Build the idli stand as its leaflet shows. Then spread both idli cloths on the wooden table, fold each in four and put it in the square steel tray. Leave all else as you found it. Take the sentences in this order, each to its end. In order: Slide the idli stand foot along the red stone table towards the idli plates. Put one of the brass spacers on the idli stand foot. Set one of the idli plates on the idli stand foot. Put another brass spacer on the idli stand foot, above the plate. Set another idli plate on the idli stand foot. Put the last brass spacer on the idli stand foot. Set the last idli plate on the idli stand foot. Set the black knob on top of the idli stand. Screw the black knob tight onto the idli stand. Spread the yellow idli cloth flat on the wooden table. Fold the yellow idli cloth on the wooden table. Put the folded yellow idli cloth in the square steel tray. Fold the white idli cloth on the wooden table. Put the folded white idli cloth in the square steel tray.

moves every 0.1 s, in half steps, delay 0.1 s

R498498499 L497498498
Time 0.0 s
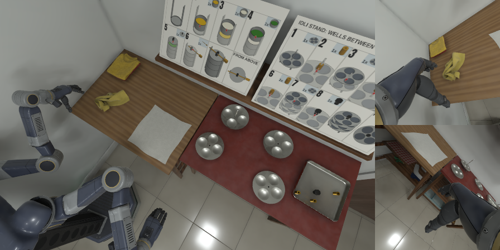C568 R445734227500600500532500595096t515488623i521606624m504606625r487607622l472604602e421676271 L339703373500600500468500405096t515512623i521394624m504394625r487393622l472396602e324705295

R498494499 L497494498
R497482498e500484500 L498482499e500482500
R497466498e500466500 L497466500e500466500
R497452498e499458502 L496452499e500456503
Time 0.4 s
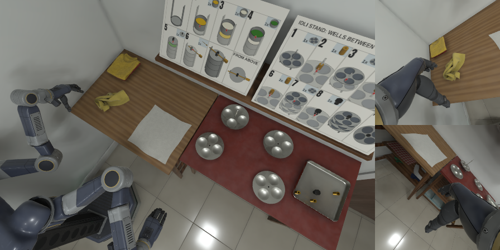C568 R445730227500600500532500595096t515488623i521606624m504606625r487607622l472604602e421672271 L339699373500600500468500405096t515512623i521394624m504394625r487393622l472396602e324701295

R496450499e499460502 L497452498e499456504
R497454500e499460502 L497456498e499458502
R498456499e499458502 L498456499e500456500
R498458499e500460500 L498458499e500458500
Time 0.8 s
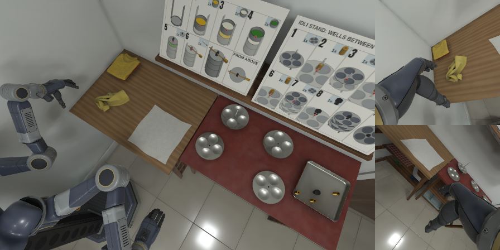C568 R445720227500600500532500595096t515488623i521606624m504606625r487607622l472604602e421663271 L339689373500600500468500405096t515512623i521394624m504394625r487393622l472396602e324691295

R498458499e500458500 L497458498e500458500
R497462500e500460500 L497462498e500462500
R496472499e500468500 L497472498e500470497
hold
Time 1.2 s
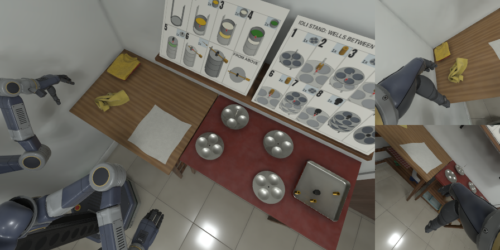C568 R445712227500600500532500595096t515488623i521606624m504606625r487607622l472604602e421654271 L339681373500600500468500405096t515512623i521394624m504394625r487393622l472396602e324683295

hold
hold
R498496499
hold
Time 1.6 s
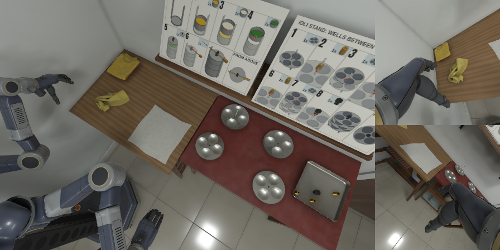C568 R445712227500600500532500595096t515488623i521606624m504606625r487607622l472604602e421654271 L339681373500600500468500405096t515512623i521394624m504394625r487393622l472396602e324682295

hold
B500497500
B501493500
B501488501
B501483501
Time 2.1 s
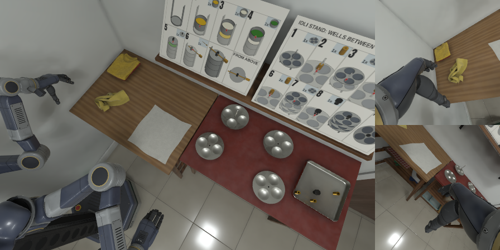C568 R447711227500600500532500595096t515488623i521606624m504606625r487607622l472604602e424654271 L341681373500600500468500405096t515512623i521394624m504394625r487393622l472396602e327682294

B502478501
B503473502
B503469502
B503465502
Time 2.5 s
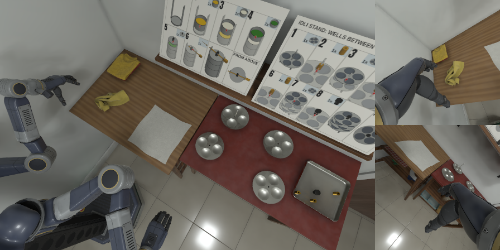C568 R458712225500600500531500595096t515488623i521606624m504606625r487607622l472604602e435654268 L351681371500600500468500405096t515512623i521394624m504394625r487393622l472396602e338682291

B503461502
B504458503
B504455503
B504451503
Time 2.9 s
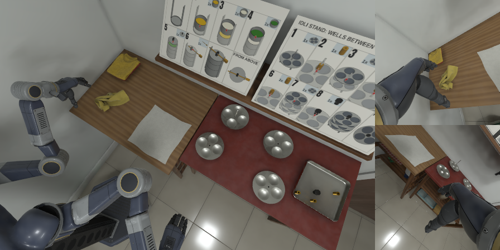C568 R475712222500600500531500595096t515488623i521606624m504606625r487607622l472604602e453654265 L367681367500600500469500405096t515512623i521394624m504394625r487393622l472396602e356682287

B505448503
B505446503
B505444503
B505442503
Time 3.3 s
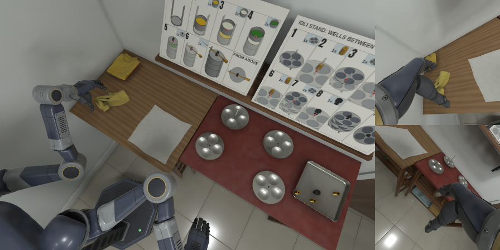C568 R498712218500600500530500595096t515488623i521606624m504606625r487607622l472604602e477654261 L389681362500600500470500405096t515512623i521394624m504394625r487393622l472396602e379682282

B505440503
B505439504
B506439504
B506439504
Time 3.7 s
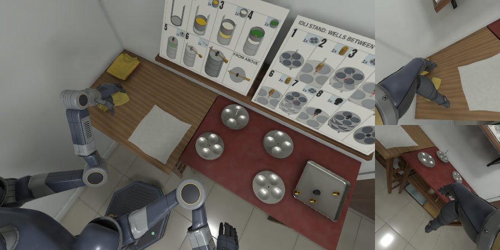C568 R525712214500600500529500596096t515488623i521606624m504606625r487607622l472604602e503654257 L414681356500600500471500404096t515512623i521394624m504394625r487393622l472396602e405682277

B506439504
B505440503
B505440503
B505441503
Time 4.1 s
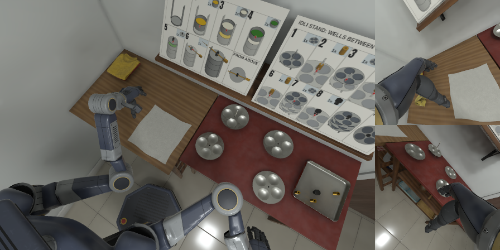C568 R552712210500600500528500596096t515488623i521606624m504606625r487607622l472604602e529654253 L439681352500600500472500404096t515512623i521394624m504394625r487393622l472396602e431682272

B506443504
B505446503
B505448503
B504451503
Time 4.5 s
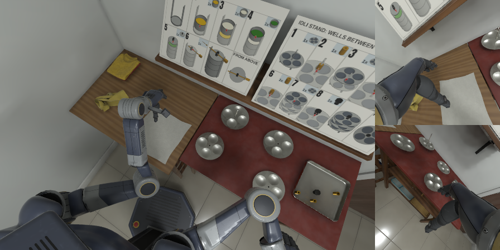C568 R577712207500600500527500596096t515488623i521606624m504606625r487607622l472604602e553654249 L463681347500600500473500404096t515512623i521394624m504394625r487393622l472396602e455682267

B504454503
B504457503
B504460502
B503464502
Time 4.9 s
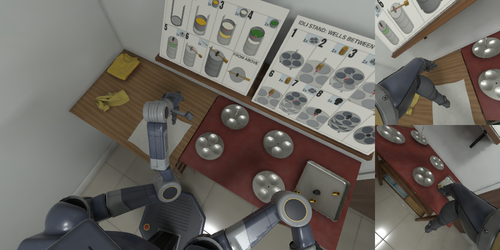C568 R597712204500600500526500597096t515488623i521606624m504606625r487607622l472604602e572654247 L481681344500600500474500403096t515512623i521394624m504394625r487393622l472396602e474682264

B502468502
B502473502
B502477501
B502482501
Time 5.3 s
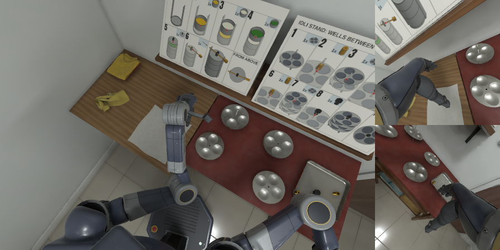C568 R610712203500600500525500597096t515488623i521606624m504606625r487607622l472604602e584654245 L494681342500600500474500403096t515512623i521394624m504394625r487393622l472396602e486682262

B501487501
B501492501
B501496500
hold
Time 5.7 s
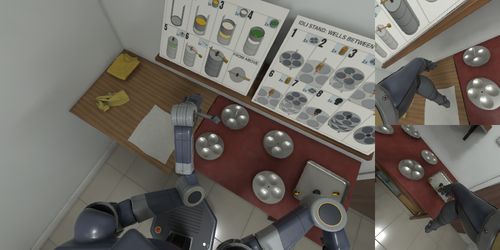C568 R615712203500600500525500597096t515488623i521606624m504606625r487607622l472604602e588654245 L499681341500600500475500403096t515512623i521394624m504394625r487393622l472396602e490682261

hold
hold
hold
hold
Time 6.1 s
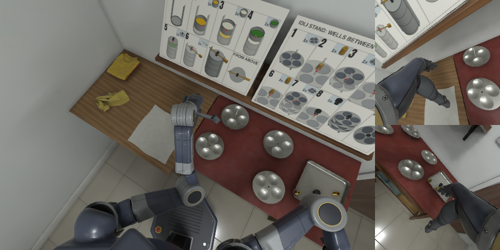C568 R615711202500600500525500597096t515488623i521606624m504606625r487607622l472604602e588654245 L499681341500600500475500403096t515512623i521394624m504394625r487393622l472396602e490682261

hold
Ri501500500m501500500r500484501l500495502
Ri502500500r500456492l502471507
Rm502500500r502437465l506442492
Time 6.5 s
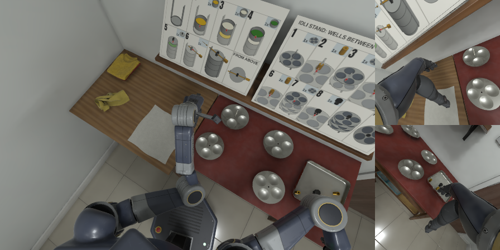C568 R615712202500600500525500597096t515488623i522605624m504606625r487598623l472601604e588654245 L499681341500600500475500403096t515512623i521394624m504394625r487393622l472396602e490682261

Ri502500500r503451448l507441464
Rr502477456l505465455
Rl501491468
Rr500500495l500501486
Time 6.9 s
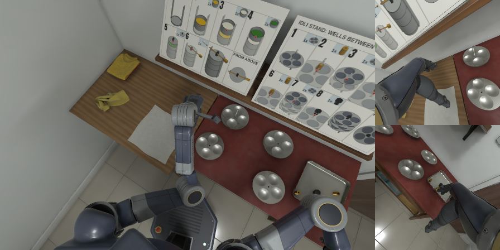C568 R615712202500600500525500597096t515488623i524605624m506606625r490540572l479538569e588654245 L499681341500600500475500403096t515512623i521394624m504394625r487393622l472396602e490682261

Rr500500498
Rr500500498l501500496
Li501500500r500516501l500505502
Rr500500498 Li502500500m501500500r500544493l502529507
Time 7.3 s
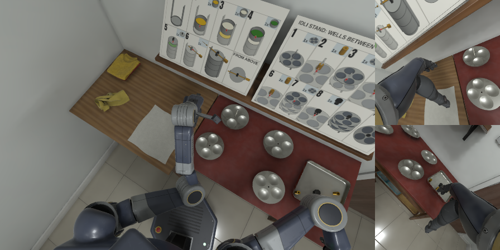C568 R615712202500600500525500597096t515488623i524605624m506606625r490540568l479539561e588654245 L499681341500600500475500403096t515512623i521394624m504394625r487393622l472396602e490682261

Lm502500500r502563465l506558492
Rr500501499 Li502500500r503549448l507559464
Lr502521456l505535455
Lr501504479l501509468
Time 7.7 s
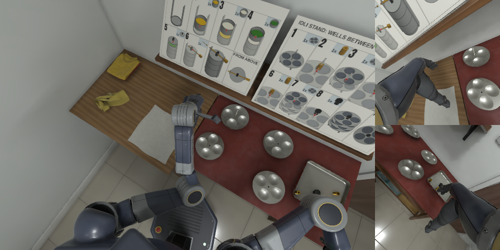C568 R615712202500600500525500597096t515488623i524605624m506606625r490540567l479539560e588654245 L499681341500600500475500403096t515512623i523395624m506394625r490459581l479460584e490682261

Lr500501496l500500488
Lr500500498l501500498
Lr500500496l501499496
R498498496499504502500 Lr500499496
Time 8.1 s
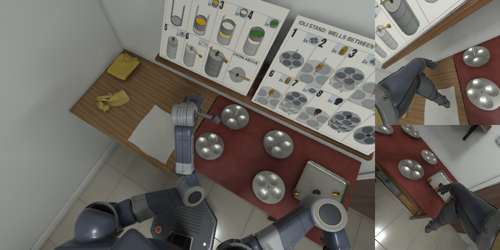C568 R615712202500600500525500597096t515488623i524605624m506606625r490540566l479539560e588654245 L499681341500600500475500403096t515512623i524395624m506394625r490460569l479461563e490682261

R499500494495508504500e498512506 Lr500500498l500499497
R501500496491512506500e496524512 Lr500500499l500500499
R504500495490516507500e495528514
R505500494488520506500e494534515
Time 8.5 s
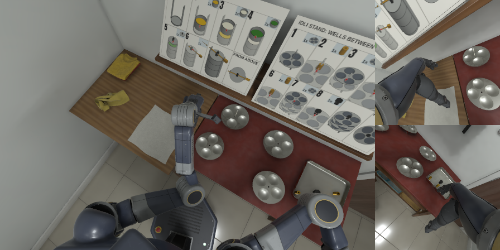C568 R616712201495600494534507594096t515488623i524605624m506606625r490540566l479539560e588658247 L499681341500600500475500403096t515512623i524395624m506394625r490460566l479461560e490682261

R506500495485524507500e490540520
R510496497484528508500e486546522 Le500498500
R512494501484532505500e485556521
R515492506482532501500e478556526
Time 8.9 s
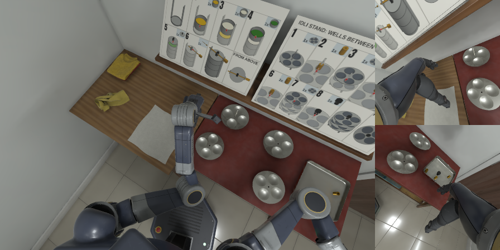C568 R618711201487598484552520583096t515488623i524605624m506606625r490540566l479539560e585668251 L499681341500600500475500403096t515512623i524395624m506394625r490460566l479461560e490682261

R519490514480534500500e474558526
R522488524482534497500e471566523
R524486532483534493500e467572518
R525484543485534489500e462574514
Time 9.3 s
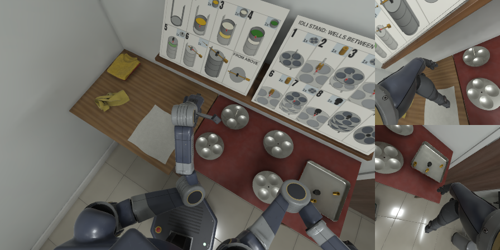C568 R624709205483595474572530563096t515488623i524605624m506606625r490540566l479539560e579682256 L499681341500600500475500403096t515512623i524395624m506394625r490460566l479461560e490682261

R525484560489530485500e457572511
R522486575491526481500e452574507
R517488589497524480500e450574503
R509492603503520480500e450570498
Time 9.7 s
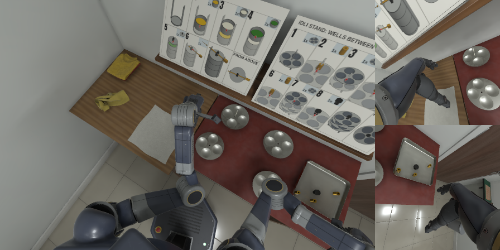C568 R629706222490595470587523544096t515488623i524605624m506606625r490540566l479539560e569699258 L499681341500600500475500403096t515512623i524395624m506394625r490460566l479461560e490682261

R501498614505514479500e447568491
R486504624509510481500e446564485
R474512630513506485500e449560482
R462518633517502487500e451556479
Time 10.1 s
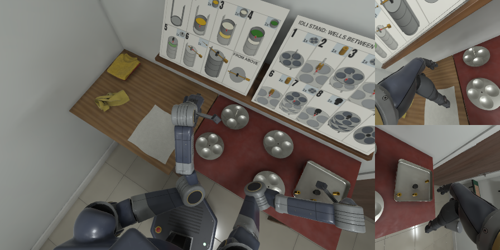C568 R628707250501597476592508538096t515488623i524605624m506606625r490540566l479539560e557713255 L499681341500600500475500403096t515512623i524395624m506394625r490460566l479461560e490682261

R448522633520498490500e453550476
R436526629522498494500e454542474
R426530622523496499500e459536475
R419532611523494502500e466532475
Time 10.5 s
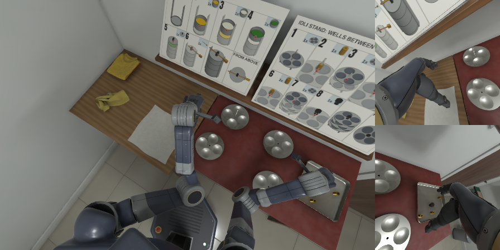C568 R615713280507599490592498540096t515488623i524605624m506606625r490540566l479539560e547723250 L499681341500600500475500403096t515512623i524395624m506394625r490460566l479461560e490682261

R414534598521494505500e469528475
R413534585519496509500e473524476
R415532572516496509500e477520478
R419530557513496509500e480518480
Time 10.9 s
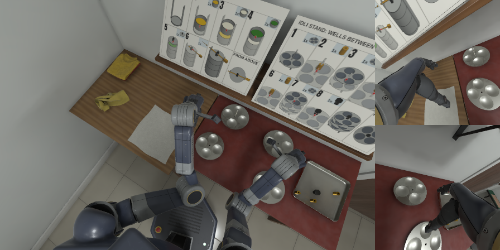C568 R596722301502600504590497543096t515488623i524605624m506606625r490540566l479539560e541728244 L499681341500600500475500403096t515512623i524395624m506394625r490460566l479461560e490682261

R427526546513496509500e484514481
R438522534510496510500e487510483
R451518523507496508500e491508489
R465512514504498505500e493506492
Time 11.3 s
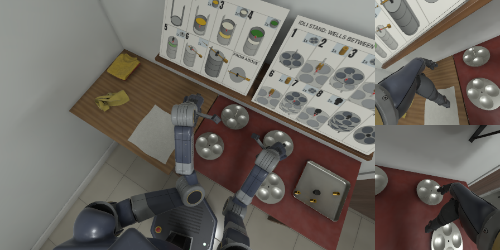C568 R582727309495599511589499546096t515488623i524605624m506606625r490540566l479539560e537731241 L499681341500600500475500403096t515512623i524395624m506394625r490460566l479461560e490682261

R480506507e497502498
R492502501502500501500
hold
hold
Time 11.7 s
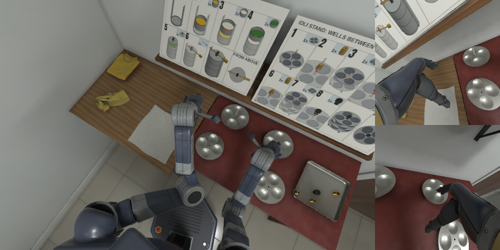C568 R580728311494599513589500546096t515488623i524605624m506606625r490540566l479539560e537731240 L499681341500600500475500403096t515512623i524395624m506394625r490460566l479461560e490682261

hold
hold
R497496498
R495496496
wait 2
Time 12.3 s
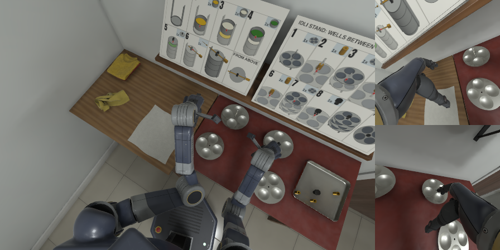C568 R579728310494599513589500546096t515488623i524605624m506606625r490540566l479539560e537731240 L499681341500600500475500403096t515512623i524395624m506394625r490460566l479461560e490682261

hold
R487504521500502500500t500508501i500489501m500492500 L496510495496488499500
R476510547500506500500t500512501i500485501m500488500 L497522490490472500500
R466516567502508501500t500512501i500486500m500488500 L499530487486462499500
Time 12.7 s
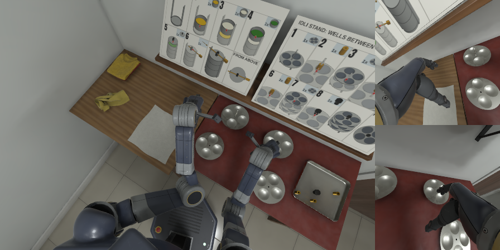C568 R577729315494599512590500544088t515495624i524595626m506600625r490540566l479539560e536730242 L499683340500600496485496401096t515512623i524395624m506394625r490460566l479461560e490683260

R461520578502508501500t500512500i500489500m500488500 L499536487483456500500
R461520581503510500500t500513500i500489500m500488500 L498540486481452499500
R461520581503510500500t500512500i500494500m500488500 L497540483481452499500
R458520581503510500500t500505500i500495500m500495500 L497538483479454495500
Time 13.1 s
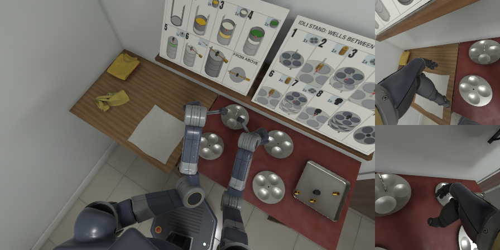C568 R569734334494599514593500537059t515510624i524582625m506585625r490540566l479539560e534726251 L499692337505598483520482404096t515512623i524395624m506394625r490460566l479461560e490684260

R458520581503510500500t500499500i500499500 L496536485477456491500e506478502
R458520581503510500500t500505500i500496500m500498500r500500499l500500499 L495534486475456487500e512462494
R461520578502510501500t500502500i500499500l500501500 L495534486475458484500e512456494
R467516565502508501500t500505500i500497500 L495534486476460482500e510454497
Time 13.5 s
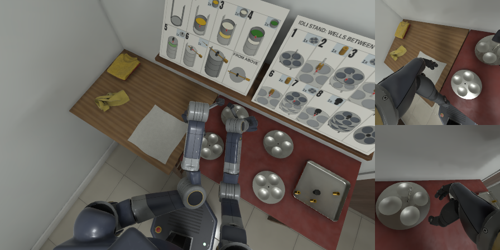C568 R561739352495599515595501530052t515513624i524579625m506581625r490540566l479539559e531717262 L499700333522592469548462421096t515512623i524395624m506394625r490460566l479461560e492678259

R475512548503506500500t500499500i500501500 L496534485476460482500e505462504
R485506524t500499500 L495536484476458482500e502470504
R494500505t500499500l500499500 L495536484477460481500e501474506
L495534484482462474500
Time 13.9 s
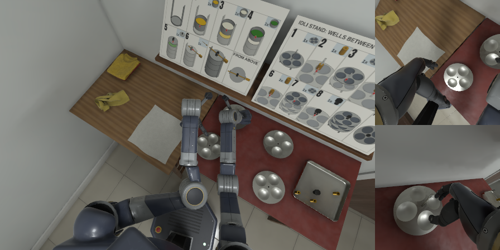C568 R557742359495599516596500527052t515513624i524580625m506581625r490540566l479540560e529712267 L500708330546581463562441448096t515512623i524395624m506394625r490460566l479461560e493670258

R500496497 L492532484485462469500
Rr500500501 L493534482486462468500
L493534482486464468500
L493534482486464468500
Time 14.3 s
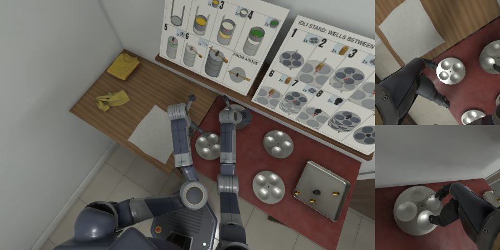C568 R557741359495599516596500528052t515513624i524580625m506581625r490540566l478539560e530712267 L500715327573562472556422473096t515512623i524395624m506394625r490460566l479461560e493671257

L496534482487464471500
L497530483489470475500
L497522488490476480500
L496510492495486489500
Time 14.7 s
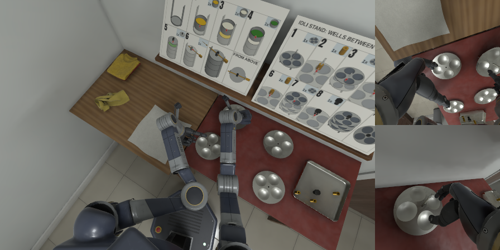C568 R557741359495599516596500528052t515513624i524580625m506581625r490540566l478539560e530712267 L500721324589544487543410493096t515512623i524395624m506394625r490460566l479461560e494671255

L497502498
Le499494504
hold
hold
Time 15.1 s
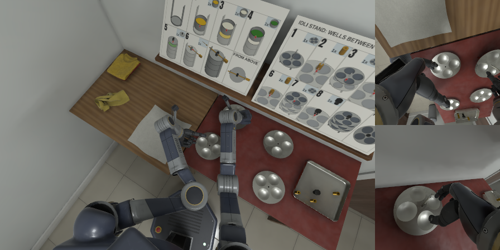C568 R557741359495599516596500528052t515513624i524580625m506581625r490540566l478539560e530712267 L500721324590542489542409494096t515512623i524395624m506394625r490460566l479461560e494670255

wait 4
L498498496
hold
hold
hold
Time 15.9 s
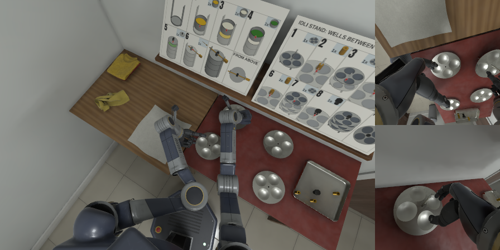C568 R557741359495599516596500528052t515513624i524580625m506581625r490540566l478539560e530712267 L500721324590543488542410494096t515512623i524395624m506394625r490460566l479461560e494671255

R497518498
R497538498
R497542498502502501500
R500536497
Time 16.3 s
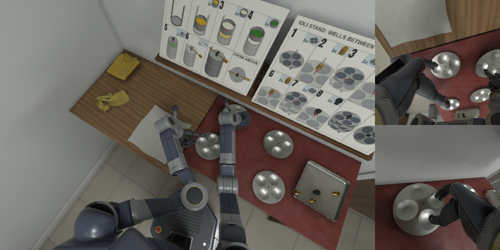C568 R557748359495598517596500527052t515513624i524580625m506581625r490540566l478539560e529714265 L500721324590543488542410494096t515512623i524395624m506394625r490460566l479461560e494671255

R500530497
R498522496
R497510498
hold
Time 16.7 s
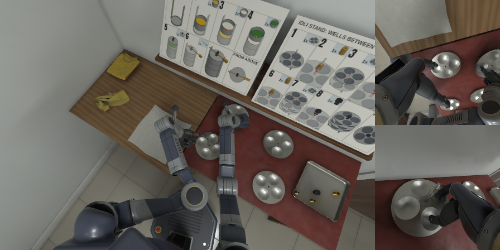C568 R557753359495598517596500527052t515513624i524580625m506581625r490540566l478539560e529715264 L500721324590543488542410494096t515512623i524395624m506394625r490460566l479461560e494670255

hold
hold
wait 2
R501502486500498500500m501499501
R506504468499494502500
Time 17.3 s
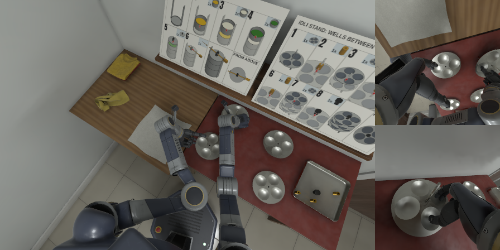C568 R557753358496598517596499527052t515513624i524580625m507581625r490540566l478539560e529716263 L500721324590543488542410494096t515512623i524395624m506394625r490460566l479461560e494671255

R512506449499492502500
R515508439497492500500
R516510435497492500500m499501501
R516512435497492500500
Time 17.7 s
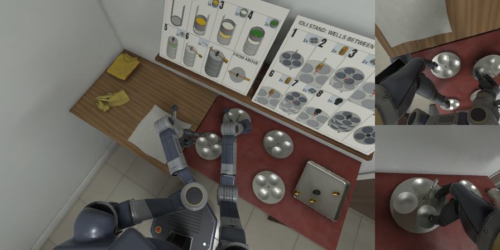C568 R560753347495598517594499534051t516513624i524580625m507579625r490540566l478539560e530725253 L500721324590543488542409494096t515512623i524395624m506394625r490460566l479461560e494671255

R516512435499492502500t499500500m498501501
R514512436498490503500m498501501
R517514436496492502500
R516514435496492502500m498502501
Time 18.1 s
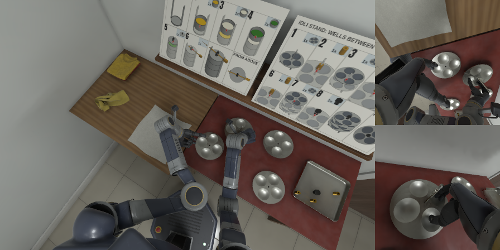C568 R563753334494598517591498540051t515513624i524580625m507580625r490540566l478539560e531732241 L500721324590542488542409494096t515512623i524395624m506394625r490460566l479461560e494671255

R518516431496492502500
R518518431496492502500
R518518431495494504500
R516518430495494504500
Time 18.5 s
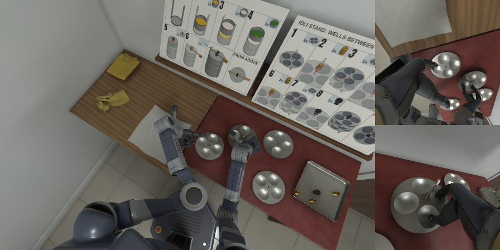C568 R567753321493598517589498546051t517514624i524580625m507581625r490540566l478539560e529736230 L500721324590542488542409494096t515512623i524395624m506394625r490460566l479461560e494671255

R517520433495492504500t498498500
R515520439495494504500t497498500m498500501
R510520453495496504500
R506520472t496497500
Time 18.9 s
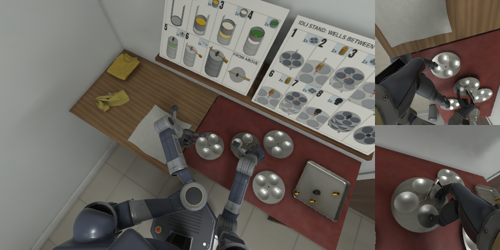C568 R569753311493598517586498551051t517515624i524580625m506581625r490540566l478539560e528738221 L500721324590542488542409494096t515512623i524395624m506394625r490460566l479461560e494671255

hold
Rt495497500
Rt495497500m498500502
hold
R500506490t498507500i500492500m500501501 Lt500492501i500511501m500508500
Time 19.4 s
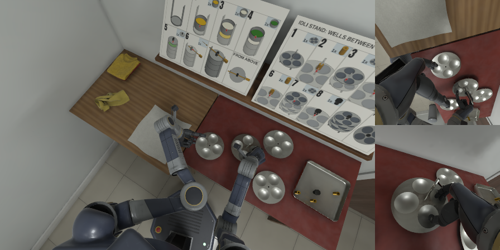C568 R570753310492598517586498552051t516514624i524580625m506581625r490540566l478539560e527738221 L500721324590542488542409494096t515512623i524395624m506394625r490460566l479461560e494671255

R500484490t498511500i500488500 Lt500488501i500515501m500512500
R505454484t500512500i500488500 Lt500488501i500514500m500512500
R513422472t501510500i500495500 Lt500488500i500511500m500512500
R520414455t500503500i500495500 Lt500487500i500512500m500512500
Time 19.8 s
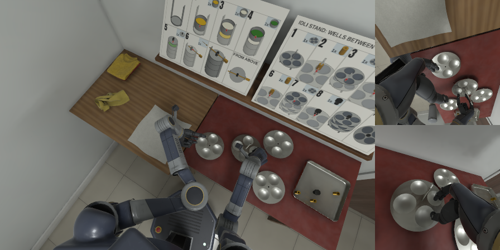C568 R571744306491598515586500551034t515525624i524568625m506582626r490540566l478539560e529738224 L500721324590543488542410494075t515499624i524411625m506407625r490460566l479461560e494671255

R526420444t500503500 Lt500487500i500513500m500512500
R538442438t501509498i499494499m500493499r500500499l501501499 Lt500488500i500512500m500512500
R556474434499502502500t500502500i500499500m500496500l501500500 Lt500489500i500512500m500512500
R567500432500504503500m500489500 Lt500490500i500505500m500512500
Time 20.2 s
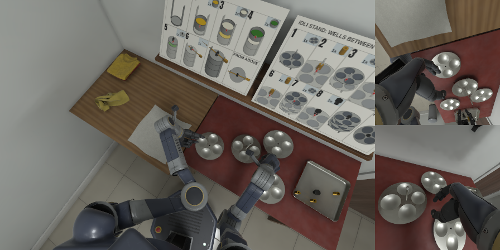C568 R580731293491598515586500551023t516532624i523563625m506577625r490540566l479539559e532737227 L500721324590543488542409494044t515484624i524427625m506423625r490460566l479461560e494671255

R571518433m500488500 Lt500491500i500505500m500507500
R572528436502502501500t500501500i500499500m500496500 Lt500498500i500503500m500505500
R573530437502504501500t501514496i499493498m500497498r500500498l500501498 Lt500497500m500503500
R573530437502504501500t500499500i500501500m500497500r500500501l500501500 Lm500502500
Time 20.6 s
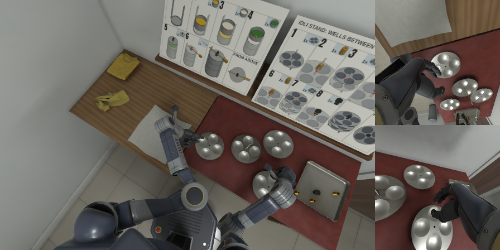C568 R597737279489598516587502549019t515532624i524563625m506570625r490540565l479539559e533737223 L500721324590543488542410494031t515477624i524432625m506431625r490460566l479461560e494671255

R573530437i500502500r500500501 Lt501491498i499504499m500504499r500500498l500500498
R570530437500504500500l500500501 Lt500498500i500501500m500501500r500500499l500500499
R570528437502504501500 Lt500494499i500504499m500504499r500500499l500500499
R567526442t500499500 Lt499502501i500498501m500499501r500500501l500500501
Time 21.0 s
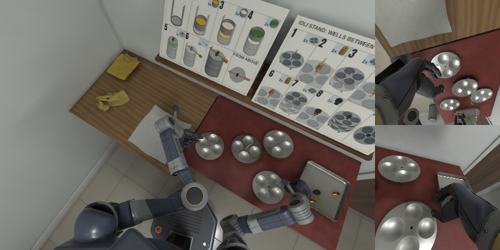C568 R613744265488598517588503547021t515529624i524564625m506565625r490540566l479540559e537737223 L500721324590543488542410494023t515472624i524434625m506434625r490460565l479461559e494671255

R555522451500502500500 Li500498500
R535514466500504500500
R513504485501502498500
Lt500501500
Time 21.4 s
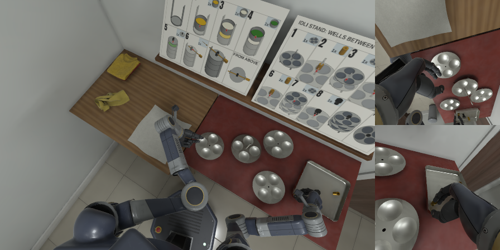C568 R622747257488598518589503546021t515529624i524565625m506565625r490540566l479540559e540736224 L500721324590543488542410494026t515473624i524433625m506433626r490460566l478461560e494671255

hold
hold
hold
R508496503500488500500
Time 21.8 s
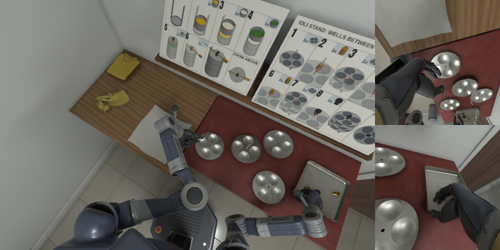C568 R622747257488598518589502546021t515529624i524565625m506565625r490540566l479540559e540736223 L500721324590543488542410494026t515474624i524432625m506433626r490460566l478461560e494671255

R521494508500472500500
R532494511501460498500
R538492513503454500500
R539490514503452500500
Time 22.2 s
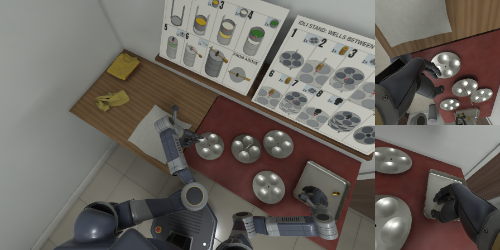C568 R628747260483597515573502569021t515529624i524565625m506565625r490540566l479540559e552731227 L500721324590543488542410494026t515474624i524432625m506433626r490460566l478461560e494671255

R537490514501452498500 L497498498
R529490511502460497500
R522492507502470497500
R510496503501484498500
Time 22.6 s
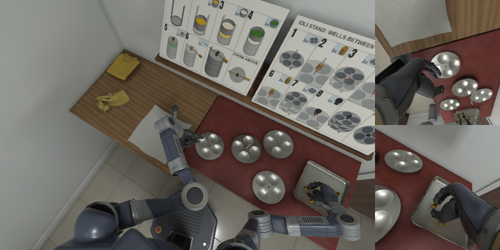C568 R636745262481598510548500588021t515529624i524565625m506565625r490540566l479540559e565723228 L500721324590543488542410494026t515474624i524432625m506433626r490460566l478461560e494671255

hold
R498496499
hold
R498498499500500500500
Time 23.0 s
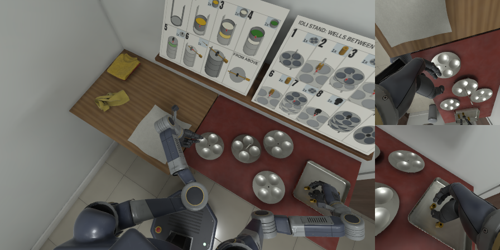C568 R636745263480598510546500589021t515529624i524565625m506565625r490540566l479540559e566723228 L500721324590543488542410494026t515474624i524432625m506433626r490460566l478461560e494671255

hold
hold
R502512507
R507524515
R503528512
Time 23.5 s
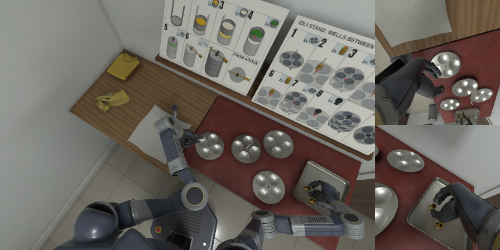C568 R637748264480597510546500589021t515529624i524565625m506565625r490540566l479540559e566723229 L500721324590543488542410494026t515474624i524432625m506433626r490460566l478461560e494671255

R502528507
R499526502
R498520499
R498512499
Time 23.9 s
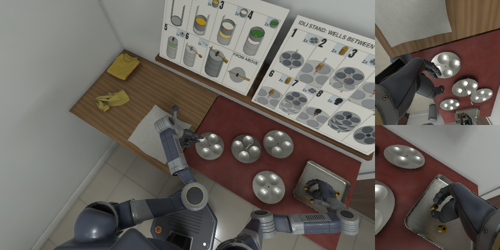C568 R638754265480597510546500589021t515529624i524565625m506565625r490540566l479540559e565723228 L500721324590543488542410494026t515474624i524432625m506433626r490460566l478461560e494671255

hold
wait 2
Rt500505500i500496500m500495500
R497498498502500501500
Ri500496500m500495500
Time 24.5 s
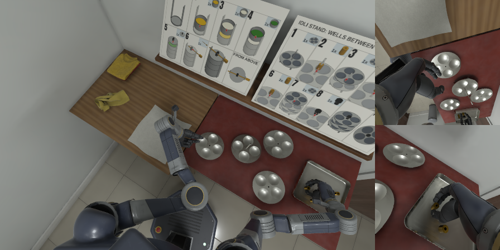C568 R638755265480597510546500589017t515531624i524563625m506563625r490540566l479540559e565724228 L500721324590543488542410494026t515474624i524432625m506433626r490460566l478461560e494671255

R498496499500500500500t500504500i500496500m500495500
Rt500499500i500496500m500499500
Ri500495500
Rt500503499i500499500m500498499
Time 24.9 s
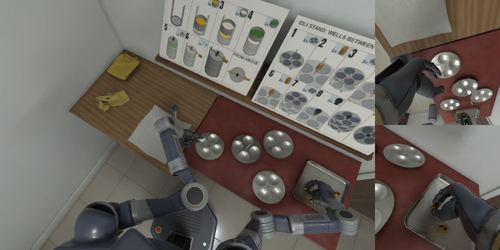C568 R638754265480597510546500589013t515532625i524559625m506560626r490540566l479540559e565723228 L500721324590543488542410494026t515474624i524432625m506433626r490460566l478461560e494671255

Rt501509498i500499499m500495498r500500499l500500499
Rt501512497i499499499m500494498r500500497l500500497
Rt501509498m500496499
Ri499496499r500500497
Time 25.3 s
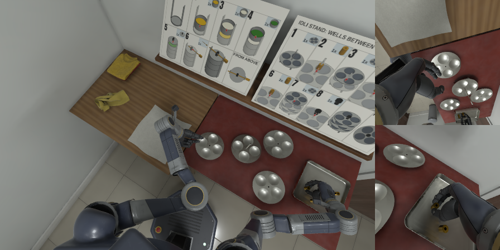C568 R638754265480597510546500589010t515534624i524559625m506559625r490540564l478540558e565723228 L500721324590543488542410494026t515474624i524432625m506433626r490460566l478461560e494671255

Rm500496498r500500497l501501498
Rm500495498l501501498
Rt500508498r500500497l501501498
Rr500500497l500500498
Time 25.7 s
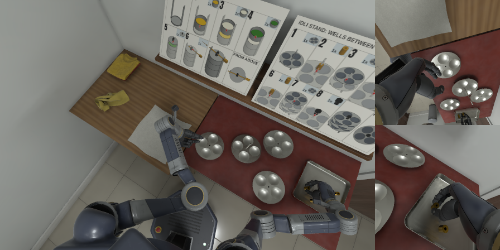C568 R638754265480597510546500589010t515534624i524559625m506559625r490540561l479541555e565723228 L500721324590543488542410494026t515474624i524432625m506433626r490460566l478461560e494671255

R497484498t501509497l500500498
R497460498i499496498r500501497l500500498
R486440509l500501498
R464430526500498500500t501509497i499495498
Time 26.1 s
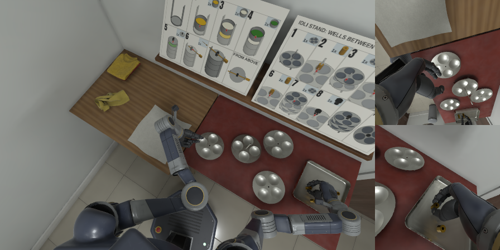C568 R637747266480597511546500589009t515534624i524559625m506559626r490541558l478541552e566723229 L500721324590543488542410494026t515474624i524432625m506433626r490460566l478461560e494671255

R441438541500496500500t501510497m500494497r500501499l500501499
R422456552500494500500t501511497
R415468559500494500500r499501499
R415472559500494500500r499501499
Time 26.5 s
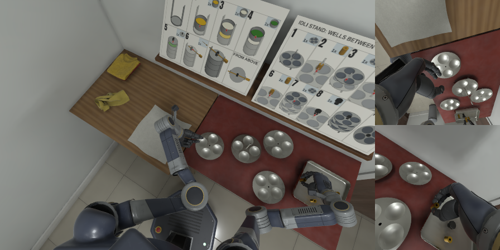C568 R621736278480598510543500590009t515534624i524559625m507559625r490542557l478542551e559726233 L500721324590543488542410494026t515474624i524432625m506433626r490460566l478461560e494671255

R416472557502494501500
R416472557500494503500
R415472559499492502500
R415472559500494500500
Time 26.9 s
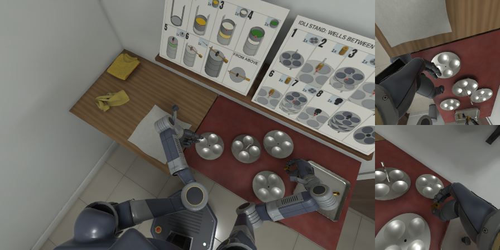C568 R603731291479598508538500592009t515534624i524559625m507559625r490542556l478542551e552728237 L500721324590543488542410494026t515474624i524432625m506433626r490460566l478461560e494671255

R415472559502494501500
R416472557502494501500
R416472557500494500500
R415472559500494500500
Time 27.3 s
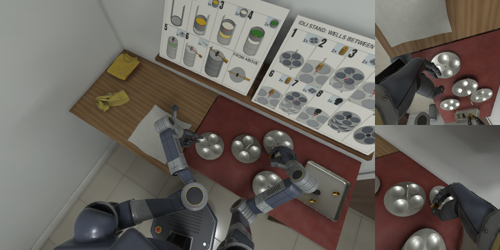C568 R584725304479597508534500594009t515534624i524559625m507559625r490542556l478542551e546728241 L500721324590543488542410494026t515474624i524432625m506433626r490460566l478461560e494671255

R417472556500494500500
R421474554502494501500
R437488543502494501500
R461506526
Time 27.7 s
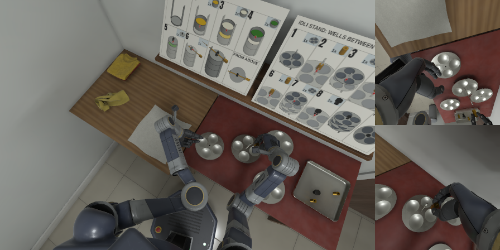C568 R568720316478597507530500595009t515534624i524559625m507559625r490542556l478542551e542727246 L500721324590543488542410494026t515474624i524432625m506433626r490460566l478461560e494671255

R480512510
R492506501
hold
hold
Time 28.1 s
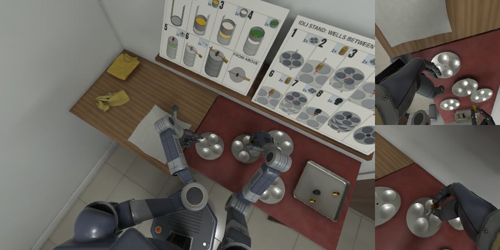C568 R566722318478597507530500595009t515534624i524559625m507559625r490542556l478542551e541728245 L500721324590543488542410494026t515474624i524432625m506433626r490460566l478461560e494671255

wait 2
R498498499500500497500
R498500499500500493500
R497500498501500488500
R495500496501500486500
R496502499499500487500
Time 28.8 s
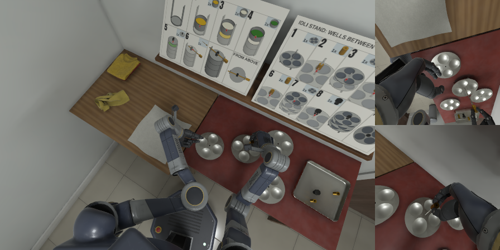C568 R566723318484599507530498595009t515534624i524559625m507559625r490542556l478542551e540729244 L500721324590543488542410494026t515474624i524432625m506433626r490460566l478461560e494671255

R496504499500500493500
R497504498
R500506497
R498508499
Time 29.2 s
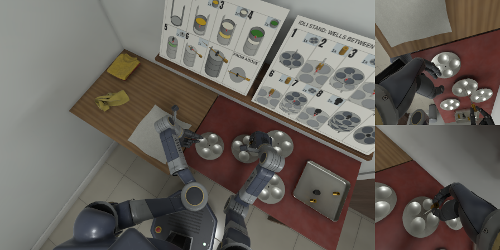C568 R566724318489599507530496595009t515534624i524559625m507559625r490542556l478542551e540730242 L500721324590543488542410494026t515474624i524432625m506433626r490460566l478461560e494671255

R498508499
R498504499
hold
hold
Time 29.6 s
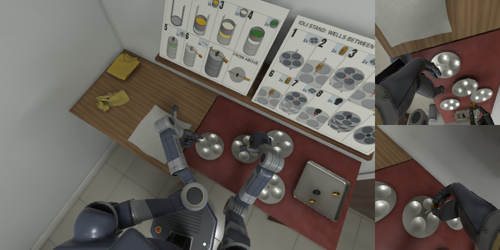C568 R566726318489599507530496595009t515534624i524559625m507559625r490542556l478542551e539730242 L500721324590543488542410494026t515474624i524432625m506433626r490460566l478461560e494671255

R497524498
R497548498
R497562498
R498564499501500498500
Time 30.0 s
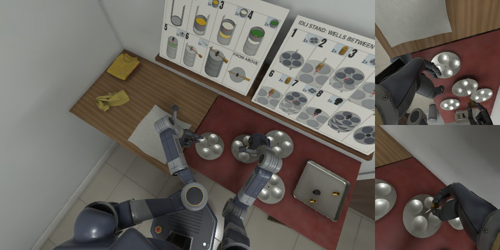C568 R566733318489599507530497595009t515534624i524559625m507559625r490542556l478542551e536733236 L500721324590543488542410494026t515474624i524432625m506433626r490460566l478461560e494671255

R498554499
R497540498
R497530498
R498524499t502511497m499493497r500501500
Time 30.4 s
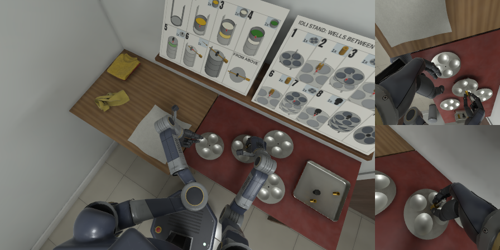C568 R566745318489599507530496595009t515534624i524559625m507559625r490542556l478542551e534735231 L500721324590543488542410494026t515474624i524432625m506433626r490460566l478461560e494671255

R498512499
hold
hold
Rt501508498i499496499m500495498
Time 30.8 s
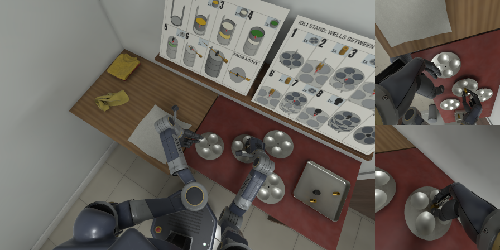C568 R566747318489599507530496595009t516534624i524559625m506558625r490543556l478542551e533736230 L500721324590543488542410494026t515474624i524432625m506433626r490460566l478461560e494671255

Rt500503499i500499499m500498499
Rt500499500i500501500m500501500
Rt500498500i500502500m500502500
Rt500497500i500503500m500504500
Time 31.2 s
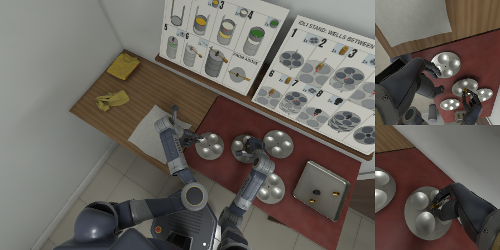C568 R566747318489599507530496595012t516533625i524560625m506559626r490543556l478542551e533736230 L500721324590543488542410494026t515474624i524432625m506433626r490460566l478461560e494671255

Rt500496500i500504500m500504500
hold
Rm500503500r500499502l501498502
Rr500498506l500499503
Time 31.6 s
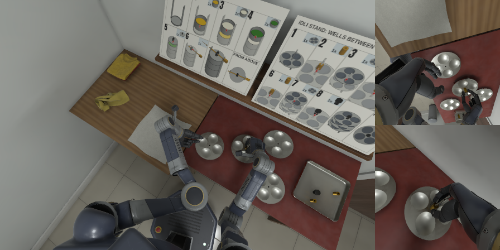C568 R566747318489599507530496595020t516529625i524564625m506563626r490543556l478542551e533736230 L500721324590543488542410494026t515474624i524432625m506433626r490460566l478461560e494671255

Rr500499505l501498506
Rt499500500r500499503
Rr500500502l500500503
Rr500500502l500500502
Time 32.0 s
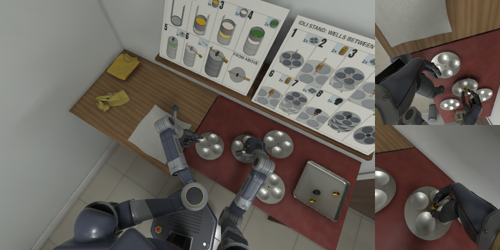C568 R566747318489599507530496595021t515529625i524564625m506565625r490541562l479540557e533736230 L500721324590543488542410494026t515474624i524432625m506433626r490460566l478461560e494671255

Rr500500502l500500502
Rr500500502 L496500499
Rr500500502 L490500503503502502500
L483502510506502505500e496516509
L475502517510502507500e495528506
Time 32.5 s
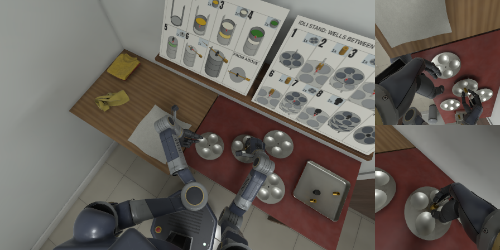C568 R566747318489599507530496595021t515529625i524564625m506565625r490541565l478540559e533736230 L499722325589544488543410492026t515474624i524432625m506433626r490460566l478461560e494672255

Rr500499501 L470502520515504511500e494536505
L463502523518506513500e490540510
L457502525520508517500e486548512
L456502527523510519500e482556511
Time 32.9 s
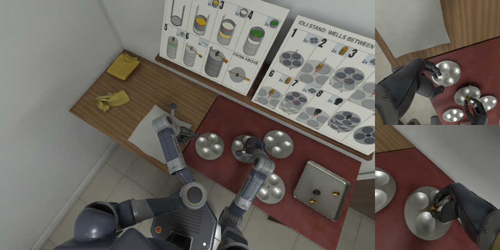C568 R566747318489599507530496595021t515529625i524564625m506565625r490540566l478540559e533736230 L492723330584553491551416481026t515474624i524432625m506433626r490460566l478461560e492681257

L456502527525514520500e478566506
L457500525527518524500e472570507
L460500521526522529500e466572505
L463500517526524529500e459576505
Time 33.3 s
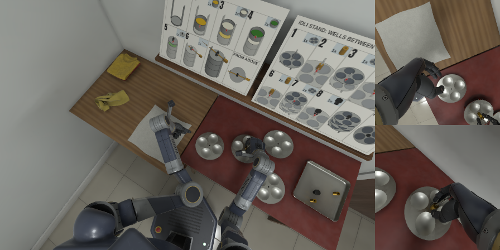C568 R566747318489599507530496595021t515529625i524564625m506565625r490540566l478540559e533736230 L482724336572569493561432459026t515474624i524432625m506433626r490460566l478461560e486696258

L469500512528530530500e452578502
L480502507528536530500e444578499
L490500503526536526500e438574500
L500498500525534520500e433570500
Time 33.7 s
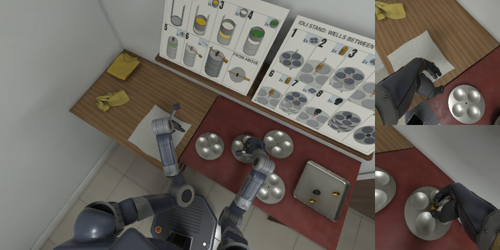C568 R566747318489599507530496595021t515529625i524564625m506565625r490540566l478540559e533736230 L476725339552585494560458432026t515474624i524432625m506433626r490460566l478461560e473714258

L511496498525530510500e429562503
L517492497521520498500e428552507
L520488497516506485500e429544513
L521488498510492473500e428536517
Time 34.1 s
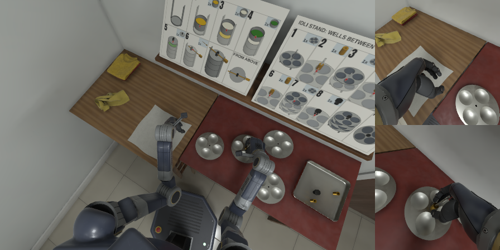C568 R566747318489599507530496595021t515529625i524564625m506565625r490540566l478540559e533736230 L479724339547588500548474416026t515474624i524432625m506433626r490460566l478461560e457726260

L518490499503480465500e428528517
L515492496497474460500e433522513
L512498494489470457500e439518510
R498500499 L509506487483468458500e442516505
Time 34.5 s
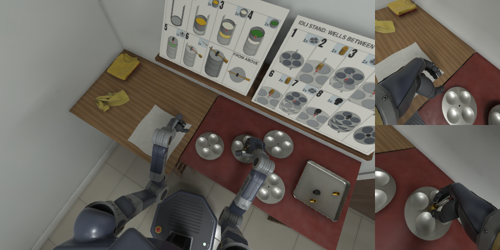C568 R566747318489599507530496595021t515529625i524564625m506565625r490540566l478540559e533736230 L484722339567573509552462424026t515474624i524432625m506433626r490460566l478461560e442731263

L509512481479470460500e446514500
L508516476476472462500e451512496
L508520471472472467500e455510494
L509524467471474469500e457508491
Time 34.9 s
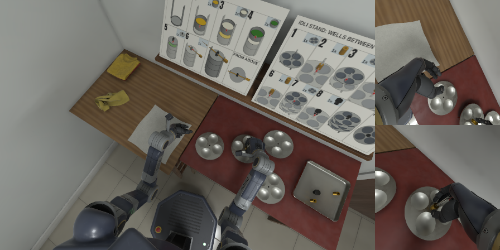C568 R566747318489599507530496595021t515529625i524564625m506565625r490540566l478540559e533736230 L487724335583553516552435445026t515474624i524432625m506433626r490460566l478461560e431734262

L509522464470476470500e462508487
L507522463467476474500e469506488
L507522463468478476500e472506487
L509520464468482479500e477504488
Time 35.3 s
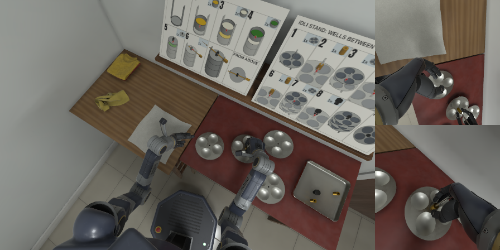C568 R566747318489599507530496595021t515529625i524564625m506565625r490540566l478540559e533736230 L489729328589539522544414474026t515474624i524432625m506433626r490460566l478461560e423736258

L508516466471484482500e481504489
L505514469476486485500e484504488
L506512472478488489500e487502491
L505508476481490491500e489500495
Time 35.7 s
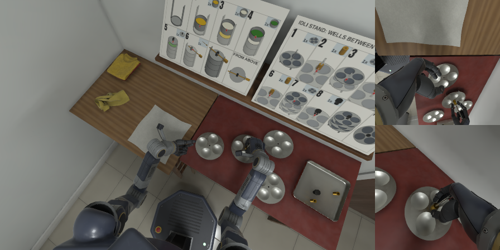C568 R566747318489599507530496595021t515529625i524564625m506565625r490540566l478540559e533736230 L491733321591533525534406498026t515474624i524432625m506433626r490460566l478461560e420737255

L503506482486492492500e492502494
L501504488491496496500e495502496
L500502493494498498500
hold
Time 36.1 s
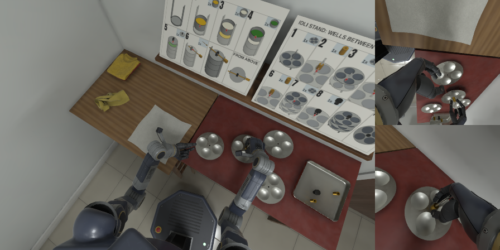C568 R566747318489599507530496595021t515529625i524564625m506565625r490540566l478540559e533736230 L492734317591531527530405509026t515474624i524432625m506433626r490460566l478461560e419737254

hold
R498472499 L498520499
R500444497 L498542499
R501420498 L500550497503502500500
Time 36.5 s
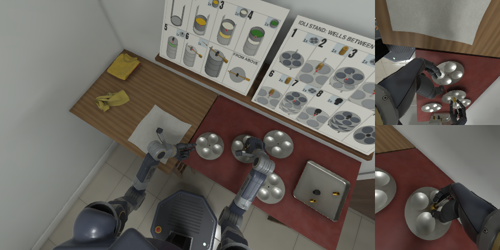C568 R566743318490599508530496595021t515529625i524564625m506565625r490540566l478540559e535735233 L492737317591531527530405509026t515474624i524432625m506433626r490460566l478461560e419738251

R496408502 L498544496
R469424512507498498500 L497526498
R439454522516496495500
R417480529523494492500
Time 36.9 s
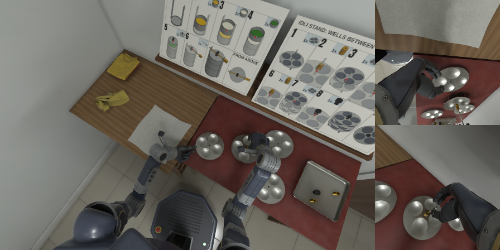C568 R562726320491599511529492595021t515529625i524564625m506565625r490540566l478540559e536732239 L492745317591531527530405508026t515474624i524432625m506433626r490460566l478461560e419739246

R409498533525494489500
R416528530524494490500
R428556527522496494500
R442578522516496495500
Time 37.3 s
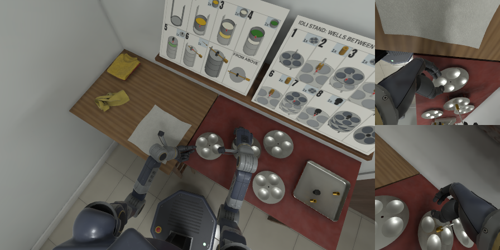C568 R543729328497596529523473593021t515529625i524564625m506565625r490540566l478540559e528737228 L491745317591531527530405508026t515474624i524432625m506433626r490460566l478461560e419739246

R454586516514496495500
R467574511510498497500
R476554505507500498500
R488528503506500499500
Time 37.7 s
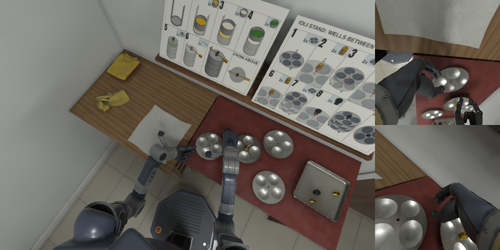C568 R534746332499593537520464591021t515529625i524564625m506565625r490540566l478540559e525739218 L492745317591531527530405508026t515474624i524432625m506433626r490460566l478461560e419739246

R496508499
hold
hold
hold
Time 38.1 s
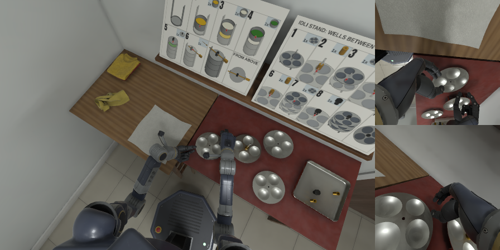C568 R533748333500592538520463591021t515529625i524564625m506565625r490540566l478540559e525739217 L492745317591531527530405508026t515474624i524432625m506433626r490460566l478461560e419739246

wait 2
R502500501
hold
R501498498
hold
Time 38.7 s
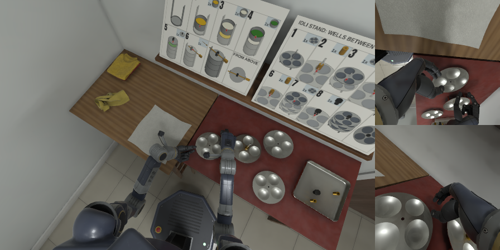C568 R534748333500592538520463591021t515529625i524564625m506565625r490540566l478540559e525739217 L492745317591531527530405508026t515474624i524432625m506433626r490460566l478461560e419739246

hold
R500512497
R498526496
R498524496
R498518499
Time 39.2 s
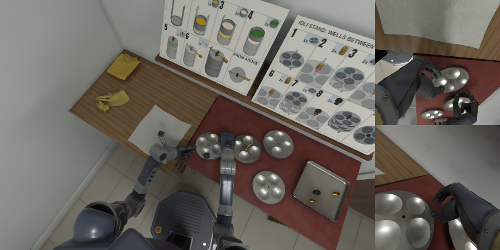C568 R534752333500592538520463591021t515529625i524564625m506565625r490540566l478540559e525739215 L492745317591531527530405508026t515474624i524432625m506433626r490460566l478461560e419739246

R498516499
R500514497 L503500500
R500510497 L510508503
Rt502497501 L518514506497498500500
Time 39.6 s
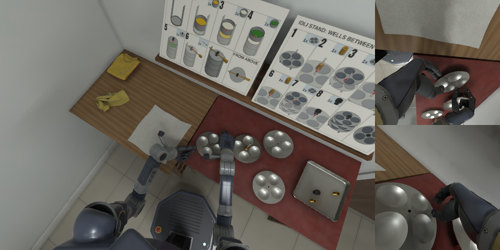C568 R534755333500592538520463590019t514531624i524564625m506565625r490540566l478540559e525739214 L492745317591531527530405508026t515474624i524432625m506433626r490460566l478461560e419739247

R498502499 L524514508
Rt502496501 L527512507
L525508506
Rt502495501 L522506504
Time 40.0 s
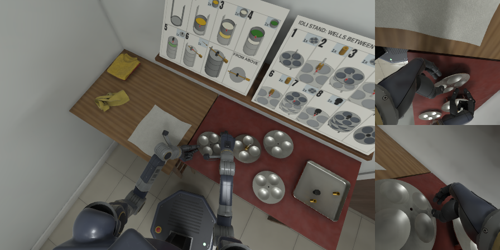C568 R534755333500592538520463590019t514531624i524564625m506565625r490540566l478540559e525739214 L498748319591531527530405510026t515474624i524432625m506433626r490460566l478461560e419738251

L512504501
Rt502494501 L503500500
hold
hold
Rt502494501 Lt500495500i500504500m500506499
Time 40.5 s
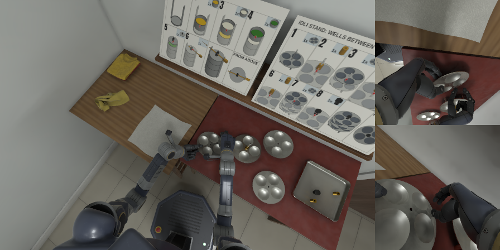C568 R534755333500592538520462590019t515530624i524564625m506565625r490540566l478540559e525739214 L500749320591531527530405510026t515474624i524432625m506433626r490460566l478461560e420738251

hold
Lt500495500i500504500
Rt502494501 Lt500495500i500504500m500505500
Rt502494501 Lt500496500i500504500
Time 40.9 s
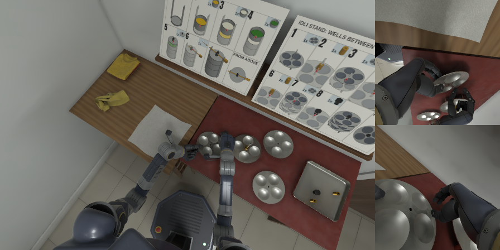C568 R534755333500592538520462590020t515530624i524564625m506565625r490540566l478540559e525739214 L500749320591531527530405509015t515468624i524437625m506439625r490460566l478461560e420738251

Rt502493501 Lt500496500i500504500m500504500
Lt500495500i500504500m500505500
Lt500495500i500504500
Lt500495500i500505500m500505500
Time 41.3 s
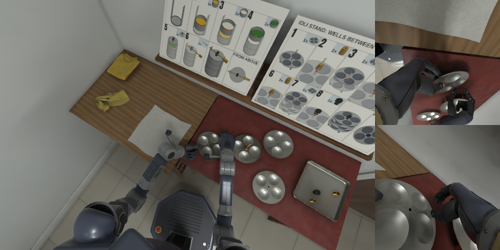C568 R534755333500592539520462590021t516529624i524564625m506565625r490540566l478540559e525739214 L500749320591531527530405510005t515463625i524442625m506444626r490460566l478461560e420738251

Lt500495500i500505500m500499500
Lt500495500i500505500
Lt500499500m500501500
Lt501492497i499504498m500506498r500500499l501500499
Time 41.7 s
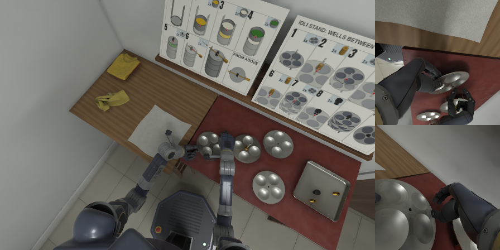C568 R534755333500592539520462590021t515529624i524564625m506565625r490540566l478540559e525739215 L500749320591531527530405510000t515459625i524445626m506444626r490460566l478461560e420738251

Lt502483493i498508496m500510496r500500497l501500497
Lt503477489i497511495m499512494
Lt502478490m499511494r500500497
Rt501494502 Lm499512494r500500497l500500498
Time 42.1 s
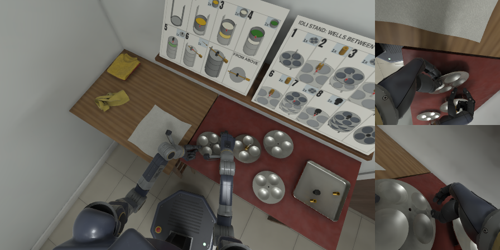C568 R534755333500592538520462590021t516529624i524564625m506565625r490540566l478540559e525739215 L500749320591531527530405510000t515457624i524446625m505446625r490460563l479461557e420738251

Li497512495l501500498
Rt500494502 Lr500500497l501500498
Rt500494501 Lr500500497l500499498
hold
R503496500 Lr500499497l500500498
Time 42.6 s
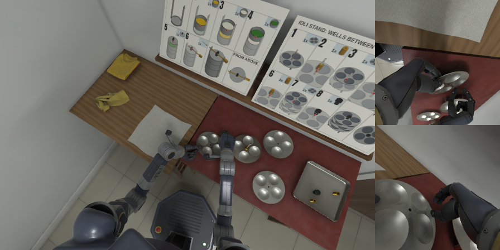C568 R534754333500592539520462590021t515529625i524564625m506565625r490540566l478540559e525739215 L500749320591531527530405509000t515458624i523446625m506446625r490460559l479460554e420738251

R510478503 Ll500499498
R521452505
R530430507t500503499
R531420508t499505499 L498494499504500495500i498511495r499498499l500499499
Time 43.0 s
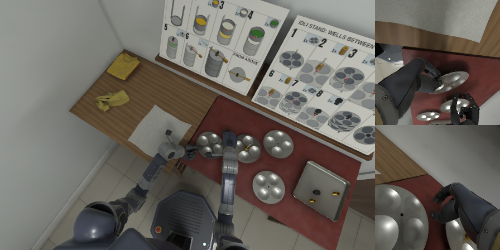C568 R538745334500592538520463591026t516524625i524564625m506565625r490540566l478540559e526739220 L500749320591531527530405510000t515458624i523446625m506446625r490459557l478459552e420738251

R525414506 L498486499504500488500
R515412503 L498476496507500480500
R506412499 L498468496510500473500
R501424498t500501500 L495464489508500471500
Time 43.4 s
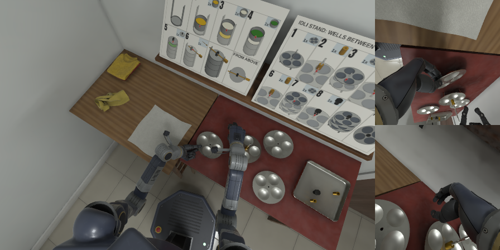C568 R542726335499592538520463591022t515528625i524564625m506565625r490540566l478540559e529736231 L500744320594517528516401505000t515458624i523446625m506447625r490458556l478458551e419739245

R501442498 L492462474508500476500
R500462497 L487466451506500482500
L481470427
L481476424
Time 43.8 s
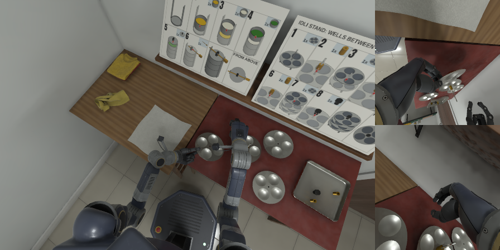C568 R542718335499592538520463591021t515529625i524564625m506565625r490540566l478540559e530734236 L497736310596503529503400501000t515458624i523446625m506447625r490458556l478458551e419739231

L486484438
L492490460
L495496484
L498498496
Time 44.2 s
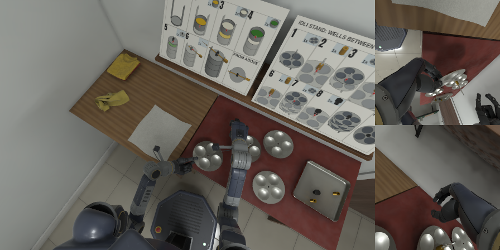C568 R542718335499592538520463591021t515529625i524564625m506565625r490540566l478540559e530734236 L495734300596504529503400501000t515458624i523446625m506447625r490458556l478458551e419738221

L500498500501500498500
hold
L500500497
hold
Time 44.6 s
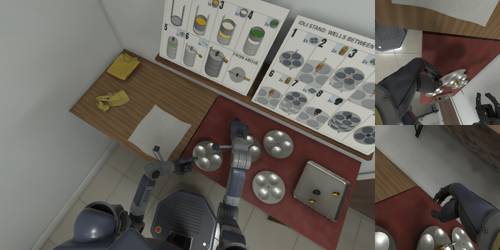C568 R542718335500592538520463591021t515529625i524564625m506565625r490540566l478540559e530734236 L495734301596503529503400501000t515458624i523446625m506447625r490458556l478458551e419738221

R498498499
L500500497
hold
hold
hold
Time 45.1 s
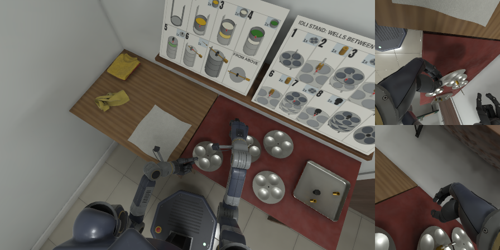C568 R542718335499592538520463591021t515529625i524564625m506565625r490540566l478540559e530734236 L495734300596503529503400501000t515458624i523446625m506447625r490458556l478458551e419738221

B501499496
B503495483
B507490466
B510485451
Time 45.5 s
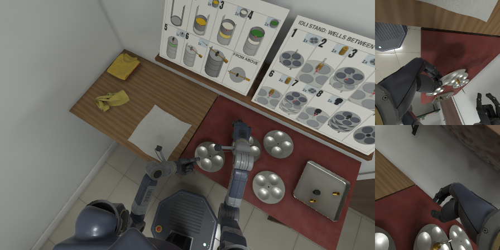C568 R550717332502592538525463589021t515529625i524564625m506565625r490540566l478540559e535734234 L502734299597503523503400501000t515458624i523446625m506447625r490458556l478458551e423738224

B511482442
B511481438
B511482441
B510484449
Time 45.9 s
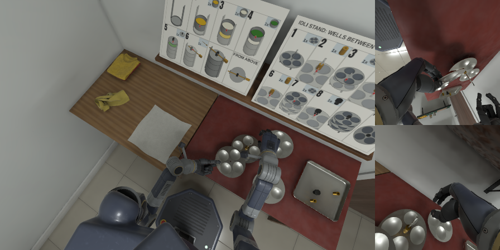C568 R583718317508592537541463583021t515529625i524564625m506565625r490540566l478540559e548734223 L529734294600503505503400500000t515458624i523446625m506447625r490458556l478458551e437738234

B507489462
B504494479
hold
hold
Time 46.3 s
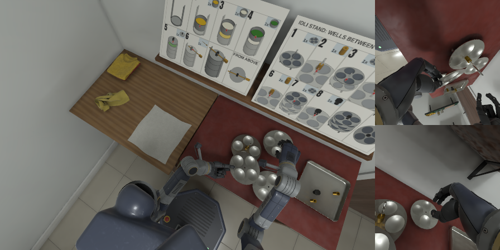C568 R595718309511592537547463580021t515529625i524564625m506565625r490540566l478540559e553734218 L540734290600503498503400500000t515458624i523446625m506447625r490458556l478458551e443738238

hold
hold
hold
L501500498
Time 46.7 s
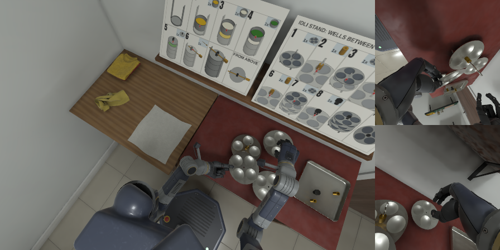C568 R594718309511592537547463580021t515529625i524564625m506565625r490540566l478540559e553734219 L539734290600503498503400500000t515458624i523446625m506447625r490458556l478458551e443738238

hold
hold
R500500493499500509500 L499474504
R506504485496498519500 L503446512500504497500
R511508481494498528500 L509430529500506497500
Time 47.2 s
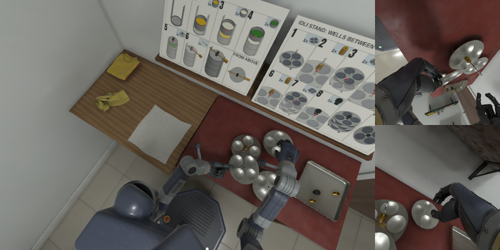C568 R595718308507593536549466580021t515529625i524564625m506565625r490540566l478540559e554733220 L539730291600503498503400500000t515458624i523446625m506447625r490458556l478458551e444739243

R511510478494498532500 L512430548500508497500
R511510478495496534500 L516450569499518492500i498510496m499510495r500499500
R512510477495496534500 L522474585498528489500
R510508475492498534500 L524492592498532486500
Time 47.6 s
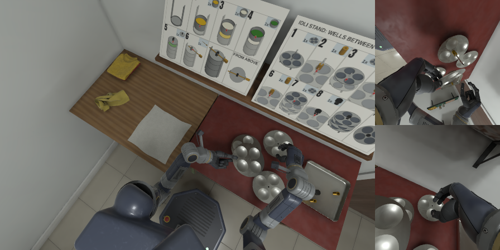C568 R596721304483593532553482583021t515529625i524564625m506565625r490540566l478540559e558731222 L543718303599499486499400501000t515458624i524446625m506447625r490457556l478458551e451738268

R509508477494498532500 L523502591498532486500
R507506480496498526500 L518516580498524489500
R506506485496498522500 L514526562499514492500
R503502490498498513500 L508534533
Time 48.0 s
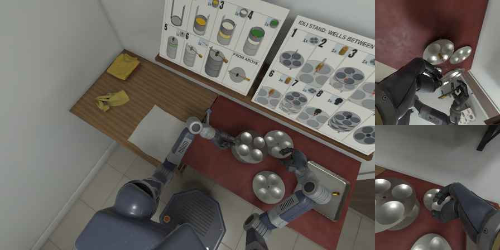C568 R598723299461588528554497584021t515529625i524564625m506565625r490540566l478540559e562730224 L548720322594490466491400504000t515458624i524446625m505447625r490457556l478458551e455731284

L502536511
L498524499
hold
hold
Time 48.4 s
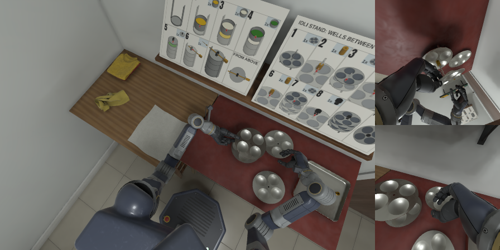C568 R598723298458587527554500584021t515529625i524564625m506565625r490540566l478540559e562729224 L549726325593489465490401504000t515458624i524446625m505447625r490457556l478458551e455732284

hold
hold
hold
hold
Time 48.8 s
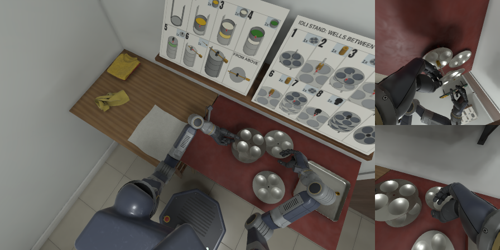C568 R598723298458587527554500584021t515529625i524564625m506565625r490540566l478540559e562729224 L549726325593489465490401504000t515458624i524446625m505447625r490457556l478458551e455732284

R497500498 L500496497
hold
hold
L498498499
hold
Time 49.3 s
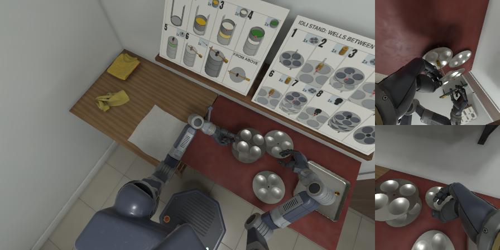C568 R598723298458587527554500584021t515529625i524564625m506565625r490540566l478540559e562729224 L549726325593489465490401504000t515458624i524446625m505447625r490457556l478458551e455732284

hold
L501502498
L501504498
L500508497
L500510497
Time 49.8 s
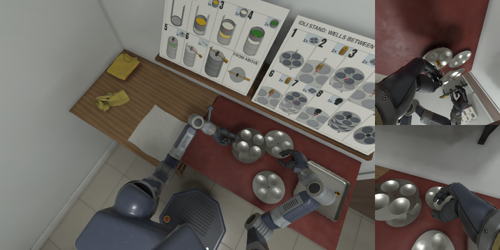C568 R598723298458587527554500584021t515529625i524564625m506565625r490540566l478540559e562729224 L549726325593489465490401504000t515458624i524446625m505447625r490457556l478458551e455732283

L500512497
L498514499
L498508499
hold
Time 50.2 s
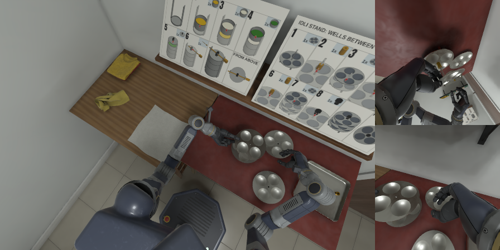C568 R598723298458587527554500584021t515529625i524564625m506565625r490540566l478540559e562729224 L549730325593489465490401504000t515458624i524446625m505447625r490457556l478458551e455732282

hold
hold
hold
L500514497502502501500
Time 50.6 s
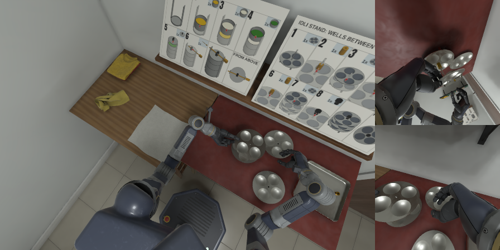C568 R598723298458587527554500584021t515529625i524564625m506565625r490540566l478540559e562729224 L549730325593489465490401504000t515458624i524446625m505447625r490457556l478458551e455732282

L501532498503502502500
L500542500505500504500
L498542499505500504500
L500538497505500504500
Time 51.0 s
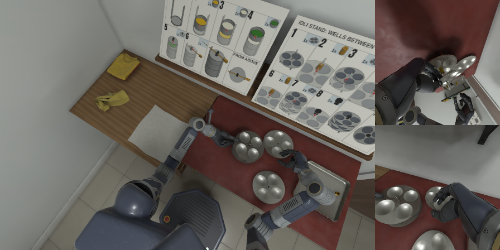C568 R598723298458587527554500584021t515529625i524564625m506565625r490540566l478540559e562729224 L550738325593493464493400501000t515458624i524446625m505447625r490457556l478458551e455733281

L500532497504500505500
L498518499
hold
hold
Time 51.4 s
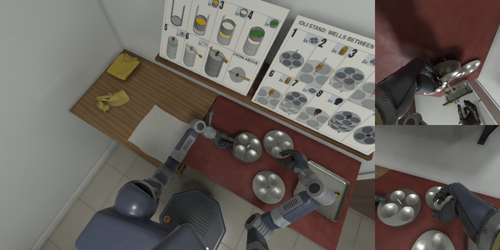C568 R598723298458587527554500584021t515529625i524564625m506565625r490540566l478540559e562729224 L550743325593496464495400499000t515458624i524446625m505447625r490457556l478458551e455734280

hold
Lt501488496i499506498m500505498
Lt500501500i500501500m500501500
Lt500501500i500498500m500498500
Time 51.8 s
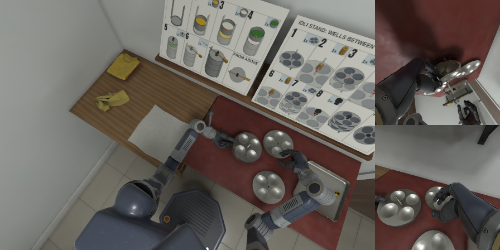C568 R598723298458587527554500584021t515529625i524564625m506565625r490540566l478540559e562729224 L550743325593496464495400499000t515460625i524446625m505446625r490457556l478458551e455734280

Lt500502500i500497500m500497500
Lt500502500i500495500m500496500
Lt500506499i500494500m500494500r500501502l500501501
Lr500500504l501502505
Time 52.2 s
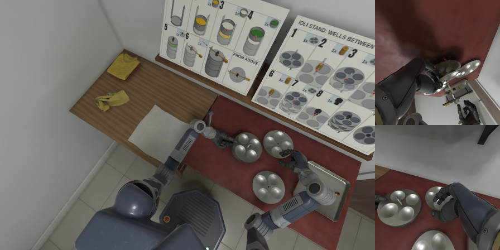C568 R598723298458587527554500584021t515529625i524564625m506565625r490540566l478540559e562729224 L550743325593496464495400499006t515463625i524441625m505442625r490457556l478458551e455734280

Lt500504500i500498500m501497500r500501505l500501503
Lr500501503l501502505
Lr500503504l500501504
hold
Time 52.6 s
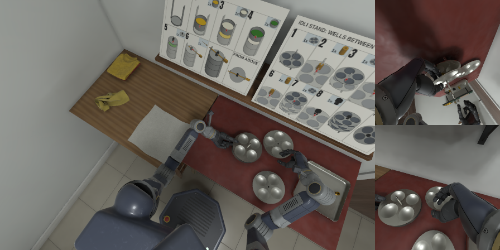C568 R598723298458587527554500584021t515529625i524564625m506565625r490540566l478540559e562729224 L550743325593495464495400499013t515467625i524439625m506439625r490459562l478461557e455734280

Lr500502503
Lr500500502l501500501
Ll501500501
Lr500499501
R509502487500494497500 L489498502r500499501
R528512468499484492500 L475498507
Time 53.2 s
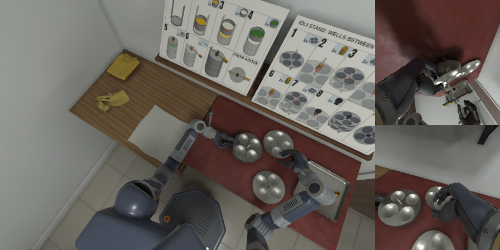C568 R598723298458587526553500585021t515529625i524564625m506565625r490540566l478540559e563729223 L549743325593496464495400499013t515467625i524439625m506439625r490460565l479461559e455734280

R544520450499474487500 L465496511502500501500r500500501
R553526437500466483500 L461488513504500505500e486496509
R561528430500462480500 L462466514505500516500
R562528429497462480500 L466438512508500530500
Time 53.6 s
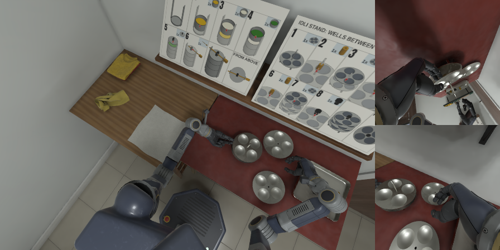C568 R609728286463591517534496594021t515529625i524564625m506565625r490540566l478540559e569728220 L542741328593499464498400498013t515467625i524439625m506439625r490460566l479461559e452733282

R562528429497462480500 L472418512513500539500
R561528430500460480500 L475410511515500543500
R561530430500460480500 L476418510512500541500
R561528430497462480500 L481436506509500531500e510448567
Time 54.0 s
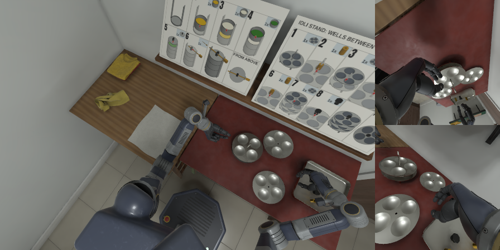C568 R623735270473596507503494600021t515529625i524564625m506565625r490540566l478540559e578724215 L535725331589530466528405488013t515467625i524439625m506439625r490460566l479461559e455724297

R559528429497462480500 L488458503506500519500e501462546
R559528429498462479500 L493482502e501480523
R554526436499464482500
R546522444499470484500 L498498499500500500500
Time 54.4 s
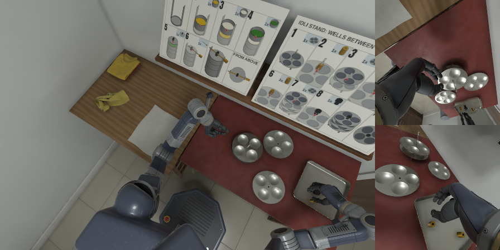C568 R637742254487599499474497596021t515529625i524564625m506565625r490540566l478540559e588719210 L533718332585542468539409485013t515467625i524439625m506439625r490460566l479461559e455719303

R530514462498480489500
R510506483499492494500
R501498496
hold
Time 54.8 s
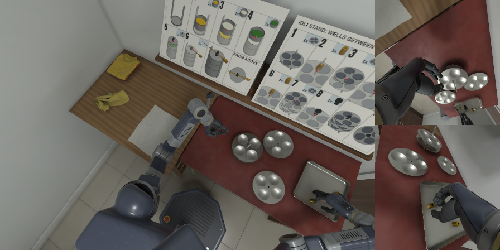C568 R643745248493600498462500592021t515529625i524564625m506565625r490540566l478540559e591716207 L533718332585542468540409485013t515467625i524439625m506439625r490460566l479461559e455719303

hold
hold
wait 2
R496498502 L497500500
hold
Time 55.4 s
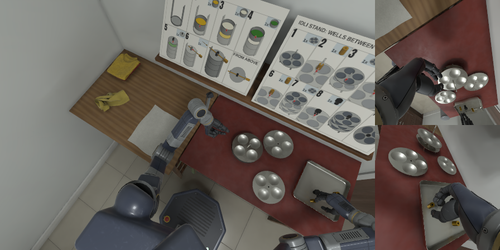C568 R643745248493600498462500593021t515529625i524564625m506565625r490540566l478540559e590717208 L533718332585542468540409485013t515467625i524439625m506439625r490460566l479461559e455719303

hold
hold
R494512508
R489526515
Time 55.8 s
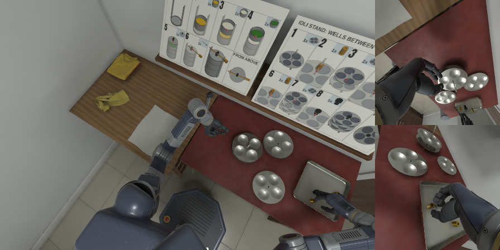C568 R643746249493600498462500593021t515529625i524564625m506565625r490540566l478540559e590717208 L533718332585542468540409485013t515467625i524439625m506439625r490460566l479461559e455719303

R491530513 L498500499
R494526508
R496524502
R498522499
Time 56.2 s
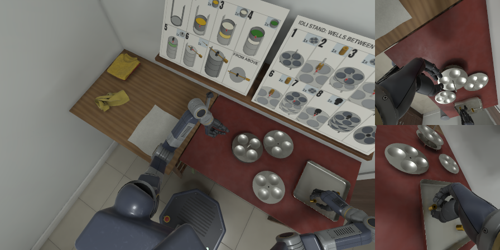C568 R642753251493600497462500593021t515529625i524564625m506565625r490540566l478540559e588719208 L533718332585542468540409485013t515467625i524439625m506439625r490460566l479461559e455719303

R497512498
hold
R498498499
hold
Rt500505500i500497500m500495500
Rt500506500i500496500
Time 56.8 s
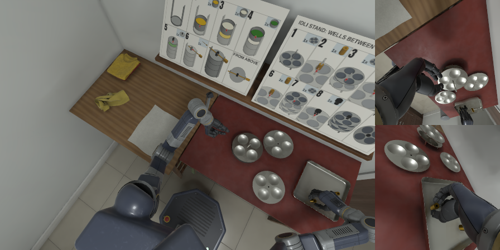C568 R642754251493600498462500593021t515529625i524564625m506565625r490540566l478540559e588719208 L533718332585542468540409485013t515467625i524439625m506439625r490460566l479461559e455719303

Rt500506500i500496500m500495500
Rt500506500i500495500m500494500
Rt500500499i500495500m500499499
Rt500503499i499500500m500498499
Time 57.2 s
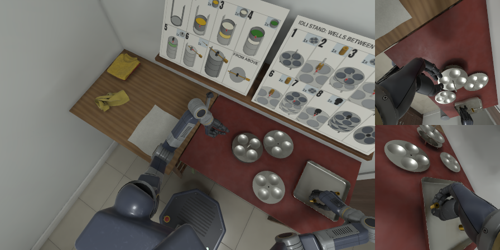C568 R642754251493600498462500593012t515533625i524560626m506560626r490540566l478540559e588719208 L533718332585542468540409485013t515467625i524439625m506439625r490460566l479461559e455719303

Rt501508497i499499499m500497498r500500499
Rt501513496i499498498m500495498r500500497l500500498
Rt501511497l501500497
Rt501509498i499496499r500500497
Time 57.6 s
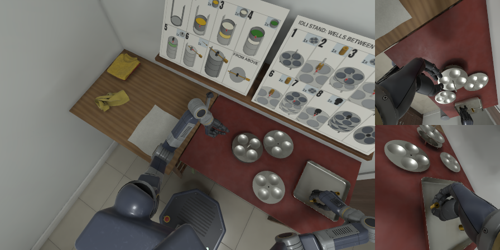C568 R642754251493600498462500593010t515535624i524560625m506560625r490540564l478540558e588719208 L533718332585542468540409485013t515467625i524439625m506439625r490460566l479461559e455719303

Rt501508498r500500497l501501498
Rl500500498
Rr500500497l500500498
R497494500
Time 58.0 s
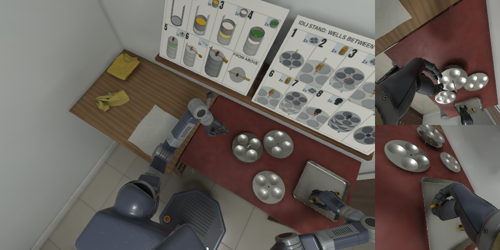C568 R642754251493600498462500593010t515535624i524560625m506560625r490540561l479540555e588719208 L533718332585542468540409485013t515467625i524439625m506439625r490460566l479461559e455719303

R497472500r500501497l500501498
R495448504
R476434520500504500500
R453434537500510500500r500501499l500501498
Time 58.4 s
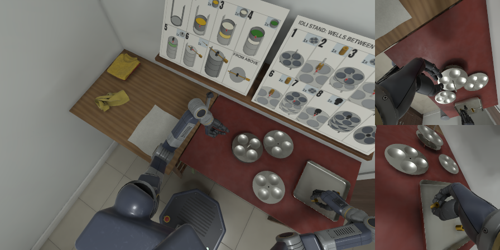C568 R641747252493600498463500593010t515535624i524560625m506560625r490541558l478541553e588718209 L533718332585542468540409485013t515467625i524439625m506439625r490460566l479461559e455719303

R434450553498516499500
R424468563500520500500t501509497i499494498m500494498r500501499
R420476565500520500500t501511497r500501499
R420476565500520500500
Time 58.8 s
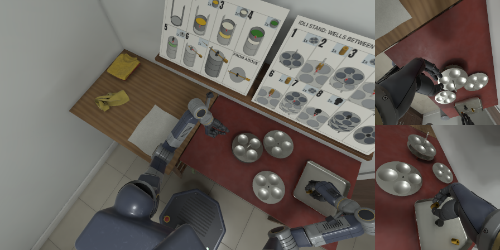C568 R626737264494600498475500597009t515535624i524560625m506560625r490542557l478542551e578724214 L533718332585542468540409485013t515467625i524439625m506439625r490460566l479461559e455719303

R422476567502520501500r499501499
R422476567502520501500
R420474565500520500500
R420474565500520500500
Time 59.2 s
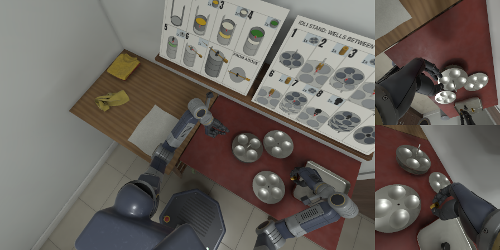C568 R609732280494600499490500600009t515536624i524560625m506560626r490543556l478542551e570728219 L533718332585542468540409485013t515467625i524439625m506439625r490460566l479461559e455719303

R422476567502520501500
R422476567502520501500
R422476567500522500500
R422474567500522500500
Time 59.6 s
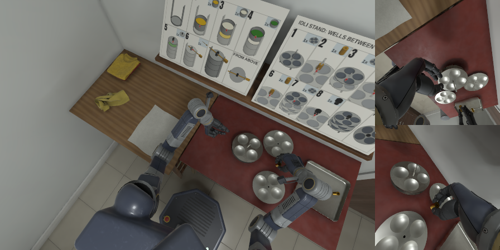C568 R592727295494600500506500600009t515536624i524560625m506560626r489543556l478542551e564728225 L533718332585542468540409485013t515467625i524439625m506439625r490460566l479461559e455719303

R420474565500520500500
R421476564500520500500
R425478562500520500500
R433482558502520501500
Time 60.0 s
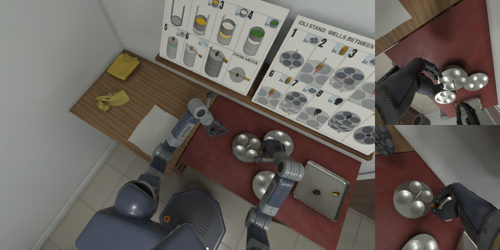C568 R574722310494600500522501598009t515536624i524560625m506560626r489543556l478542551e560725234 L533718332585542468540409485013t515467625i524439625m506439625r490460566l479461559e455719303

R453498540502514501500
R474512518
R489512505
hold
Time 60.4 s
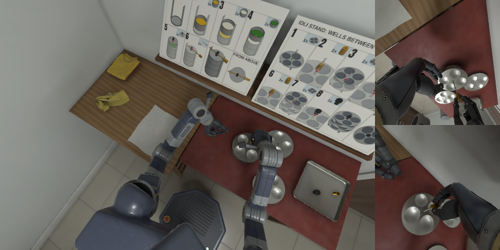C568 R565722318493600501530501595009t515536624i524560625m506560626r489543556l478542551e557724236 L533718332585542468539409485013t515467625i524439625m506439625r490460566l479461559e455719303

hold
hold
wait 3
R502498497
R504498495
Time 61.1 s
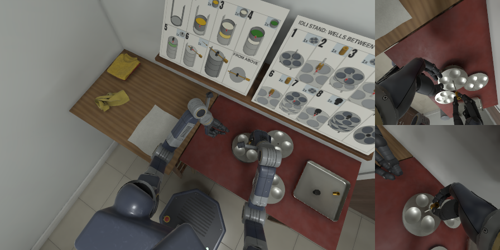C568 R565722318493600502530500595009t515536624i524560625m506560626r489543556l478542551e557724236 L533718332585542468539409485013t515467625i524439625m506439625r490460566l479461559e455719303

hold
R500500497
hold
R500498497501500498500
R498500496504500495500
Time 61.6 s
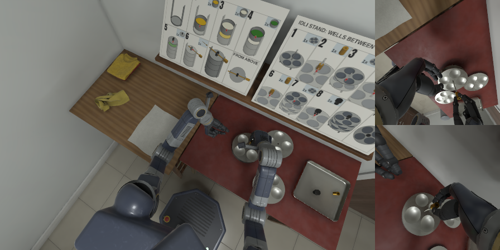C568 R566722318493600502530500595009t515536624i524560625m506560626r489543556l478542551e557724236 L533718332585542468539409485013t515467625i524439625m506439625r490460566l479461559e455719303

R498502496503500492500
R498504496502500494500
R498504496502500497500
R500506497
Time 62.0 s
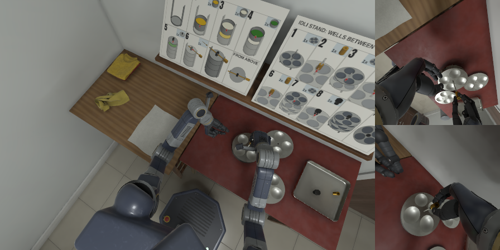C568 R566723318498600503530497595009t515536624i524560625m506560626r489543556l478542551e556726234 L533718332585542468539409485013t515467625i524439625m506439625r490460566l479461559e455719303

R500508497501500498500
R500508497
R500508497
hold
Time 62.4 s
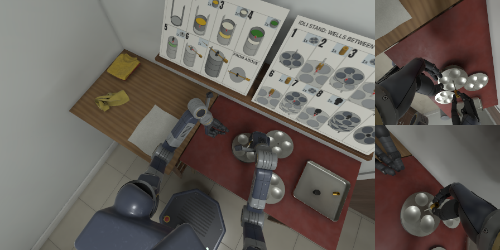C568 R566725318499600504530496595009t515536624i524560625m506560626r489543556l478542551e556727233 L533718332585542468539409485013t515467625i524439625m506439625r490460566l479461559e455719303

hold
hold
R501522498
R501546498
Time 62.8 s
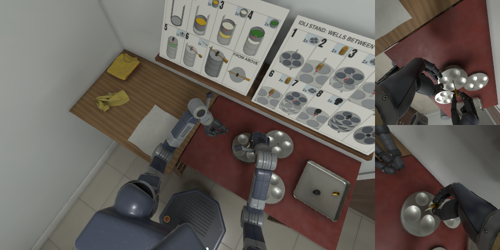C568 R566726318499600504530496595009t515536624i524560625m506560626r489543556l478542551e555728231 L533718332585542468539409485013t515467625i524439625m506439625r490460566l479461559e455719303

R500554497
R500550497
R500538497
R500526497
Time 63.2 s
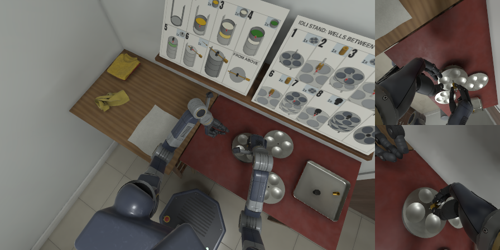C568 R566738318499600504530497595009t515536624i524560625m506560626r489543556l478542551e553731226 L533718332585542468539409485013t515467625i524439625m506439625r490460566l479461559e455719303

R500512497
R500504497
hold
hold
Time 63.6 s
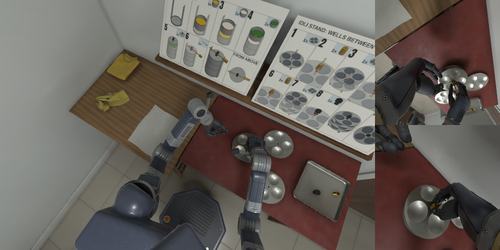C568 R566741318499600504530496595009t515536624i524560625m506560626r489543556l478542551e553732225 L533718332585542468539409485013t515467625i524439625m506439625r490460566l479461559e455719303

Rt501508498i499495499m500495498
Rt500503499i500498499m500498499
Rt500499500i500501500m500501500
Rt500498500i500502500m500502500
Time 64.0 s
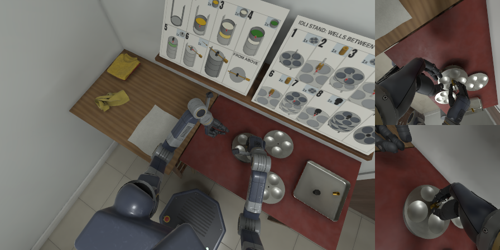C568 R566741318499600504530496595011t515535625i525560625m506560626r489543556l478542551e553732225 L533718332585542468539409485013t515467625i524439625m506439625r490460566l479461559e455719303

Rt500497500i500504500m500503500
Rt500496500i500504500m500504500
Rt500495500i500504500m500504500r500499502l501498502
Ri499501500m500502500r500498506l500499503
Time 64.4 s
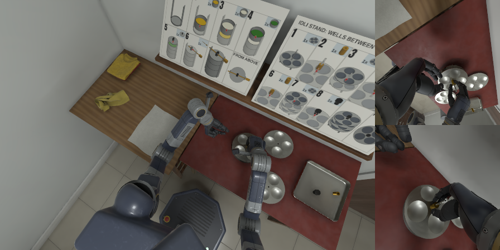C568 R566741317499600504530496595019t515530625i524565625m506565626r489542557l478541551e553732225 L533718332585542468539409485013t515467625i524439625m506439625r490460566l479461559e455719303

Rr500500505l501498506
Rr500499503
Rr500500502l500500503
Rr500500502l500500502
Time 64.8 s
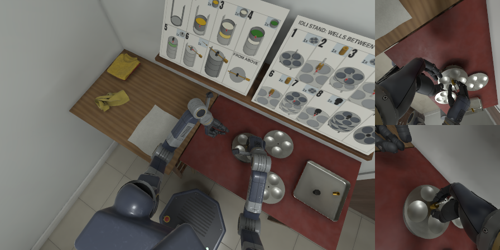C568 R566741317499600504530496595021t515528625i523565625m506565626r490541563l478540558e553732225 L533718332585542468539409485013t515467625i524439625m506439625r490460566l479461559e455719303

Rr500500502l500500502
Rr500500502
Rr500500502
R498494499t500497500i500504500m500503499r500500502l501500501 L500502497
R498476499t500488500i500512500m500512499 L500514497e488502499
R501454498t500480500i500520500m500519500r500499501 L500528497e480504497
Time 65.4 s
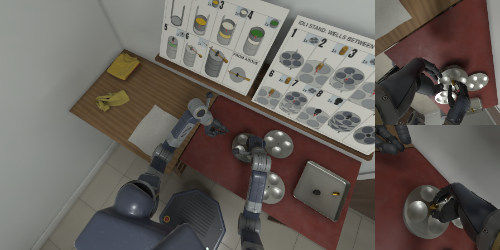C568 R566738318499600504530496595029t515525625i523569625m506569625r490541566l479539560e553731226 L533720332585542468540409485013t515467625i524439625m506439625r490460566l479461559e454719303

R508436499t500476500i500524500m500524500 L498532499e483508493
R519432501i500517500 L498528499e491508491
R547472507 L500516497
R576518511497502500500
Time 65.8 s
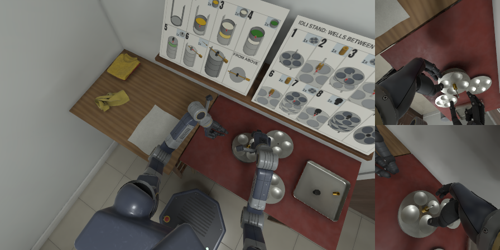C568 R571728319499600504530496595075t514502625i524592626m507592625r490540566l479539560e557727232 L533726332585542468539409485013t515467625i524439625m506439625r490460566l479461559e451721301

R588536512497502500500
R587538514498502499500
R587538514
R585538513498502499500
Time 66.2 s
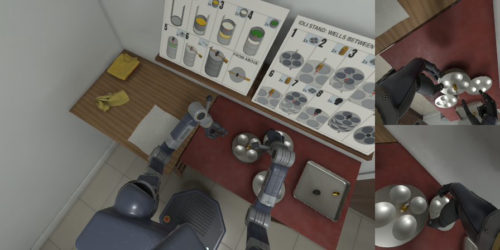C568 R591736322499600502531499595076t514501625i524592626m507592625r490540566l479539560e562724233 L533726332585542468539409485013t515467625i524439625m506439625r490460566l479461559e451721301

R585536513
R582536513500500497500
R570530509500502497500
R552522506
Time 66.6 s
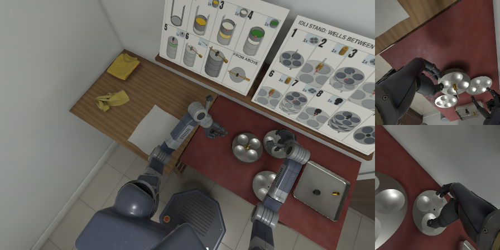C568 R609744325499600500532500595076t514501625i524592626m507592625r490540566l479539560e568720235 L533726332585542468540409485013t515467625i524439625m506439625r490460566l479461559e451721301

R526512504
R507502500
hold
hold
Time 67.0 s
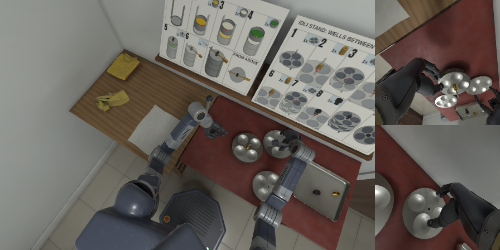C568 R612746326500600500532500595076t514501625i524592626m507592625r490540566l479539560e570719236 L533726332585542468539409485013t515467625i524439625m506439625r490460566l479461559e451721301

hold
hold
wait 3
R498520499
R498538499
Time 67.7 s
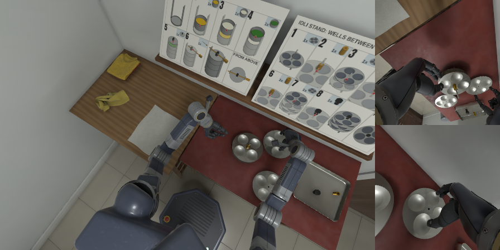C568 R612748326500600500532500595076t514501625i524592625m507592625r490540566l479539560e569719235 L533726332585542468539409485013t515467625i524439625m506439625r490460566l479461559e451721301

R498542496
R498536496
R500528497
R500520497498498499500
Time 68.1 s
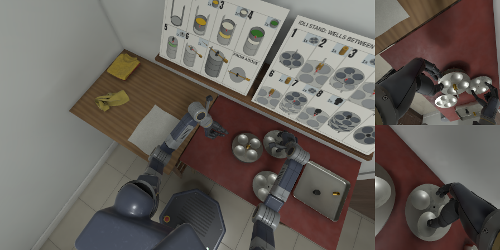C568 R612756325500600500532500595076t514501625i524592626m507592625r490540566l479539560e568721234 L533726332585542468539409485013t515467625i524439625m506439625r490460566l479461559e451721301

R498510499
R498502499500500500500
hold
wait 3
R509504491i501500500
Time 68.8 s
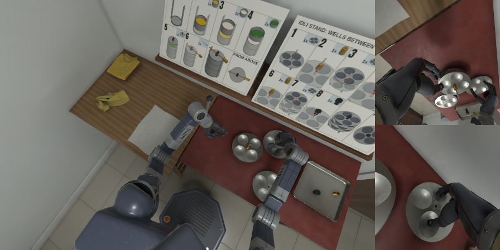C568 R612757325500600500532500595076t514501625i523592626m506593625r490540566l479539560e568721234 L533726332585542468539409485013t515467625i524439625m506439625r490460566l479461559e451721301

R527504480
R542504469m499499501
R550506465t500504500i500498500m499496500r500500499l500500499
R550506465499498502500t500508500i499496500m499495500r500500497l500500497
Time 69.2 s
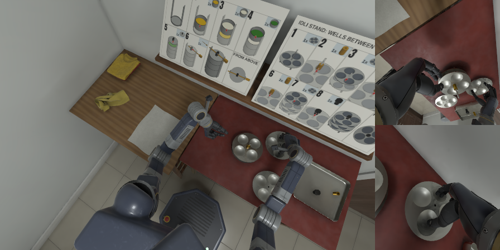C568 R618757321500600500531500595077t515501625i524592626m507593625r490540566l479539560e571721232 L533726332585542468539409485013t515467625i524439625m506439625r490460566l479461559e451721301

R545506469
R532506476m500497500r500500497
R515506486t499503500i500500501r500500497l501501498
Rt499501500i500501500m500499500l501501498
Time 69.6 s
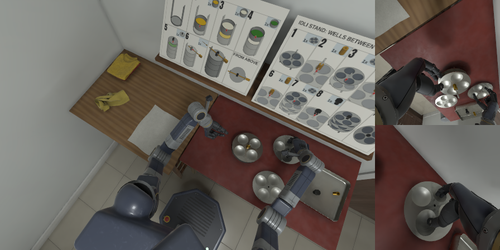C568 R626757316500600500531500595071t516505625i523589625m507592625r490540563l479539557e574720231 L533726332585542468539409485013t515467625i524439625m506439625r490460566l479461559e451721301

Rt499500500r500501498l500501498
Rt499499500i500502500r500501500l500499500
R501496496t499504500i500497500m499494500l500499501 L501502486500498500500t500507500i500493500m500494500
R501476496t499509500i500494500m499492500r500501499l501500500 L501504461500494500500
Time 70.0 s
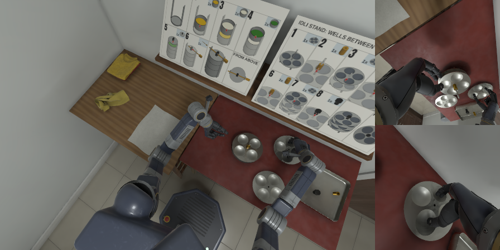C568 R626757316499600500531501595070t516505625i523590626m507591625r490541561l479540555e574720231 L533726331585542468540409485015t515468625i524438625m506438625r490460566l479461559e451721300

R508460499507504500500t500510500i500493500m499492500r500501497l501501498 L512506439501488498500
R516456505516514502500t500510500i500493500m500493500 L534508426501480496500t500502500m500498500
R524470508522522507500t499498500i501500500m500500501r500499500l501500500 L555510428501474496500m500499500
R518488506516514505500t499504500i500493500m500493501r500499507l500499506 L542506459500482497500
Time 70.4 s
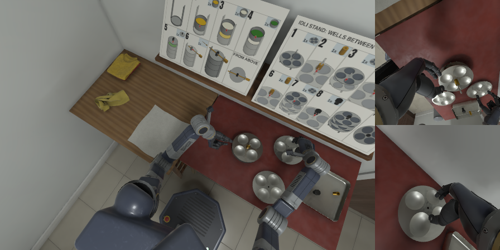C568 R630749318498599510540491591052t516516625i523582626m506582625r490541559l479540554e574720231 L540728317589541481539409490026t515474625i524432625m506433625r490460566l479461559e453728291

Rt499509500i500489500m500488501r500499507 L515502489
Rm500488500
Rt500511500i500487500m500487500
Rt500502499i500497499m500498499
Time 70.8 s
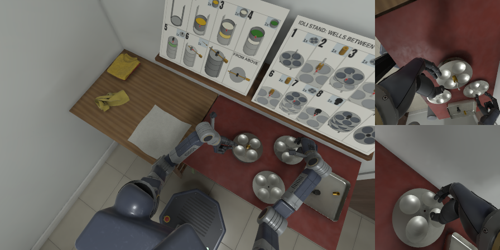C568 R631750318497599513541489591031t515524625i523571626m506570626r490540566l479539560e574720231 L542728316590540484539408492026t515474625i524432625m506433625r490460566l479461559e454729290

R498498499i500497500m500498500
Rt500500499i500498499m500499499
R498498499t501506499i500495499m500495499r500500499l500500499
Rt501511498i500493498m500494498r500500497l500500497
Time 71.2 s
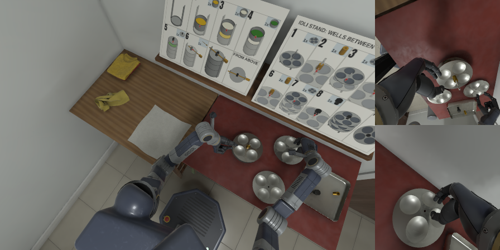C568 R631749318497599513541489591025t515526624i523566625m506566625r490540566l479539560e574720231 L542728316590540483539408492026t515474625i524432625m506433625r490460566l479461559e454729290

Rt500503501i500499501m500498501r500500501l500499500
R501498498503502500500t500499500i500501500m500500501r500500501l500500501 L506500495500498500500
R512498504510510503500t499495501i500503501m500502501 L529502484501488498500
R522498511521518505500t500498500i500501500 L556504474501480496500
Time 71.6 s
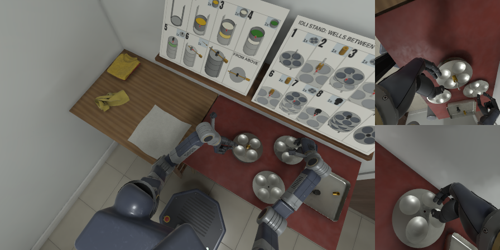C568 R632749319497599516544487589020t515529624i523565625m506564625r490540566l478539560e573720231 L545729315591540487539408493026t515474625i524432625m506433625r490460566l479461559e456729290

R529498514530526507500t500500501 L576504464501474496500
R531498515531530508500 L583506461501470496500
R528498513527526507500 L571504467501474496500
R523498512524520505500 L559502474501478496500e552502473
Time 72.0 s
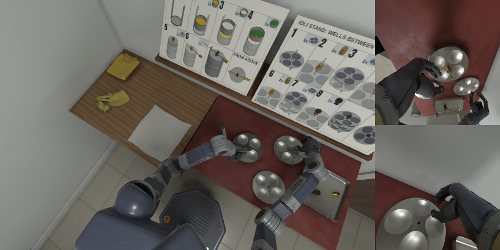C568 R639749323497593538562472573021t515529625i524565625m506565625r490540566l478539560e571722230 L562730308593537505537407500026t515474625i524432625m506433625r490460566l479461559e465728288

R519498511522518504500 L554502477501480496500e567512435
R514498508518516503500 L552504476501480496500e573514410
R511498505515514503500 L552506476500480497500e572506404
R511498505513512502500 L552506476500478497500e569496402
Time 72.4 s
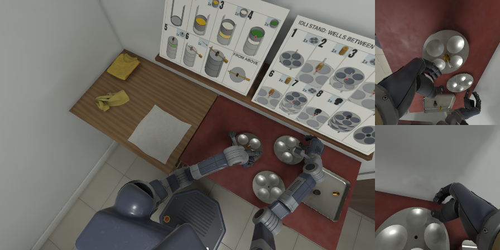C568 R643749326500586551571465561021t515529625i524565625m506565625r490540566l478539560e569723230 L575731304592534520534406506026t515474625i524432625m506433625r490460566l479461559e480730271

R506498505509508501500 L554508480501478496500e567484398
R502498501504504501500 L562514486501478496500e569470395
L565522488500476497500e572452391
L568536498501480498500e568442414
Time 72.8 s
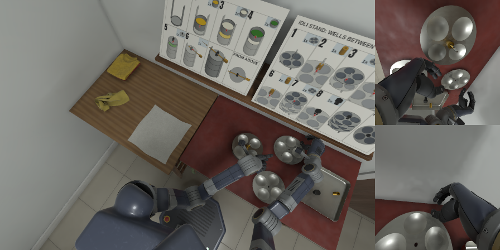C568 R645749327501584554574463556021t515529625i524565625m506565625r490540566l478539560e569723230 L589734301588532535530405512026t515474625i524432625m506433625r490460566l479461559e495724247

L569550514501484498500e563436447
L558548522500488497500e556438474
L542536521500492497500e545446489
L522520514e531464498
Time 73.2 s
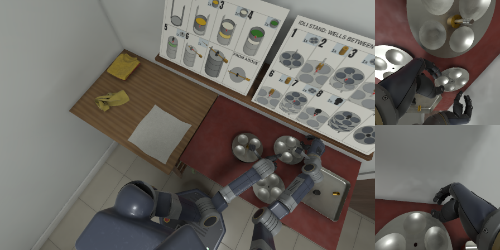C568 R645749327501584554574463556021t515529625i524565625m506565625r490540566l478539560e569723230 L602744305585531543528405514026t515474625i524432625m506433625r490460566l479461559e507711239

R496496499 L505504506
hold
hold
L498498503
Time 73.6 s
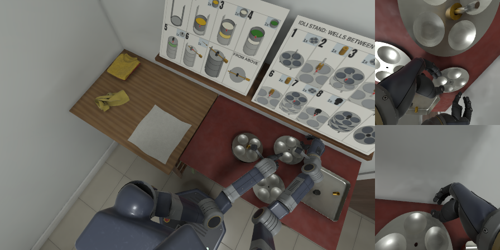C568 R644749327501584554574463556021t515529625i524565625m506565625r490540566l478539560e569723230 L603745305585531543527405514026t515474625i524432625m506433625r490460566l479461559e508709239

hold
hold
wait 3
R497496500
R496496502
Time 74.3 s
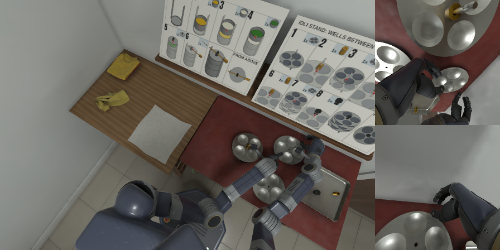C568 R644749327501584554574463556021t515529625i524565625m506565625r490540566l478539560e569723230 L604745306585531543527405514026t515474625i524432625m506433625r490460566l479461559e508709239

L496498499
hold
hold
R501510491 L497498500
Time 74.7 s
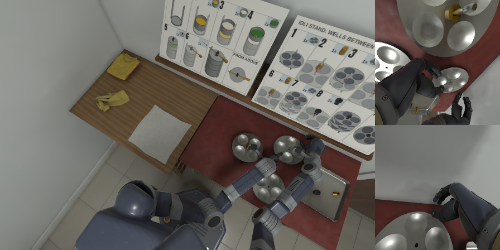C568 R644748327501584554574463556021t515529625i524565625m506565625r490540566l478539560e569723230 L603745306585531543527405514026t515474625i524432625m506433625r490460566l479461559e508709239

R503522485
R501524488
R499516494
R500514497
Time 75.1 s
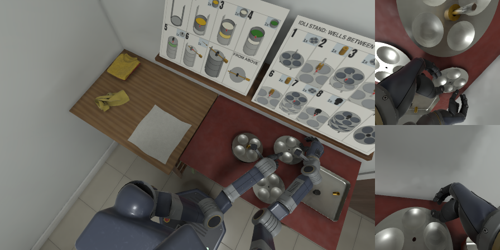C568 R645753325501584554574462556021t516529625i524565625m506565625r490540566l478539560e569724229 L603745306585531543527405514026t515474625i524432625m506433625r490460566l479461559e508709239

R497514498 L497498500
R496510499t499498500 L501504508500506500500
L505510516500514500500
R497500500t498496500 L511512518500514500500
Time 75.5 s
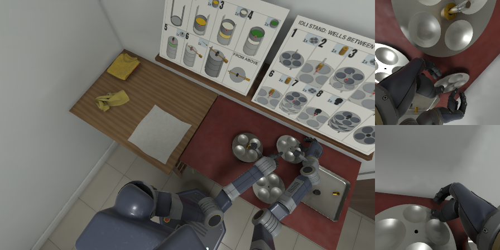C568 R645755325501584554574463556018t516532624i524565625m506565625r490540566l478539560e569724229 L604746307587531539528405513026t515474625i524432625m506433625r490460566l479461559e509709241

Rt498495500 L517512517500510500500
Rt498495501 L524510515
Rt499495501 L525508510500502500500
Rt499495501 L514504505
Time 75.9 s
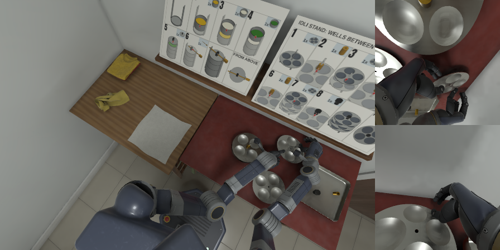C568 R645755325501584554574463556020t515530624i524565625m506565625r490540566l478539560e569724229 L610749311588531535529405511026t515474625i524432625m506433625r490460566l479461559e512706248

hold
hold
Rt499495501 Lt500495500i500504500m500504500
Lt500494500m500505500
Lt500494500i500504500m500505500
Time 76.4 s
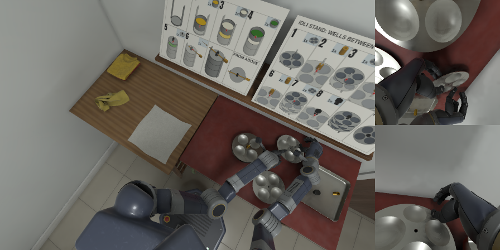C568 R645755325501584554574463556021t515529624i524565625m506565625r490540566l478539560e569724229 L610749311588531535529405511023t515472625i524434625m506434625r490460566l479461559e512705249

Lt500495500i500505500m500505500
Lt500495500m500505500
Rt499496501 Lt500495500i500505500m500505500
Lt500495500i500505500m500505500
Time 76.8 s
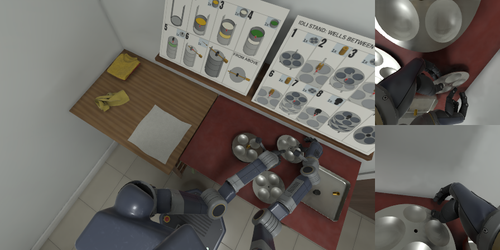C568 R645755325501584554574463556021t515529624i524565625m506565625r490540566l478539560e569724229 L610749311588531535529405511010t515465625i524440625m506441625r490460566l479461559e512705249

Lt500495500i500505500m500505500
Lt500494500i500505500m500505500
Rt499495501 Li500505500m500501500
Lt500498499m500501499
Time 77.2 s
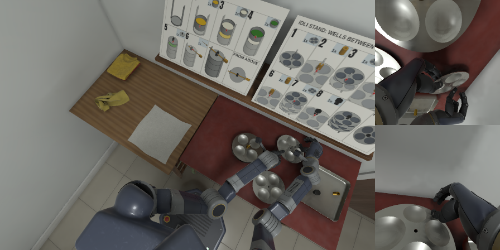C568 R645755325501584554574463556021t515529624i524565625m506565625r490540566l478539560e569724229 L610749311588531535529405511000t515460625i524445626m506445626r490460566l479461559e512705249

Lt501490496i498504498m499505497r500500499l500500499
Lt502482492i497507496m499510495r500500497l500500497
Lt503476489i497510495m499512494
Rt500496501 Lt503478490r500500497
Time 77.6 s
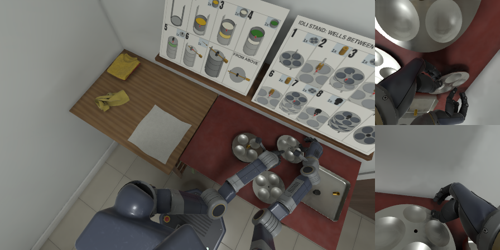C568 R645755325501584554574463556022t515529624i524565625m506565625r490540566l478539560e569724229 L611749311588531535529405511000t515458624i523446625m506446625r490460564l479461558e512705249

R497496500 Lr500500497l501499498
R506478502 Ll501499498
R515456506 Lr500500497l501499498
R522428507t500501500
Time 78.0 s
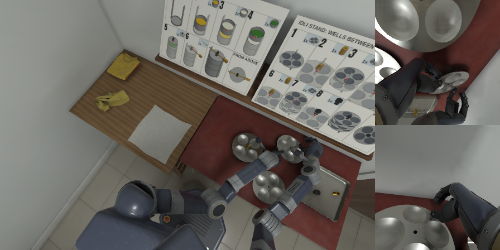C568 R647752325501584554574463556025t515525625i524565625m506565625r490540566l478539560e571722230 L611749311588531535529405511000t515457624i524446625m506446625r490460561l479460555e512705249

R517414500t500503499 Lr500499497l500500498
R487422481496494505500
R453440459492486511500
R435456447491484513500t500501500 Lt502479491r500499498l500499498
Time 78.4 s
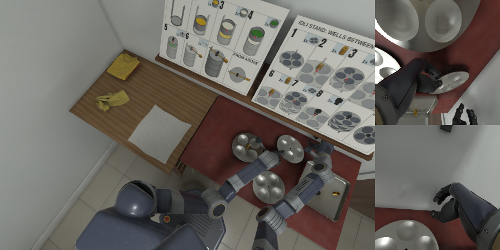C568 R647736323497585553573466559022t515528624i524565625m506565625r490540566l478539560e572721230 L611749311588531535529405511000t515457624i524446625m506446625r490459558l479460553e512705249

R427464444491486513500 L497496500501500498500
R424470445491486513500 L497488500503500492500
R424470445491484513500 L496478499506500485500r499499499
R424470445491484513500 L495470496509500477500
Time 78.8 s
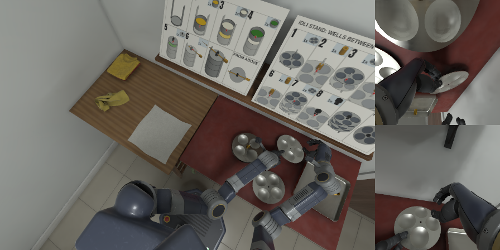C568 R631729311484587546569477569021t515529625i524565625m506565625r490540566l478539560e568727225 L611748311590527535525404510000t515458624i524446625m506446625r490459557l478459551e511707247

R423470446491484513500 L494462498511500471500
R424470445489484515500 L483454500510500473500
R424470445489484515500 L470446500509500477500
R424470445491484513500 L451438499506500485500
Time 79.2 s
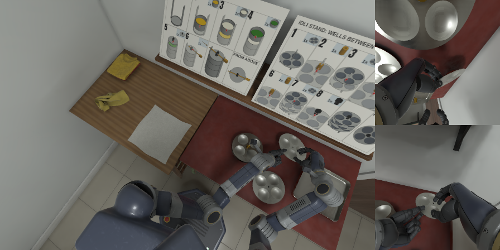C568 R614722298471588537563488577021t515529625i524565625m506565625r490540566l478539560e565729222 L608738311593507537506400503000t515458624i524446625m506446625r490458556l478459551e505714240

R426472446491486513500 L435434497503498492500
R435474453492488511500 L424440499504498495500
R449478465494488508500 L417450499504498495500
R470488480495492506500 L411466500502498494500
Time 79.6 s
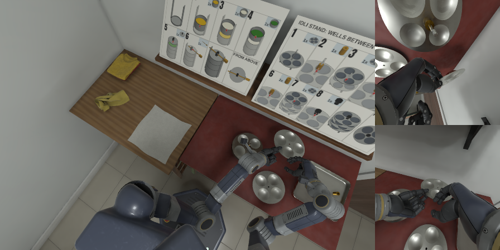C568 R599716287461587529556498583021t515529625i524565625m506565625r490540566l478539560e564730220 L594725311593500538500400500000t515458624i524446625m506446625r490458556l478459551e497720234

L406480500503498492500
L401492500503498492500
L401500500503498492500
L401502500502496494500
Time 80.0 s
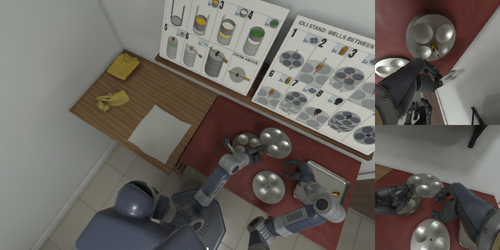C568 R597715286458587527554500584021t515529625i524565625m506565625r490540566l478539560e564730220 L573721311592495539495400498000t515458624i524446625m506446625r490458556l478459551e482730233

L402502498502496494500
L414506499502498494500
L430512501
L457522501501498498500
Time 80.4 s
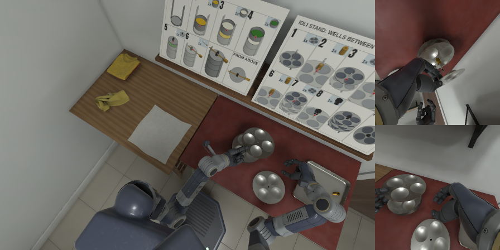C568 R597715285458587527554500584021t515529625i524565625m506565625r490540566l478539560e565730221 L553721311591491540491400496000t515458624i524446625m506447625r490458556l478459551e460738238

L482526501
L493518500501500498500
hold
hold
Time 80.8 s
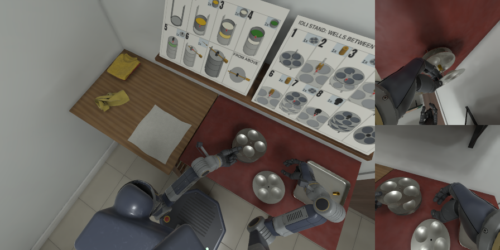C568 R597715286458587527554500584021t515529625i524565625m506565625r490540566l478539560e565730221 L549726311591490541491401495000t515458624i524446625m506447625r490458556l478459551e449739245

hold
hold
hold
hold
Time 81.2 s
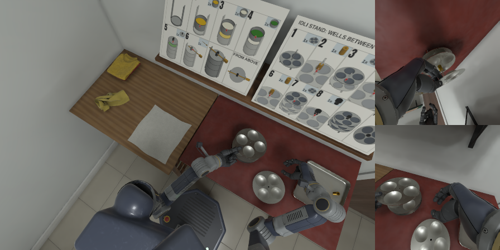C568 R597715286458587527554500584021t515529625i524565625m506565625r490540566l478539560e565730221 L549726311591490541491401496000t515458624i524446625m506446625r490458556l478459551e449739245

R497500498 L498500499
hold
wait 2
L500502497
L501506496
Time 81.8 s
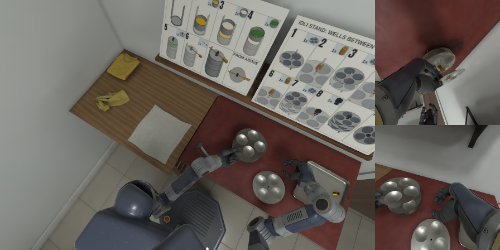C568 R597716285458587527554500584021t515529625i524565625m506565625r490540566l478539560e564730220 L549726311591490541491401496000t515458624i524446625m506446625r490458556l478459551e449739245

L500508497
L498510499
L498512499
L497512498
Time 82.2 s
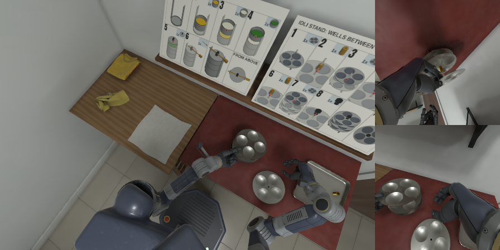C568 R597716285458587527554500584021t515529625i524565625m506565625r490540566l478539560e564730220 L550728311591490541491401495000t515458624i524446625m506446625r490458556l478459551e445739248

L497508498m499510495r500499500
hold
hold
hold
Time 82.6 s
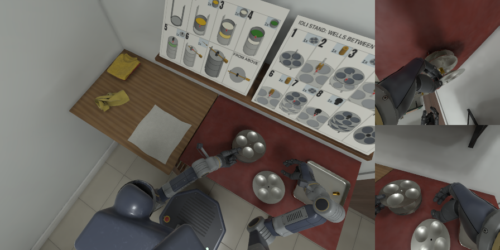C568 R597716285458587527554500584021t515529625i524565625m506565625r490540566l478539560e564730220 L550730311591490541491401496000t515458624i524446625m506446625r490457556l478459551e443739251

hold
L498506499500500500500
L498512499499498502500
L498512499499498504500e511500485
L500512497e512500484
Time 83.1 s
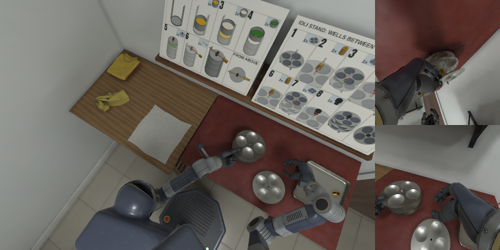C568 R597716286458587527554500584021t515529625i524565625m506565625r490540566l478539560e564730220 L550732311591492542493400496000t515458624i524446625m506446625r490457556l478459551e443739250

L498512499500498503500
L498514499499498504500
L498512499499500504500
L498510499500500503500
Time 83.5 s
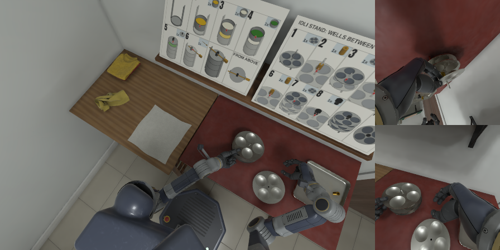C568 R597716285458587527554500584021t515529625i524565625m506565625r490540566l478539560e564730220 L550735311590495542496400496000t515458624i524446625m506446625r490457556l478459551e444739249

hold
L500500497500500500500
hold
hold
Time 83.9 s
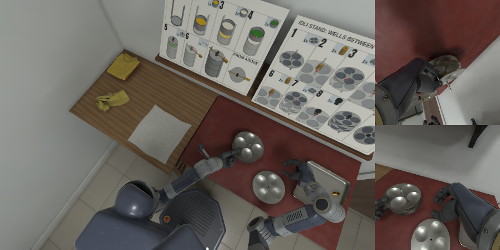C568 R597716285458587527554500584021t515529625i524565625m506565625r490540566l478539560e564730220 L550736311590496543497400496000t515458624i524446625m506446625r490457556l478459551e444739249

hold
L497498500t501480491i498509496m500508496
Lt500491497i499504499m500504499
Lt500501500i500499500m499500500
L498498499500500500500t500502500i500498500m499498500
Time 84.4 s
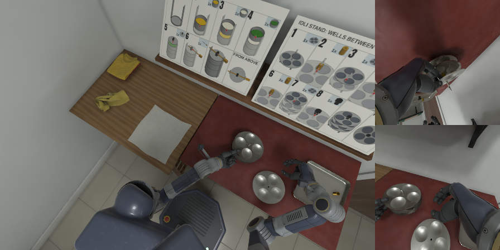C568 R597716285458587527554500584021t515529625i524565625m506565625r490540566l478539560e564730220 L550736311590496543497400496000t515459624i524446625m507446625r490457556l478459551e444739249

L498500499t500502500i500497500m500497500
Lt500503500i500496500m500496500
Lt500506500i500494500m500494500r500502502l500501502
Li500496500m500495500r500501504l500501503
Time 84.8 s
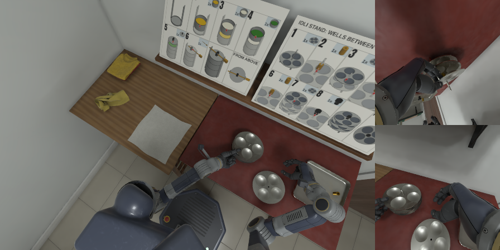C568 R597716285458587527554500584021t515529625i524565625m506565625r490540566l478539560e564730220 L550736311590496543497400496005t515463625i524442625m506443625r490457556l478459551e444739249

Li500498500r500503505
Lr500501507l501501505
hold
Lm501499500l501501504
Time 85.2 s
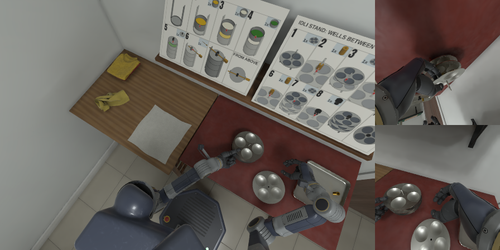C568 R597716285458587527554500584021t515529625i524565625m506565625r490540566l478539560e564730220 L550736311590496543497400496013t515467625i524439625m506439625r490460563l478460556e444739249

Lr500500502l500500502
hold
Ll500500501
hold
hold
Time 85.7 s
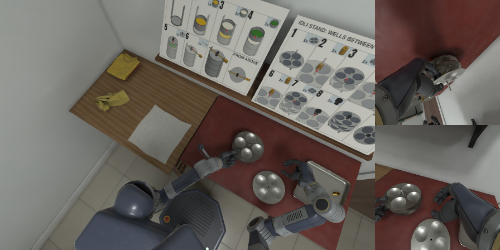C568 R597716285458587527554500584021t515529625i524565625m506565625r490540566l478539560e564730220 L550736311590496543497400497013t515467625i524439625m507438625r490460566l479461559e444739249

R525510489498502496500 L484498488500506500500m500499501
R554520477494502491500 L467498484500514500500
R571526470494502488500 L458496489502522501500m499501500
R580530469492502487500 L454490501500526503500
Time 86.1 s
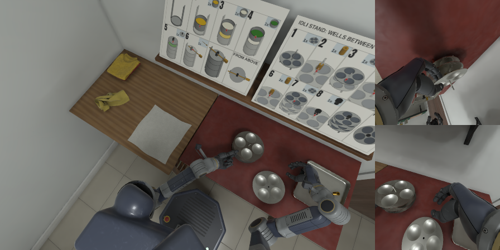C568 R607720281463590524555500584021t515529625i524565625m506565625r490540566l478539560e567729219 L544736309594496533497400497014t515467625i524439625m507438626r490460566l479461559e436738251

R580530469492504487500 L457476525499528509500
R574528470491504489500 L458466544498532513500
R571528470493502490500 L461460551495534514500e688494496
R571530470494502488500 L462458552495536514500
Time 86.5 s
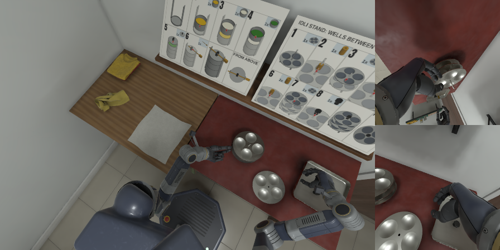C568 R625727274471594519556501583021t515529625i524565625m506565625r490540566l478539560e573727217 L535730315599505511505400499013t515467625i524439625m506439625r490460566l479461559e459739247

R571528470492504487500 L462456556498534513500
R570526472492504487500 L468464544497526510500
R567524472494502488500 L474472533499520509500e518482580
R572528469492502487500 L481482519501512506500e480498557
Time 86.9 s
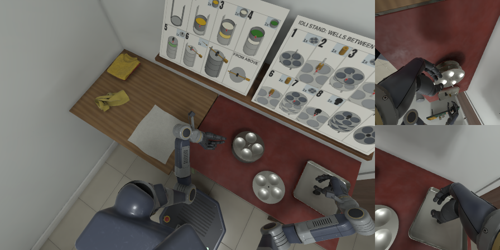C568 R642734268480597514558500581021t515529625i524565625m506565625r490540566l478539560e578725215 L529722325599513489513401498013t515467625i524439625m506439625r490460566l479461559e480732265

R579530466491504486500
R584532467491504486500
R585534465491504486500
R574530470492504487500
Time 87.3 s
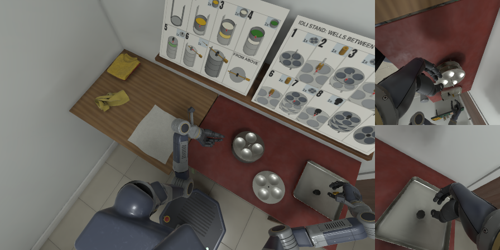C568 R661741260489599507560501580021t515529625i524565625m506565625r490540566l478539560e585720214 L528722325598514488514401498013t515467625i524439625m506439625r490460566l479461559e478732267

R560522475494502488500 L497500500
R535512486
R511502495
hold
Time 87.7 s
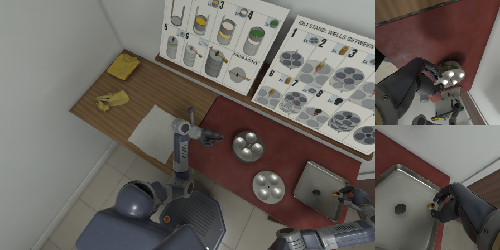C568 R670745257494600504561500580021t515529625i524565625m506565625r490540566l478539560e589717213 L528722325598514488514401498013t515467625i524439625m506439625r490460566l479461559e478732267

hold
hold
R501512508
R507524515498502499500
R505526514
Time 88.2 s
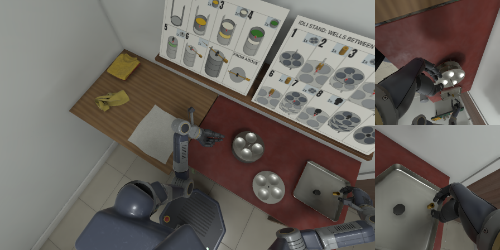C568 R671747258494600504561500579021t515529625i524565625m506565625r490540566l478539560e589717213 L528722325598514488514401498013t515467625i524439625m506439625r490460566l479461559e478732267

R501526508
R499526502
R498520499
R497510498
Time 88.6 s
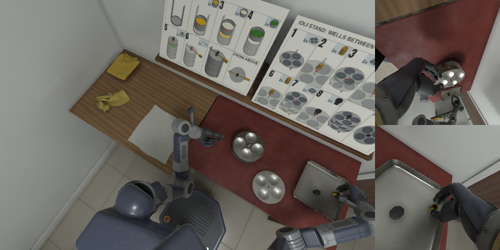C568 R672753259495600504561500579021t515529625i524565625m506565625r490540566l478539560e588717213 L528722326598514488514401498013t515467625i524439625m506439625r490460566l479461559e478732267

R497502500
R497498500
hold
hold
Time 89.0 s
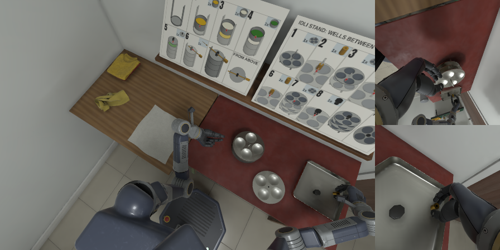C568 R672754259495600504561500579021t515529625i524565625m506565625r490540566l478539560e588717213 L528722325598514488514401498013t515467625i524439625m506439625r490460566l479461559e478732267

hold
Rt500505500i500496500m500495500
hold
Rt500505500i500496500m500495500
Rt500505500i500495500m500495500
Rt500501500m500495500
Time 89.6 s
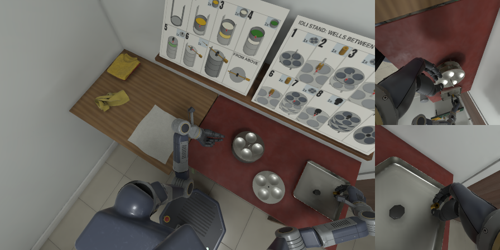C568 R672754259495600504561500579013t515533625i524561625m506561625r490540566l478539560e588717213 L528722325598514488514401498013t515467625i524439625m506439625r490460566l479461559e478732267

Rt500502500i500499500m500499500
Rt500507498i500499499m500498499l501500499
Rt501512496i499498499m500497498r500500497l501500498
Rt501514495i499495498m500495497l501500497
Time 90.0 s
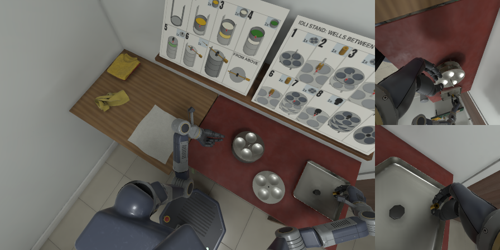C568 R672754259495600504561500579011t515534625i524560625m506559626r490540566l479539559e588717213 L528722325598514488514401498013t515467625i524439625m506439625r490460566l479461559e478732267

Rt501512496m500494497r500500497
Ri499493498m500493497r500500497l500500497
Rr500500497
Rt500511497l500500498
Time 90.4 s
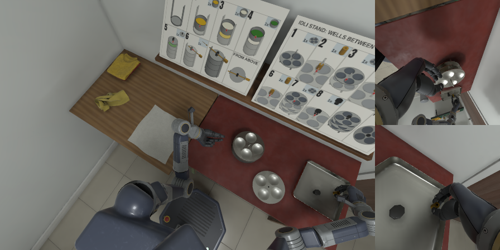C568 R672754259495600504561500579009t516536624i524560625m507559625r490540562l479540556e588717213 L528722325598514488514401498013t515467625i524439625m506439625r490460566l479461559e478732267

Ri499494498m499493497r500500497l501501498
hold
R497484500r500501497l500501498
R498460499
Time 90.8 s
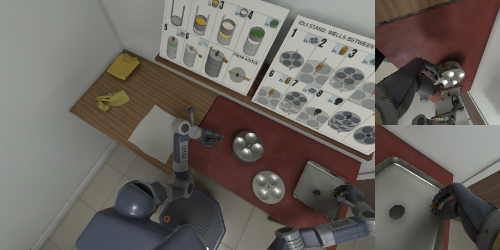C568 R672754259495600504561500579009t516535624i524559625m506559625r490540559l479540553e588717213 L528722325598514488514401498013t515467625i524439625m506439625r490460566l479461559e478732267

R485440507
R461432519500496500500r499501499l500501498
R436442533500494500500
R419462543500492500500
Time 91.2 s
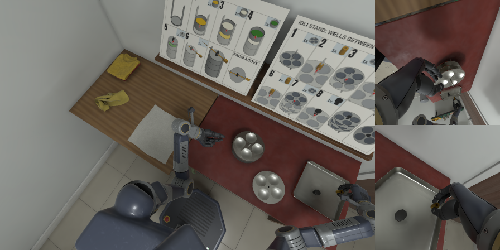C568 R666742262495600504560500580009t516535624i524559625m506559625r490541557l478541552e586718215 L528722325598514488514401498013t515467625i524439625m506439625r490460566l479461559e478732267

R409478547500490503500r500501499
R409480547500492503500
R410480548500492500500
R410480548500490500500
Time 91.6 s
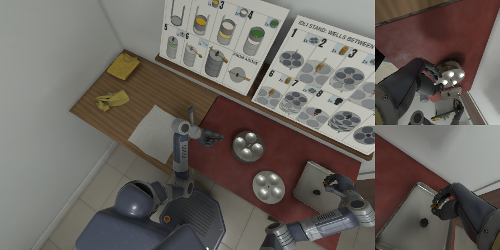C568 R647736273495600504555500583009t516535624i524559625m506559625r490542556l478542551e577724218 L528722326598514488514401498013t515467625i524439625m506439625r490460566l479461559e478732267

R409480547500490503500
R409478547500492503500
R410480548500492500500
R410480548500490500500
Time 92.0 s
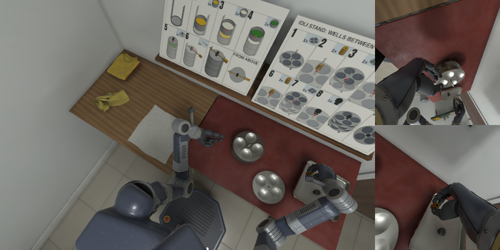C568 R627732284494600503549500587009t516535624i524559625m506559625r490542556l478542551e571727220 L528722326598514488514401498013t515467625i524439625m506439625r490460566l479461559e478732267

R409480547500490500500
R411478547502492501500
R411478547502492501500
R410480546499492502500
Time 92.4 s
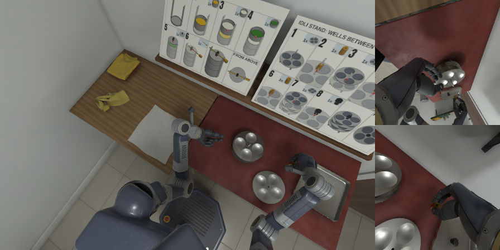C568 R608728295494600504543499590009t516535624i524559625m506559625r490542556l478542551e566728224 L528722326598514488514401498013t515467625i524439625m506439625r490460566l479461559e478732267

R409480547499492502500
R411480547500490500500
R411478547502490501500
R411478547502492501500
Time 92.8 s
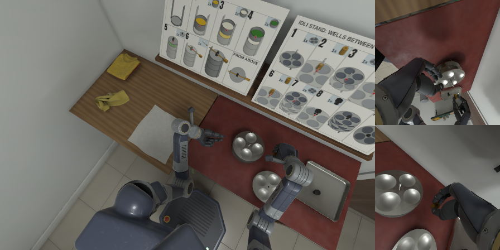C568 R588724306494600503537500593009t516535624i524559625m506559625r490542556l478542551e562726230 L528722326598514488514401498013t515467625i524439625m506439625r490460566l479461559e478732267

R413480545500492500500
R417484543500490500500
R435494534t499511496r500501500
R461508519502496501500
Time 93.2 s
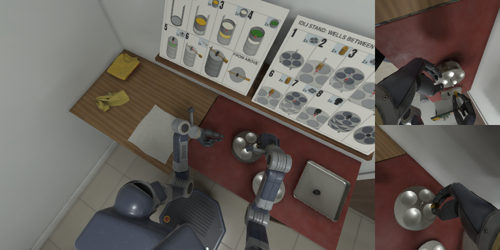C568 R569720316493600502531500595009t516535624i524559625m506559625r490542556l478542551e559723236 L528722326598514488514401498013t515467625i524439625m506439625r490460566l479461559e478732267

R482514507
R494508501
hold
hold
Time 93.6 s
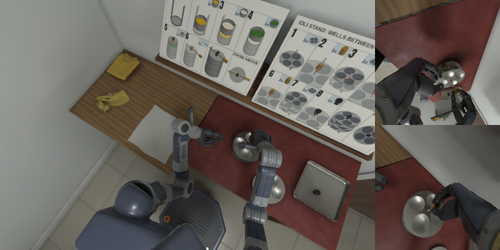C568 R566722318493600502530500595009t515535624i524559625m506559625r490543556l478542551e558724236 L528722326598514488514401498013t515467625i524439625m506439625r490460566l479461559e478732267

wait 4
R500498497
hold
hold
R500500497500500497500
R499502494502500494500
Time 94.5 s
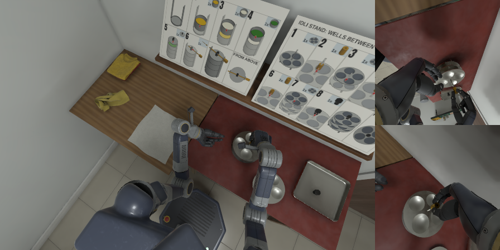C568 R566722318493600502530500595009t515535624i524559625m506559625r490543556l478542551e558724236 L528722326598514488514401498013t515467625i524439625m506439625r490460566l479461559e478732267

R498504496503500492500
R500506497
R498508496501500498500
R500508497
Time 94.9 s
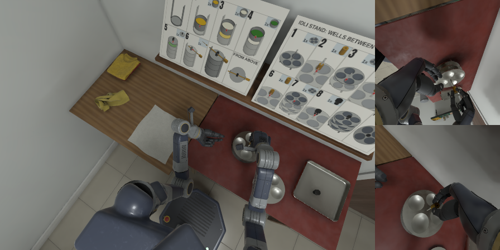C568 R566724318497600504530497595009t515535624i524559625m506559625r490543556l478542551e557726234 L528722326598514488514401498013t515467625i524439625m506439625r490460566l479461559e478732267

R500508497
R500508497
hold
R498502499
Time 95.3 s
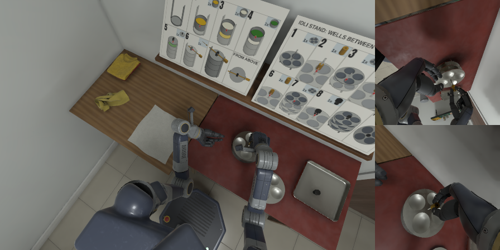C568 R566726318497600504530497595009t515535624i524559625m506559625r490543556l478542551e557727233 L528722326598514488514401498013t515467625i524439625m506439625r490460566l479461559e478732267

hold
hold
R500498497
R500508497
R500528497
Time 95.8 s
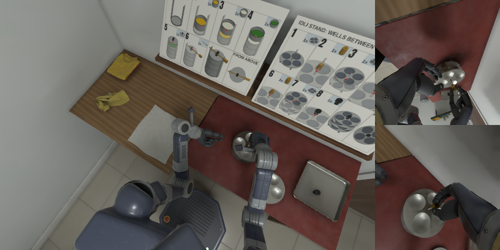C568 R566726318497600504530497595009t515535624i524559625m506559625r490543556l478542551e556727232 L528722326598514488514401498013t515467625i524439625m506439625r490460566l479461559e478732267

R501536498
R500534497
R500520497
hold
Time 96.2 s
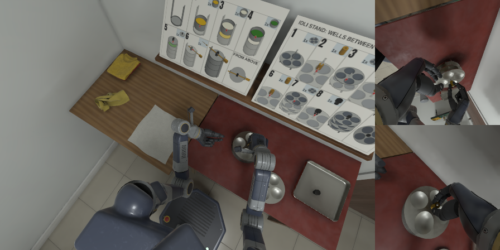C568 R566733318497600504530497595008t515535624i524559625m506559625r490543556l478542551e555729229 L528722326598514488514401498013t515467625i524439625m506439625r490460566l479461559e478732267

R500500497
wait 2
Rt500505499i499497499m500497499
Rt500499500i500499500m500499500
Rt500498500i500502500m500501500
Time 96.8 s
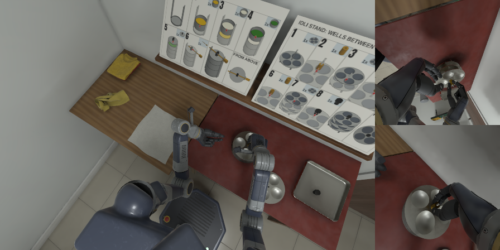C568 R566734318497600504530497595010t515535624i524559625m506559625r490543556l478542551e555730228 L528722326598514488514401498013t515467625i524439625m506439625r490460566l479461559e478732267

Rt500497500i500503500m500503500
Rt500497500i500504500m500504500
Rt500497500i500503500m500504500
hold
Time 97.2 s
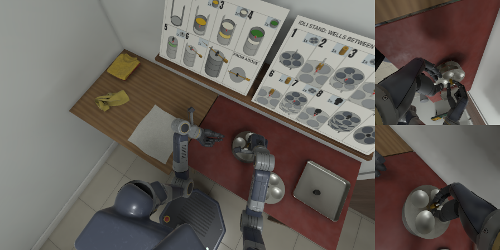C568 R566734318497600504530497595017t515531624i524563625m506563625r490543556l478542551e555730228 L528722326598514488514401498013t515467625i524439625m506439625r490460566l479461559e478732267

Rt500498500r500498503l500499504
Rr500497504l500499503
Ri499501500r500498507l501498506
Rl500499503
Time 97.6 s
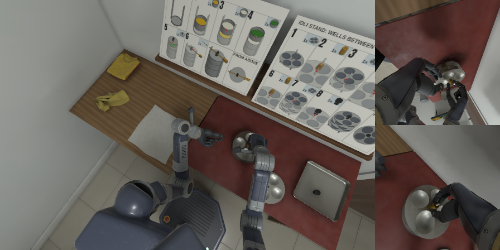C568 R566734318497600504530497595020t514530624i524564625m506564625r490540560l478540554e555730228 L528722326598514488514401498013t515467625i524439625m506439625r490460566l479461559e478732267

Rr500500504
Rr500500502l500500502
Rr500500502
Rr500500502
R498486499l500500502 L508504486499500502500t500507500i500493500m500494500
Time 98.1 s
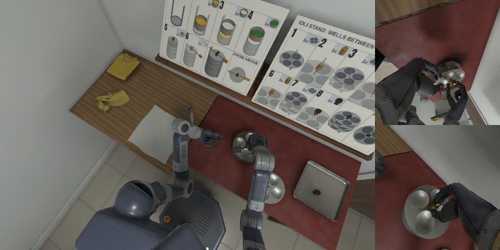C568 R566734318497600504530497595020t514530624i523565625m506564625r490540565l478540558e555730228 L528722326598514488514401498013t515467625i524439625m506439625r490460566l479461559e478732267

R498462499 L524512460499496504500
R513450482503500500500 L539520437501494506500
R540452455508498499500l501500500 L545526421501494506500t500502500
R560464435514496498500 L551530413501492506500
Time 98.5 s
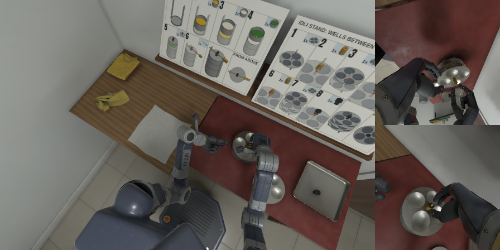C568 R570724314498600507529494595020t514529624i523565625m506564625r490540566l478540559e557728229 L535727314598518491518402499026t515474625i524432625m506433625r490460566l479461559e471736257

R567478425516496499500 L554530413500492507500
R569490422516496499500 L553530415500492507500
R572496421517496497500 L551530416500492507500
R569506422517496497500 L550530415500492507500
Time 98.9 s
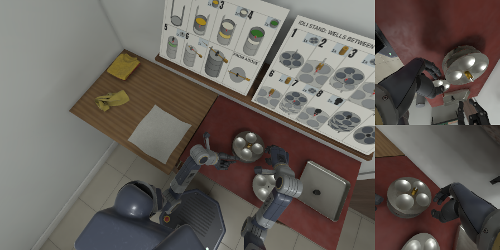C568 R585721297499598520526481595020t514529624i523565625m506564625r490540566l479540559e557734217 L547734295597523498523403500026t515474625i524432625m506433625r490460566l479461559e460739250

R567520425517496497500 L551530413498494506500
R562540432516496499500 L553530415498494506500
R554560440513496499500 L551530416500492507500
R545570449510498497500 L545526424501492506500
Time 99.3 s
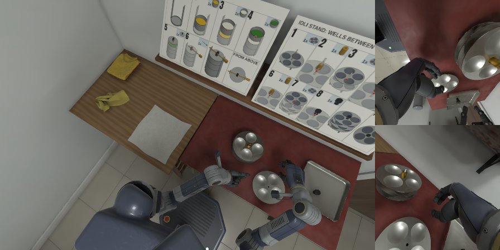C568 R599730282499595532523470592020t514529624i523565625m506564625r490540566l479540559e550738205 L559741276596528503528404502026t515474625i524432625m506433625r490460566l479461559e458739248

R536570457508498499500 L534520440499494504500
R530566465508498499500 L525516456499496504500e518496479
R527560470507498498500 L513508475e515496476
R522548474504498498500 L503502490
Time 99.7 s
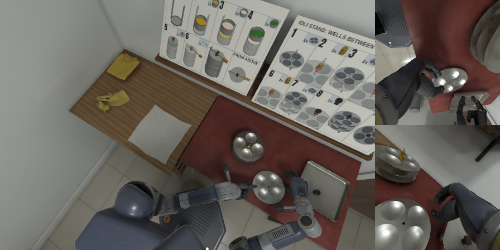C568 R607745274500593538521463591020t514529624i523565625m506564625r490540566l479540559e543739199 L565745266595531507531405502026t515474625i524432625m506433625r490460566l479461559e461738245

R511526485
hold
hold
hold
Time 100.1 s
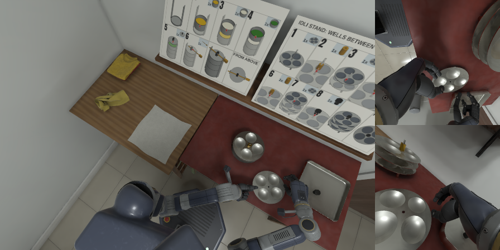C568 R609748272500592538520463590020t514529624i523565625m506564625r490540566l479540559e542739198 L565745266595531506531405503026t515474625i524432625m506433625r490460566l479461559e461738245

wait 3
R497498500
hold
hold
R496512499
R496526499
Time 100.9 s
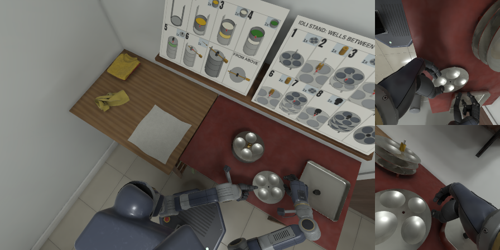C568 R609749272500592538520463591020t514529624i523565625m506564625r490540566l479540559e542739198 L565745266595531506531405502026t515474625i524432625m506433625r490460566l479461559e461738245

R497524498
R497516498
R498514499
R498514499 L500500500
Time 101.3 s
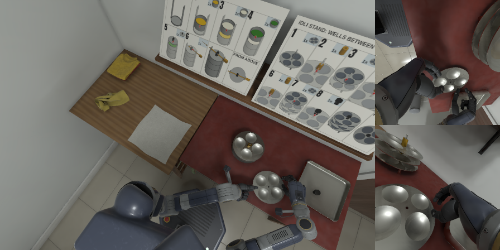C568 R608754272500592538520463590019t514530624i523565625m506564625r490540566l479540559e540739197 L565745266595531506531405502026t515474625i524432625m506433625r490460566l479461559e461738245

R497510500t501498500 L513510502
L529520504
Rt502497501 L535518503
R497502500502500501500t502496501 L533512502
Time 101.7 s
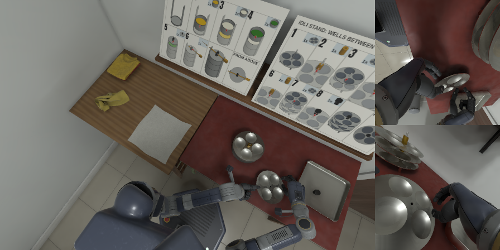C568 R609755272500592538520463590019t514531624i523565625m506564625r490540566l479540559e540739197 L571748266595531507531405503026t515474625i524432625m506433625r490460566l479461559e465738244

L520506500
R496502499t502496501
Rt502496501
Rt503495501
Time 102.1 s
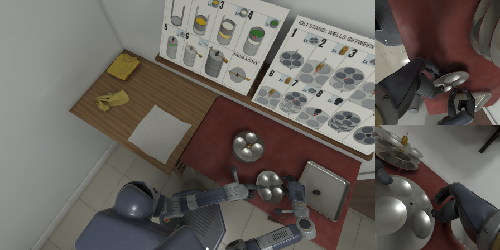C568 R609755272500592539521462590019t514530624i523565625m506564625r490540566l479540559e540739197 L574749266595531506531405502026t515474625i524432625m506433625r490460566l479461559e467737243

Lt500494500i500503500m500504500
Rt503495502 Lt500493500i500504500m500505500
Rt502495502
Rt502494502 Lt500494500i500504500m500505500
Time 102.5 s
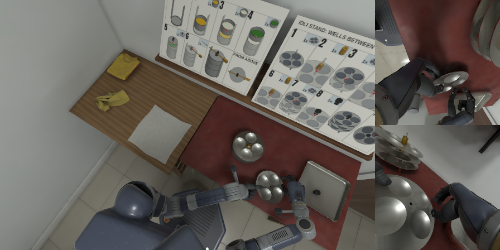C568 R609755272500592539521462590019t515530624i523565625m506564625r490540566l479540559e540739197 L574749266595531506531405502016t515468625i524436625m506437625r490460566l479461559e467737243

Lt500495500i500504500m500505500
Lt500495500i500504500m500505500
Rt502493501 Lt500495500i500504500m500505500
Lt500495500i500504500m500505500
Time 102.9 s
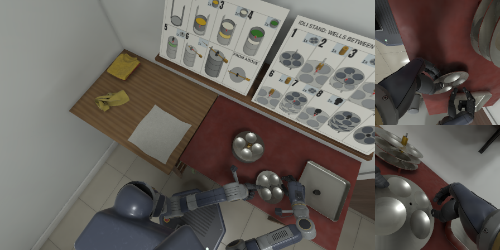C568 R609755272500592539521462590019t515530625i523565625m506564625r490540566l479540559e540739197 L574749266595531506531405502006t515462625i524440625m506443625r490460566l479461559e467737243

Lt500495500i500504500m500505500
Rt502493501 Li500504500m500500499
Lt500499499i500504500
Rt502492501 Lt500499499i500505500
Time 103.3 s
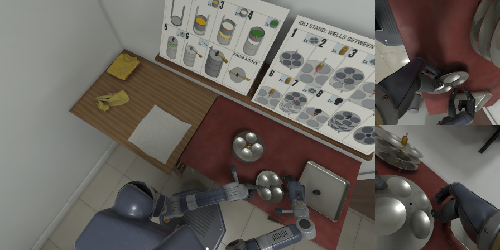C568 R609755272500592539521462590020t515530624i523565625m506564625r490540566l479540559e540739197 L574749266595531506531405502000t515459625i524444626m506444625r490460566l479461559e467737243

Lt500494498i499502499m500504499
Rt501492501 Lt501485495i498505497m500507497r500499498l500500498
Lt503477491i498509496m500511496r500500497
Lt503477490i498511496m499511495l501500497
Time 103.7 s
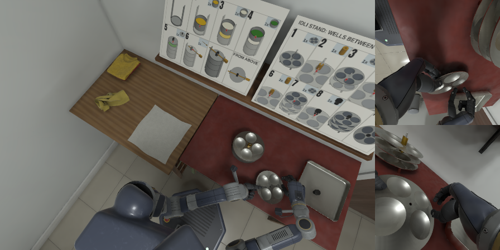C568 R609755272500592539521462590021t515529624i523565625m506564625r490540566l479540559e540739197 L574749266595531506531405502000t515457624i523445625m506445625r490459564l478461558e467737243

Lr500500497
Li497510495m499511494r500500497l501499498
Ll501499498
Lr500500497l500500498
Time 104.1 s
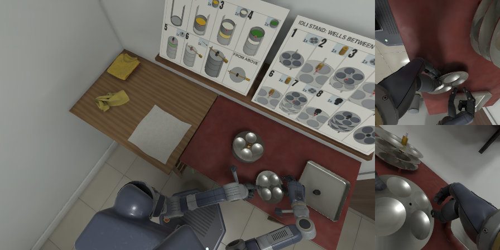C568 R609755272500592539521462590021t515529624i523565625m506564625r490540566l479540559e540739197 L574749266595531506531405502000t515457624i523445625m507445625r490460561l479460555e467737243

L497498500501500498500l500500498
hold
Lr500499497l500499498
R498500499
R507480500t500492501
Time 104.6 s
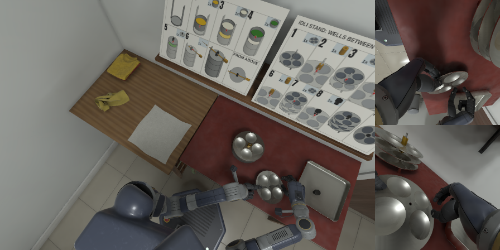C568 R609755272500592539521462590021t516529624i523565625m506564625r490540566l479540559e540739197 L574749267595531506531405502000t515457624i523445625m507445625r490459558l479460553e467737243

R519456501t500493501 Li499510496m498512494r500499499l500499499
R526428509t499501500
R524416518499502502500t499506499
R508428526495506511500 L498490499500500493500t503479491r499499499
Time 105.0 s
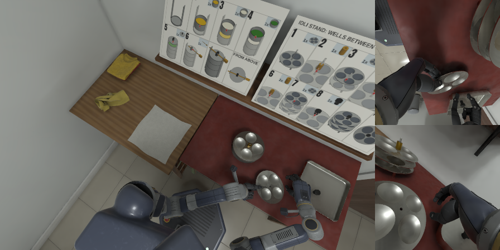C568 R613743274499592539521462590027t515523625i523565625m506564625r490540566l479540559e550738203 L574749267595531507531405502000t515457624i524445625m507445625r490458557l478458551e467737243

R491450533491510523500t500505499 L496480499500500483500
R475464541490514530500 L496470499502500474500
R466468547489514532500 L495460504504502468500
R462468549489514529500 L489450515502504470500
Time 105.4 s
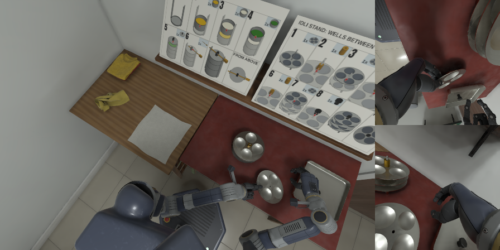C568 R610733282485593533535474590021t515529624i523565625m506564625r490540566l479540559e558735210 L574744267598517507517401501000t516458625i524445625m507446625r490458556l478458551e459739245

R463470550489514529500 L484444528500506476500
R463472550490514530500 L479440546501510486500
R465474548490514530500 L471436563500514493500
R468476541491512526500 L467440572499516494500
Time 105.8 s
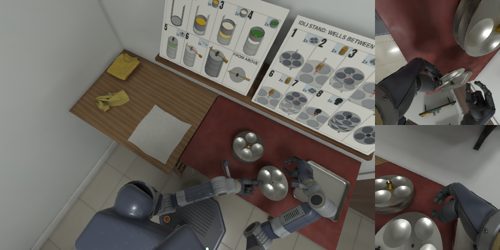C568 R602727293467590528548491587021t515529624i523565625m506564625r490540566l479540559e562732218 L570731275600502500502400500000t516458625i524445625m507446625r490458556l478458551e459739247

R475480531493510520500 L465452578499516494500
R485488517 L463468584499516494500
L460482589500518493500
R497498498500500500500 L460492592499520492500
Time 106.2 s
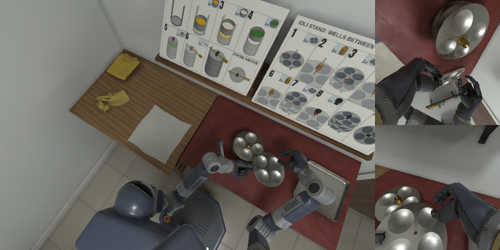C568 R598723299458587526554501584021t515529624i523565625m506564625r490540566l479540559e564730222 L563722293599498488498400501000t516458625i524445625m507446625r490458556l478458551e470737250

L460498592499520492500
L460500592500520493500
L461500588500518493500
L466502577499516494500
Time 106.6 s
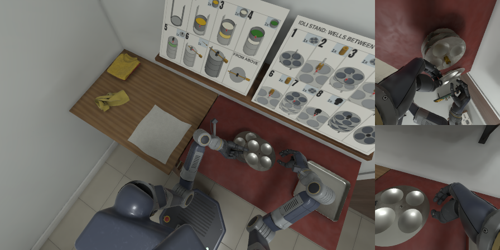C568 R598723299458587526554501584021t515529624i523565625m506564625r490540566l479540559e564730222 L554721313596492472493400503000t516458625i524445625m507446625r490458556l478458551e481731263

L471508563501514496500
L482520539
L492528514500502500500
R500498497 L497518500
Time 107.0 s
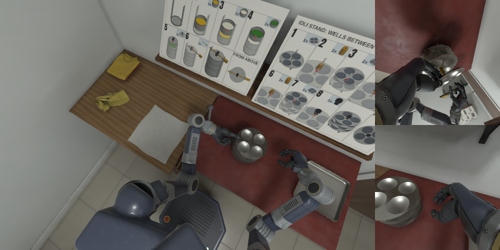C568 R598723299458587526554501584021t515529624i523565625m506564625r490540566l479540559e564730222 L549724325593490464490401504000t516458625i524445625m507446625r490458556l478458551e483728271

L498504499
Lt502478490i498509497r500499500
hold
hold
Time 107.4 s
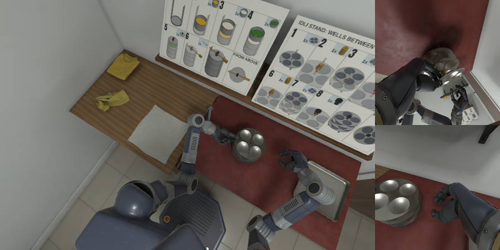C568 R598723298458587526554501584021t515529624i523565625m506564625r490540566l479540559e564730222 L549726325593490464491401504000t516458625i524445625m507446625r490457556l478458551e483728271

L500500497
L502504497
L502508497
L500510497
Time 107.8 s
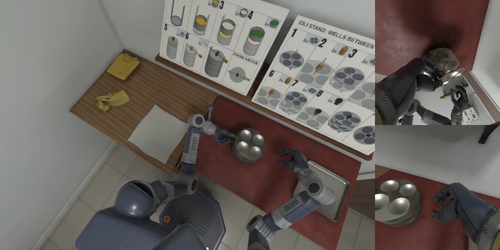C568 R598723298458587526554501584021t515529624i523565625m506564625r490540566l479540559e564730222 L549727325593490464491400504000t516458624i524446625m507446625r490457556l478458551e483729271

L498510499
L498512499
hold
hold
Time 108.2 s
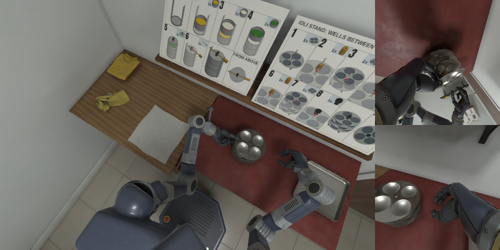C568 R598723298458587526554501584021t515529624i523565625m506564625r490540566l479540559e564730222 L549730325593490464491401504000t516458624i524446625m507446625r490457556l478458551e482729270

L498498499
hold
hold
L498496499502500501500
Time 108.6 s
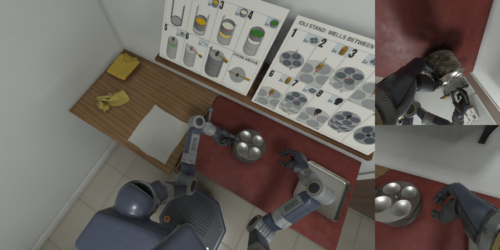C568 R598723298458587526554501584021t515529624i523565625m506564625r490540566l479540559e564730222 L550730325593490464491400504000t516458624i524446625m506446625r490457556l478458551e482729270

L500494500505502504500
L500492500506502505500
L500494500506502505500
L498496499
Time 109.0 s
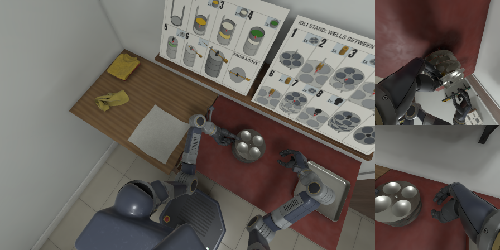C568 R598723298458587526554501584021t515529624i523565625m506564625r490540566l479540559e564730222 L550729325593495463494400500000t516458624i524446625m506446625r490457556l478458551e483729271

hold
hold
hold
Lt501489496i499504498m499506497
Lt499500500i500501500m500501500
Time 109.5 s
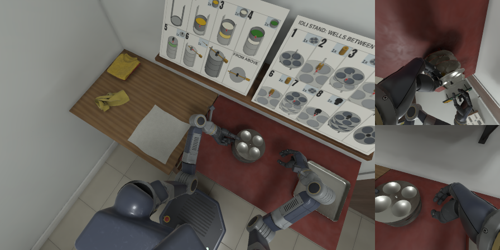C568 R598723298458587526554501584021t515529624i523565625m506564625r490540566l479540559e564730222 L550729325593495463495400499000t516458625i524446625m506446625r490457556l478458551e483729271

Lt500501500i500498500m500498500
Lt500502500i500497500m500497500
Lt500503499i500496500m500496500
Lt500507499i500493500m500493500r500501502l500501501
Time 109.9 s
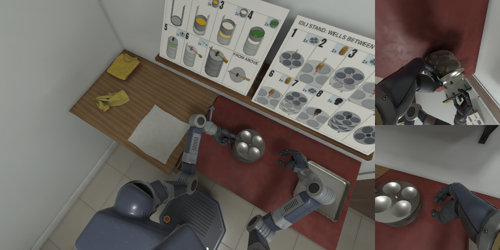C568 R598723298458587526554501584021t515529624i523565625m506564625r490540566l479540559e564730222 L550729325593495463495400499003t515461625i524443625m506443625r490457556l478458551e483729271

Li500495500m500495500r500500504l500500503
Lr500501504l500501504
Li499499500r500503504
Lr500503504l501502504
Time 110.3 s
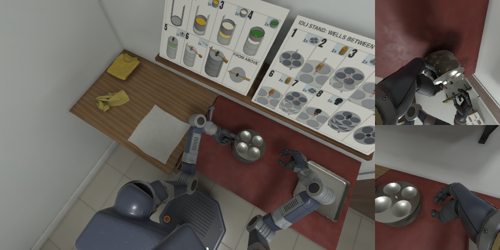C568 R598723298458587526554501584021t515529624i523565625m506564625r490540566l479540559e564730222 L550729325593495463494400499014t515467624i524438625m506438625r490459561l478459555e483729271

Li500502500r500501505
Ll501501503
Lr500500502
Lr500500501l500500502
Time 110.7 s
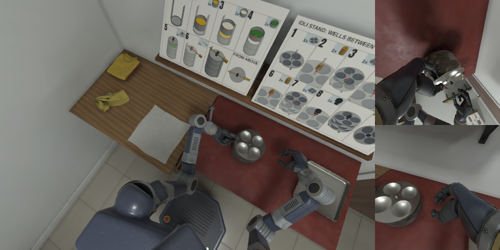C568 R598723298458587526554501584021t515529624i523565625m506564625r490540566l479540559e564730222 L550729325593495463495400499014t515467624i524439625m506438625r490460565l479461559e483729271

hold
Rt500499501i500502501
Rt499490502i499512502m500493494
Rt499476502i497526502m499481477
Rt501469500i496534499m500481462
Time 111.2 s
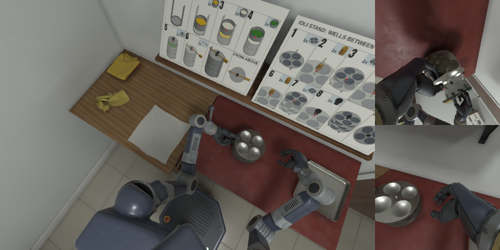C568 R598723298458587526554501584032t514520626i523577628m506556618r490540566l479540559e564730222 L550729325593495463495400499014t515467624i524439625m506438625r490460566l478461560e483729271

Rt501469497i494528497m500489461
Rt501479497i494516496m501496475
hold
Rm500499494
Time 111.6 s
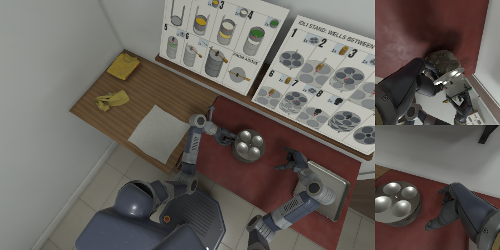C568 R598723298458587526554501584071t515488623i516604624m506543579r490540566l479540559e564730222 L550729325593495463495400499014t515467624i524439625m506438625r490460566l478461560e483729271

hold
R509504491500496497500t500511502i500491502 L490500503
R528510476499490492500t500516502i500489502 L474500508
R547516460496484485500i500488501 L465498511m500501500
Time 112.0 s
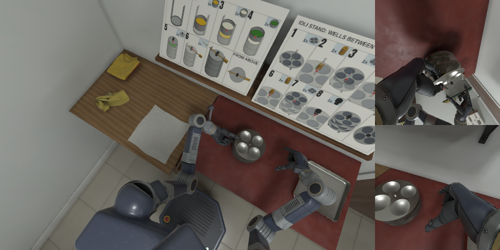C568 R601725296459588524551500586060t515496624i515598626m506543575r490540566l479540559e565729221 L547729326593495463495400499014t515467624i524439625m506438625r490460566l478461560e482729272

R559522449494480481500t500508500i500489500 L465498511
R564526443494480481500i500490500 L471498509
R568526441495478479500i500489500
R568524441494478478500t500502498i500490499
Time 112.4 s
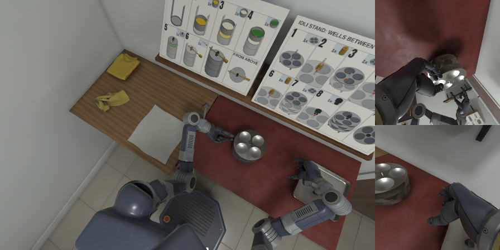C568 R616731284470594515536497593044t515505625i515584626m506543575r490540566l479540559e571728218 L542729328593495463494400499013t515467624i524439625m506439625r490460566l478461560e481729273

R567526442494478478500t500509500i500489500 L498500499
R566526444494478478500t500512500i500488500
R565526441494478478500t500512500i500490500
R565526441494478478500t500510500i500494500
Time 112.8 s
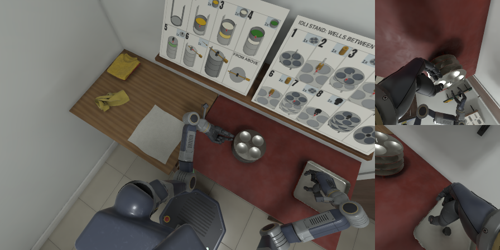C568 R631737270484598506519497598027t515515625i515571626m506543575r490540566l479540559e578725214 L542729328593495463495400499013t515467624i524439625m506439625r490460566l478461560e481729273

R565526441494478478500t500509500
R561522448494480481500t500500499i500496500m500501499
R549518457496484485500t500504499i500492498m500500498r500500498l500500499
R531512471497488488500t499500500i500499500m500501500r500499500l500499500
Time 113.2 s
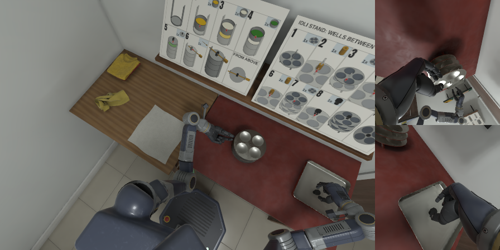C568 R645743259497600501504499600019t515521624i516566625m506543574r490540566l479540559e584722209 L542729328593495463495400499013t515467624i524439625m506439625r490460566l478461560e481729273

R512504487t500506500i500497499m501500500r500500499
Rt500501501i499504501m500500501r500500501
Rt501502500i499500500
Rt500501500i499503500
Rt500501500i500502500
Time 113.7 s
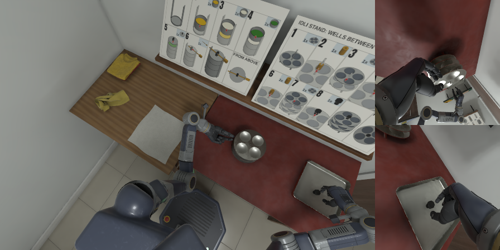C568 R647743257500600500501500600015t515525624i515567625m506543574r490540566l479539559e585722209 L542729328593495463495400499013t515467624i524439625m506439625r490460566l478461560e481729273

hold
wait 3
R496512509
R496524519
R497528518501500498500
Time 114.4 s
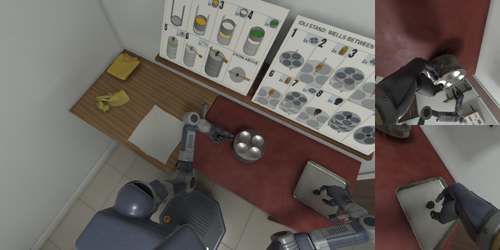C568 R647745258499600500501500600015t515525624i515568625m506543574r490540566l479539559e584722209 L542729328593495463495400499013t515467624i524439625m506439625r490460566l478461560e481729273

R499528509
R496526502
R497522500
R497512500
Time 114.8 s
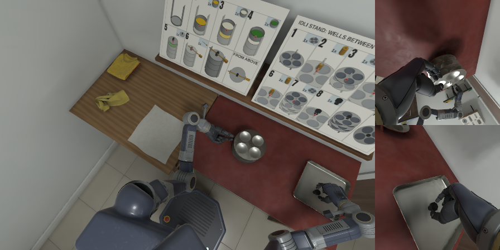C568 R647752260500600500501500600015t515525624i515568625m506543574r490540566l479539559e582723209 L542729328593495463495400499013t515467624i524439625m506439625r490460566l478461560e481729273

hold
hold
Rt500505500i500496500
hold
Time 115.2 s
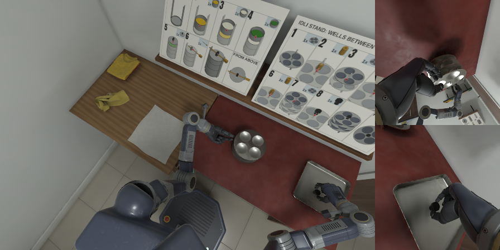C568 R647753261500600500501500600015t515525624i515568625m506543574r490540566l479539559e582724209 L542729328593495463495400499013t515467624i524439625m506439625r490460566l478461560e481729273

Rt500505500i500495500
Rt500504499i500496499
Rt500508498i501492498m500500498r500500498l500501499
Rt501513496i502487496m500500497r500500497l501500497
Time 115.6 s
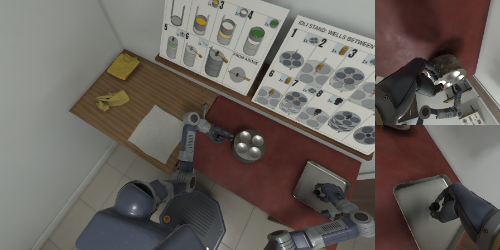C568 R647753261500600500501500600012t515527625i515566626m506543574r490540566l479539559e582724209 L542729328593495463495400499013t515467624i524439625m506439625r490460566l478461560e481729273

Rm500500497
Rt501514496i501486496m500500497r500500497l501501497
Rm500500497r500500497l501500497
Rm500500497
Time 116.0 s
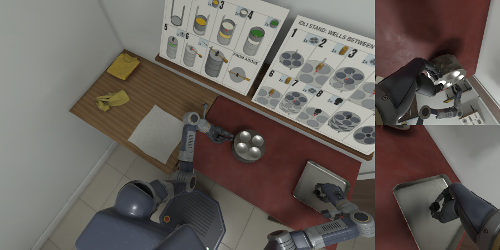C568 R647753261500600500501500600011t515528624i515566625m506543570r490540562l479540555e582724209 L542729328593495463495400499013t515467624i524439625m506439625r490460566l478461560e481729273

Ri502487496m500500497r500500497l500500498
R498494499 L498500499502500501500t500497500i499502500m500502500
R498472499m500500497r500501497l500501498 L496506499500500503500t500496499l501500499
R494448501 L494514498498500506500t500498500l501500500
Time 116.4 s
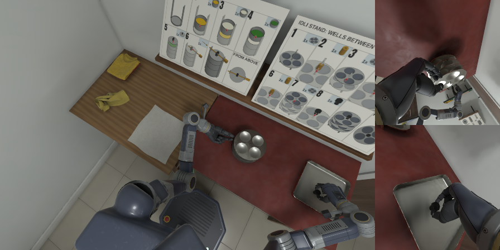C568 R647751260500600500501500600011t515528624i515566625m506543567r491540559l479540553e583723209 L542730328593496463496400499010t515465624i524441625m506440625r490460566l478461560e481729273

R474434516500494500500m500500497 L494518498500498507500t500496499i500502499m500502499l501500499
R452434532500488500500m500501498r499501499l500501499 L494514498501498506500t501489497i499505498m500505498r500500497l500500498
R433448545500482500500 L494508498t500499500i500501500m500501500r500499500l500501500
R418466554500480500500e488504516 L496502499499500502500t500496499i500502500m500502500r500499499l500500499
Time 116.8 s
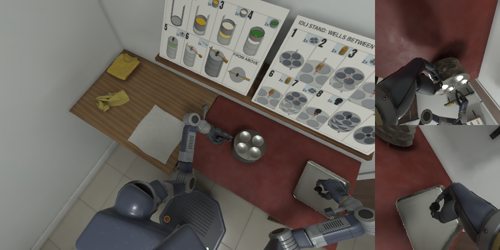C568 R638737267501600500493500600012t515528624i515566625m506544564r490541557l479541552e583722213 L541733328593500463500400499000t516458622i523444624m506444624r490460564l479461558e480730272

R413476558499478502500m500501499r500501499l500501499 Lt499507503i501497502m500498502r500500502l500500501
R413476558499478502500 Lt499505502m500498501
R416474557502478501500
R414476556502478501500 Lt500502500
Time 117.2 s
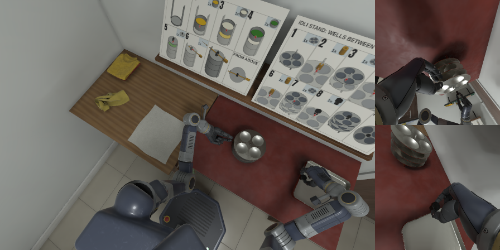C568 R620732280500600500476500597012t515528624i515566625m506545563r490542556l478542551e579723217 L541733328593501463500400500007t515464625i524442626m506442625r490460566l478461559e480729273

R414476556500478500500
R416474557500478500500
R416474557500478500500
R414476556500478500500
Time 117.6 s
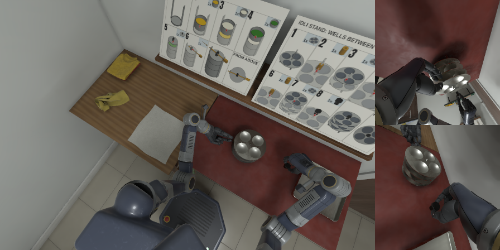C568 R601727293501600500460501592012t515528624i515566625m506545563r490542556l478542551e577722224 L541733328593500463500400500008t515465624i524442626m506441625r490460566l478461559e480729273

R414476556502478501500
R416476557502478501500
R416474557500478500500
R417474556500478500500
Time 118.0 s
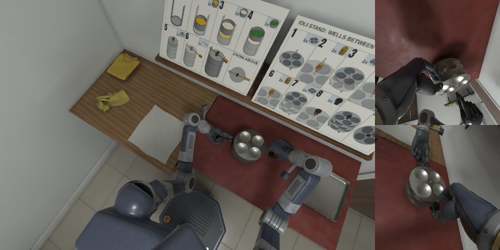C568 R582722307500600500445501583012t515528624i515566625m506545563r490542556l478542551e574718233 L541733328593500463500400500008t515465624i524442626m506441625r490460566l478461559e480729273

R419478553502478501500
R425482549502478501500
R447496535500486500500
R471510519500494500500
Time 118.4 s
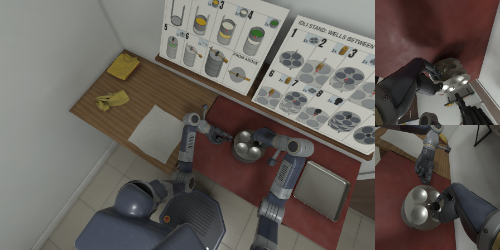C568 R567719318500600499433501574012t515528624i515566625m506545563r490542556l478542551e571713242 L541733328593500463500400500008t515465624i524442626m506441625r490460566l478461559e480729273

R488508506
hold
R500500497
hold
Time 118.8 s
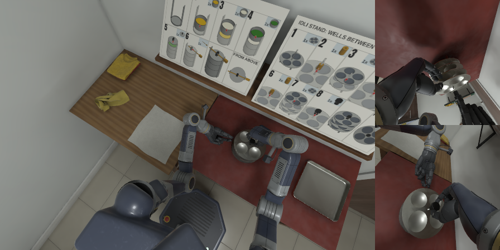C568 R565720319500600500432500574012t515528624i515566625m506545563r490542556l478542551e570713242 L541733328593500463500400500008t515465624i524442626m506441625r490460566l478461559e480729273

hold
hold
R500498497
hold
R501498496 L501498498
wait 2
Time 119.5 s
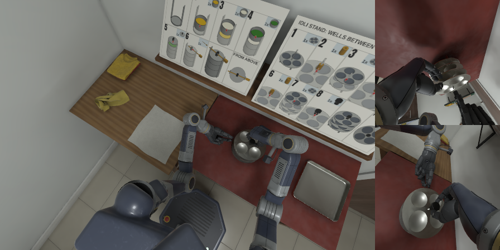C568 R566720318500600500432500574012t515528624i515566625m506545563r490542556l478542551e570713242 L541733328593500463500400500008t515465624i524442626m506441625r490460566l478461559e480729273

hold
R500502497
R500506497
R500508497
R498508496
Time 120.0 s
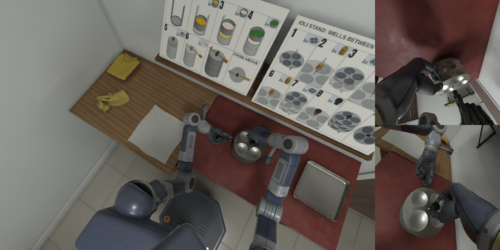C568 R566721318500600500432500574012t515528624i515566625m506545563r490542556l478542551e570714241 L541733328593500463500400500008t515465624i524442626m506441625r490460566l478461559e480729273

R498510496
R498510499
R498508499
R500508497
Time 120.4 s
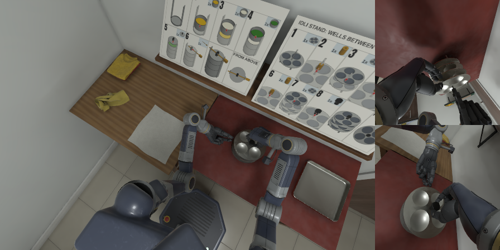C568 R566723318500600500433500574012t515528624i515566625m506545563r490542556l478542551e570715240 L541733328593500463500400500008t515465624i524442626m506441625r490460566l478461559e480729273

R500506497
R500504497
R500504497
R500504497
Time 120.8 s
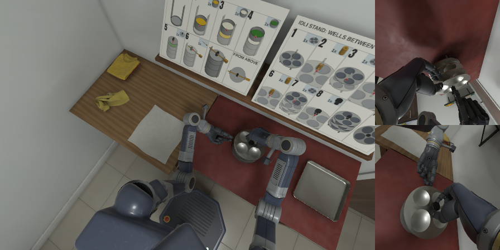C568 R566725318500600500432500574012t515528624i515566625m506545563r490542556l478542551e570716240 L541733328593500463500400500008t515465624i524442626m506441625r490460566l478461559e480729273

hold
hold
L510500493
L520500490
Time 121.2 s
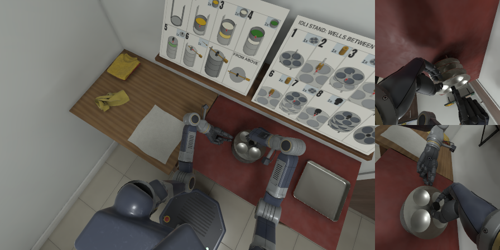C568 R566725318500600500432500574012t515528624i515566625m506545563r490542556l478542551e570716240 L542733327593500463500400500008t515465624i524442626m506441625r490460566l478461559e480729272

L523498489500498500500
L520498490
L513500492
L504500495
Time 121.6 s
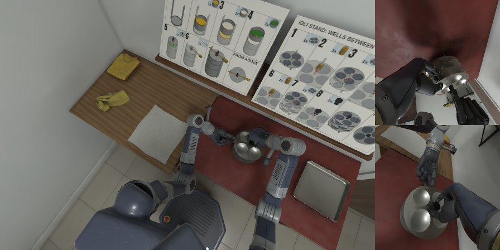C568 R566725318500600500432500574012t515528624i515566625m506545563r490542556l478542551e570716240 L546733326593500464500400500008t515465624i524442626m506442625r490460566l478461559e481729271

hold
hold
Lt500496500i500505500m500504500
Lt500495500i500506500
Li500507499m500505500
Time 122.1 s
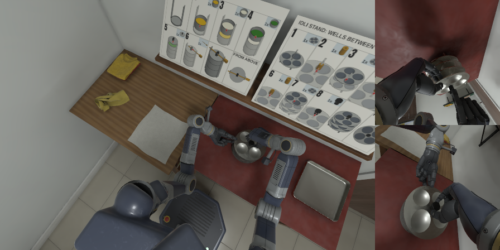C568 R566725318500600500432500574012t515528624i515566625m506545563r490542556l478542551e570716240 L546733326593500464500400500005t515463624i524444626m506443625r490460566l478461559e481730271

Lt500496500i500505499m500505500
Lt500496499i499503499m500501500
Lt501487495i498506497m499504497r500500498l501500499
Lt503479491i497510496m499507495r500500497l501500497
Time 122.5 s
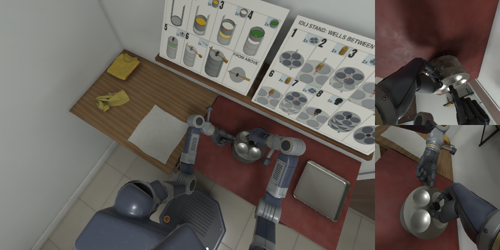C568 R566725318500600500432500574012t515528624i515566625m506545563r490542556l478542551e570716240 L546733326593500464500400500000t515461625i524447626m506447626r490460566l478461559e481730271

Lt503478490i497511495m499509494
Lm500510495r500500497
Li497512495r500500497l501499498
Ll501499498
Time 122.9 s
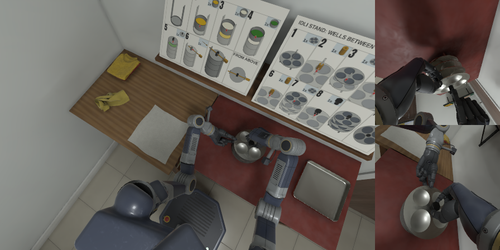C568 R566725318500600500432500574012t515528624i515566625m506545563r490542556l478542551e570716240 L546733326593500464500400500000t515459624i523448625m507447624r490460563l479461556e481730271

Lr500500497l500500498
Ll500500498
Rt500508498i501492498m500500501r500500501 Lr500499497l500500498
Rt500499500i500501500m500500502l500500501
Rt500495500i501505500m500500503r500499502l500499502 Lr500499498l500499498
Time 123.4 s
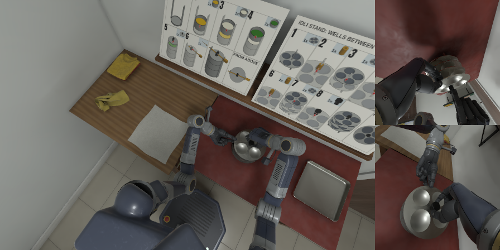C568 R566725318500600500432500574013t515528624i515566625m506545563r490542557l478542551e570716240 L546733326593500464500400500000t515459624i524448625m508447625r490460559l479460553e481730271

Rt496496500i504504500r500499503
R498502499t489499500i510500500m500500502l501499502 Lr500499498
Rt485505500i514495500m500500502r500500502l501500502 L498498499
Rt486508500i514492500
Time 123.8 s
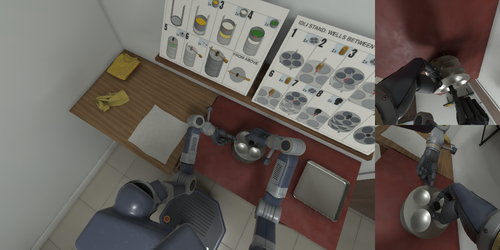C568 R566725318500600500432500574018t508525624i522569625m506545566r490541559l478541553e569716240 L546733326593500464500400500000t515459624i524448625m508447625r490459557l478459551e481730271

Rt493509500i506492500m500500502r500500501 Lr499498499l500499499
Rt502510500i499491499r500500501l500500501
Rt508511499i494490497r500500501
Rt510507500i495492498r500500501
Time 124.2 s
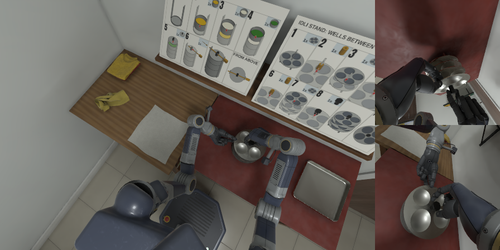C568 R566725318500600500432500574003t499534625i530560625m506545568r490541561l479541555e569716240 L546733326593500464500400500000t515459624i524448625m508447625r490457556l478458550e481729271

Ri495493498m500500501
Rt509505499i495494498
Rt510505499i494494498r500500501
Rt511506498i494494497
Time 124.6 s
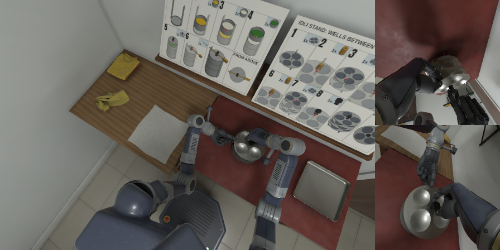C568 R566725318500600500432500574005t501533625i527561625m506545569r490541561l478541555e569716240 L546733326593500464500400500000t515459624i524448625m508447625r490457556l478458550e481729271

Rt511507498i493494497l500500501
Rt512508498i494493497
Rt512509497i494492497
Ri495491497
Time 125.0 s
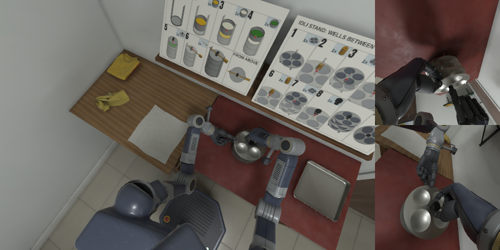C568 R566725318500600500432500574011t508529625i520565625m506545569r490541562l478541556e569716240 L546733326593500464500400500000t515459624i524448625m508447625r490457556l478458550e481729271

Rt506500500i496500500
Rt503498500i498502500
Rt502496500i500504500
Rt499497499i502503499
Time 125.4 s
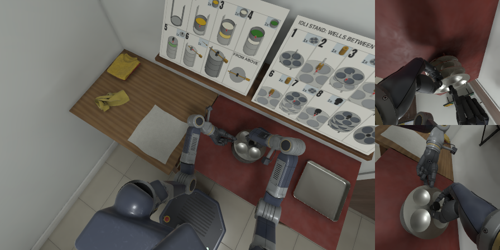C568 R566725318500600500432500574016t514526625i515568626m506545569r490541562l478541556e569716240 L546733326593500464500400500000t515459624i524448625m508447625r490457556l478458550e481729271

Rt492499500i507501500
Rt486504500i513497500
Rt484508500i514493500 Lt504480491i497511495
Rt490509500i510492500
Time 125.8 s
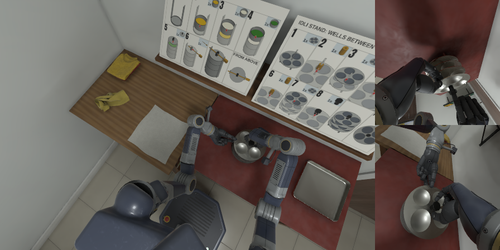C568 R566725318500600500432500574016t504525625i525568625m506545569r490541562l478541556e569716240 L546733326593500464500400500000t515459624i524448625m508447625r490457556l478458550e481729271

Rt499509499i502491499
Rt506511499i496490498
Rt509511499i494490498
Rt509506500i495493498
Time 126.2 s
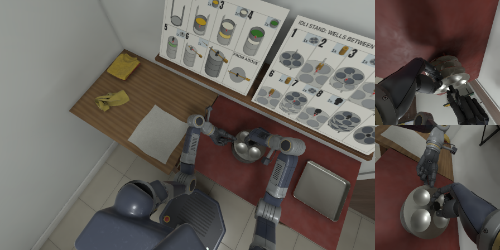C568 R566725318500600500432500574002t499535624i530559625m506545569r490541562l478541556e569716240 L546733326593500464500400500000t516459624i524448625m508447624r490457556l478458550e481729271

Rt509505500i495494498
Rt510505499i494494497
Rt511505498i494495497 Li497510496
Rt511506498i493494497
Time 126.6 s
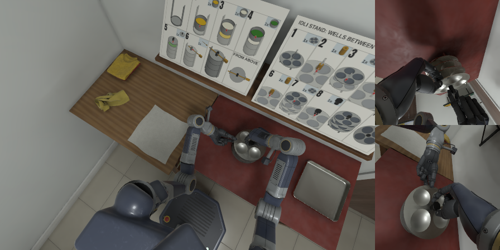C568 R566725318500600500432500574006t502532625i527561625m506545569r490541562l478541556e569716240 L546733326593500464500400500000t516459624i524448625m508447624r490457556l478458550e481729271

Rt512507498i493493497
Rt512508498i494493498
Rt511510497i495492497
hold
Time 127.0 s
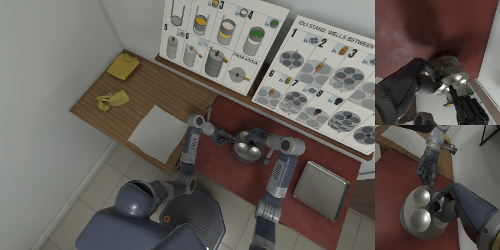C568 R566725318500600500432500574012t510528625i519565625m506545569r490541562l478541556e569716240 L546733326593500464500400500000t516459624i524447626m508447624r490457556l478458550e481729271

Rt504499500i497501500
Rt502496500i499504500
Rt500496500i500504500
Rt495498500i505502500
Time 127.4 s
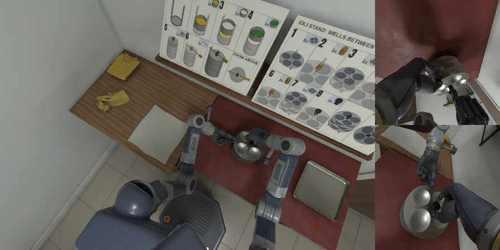C568 R566725318500600500432500574016t514525625i515568625m506545569r490541562l478541556e569716240 L546733326593500464500400500000t516459624i524447626m508447624r490457556l478458550e481730271

Rt489502500i511499500
Rt485506500i515494500 Lm498510495
Rt487508500i512493500
Rt495509499i505492499
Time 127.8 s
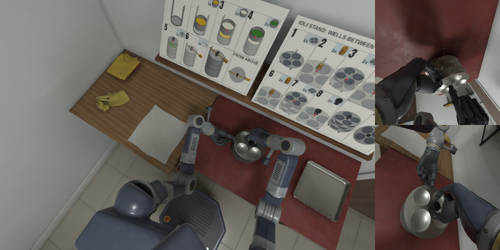C568 R566725318500600500432500574014t502527625i529567625m506545569r490541562l478541556e569716240 L546733326593500464500400500000t516459624i524447626m508447624r490457556l478458550e481729271

Rt503510499i497490498
Rt508511499i494489498
Rt509507500
Rt509506500i495493498
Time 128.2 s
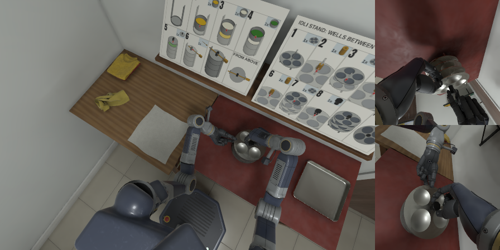C568 R566725318500600500432500574003t500534624i529559625m506545569r490541562l478541556e569716240 L546733326593500464500400500000t516459624i524447626m507447624r490457556l478458550e481729271

Ri495494497
Rt510505499i494495497
Rt511506498i493495497
Rt513506498i493494498
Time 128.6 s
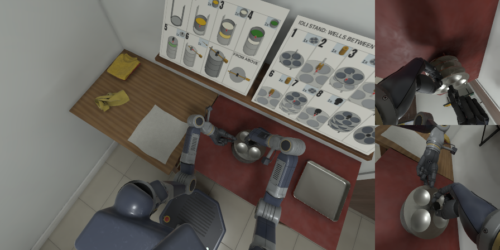C568 R566725318500600500432500574006t502532625i526562625m506545569r490541562l478541556e569716240 L546733326593500464500400500000t516459624i524447626m507447624r490457556l478458550e481729271

Rt512508498i493493498
Rt511509497i494492497
Rt510510497i496491497
Rt505500499i497500499
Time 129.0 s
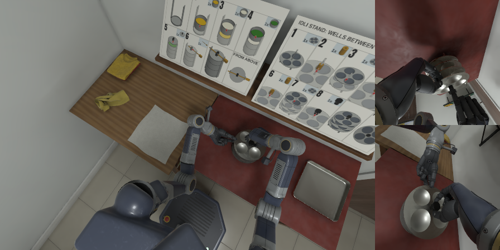C568 R566725318500600500432500574012t511528625i517566625m506545569r490541562l478541556e569716240 L546733326593500464500400500000t516459624i524447626m507447624r490457556l478458550e481729271

Rt503498500i499503500
Rt501496500i499504500
Rt498497500i503503500
Rt491500500i509500500
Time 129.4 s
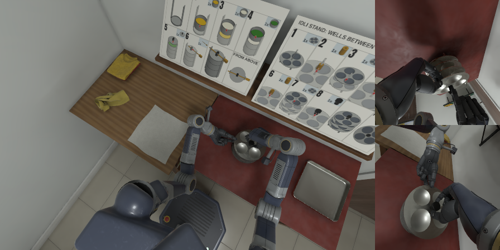C568 R566725318500600500432500574017t515525625i515569625m506545569r490541562l478541556e569716240 L546733326593500464500400500000t516459624i524447626m507447624r490457556l478458550e481729271

Rt486504500i514496500 Lt502480491m498510494
Rt485508500i514493500
Rt491509500i508492500
Rt499510499i500491499
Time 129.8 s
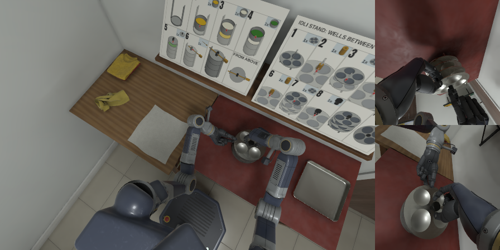C568 R566725318500600500432500574011t499529625i531565625m506545569r490541562l478541556e569716240 L546733326593500464500400500000t515459624i524447626m507447624r490457556l478458550e481729271

Rt507511499i495490498
Rt509510499i494490498
Rt509506500i495493498
Rt510505500i495494498
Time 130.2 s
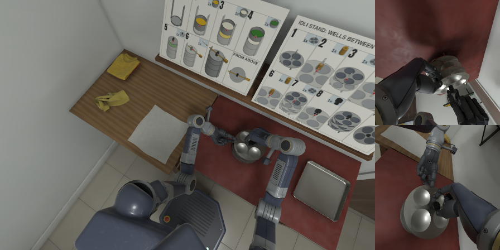C568 R566725318500600500432500574002t500535624i529559625m506545569r490541562l478541556e569716240 L546733326593500464500400500000t515459624i524447626m507447624r490457556l478458550e481729271

Rt510505499i494494497
Rt511505498i494494497
Rt511506498i493494497
Rt512507498i493493497
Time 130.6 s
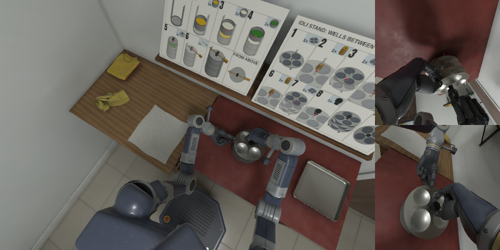C568 R566725318500600500432500574008t504531624i525563625m506545569r490541562l478541556e569716240 L546733326593500464500400500000t515459624i524447626m507447624r490457556l478458550e481730271

Rt512508498i494492497
Ri495491497
Rt508511497
Rt503499500i497502500
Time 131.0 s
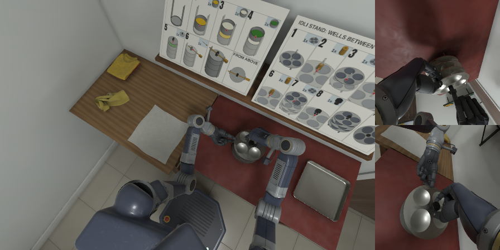C568 R566725318500600500432500574013t512528625i516566625m506545569r490541562l478541556e569716240 L546733326593500464500400500000t515459624i524447626m507447624r490457556l478458550e481730271

Rt502496499i499505500
Rt500496500i501504500
Rt494498500i506502500 Li498510496m499509495
R498500499t487503500i512498500
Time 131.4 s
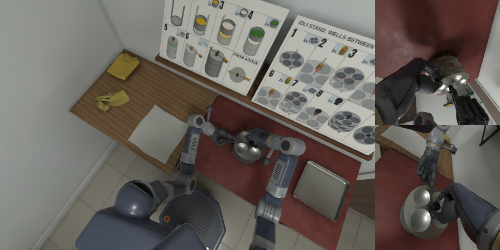C568 R566725318500600500432500574018t514524624i516570625m506545569r490541562l478541556e569716240 L546733326593500464500400500000t515459624i524447626m507447624r490457556l478458550e481730271

Rt485507500i515494500
Rt489509500i511492500
Rt497509499i504491499
Rt505511499i497490498
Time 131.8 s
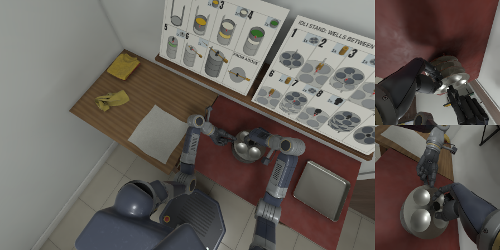C568 R566726318500600500432500574009t498530625i531564625m506545569r490541562l478541556e569716240 L546733326593500464500400500000t515459624i525448625m507447624r490457556l478458550e481729271

Rt509511499i494489498
Rt509506500i495493498
Rt509505500i495494498
Rt510505499i495494497
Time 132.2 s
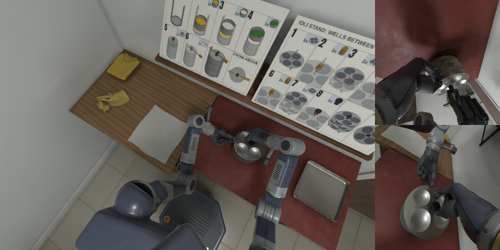C568 R566725318500600500432500574003t500534624i529559625m506545569r490541562l478541556e569716240 L546733326593500464500400500000t515459624i525448625m507447624r490457556l478458550e481729271

Rt511505499i494495498
Rt511506498i493494497
Rt512507498i493494497
Rt511508497i493493497
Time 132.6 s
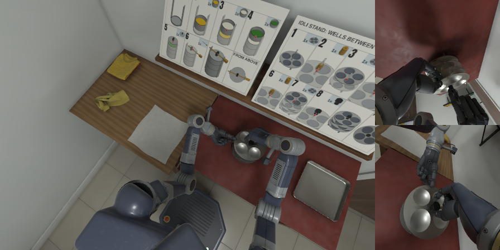C568 R566726318500600500432500574009t505530625i524563625m506545569r490541562l478541556e569716240 L546733326593500464500400500000t515459624i525448625m507447624r490457556l478458550e481729271

Rt511509497i494492497
Rt510510497
Rt504500500i497501500
Rt502497500i499504500
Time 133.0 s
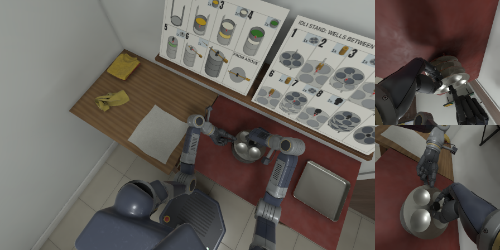C568 R566726318500600500432500574013t513527624i516565625m506545569r490541562l478541556e569716240 L546733326593500464500400500000t515459624i525448625m507447624r490457556l478458550e481730271

Rt501497500i500505500
Rt497498500i504503500
Rt490501500i510499500
Rt485505500i514495500
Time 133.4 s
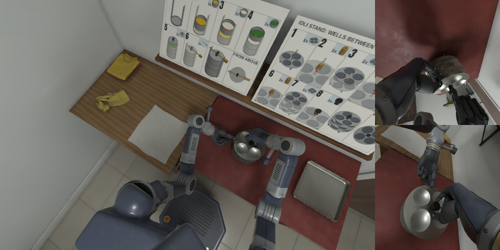C568 R566726318500600500432500574018t513524625i517570625m506545569r490541562l478541556e569716240 L546733326593500464500400500000t515459624i525448625m507447624r490457556l478458550e481729271

Rt486508500i513492500
Rt493509500i506492500
Rt502510499i499491499
Rt508511499i495490498
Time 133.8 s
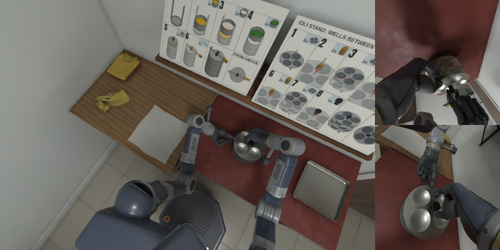C568 R566726318500600500432500574007t498532625i531562625m506545569r490541562l478541556e569716240 L546733326593500464500400500000t515459624i525448625m507447624r490457556l478458550e481729271

Rt510507500i495492498
Rt509506500i495493498
Ri495494498
Rt510505498i494494497
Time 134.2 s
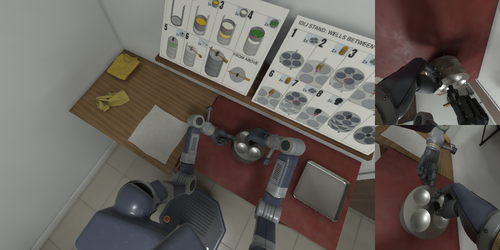C568 R566725318500600500432500574004t501534625i528560625m506545569r490541562l478541556e569716240 L546733326593500464500400500000t515459624i525448625m507447624r490457556l478458550e481729271

Rt511506498i494494497
Rt512506498i493494497
Rt512508498i493493497
Rt512509497i494492497
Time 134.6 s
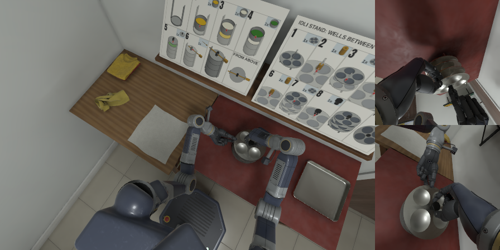C568 R566726318500600500432500574010t506529625i522564625m506545569r490541562l478541556e569716240 L546733326593500464500400500000t515459624i525448625m507447624r490457556l478458550e481729271

Ri495491497
Rt505500500i496500500
Rt503499500i498503500
Rt502497500i500505500
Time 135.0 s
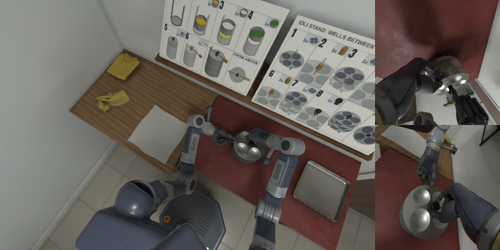C568 R566726318500600500432500574014t513526625i515566625m506545569r490541562l478541556e569716240 L546733326593500464500400500000t515459624i525448625m507447624r490457556l478458550e481729271

Rt499498500i502504500
Rt493499500i508501500
Rt487503500i513497500
Rt485507500i514493500
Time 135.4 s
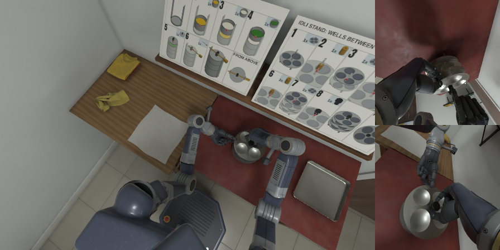C568 R566726318500600500432500574018t510524625i520570625m506545569r490541562l478541556e569716240 L546733326593500464500400500000t515459624i525448625m507447624r490457556l478458550e481729271

Rt490509499i509492499
Rt498510499i502491499
Rt506511499i496490498
Rt508510499i494490498
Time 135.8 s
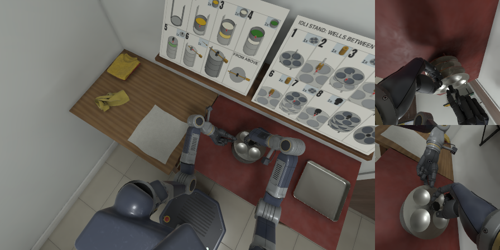C568 R566726318500600500432500574004t499534624i531560625m506545569r490541562l478541556e569716240 L546733326593500464500400500000t515459624i525448625m507447624r490457556l478458550e481729271

Rt509506500i495493498
Rt509505500i495494498
Rt510505499
Rt511505499i494494498
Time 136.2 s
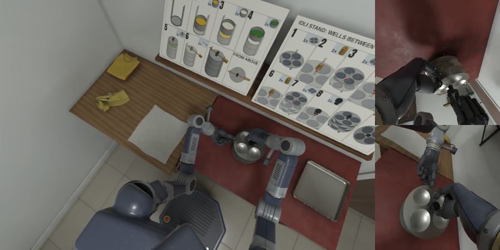C568 R566725318500600500432500574004t501533625i528561625m506545569r490541562l478541556e569716240 L546733326593500464500400500000t515459624i525448625m507447624r490457556l478458550e481729271

R500500497t511506498i493494497
Rt512507498i492494497 Lt504480491
Rt512508498i493493497
Rt511509497i495492497
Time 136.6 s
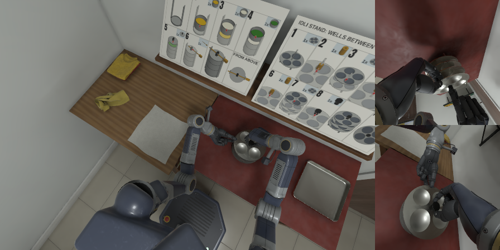C568 R566726318500600500432500574011t507529625i520565625m506545569r490541562l478541556e569716240 L546733326593500464500400500000t516459624i525448626m507447624r490457556l478458550e481729271

Rt509510497
Rt504499500i498501500
Rt502496500i499504500
Ri500505500
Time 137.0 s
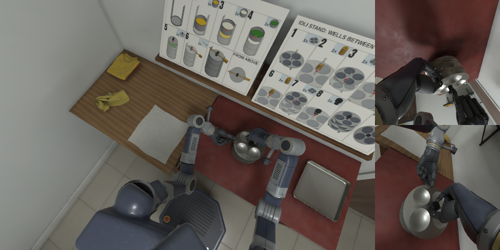C568 R566726318500600500432500574014t513527625i515567625m506545569r490541562l478541556e569716240 L546733326593500464500400500000t516459624i525447626m507447624r490457556l478458550e481729271

Rt496498500i505503500
Rt489502500i511499500
Rt485506500i515494500
Rt487508500i513492500
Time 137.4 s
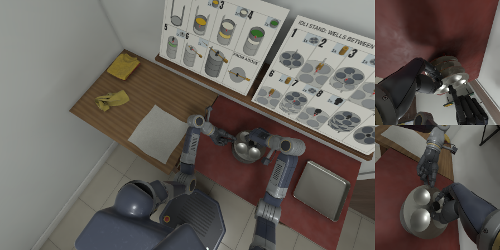C568 R566726318500600500432500574017t507525625i523569625m506545569r490541562l478541556e569716240 L546733326593500464500400500000t516459624i525447626m507447624r490457556l478458550e481729271

Rt495509499i505492499
Rt503510499i497490498
Rt508511499i493489498
Rt509506500i494492499
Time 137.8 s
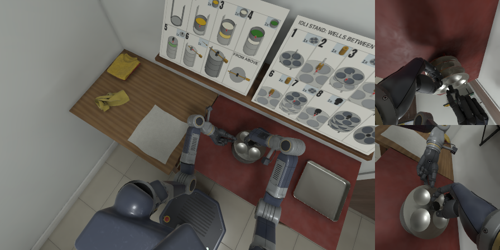C568 R566726318500600500432500574003t499535624i530560624m506545569r490541562l478541556e569716240 L546733326593500464500400500000t516459624i525447626m507447624r490457556l478458550e481729271

Ri495493498
Rt509505499i495494497
Rt510505499i495494497
Rt511505498i494494497
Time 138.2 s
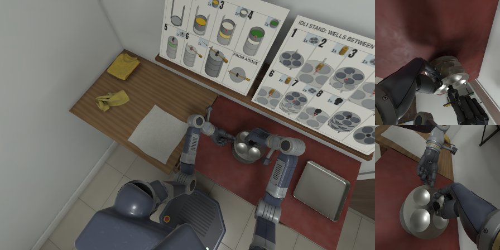C568 R566726318500600500432500574005t502533624i527561625m506545569r490541562l478541556e569716240 L546733326593500464500400500000t516459624i525447626m507447624r490457556l478458550e481729271

Rt511506498i493494497
Rt512508498i493493497
Rt511509498i494492498
Rt510510498i496491498
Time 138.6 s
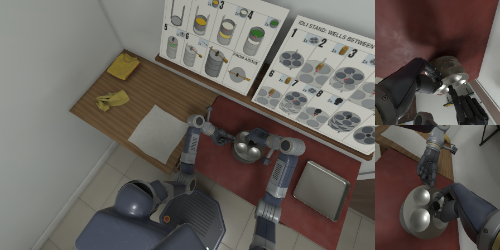C568 R566726318500600500432500574011t509529625i519565625m506545569r490541562l478541556e569716240 L546733326593500464500400500000t516459624i525447626m507447624r490457556l478458550e481729271

Rt505500500i497500500
Rt503497499i499503499
Rt502496499i500504499
Rt498497500i503503500 Lt502480491m498509496
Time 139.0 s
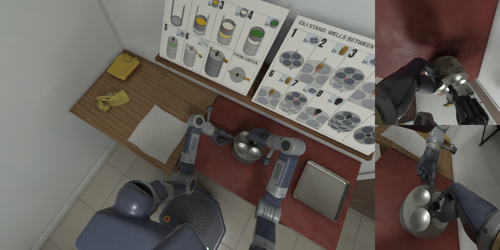C568 R566726318500600500432500574015t514526625i515568625m506545569r490541562l478541556e569716240 L546733326593500464500400500000t516459624i525447626m507447624r490457556l478458550e481730271

Rt491500500i508500500
Rt485504500i513496500
Rt485508500i514493500
Rt492509500i509492500
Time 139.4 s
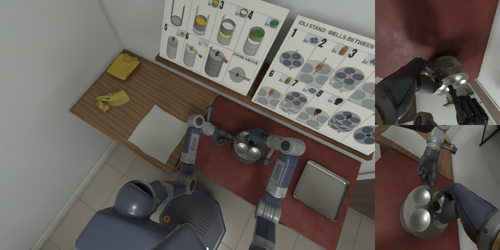C568 R566726318500600500432500574015t503526625i526568625m506545569r490541562l478541556e569716240 L546733326593500464500400500000t516459624i525447626m506447625r490457556l478458550e481729271

Rt500510499i501491499
Rt507511499i495490498
Rt508510499i493490498
Rt509505500i495493498
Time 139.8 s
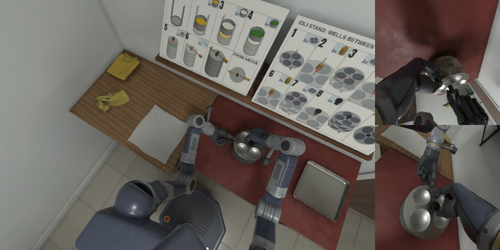C568 R566726318500600500432500574002t500535624i530560625m506545569r490541562l478541556e569716240 L546733326593500464500400500000t516459624i525447626m506447625r490457556l478458550e481729271

Rt509505500i495493498
Rt510504499i495494497
Rt511505498i494494497
Rt512506498i493494497
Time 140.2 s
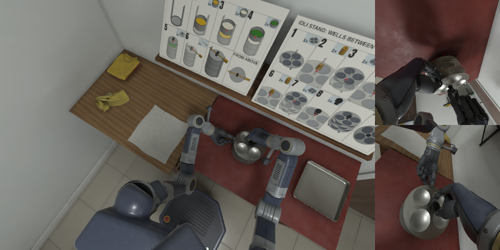C568 R566726318500600500432500574006t502533624i527562625m506545569r490541562l478541556e569716240 L546733326593500464500400500000t516459624i525447626m506447625r490457556l478458550e481729271

Rt512507498i493493497
Rt512508498i494492497
Ri495491497
Rt509510497
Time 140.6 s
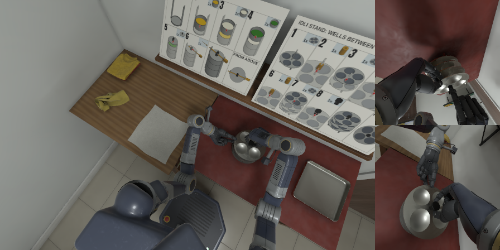C568 R566726318500600500432500574012t510528625i518565625m506545569r490541562l478541556e569716240 L546733326593500464500400500000t516459624i525447626m506447625r490457556l478458550e481729271

Rt504499500i498502500
Rt502496499i499505500
Rt500497500i501505500
Rt494499500i506502500
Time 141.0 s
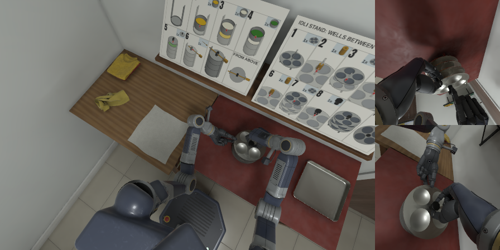C568 R566726318500600500432500574016t514525624i515569625m506545569r490541562l478541556e569716240 L546733326593500464500400500000t516459624i525447626m506447625r490457556l478458550e481729271

R498500499t488503500i512497500
Rt484507500i514493500
Rt489508500i511492500
Rt496509499i503492499
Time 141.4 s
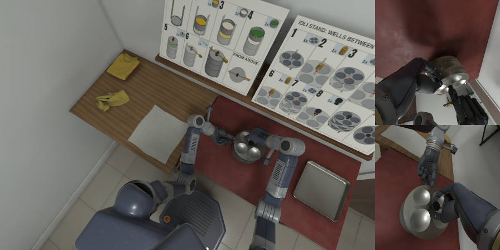C568 R566726318500600500432500574012t500528625i529566625m506545569r490541562l478541556e569716240 L546733326593500464500400500000t516459624i525447626m506447625r490457556l478458550e481729271

Rt505510499i497491498
Rt509511499i494490498
Rt509506500i495492498
Rt509505500i495493498
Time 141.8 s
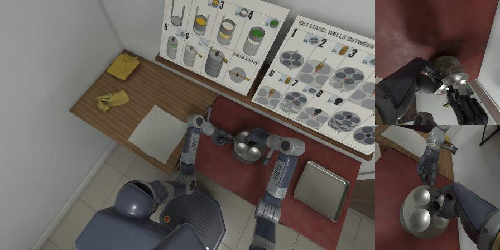C568 R566726318500600500432500574002t500535624i529560625m506545569r490541562l478541556e569716240 L546733326593500464500400500000t516459624i525447626m506447625r490457556l478458550e481729271

Rt510505500i495494498
Rt510505499i494494497
Rt511505498i493494497
Rt512506498i493493497
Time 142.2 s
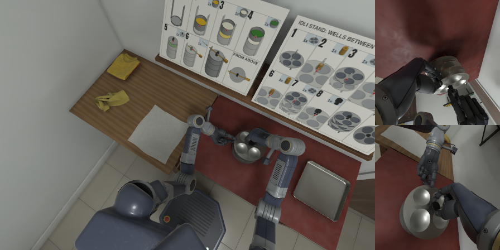C568 R566726318500600500432500574007t503532625i526562625m506545569r490541562l478541556e569716240 L546733326593500464500400500000t516459624i525447626m506447625r490457556l478458550e481729271

Rt512507497i493493497
Rt512509497i495492497 Lt502481492i496511496m499508496
Ri496491497
Rt504500500i497501500
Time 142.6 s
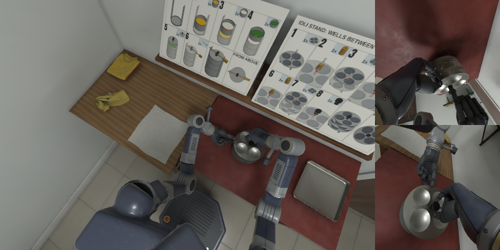C568 R566726318500600500432500574013t511528624i517565625m506545569r490541562l478541556e569716240 L546733326593500464500400500000t515459624i524447626m506447625r490457556l478458550e481729271

Rt502497500i498504500
Rt501496500i500505500 Li498512495
Rt497498500i504503500
Rt490501500i510500500
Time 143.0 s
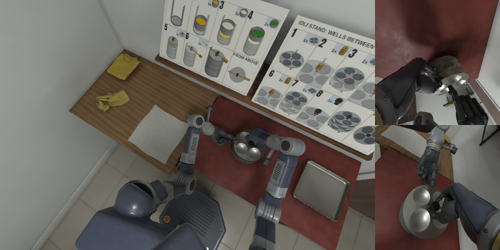C568 R566726318500600500432500574018t514524624i515569625m506545569r490541562l478541556e569716240 L546733326593500464500400500000t515459624i524448626m506447625r490457556l478458550e481729271

Rt485506500i514495500 Li497510496
Rt486508500i513492500
Rt494509500i507492500
Rt502510500i499491499
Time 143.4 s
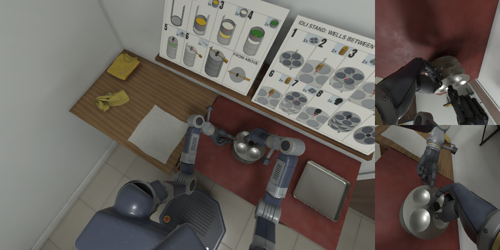C568 R566726318500600500432500574010t498529625i531564625m506545569r490541562l478541556e569716240 L546733326593500464500400500000t515459624i525448626m506447625r490457556l478458550e481729271

Rt508511499i495490498
Rt509507500i494492498
hold
Rt509505499i495493497
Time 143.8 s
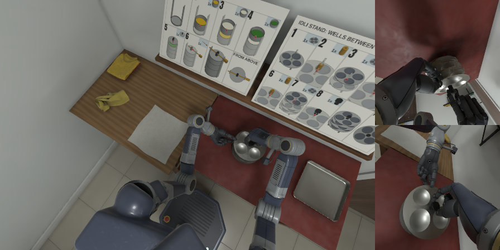C568 R566726318500600500432500574003t500535625i529560625m506545569r490541562l478541556e569716240 L546733326593500464500400500000t515459624i525448626m506447625r490457556l478458550e481729271

Rt510505498i495494497
Rt511505498i494494497
Rt512506498i493494497
Rt512507498i493493497
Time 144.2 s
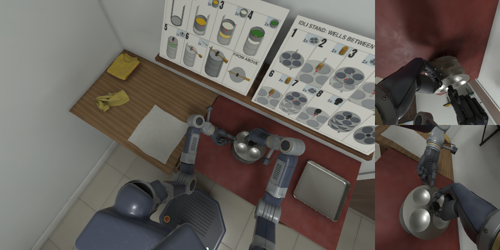C568 R566726318500600500432500574008t504531624i525563625m506545569r490541562l478541556e569716240 L546733326593500464500400500000t515459624i525448626m506447625r490457556l478458550e481729271

Rt511509498i493492498
Rt510510497
Rt505501500i496501500
Rt503498499i498503499
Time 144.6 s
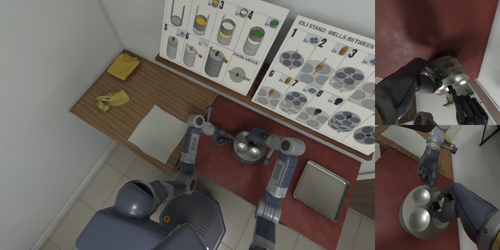C568 R566726318500600500432500574013t513527625i516565625m506545569r490541562l478541556e569716240 L546733326593500464500400500000t515459624i525448626m506447625r490457556l478458550e481729271

Rt502497499i499505499
Rt499498500i502504500
Rt493500500i508502500 Lt503480492i496511495
Rt486504500i513497500
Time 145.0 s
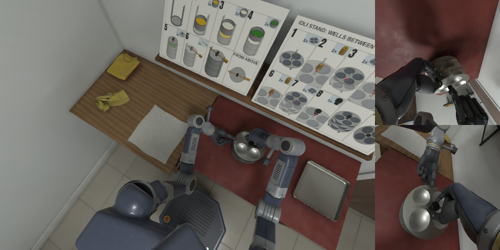C568 R566726318500600500432500574018t514524624i516570625m506545569r490541562l478541556e569716240 L546733326593500464500400500000t515459624i525448626m506447625r490457556l478458550e481729271

Rt485507500i514493500
Rt490508500i509492500
Rt499509500i502491500
Rt506511499i496490498
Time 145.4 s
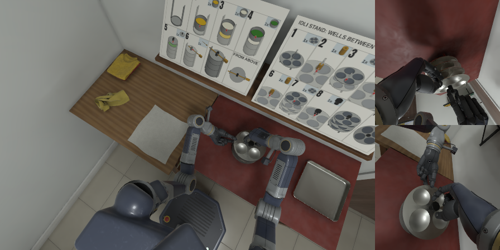C568 R566726318500600500432500574008t498531625i531563625m506545569r490541562l478541556e569716240 L546733326593500464500400500000t515460624i525449625m506447625r490457556l478458550e481729271

Rt509511499i494489498
Rt509506500i495493498
Ri495493498
Rt509505499i494494497
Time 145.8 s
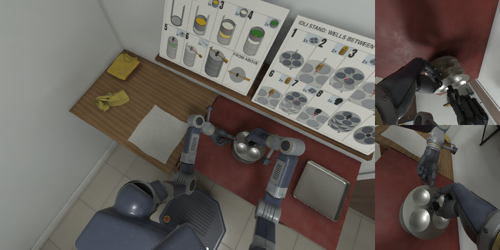C568 R566726318500600500432500574003t501535625i529560626m506545569r490541562l478541556e569716240 L546733326593500464500400500000t515460624i525449625m506447625r490457556l478458550e481729271

Rt510505498i493494497
Rt511505498i493494497
Rt512506498i493493497
Rt512508498i494492497
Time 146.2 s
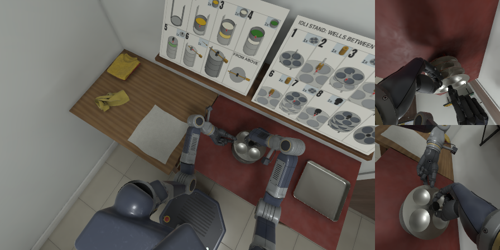C568 R566726318500600500432500574009t505530624i523564625m506545569r490541562l478541556e569716240 L546733326593500464500400500000t515460624i525449625m506447625r490457556l478458550e481729271

Rt511509497i495492497
hold
Rt504500500i497502500
Rt502497500i499505500
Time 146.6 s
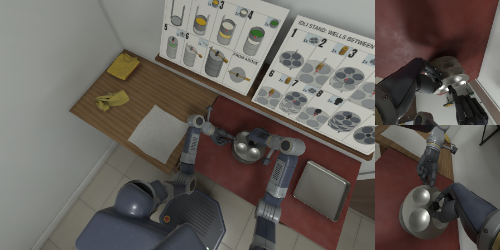C568 R566726318500600500432500574013t513527624i516565625m506545569r490541562l478541556e569716240 L546733326593500464500400500000t515460624i525449625m506447625r490457556l478458550e481729271

Rt501497500i500505500
Rt496498500i505503500
Rt489502500i511499500
Rt485506500i515494500
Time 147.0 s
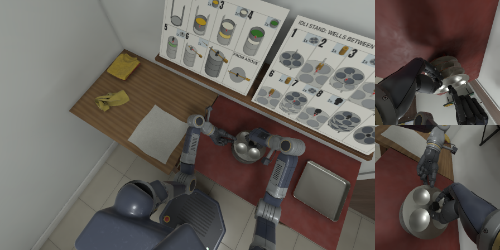C568 R566726318500600500432500574018t512524625i518570625m506545569r490541562l478541556e569716240 L546733326593500464500400500000t515460624i525449625m506447625r490457556l478458550e481729271

Rt487508500i513493500 Lt504479491i495512494
Rt495509499i505492499
Rt503510499i497491498
Rt508511499i493489498
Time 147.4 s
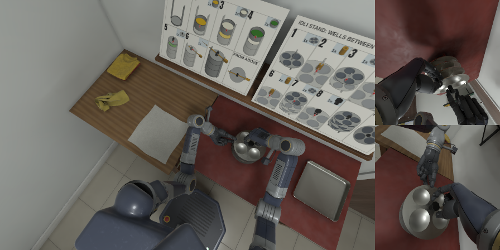C568 R566726318500600500432500574006t498533624i532562625m506545569r490541562l478541556e569716240 L546733326593500464500400500000t515459624i524448625m506447625r490457556l478458550e481729271

Rt509506500i494492499
hold
Rt509504500i495494498
Rt510504499i495494497
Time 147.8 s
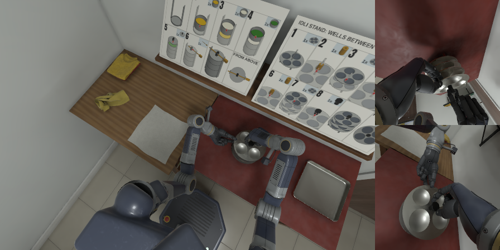C568 R566726318500600500432500574003t501535624i528561626m506545569r490541562l478541556e569716240 L546733326593500464500400500000t515459624i524448625m506447625r490457556l478458550e481729271

Rt511505499i494494497
Rt512506498i494494497
Rt512507498i493493497
Rt512508497i494492497
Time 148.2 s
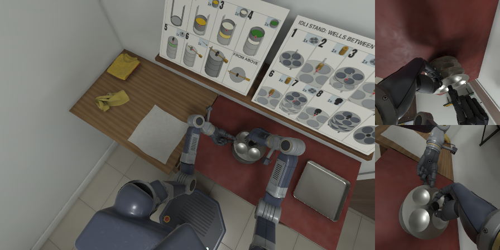C568 R566726318500600500432500574009t506530625i522564625m506545569r490541562l478541556e569716240 L546733326593500464500400500000t515459624i524448625m506447625r490457556l478458550e481729271

Ri495492497
Rt505500500i496501500
Rt503498500i498504500
Rt502496500i500506500
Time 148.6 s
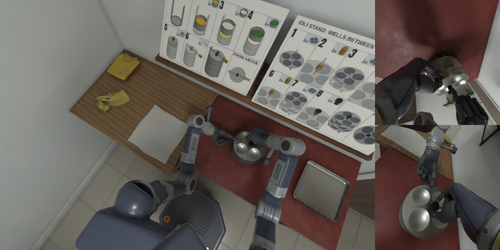C568 R566726318500600500432500574014t512527625i515566625m506545569r490541562l478541556e569716240 L546733326593500464500400500000t515459624i524448625m506447625r490457556l478458550e481729271

Rt499497500i503504500
Rt492500499i509501500
Rt486505500i514495500
Rt485508500i514492500
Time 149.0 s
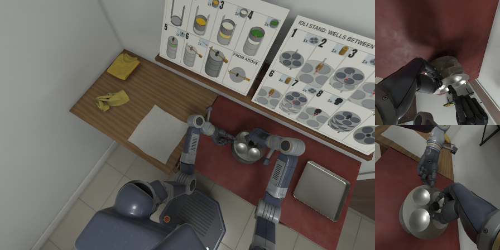C568 R566726318500600500432500574018t509524624i521570625m506545569r490541562l478541556e569716240 L546733326593500464500400500000t515459624i524448625m506447625r490457556l478458550e481729271

Rt491509500i508492500
Rt500510499i500491499
Rt507511499i495490498
Rt509510499i494490497
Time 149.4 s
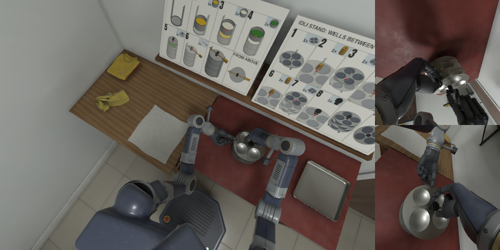C568 R566726318500600500432500574003t499535624i531560625m506545569r490541562l478541556e569716240 L546733326593500464500400500000t515459624i524448625m506447625r490457556l478458550e481729271

Rt509505500i495493498 Lt503479491i497512495
Rt509504500i495493498
Rt510504499i494494497
Rt510504499i493494497
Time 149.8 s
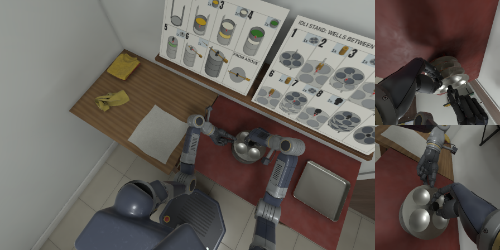C568 R566726318500600500432500574004t501534624i528561625m506545569r490541562l478541556e569716240 L546733326593500464500400500000t515459624i524448625m506447625r490457556l478458550e481729271

Rt511505498i493494497
Rt512506498i493493497
Rt512508498i494492498
Ri495492498
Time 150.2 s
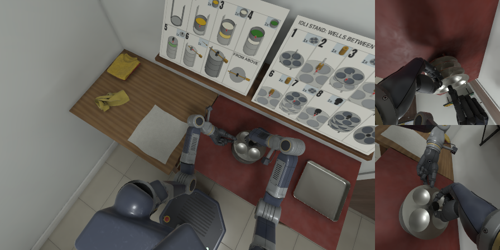C568 R566726318500600500432500574010t508529624i520564625m506545569r490541562l478541556e569716240 L546733326593500464500400500000t515459624i524448625m506447625r490457556l478458550e481729271

Rt509510497
Rt504499500i498503500
Rt503496500i499505500
Rt500496500i501505500
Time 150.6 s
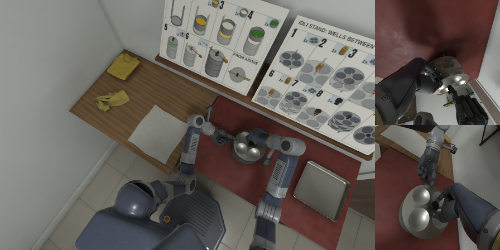C568 R566726318500600500432500574014t513527625i515566625m506545569r490541562l478541556e569716240 L546733326593500464500400500000t515459624i524448625m506447625r490457556l478458550e481729271

R497500498t495499500i506503500
R498500499t488503500i512498500
Rt485507500i515494500
Rt489508499i511492499
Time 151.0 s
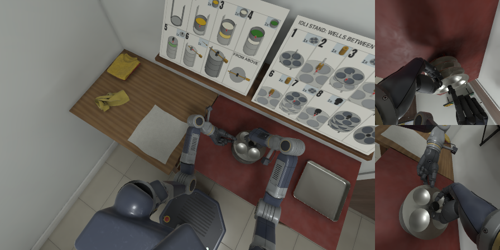C568 R566726318500600500432500574016t506525625i524569626m506545569r490541562l478541556e569716240 L546733326593500464500400500000t515459624i524448625m506447625r490457556l478458550e481729271

Rt496509499i503491499
Rt504510499i496490498
Rt508511499i494490498
Rt509506500i495492498
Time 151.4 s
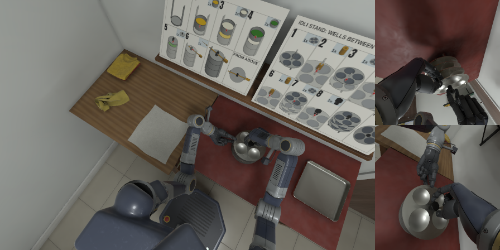C568 R566726318500600500432500574002t500535624i530560625m506545569r490541562l478541556e569716240 L546733326593500464500400500000t515459624i524448625m506447625r490457556l478458550e481729271

Ri495493498
Rt509504500i495493498
Rt510504499i494494497
Rt511505498i493494497
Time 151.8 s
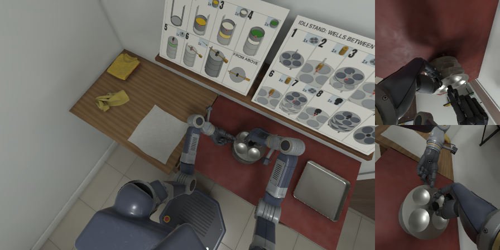C568 R566726318500600500432500574004t502534625i527561626m506545569r490541562l478541556e569716240 L546733326593500464500400500000t515459624i524448625m506447625r490457556l478458550e481729271

Rt512506498i493494497
Rt511507497i493493497
Rt511508497i495492497
Ri496491497
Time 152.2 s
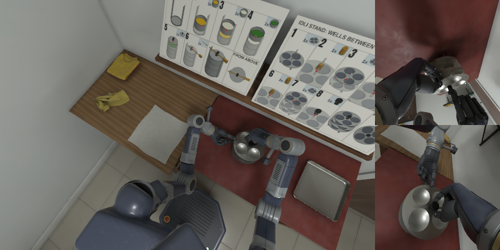C568 R566726318500600500432500574011t509529624i519565625m506545569r490541562l478541556e569716240 L546733326593500464500400500000t515459624i524448625m506447625r490457556l478458550e481729271

Rt505499500i497502500
Rt503497500i499505500
Rt502496500i500506500
Rt498498500i504504500
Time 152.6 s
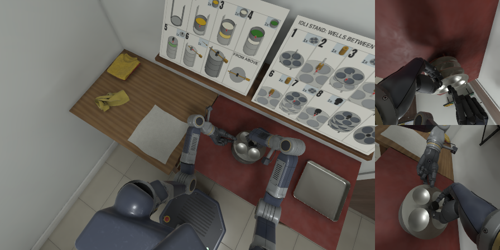C568 R566726318500600500432500574016t513525624i515567625m506545569r490541562l478541556e569716240 L546733326593500464500400500000t515459624i524448625m506447625r490457556l478458550e481729271

Rt490501500i509500500
Rt485506500i514495500
Rt485508500i513492500
Rt493509500i507492500
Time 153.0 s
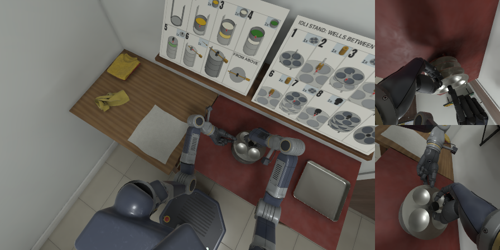C568 R566726318500600500432500574014t502527625i527567625m506545569r490541562l478541556e569716240 L546733326593500464500400500000t515459624i524448625m506447625r490457556l478458550e481729271

Rt502510499i499491499
Rt508511499i494490498
Rt510507500
hold
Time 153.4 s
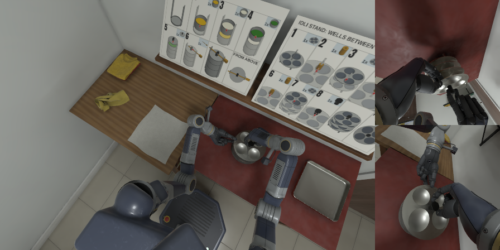C568 R566726318500600500432500574002t500536624i529560625m506545569r490541562l478541556e569716240 L546733326593500464500400500000t515459624i524448625m506447625r490457556l478458550e481729271

Rt508504500i495493498
Rt509504499i494493497
Rt510504498i493494497
Rt511505498i493493497
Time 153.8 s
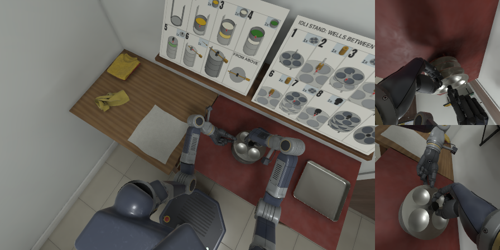C568 R566726318500600500432500574005t503533625i526562625m506545569r490541562l478541556e569716240 L546733326593500464500400500000t515459624i524448625m506447625r490457556l478458550e481729271

Rt512506498i494493497
Rt511508498i494492498
Rt510509498i495492498
Rt506499500i496502500 Lt502479491m500507497
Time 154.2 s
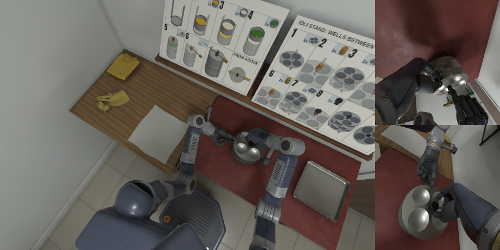C568 R566726318500600500432500574011t510529625i518564625m506545569r490541562l478541556e569716240 L546733326593500464500400500000t515459624i524448625m506447625r490457556l478458550e481729271

Rt504497500i498504500
Rt503496500i499506500
Rt500497500i502504500
Rt493500500i507501500
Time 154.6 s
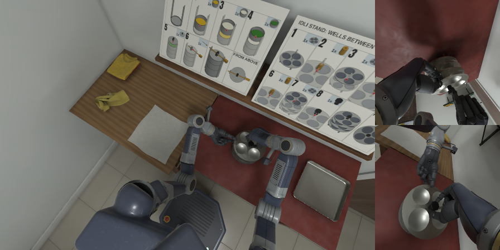C568 R566726318500600500432500574017t514525625i515569625m506545569r490541562l478541556e569716240 L546733326593500464500400500000t515459624i524448625m507447625r490457556l478458550e481729271

Rt487504500i513497500
Rt485508500i514493500
Rt490509499i510492499
Rt498509499i502491499
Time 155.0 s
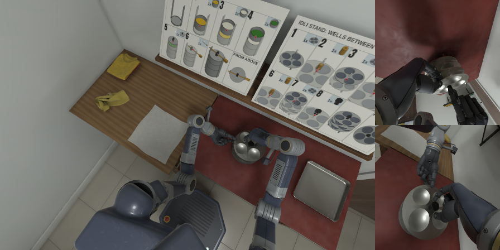C568 R566726318500600500432500574012t499528625i529565626m506545569r490541562l478541556e569716240 L546733326593500464500400500000t515459624i524448625m507447625r490457556l478458550e481729271

Rt506510499i496490498
Rt509510499i494490498
Rt509505500i495492498
Ri495493498
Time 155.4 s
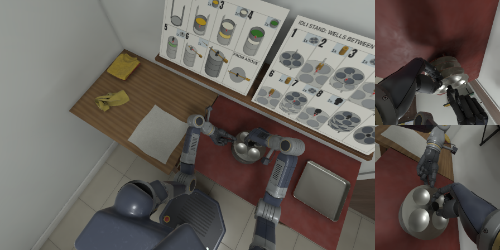C568 R566726318500600500432500574001t501536624i529560625m506545569r490541562l478541556e569716240 L546733326593500464500400500000t515459624i524448625m507447625r490457556l478458550e481729271

Rt509504499i494494497
R500500497t510504499i493494497
Rt511505498i493494497
Rt511506498i493493497
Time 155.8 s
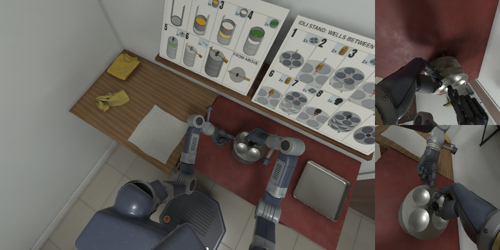C568 R566726318500600500432500574006t504532624i525563625m506545569r490541562l478541556e569716240 L546733326593500464500400500000t515459624i524448625m507447625r490457556l478458550e481729271

Rt512507498i494493498
Rt511508498i495492498
hold
Rt504498500i497502500
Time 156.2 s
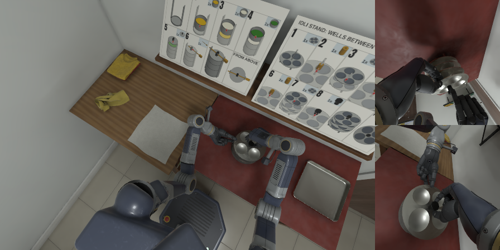C568 R566726318500600500432500574011t511529625i517565625m506545569r490541562l478541556e569716240 L546733326593501464500400500000t515459624i524448625m507447625r490457556l478458550e481729271

Rt503496500i499505500
Rt502496500i500506500
Rt497498500i505504500
Rt490502500i511499500
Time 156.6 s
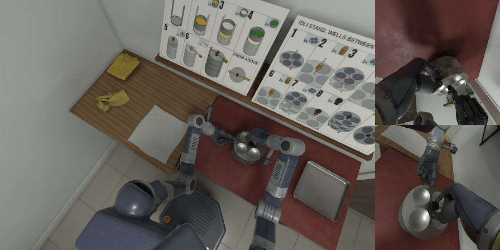C568 R566726318500600500432500574018t514524625i516569625m506545569r490541562l478541556e569716240 L546733326593500464500400500000t515459624i524448625m507447625r490457556l478458550e481729271

Rt485506500i514494500
Rt486508500i512492500
Rt494509499i505492499
Rt503510499i498491498
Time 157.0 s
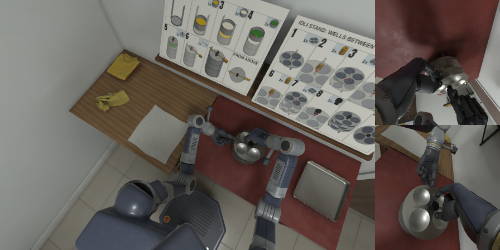C568 R566726318500600500432500574010t497529625i531564626m506545569r490541562l478541556e569716240 L546733326593500464500400500000t515459624i524448625m507447625r490457556l478458550e481729271

Rt509511499i494489498
Rt509506500i494492498
Rt508504500
Rt509504499i495493497
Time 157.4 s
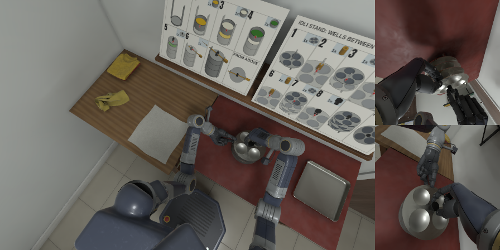C568 R566726318500600500432500574002t501536624i529561626m506545569r490541562l478541556e569716240 L546733326593500464500400500000t515459624i524448626m507447625r490457556l478458550e481729271

Rt510504499i495494497
Rt510504499i493494497
Rt512505498i493493497 Lt503479491m498507496
Rt512506498i493493497
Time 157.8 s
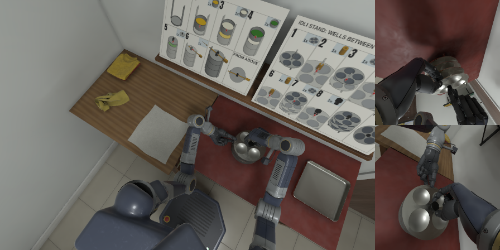C568 R566726318500600500432500574007t504532624i524563625m506545569r490541562l478541556e569716240 L546733326593500464500400500000t515459624i524448626m507447625r490457556l478458550e481729271

Rt512508497i494492497
hold
Rt505499500i496502500
Rt503497500i498504500
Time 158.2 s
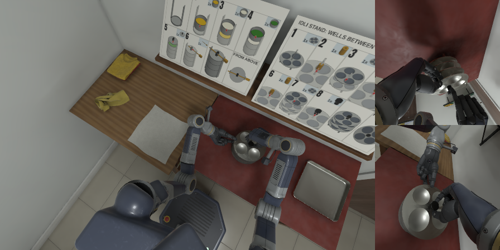C568 R566726318500600500432500574011t512528624i516564625m506545569r490541562l478541556e569716239 L546733326593501464501400500000t515459624i524448626m505447624r490457556l478458550e481730271

Rt502496500i499506500
Rt499497500i503504500
Rt492500500i509501500
Rt486504500i514496500
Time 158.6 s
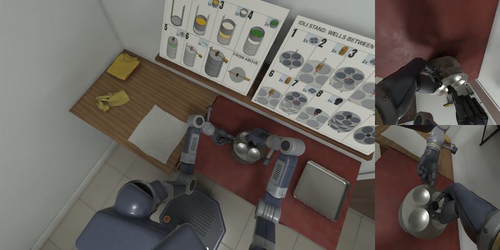C568 R566726318500600500432500574018t513524624i517570625m506545569r490541562l478541556e569716240 L546733326593500464500400500000t515459624i524448626m505447624r490457556l478458550e481730271

Rt485508500i514493500
Rt492509500i508492500
Rt500510499i500491499
Rt507511499i495490498
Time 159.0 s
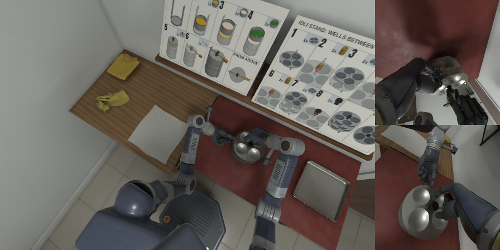C568 R566726318500600500432500574007t498532625i532563625m506545569r490541562l478541556e569716240 L546733326593500464500400500000t515459624i524448626m505447624r490457556l478458550e481729271

Rt508510499i493489498
Rt508504500i495492498
Rt508503500i495493498
Rt509503499i495493497
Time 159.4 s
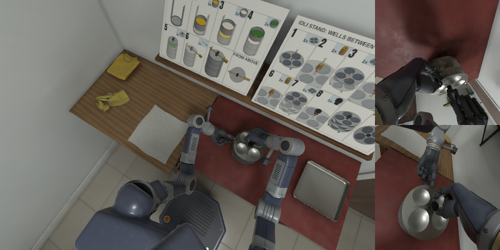C568 R565726318500600500432500574001t501537624i529561626m506545569r490541562l478541556e569716240 L546733326593500464500400500000t515459624i524448626m505447624r490457556l478458550e481729271

Rt510503499i494494497
Rt510504499i493494497
Rt511505498i493493497
Rt511505498i493493497
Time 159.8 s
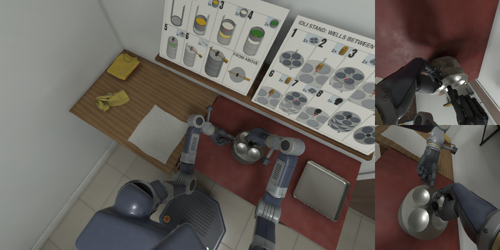C568 R566726318500600500432500574006t505533624i523563625m506545569r490541562l478541556e569716240 L546733326593500464500400500000t515459624i524448626m505447624r490457556l478458550e481729271

Rt511506498
Ri497493498
Rt503495501i498505501
Rt500492500i499510501
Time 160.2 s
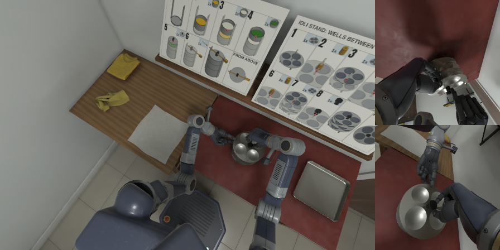C568 R566726318500600500433500574006t513532624i517561624m506545569r490541562l478541556e569716239 L546733326593501464501400500000t515459624i524448626m505447624r490457556l478458550e481730271

Rt499493500i501509501
Rt494497500i506504500 Li496514494m500506497
Rt489502500i512498500
Rt486507500i514494500
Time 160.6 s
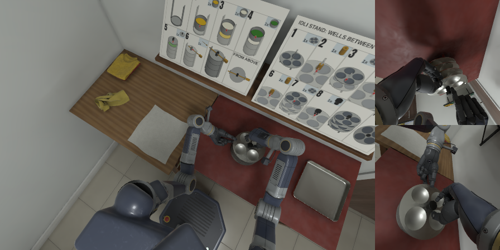C568 R566726318500600500432500574018t510525624i520570625m506545569r490541562l478541556e569716240 L546733326593500464500400500000t515459624i525448626m505447624r490457556l478458550e481729271

Rt490508500i510492500
Rt497509500i503492499
Rt504510500i496490499
Rt508511499i493489497
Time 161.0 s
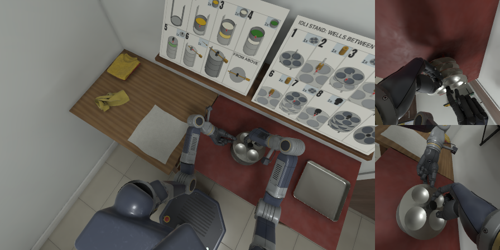C568 R566726318500600500432500574005t498533624i532562625m506545569r490541562l478541556e569716240 L546733326593500464500400500000t515459624i525448626m506447624r490457556l478458550e481729271

Rt508506500i494491498
Rt506502500i496493498
hold
Rt505500500i497494498
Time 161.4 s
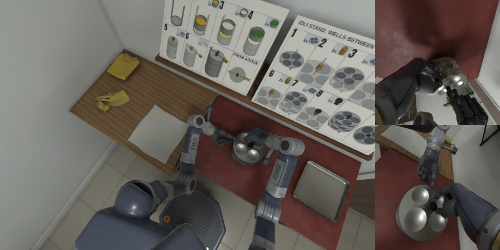C568 R565726318500600500432500574000t505539624i528560625m506545569r490541562l478541556e569716240 L546733326593500464500400500000t515459624i525448626m506447624r490457556l478458550e481729271

Ri496494498
Rt505500500
Ri496494498
Rt504500500i497495498 Lt502479491i494515493m500506498
hold
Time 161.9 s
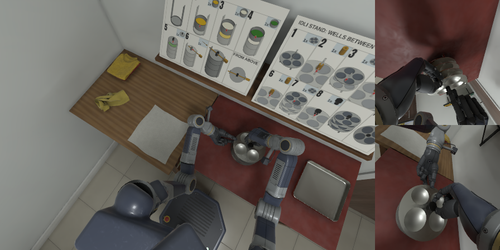C568 R565726318500600500432500574000t507539624i525560625m506545569r490541562l478541556e569716240 L546733326593500464500400500000t515459624i525448626m506447624r490457556l478458550e481729271

Rt497492501i501503500
R501500496t494489501i503506500
Ri504506500
Rt495494500i504503500
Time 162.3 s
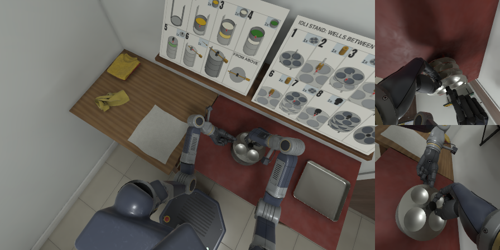C568 R566726318500600500432500574007t504532625i526564625m506545569r490541562l478541556e569716239 L546733326593501464500400500000t514459624i519447625m506447625r490457556l478458550e481730271

Rt496499500i504500500
Rt495502500i504497500
Rt496504500i504497500
Rt499505500i501495500
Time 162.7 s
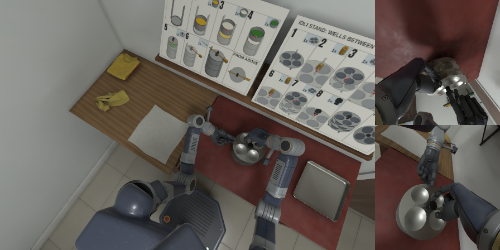C568 R566726318500600500432500574010t498529625i531564625m506545569r490541562l478541556e569716239 L546733326593501464500400500000t514459624i519447625m506447625r490457556l478458550e481730271

Rt505508500i497493499
Rt508510499i493490498
Rt510507500 Lt502480492i501515494m500507497
hold
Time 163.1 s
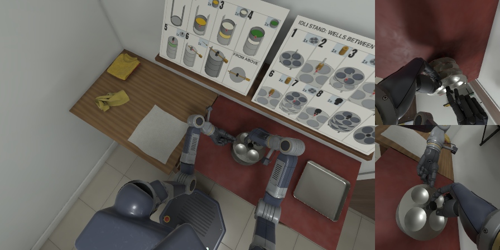C568 R565726318500600500432500574000t503539624i529560625m506545569r490541562l478541556e569716240 L546733326593500464500400500000t514459624i519447625m506447625r490457556l478458550e481729271

hold
Ri497494498
Rt504501500 Lt502480491i499514494m499507496
hold
Ri497494498
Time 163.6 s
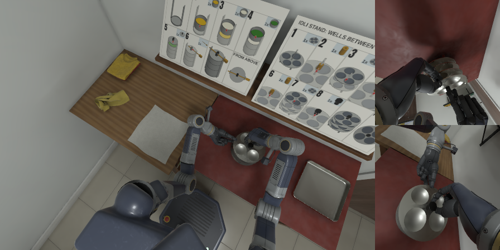C568 R565726318500600500432500574000t505539624i528560625m506545569r490541562l478541556e569716240 L546733326593500464500400500000t514459624i523448626m506447625r490457556l478458550e481729271

hold
Ri497494498 Li498513494
Rt496495500i500501500
Rt494493500i502503500
Rt493491500i504504500 Li496512495
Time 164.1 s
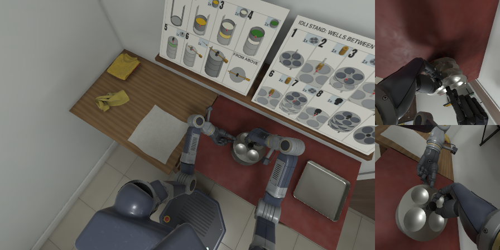C568 R566726318500600500432500574003t503536624i527562625m506545569r490541562l478541556e569716240 L546733326593501464501400500000t514459624i525448626m506447625r490457556l478458550e481729271

hold
Rt497498500i503501500
Rt498501500i502499500
Rt498502500
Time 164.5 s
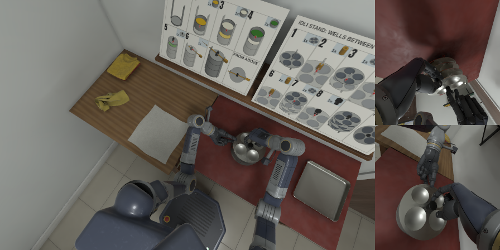C568 R566726318500600500432500574009t498531624i531564625m506545569r490541562l478541556e569716239 L546733326593501464501400500000t514459624i525448626m506447625r490457556l478458550e481729271

Rt499503500i500497500
Rt503505500i498495499
Rt508509499i495491498
Rt509510499i493490497
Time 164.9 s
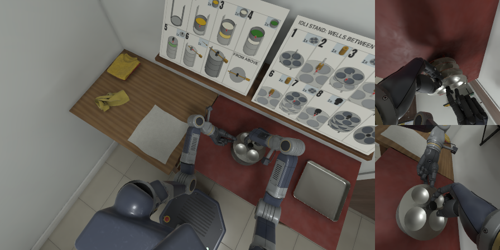C568 R566726318500600500432500574002t500536624i531561625m506545569r490541562l478541556e569716239 L546733326593500464500400500000t514459624i525448626m506447625r490457556l478458550e481729271

Rt508504500i494492498
hold
Ri497494498
hold
Lt503480492i496513494
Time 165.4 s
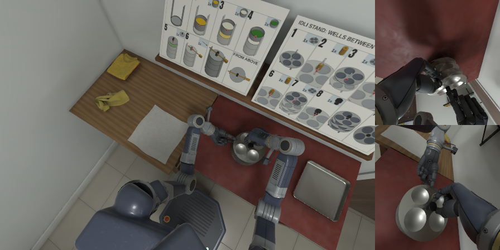C568 R565726318500600500432500574000t505539624i527559625m506545569r490541562l478541556e569716240 L546733326593500464500400500000t515459624i525448626m506447625r490457556l478458550e481729271

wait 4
Rt501501499
Rt496496500i501499499
Rt493492500i504503500
Rt494491501i503505500
Rt500491500i498506500
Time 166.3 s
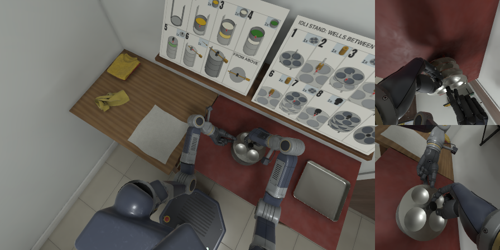C568 R566726318500600500432500574006t499533624i530562625m506545569r490541562l478541556e569716239 L546733326593501464501400500000t515459624i525448626m506447625r490457556l478458550e481729271

Rt509491500i491507500
Rt514493500i486506500
Rt499500500i501500500
Rt501500500i499500500m500499502r500500501
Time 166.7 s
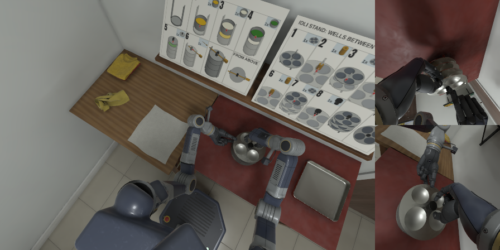C568 R566726318500600500432500574017t509525625i520569625m506545569r490541562l478541556e569716239 L546733326593501464501400500000t515459624i525448626m506447625r490457556l478458550e481729271

Rt506498500i495501500m500499504r500499503l500500502
Rm500499504
R497498498500502500500m500499503r500500502
R496498495500508500500r500500501l501498502
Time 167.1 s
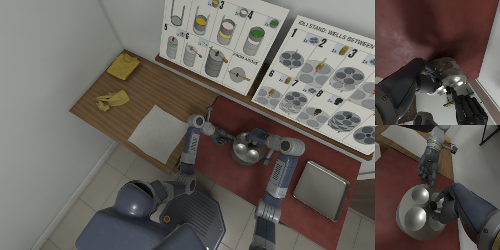C568 R566726318500600500433500574018t514524625i515570625m506544573r490540565l478541558e569716239 L546733326593501464501400500000t515459624i525448626m506447625r490457556l478458550e481729271

R497498490500512500500m500500501 Lt503479491i495514494
R497496488500516500500
R494496488503520500500
R495496489501518498500
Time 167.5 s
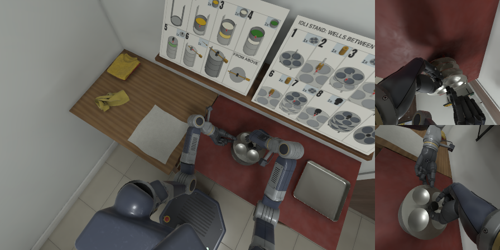C568 R565726316500600500443500582019t515523625i515570625m506543574r490540566l479539559e568719237 L546733326593501464501400500000t516459624i526448626m506447625r490457556l478458550e481729271

R496496492500512500500
hold
hold
hold
L498498499501500498500
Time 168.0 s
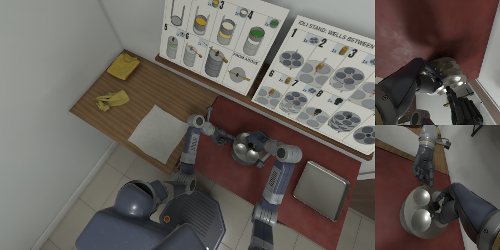C568 R565725315500600500447500585019t515523625i515571625m506543574r490540566l479539559e567720236 L546733326593500464500400500000t516459624i526448626m506447625r490457556l478458550e481729271

hold
R497500498 Li493515493m499506497
hold
hold
R498498499t500503500i500499500
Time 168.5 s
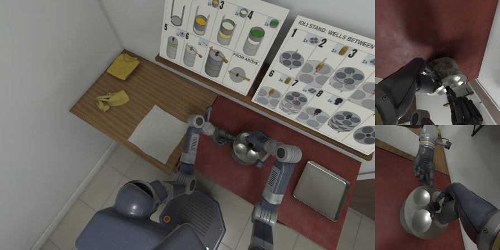C568 R565726315500600500447500585019t515523625i515571625m506543574r490540566l479539559e567721236 L546733326593500464500400500000t514459624i518448625m506447625r490457556l478458550e481730271

Rt500506500i500496500 Li502514494
hold
Rt500505500i500495500
Rt500500499i500495500
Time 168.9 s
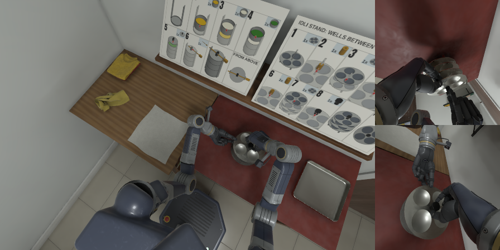C568 R565726315500600500447500585013t515527625i515567626m506543574r490540566l479539559e567720236 L546733326593500464500400500000t515459624i522448626m506447625r490457556l478458550e481730271

Rt501508498i501493498
Rt502520494i503482494m500500497r500500498l500501498
Rt503531489i504473489r500500497l500500497
Rt503532487i504472488m500500497
Rm500500497r500500497l501500498 Lt502480491
Ri505472488m500500497r500500497l501501498
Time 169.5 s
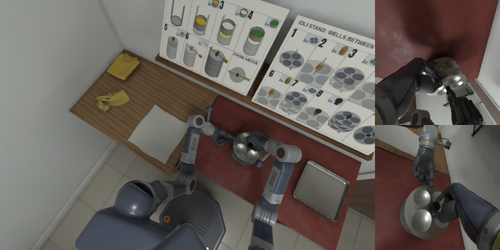C568 R565726315500600500447500585010t514529624i518565625m506544571r490540563l479539557e567720236 L546733326593500464500400500000t515459624i522448626m506447625r490457556l478458550e481730271

Rt505530488i498471487m500500497l501501498
Rt509529489i496473488m500500497r500500497l500500498
Rt512523492i499479492m500500497l500500498
Rt512518495i497483495m500500497r500500497l500500498
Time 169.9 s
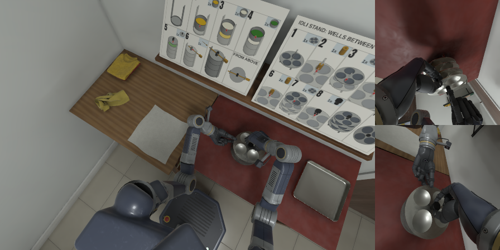C568 R565726315500600500447500585009t510530624i524564625m506544567r491540560l479540554e567720236 L546733326593500464500400500000t515459624i522448626m506447625r490457556l478458550e481730271

Rt511514497i493487496m500500497l500501498
R500498497500506500500t509518494i499483494r499501498 Lt501480491
R500500497500526500500t505522493i502480493m500501498l500501499
R497500498500542500500t504524491i504478492l500501499
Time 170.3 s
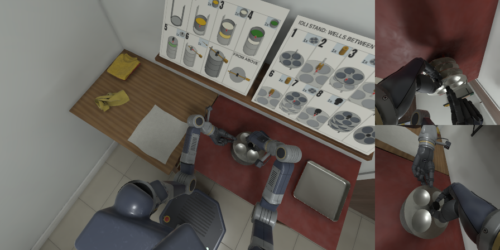C568 R565726315500600500451500587011t518529624i515566625m506544564r490540557l479541552e566722235 L546733326593500464500400500000t515459624i522448626m506447625r490457556l478458550e481730271

R497498498500548500500t502526491i504475491r500502499
R497498498500550500500t503529489i505473489
R497498498500550500500t503530488i506471488
R498498499500548500500t503530488r500501499
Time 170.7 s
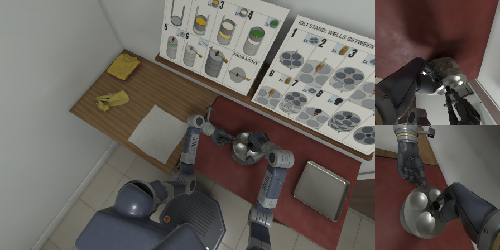C568 R565726315500600500486500599011t517530624i515566625m506545563r490542556l478542551e562725232 L546733326593500464500400500000t515459624i522448626m506447625r490457556l478458550e481730271

R498498499498548499500
R498498499500550497500
R498498499501550498500 Lt500480491
R500498497500550500500
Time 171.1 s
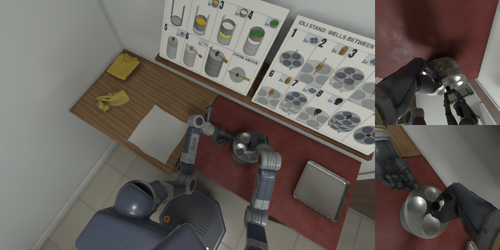C568 R564726315500600500523500597011t517529624i515566625m506545563r490543556l478542551e558726233 L546733326593500464500400500000t515459624i522448626m506447625r490457556l478458550e481730271

R500498497500550500500
R498498499500548500500
R498498499500548500500
R500498497500550500500t503530488
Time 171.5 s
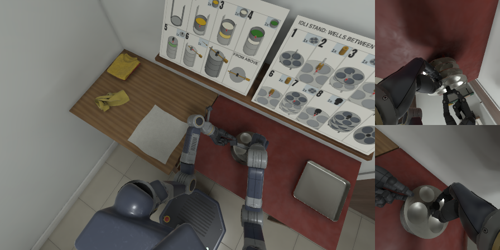C568 R564726315500600500557500582011t516529624i515566625m506545563r490543556l478542551e554725236 L546733326593500464500400500000t514459624i522448626m506447625r490457556l478458550e481730271

R500498497500550500500
R500498497500550500500
R501498498498550499500
R501500498498548499500
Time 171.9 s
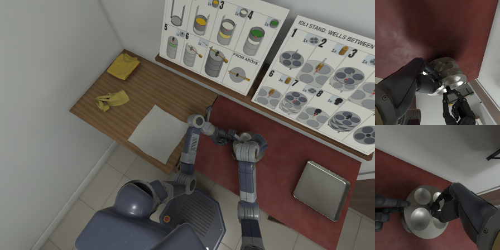C568 R564726315500600500584500554011t515529624i515566625m506545563r490543556l478542551e551722241 L546733326593500464500400500000t514459624i522448626m506447625r490457556l478458550e481729271

R500500497500548500500
R501498496500550500500
R502498497500550500500e469478529
R501498498500544500500e448482527
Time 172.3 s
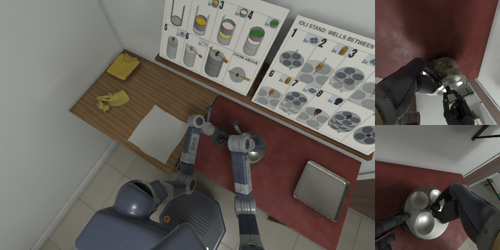C568 R564726315500600500598500520011t511529624i515565625m506545563r490543556l478542551e546718247 L547733326593500464500400500000t514459624i522448626m506447625r490457556l478458550e481730271

R498498496498524499500t510531487 Le507496500
hold
Lt500481491i499513494m500507497
hold
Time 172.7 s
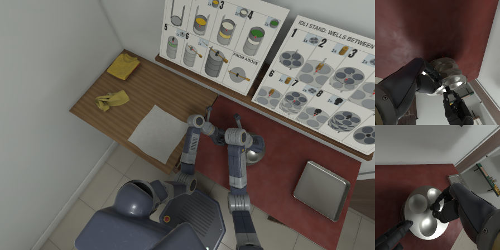C568 R564726315500600499600500505011t511529624i515565625m506545563r490543556l478542551e541717248 L546733326593500464500400500000t514459624i522448626m506447625r490457556l478458550e482729270

hold
Rt510528490i505475490 Li496511496
Rt505513497i502488497
Rt499500500i499500500
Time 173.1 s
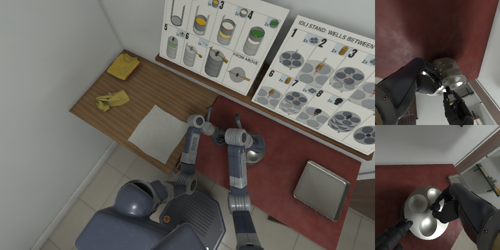C568 R564726315500600499600500505011t512529624i518565625m506545563r490543556l478542551e541717248 L546733326593500464500400500000t514459623i525447626m507447625r490457556l478458550e482729271

Rt499498500i498502500
Rt500498500i499503500 Lt501481492i497513494
Rt500498500i499504500
hold
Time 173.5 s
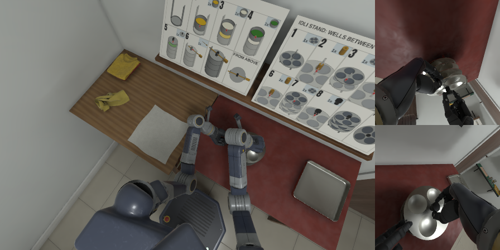C568 R564726315500600499600500505016t511525624i516568625m506545563r490543556l478542551e541717249 L546733326593500464500400500000t514459623i524447626m507447625r490457556l478458550e482729271

Rt500498499i499500499
Ri500498500
Rt502498500i500499500m500499503r500499502l500499501
Rt503499500m500499507r500499504l500499503
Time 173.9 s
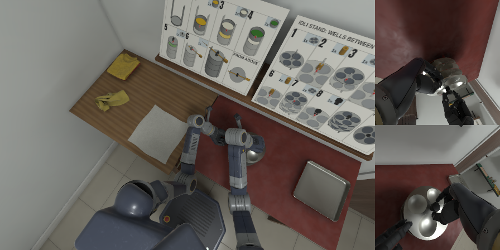C568 R564726315500600499600500505018t511524624i515568625m506545563r490543556l478542551e541717249 L546733326593500464500400500000t514459623i525448626m507447625r490457556l478458550e482729271

Rt503500501i500501500m500498507r500497505l501497504
Rt502501500r500499506l501499506
Rt502501500m500499503l500500504
R500500497500492500500m500500502r500500504l500499503 Lt502481492i496512495m499508496
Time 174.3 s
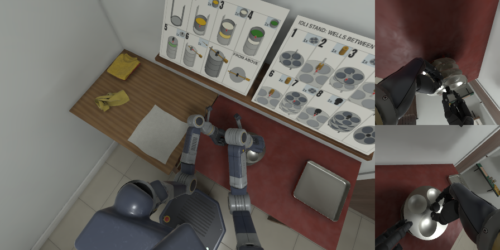C568 R564726315500600499600500505018t514523624i515570625m506542570r490540562l479539556e541717249 L546733326593500464500400500000t514459623i525448626m507447625r490457556l478458550e482729271

R500500497500480500500m500500502l500500502
R500498497502472501500m500500502r500500502
R500498497502468501500m500501502l500500501
R500498497501464498500r500500501 Lt503481492i497513494
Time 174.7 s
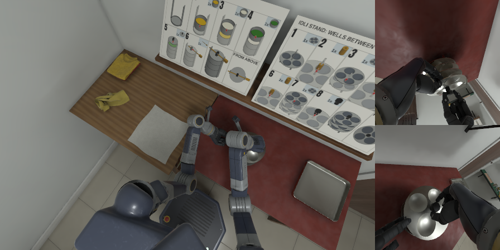C568 R564725315500600500598500521017t515524624i515570625m507542572r490540565l479539559e543720245 L546733326593500464500400500000t514459623i523447626m506447625r490457556l478458550e482729271

R500500497501464498500
R500500497500466500500m500501501
R500498497500466500500
R500498497500464500500
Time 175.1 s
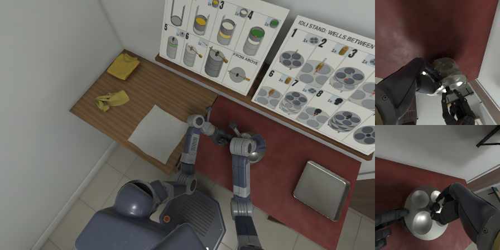C568 R565726315500600500588500547018t515524624i515570625m507543574r490540566l478539559e545723241 L546733326593500464500400500000t514459623i523447625m506447625r490457556l478458550e482729271

R500498497502464501500
R500498497502466501500
R500498497500466500500
R500500497500466500500
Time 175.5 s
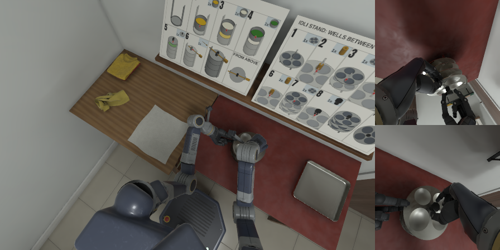C568 R565725315500600500572500569018t515524624i515570625m507544574r490540566l478539559e547726237 L546733326593500464500400500000t514459623i523447625m506447625r490457556l478458550e482729271

R497500498500464500500
R500498497500464500500
R500498497502466501500
R500498497502466501500
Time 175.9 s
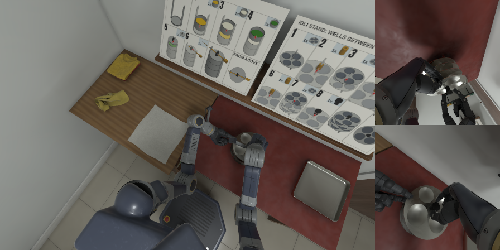C568 R565726315500600500551500586018t515524624i515570625m507544574r490540566l478539559e550727235 L546733326593500464500400500000t514459623i523447625m506447625r490457556l478458550e482729271

R500498497500466500500
R498498499500464500500
R500498497500464500500
R500500497500466500500
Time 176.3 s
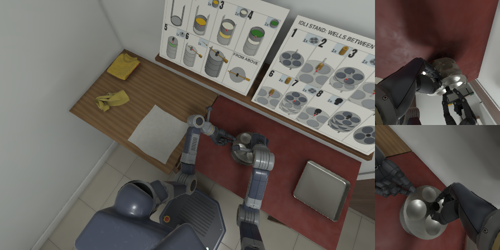C568 R564725315500600500525500597018t515524624i515570625m507544574r490540566l478539559e552727234 L546733326593500464500400500000t514459623i523447625m506447625r490457556l478458550e482729271

R500500497502466501500
R500498497502466501500
R500498497500466500500
R498498499500464500500
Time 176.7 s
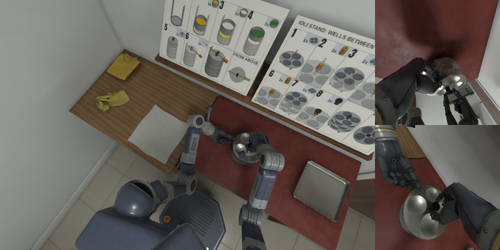C568 R564726315500600500499500600018t515524624i515570625m507544574r490540566l478539559e555726234 L546733326593500464500400500000t514459623i523447625m506447625r490457556l478458550e482729271

R500498497500464500500
R498498496499468502500
R500500497500472500500
R498498499500482500500
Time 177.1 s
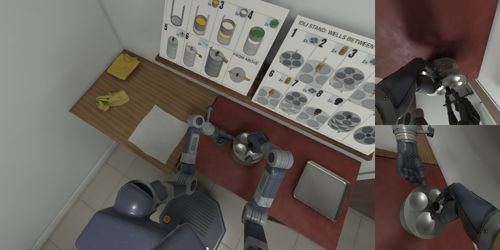C568 R564726315500600500473500596018t515524624i515570625m507544574r490540566l478539559e558724236 L546733326593500464500400500000t514459623i523447625m506447625r490457556l478458550e482729271

R498498499500492500500 Lm499509495
hold
hold
Ri500499500
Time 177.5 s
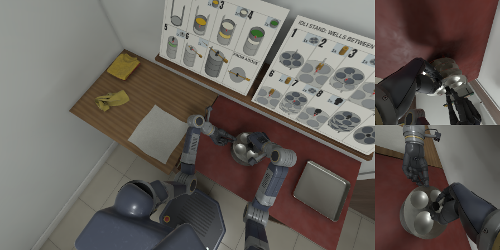C568 R565726315500600500467500594018t515524624i515569625m507544574r490540566l478539559e559724236 L546733326593500464500400500000t514459623i523448625m506447625r490457556l478458550e482729271

Rt500504500i500496500
hold
Ri500496500
Rt500498500i500498500
Rt500507498i501492498m500500499 Lt504481493
Rt502519495i503481494m500500497r500500497l501501498
Rt503530489i505471488
Rm500500497l501501497
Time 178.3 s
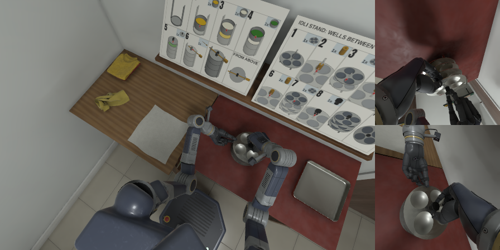C568 R565726315500600500467500594011t515528624i516565625m507544572r490540564l479540558e559724236 L546733326593500464500400500000t515459624i523448625m506447625r490457556l478458550e482729271

Rt503529489i505471488m500500497r500500497
Rm500500497l500500498
Rm500500497r500500497l500500498
Rm500500497r500500497l500500498
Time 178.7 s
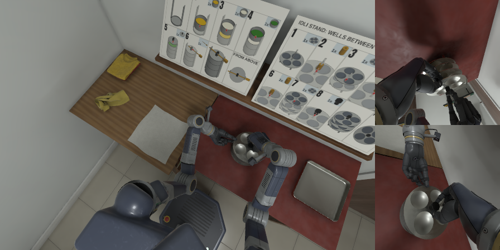C568 R564726315500600500467500594011t515528624i515565625m507544568r490540561l479540555e559724236 L546733326593500464500400500000t515459624i523448625m506447625r490457556l478458550e482729271

hold
R500500497500514500500m500500497r500501497l500501498
R500500497500530500500
R500500497500538500500
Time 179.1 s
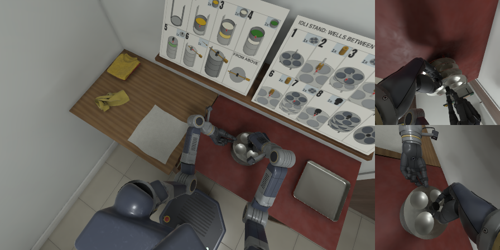C568 R564726315500600500478500597011t513528624i515565625m507544565r491541558l479541553e557725235 L546733326593500464500400500000t515459624i523448625m506447625r490457556l478458550e482729271

R498500499500540500500t506529489m500501498r499501499l500501498
R500500497500542500500
R500500497500542500500
R500500497500542500500t511529489i505472488r500501499
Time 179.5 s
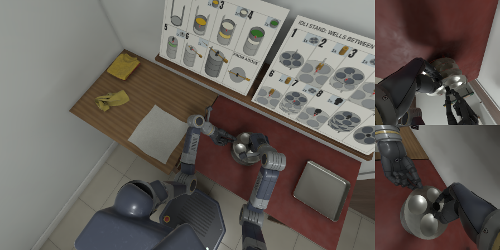C568 R564726315499600500509500600011t510529623i515564625m507545563r490542557l478542551e554727234 L546733326593500464500400500000t515459624i523448625m506447625r490457556l478458550e482729271

R500500497500540500500
R500498497500540500500
R500498497498540499500
R500498497500530497500t514529489r500501500 Lt502481491i498512495
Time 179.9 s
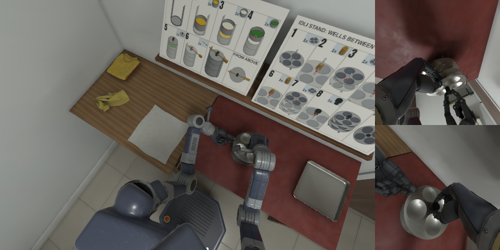C568 R564726315499600500539500592010t509529623i519564625m507545563r490542556l478542551e551727234 L546733326593500464500400500000t515459624i523448625m506447625r490457556l478458550e482729271

hold
hold
Rt513526491i501473488
Rt507513497i500488496 Lt502481492i497511495
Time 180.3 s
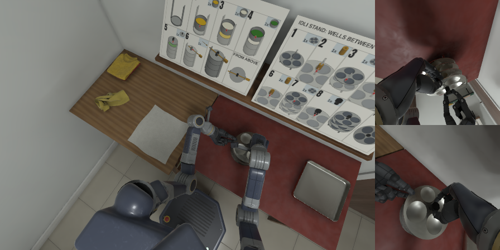C568 R565726315500600500543500590011t510528624i520564625m507545563r490543556l478542551e550727234 L546733326593500464500400500000t515459623i524447626m506447625r490457556l478458550e482729271

Rt499500500i500501500
Rt499498500i499502500
Rt500497500i500503500
R498500499i500502500
hold
Ri500499500
Rt501499500m500500501
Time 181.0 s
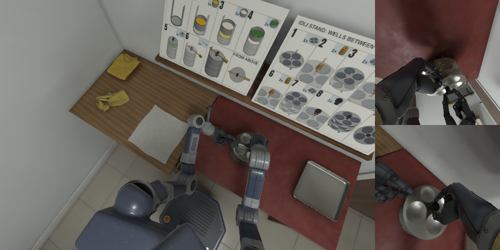C568 R564726315500600500544500590016t509525624i519567625m507545563r490543556l478542551e550727234 L546733326593500464500400500000t514459623i524447625m506447625r490457556l478458550e482729271

Rt503498500i498501500m500499505r500500503l500499501
Rt504499501i497502500m500500506r500498506l501498505
Rm499500506
R500498497500492500500t503500500i498502500m499500506r500499502l500499503
R500498497500482500500t502500500r500498503l500500502
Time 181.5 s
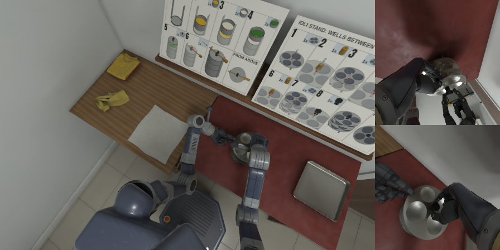C568 R564726315500600500541500591018t513524624i516569625m506544570r490541562l479540555e551727234 L546733326593500464500400500000t514459623i524447625m506447625r490457556l478458550e482729271

R500498497502476501500i499501500m500499503r500498503
R500498497502470501500m500500502l500500502
R500498497500468500500r500500502l500500502
R500498497500468500500
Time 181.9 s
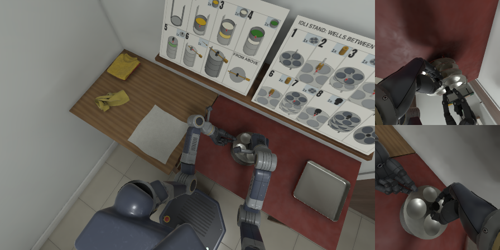C568 R564726315500600500521500598018t514524624i516570625m506544574r490539565l478540557e553727234 L546733326593500464500400500000t514459623i524447625m506447625r490457556l478458550e482729271

R498498499500466500500r500501501l500500502
R498500499500466500500
R500500497500468500500l501500501 Lt503482492
R500498497500468500500
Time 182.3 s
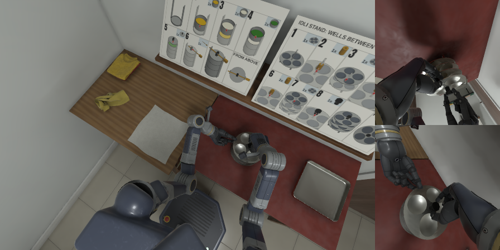C568 R564726315500600500495500600018t514524624i515570625m506544574r490540566l478540559e555726234 L546733326593500464500400500000t515459623i524447625m506447625r490457556l478458550e482729271

R500498497500466500500
R498498496500466500500
R500498497502468501500
R498498499502468501500
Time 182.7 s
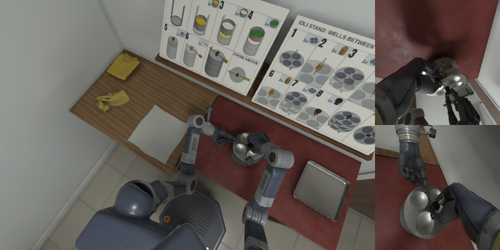C568 R564726315500600500469500595018t514524624i515570625m506544574r490540566l479540559e559724236 L546733326593500464500400500000t515459623i524447625m506447625r490457556l478458550e482729271

R498498499500468500500
R500498497500468500500
R498498496500466500500
R497500498500466500500
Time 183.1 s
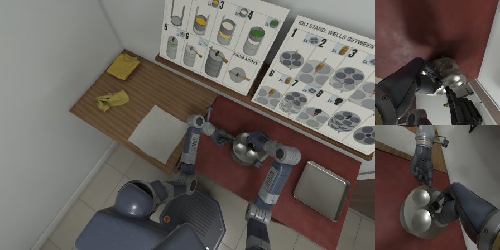C568 R564726315500600500446500584018t514524624i515570625m506544574r490540566l479540559e562721238 L546733326593500464500400500000t515459623i524447625m506447625r490457556l478458550e482729271

R498500499500470500500
R500498497500476500500
R500498497500486500500
R498500499500494500500
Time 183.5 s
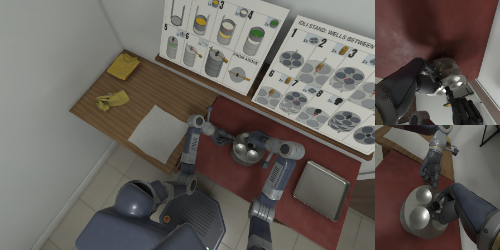C568 R564726315500600500432500573018t514524624i515570625m506544574r490540566l479540559e564719240 L546733326593500464500400500000t515459623i524447625m506447625r490457556l478458550e482729270

R498498499
hold
Rt501501500i500499500
Rt501505500i500496500
hold
Rt500504500i499495500
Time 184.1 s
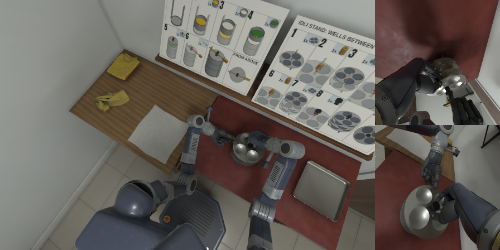C568 R564726315500600500431500572015t515526624i516568625m506544574r490540566l479540559e564718240 L546733326593500464500400500000t515459623i524447625m506447625r490457556l478458550e482729270

Rt500501500i500498500
Rt501512496i502487496m500500499r500500499l500500499
Rt502524492i504476491m500500497r500500497l500500497
Rt503530488i505470487
Ri504472488m500500497r500500497
Ri505471488m500500497r500500497l501500498
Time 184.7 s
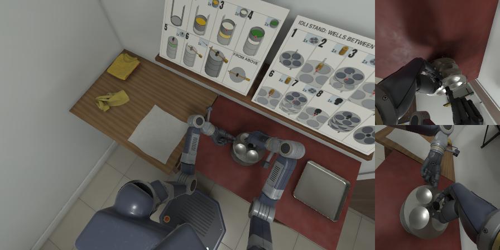C568 R564726315500600500431500572011t515529624i515565625m506544571r490540563l479540557e564718240 L546733326593500464500400500000t515459623i524447625m506447625r490457556l478458550e482729271

Rm500500497l501501498
Rm500500497r500500497l501501498
Rt503525491i503475490m500500497r500500497l500500498
Ri504474490m500500497l500500498
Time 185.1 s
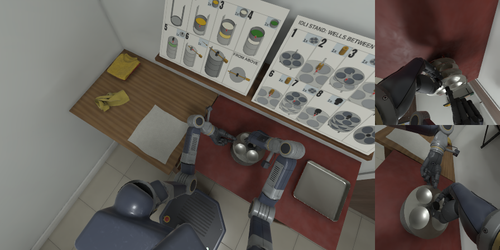C568 R564726315500600500431500572010t514529624i516566625m506544568r491540560l479541554e564718240 L546733326593500464500400500000t515459623i524448625m506447625r490457556l478458550e482729270

R500498497500512500500t504527490i503473489m500500497r499501497l500500498
R498498496500530500500t504529489i501471488m500500497l500501498
R498498496500538500500m500501498
R500498497500540500500r500501499l500501499
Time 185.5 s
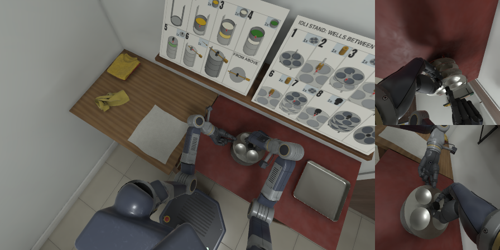C568 R564726315499600500442500582010t512529624i515565625m506544564r490541557l479541552e562721238 L546733326593500464500400500000t515459623i524448625m506447625r490457556l478458550e482729271

R500498500500542500500t509529489m500501499r500502499
R501498498500542500500
R501498498500542500500t511530489i505473489
R501498498501542498500
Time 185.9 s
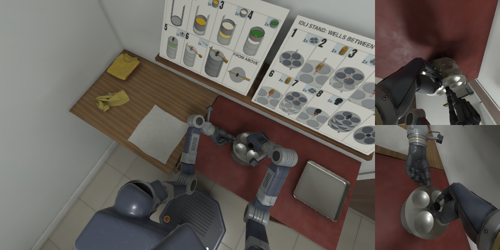C568 R564726315499600500470500595011t509529623i515565625m506545563r490542556l478542551e558725235 L547733326593500464500400500000t515459623i524448625m506447625r490457556l478458550e482729271

R501498498500542497500t513530488
R501498498498540499500
R501498498500528500500
hold
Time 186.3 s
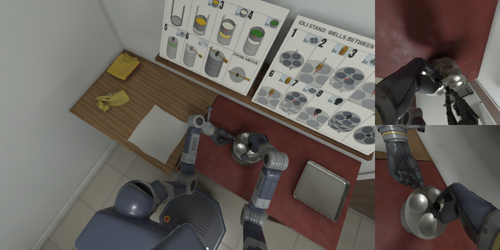C568 R564726315499600500499500600011t510529624i516565625m506545562r490543556l478542551e555726234 L547733326593500464500400500000t515459623i524448625m506447625r490457556l478458550e482729271

R500498497501504498500
Rt514530488
hold
hold
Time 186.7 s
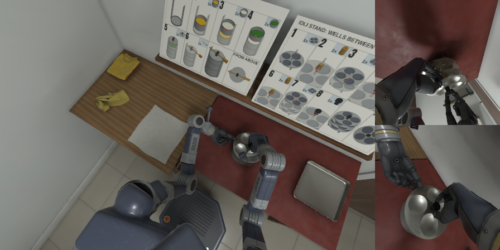C568 R564726315500600500502500600011t510529624i517565625m506545562r490543556l478542551e555727233 L547733326593500464500400500000t515459623i524448625m506447625r490457556l478458550e482729271

Rt510520494i502482494
Rt502505499i500496499
Rt500499500i500501500
Rt499498500i499502500
Rt500497500i500503500
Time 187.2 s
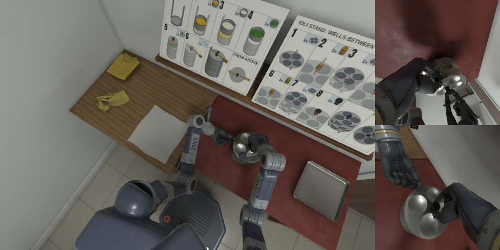C568 R564726315500600500502500600013t510527624i517567625m506545562r490543556l478542551e555726233 L546733326593500464500400500000t515459623i524448625m506447625r490457556l478458550e482729271

hold
hold
Rt501497500i499500500m500499503r500499502l500499501
Rt503498500m500499506r500497503l500500503
Rt504499500m500500507r500498506l500499503
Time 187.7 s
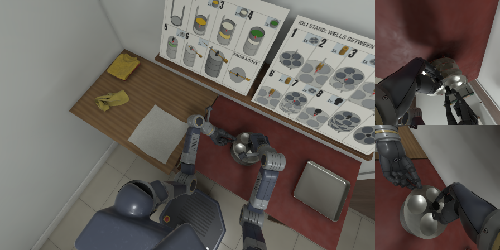C568 R564725315500600500503500600017t511524624i517569625m506544564r490542557l478541552e555726234 L546733326593500464500400500000t515459623i524448625m506447625r490457556l478458550e482729271

Ri499501500m500500506r500499504l501498506
Rm500500506r500500503
Rm500500502r500500502l500500503
Rt501500501m500500502r500500502l500500502 Lt502488496i498508497m499506497
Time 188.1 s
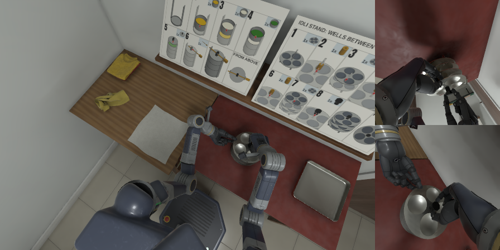C568 R564726315500600500502500600018t514524624i515570625m506544572r490540562l479539558e555726233 L546733326593500464500400500000t515459623i524448625m506447625r490457556l478458550e482729271

Rm500500502r500500502 Lt500497499i500502499m500502499
Rm500500502r500500502 Lt500501500i500499500m500499500
Rr500500502 Lt500502500i500497500m500498500
Rr500500502 Lt500502500m500498500
Lt500502500
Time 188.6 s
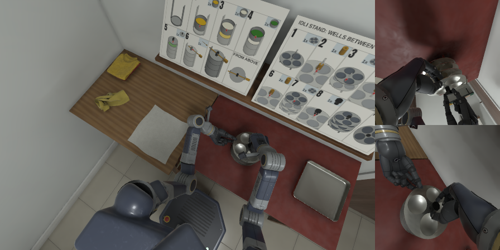C568 R564725315500600500502500600018t515524625i515570625m506544574r490540565l478539559e555726233 L546733326593500464500400500001t515461624i524445626m506445625r490457556l478458550e482729271

Lt500501500m500499500
hold
Lt500499500
Lm500499500
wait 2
R500478497 L479498505m500498500
R503458492500502500500 L462496512
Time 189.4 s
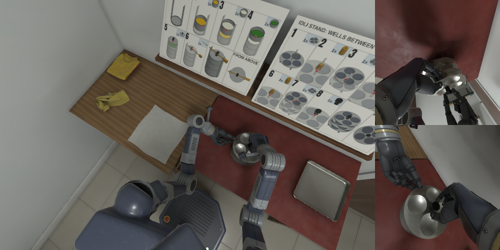C568 R564724315500600500502500600018t515524625i515570625m506544574r490540566l478539559e555726234 L545733326593500464500400500003t515461624i524444626m506444625r490457556l478458550e482729271

R512456469499508502500 L454492516t500501500i500498500r500501501l500500501
R522466442499514504500e501504496 L451486516r500502504l500501503
R529478430501516506500 L455466514t500502501m500500501l501503504
R530490428500516503500 L459446512r500502507l501501504e474496538
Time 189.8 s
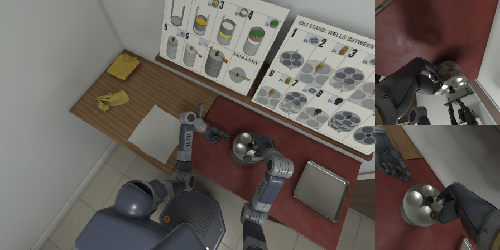C568 R569716304497600501512499599018t515524625i515570625m506544574r490540566l478539559e556726234 L534729330593500464500400500005t515462624i524442626m506443625r490459559l478460553e481729275

R528496434500516503500 L467446511502504504500r500500504e438504554
R521496444499514504500 L474464506507512510500t501501500r500500503l500500502e425500559
R519496450498512503500 L482478501511518515500r500500502l500500502e428490561
R521496451499512502500 L486482499511520518500r500500502e432482562
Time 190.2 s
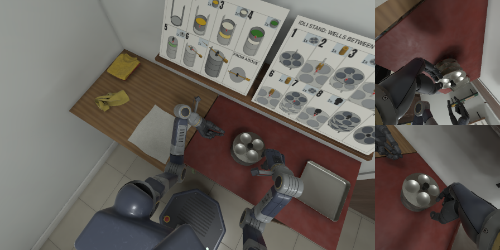C568 R574715292495600502523500597018t515524625i515570625m506544574r490540566l478539559e556729228 L528721332590509457507400494007t515464624i524442626m506443625r490459563l478460556e466728287

R524498443500514503500 L487484498515524523500r500500502l500500502e434468570
R528496434499516504500 L488486496520530527500r500500502e436452577
R528494434499516504500e522506469 L488490496522534531500e441436581
R524494443500514503500e549504449 L486490495524538535500l501500501e451420581
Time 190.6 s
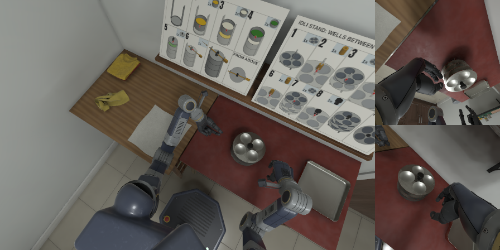C568 R580715278493600503534500594018t515524625i515570625m506544574r490540566l478539559e558731223 L525719331575533442524406477007t515464624i524442626m506443625r490459566l478460558e452718304

R518496459500510503500e553502447 L485490494527540537500e464414573
R509500477e528500471 L484490491532540531500e476422557
L484490491537542524500m500499500l500501501e481430543
L484490491539544521500e479426539
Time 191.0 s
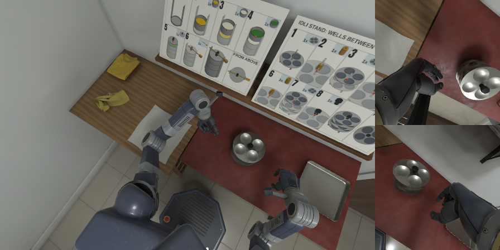C568 R582714273491600503538500592018t515524625i515570625m506544574r490540566l478539559e565732215 L520718330544563436533423446007t515464624i524442626m506443625r490459566l479460559e445701317

L483490490539546521500e476416537
L484490488537546520500e476410532
L485490487538546516500e472410524
L481490486540546507500e462410514
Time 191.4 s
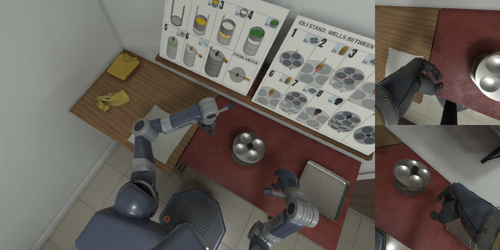C568 R582714273491600503538500592018t515524625i515570625m506544574r490540566l478539559e565732215 L516717328512585449518448417007t515464624i524442626m506442625r490460566l478461560e439682324

L479490485539548501500e452424505
L475492484537550500500e461454496
L476492485534550498500e457480491
L476492485530552492500
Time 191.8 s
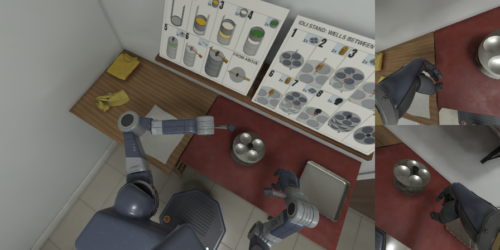C568 R582714273491600503538500592018t515524625i515570625m506544574r490540566l478539559e565732216 L510716326497597474483474405007t515464624i524442626m506442625r490460566l478461560e429670323

L473492486525554486500e424528469
L468494486519554481500
L469494488516552482500
L475496490512542484500
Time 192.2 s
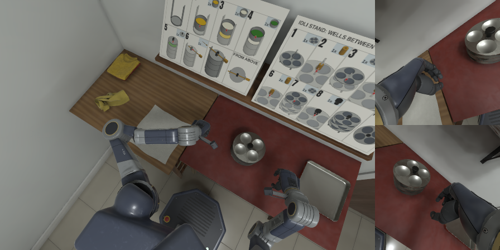C568 R582714273491600503538500592018t515524625i515570625m506544574r490540566l478539559e565731215 L504715325502600491443493418007t515464624i524442626m506442625r490460566l478461560e410677314

L485496494508530489500
L494498495505514494500
hold
hold
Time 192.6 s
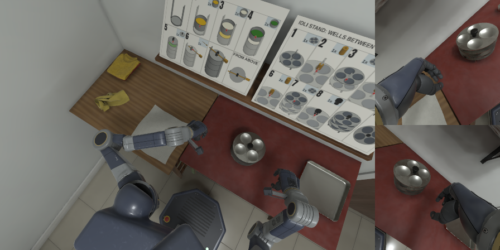C568 R582714273491600503538500592018t515524625i515570625m506544574r490540566l478539559e565731215 L502714324507600494433500426007t515464624i524442626m506442625r490460566l478461560e403681308

hold
Lt500501500i500499500
Lt499509502i499489503m499506495
Lt499525503i497473503m499516479
Lt500538501i495462500m500516462
Lt501539497i492464496m501507458
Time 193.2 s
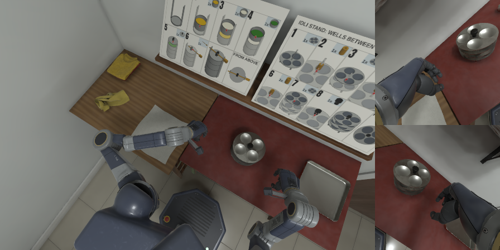C568 R582714273491600503538500592018t515524625i515570625m506544574r490540566l478539559e565731215 L502714324506600494433500426025t514479627i523424629m505454612r490460566l478461560e403681308

Li495477495m501501472
Li496490497
Li498497499m500499495
hold
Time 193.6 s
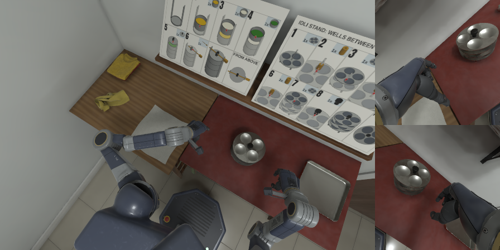C568 R582714273491600503538500592018t515524625i515570625m506544574r490540566l478539559e565731215 L502714324506600494433500426070t515511623i516395624m506458577r490460566l478461560e403681308

Le504508501
Le515546496
L501498498e529578491
Le537586487
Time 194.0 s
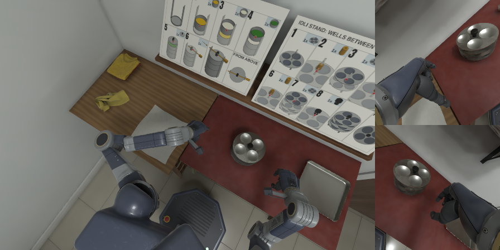C568 R582714273491600503538500592018t515524625i515570625m506544574r490540566l478539559e565731215 L502714324507600494433500426072t515512623i515395624m506456574r490460566l478461560e406690307

Le541582485
Le546576484
Le550572482
Le553566479
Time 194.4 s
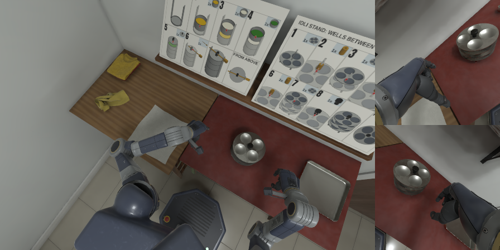C568 R582714273491600503538500592018t515524625i515570625m506544574r490540566l478539559e565732216 L502714324507600494433500426072t515512623i515395624m506456574r490460566l478461560e416708303

Le555558478
Le557552477
Le557546477
Le555540476
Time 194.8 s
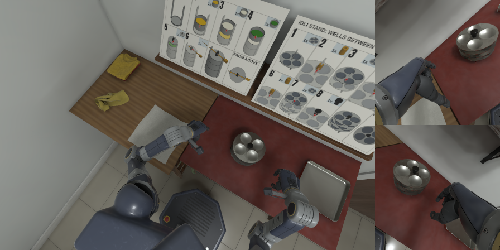C568 R582714273491600503538500592018t515524625i515570625m506544574r490540566l478539559e565731215 L502714324507600494433500426072t515512623i515395624m506456574r490460566l478461560e428720298

L498500499e538524486
Le514508495
hold
hold
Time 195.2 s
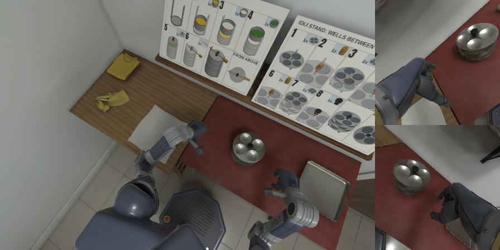C568 R582714273491600503538500592018t515524625i515570625m506544574r490540566l478539559e565731215 L502714324506600494433500426072t515512623i515395624m506456574r490460566l478461560e433723295

hold
B500502500
B499506500
B498513500
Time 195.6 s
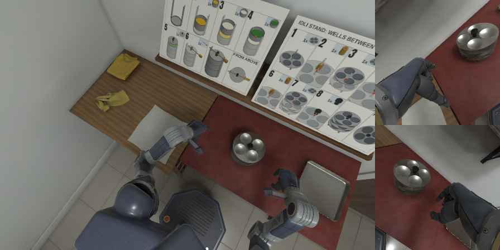C568 R582715273491600503538500592018t515524625i515570625m506544574r490540566l478539559e564732216 L501714324506600494433500426072t515512623i515395624m506456574r490460566l478461560e432723296

B498521500
B497528500
B496534500
B496539500
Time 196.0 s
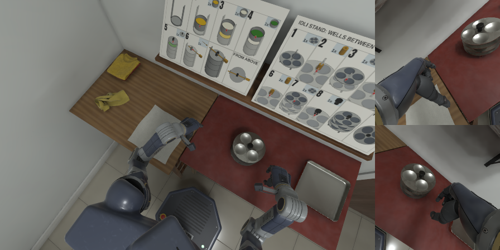C568 R571715278491600503538500592018t515524625i515570625m506544574r490540566l478539559e553732221 L490714330506600494433500426072t515512623i515395624m506456574r490460566l478461560e421723301

B495545500
B494550501
B494555501
B494559500
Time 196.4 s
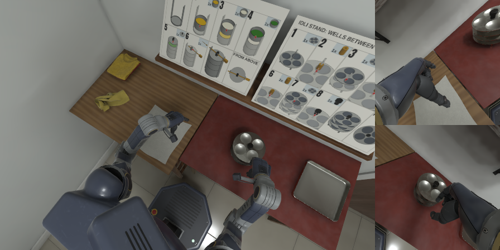C568 R551714288491600503538500593018t515524625i515570625m506544574r490540566l478539559e533732231 L470714339506600494433500426072t515512623i515395624m506456574r490460566l478461560e401723311

B493562500
B493564500
B493566500
B492568500
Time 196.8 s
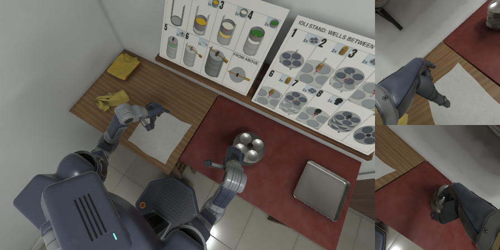C568 R525714301491600503538500593018t515524625i515570625m506544574r490540566l478539559e507732244 L444714352506600494433500426072t515512623i515395624m506456574r490460566l478461560e375723324

B492568501
B492568501
B493567500
B493566500
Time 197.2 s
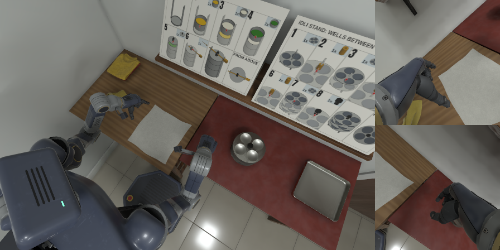C568 R497714315491600503538500593018t515524625i515570625m506544574r490540566l478539559e480732257 L416714366507600494433500426072t515512623i515395624m506456574r490460566l478461560e348723337

B493563500
B493560500
B494557500
B494552501
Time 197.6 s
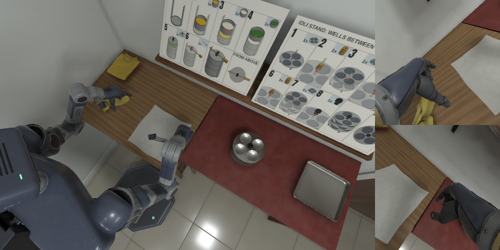C568 R472714327492600503538500593018t515524625i515570625m506544574r490540566l478539559e455732269 L392714378507600494433500426072t515512623i515395624m506456574r490460566l478461560e323723349

B495547501
B495542500
B496536500
B497530500
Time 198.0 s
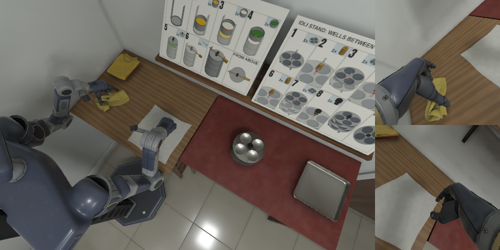C568 R455714336492600503538500593018t515524625i515570625m506544574r490540566l478539559e438732278 L374714386507600494433500426072t515512623i515395624m506456574r490460566l478461560e306723357

B498523500
L502498497 B498516500
B499510500
hold
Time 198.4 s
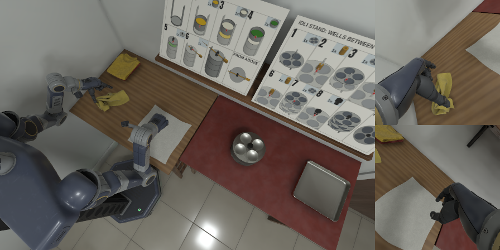C568 R448714339492600503538500593018t515524625i515570625m506544574r490540566l478539559e431732281 L367714390507600494433500426072t515512623i515395624m506456574r490460566l478461560e298723361

hold
R481510516500498500500t500503500i499499500 L482506504
R457520538t500506500i499496500 L462516512
R441526554500496497500t500506500 L441524519
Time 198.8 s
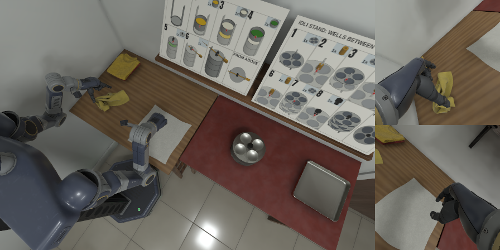C568 R444717343491600503537501593015t515526625i515569625m506544574r490540566l478539559e428732282 L363716391506600494433500426072t515512623i515395624m506456574r490460566l478461560e296725357

R434530560500496497500t500505500i500495500 L427530526
R434532560500496497500t500501500 L426532527500502500500
R435532562501496496500t500506498i501493498r500500499 L427532526
R435532562501496498500t500501500i500497500r500501500 L427532526
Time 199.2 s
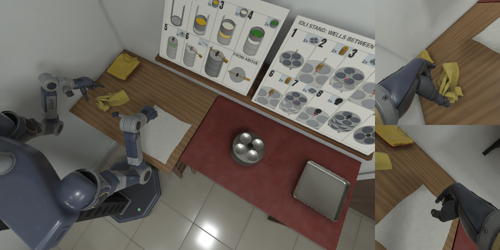C568 R429724357494600502534500594008t515531624i515564625m506544574r490540566l478539559e423733284 L347723397507600494432500426072t515512623i515395624m506456574r490460566l478461560e292730345

R435532562501496498500t501505499i501496499 L430530525e486508465
R436532560500496497500t501508498i501493498m500500497r500500498l500500498 L443524520
R434532560501494498500t500499500i500501500m500499500r500499500l500500501 L458516514
R434532560501494498500i499503501 L478508506502500501500
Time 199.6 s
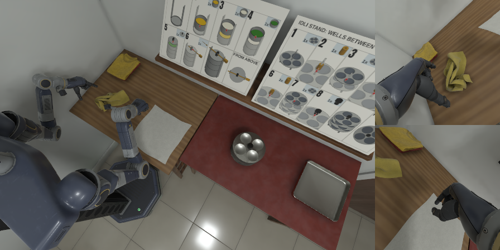C568 R414732372495600501530501595000t516538623i516558623m506544572r490540565l478539558e421732289 L334729403507600494432500426072t515512623i515395624m506456574r490460566l478461560e290732338

R436532560501496498500m500500502r500500501 L493502500
R436530560501496498500t500497501
R438530561501496498500
R435532562501496498500
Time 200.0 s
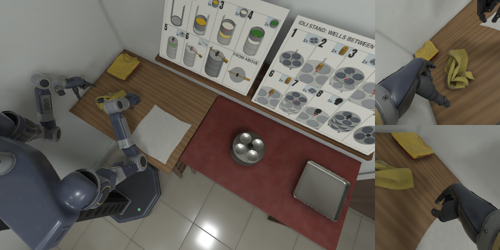C568 R400739386497600500527501596006t515532624i515562625m506544574r490540566l478539560e418728298 L333729403506600494432500426072t515512623i515395624m506456574r490460566l478461560e290732338

R435532562501496498500
R436530560502496497500
R439530560501496498500
R445526552501496498500
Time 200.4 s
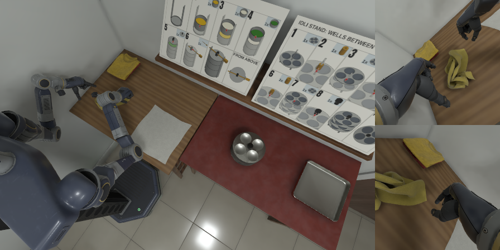C568 R386747400499600499524501597007t515531625i515562625m506544574r490540566l478539560e412722308 L333729403506600494432500426072t515512623i515395624m506456574r490460566l478461560e290732338

R457520543
R476510522
R494500505
hold
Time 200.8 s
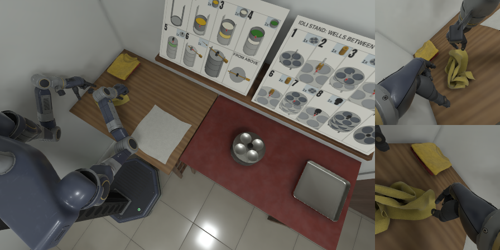C568 R379750406500600500523500597007t515531625i515562625m506544574r490540566l478539560e409719313 L333729403506600494432500426072t515512623i515395624m506456574r490460566l478461560e290732338

hold
hold
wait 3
R502498497
hold
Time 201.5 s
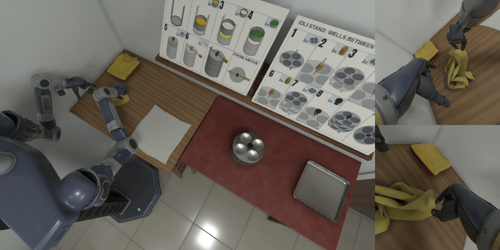C568 R380749406500600500523500597007t515531625i515562625m506544574r490540566l478539560e409719312 L333729403506600494432500426072t515512623i515395624m506456574r490460566l478461560e290732338

hold
hold
R500514497500498500500
R500528497
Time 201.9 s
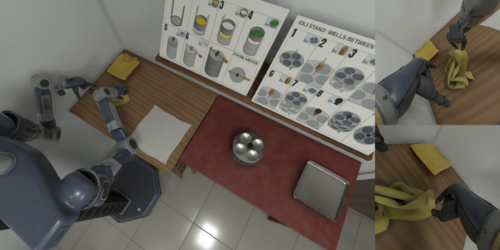C568 R380751406500600500522500598007t515531625i515562625m506544574r490540566l478539560e409719312 L333729403506600494432500426072t515512623i515395624m506456574r490460566l478461560e290732338

R498530499500500500500
R498524499
R500520497e506500499
R500518497
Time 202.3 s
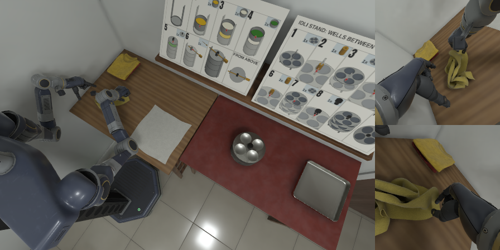C568 R379757406500600500522500598007t515531625i515562625m506544574r490540566l478539560e409720311 L333729403506600494432500426072t515512623i515395624m506456574r490460566l478461560e290732338

R501510498
hold
hold
R505504496
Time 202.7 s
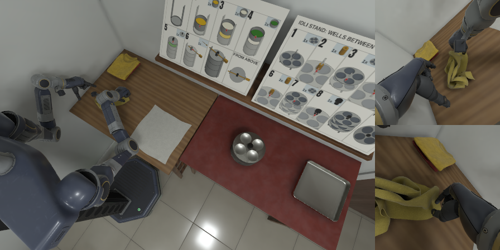C568 R379758407500600500522500598007t515531625i515562625m506544574r490540566l478539560e409720311 L333729403506600494432500426072t515512623i515395624m506456574r490460566l478461560e290732338

R521506495500494500500
R539506494500488500500
R551506491500486500500
R556506491500484500500t498499500
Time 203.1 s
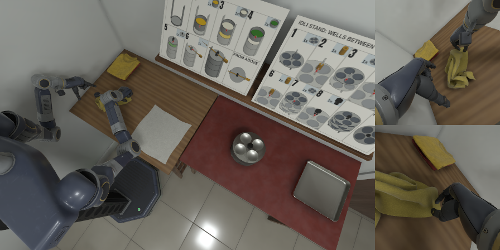C568 R386758406500600500515500599005t517533624i515562625m506544574r490540566l478539560e413722308 L333729403506600494432500426072t515512623i515395624m506456574r490460566l478461560e290732338

R556506491498484499500
R554508490498484499500t497498500
R555506493500484500500
R556506491500484500500t497497500
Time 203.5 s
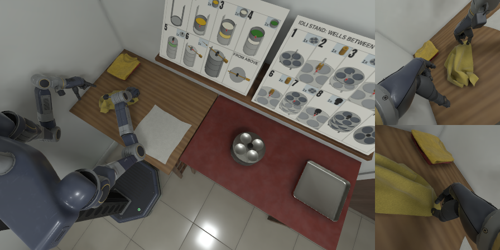C568 R397758405500600500503500600005t516533624i515562625m506544574r490540566l478539560e419723305 L333729403506600494432500426072t515512623i515395624m506456574r490460566l478461560e290732338

R556506491500484500500
R556506491500484500500
R551506491498486499500t499501500i500498500l501500499
R546506491498488499500t501506499i501494499m500500497r500500498l501500498
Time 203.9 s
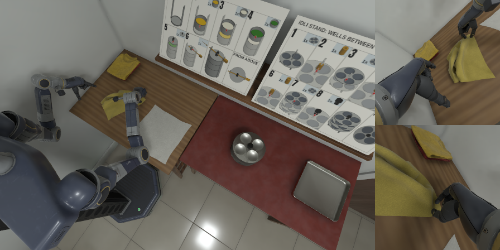C568 R409758404500600500491500600006t515532624i515562625m506544574r490540566l478539560e424723303 L333729403506600494432500426072t515512623i515395624m506456574r490460566l478461560e290732338

R529506494500492500500t501509498i501492498r500500497l501500497
Rm500500497
Rt500502500i500498500m500500497r500500497l501500497
Rt500498501i500502501m500500497r500500497
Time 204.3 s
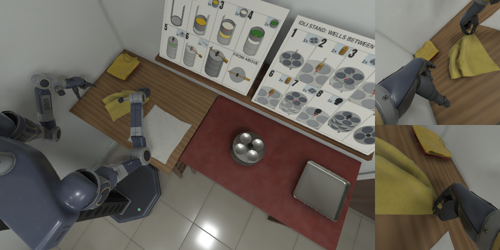C568 R412758404500600500488500599000t516540622i517554623m507544571r490540563l479539557e425723302 L333729403506600494432500426072t515512623i515395624m506456574r490460566l478461560e290732338

Rt499497501i499503501m500500497l500500498
R501496498t499496501i499504501r500501499l499501499
R500480497m500500501r500501501
R496462495t500497501l500500501
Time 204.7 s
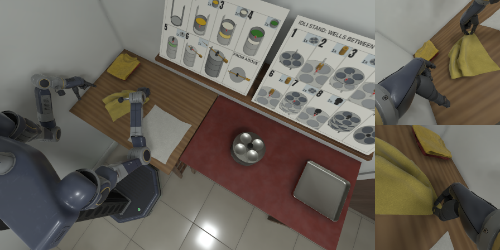C568 R412757404500600500488500599000t515537623i516557624m507544568r490540561l478540555e425723303 L333729403506600494432500426072t515512623i515395624m506456574r490460566l478461560e290732338

R480450483500502500500t500495501i499505501m500500505r500500505l500499504
R460452471500504500500t500495501m500500505
R439474458500506500500m500499503r500499503l500499504
R427494451498508499500m499500502r500500502l501500502
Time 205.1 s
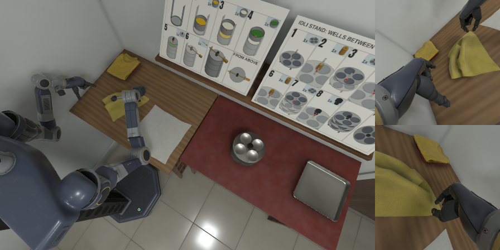C568 R404748398500600500491500600006t515532624i515562625m507544574r491540565l478539559e423725301 L333729403506600494432500426072t515512623i515395624m506456574r490460566l478461560e290732338

R422502448498508499500
R420504447500508500500
R420504447500508500500
R423504446500508500500
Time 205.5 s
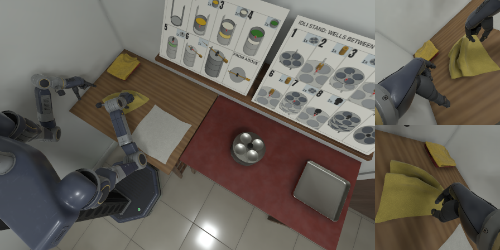C568 R386749387500600500497500600007t515531624i515562625m506544574r491540566l479539560e417730296 L333729403506600494432500426072t515512623i515395624m506456574r490460566l478461560e290732338

R423504446500508500500
R423504449498508499500
R435502457497508500500
R452500467499506502500
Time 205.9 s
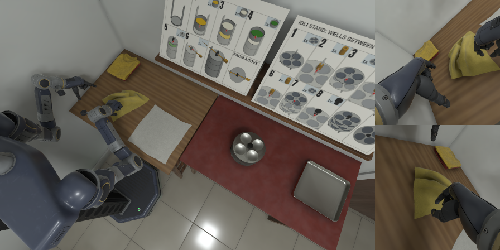C568 R369750376500600499504501600007t515531624i515562625m506544574r491540566l479539560e411732293 L333729403506600494432500426072t515512623i515395624m506456574r490460566l478461560e290732338

R475500480
hold
R500500497
hold
hold
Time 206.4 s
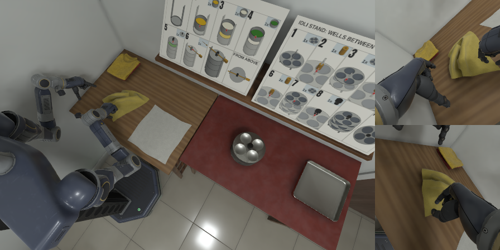C568 R366750374500600499505501600007t515531624i515562625m506544574r491540566l479539560e410732293 L333729403506600494432500426072t515512623i515395624m506456574r490460566l478461560e290732338

R501512498
R501526498
R501528498
R503524500
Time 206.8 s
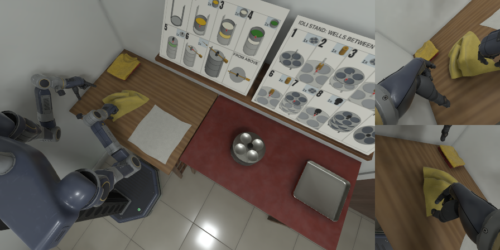C568 R366754374500600499505501600007t515531624i515562625m506544574r491540566l479539560e410733291 L333729403506600494432500426072t515512623i515395624m506456574r490460566l478461560e290732338

R501522498
R501518498
R501508498
hold
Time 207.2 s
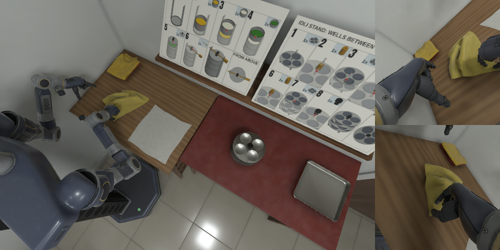C568 R366758375500600500505500600006t515531624i515562625m506544574r491540566l479539560e410734289 L333729403506600494432500426072t515512623i515395624m506456574r490460566l478461560e290732338

hold
R504504495
R512504484500492500500
R523504472500486500500i500501500
R530506462500482500500
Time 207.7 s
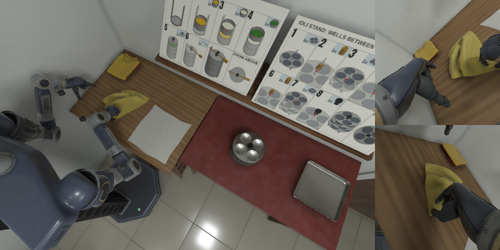C568 R368758372500600500499500600006t515532624i515562625m506544574r491540566l479539560e411735285 L333730403506600494432500426072t515512623i515395624m506456574r490460566l478461560e290732338

R532506459498478499500
R533506458498478499500t499499501
R535506459498478499500t499498501
R535506459498478499500
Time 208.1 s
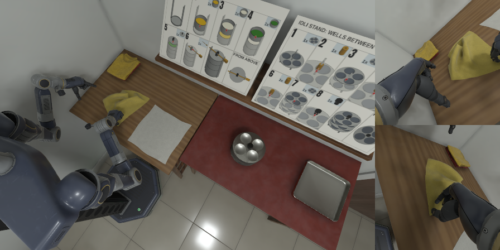C568 R375758364500600500483500598004t516534624i516563625m506544575r491540566l479539560e411738274 L333729403506600494432500426072t515512623i515395624m506456574r490460566l478461560e290732338

R535506459498478499500t499496501
R531506461498480499500
R526506467500484500500t498495501
R515506479500490500500t498494501
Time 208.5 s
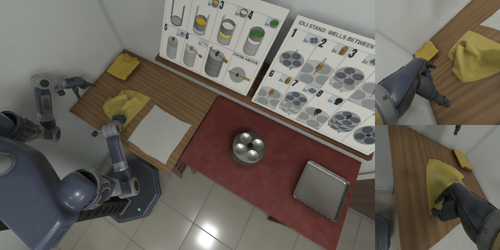C568 R382758357500600501469499595004t516534624i516563625m506544575r491540566l479539560e409739264 L333729403506600494432500426072t515512623i515395624m506456574r490460566l478461560e290732338

hold
Rt499493501
R502506497 L501498498
Rt499493502
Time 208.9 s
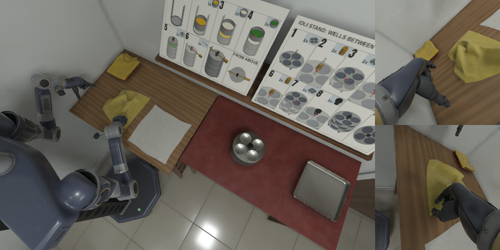C568 R382758356500600501467499594006t515532624i516562625m506544575r491540566l479539560e408739263 L333729403506600494432500426072t515512623i515395624m506456574r490460566l478461560e290732338

L504500495500502500500t500492501i500504501
Rt499493502 L513512489502512501500t500484501i500511501
L526528482503522502500i500511501
Rt500493501 L537542473505532504500t500488500i500514500
L545552466505540504500t500487500i500513500
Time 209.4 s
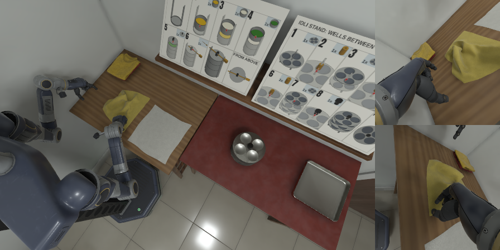C568 R382758356500600501467499594006t514532625i516562625m506544575r491540566l479539560e408739264 L337734400504600495424500435051t516497624i515406625m506456574r490460566l478461560e293734334

L548556465505544504500t500485500i500513500
L548554465506542505500t500486500i500513500
L540542472506534502500t500489500i500513500
L528530478504524501500t500492500i500512500
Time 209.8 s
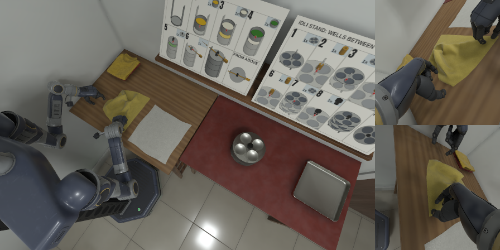C568 R382758356500600501467499594007t515531624i516562625m506544575r491540566l479539560e408739264 L347746393500600499407500462027t515481624i515422625m506456574r490460566l478461560e299737328

L514516488502514501500t500492500i500511500
Lt499491500i500511500
Rt500495501 Lt499490500i500510500
Lt500495499i500506499
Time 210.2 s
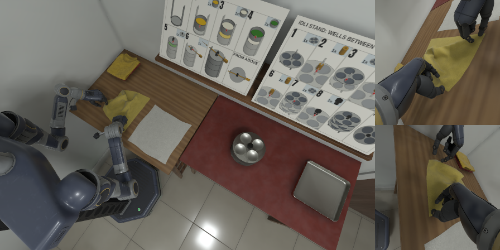C568 R382758356500600501467499594008t515531625i516562625m506544575r491540566l479539560e408739264 L350749391500600500404500471010t515471625i515436625m506456574r490460566l478461560e300737327

Lt500499500i500503500
Lt501497499i501503499
Lt501490497i502510497m500500498r500500498l501499498
Rt501495501 Lt500499500i500501500m500501500r500501500l501500500
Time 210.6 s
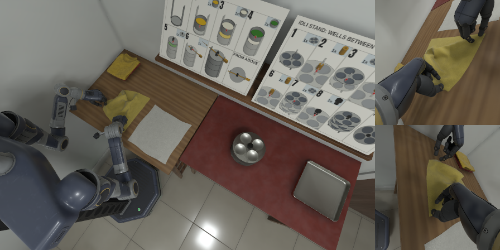C568 R382758356500600501467499594007t515531624i516562625m506544575r491540566l479539560e408739264 L350749391500600500404500471000t515465623i517444624m506456574r490460566l478461559e300737327

Lt500494498i500506498m500500499r500500499l501500499
Rt501496501 Lt500504502i499494502m500500501r500500501l500500501
Lt500498500i500501500
Lt500505502i499494502
Lt500502501
hold
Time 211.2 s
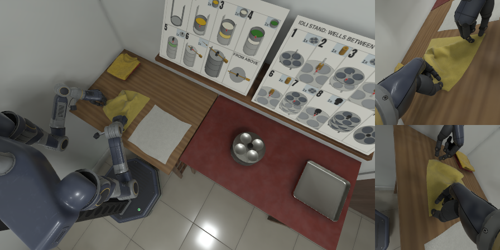C568 R382758356500600501467499594007t515531624i516562625m506544575r491540566l479539560e408739264 L350749391500600500404500471000t515464624i516443625m506456574r490460566l479461559e300737327

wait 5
Rt501496501
hold
hold
Rt501497501 L500514497
L500528497
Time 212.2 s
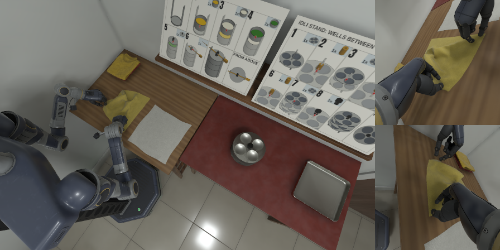C568 R382758356500600501467499594007t515531624i516562625m506544575r491540566l479539560e408739264 L349751391500600500404500471002t515466625i516441625m506456574r490460566l479461559e300738326

L501530498
L500528500
L498524499
Rt500496500 L500518497
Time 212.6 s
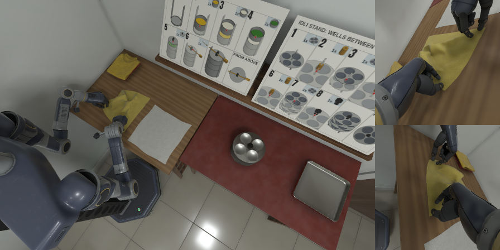C568 R382758356500600501467499594007t515531625i516562625m506544575r491540566l479539560e408739264 L349757392500600500404500471002t515466625i516441625m506456574r490460566l479461559e304739322

L500510497
hold
hold
hold
L496504495500496500500t500501500
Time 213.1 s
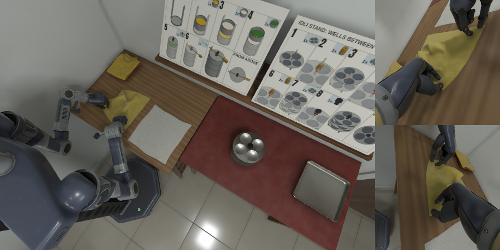C568 R382758356500600501467499594007t515531624i516562625m506544575r491540566l479539560e408739263 L350758391500600500404500471002t515465624i516441625m506456574r490460566l479461559e305739321

L490502490500488500500
Rt500497502 L482502484499480502500
L477502478499472502500
L473502476500468500500
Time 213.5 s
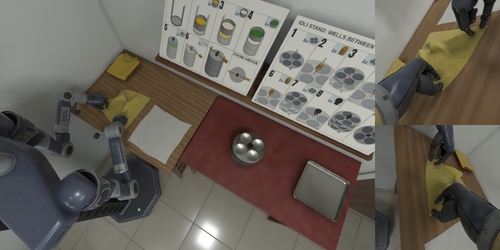C568 R382758356500600501467499594007t515531624i516562625m506544575r491540566l479539560e408739264 L347758389500600500408500460002t515465624i516440626m506456574r490460566l479461559e314739312

Rt501497501 L472502474500468500500t501501500
L475502477499470502500
R500506497 L479504482499476502500t501502500
L484504488499486502500i500501500
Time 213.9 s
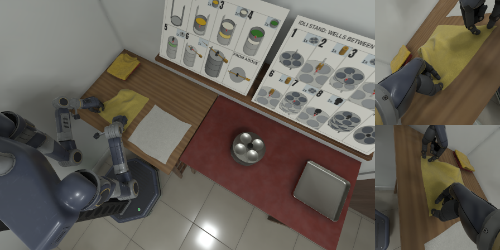C568 R383758356500600501467499594006t515532625i516562625m506544575r491540566l479539560e408739264 L342758385501600500420501440002t515465624i516440626m506456574r490460566l479461559e329737302

L492504494499494502500
Lt500501501
hold
Rt500496500
hold
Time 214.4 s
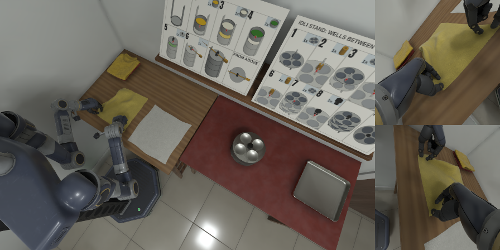C568 R382758356500600501467499594007t515531624i516562625m506544575r491540566l479539560e408739264 L341758384500600500422500437002t516466625i516441626m506456574r490460566l479461559e330736301

hold
L498480499t499501500
L499460502
L506450519500508500500
L514450538500518500500
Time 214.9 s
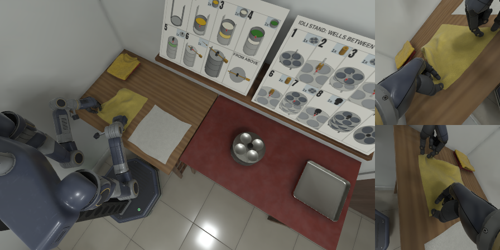C568 R382758356500600501467499594007t515531624i516562625m506544575r491540566l479539560e408739264 L341752385500600500422500437003t515466625i516441626m506456574r490460566l479461559e321739307

R500504497 L519466559499528502500t500499500
L526484573500534500500
Rt500497501 L530492581500536497500
L532492585500536497500e457454620
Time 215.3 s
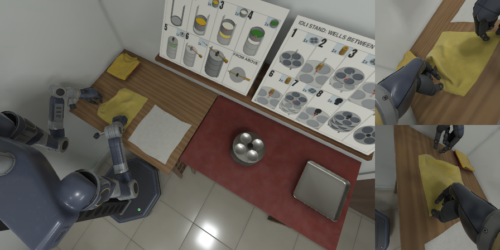C568 R382758356500600501467500594008t515530624i516562625m506544575r491540566l479539560e408739264 L345746399498600499410498456002t515466625i516441626m506456574r490460566l479461559e293734335

L532490585501536498500
Rt500498501 L533490584501536498500
L527492572502530497500
L521494553502524497500
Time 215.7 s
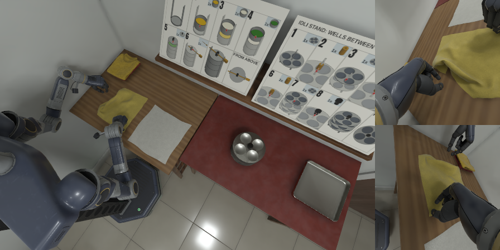C568 R382758356500600501467499594007t515531624i516562625m506544575r491540566l479539560e408739264 L352744418498600499402498482002t515465625i516441626m506456574r490460566l479461559e291722359

Rt500498501 L512496528503514500500
L504496508503504500500
hold
Rt500498500
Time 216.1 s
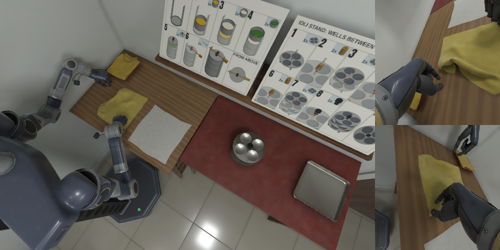C568 R382758356500600501467500594007t515531625i516562625m506544575r491540566l479539560e408739264 L355743423499600500400499491002t515465625i516441626m506456574r490460566l479461559e292719363

hold
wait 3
L502500497
hold
Rt501499500
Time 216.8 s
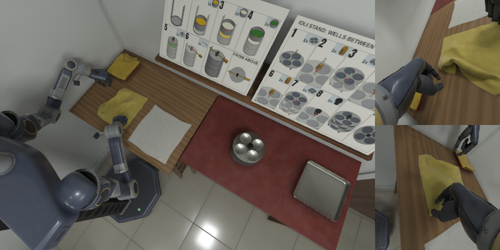C568 R382758356500600501467500594007t515531624i516562625m506544575r491540566l479539560e408739264 L355744423499600500400499491002t515465625i516441626m506456574r490460566l479461559e293720363

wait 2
L505500494500486500500
L511502491500468500500
L515504489500458500500
Rt501499501 L518504486500452500500
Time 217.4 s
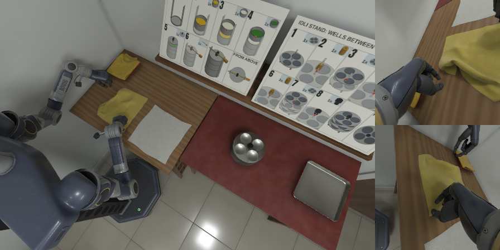C568 R382758356500600500467500594007t515531624i516562625m506544575r491540566l479539560e408739263 L356744422499600500403499475002t515465625i516441626m506456574r490460566l479461559e294723358

L518506486501448498500
L519506487501446498500
L519506487500446500500
L519506487502448501500e518516476
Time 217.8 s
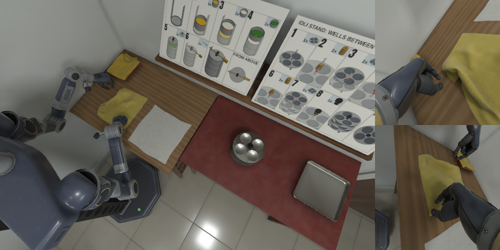C568 R382758356500600501467500594007t515531625i516562625m506544575r491540566l479539560e408739264 L360746419500600499421500439002t515465625i516441626m506456574r490460566l479461559e298730350

L519506487502448501500
L518504486500448500500
L517504487500456500500
Rt500499500 L514504491500466500500
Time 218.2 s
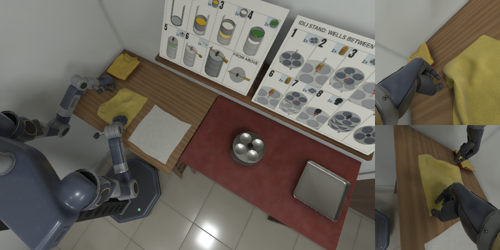C568 R382758356500600501467500594007t515531625i516562625m506544575r491540566l479539560e408739264 L364747417500600500450500413002t515465625i516441626m506456574r490460566l479461559e303732346

L508502493500482500500
L501500498500494500500
hold
hold
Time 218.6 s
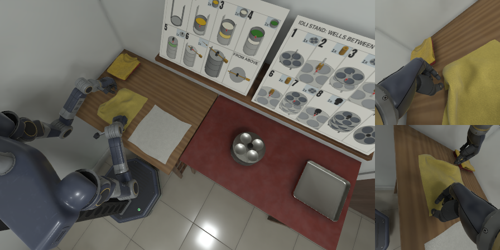C568 R382758356500600501467500594007t515531624i516562625m506544575r491540566l479539560e408739263 L366748416500600500462500408002t515465625i516441626m506456574r490460566l479461559e304733346

L500498497
hold
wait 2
L501516498
L501534498
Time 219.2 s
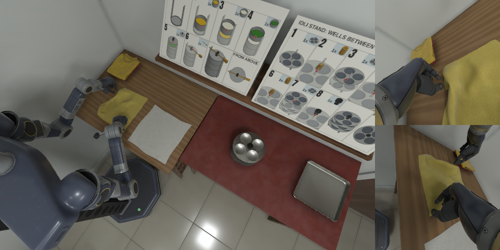C568 R382758356500600501467500594007t515531624i516562625m506544575r491540566l479539560e408739263 L366748416500600500461500408002t515465625i516441626m506456574r490460566l479461559e304733345

L500536497
L498532499
L500528500
L501522498
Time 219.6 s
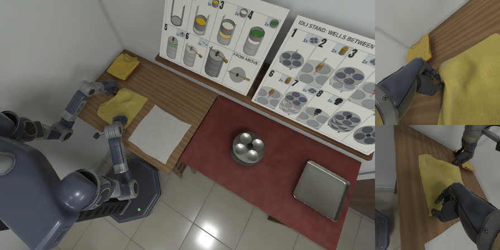C568 R382758356500600501467500594007t515531624i516562625m506544575r491540566l479539560e408739263 L366756416500600500461500408002t515465625i516441626m506456574r490460566l479461559e305735340

Rt501498501
L500504497
hold
hold
L500504497499502502500i500499500
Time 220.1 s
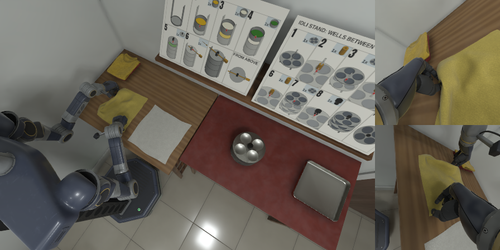C568 R382758356500600501467499594006t515532625i516562625m506544575r491540566l479539560e408739263 L366758416500600500461500408002t515465625i516442625m506456574r490460566l479461559e305735340

Rt500498500 L499504504499512502500
L500504510500522500500
L498504516500530500500
R500506497 L496504519500534500500t500499499
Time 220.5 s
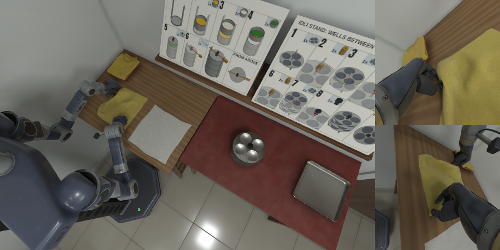C568 R382758356500600501467499594006t515532624i516562625m506544575r491540566l479539560e408739263 L366758418500600500448500415002t516466625i516442625m506456574r490460566l479461559e303734342

L497504520500536500500t499498499
L497504520500536500500
Rt501497501 L497502520500536500500i499497501
L497502518500538500500t500498499i499500500
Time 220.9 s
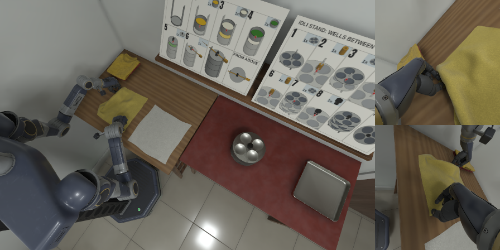C568 R382758356500600501467499594006t515532624i516562625m506544575r491540566l479539560e408739263 L366758423500600500427500432000t515465624i516443625m506456574r490460566l479461559e300730349

L499502519500538500500t501494499i501505499m500500497r500500497l500500498
L497502520500536500500i501504499l501500497
L499502519500536500500m500500497r500500497
L499502519500538500500t500498500m500500497r500500497l501499498
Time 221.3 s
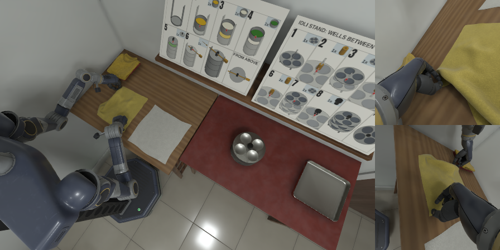C568 R382758356500600501467499594007t515531624i516562625m506544575r491540566l479539560e408739263 L365758427500600500411500455000t516460623i517447624m506456571r490460563l479461557e298725357

L499502519500538500500t499500500i499499500m500500497r500500497l500500498
L499502519500536500500t499502501i499498501m500500497r500499498l500499498
L499502519500536500500i499498501m500500499l500500499
L499504519500536500500t499503501i500498501m500500501r500499501l500500501
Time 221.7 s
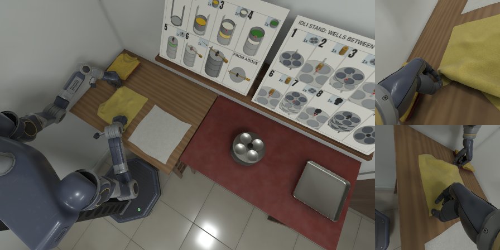C568 R382758356500600501467499594007t515531624i516562625m506544575r491540566l479539560e408739263 L365758432500600500402500482000t516461624i517446624m506456568r490459561l479460555e299719366

L498504516500532500500t499502500m500500502r500500502l500501502
L498504513500526500500m500500503
L500504507500516500500r500501502l501500502
Li499498501m500500502
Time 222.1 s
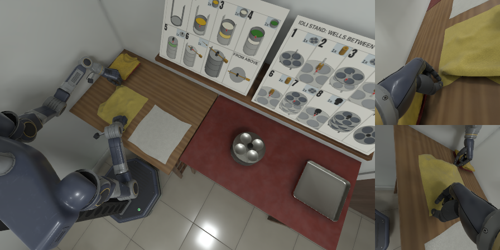C568 R382758356500600501467499594007t515531624i516562625m506544575r491540566l479539560e408739263 L365758435500600500400500501000t516462623i517446624m506456571r490459563l479461557e302713372

Lt499501501r500500502
Li499497501m500500501l500500501
Lm500500501
L500504500502502501500
Rt501497501 L501504506502506501500
L502504511500510500500
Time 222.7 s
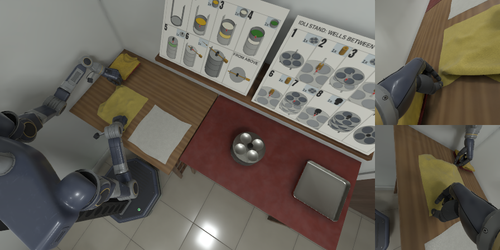C568 R382758356500600501467499594007t515531624i516562625m506544575r491540566l479539560e408739263 L365758435500600500400500502000t516461624i516446625m506456573r490460564l479460558e303713373

L501504516500516500500
L503504520500520500500
L503504517500518500500
L502502511500512500500
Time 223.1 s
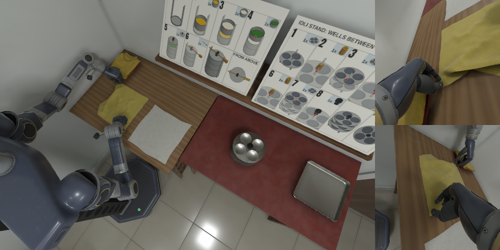C568 R382758356500600501467499594007t515531624i516562625m506544575r491540566l479539560e408739263 L366758439500600500401500514000t516462624i516445625m506456573r490460564l479460558e307707378

L501502506500506500500
hold
Lr500500501
hold
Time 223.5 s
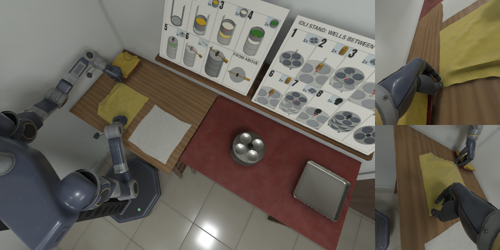C568 R382758356500600501467499594007t515531625i516562625m506544575r491540566l479539560e408739263 L366758440501600501402501519000t516462624i516444625m506456573r490460565l479460558e309705379

L501496498t499501500l500500501
L501480498t499506501i499494501m500500501
Rt501496500 L501460496t499515501i499486501
L493450485500490500500t500520500i499480500m500500501r500500501
L486454472499476502500
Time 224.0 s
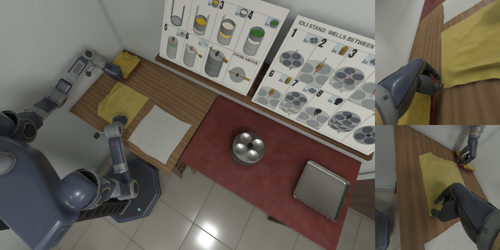C568 R382758356500600501467500594007t515531624i516562625m506544575r491540566l479539560e408739263 L366752440500600500402500517010t515471625i515436626m506456574r490460565l478460559e306706379

R501504496 L479476460497464500500
Rt501498501 L474494454497454498500
Rt500498501 L472502450497450498500i500499500
L473504446496452499500t500501500
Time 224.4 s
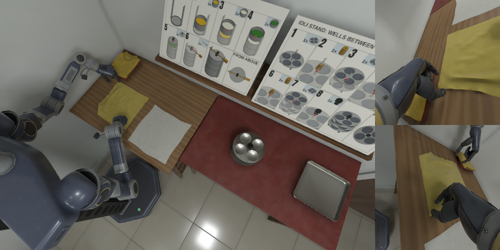C568 R382758356500600501467500594008t515530624i516562625m506544575r491540566l479539560e408739263 L360748431501600499401501487028t515483624i515423625m506456574r490460566l478460559e296718365

L475504447496452499500e480550426
L473504448496450499500
Rt500498501 L473504448496450499500
L473504448497452500500
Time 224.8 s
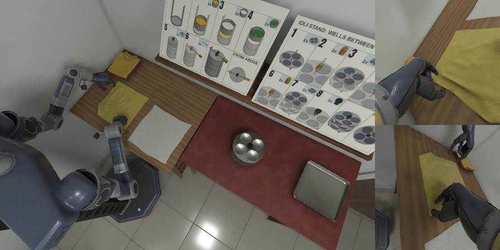C568 R382758356500600501467500594007t515531624i516562625m506544575r491540566l479539560e408739263 L354749420503600497413501451029t515484624i515423625m506456574r490460566l479460559e294730347

L473504448497452500500
L474504451496452499500
Rt500498501 L476504458496460499500
L482502467497470500500
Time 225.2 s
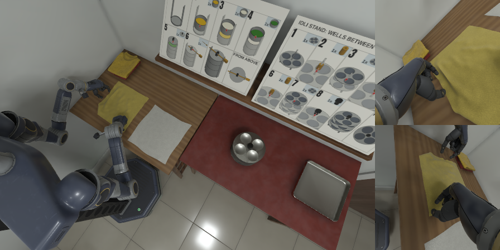C568 R382758356500600501467500594007t515531625i516562625m506544575r491540566l479539560e408739263 L348750409506600496437501422029t515484624i515423625m506456574r490460566l479460559e301737329

L491502481499482502500
L498500493
hold
hold
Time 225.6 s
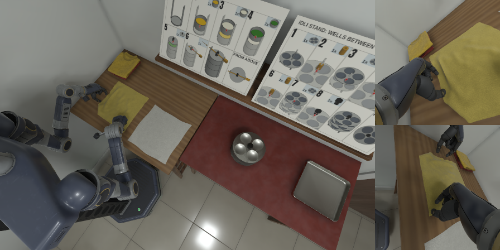C568 R382758356500600501467500594007t515532625i516562625m506544575r491540566l479539560e408739264 L346750406506600496446500416029t515484624i515423625m506456574r490460566l479460559e304738325

Rt500498500
hold
hold
L501514498
L501526498
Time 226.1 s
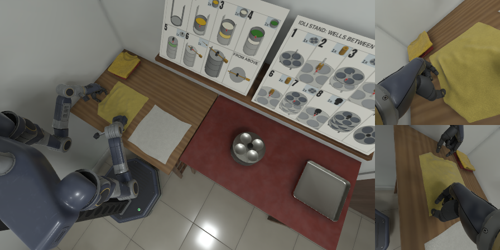C568 R382758356500600501467500594007t515531625i516562625m506544575r491540566l479539560e408739263 L346751406506600496446500416029t515484624i515423625m506456574r490460566l479460559e304738325

L500526497
L500522497
L500520497
L501518498
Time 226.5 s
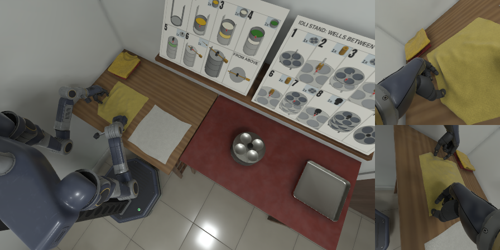C568 R382758356500600501467500594007t515531624i516562625m506544575r491540566l479539560e408739263 L346757406506600496446500416029t515484624i515423625m506456574r490460566l479460559e307739321

L501510498
hold
hold
Lt500495500i500505500
Rt499497500 L503504502
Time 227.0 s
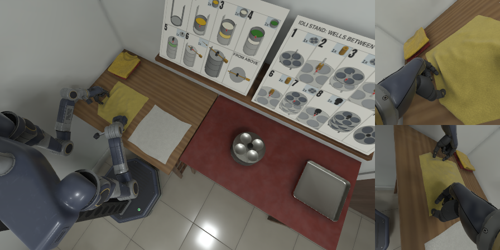C568 R382758356500600501467499594007t515532624i516562625m506544575r491540566l479539560e408739263 L346758406506600496446500416029t515484624i515423625m506456574r490460566l479460559e307739321

L504504505
L504502505t500495500i500505500
L504504505i500505500
L504504505t500496500i500504500
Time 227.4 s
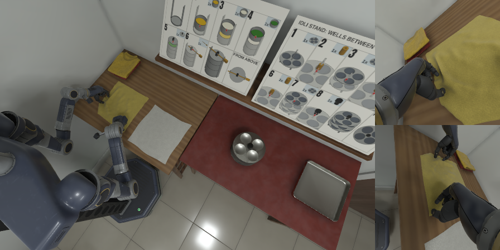C568 R382758356500600501467499594007t515531624i516562625m506544575r491540566l479539560e408739263 L347758407506600496446500416022t515480625i515429625m506456574r490460566l479460559e306739323

L505504504t500495500i500504500
L506504505t500495500i500504500
L505504506t500494500i500504500
L505504506t500494499i500504500
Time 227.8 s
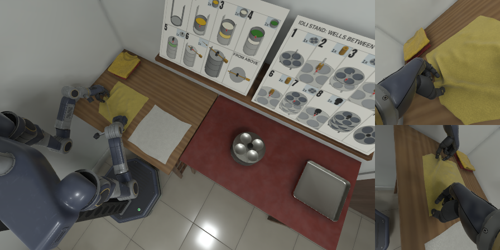C568 R382758356500600501467499594007t515531624i516562625m506544575r491540566l479539560e408739263 L348758409505600496446499416017t515477625i515435625m506456574r490460566l479460559e305738325

L505504504t500494499i500504500
L505504504t500494499i500504500
L505504504t500496500i500504500
L505502504t499497500i500503500
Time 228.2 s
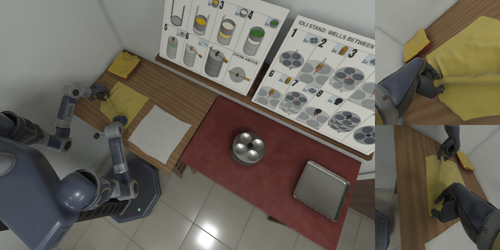C568 R382758356500600501467499594007t515531624i516562625m506544575r491540566l479539560e408739263 L349758410505600496446500416008t516471624i516440625m506456574r490460566l479460559e304738326

Rt500498501 L506504505t499497501i500503501
L505504506t499496500i500503500
L504504505t500495500i501504500
Rt500498501 L502504501t500493500i501505500
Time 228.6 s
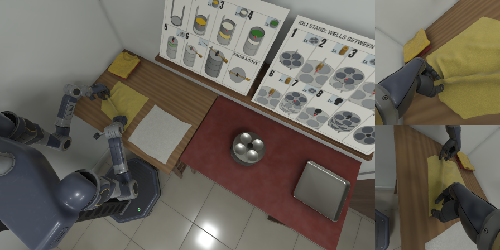C568 R382758356500600501467499594007t515532624i516562625m506544575r491540566l479539560e408739263 L350758411505600496446500416005t515470625i516444625m506456574r490460566l479460559e303738328

hold
Lt500498499i501505499
Li501506498
Lt500491498i500506498r500500499
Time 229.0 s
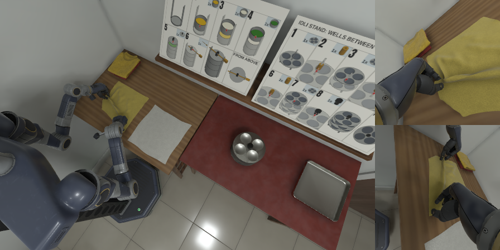C568 R382758356500600501467499594006t515532624i516562625m506544575r491540566l479539560e408739263 L350758412506600496446500416000t515467625i517449625m506456574r490460566l479460559e303738328

Lt500485496i501510496m500500497r500500497l500500498
Lt501481495i502513495l501500497
L500500500m500500497r500500497
L504488501m500500497r500500497l501499498
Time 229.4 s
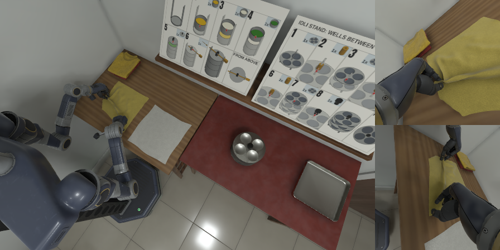C568 R382758356500600501467499594006t515532624i516562625m506544575r491540566l479539560e408739264 L350758411506600496446500416000t515465625i517451625m506456571r490460564l479460557e303738328

Rt499498501 L509470504t502481494i503515494m500500497r500500497l500500498
L515452506m500500497r500500497l500500498
L522444507t502480494m500500497r500500497l500500498
Rt499498500 L525446506m500500497l500499498
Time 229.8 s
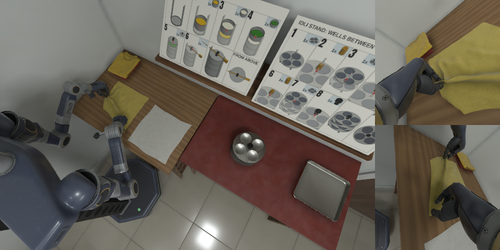C568 R382758356500600501467500594007t515531625i516562625m506544575r491540566l479539560e408739264 L353750413505600496446500416000t515465625i517451625m506456568r490460560l479460555e300735337

L525454506m500500497r500499497l500499498
L519470504i503516493m500500497l500499498
Ll500499498
Lm500499498r499499499
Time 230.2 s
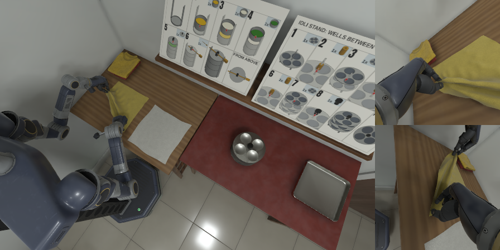C568 R382758356500600501467500594007t515531625i516562625m506544575r491540566l479539560e408739263 L357742414505600496446500416000t515464625i517450625m506456564r490459557l478459552e300733344

hold
Lr499499499
Lr500498499
hold
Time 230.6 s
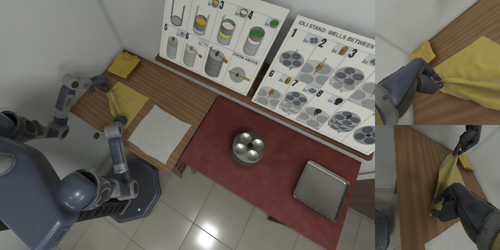C568 R382758356500600501467500594007t515531624i516562625m506544575r491540566l479539560e408739263 L357742414506600496446500416000t515464625i517450625m506455563r490458556l478458551e300733343

hold
hold
hold
L500498500
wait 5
L501496498
L506486495
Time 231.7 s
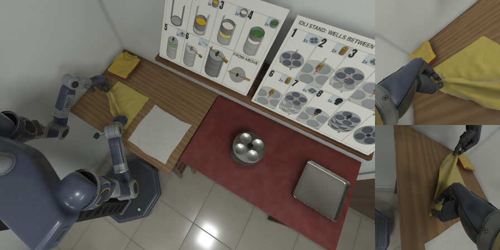C568 R382758356500600501467500594007t515531624i516562625m506544575r491540566l479539560e408739263 L357742414506600496446500416000t515464625i517450625m506455563r490457556l478458551e300733344

L514474491
L518466489
L519462487
L519466487
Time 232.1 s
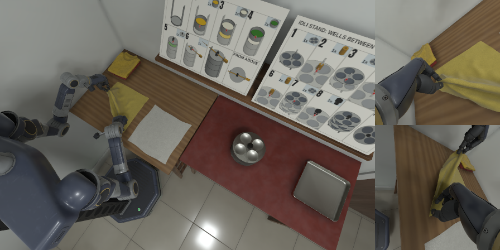C568 R382758356500600501467500594007t515531624i516562625m506544575r491540566l479539560e408739263 L361735412506600496446500416000t515464625i517450625m506455563r490457556l478458551e300731349

L514472491
L509484494
hold
L500498497
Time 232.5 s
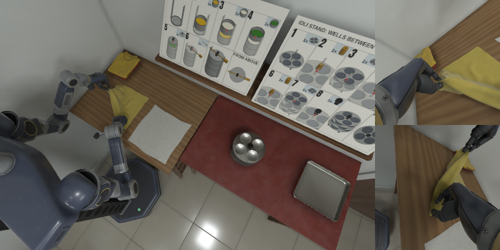C568 R382758356500600501467500594007t515531624i516562625m506544575r491540566l479539560e408739263 L363732411506600496446500416000t515464625i517450625m506455563r490457556l478458551e301729352

Rt499498500
hold
hold
hold
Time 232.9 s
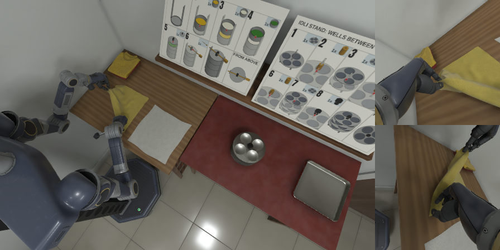C568 R382758356500600501467500594007t515531624i516562625m506544575r491540566l479539560e408739263 L363732411506600496446500416000t515464625i517450625m506455563r490457556l478458551e301729352

hold
hold
hold
Rt500498500i499500500
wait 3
Ri499500501
Rt500499501
hold
Rt500500501
Ri499501500
hold
Rt500501500
Ri499501499
hold
hold
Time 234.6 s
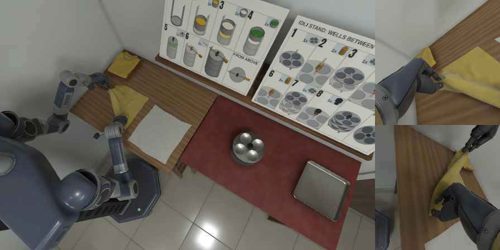C568 R382758356500600501467500594007t515531625i515562625m506544575r491540566l479539560e408739263 L363732411506600496446500416000t515464625i517450625m506455563r490457556l478458551e301729352

hold
Ri500501500
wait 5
Rt500500499
hold
hold
hold
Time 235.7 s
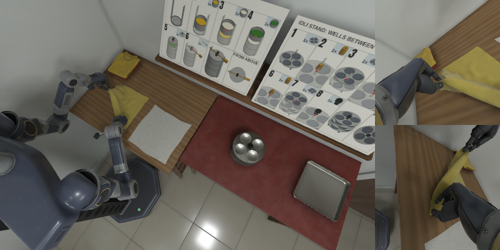C568 R382758356500600501467499594006t515531624i516562625m506544575r491540566l479539560e408739263 L363732411506600496446500416000t515464625i517450625m506455563r490457556l478458551e301729352

Ri500500501
Rt500499501
hold
R500504497i499501500
hold
hold
Ri499502500
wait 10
Rt500498501
hold
hold
Ri500501500
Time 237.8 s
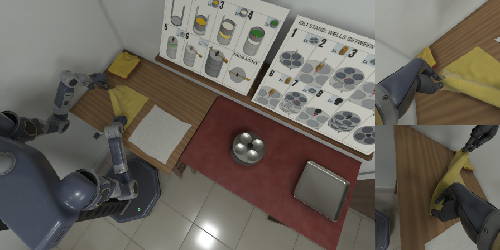C568 R382758356500600501467499594006t515531625i515561625m506544575r491540566l479539560e408739263 L363732411506600496446500416000t515464625i517450625m506455563r490457556l478458551e301729352

Ri500500501
Ri500500501
Ri499500500
Rt500498500i500500499
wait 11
Rt501498500
hold
hold
hold
hold
Rt500498501
Ri499502501
hold
Ri500501500
Ri500501500
hold
hold
hold
Rt501498501
hold
hold
hold
hold
hold
hold
hold
hold
hold
hold
Rt500497500
hold
hold
hold
hold
hold
Rt500498501
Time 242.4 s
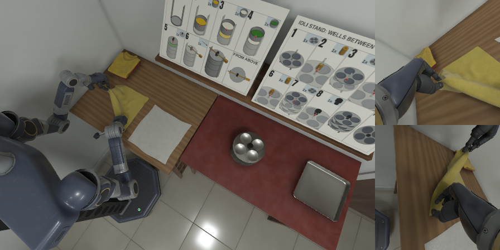C568 R382758356500600501467500594006t515531624i516562625m506544575r491540566l479539560e408739263 L363732411506600496446500416000t515464625i517450625m506455563r490457556l478458551e301729352

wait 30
Rt501497500
hold
hold
Rt500497501
hold
hold
hold
L490512503e490504490
L480528507
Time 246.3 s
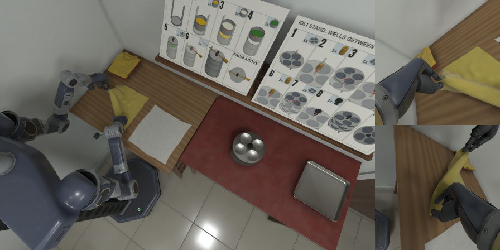C568 R382758356500600501467499594007t515531624i516562625m506544575r491540566l479539560e408739263 L362733412505600496446500416000t515464625i517450625m506455563r490457556l478458551e300730351

L474536508
L473538510
L479542512
L488544513
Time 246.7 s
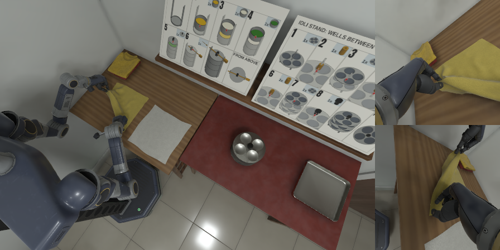C568 R382758356500600501467499594007t515531624i516562625m506544575r491540566l479539560e408739263 L357742414506600496446499416000t515464625i517450625m506455563r490457556l478458551e299733344

L498544513
Rt500498501 L502544514
L505540511
L505532511
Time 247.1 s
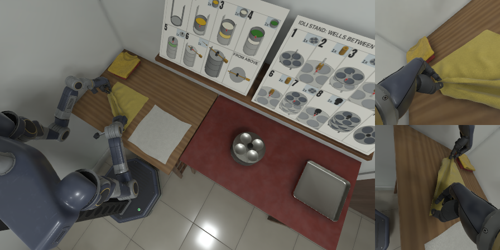C568 R382758356500600501467499594006t515531625i516562625m506544575r491540566l479539560e408739263 L357752417506600496446499416000t515464625i517450625m506455563r490457556l478458551e300734340

L505528511
L504526508
L502514504
Rt500497500 L500504500
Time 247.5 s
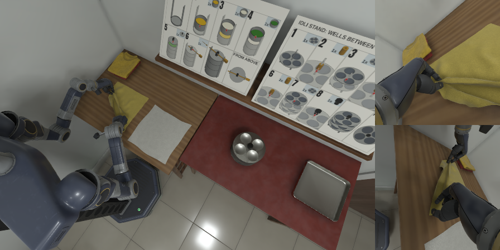C568 R382758356500600501467499594006t515532625i516562625m506544575r491540566l479539560e408739263 L358757419506600496446500416000t515464625i517450625m506455563r490457556l478458551e301735340

hold
Rt500496500
hold
Rt500496501
Rt500496501 L498498499t501487496i501510496m500501503r500501502l500501501
L498494499t500498498i499496500m500501506r500501504l500501503
L500484500t500506499i498487500m500503509r500504507l501503506
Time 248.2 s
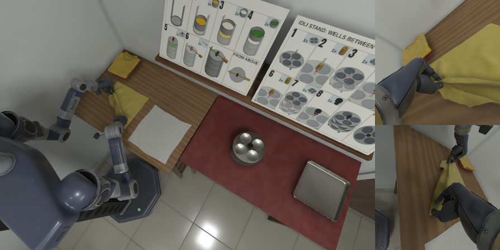C568 R382758356500600501467499594006t515532624i516562625m506544575r491540566l479539560e408739263 L358757419506600496446500416000t515464625i517449625m506456564r490457557l478459552e301735340

L500472500t500508499i498484500m500501508r500502508l501502507
L498470496500502500500t500508500i499487500m500500506
Rt500496501 L494472491500506500500t500504500i499495500m500500502e487494511
L492474487503514502500t500501500m500499501l500500501
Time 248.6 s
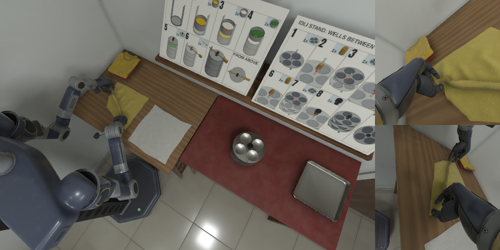C568 R382758356500600501467499594006t515531624i516562625m506544575r491540566l479539560e408739263 L357752419506600496445500417010t515471624i515434625m506457574r490460565l479461559e300733342

Ri499502500 L491478481505526504500i500502500r500500501
Ri499502501 L489478477505532504500i500501500
L486478475504534505500
L488480479504530505500
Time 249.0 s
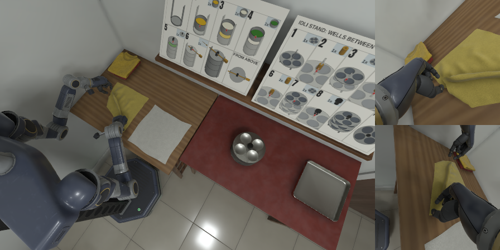C568 R382758356500600501467499594007t515531624i515562625m506544575r491540566l479539560e408739263 L355747415502600499429501429010t515471624i515435625m507456574r490460566l478461559e297733342

Rt500497501 L490486483503522502500
Rt500498501 L495492489502512501500
Ri499502500
hold
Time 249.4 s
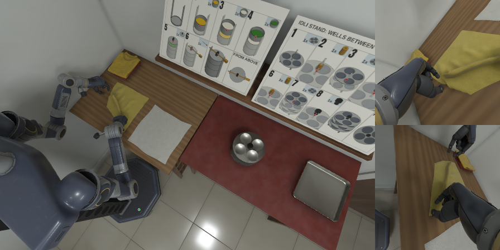C568 R382758356500600501467499594007t515530625i515562626m506544574r491540566l479539560e408739263 L353744413500600501420501440010t515471624i515435625m507456574r490460566l478461559e296732343

Rt500498501
Ri500501500 L501500496t500497500i500504500
Ri500500499 L502506484500504500500t500496500
Ri500499500 L504514468500510500500t500498500i500502500
Rt500499500 L504524454500516500500t500496499i501504499r500500499
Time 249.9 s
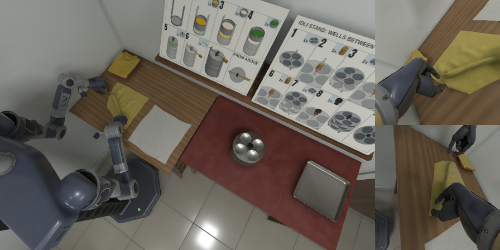C568 R382758356500600501467500594007t515531625i515562625m506544575r491540566l479539560e408739264 L353745410500600500419500442006t515468624i515439625m507456574r490460566l478461559e297734340

L504528444500520500500t500499500i500501500r500501500
L504522451500516500500t500497499i500504499r500500499
Rt500499500 L503516465499512502500t501493498i501508497m500500497r500500498l501499498
L503508480t500500501i500499500m499500500r500499500l501500500
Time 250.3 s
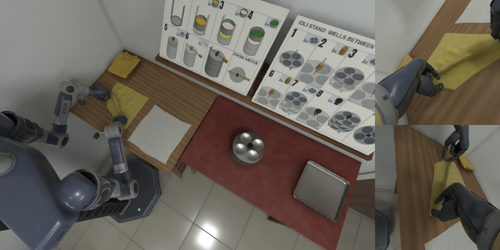C568 R382758356500600501467500594007t515531625i515562626m506544574r491540566l479539560e408739264 L354751400500600500412500452002t515466624i516441625m507456574r490460566l479461559e301737329

Lt500499500i500501500
Rt500499500 L500500500t500497499i500503499m500500499r500500499l500500499
Ri500500499 L500500500t500502501i500497501m500500501r500500501l500500501
Li499496501
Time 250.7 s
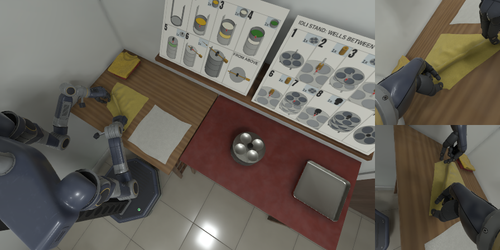C568 R382758356500600501467499594007t515531625i515562626m506544574r491540566l479539560e408739263 L354752399500600500411500454000t516462623i517446623m506456573r490460565l479461558e301737329

Li499494502
Rt500499500
Ri500501501
L501502498
L500514497
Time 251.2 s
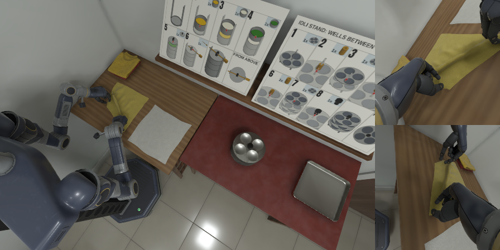C568 R382758356500600501467500594007t515531624i516562625m506544575r491540566l479539560e408739263 L354752399500600500411500454004t515467625i516440625m506456575r490460566l479461560e301737329

L500526497
L500528500
Ri499501500 L501524498
L500514497
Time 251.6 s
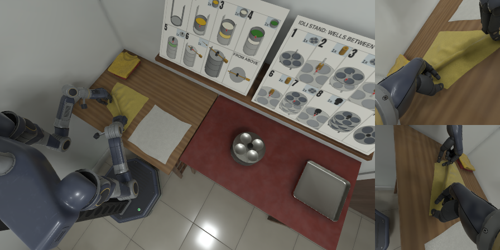C568 R382758356500600501467499594007t515531624i516561625m506544574r491540566l479539560e408739263 L354757399500600500411500454004t515467625i516440625m506456575r490460566l479461560e303738325

Ri499502500
Rt500499500
Rt500499500 Lt500501500
hold
Rt500500501
hold
L491504491500494500500
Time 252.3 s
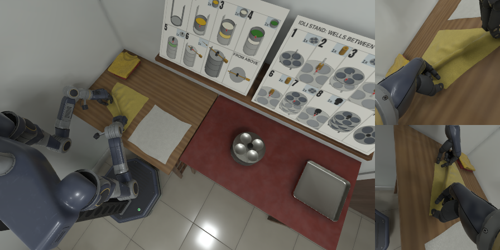C568 R382758356500600501467499594007t515531625i515562625m506544575r491540566l479539560e408739263 L354758399500600500411500454004t515466624i516440625m506456575r490460566l479461560e304738325

L478502479500486500500
Ri500500501 L468502469500480500500t500501500
Rt500499500i500499500 L462502464498476499500
Ri500499500 L460502463497474500500t500502500
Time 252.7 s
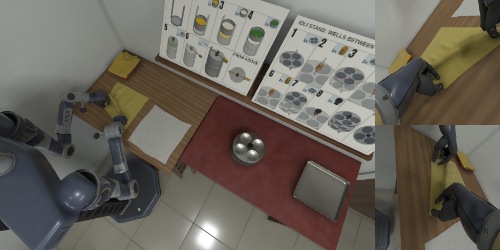C568 R382758356500600501467500594007t515531625i515562626m506544575r491540566l479539560e408739264 L348758393501600500419501442003t515466624i516440625m506456575r490460566l479461560e314739312

Ri500500499 L460502463499474502500
L463504466499476502500
R500506497 L467504471499480502500
L477504481499488502500
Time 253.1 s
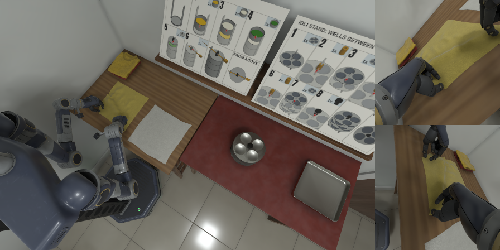C568 R382758356500600501467499594006t515532624i516561625m506544575r491540566l479539560e408739264 L340758386501600500430501428004t515467624i516439625m506456575r490460566l479461560e327737300

L490504490
L495504496
Rt500499500
Rt499497500i499503501 Lt500504501i499498500
R501488498t499487500i499511501 L497484498t501513500i499488500
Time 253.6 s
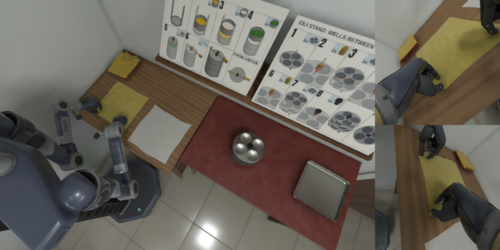C568 R382758356500600501467500594006t515532624i515562625m506544575r491540566l479539560e408739264 L339758386501600500432501427004t515467624i516439625m506456575r490460566l479461560e329736299

R501462498t499480499i500515500 L498460499t501522500i499479500
R506448509500512500500t500485500i500513500 L506448522498494499500t500516500i499484500
R515452523499526502500t501494500 L515452553497488498500t499507500i500493500
R523468537499540504500t501501500 L524470579495484496500t499499500
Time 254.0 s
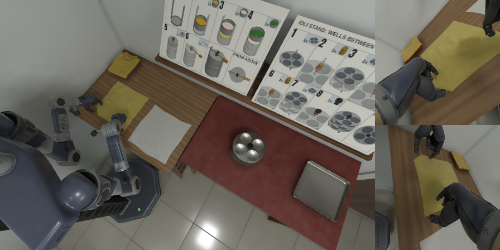C568 R384749358500600500476500597031t514514624i515577625m506544574r491540566l479539560e411738271 L341748391501600499435500424032t515486624i515421626m506456575r490460566l479461560e315739311

R530486544499550504500 L528488594495482494500t500498500
R531498545500554503500 L526496586498482493500
R533498546502554504500 L523496567499486494500
R534498545502554504500 L514496538500492497500
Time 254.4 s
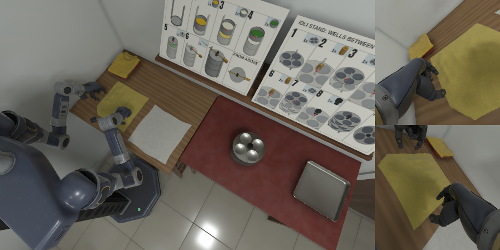C568 R391747369496600501516500599029t515516624i515577626m506544574r491540566l479539560e413736280 L347747410505600495445499417030t515484624i515422626m506456574r490460566l479461560e299736333

R534498545502554504500 L505498514501496498500
R529498541502548504500
R524496532500540503500
R514498518499524502500
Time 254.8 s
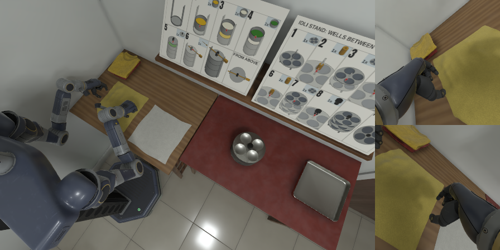C568 R398747378494600503551501586029t515516624i515577626m506544574r491540566l479539560e413733290 L347747412505600495446499416030t515484624i515422626m506456574r490460566l479461560e299736335

R505498506502508501500
hold
R501498496500500500500
hold
hold
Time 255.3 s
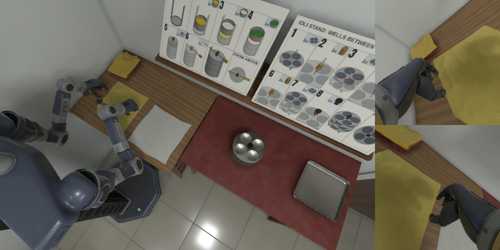C568 R398747379494600503554501584029t515516624i515577626m506544574r491540566l479539560e413733291 L347747412505600496446499416030t515484624i515422626m506456574r490460566l479461560e299736334

R497520500501502498500 L503518500500502500500
R494538501501504498500 L506536502500504500500
R493540500 L506540502501506498500
R494536498502502501500 L504536501
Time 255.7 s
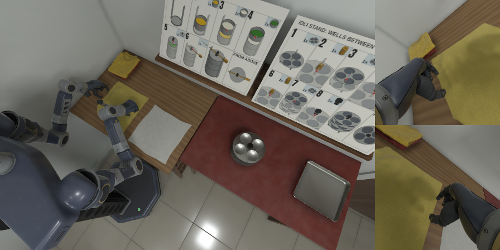C568 R398752380495600503556500583029t515516624i515577626m506544574r491540566l479539560e412734289 L348752412506600496444499417030t515484624i515422626m506456574r490460566l479461560e300737332

R497530498 L503530500e501502488
R498524496 L501522498
R500512497 L500512497
L500504497
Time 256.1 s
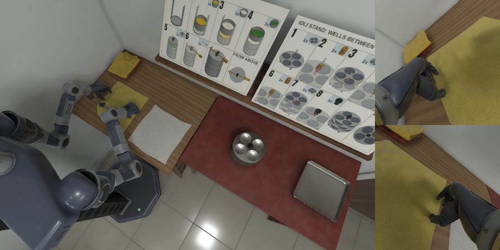C568 R397758380494600505556499583029t515516624i515577625m506544574r491540566l479539560e412735286 L349758413506600496443500418030t515484624i515422626m506456574r490460566l479461560e301737329

hold
Rt500500501 Li500501500
Rt500504501i500496500 Lt500496500i500505500
R500506497t500505500i500495500 Li500506500
Rt500505500i500495500 Lt500495500
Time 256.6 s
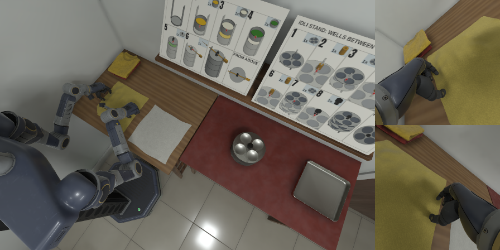C568 R397758380494600505556500583027t515517625i515575626m506544574r491540566l479539560e412734286 L349758413506600496443500418027t515483624i515425626m506456574r490460566l479461560e301737329

Rt500506500i500495500 Lt500495500i500506500
Ri500495500 Li500506500
Rt500505500i500494500 Lt500495500i500506500
Rt500505500i500494500 Lt500495500i500507500
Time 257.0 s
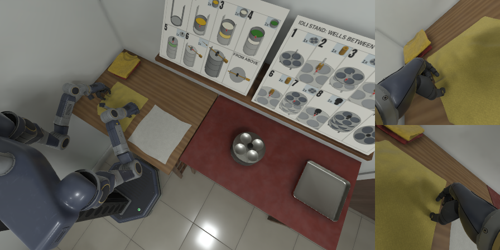C568 R397758380494600505556500583021t515521625i515571626m506544574r491540566l479539560e412734286 L349758413506600496443500417021t515479625i515430626m506456574r490460566l479461560e301737329

Rt500506500i500494500 Lt500495500i500507500
Rt500506500i500494500 Lt500495500i500507500
Rt500506500i500493500 Lt500495500i501508500
Rt499506500i500493500 Lt500495500i501508500
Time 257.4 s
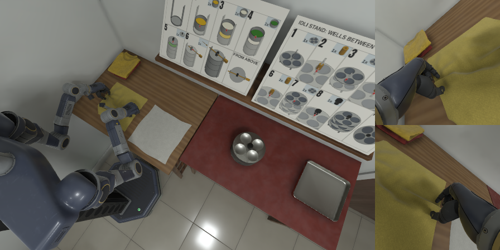C568 R397758380494600505556500583013t515526625i515565626m506544574r491540566l479539560e412734286 L349758413506600497444501417013t515474625i515437626m506456574r490460566l479461560e301737329

Rt500506499i501493499 Lt500494499i501508499
Rt500506499i501493499 Lt500495500i501509499
R501506498t500506500i501494500 Lt500495500i501508499
hold
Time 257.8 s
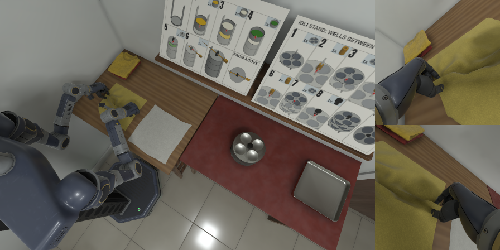C568 R397758380494600505556500583004t516532624i516557626m506544574r491540566l479539560e412734287 L349758413506600496444501417003t516469625i516446626m506456574r490460566l479461560e301737329

Rt499505500i500495500 Lt500495500i501505499
R501508496t499507499i500494499 Lt499494500i500504499
Rt500507499i501494498 Lt499494500i500504499
R501506498t500505499i501494498 Lt499497499i500502499
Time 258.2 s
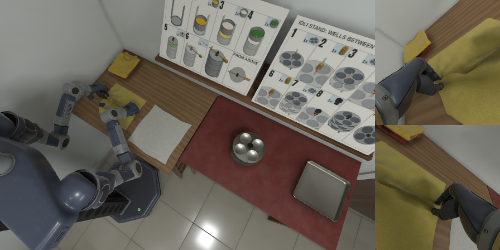C568 R397758380494600505556500583000t515536625i517552626m506544574r491540566l479539560e412734286 L348758413506600496443500417000t515466625i517449625m506456574r490460566l479461560e301737329

R501506498t500504499i501497499 Lt500491498i501507498m500500499r500500499l500500499
Rt500509497i501491497m501500498r499500498l500500498 Lt501485495i502512495m500500497r500500497l500500497
Rt501514495i502486495m501500497r500500497l500500497 Lt501480494i503516494l501500497
Rt501515494i502485494 Lm500500497r500500497
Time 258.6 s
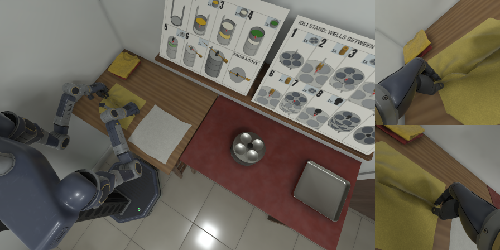C568 R397758380494600505556500583000t515536625i517551625m506544573r490540565l479539558e412734287 L349758413506600496443500418000t515465625i517450625m506456572r490460564l479461558e301737330

Rt501516494m500500497r500500497l501500497 Lm500500497r500500497l501499497
R502508497m500500497r500500497 L500504497m500500497
Rm500500497l501501498 Lm500500497r500500497
Rm500500497r500500497l500500498 Lm500500497r500500497l500500498
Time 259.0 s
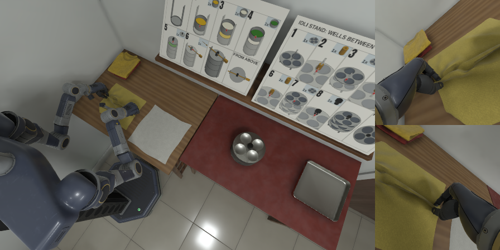C568 R397758380494600505556500583000t515536624i517550625m507544569r490540561l479539555e412734286 L349758413506600496443500418000t515464625i517449625m506456569r490460561l479460555e301737329

Rm500500497l500500498 Lm501500497l500500498
Rm500500497r500500497l500500498 Lm501500497r500499497l500500498
Rm500500497r500501497l500501498 Lm500500497l500499498
Rm500500497l500501498
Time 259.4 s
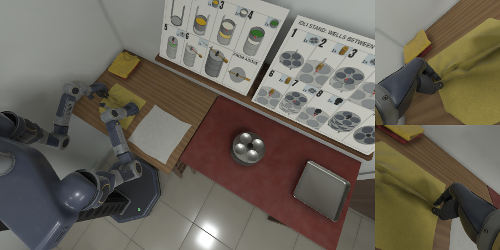C568 R397758380494600505556500583000t515536624i517550625m507544566r491540558l479540553e412734286 L349758413506600496443501418000t515464625i517449625m507456565r491459558l479460552e301737329

R500506497 Lm500499498r499499499
R505490504502500497500m500501498r499501499l500501499 L504486505503500500500r499499499l500499499
R512466514508500493500 L509462514508500496500
R520436527513500489500r499501499 L517436525511500491500r500499499
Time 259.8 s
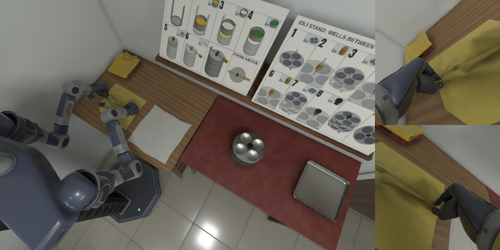C568 R398755382496600507556496583000t515536624i517550625m507545563r490541557l478541551e412734288 L350754415507600499444503418000t515464625i517449625m507455563r490458556l478459551e300737331

R524416532515500489500r500501499 L522418534515500489500
R528416540521500488500r500502499 L525416540519498487500
R533426546523500485500 L530426544523498485500
R535438550526498482500 L532438548527498483500
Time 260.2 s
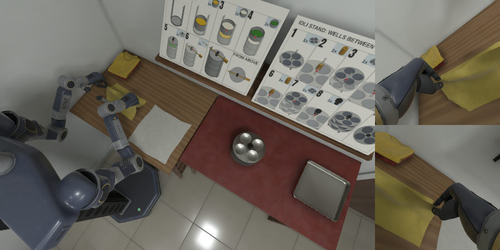C568 R405737392506597521555479581000t515536624i517550625m507545563r490543556l478541551e414730295 L356737424517598513445520419000t515463625i517449625m507455563r490457556l478458551e297733341

R537450552529498481500 L533448549529498481500
R538456553531498481500 L534454552530498480500e501494513
R540458557531498481500 L534458555533498479500e501494513
R535464550527500483500 L531464550529500481500
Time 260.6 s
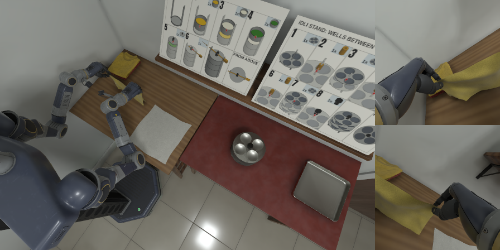C568 R414726405520588542548454574000t515536624i517550625m507545563r490543556l478541551e417728298 L364726438531589534451546426000t515463625i517450625m507455563r490457556l478458551e297732345

R529472538522500487500 L526474539522500487500
R518482523514500491500 L515484523514498491500
L505492506
hold
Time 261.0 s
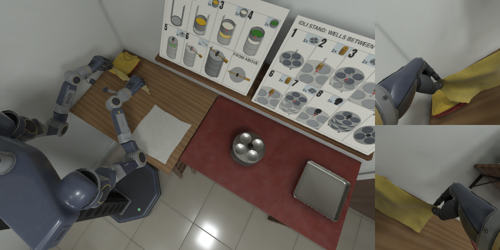C568 R418722412526582551545443569000t515536624i517550625m507545563r490543556l478541551e418727299 L368722444537582543455557431000t515463625i517450625m507455563r490457556l478458551e298731347

L501498496502500501500
hold
hold
hold
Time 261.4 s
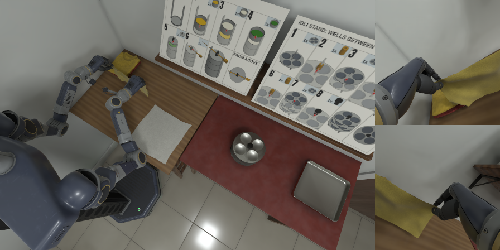C568 R418722411526582551545443569000t515536624i517550625m507545563r490543556l478541551e418728299 L368722444536582544455557431000t515464625i517450625m507455563r490457556l478458551e298731347

hold
hold
hold
hold
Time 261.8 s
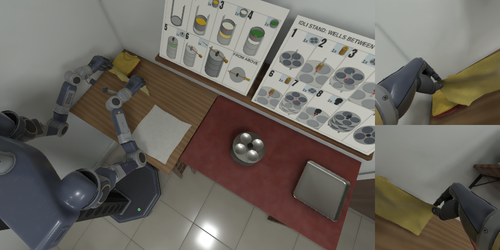C568 R418722411526582551545443569000t515536624i517550625m507545563r490543556l478541551e418728299 L368722444536582544455557431000t515464625i517450625m507455563r490457556l478458551e298731347

hold
hold
hold
hold
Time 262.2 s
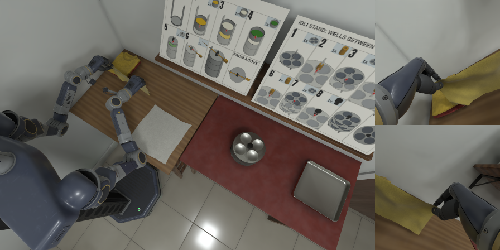C568 R418722411526582551545443569000t515536624i517550625m507545563r490543556l478541551e418728299 L368722444536582544455557431000t515464625i517450625m507455563r490457556l478458551e298731347

hold
hold
hold
hold
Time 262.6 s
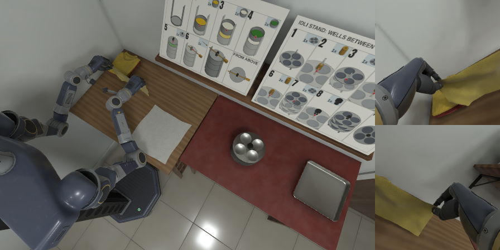C568 R418722411526582551545443569000t515536624i517550625m507545563r490543556l478541551e418728299 L368722444536582544455557431000t515464625i517450625m507455563r490457556l478458551e298731347

hold
hold
hold
hold
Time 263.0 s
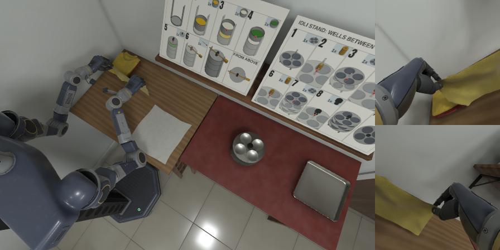C568 R418722411526582551545443569000t515536624i517550625m507545563r490543556l478541551e418728299 L368722444536582544455557431000t515464625i517450625m507455563r490457556l478458551e298731347

hold
hold
hold
hold
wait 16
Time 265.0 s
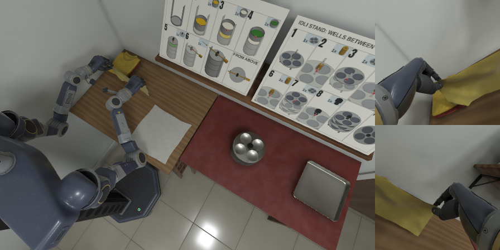C568 R418722411526582551545443569000t515536624i517550625m507545563r490543556l478541551e418728299 L368722444536582544455557431000t515464625i517450625m507455563r490457556l478458551e298731347

hold
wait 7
R494516488 L495516486
R488538476502498501500 L488538476
R480552466 L482554464501500498500
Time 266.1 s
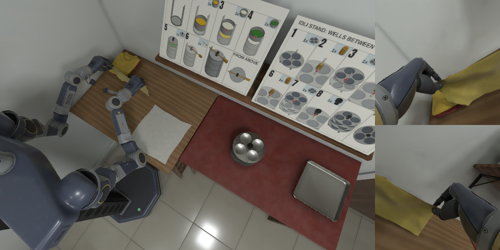C568 R417725410526582551545443569000t515536624i517550625m507545563r490543556l478541551e417730295 L367725442536582544455557431000t515464625i517450625m507455563r490457556l478458551e299733342

R477560456 L474562454
R469562448 L469562448
R465558442 L467558444
R464554441 L464554441
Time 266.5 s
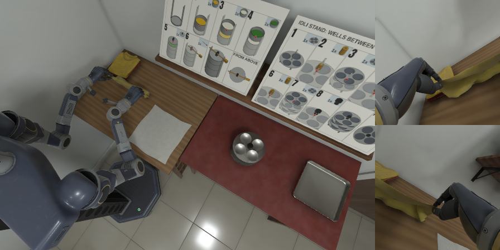C568 R411739400525582552544443569000t515536624i517550625m507545563r490543556l478541551e413736283 L361738433537582544456558431000t515464625i517450625m507455563r490457556l478458551e306739321

R464552441 L465552440
R465548442 L466548441
R467542444 L467542444
R469534450 L468534449499500502500
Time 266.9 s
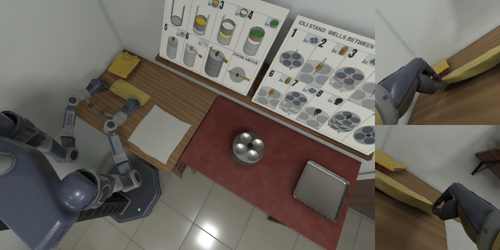C568 R403750388525581552544442569000t515536624i517550625m507545563r490543556l478541551e409739270 L353749420537581545456558431000t515464625i517450625m507455563r490457556l478458551e324738304

R473526456 L471528454
R475518460 L475520460
R479514467 L478514466
R489506482 L487508481e520492493
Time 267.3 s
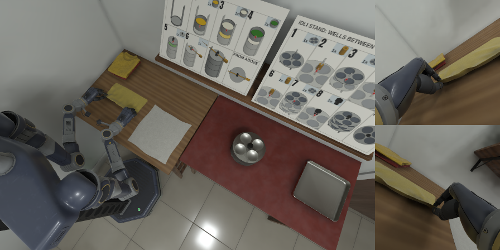C568 R397755378525581552544442569000t515536624i517550625m507545563r490543556l478541551e407739262 L347755410537582545456558431000t515463625i517450625m507455563r490457556l478458551e333735297

R496502492 Le510498500
hold
hold
R500498500500498500500 L500498497
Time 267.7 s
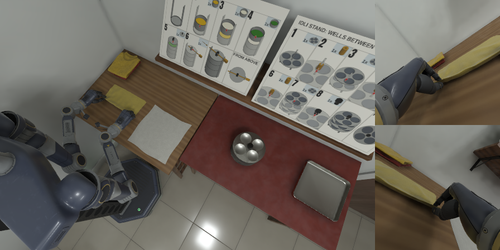C568 R396756377525582552544443569000t515536624i517550625m507545563r490543556l478541551e407739262 L346756409537582544456557431000t515463625i517450625m507455563r490457556l478458551e334734297

hold
Rt502516495
R500498497
R499498494t501511496i501492496m500500502r500499502l500500501 L498498496t501488496i502510496m500500502r500500501l500500501
R498496493t501501499i500504500m500499507r500496504l501498503 L495496494t500499498i499496499m500501507r500502506l501501503
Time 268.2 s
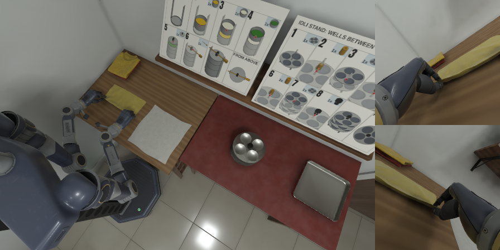C568 R396756377525582552544443569000t515536624i517551625m507545563r490543556l478541551e407739261 L346756409537582544456557431000t515463625i517450625m507455563r490457556l478458551e334734297

R493490485t500493500i498515501m500500508r500498508l501497506 L491490486t500507499i498483501r500502505l501502507
R489484477t500491500i498514500r500499505l501498507 L485484479t500509500i498485500m500500506r500502508l500502505
R487482473t500491501m500501504r500500503 L482480477i499487500m499500505l500501503
R487480473t500496500r500500502 L482480477i500496500m499501504r500500504l500500502
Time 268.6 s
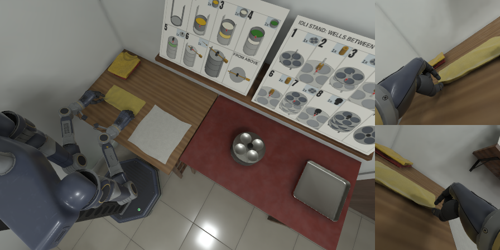C568 R394753373525582552544442569009t515531624i515563626m507545571r490541563l479539558e407739258 L343753406537582544456557431009t515470624i515436626m507456571r490460563l479461557e336733295

R493488482i500501500r500500502 L489486485t500501500i500499500m500501503
R498496493m499499501r500500502 Ll500500502
Rr500500502
hold
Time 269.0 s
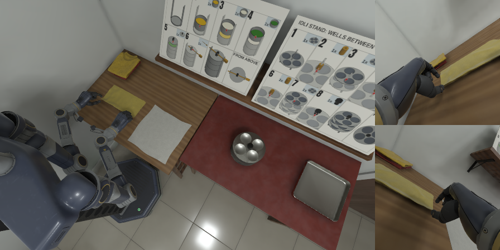C568 R393751370525582552544443569012t515528624i515565625m506545573r490540565l479539559e406739257 L341751403537582544456557431011t515472624i516434625m507457574r490460566l478461559e337733295

Rm500499501
hold
R498488496t500492500i500508500 L498488496
R496466492500502500500t500485500i500515500 L496468495
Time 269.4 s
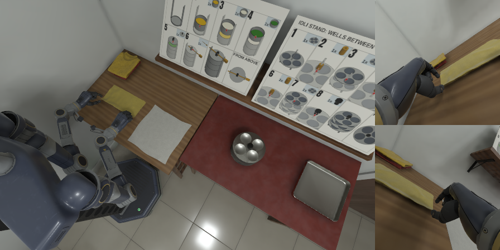C568 R393750370525582552544443569013t515527624i515566625m506544574r490540566l479539559e406739257 L341750403537582544456557431011t515472624i515434625m507457574r490460566l478461559e337733295

R492454497497496500500 L491448496496500502500
R490456510492484497500 L482436504487500511500
R490466520489472495500 L478440513479500519500
R490482527485462494500 L473450523471498526500
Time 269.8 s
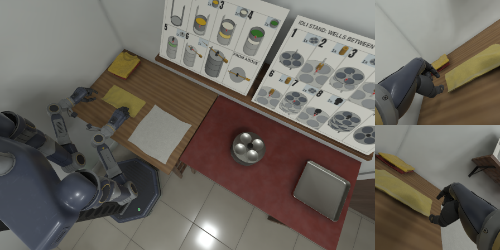C568 R391742372521584550535446577033t515514624i515580625m506543574r490540566l479539559e407739261 L338738404530588536451547426011t515472624i515434625m507457574r490460566l478461559e328737302

R489496532482458494500 L474462526468496526500
R488502536480454493500 L477470521473496523500
R487502538480454493500 L485480514481496516500
R487502538482454494500e534490562 L494488505491498509500
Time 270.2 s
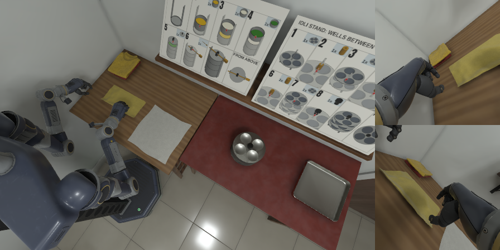C568 R388742380509590542503458591034t515513624i515580625m506543574r490540566l479539559e410739269 L332732409512598518448522418011t515472624i515434625m507457574r490460566l478461559e306739322

R487504538480452493500e543484571
R489506539480452493500
R486504539479452495500
R486506539479454495500
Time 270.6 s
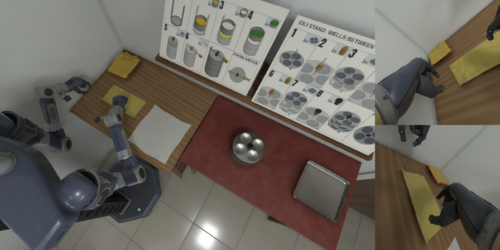C568 R384743389501596529468473591034t515513624i515580625m506543574r490540566l479539559e419734285 L332732409511598518447521418011t515472624i515434625m507457574r490460566l478461559e305739323

R486506539479454495500
R486506539479452495500
R486506539480452493500
R486506539480454493500
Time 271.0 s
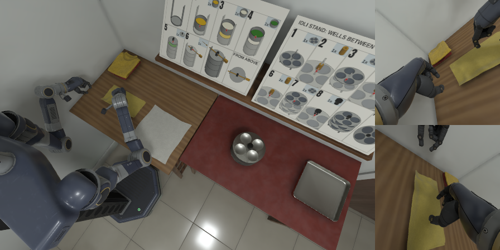C568 R381745398498599514436488576034t515513624i515580625m506543574r490540566l479539559e426721304 L332732409511598518447521418011t515472624i515434625m507457574r490460566l478461559e305739323

R487504538482456494500
R488502533484462495500
R489500522488472496500
R494498508496486499500
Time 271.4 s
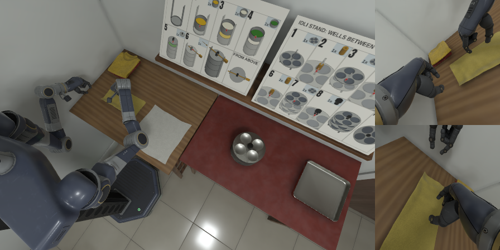C568 R378746405500600500417500556034t515513624i515580625m506543574r490540566l479539559e422707320 L332732409511598518447521418011t515472624i515434625m507457574r490460566l478461559e305739323

hold
hold
hold
hold
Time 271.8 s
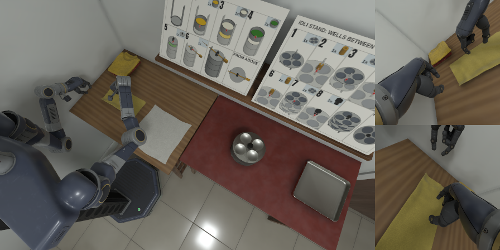C568 R378746406500600500416500554034t515513624i515580625m506543574r490540566l479539559e422706321 L332732409511598518447521418011t515472624i515434625m507457574r490460566l478461559e305739323

R498520493
R494540488
R494544488500498500500
R495538489
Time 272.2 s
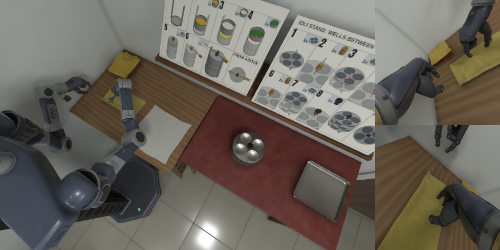C568 R377753404500600500416500554034t515513624i515580625m506543574r490540566l479539559e421709319 L332732409511598518447521418011t515472624i515434625m507457574r490460566l478461559e305739323

R498532493
R501524496
R501512496
hold
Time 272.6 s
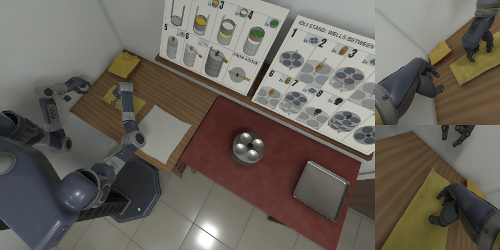C568 R377758404500600501416500554034t515513624i515580625m506543574r490540566l479539559e420710318 L332732409511598518447521418011t515472624i515434625m507457574r490460566l478461559e305739323

R500506497498500499500
hold
hold
Rt500505500i500496500
Rt500506500i500495500
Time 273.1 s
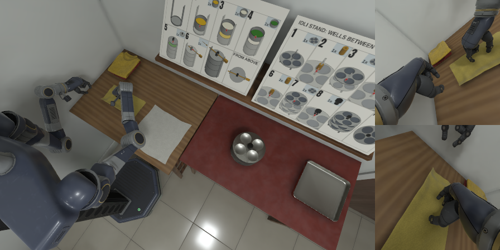C568 R377758404500600500416500554033t515513624i515579625m506543574r490540566l479539559e420710318 L332732409511598518447521418011t515472624i515434625m507457574r490460566l478461559e305739323

R502508497
Rt500505500i500495500
Ri500495500
Rt500504500
Rt500504500i500495500
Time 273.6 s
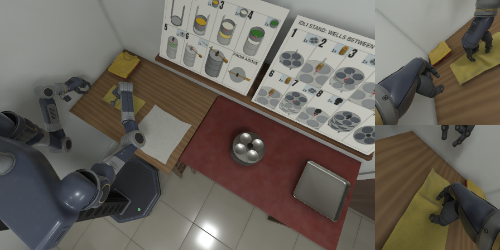C568 R377758404500600500416500554027t515517624i515575625m506543574r490540566l479539559e420710318 L332732409511598518447521418011t515472624i515434625m507457574r490460566l478461559e305739323

Rt500504500i500495500
R502510494t500504500i500495500
Rt500504500i500495500
Rt500504500i500494500
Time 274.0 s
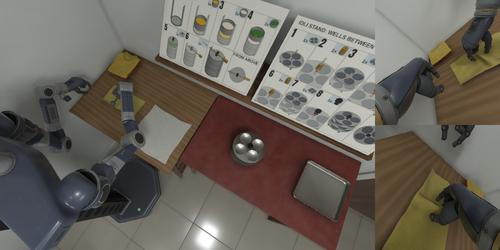C568 R377758404500600500416500554023t515520624i515572626m506543574r490540566l479539559e420710318 L332732409511598518447521418011t515472624i515434625m507457574r490460566l478461559e305739323

Rt500505500
Rt500499500i500494500
Ri501493500
R502508494i501493500
Ri501492499
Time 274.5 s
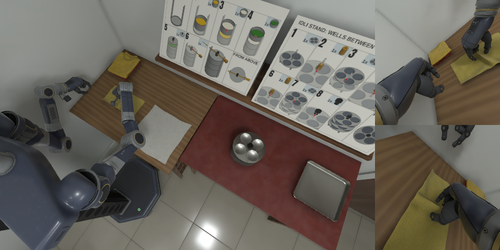C568 R377758404500600501416499554020t514520624i515568626m506543574r490540566l479539559e420710318 L332732409511598518447521418011t515472624i515434625m507457574r490460566l478461559e305739323

R504510495i501492499
Ri501493500
hold
Ri500495500
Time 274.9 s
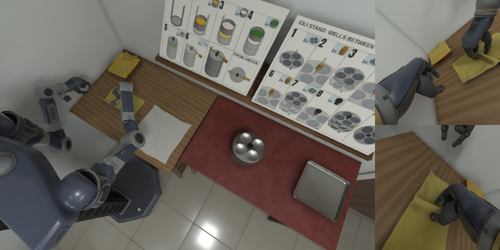C568 R377758404500600501416499554017t515520624i516561626m506543574r490540566l479539559e420710318 L332732409511598518447521418011t515472624i515434625m507457574r490460566l478461559e305739323

Ri501493499
R505512494i501493499
Ri501494500
Ri500495500
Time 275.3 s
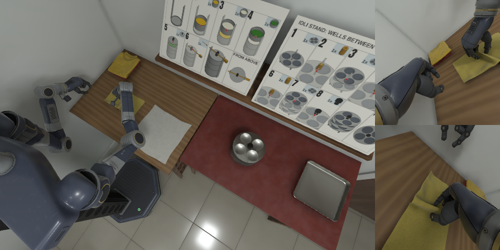C568 R377758404500600501416499554014t515520624i516555626m506543574r490540566l479539559e420710318 L332732409511598518447521418011t515472624i515434625m507457574r490460566l478461559e305739323

Ri500495499
Rt501502500i501495499
Rt501508499i501493498r500500499
R502510494t501513498i502489496m500500497r500500497l500500498
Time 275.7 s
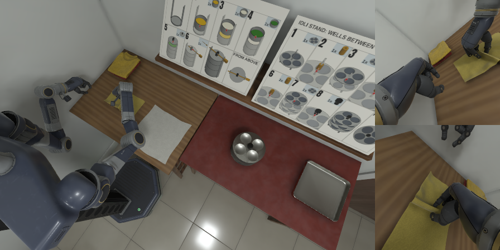C568 R377758404500600500416500554011t515521624i517550625m506543574r490540566l479539559e420710318 L332732409511598518447521418011t515472624i515434625m507457574r490460566l478461559e305739323

Rt501518497i502486494
Rt501516497i502488495m500500497r500500497l501500497
Rt501515497i501490495m500500497r500500497
Rt502513497m500500497l501501497
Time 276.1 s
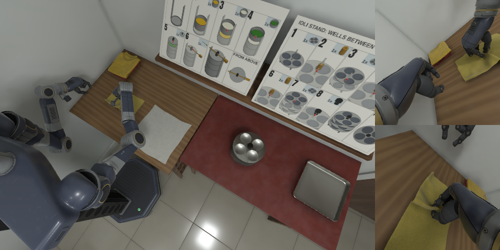C568 R377758404501600500416500554000t514529623i520542623m506543571r490540563l479539557e420710318 L332732409511598518447521418011t515472624i515434625m507457574r490460566l478461559e305739323

R501508496t503514497m500500497r500500497
Rt503515497m500500497r500500497l500500498
Ri502490495m500500497l500500498
R501496498m500500497r500501497l500500498
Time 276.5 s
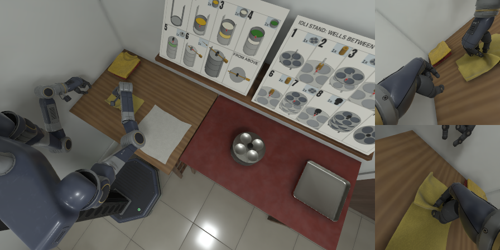C568 R377758404501600500416501554000t513530624i518544623m506544567r490540559l479540554e420710318 L332732409511598518447521418011t515472624i515434625m507457574r490460566l478461559e305739323

R500480497m500500497
R500458497m500501498l500501499
R502430494t503514496m500501498r499501499l500501499
R503412490502500501500m500501499
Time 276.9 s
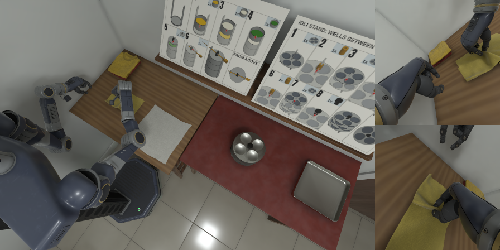C568 R377752404500600500416501554000t513530624i518544623m506544564r490541557l479540552e421709319 L332732409511598518447521418011t515472624i515434625m507457574r490460566l478461559e305739323

R504412478504506505500r499501499l500501499
R504422464507514510500r500501499
R507432453511520513500r500502499
R507438443512524514500
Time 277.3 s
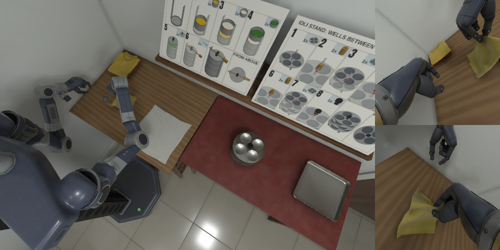C568 R378733398495600505420493560000t513530624i518544623m506545563r490542556l478541551e427713314 L332732409511598518447521418011t515472624i515434625m507457574r490460566l478461559e305739323

R508442439513524517500r500501500
R506446440513524517500
R505456449511520513500
R503468462507514510500e505520469
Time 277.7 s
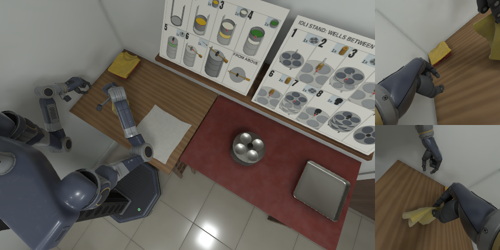C568 R379721386486598517434478572000t513530624i518544623m506545563r490543556l478542551e428722302 L332732409511598518447521418011t515472624i515434625m507457574r490460566l478461559e305739323

R501482478
R500494493502502501500
hold
hold
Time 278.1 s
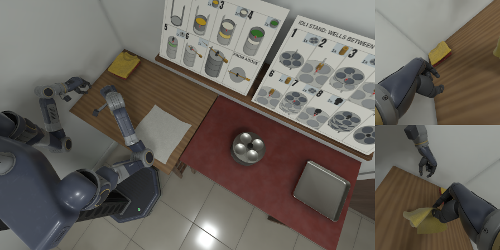C568 R379718383483596521439473574000t513530624i518544623m506545563r490543556l478542551e429724300 L332732409511598518447521418011t515472624i515434625m507457574r490460566l478461559e305739323

hold
hold
hold
hold
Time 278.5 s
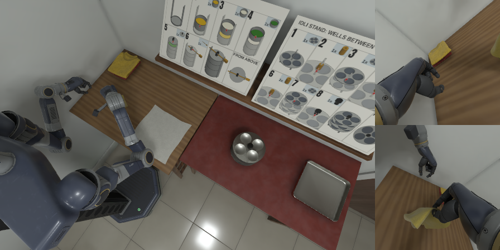C568 R379718383483596520439474574000t513530624i518544623m506545563r490543556l478542551e429724300 L332732409511598518447521418011t515472624i515434625m507457574r490460566l478461559e305739323

hold
hold
hold
hold
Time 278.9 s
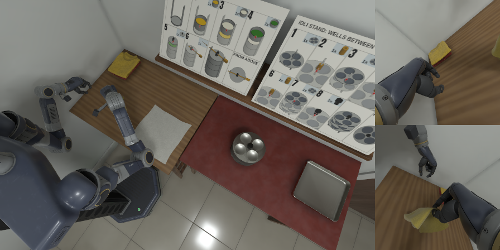C568 R379718383483596520439474574000t513530624i518544623m506545563r490543556l478542551e429724300 L332732409511598518447521418011t515472624i515434625m507457574r490460566l478461559e305739323

hold
hold
hold
hold
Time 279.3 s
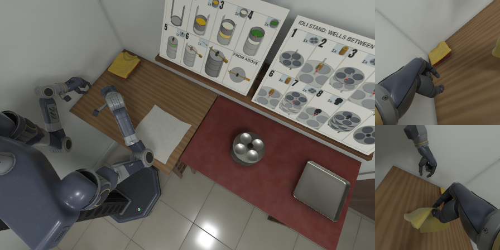C568 R379718383483596520439474574000t513530624i518544623m506545563r490543556l478542551e429724300 L332732409511598518447521418011t515472624i515434625m507457574r490460566l478461559e305739323

hold
R490500480
R478500462
R476498458
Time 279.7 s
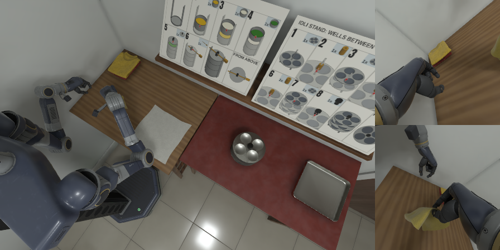C568 R377718380483596520439474574000t513530624i518544623m506545563r490543556l478542551e428725298 L332732409511598518447521418011t515472624i515434625m507457574r490460566l478461559e305739323

R479498465
R487498478
hold
hold
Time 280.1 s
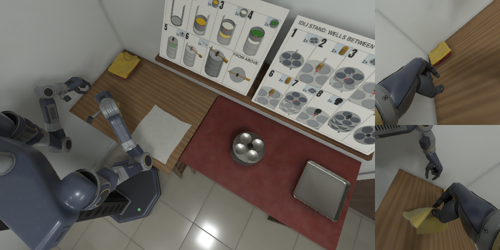C568 R373718374483596521439473574000t513530624i518544623m506545563r490543556l478542551e427727296 L332732409511598518447521418011t515472624i515434625m507457574r490460566l478461559e305739323

hold
hold
hold
B500498500
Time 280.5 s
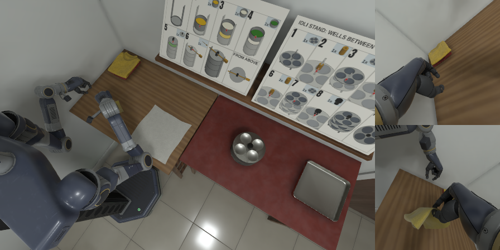C568 R373718375483596520439474574000t513530624i518544623m506545563r490543556l478542551e427727296 L332732409511598518447521418011t515472624i515434625m507457574r490460566l478461559e305739323

B500493500
B500487500
L504498495500500500500 B500481500
B500476500
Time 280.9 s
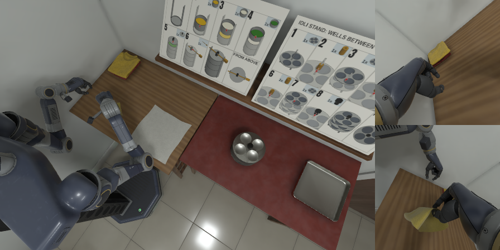C568 R376718373483597520439474574000t513530624i518544623m506545563r490543556l478542551e431727293 L335732407511598517447521418011t515472624i515434625m507457574r490460566l478461559e309739320

B500471501
B500466501
R500500497 B500461501
B500456500
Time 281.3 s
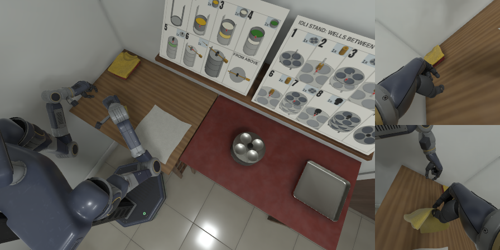C568 R388718365483596520438474574000t513530624i518544623m506545563r490543556l478542551e444727285 L346732399512598517447521418011t515472624i515434625m507457574r490460566l478461559e322739312

L502496497 B500451500
B500447501
B499444501
B499441501
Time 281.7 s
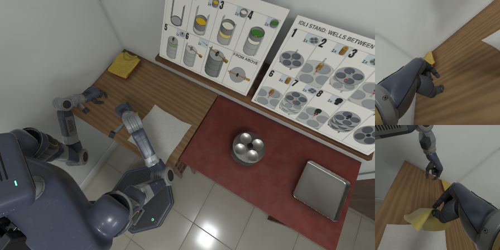C568 R407718353483596520438474574000t513530624i518544623m506545563r490543556l478542551e463727273 L365732387511598517448521417011t515472624i515434625m507457574r490460566l478461559e341739300

B500437501
B500435501
B500433501
B500431501
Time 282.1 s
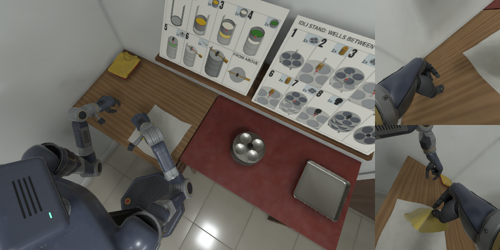C568 R431718338483596520438474574000t513530624i518544623m506545563r490543556l478542551e488727258 L389732372511598517448521417011t515472624i515434625m507457574r490460566l478461559e366739284

B500429501
B500428501
B500428501
B500428501
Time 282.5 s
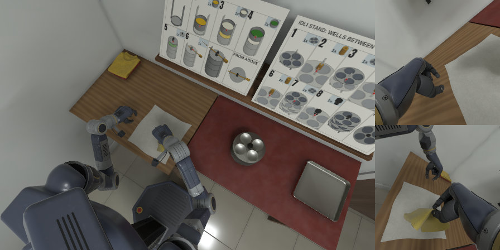C568 R458718321483596520438474574000t513530624i518544623m506545563r490543556l478542551e515727241 L415732355511598518448521417011t515472624i515434625m507457574r490460566l478461559e393739267

B500429501
B500430501
B499431501
B499433501
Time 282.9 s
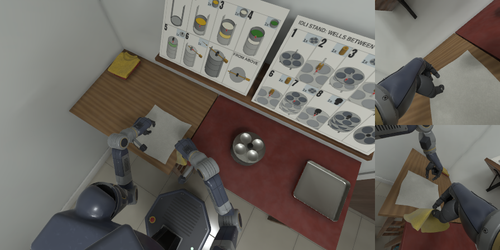C568 R484718305483596520438474574000t513530624i518544623m506545563r490543556l478542551e542727225 L442732339511598518448521417011t515472624i515434625m507457574r490460566l478461559e420739250

B500435500
B500438500
B500441501
B500445501
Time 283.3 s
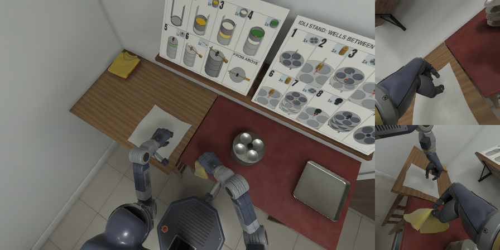C568 R509718290483596520438473573000t513530624i518544623m506545563r490543556l478542551e565727210 L467732323511598518448521417011t515472624i515434625m507457574r490460566l478461559e443739236

B500448501
B500452501
B500457501
B500462500
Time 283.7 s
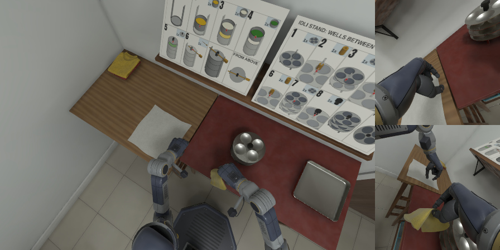C568 R528718278483596520437473573000t513530624i518544623m506545563r490543556l478542551e584727199 L485732311511598518449521417011t515472624i515434625m507457574r490460566l478461559e462739224

B500467500
B500472500
B500477501
B500482501
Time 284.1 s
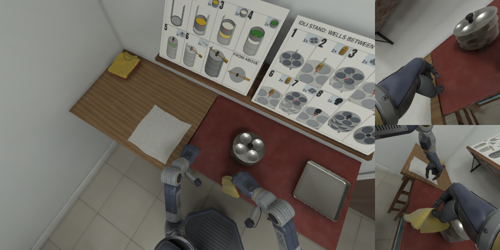C568 R540718271483596520437473573000t513530624i518544623m506545563r490543556l478542551e595727192 L497732304511598518449521417011t515472624i515434625m507457574r490460566l478461559e473739218

B500488500
B500494500
hold
hold
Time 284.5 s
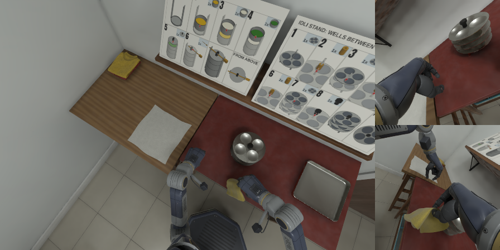C568 R544718268483596520437473573000t513530624i518544623m506545563r490543556l478542551e598727191 L501732302511598518449521417011t515472624i515434625m507457574r490460566l478461559e476739216

hold
hold
hold
hold
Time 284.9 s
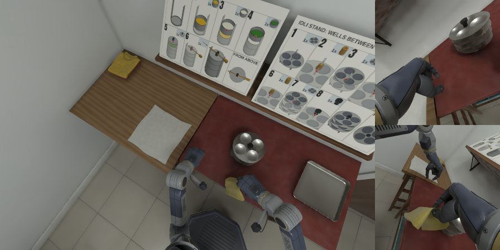C568 R543718268483596520437474573000t513530624i518544623m506545563r490543556l478542551e598727191 L501732302511598518449521417011t515472624i515434625m507457574r490460566l478461559e476739216

hold
hold
hold
hold
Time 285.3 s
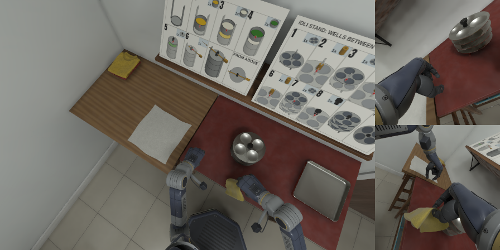C568 R543718268483596520437474573000t513530624i518544623m506545563r490543556l478542551e598727191 L501732302511598518449521417011t515472624i515434625m507457574r490460566l478461559e476739216

hold
hold
hold
hold
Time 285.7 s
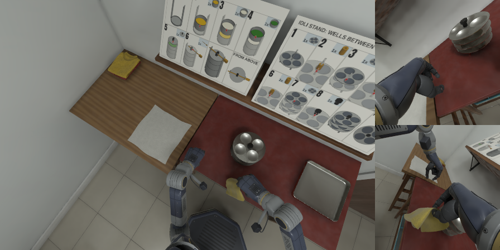C568 R543718268483596520437474573000t513530624i518544623m506545563r490543556l478542551e598727191 L501732302511598518449521417011t515472624i515434625m507457574r490460566l478461559e476739216

hold
hold
hold
hold
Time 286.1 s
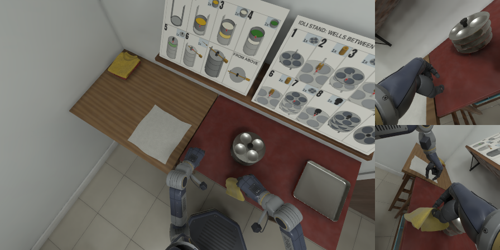C568 R543718268483596520437474573000t513530624i518544623m506545563r490543556l478542551e598727191 L501732302511598518449521417011t515472624i515434625m507457574r490460566l478461559e476739216

hold
hold
hold
R528498506503508500500
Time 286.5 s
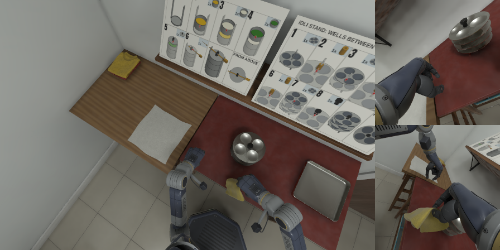C568 R543718268483596520437474573000t513530624i518544623m506545563r490543556l478542551e598727191 L501732302511598518449521417011t515472624i515434625m507457574r490460566l478461559e476739216

R559498514504516501500
R581500517506522502500
R596500521507526500500
R601498524508526499500
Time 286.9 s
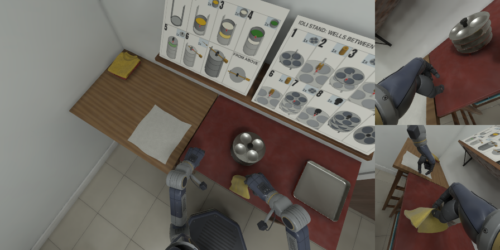C568 R557718272485596526448471580000t513530624i518544623m506545563r490543556l478542551e600729186 L501732302511598518449521417011t515472624i515434625m507457574r490460566l478461559e476739216

R598500525507526500500
R601500524507528500500
R601498524508528499500
R598498525508528499500
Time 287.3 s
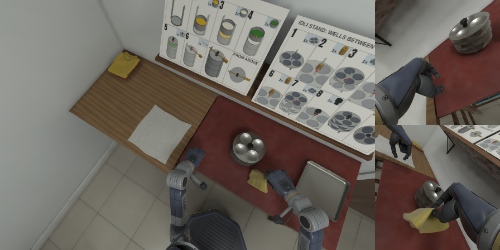C568 R580718278491594533465466587000t513530624i518544623m506545563r490543556l478542551e602730182 L501732302511598518449521417011t515472624i515434625m507457574r490460566l478461559e476739216

R600500526509528501500
R600500526509528501500
R600498523508528499500
R600498523508528499500
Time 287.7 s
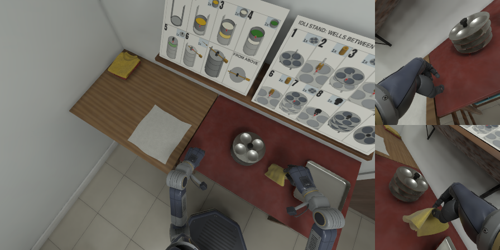C568 R603718285499592540485460590000t513530624i518544623m506545563r490543556l478542551e604729181 L501732302511598518449521417011t515472624i515434625m507457574r490460566l478461559e476739216

R598500525508526499500
R598500525508526499500
R600498526510528500500
R597500526509528501500
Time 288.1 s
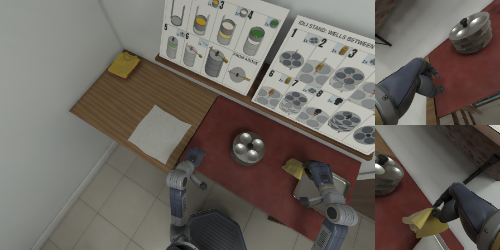C568 R626718291508589545503455589000t513530624i518544623m506545563r490543556l478542551e607727183 L501732302511598518449521417011t515472624i515434625m507457574r490460566l478461559e476739216

R597502526507528500500
R597506526508528499500
R597506526510528500500
R596508525508528499500
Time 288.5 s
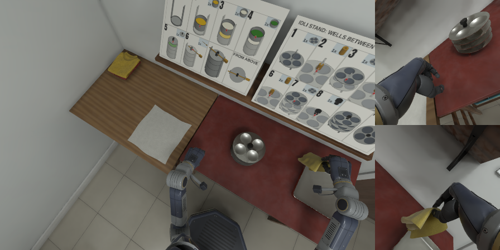C568 R649719297517586547522450584000t513530624i518544623m506545563r490543556l478542551e610723187 L501732302511598518449521417011t515472624i515434625m507457574r490460566l478461559e476739216

R596510525508528499500
R597510526510528500500
R594510527508526499500
R578508522506522499500
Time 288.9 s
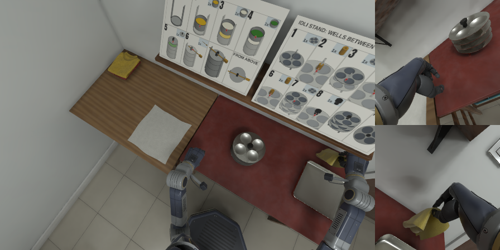C568 R671721303527584548539445574000t512531624i518544623m506545563r490543556l478542551e614716194 L501732302511598518449521417011t515472624i515434625m507457574r490460566l478461559e476739216

R560506516506518499500
R531502508
R506498502503504500500
hold
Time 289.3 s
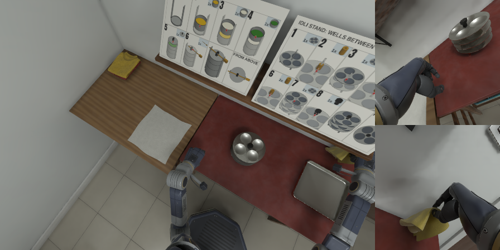C568 R683723306532582547546443568000t512531624i518544623m506545563r490543556l478542551e615712198 L501732302511598518449521417011t515472624i515434625m507457574r490460566l478461559e476739216

hold
hold
hold
hold
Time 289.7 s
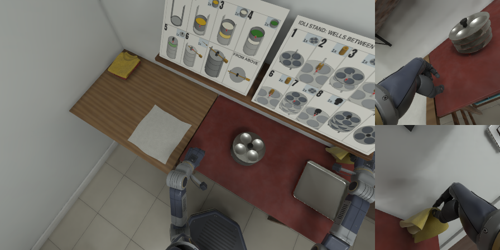C568 R682723306532582547546443568000t512531624i518544623m506545563r490543556l478542551e615712198 L501732302511598518449521417011t515472624i515434625m507457574r490460566l478461559e476739216

hold
hold
hold
hold
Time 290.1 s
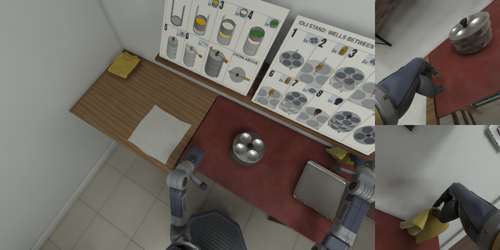C568 R682723306532582547546443568000t512531624i518544623m506545563r490543556l478542551e615712198 L501732302511598518449521417011t515472624i515434625m507457574r490460566l478461559e476739216

hold
hold
hold
hold
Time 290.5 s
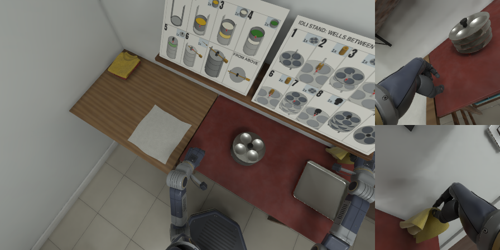C568 R682723306532582547546443568000t512531624i518544623m506545563r490543556l478542551e615712198 L501732302511598518449521417011t515472624i515434625m507457574r490460566l478461559e476739216

R491518486
R481540471
R472556460
R467560454
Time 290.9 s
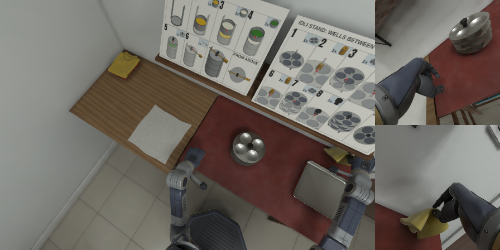C568 R680729302532582547546443568000t512531624i518544623m506545563r490543556l478542551e611719193 L501732302511598518449521417011t515472624i515434625m507457574r490460566l478461559e476739216

R465558447
R462552443
R461548442
R461544442
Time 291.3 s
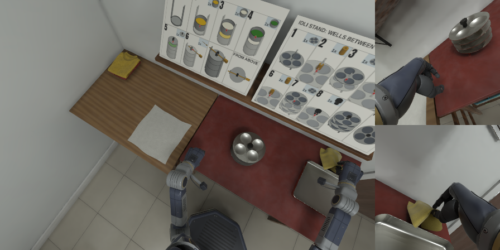C568 R672742291532582548546442567000t512531624i518544623m506545563r490543556l478542551e602730181 L501732302511598518449521417011t515472624i515434625m507457574r490460566l478461559e476739216

R461536444
R465528447
R465522447
R463520446
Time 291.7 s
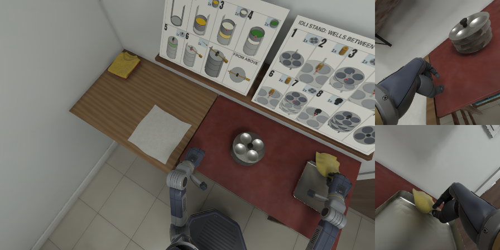C568 R663749279532582548546442567000t512530624i518544623m506545563r490543556l478542551e593736170 L501732302511598518449521417011t515472624i515434625m507457574r490460566l478461559e476739216

R465518447
R466514448
R468510452
R472508457
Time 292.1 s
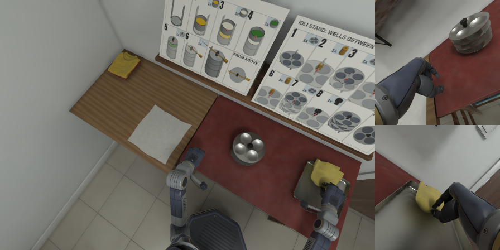C568 R655753267532582548546442567000t512530624i518544623m506545563r490543556l478542551e583739160 L501732302511598518449521417011t515472624i515434625m507457574r490460566l478461559e476739216

R472508460
R473506458
R475504460
R476504465
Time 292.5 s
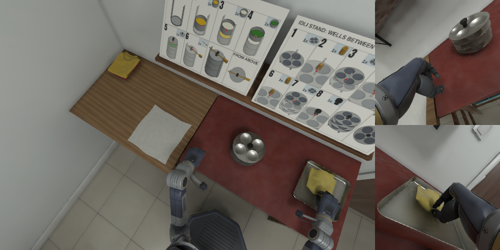C568 R649754258532582548546442567000t512530624i518544623m506545563r490543556l478542551e575739153 L501732302511598518449521417011t515472624i515434625m507457574r490460566l478461559e476739216

R485502479
hold
hold
hold
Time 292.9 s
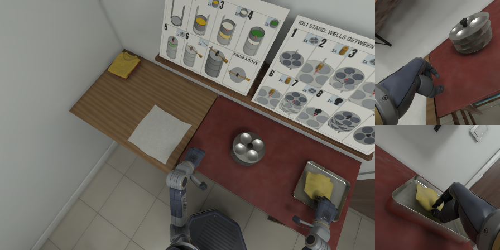C568 R647755255532582548546442567000t512531624i518544623m506545563r490543556l478542551e572739151 L501732302511598518449521417011t515472624i515434625m507457574r490460566l478461559e476739216

hold
hold
R499496494t504512497i502491496m500500501l500500501
R496490492t503507499i500503500m500499505r500500503l501498502
R492480487t503500500i498516502m500501507r500496506l501498505
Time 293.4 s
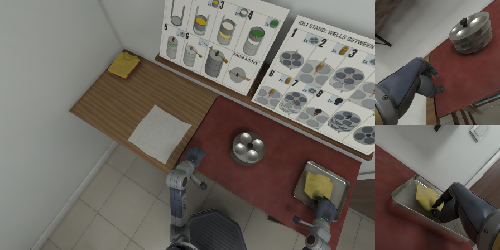C568 R646754254532582547546443568000t513531624i518545623m506544564r490543557l478541552e572739151 L501732302511598518449521417011t515472624i515434625m507457574r490460566l478461559e476739216

R491474486t503497501i497523503m500499509r500497508l501498507
R495482489i498519501m500499507
Ri499509500r500500504
Rt500499500m500500502r500500502l500500502
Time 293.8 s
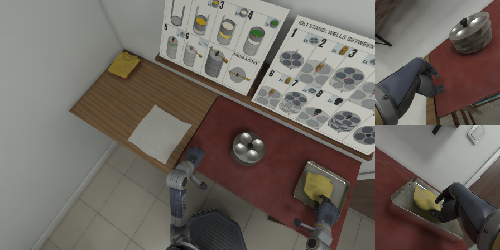C568 R645750252532582547546443568011t515528625i515566625m506543574r490540565l479539558e570739150 L501732302511598518449521417011t515472624i515434625m507457574r490460566l478461559e476739216

hold
R498494499t500496500i500503501r500500501 L501500496t500505500i500496500
R497476498t500488500i500511500 L511500478497500500500t500512500i500489500
R495456496 L525502459496500502500
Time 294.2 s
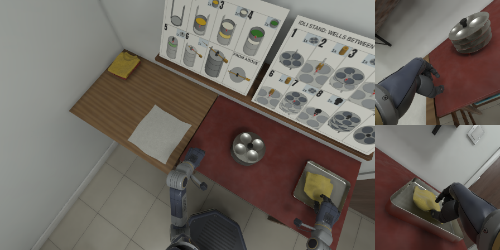C568 R645748252532582547546443568017t515525625i516569626m506544575r490540566l479539560e571739150 L502732300511598517449520416018t515476625i516430625m507457574r490460566l478461559e477739215

R486438495497500500500 L540506442493502502500
R472432494494498505500 L552506432492502501500
R450452498482498514500 L566508437490502503500
R430480498471498523500 L577508449489502502500
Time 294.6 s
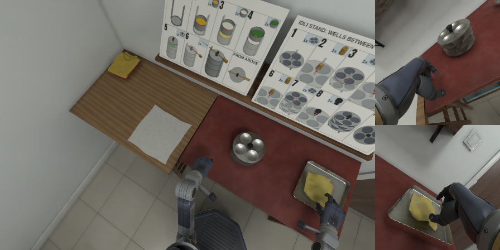C568 R638736251527587542548450572029t515517624i515577625m506544575r490540566l479539560e574739152 L513734286509599511448514416029t515483624i515423625m507457574r490460566l478461559e484739206

R420496498468498526500 L584510463489502502500
R414502499467498528500 L589510476489502502500
R414504499467496528500 L593508488490502503500
R417504499467496528500 L593506498492502501500
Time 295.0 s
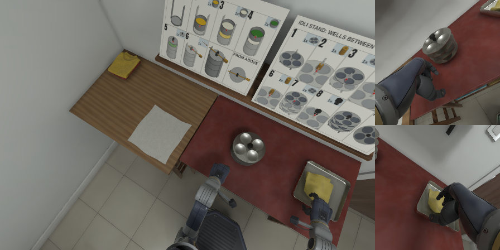C568 R619737250508598520555479581029t515517624i515577625m506544575r490540566l479539560e582739160 L533736280507600503446506416029t515484624i515423625m507457574r490460566l478461559e480739214

R430504498471498523500e543490546 L591506507492502501500e475480616
R447502498478498516500 L588506515493502500500e493472614
R471502499489498509500 L571504515496500499500
L553500509496500499500
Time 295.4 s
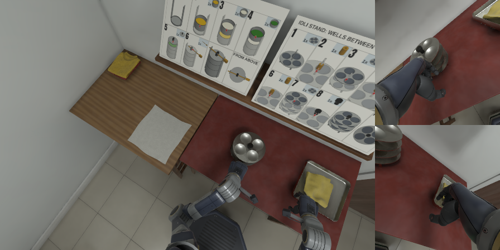C568 R607738250495600504555499583029t515517624i515577625m506544575r490540566l479539560e588738167 L552738283505600498445501416029t515484624i515423625m507457574r490460566l478461559e478734237

L526498504
R500498497
hold
hold
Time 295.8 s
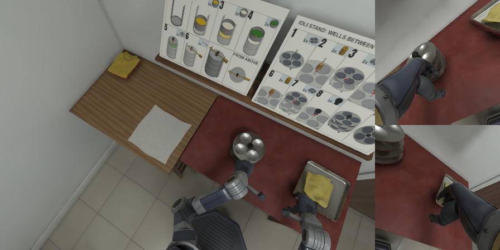C568 R607737250495600504555500584029t515517624i515577625m506544575r490540566l479539560e588738167 L555737284506600496445500416029t515484624i515423625m507457574r490460566l478461559e479733240

hold
hold
R500500500 L498500499
hold
L498500499
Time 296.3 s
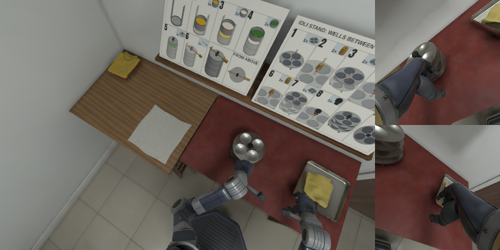C568 R607738250495600504555500584029t515517624i515577625m506544575r490540566l479539560e589738167 L555738284506600496445500416029t515484624i515423625m507457574r490460566l478461559e479733240

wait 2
B499500500
B491503500
B480507500
B473509500
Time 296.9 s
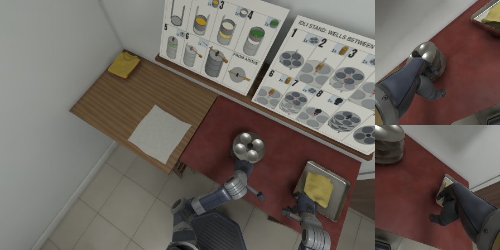C568 R606738249494600503555500584029t515517624i515577625m506544575r490540566l479539560e585738165 L554738283505600496445500416029t515484624i515423625m507457574r490460566l478461559e476733237

B477507500
R497498498500500500500 B489504500
B498505500
B502510500
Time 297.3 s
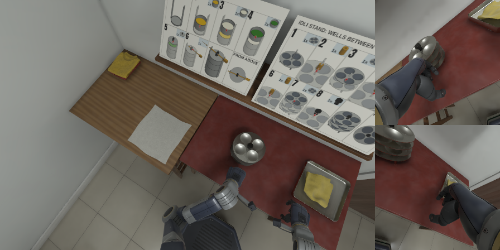C568 R597737242495600504555499584029t515517624i515577625m506544575r490540566l479539560e580737161 L546737275506600497445501416029t515484624i515423625m507457574r490460566l478461559e470733233

B502516499
R491496499 B501523500
B501530500
B501536500
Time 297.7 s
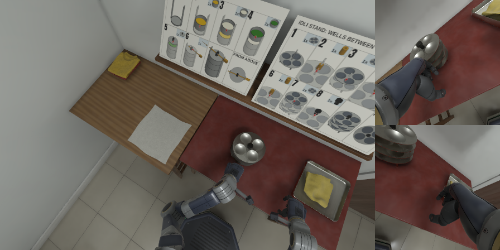C568 R592738247494600504555500584029t515517624i515577625m506544575r490540566l479539560e572738166 L540738281506600496445500416029t515484624i515423625m507457574r490460566l478461559e462733239

B501542500
B501547500
B502551500
B502556500
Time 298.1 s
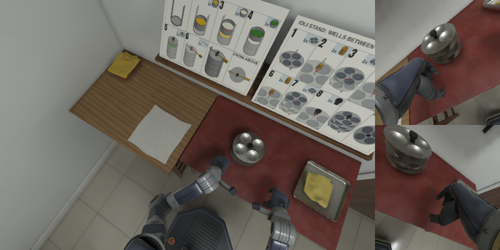C568 R576738258494600504555500584029t515517624i515577625m506544575r490540566l479539560e554738177 L524738292506600496445500416029t515484624i515423625m507457574r490460566l478461559e445733250

B502560500
B502563499
B502565500
B502567500
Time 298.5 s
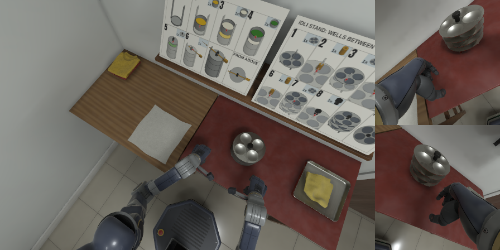C568 R553738273494600504555500584029t515517624i515577625m506544575r490540566l479539560e531738193 L501738307506600496445500417029t515484624i515423625m507457574r490460566l478461559e422733265

B502568500
B502569499
B503570500
B503569500
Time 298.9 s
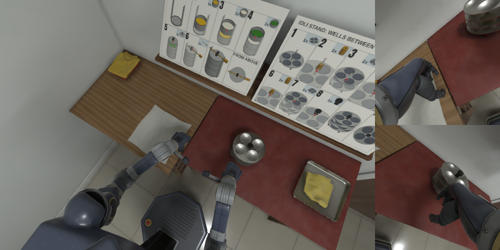C568 R527738290495600504555500583029t515517624i515577625m506544575r490540566l479539560e505738210 L475738324506600496445500417029t515484624i515423625m507457574r490460566l478461559e396733282

B502568500
B502566500
B502563500
B502559500
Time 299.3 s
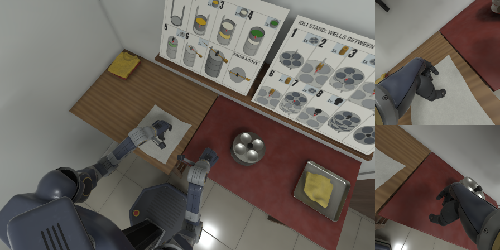C568 R501738306495600504555500584029t515517624i515577625m506544575r490540566l479539560e480738226 L450738340506600496445500417029t515484624i515423625m507457574r490460566l478461559e371733298

B502556500
B502552500
B501547499
B501542499
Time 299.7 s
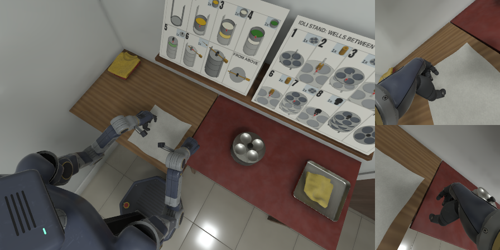C568 R481738320495600503555500583029t515517624i515577625m506544575r490540566l479539560e460738238 L429738354506600496445500417029t515484624i515423625m507457574r490460566l478461559e351733311

B501537500
B501531500
B501524500
B501518500
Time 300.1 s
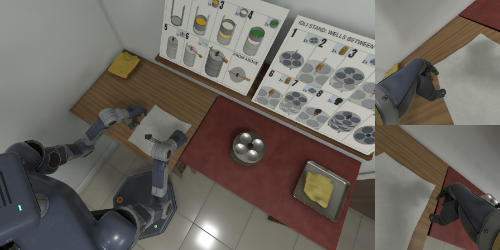C568 R468738328495600503555500583029t515517624i515577625m506544575r490540566l479539560e449738246 L416738362506600496445500417029t515484624i515423625m507457574r490460566l478461559e340733319

B500511500
B500505500
hold
hold
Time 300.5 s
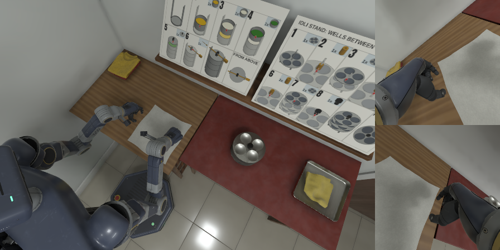C568 R464738330495600504555500583029t515517624i515577625m506544575r490540566l479539560e446738248 L413738364506600496445500417029t515484624i515423625m507457574r490460566l478461559e337733321

hold
hold
hold
R500518497 L498518496
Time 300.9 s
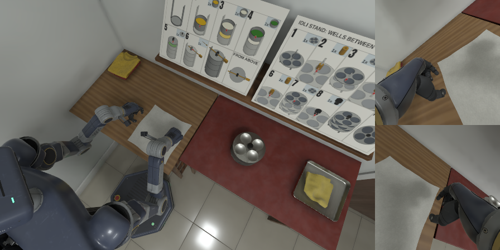C568 R465738330495600504555500583029t515517624i515577625m506544575r490540566l479539560e446738248 L413738364506600496445500417029t515484624i515423625m507457574r490460566l478461559e337733321

R501540496500498500500 L498540493500498500500
R500560493 L494560491
R500568493502498501500 L494568491500498500500
R500560493 L496560492
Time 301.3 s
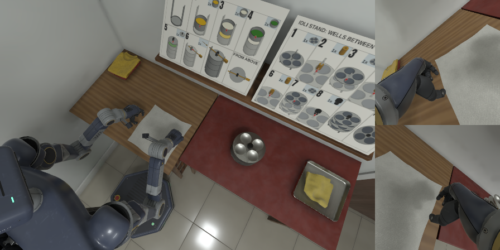C568 R465748329494600503554500584029t515517624i515577625m506544575r490540566l479539560e440739240 L412748363506600496446500416029t515484624i515423625m507457574r490460566l478461559e336737308

R501544496 L496544495
R500530497 L497530498
R498522499 L498522499
R498512499 L498512499
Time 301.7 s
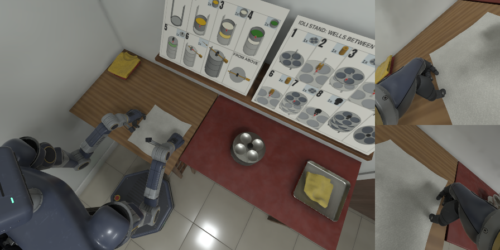C568 R465757329494600504554500584029t515517624i515577625m506544575r490540566l479539560e436740236 L412757363506600496446500416029t515484624i515423625m507457574r490460566l478461559e337739300

hold
Li499500500
Rt499500500
Rt499505500i499497500 Lt500495500i500504500
Ri500496500 Li500505500
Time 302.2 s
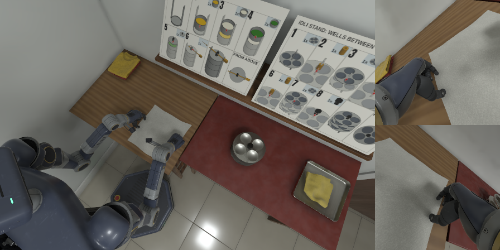C568 R465758329494600504554500584028t515517624i515576625m506544575r490540566l479539560e436740236 L412758363506600496446500416028t515483624i515423625m507457574r490460566l478461559e337739300

R498506499i500496500 L500504497500498500500
Rt500505500i500496500 Lt500495500i500505500
Ri500496500 L500504500i500505500
Rt500505500i500496500 Lt500496500i500505500
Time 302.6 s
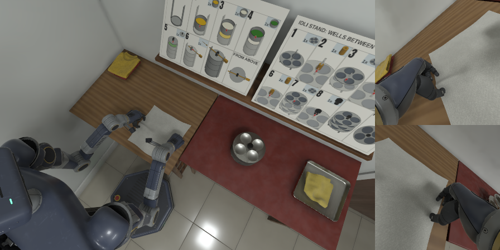C568 R465758329494600504554500584024t515519625i515572625m506544575r490540566l479539560e437740236 L412758362506600496447500415022t515480624i515429625m507457574r490460566l478461559e337739300

Rt500505500i500496500 Lt500495500i500505500
Rt500506500i500496500 Lt500495500i500505500
Ri500496500 L500502500t500495500i500505500
Rt500506500i500496500 Lt500495500i500505500
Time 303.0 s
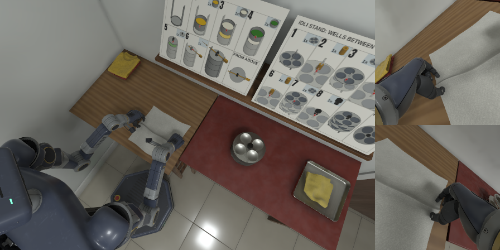C568 R465758329494600504554500584019t515522625i515568625m506544575r490540566l479539560e437740236 L412758362506600496447500415016t515476625i515434626m507457574r490460566l478461559e337739301

Rt500506499i500496500 L501504498t500494500i500506500
Rt500507499i500496500 Lt500494500i501506500
Ri500495500 Lt500494500i501506500
Ri500495500 Lt500494500i501506500
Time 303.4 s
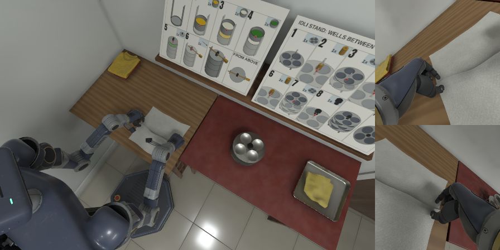C568 R465758329494600504554500584011t515527624i516564625m506544575r490540566l479539560e436740236 L412758362506600496447500415008t515471625i516441626m507457574r490460566l478461559e337739301

R500506497t500503500i500495500 Lt500494500i500506500
Rt500503500i501495500 Lt500493500i501506500
R498508496t500503500i501495500 L498504499t500493499i501507499
Rt500504500i501495500 Lt500492499i501507498
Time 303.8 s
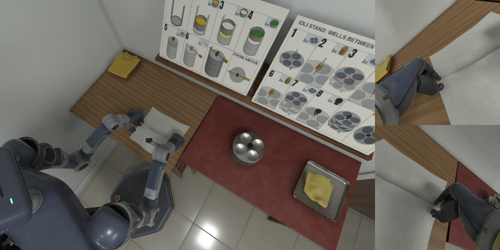C568 R465758329494600505554499584006t516530624i516558626m506544575r490540566l479539560e436740236 L412758362506600496447500415000t515465625i517447626m507457574r490460566l478461559e337739301

Ri500494500 L500502500t500493499i501506498
Rt499504500i500494500 L500502500t500498499i500502499
Rt499504500i500493499 L500504500t500492497i501508497m500500499r500500499
Rt499504500i501493498 Lt501487495i502513495m500500497r500500497l501500497
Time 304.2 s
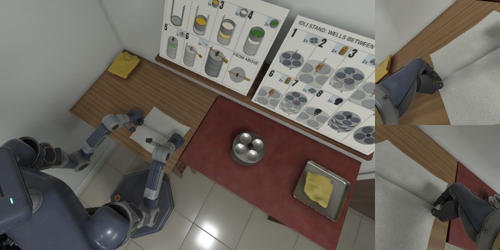C568 R465758329494600505554499584000t515533624i516553626m506544575r490540566l479539560e436740236 L412758363506600496447500415000t515464625i517449625m507457574r490460566l478461559e337739301

Rt500505500i501494498 Lt502484495i503516494
Rt500505500 Lm500500497r500500497
Rt500504499m500500499 Lm500500497r500500497l501499498
Rt500509497i501491497m500500497r500500498l500500498 Lt501482494i503515493m500500497l501499498
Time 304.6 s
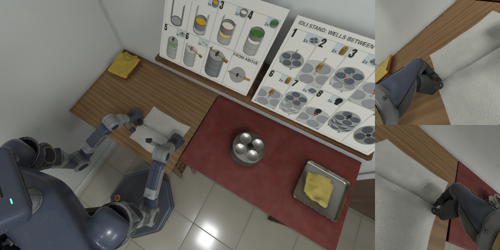C568 R465758329494600504554500584000t516535625i517550625m506544574r490540566l479539560e436740236 L412758363506600496447500415000t515464625i517450625m507457570r490460562l479460556e337739301

Rt501515495i503485494r500500497l501500497 L500506497i503516493m500500497r500500497l500500498
R498506499t501515495m500500497 Lm500500497r500500497l500500498
Rt501516495i503485494m500500497r500500497l501501497 Lm500500497l500500498
R498508499m500500497r500500497 L500504500m500500497r500499497l500499498
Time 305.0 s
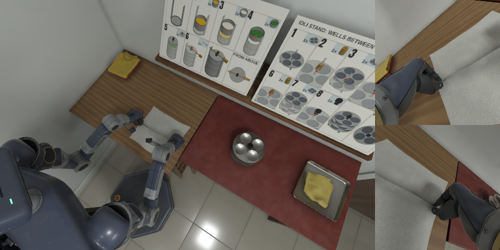C568 R465758329494600504554500584000t516536625i517549625m506544571r490540563l479539557e436740236 L412758362506600496447500415000t515463625i517449625m507457566r490460559l479460553e337739300

Rm500500497l500500498 Lm500500497l500499498
Rt501518494i503485493m500500497r500500497l500500498 Lm500499498
Rm500500497l500500498 Lr499499499l500499499
Rm500500497r500501497l500501498 Lm500499499
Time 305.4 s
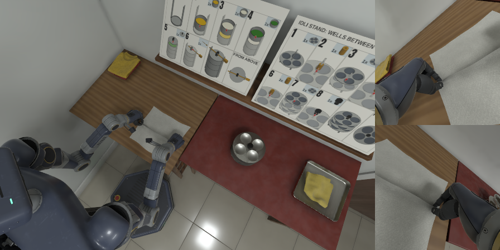C568 R465758329494600504554500584000t516536625i517549625m506544567r490540559l479540554e436740236 L412758362506600496447500415000t515463625i517449625m507456564r490459557l478459551e337739301

Rm500500497l500501498 Lm500499499r499498499
Rr500501498l500501498
R500504500m500501498 L500500500
R506488509502500497500r499501499l500501499 L506484509504500498500
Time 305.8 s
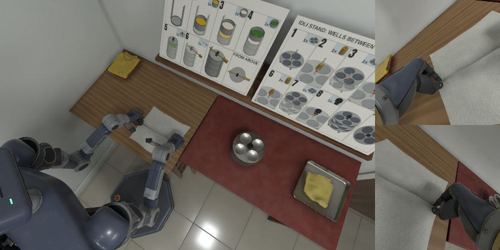C568 R465758329494600504554500584000t516536624i517549625m506544564r490541557l478541552e437740236 L412758362506600496447500415000t515463625i517449625m507455563r490457556l478458551e337739301

R513466519508500493500 L515464521509500494500
R520442530513500492500r500501499 L519440531513500492500
R524428538516500492500r500501499 L523428539514500491500
R530426544517500490500 L529428546515502489500
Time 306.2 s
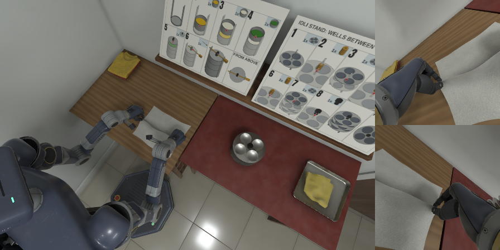C568 R470747336499599512554490584000t516536624i517549625m506545563r490542556l478542551e442739242 L416746370511599505447510416000t515463625i517449625m507455563r490457556l478458551e337736312

R532432548515500489500r500501499 L532434551517502487500
R534442555521500485500 L536442556521500485500
R539450558526500484500i503484493 L538448560526500484500e507480542
R541456559527500483500 L538456563527500483500e504482535
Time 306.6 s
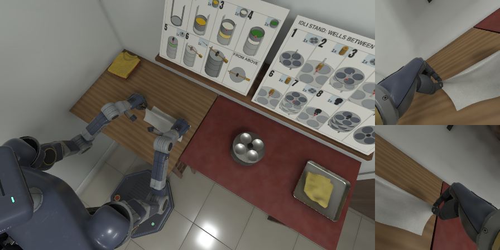C568 R478733349509596527551472581000t516536625i517549625m506545563r490543556l478542551e448737251 L425733383521596520448528419000t515463625i517449625m507455563r490457556l478458551e339731324

R543462563527500483500 L542462565527500483500
R543466566527500483500 L542466568527500483500
R543468563526502484500 L540468567526500484500
R537474552522502487500 L534474555522500487500
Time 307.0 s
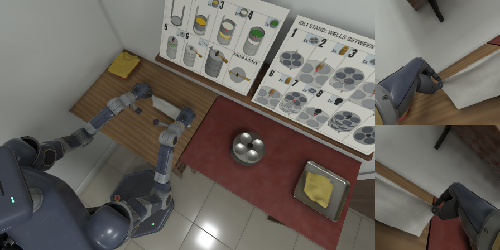C568 R488725365521587545547451573000t516536625i517549625m506545563r490543556l478542551e453734256 L435725399532587538453549427000t515463625i517449625m507455563r490457556l478458551e341728331

R527480537517500490500 L524480538517502487500
R513488519509500494500 L510488520
L501496506504500498500
hold
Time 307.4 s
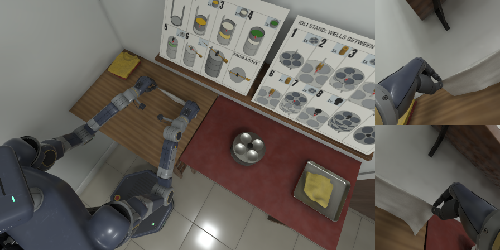C568 R492722370525582551544443569000t516536625i517549625m506545563r490543556l478542551e454733258 L439722405537582544455557431000t515463625i517449625m507455563r490457556l478458551e343726333

hold
R500498497
hold
hold
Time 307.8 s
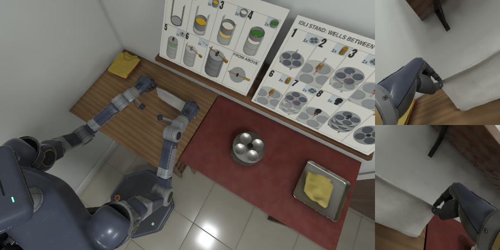C568 R492722370525582551544443569000t516536625i517549625m506545563r490543556l478542551e454733258 L439722405537582544455557431000t515463625i517449625m507455563r490457556l478458551e343727332

hold
R500498497 Li503517493
hold
hold
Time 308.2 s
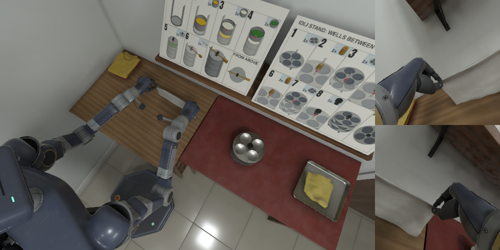C568 R492722370525582551544443569000t516536625i517549625m506545563r490543556l478542551e454733258 L439722405537582544455557431000t515463625i517449625m507455563r490457556l478458551e343727332

R500498497
L500498497
hold
hold
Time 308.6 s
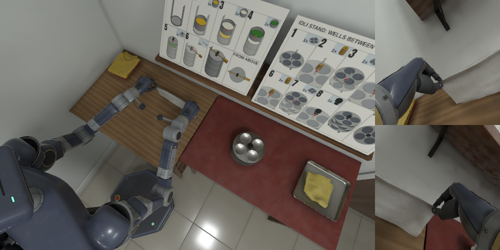C568 R492722370525582551544443569000t516536625i517549625m506545563r490543556l478542551e454733258 L439722405537582544455557431000t515463625i517449625m507455563r490457556l478458551e343727332

hold
hold
hold
hold
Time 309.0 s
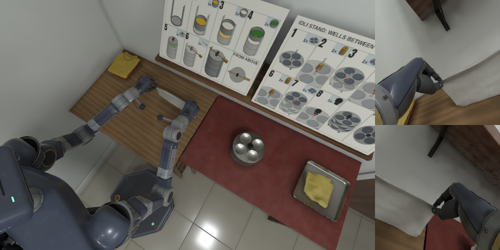C568 R492722370525582551544443569000t516536625i517549625m506545563r490543556l478542551e454733258 L439722405537582544455557431000t515463625i517449625m507455563r490457556l478458551e343727332

hold
hold
hold
hold
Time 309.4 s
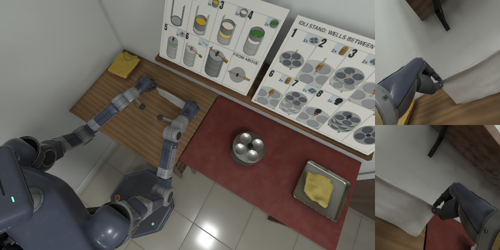C568 R492722370525582551544443569000t516536625i517549625m506545563r490543556l478542551e454733258 L439722405537582544455557431000t515463625i517449625m507455563r490457556l478458551e343727332

hold
hold
hold
hold
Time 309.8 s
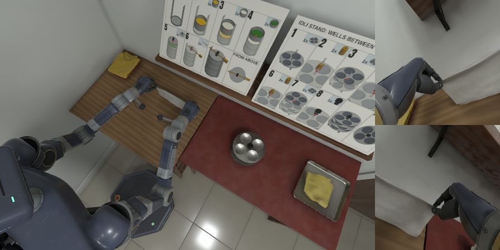C568 R492722370525582551544443569000t516536625i517549625m506545563r490543556l478542551e454733258 L439722405537582544455557431000t515463625i517449625m507455563r490457556l478458551e343727332

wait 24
R494518488 L493518490
R488538476503500500500 L487540478
R479554465 L479554465500498500500
R473560456 L470562456
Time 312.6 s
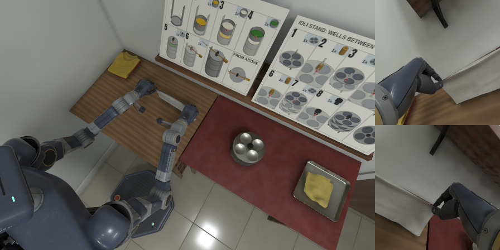C568 R490730366525582552544442569000t516536625i517549625m506545563r490543556l478542551e449736251 L436730401537582544455557431000t515463625i517449625m507455563r490457556l478458551e341731324

R468560449 L466562448e479534417
R466558445 L464558444
R464556441 L462556443
R464552441 L461554442
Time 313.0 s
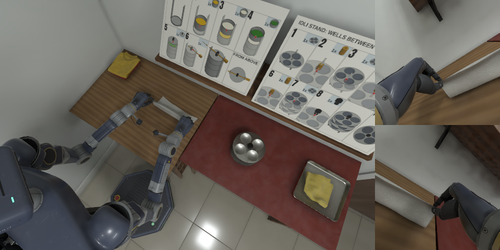C568 R482743354525581552544442569000t516536625i517549625m506545563r490543556l478542551e437740237 L428743389537582544456557431000t515463625i517449625m507455563r490457556l478458551e338738302

R465548442 L464548441
R466542445 L466540445
R469534450 L468532452
R473526456 L472526457
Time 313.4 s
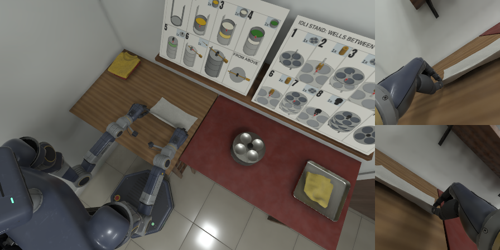C568 R474752342526581552544442569000t516536625i517549625m506545563r490543556l478542551e425738224 L421752377537582544456557431000t515463625i517449625m507455563r490457556l478458551e343738276

R477518461 L474520461
R479514467 L478514466
R487508481 L487508481
hold
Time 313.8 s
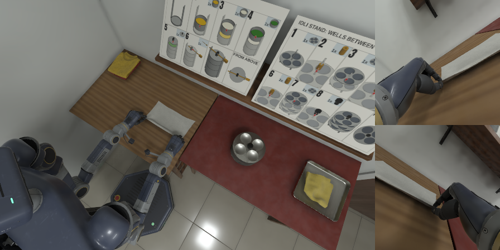C568 R470756335526581552544442569000t516536625i517549625m506545563r490543556l478542551e419736217 L416756370537582544456557431000t515463625i517449625m507455563r490457556l478458551e343735265

hold
hold
hold
hold
R496498495t501516495i503485494 L495498496t501484494i502516493
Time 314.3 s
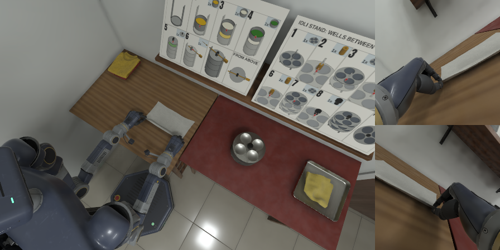C568 R470756335525582552544442569000t516536625i517549625m506545563r490543556l478542551e419736218 L417756370537582544456557431000t515463625i517449625m507455563r490457556l478458551e343735265

R496496492t500509497i501494498m500499503r500499502l500499501 L493496492t501491497i501507497m500501503r500501502l501501502
R493488485t500499499i499510501m500498507r500498506l500499503 L489490487t500502499i498493500m500501506r500501504l501501503
R489482477t500493499i498517501m500500508r500498509l501498508 L484484481t499509500i497486500m500502509r500502508l500501505
R487480473t499493499i497519501m500500506l501498507 L480480476t499511500i497486499m500501508l500501504
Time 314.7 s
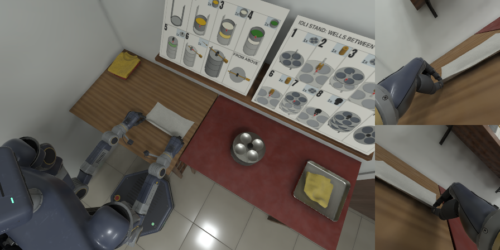C568 R469754333525582552544442569000t516535624i517551626m506543568r490541559l478541553e417735215 L415755368537582544456557431000t516463624i517447625m507456567r490458559l479459553e342734262

R486482475t499493500i498515499m500500505 L482480477m500500506
R492488484i500505499r500500502 L489488487t500503500i499496500m500500502r500500502l500500502
Rm500500502l500500501 Lm499499501r500500502l500500502
Ri500498500
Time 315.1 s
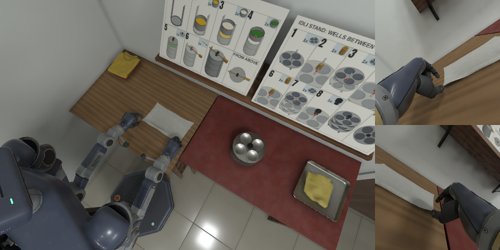C568 R467751329526581552544442569012t515528624i515567625m506543574r490540565l479539559e415734212 L412751365537582544456557431012t515472624i515434625m507457574r490460564l478460557e341733259

Li500501500
hold
Ll501501501
R496486495t500491501i500509500 L496486495
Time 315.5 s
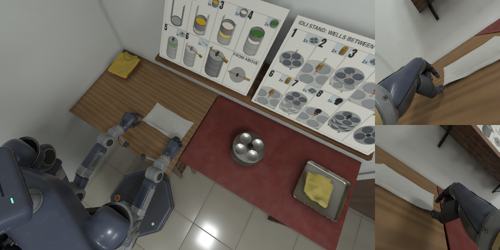C568 R467751329526582552544442569012t515528624i515566626m506543574r490540566l479539560e415734212 L412751365537582544456557431012t515472624i515434625m506456574r490460566l478460559e341733259

R496466492t500486501i500514500 L496464492
R494454498498494499500t500487500 L492446494496500505500
R490454510492484497500 L486436502489500512500
R487468521488474496500 L483440510480500517500
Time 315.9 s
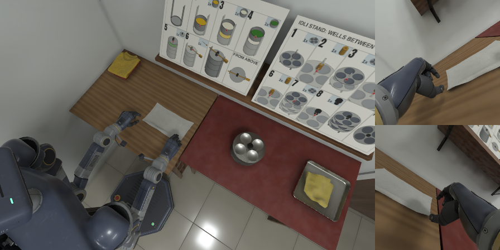C568 R466743329523583551540444572032t515514624i515579626m506544574r490540566l479539560e419735212 L410741364533585541453553429012t515472624i515434625m506456574r490460566l479461559e343734261

R487486525486468495500 L484456515476498520500e498534608
R488496526486468495500 L484470518473498523500e476528641
R489500529484464495500 L481478516475498524500e458514663
R486502537482458494500 L482480514477498521500
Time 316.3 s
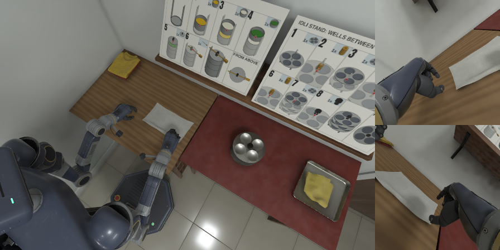C568 R463742335514588546518452586033t515514624i515580626m506544574r490540566l479539560e427738222 L406734368517595525447530420012t515472624i515434625m506456574r490460566l479461559e339739290

R483504540482454494500 L489484509483498513500
R485502541480452493500
R486502539480452493500 L500498497499500502500
R483502540480454493500
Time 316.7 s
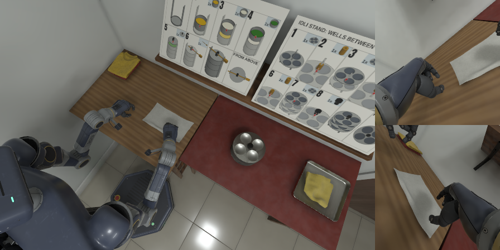C568 R459743345503593535482466592033t515514624i515580626m506544574r490540566l479539560e436739241 L404732369512598518447521418012t515472624i515434625m506456574r490460566l479461559e336738304

R483504540480454493500
R484504543480454493500
R484504543480454493500
R484504543480454493500
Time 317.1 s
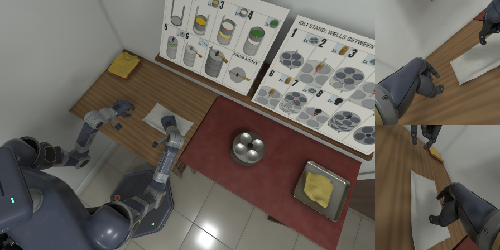C568 R456744354498598520449482584033t515514624i515580626m506544574r490540566l479539560e446734261 L404732369511598518447521418012t515472624i515434625m506456574r490460566l479461559e336738304

R484504543480454493500
R482504541480454493500
R483504537482460494500
R486504529485466497500
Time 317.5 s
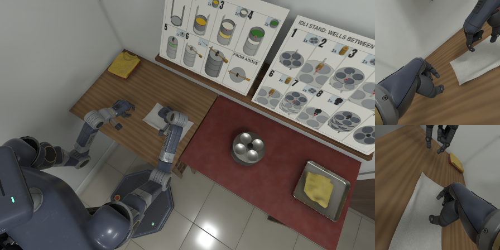C568 R452746363499600504422496563033t515514624i515580626m506544574r490540566l479539560e454722279 L404732369511598518447521418012t515472624i515434625m506456574r490460566l479461559e336738304

R491500519491478499500
R497498508497492498500
hold
hold
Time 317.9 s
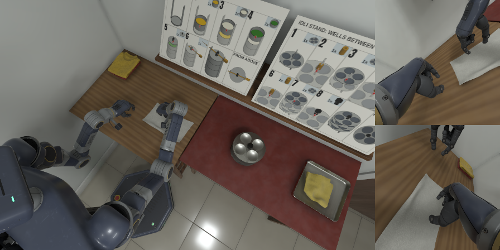C568 R451746365500600500416500555033t515514624i515580626m506544574r490540566l479539560e455717284 L404732369511598518447521418012t515472624i515434625m506456574r490460566l479461559e336738304

R500500497
hold
hold
R500502497
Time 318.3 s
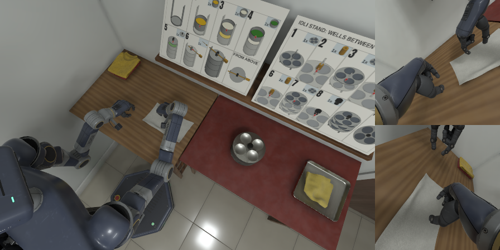C568 R451746365500600500416500555033t515514624i515580626m506544574r490540566l479539560e455718284 L404732369511598518447521418012t515472624i515434625m506456574r490460566l479461559e336738304

R500518493
R501536488
R501542488500498500500
R501538491
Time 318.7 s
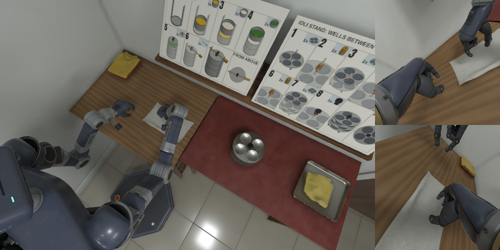C568 R451753364500600500416500555033t515514624i515580626m506544574r490540566l479539560e455720282 L404732369511598518447521418012t515472624i515434625m506456574r490460566l479461559e336738304

R502532494
R501524496
R500512497
hold
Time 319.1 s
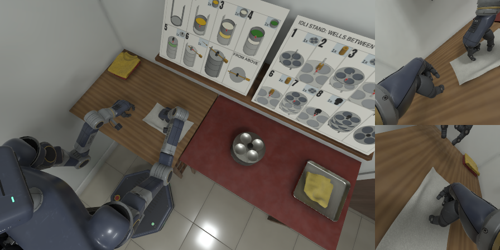C568 R452758363500600500416500554033t515513624i515580626m506544574r490540566l479539560e454721280 L404732369511598518447521418012t515472624i515434625m506456574r490460566l479461559e336738304

hold
R500504497
Rt500505500i500496500
R500506497t500506500i500495500
hold
Rt500505500i500494500
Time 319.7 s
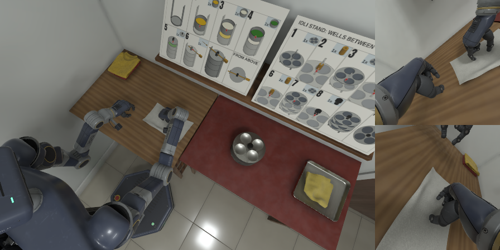C568 R452758363500600500416500554029t515516624i515577626m506544574r490540566l479539560e454721281 L404732369511598518447521418012t515472624i515434625m506456574r490460566l479461559e336738304

R500508497i500494500
Rt500504500i500494500
Rt500499500i500493500
hold
Ri500492499
Ri500491499
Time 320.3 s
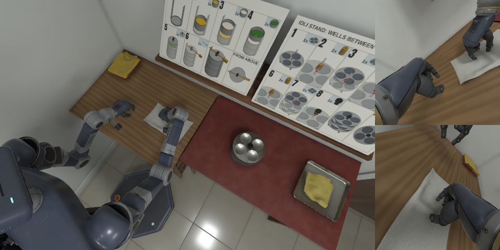C568 R451758364500600501416500554027t515516624i515573626m506544574r490540566l479539560e454721281 L404732369511598518447521418012t515472624i515434625m506456574r490460566l479461559e336738304

hold
Ri501494500
Ri501495500
Ri501494500
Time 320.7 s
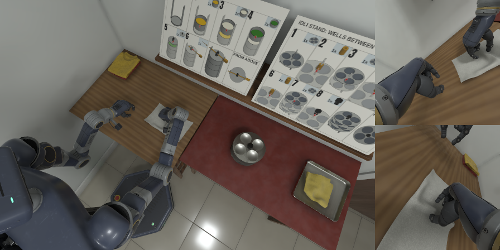C568 R451758364500600501416500554024t515516624i515566626m506544574r490540566l479539560e454721281 L404732369511598518447521418012t515472624i515434625m506456574r490460566l479461559e336738304

Ri501493500
Ri501492499
Ri501491499
R502510494i501490499
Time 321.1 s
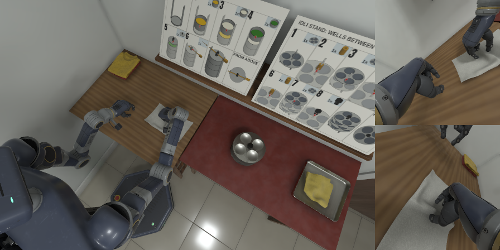C568 R451758364500600501416499554022t515516624i515562626m506544574r490540566l479539560e454721281 L404732369512598518447521418012t515472624i515434625m506456574r490460566l479461559e336738304

hold
Ri501492499
Ri501491498
Ri501491498
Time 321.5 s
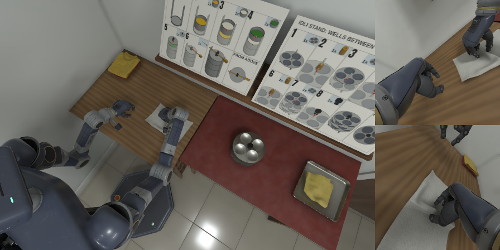C568 R451758364500600501416499554019t515516624i516557626m506544574r490540566l479539560e454721281 L404732369512598518447521418012t515472624i515434625m506456574r490460566l479461559e336738304

Ri501492498
hold
Ri500497499
hold
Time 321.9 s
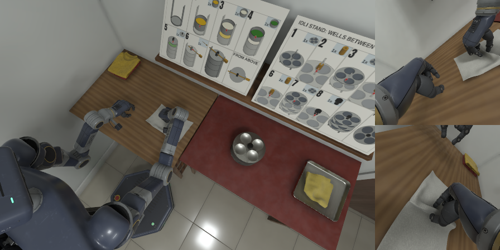C568 R452758364501600500416500554014t515517624i517548624m506544574r490540566l479539560e454721281 L404732369511598518447521418012t515472624i515434625m506456574r490460566l479461559e336738304

R499506494i500499500
Ri500501501
R501508496500500503500t501508500i500498500m500500499
Rt501515498i501491496m500500497r500500497l500500498
Rt502520497i503486494l501500497
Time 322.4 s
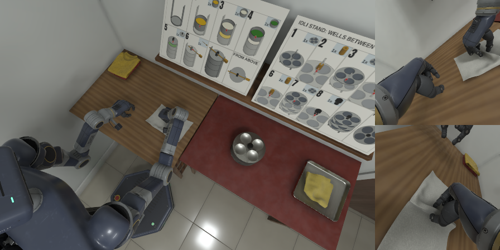C568 R452758363500600500416500555011t515519624i517547624m506544574r490540566l479539560e454721280 L404732369511598518447521418012t515472624i515434625m506456574r490460566l479461559e336738304

R497508498m500500497
Ri501493497m500500497r500500497l501501497
Rt502514497i502491496m500500497
Rt501514497m500500497r500500497l500500498
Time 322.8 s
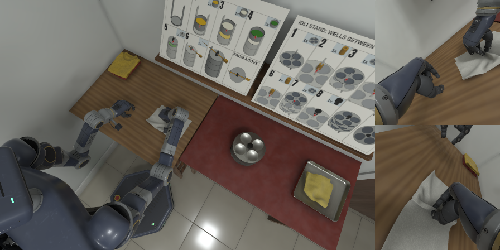C568 R452758363500600500416500555001t515527623i519542622m506544570r490540562l479540556e454721281 L404732369511598518447521418012t515472624i515434625m506456574r490460566l479461559e336738304

Rt501515497m500500497r500500497l500500498
Rm500500497l500500498
R498504496m500500497r500501497l500501498 L497498498
R498480496m500500497l500501498 L482496497
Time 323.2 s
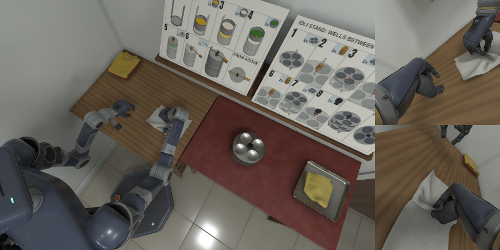C568 R452758363500600500416500555000t515527624i518542622m506544566r490540559l479540553e454721281 L404732369511598518447521418012t515472624i515434625m506456574r490460566l479461559e336738304

R498450496m500501498 L464494496
R498418493t502515496m500501498r499501499l500501499 L446492493
R496402482502502501500l500501499 L437490488
R491408459505510506500r499501499 L444490492
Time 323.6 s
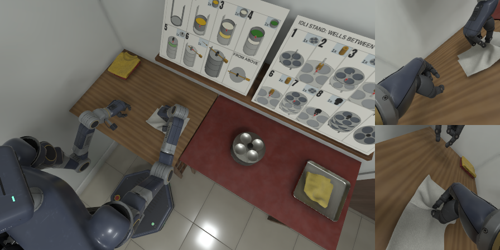C568 R451745362500600501416499555000t514528624i518542622m506545563r490542557l478541552e455719282 L395730368512598518447521418012t515472624i515434625m506456574r490460566l479461559e338739294

R487422433509518511500r500501499 L460494493
R485436415509520514500 L481498496
R483444408511522515500 L494498498
R481448407511522515500
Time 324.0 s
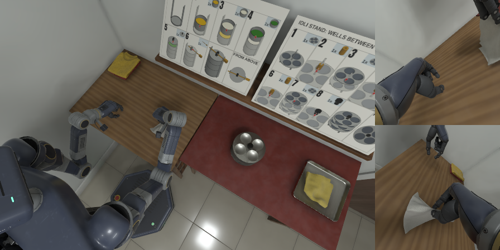C568 R448728348492599509425488565000t514528624i518542622m506545563r490543556l478542551e452728271 L388729367512598518447521418012t515472624i515434625m506456574r490460566l479461559e339740291

R481450407509522514500
R483458421508518513500
R486468441507514510500
R495484466
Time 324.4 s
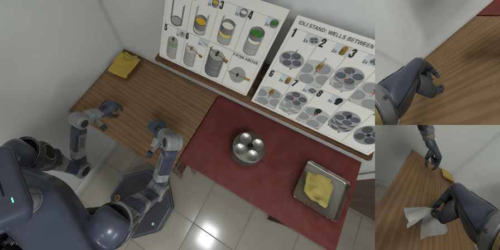C568 R444718330485597519437475574000t514528624i518542622m506545563r490543556l478542551e447734261 L388729367512598518447521418012t515472624i515434625m506456574r490460566l479461559e339740291

R498496489
hold
hold
hold
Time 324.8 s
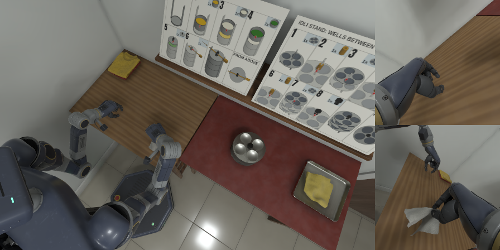C568 R443717327484597520439474575000t514528624i518542622m506545563r490543556l478542551e447734261 L388729367511598518447521418012t515472624i515434625m506456574r490460566l479461559e339740291

hold
hold
hold
hold
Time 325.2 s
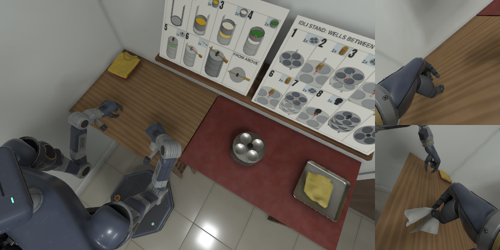C568 R443717327484597520439474575000t514528624i518542622m506545563r490543556l478542551e447734261 L388729367511598518447521418012t515472624i515434625m506456574r490460566l479461559e339740291

hold
hold
hold
hold
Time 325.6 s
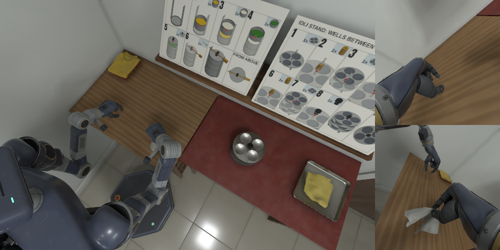C568 R443717327484597520439474575000t514528624i518542622m506545563r490543556l478542551e447734261 L388729367511598518447521418012t515472624i515434625m506456574r490460566l479461559e339740291

hold
hold
hold
hold
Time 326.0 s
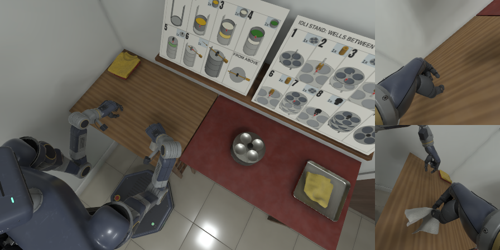C568 R443717327484597520439474575000t514528624i518542622m506545563r490543556l478542551e447734261 L388729367511598518447521418012t515472624i515434625m506456574r490460566l479461559e339740291

hold
B500497500
B500492500
B500485500
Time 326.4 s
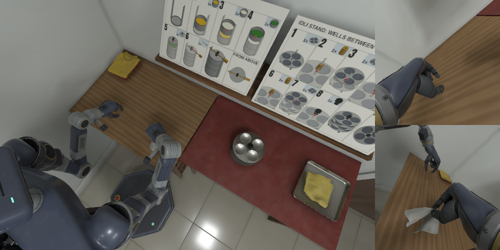C568 R444717327484597520439475575000t514528624i518542622m506545563r490543556l478542551e448734260 L388729367512598518447521418012t515472624i515434625m506456574r490460566l479461559e340740291

B501478500
B501471500
B501465500
B501460500
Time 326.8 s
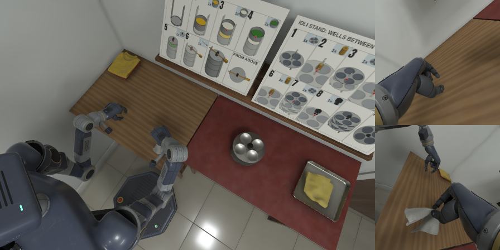C568 R453717322484597520439474575000t514528624i518542622m506545563r490543556l478542551e459734254 L398729362512598518447521418012t515472624i515434625m506456574r490460566l479461559e351740284

B501454500
B501449500
B502445500
B502441499
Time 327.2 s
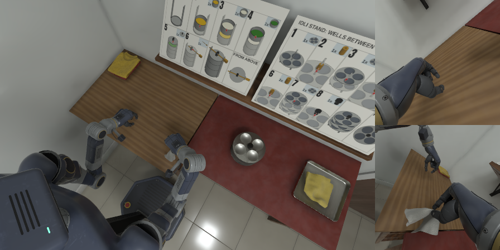C568 R472717311484597520439474575000t514528624i518542622m506545563r490543556l478542551e478734243 L416729351512598518447521418012t515472624i515434625m506456574r490460566l479461559e370740273

B502437499
B502434500
B502432500
B501431500
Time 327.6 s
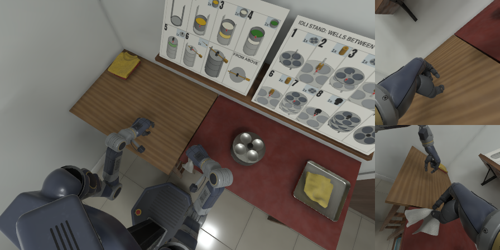C568 R497717297484597520439474575000t514528624i518542622m506545563r490543556l478542551e504734228 L442729337512598518447521418012t515472624i515434625m506456574r490460566l479461559e396740259

B501430500
B502430500
B502430500
B502431500
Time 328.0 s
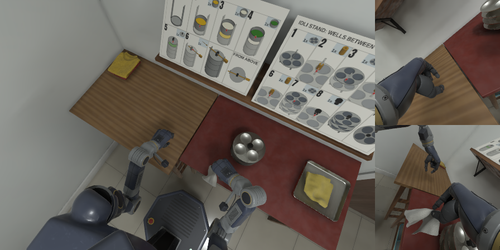C568 R524717281484597520439474575000t514528624i518542622m506545563r490543556l478542551e531734212 L469729321512598518447521418012t515472624i515434625m506456574r490460566l479461559e423740243

B502433499
B502435499
B502438500
B502442500
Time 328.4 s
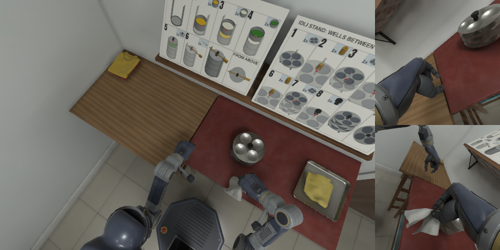C568 R550717266484597520439474575000t514528624i518542622m506545563r490543556l478542551e556734198 L495729306511598518446521418012t515472624i515434625m506456574r490460566l479461559e448740229

B501447500
B501451500
B501456500
B501462500
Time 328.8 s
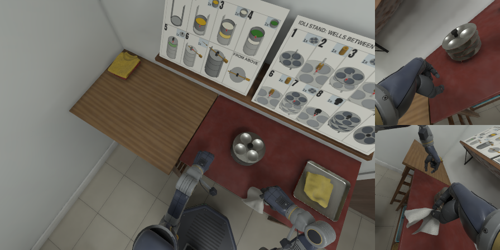C568 R571717254483597520439474575000t514528624i518542622m506545563r490543556l478542551e575734187 L515729294511598518446521418012t515472624i515434625m506456574r490460566l479461559e468740218

B501468500
B501474500
B501481500
B500487500
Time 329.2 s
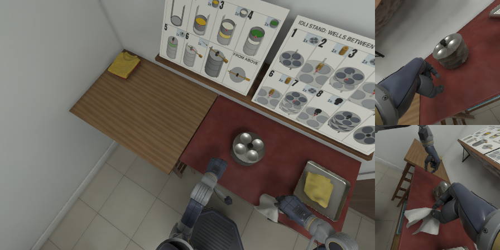C568 R583717248483597520439474575000t514528624i518542622m506545563r490543556l478542551e586734181 L527729288511598518446521418012t515472624i515434625m506456574r490460566l479461559e478740212

hold
hold
L496500499
hold
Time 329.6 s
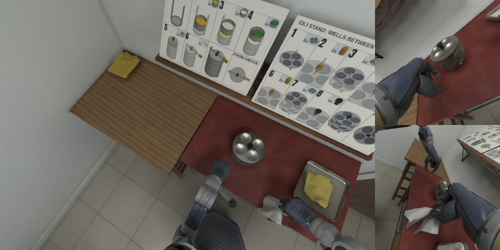C568 R584717246484597520439474575000t514528624i518542622m506545563r490543556l478542551e587734180 L529729286511598518446521418012t515472624i515434625m506456574r490460566l479461559e479740211

hold
hold
hold
hold
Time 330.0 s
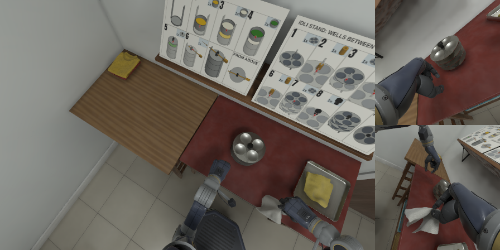C568 R584717247484597520439474575000t514528624i518542622m506545563r490543556l478542551e587734180 L529729287511598518446521418012t515472624i515434625m506456574r490460566l479461559e479740211

hold
hold
hold
hold
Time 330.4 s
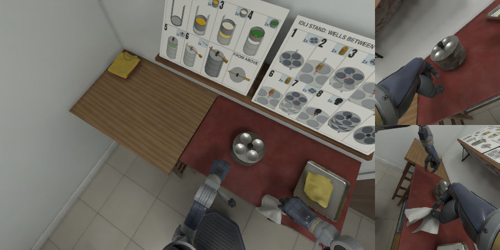C568 R584717247484597520439474575000t514528624i518542622m506545563r490543556l478542551e587734180 L529729287512598518446521418012t515472624i515434625m506456574r490460566l479461559e479740211

hold
hold
hold
hold
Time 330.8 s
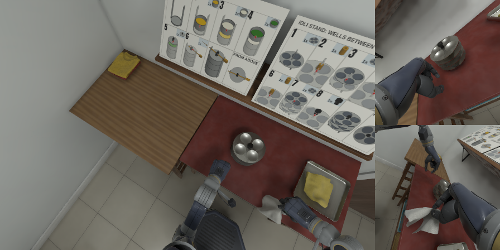C568 R584717247484597520439474575000t514528624i518542622m506545563r490543556l478542551e587734180 L529729287512598518446521418012t515472624i515434625m506456574r490460566l479461559e479740211

hold
hold
hold
hold
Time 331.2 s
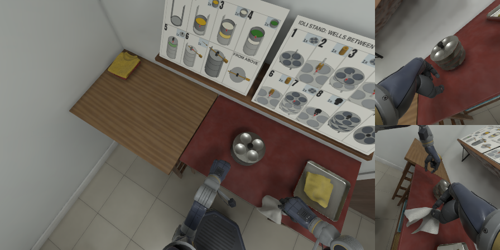C568 R584717247484597520439474575000t514528624i518542623m506545563r490543556l478542551e587734180 L529729287512598518446521418012t515472624i515434625m506456574r490460566l479461559e479740211

hold
hold
hold
hold
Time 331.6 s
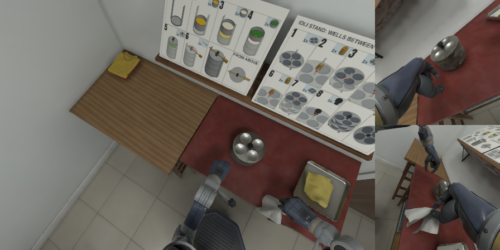C568 R584717247484597520439474575000t514528624i518542623m506545563r490543556l478542551e587734180 L529729287512598518446521418012t515472624i515434625m506456574r490460566l479461559e479740211

hold
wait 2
R522500511503508500500
R547500527506518499500
R568498540507526500500
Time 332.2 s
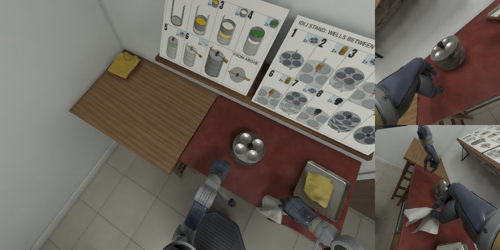C568 R587717249485596522442473577000t514528624i518542623m506545563r490543556l478542551e588734180 L529729287512598518447521418012t515472624i515434625m506456574r490460566l479461559e479740211

R579498548509530501500
R584500551510532500500
R584500551510532500500
R585498550510532500500
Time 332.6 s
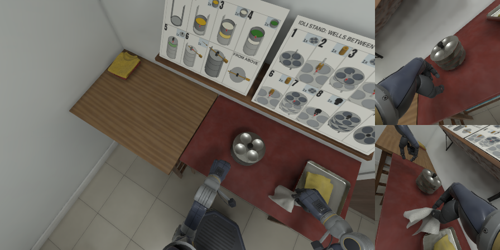C568 R605717260490595531461468586000t514528624i518542623m506545563r490543556l478542551e591732183 L529729287511598518446521418012t515472624i515434625m506456574r490460566l479461559e479740211

R583498549511532498500
R582500550511534498500
R584500551511534498500
R584498551511534498500
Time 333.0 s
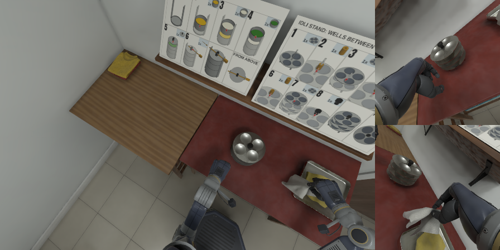C568 R625717272499592539483462591000t514528624i518542623m506545563r490543556l478542551e594729187 L529729287512598518446521418012t515472624i515434625m506456574r490460566l479461559e479740211

R584498551510534500500
R583500553510532500500
R583502553511532498500
R581504552511534498500
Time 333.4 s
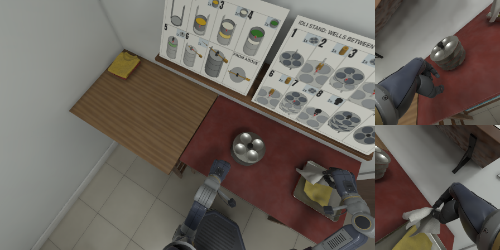C568 R644717284508589544506455589000t514528624i518542623m506545563r490543556l478542551e598725192 L529729287512598518446521418012t515472624i515434625m506456574r490460566l479461559e479740211

R581506552513534499500
R581510552511532498500
R581512552511532498500
R580514553511534498500
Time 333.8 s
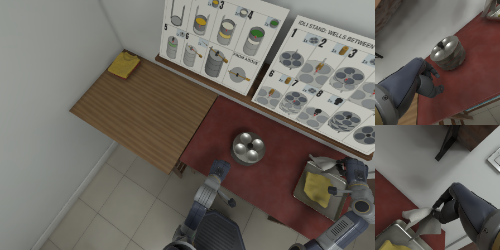C568 R664719296520586547527449581000t514528624i518542623m506545563r490543556l478542551e601719199 L529729287512598518446521418012t515472624i515434625m506456574r490460566l479461559e479740211

R578516552510532500500
R565512543508526499500
R548508530507522498500
R524502515
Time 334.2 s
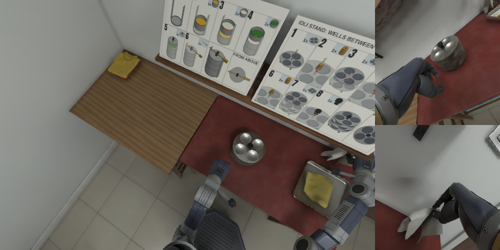C568 R680723306530583547543444571000t514528624i518542623m506545563r490543556l478542551e605709206 L529729287511598518446521418012t515472624i515434625m506456574r490460566l479461559e479740211

R505498504503504500500
hold
hold
hold
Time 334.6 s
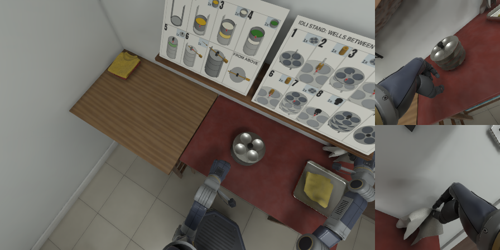C568 R682723308532582548546443568000t514528624i518542623m506545563r490543556l478542551e605709207 L529729286512598518446521418012t515472624i515434625m506456574r490460566l479461559e479740211

hold
hold
R496498499
hold
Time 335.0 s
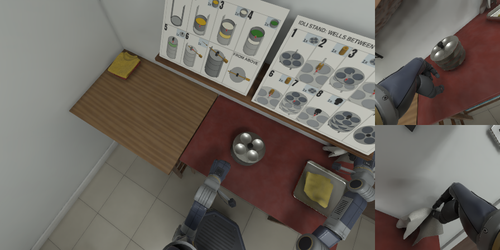C568 R682723308532582548546443568000t514528624i518542623m506545563r490543556l478542551e605709207 L529729287512598518446521418012t515472624i515434625m506456574r490460566l479461559e479740211

hold
hold
hold
hold
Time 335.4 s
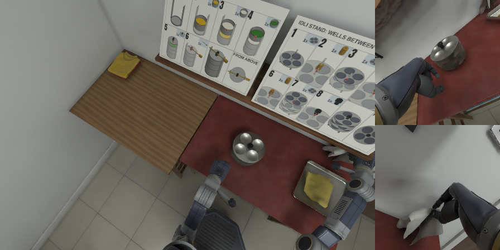C568 R682723308532582548546443568000t514528624i518542623m506545563r490543556l478542551e605709207 L529729287511598518446521418012t515472624i515434625m506456574r490460566l479461559e479740211

hold
hold
hold
hold
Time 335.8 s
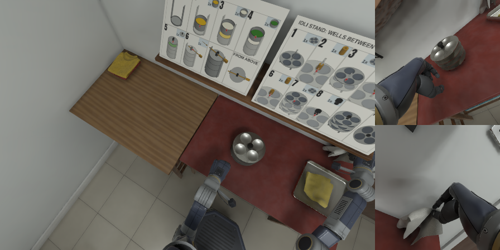C568 R682723308532582548546443568000t514528624i518542623m506545563r490543556l478542551e605709207 L529729287511598518446521418012t515472624i515434625m506456574r490460566l479461559e479740211

hold
hold
hold
R491518486
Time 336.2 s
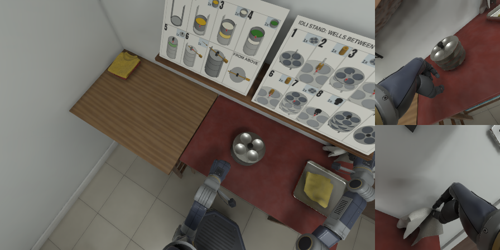C568 R682723308532582548546443568000t514528624i518542623m506545563r490543556l478542551e605709207 L529729287511598518446521418012t515472624i515434625m506456574r490460566l479461559e479740211

R482540470
R473556458
R468560452
R465558447
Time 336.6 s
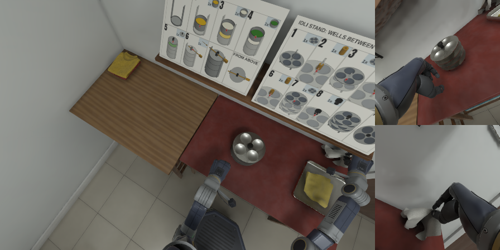C568 R678733301532582548546443568000t514528624i518542623m506545563r490543556l478542551e599720199 L529729287511598518446521418012t515472624i515434625m506456574r490460566l479461559e479740211

R462552443
R462548440
R460542439
R461532442
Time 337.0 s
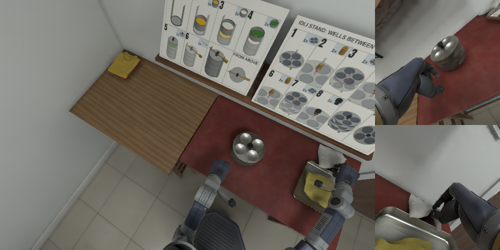C568 R669744288532582548546442568000t514528624i518542623m506545563r490543556l478542551e590731186 L529729287511598518446521418012t515472624i515434625m506456574r490460566l479461559e479740211

R463522446
R463516446
R463514446
R465510447
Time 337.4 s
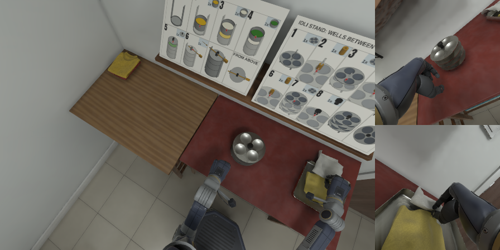C568 R661749276532582548546443568000t514528624i518542623m506545563r490543556l478542551e583737174 L529729287511598518446521418012t515472624i515434625m506456574r490460566l479461559e479740211

R466508448
R468506452
R470506456
R472506457
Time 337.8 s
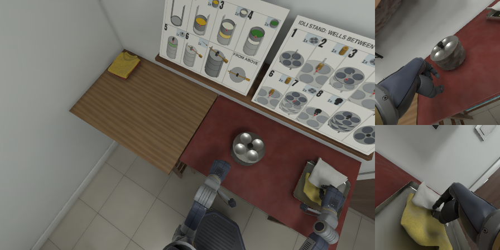C568 R654751265532582548546442568000t514528624i518542623m506545563r490543556l478542551e576739163 L529729286512598518446521418012t515472624i515434625m506456574r490460566l479461559e479740211

R472504457
R474504461
R478504466
R485502479
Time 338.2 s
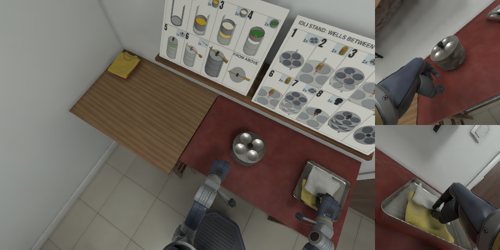C568 R648752256532582548546443568000t514528624i518542623m506545563r490543556l478542551e571740154 L529729286512598518446521418012t515472624i515434625m506456574r490460566l479461559e479740211

hold
hold
hold
hold
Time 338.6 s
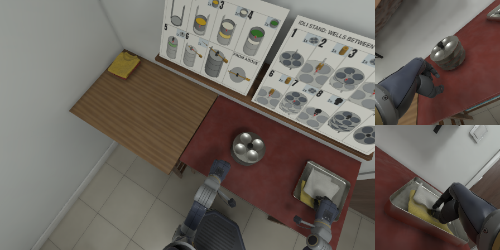C568 R646753255532582548546443568000t514528624i518542623m506545563r490543556l478542551e571740153 L529729287511598518446521418012t515472624i515434625m506456574r490460566l479461559e479740211

R500498497
hold
R500496497i502492496
R496492495t502510498i500501500m500499503r500499502l500499501
R494486491t501504500i497517504m500499506r500498506l501499503
R492478487t501499500i497521502m500498509l501498508
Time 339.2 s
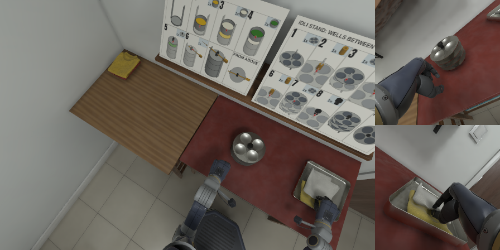C568 R646752254532582547546443568000t514530624i518545623m506544564r490542557l478541551e571740152 L529729287511598518446521418012t515472624i515434625m506456574r490460566l479461559e479740211

R492478487t501496501i498521501m500499508
R494486491t500496501i499511500m500500506r500500502
Ri500504500m500500502r500500502
Rm500501501r500500502
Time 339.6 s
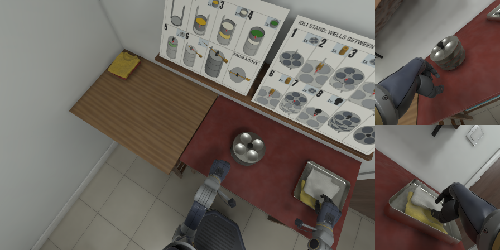C568 R645748252532582548546443568011t515528624i515566625m506543574r490541562l479539559e570740151 L529729286512598518446521418012t515472624i515434625m506456574r490460566l479461559e479740211

Ri500499500r500500502
R498490499t500495500i499505500r500500502
R498466499t500486500i499514500r500500502
R495440494t500484500i500515500
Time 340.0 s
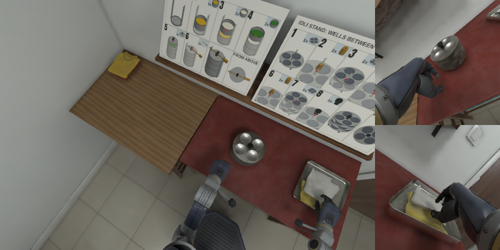C568 R645746252532582547546443568015t515526625i515568625m506544574r490540565l479539559e570740152 L529729287511598518446521418012t515472624i515434625m506456574r490460566l479461559e479740211

R489418482497500500500i500511500
R479408467495500504500
R469416450491498506500
R462430443490498507500
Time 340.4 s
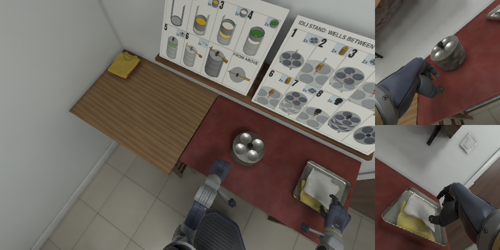C568 R641729247531584545547445570036t515512625i515581625m506544574r490540566l479539559e572740154 L529729287511598518446521418012t515472624i515434625m506456574r490460566l479461559e479740211

R466446448491500506500
R476462462494500505500
R489480482
hold
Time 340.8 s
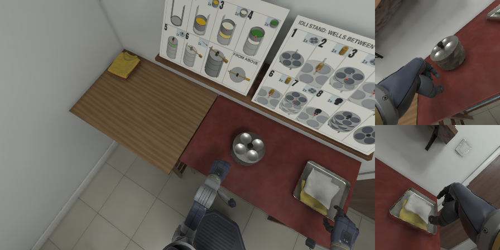C568 R635718237527587541548451572036t515511625i515582625m506544574r490540566l479539559e572740156 L529729286512598518446521418012t515472624i515434625m506456574r490460566l479461559e479740211

hold
hold
hold
hold
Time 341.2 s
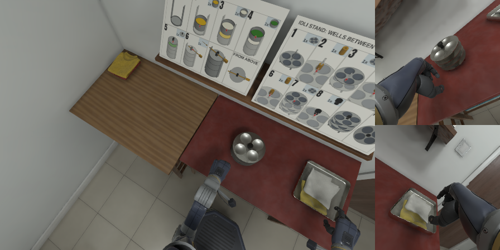C568 R635718237527587541549451573036t515511625i515582625m506544574r490540566l479539559e572740156 L529729287511598518446521418012t515472624i515434625m506456574r490460566l479461559e479740211

hold
hold
hold
hold
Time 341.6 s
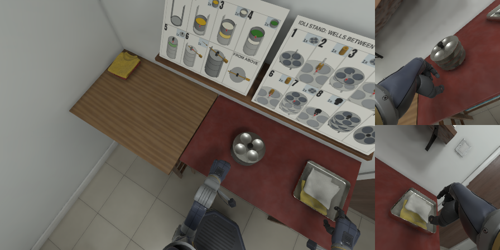C568 R635718237527587541549452573036t515511625i515582625m506544574r490540566l479539559e572740156 L529729287512598518446521418012t515472624i515434625m506456574r490460566l479461559e479740211

hold
hold
hold
hold
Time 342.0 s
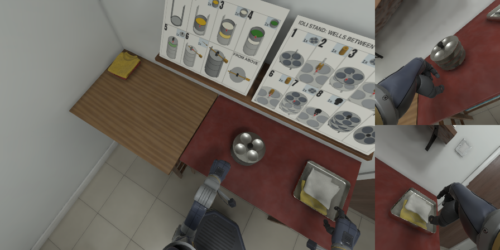C568 R635718237527587541549452573036t515511625i515582625m506544574r490540566l479539559e572740156 L529729287512598518446521418012t515472624i515434625m506456574r490460566l479461559e479740211

done
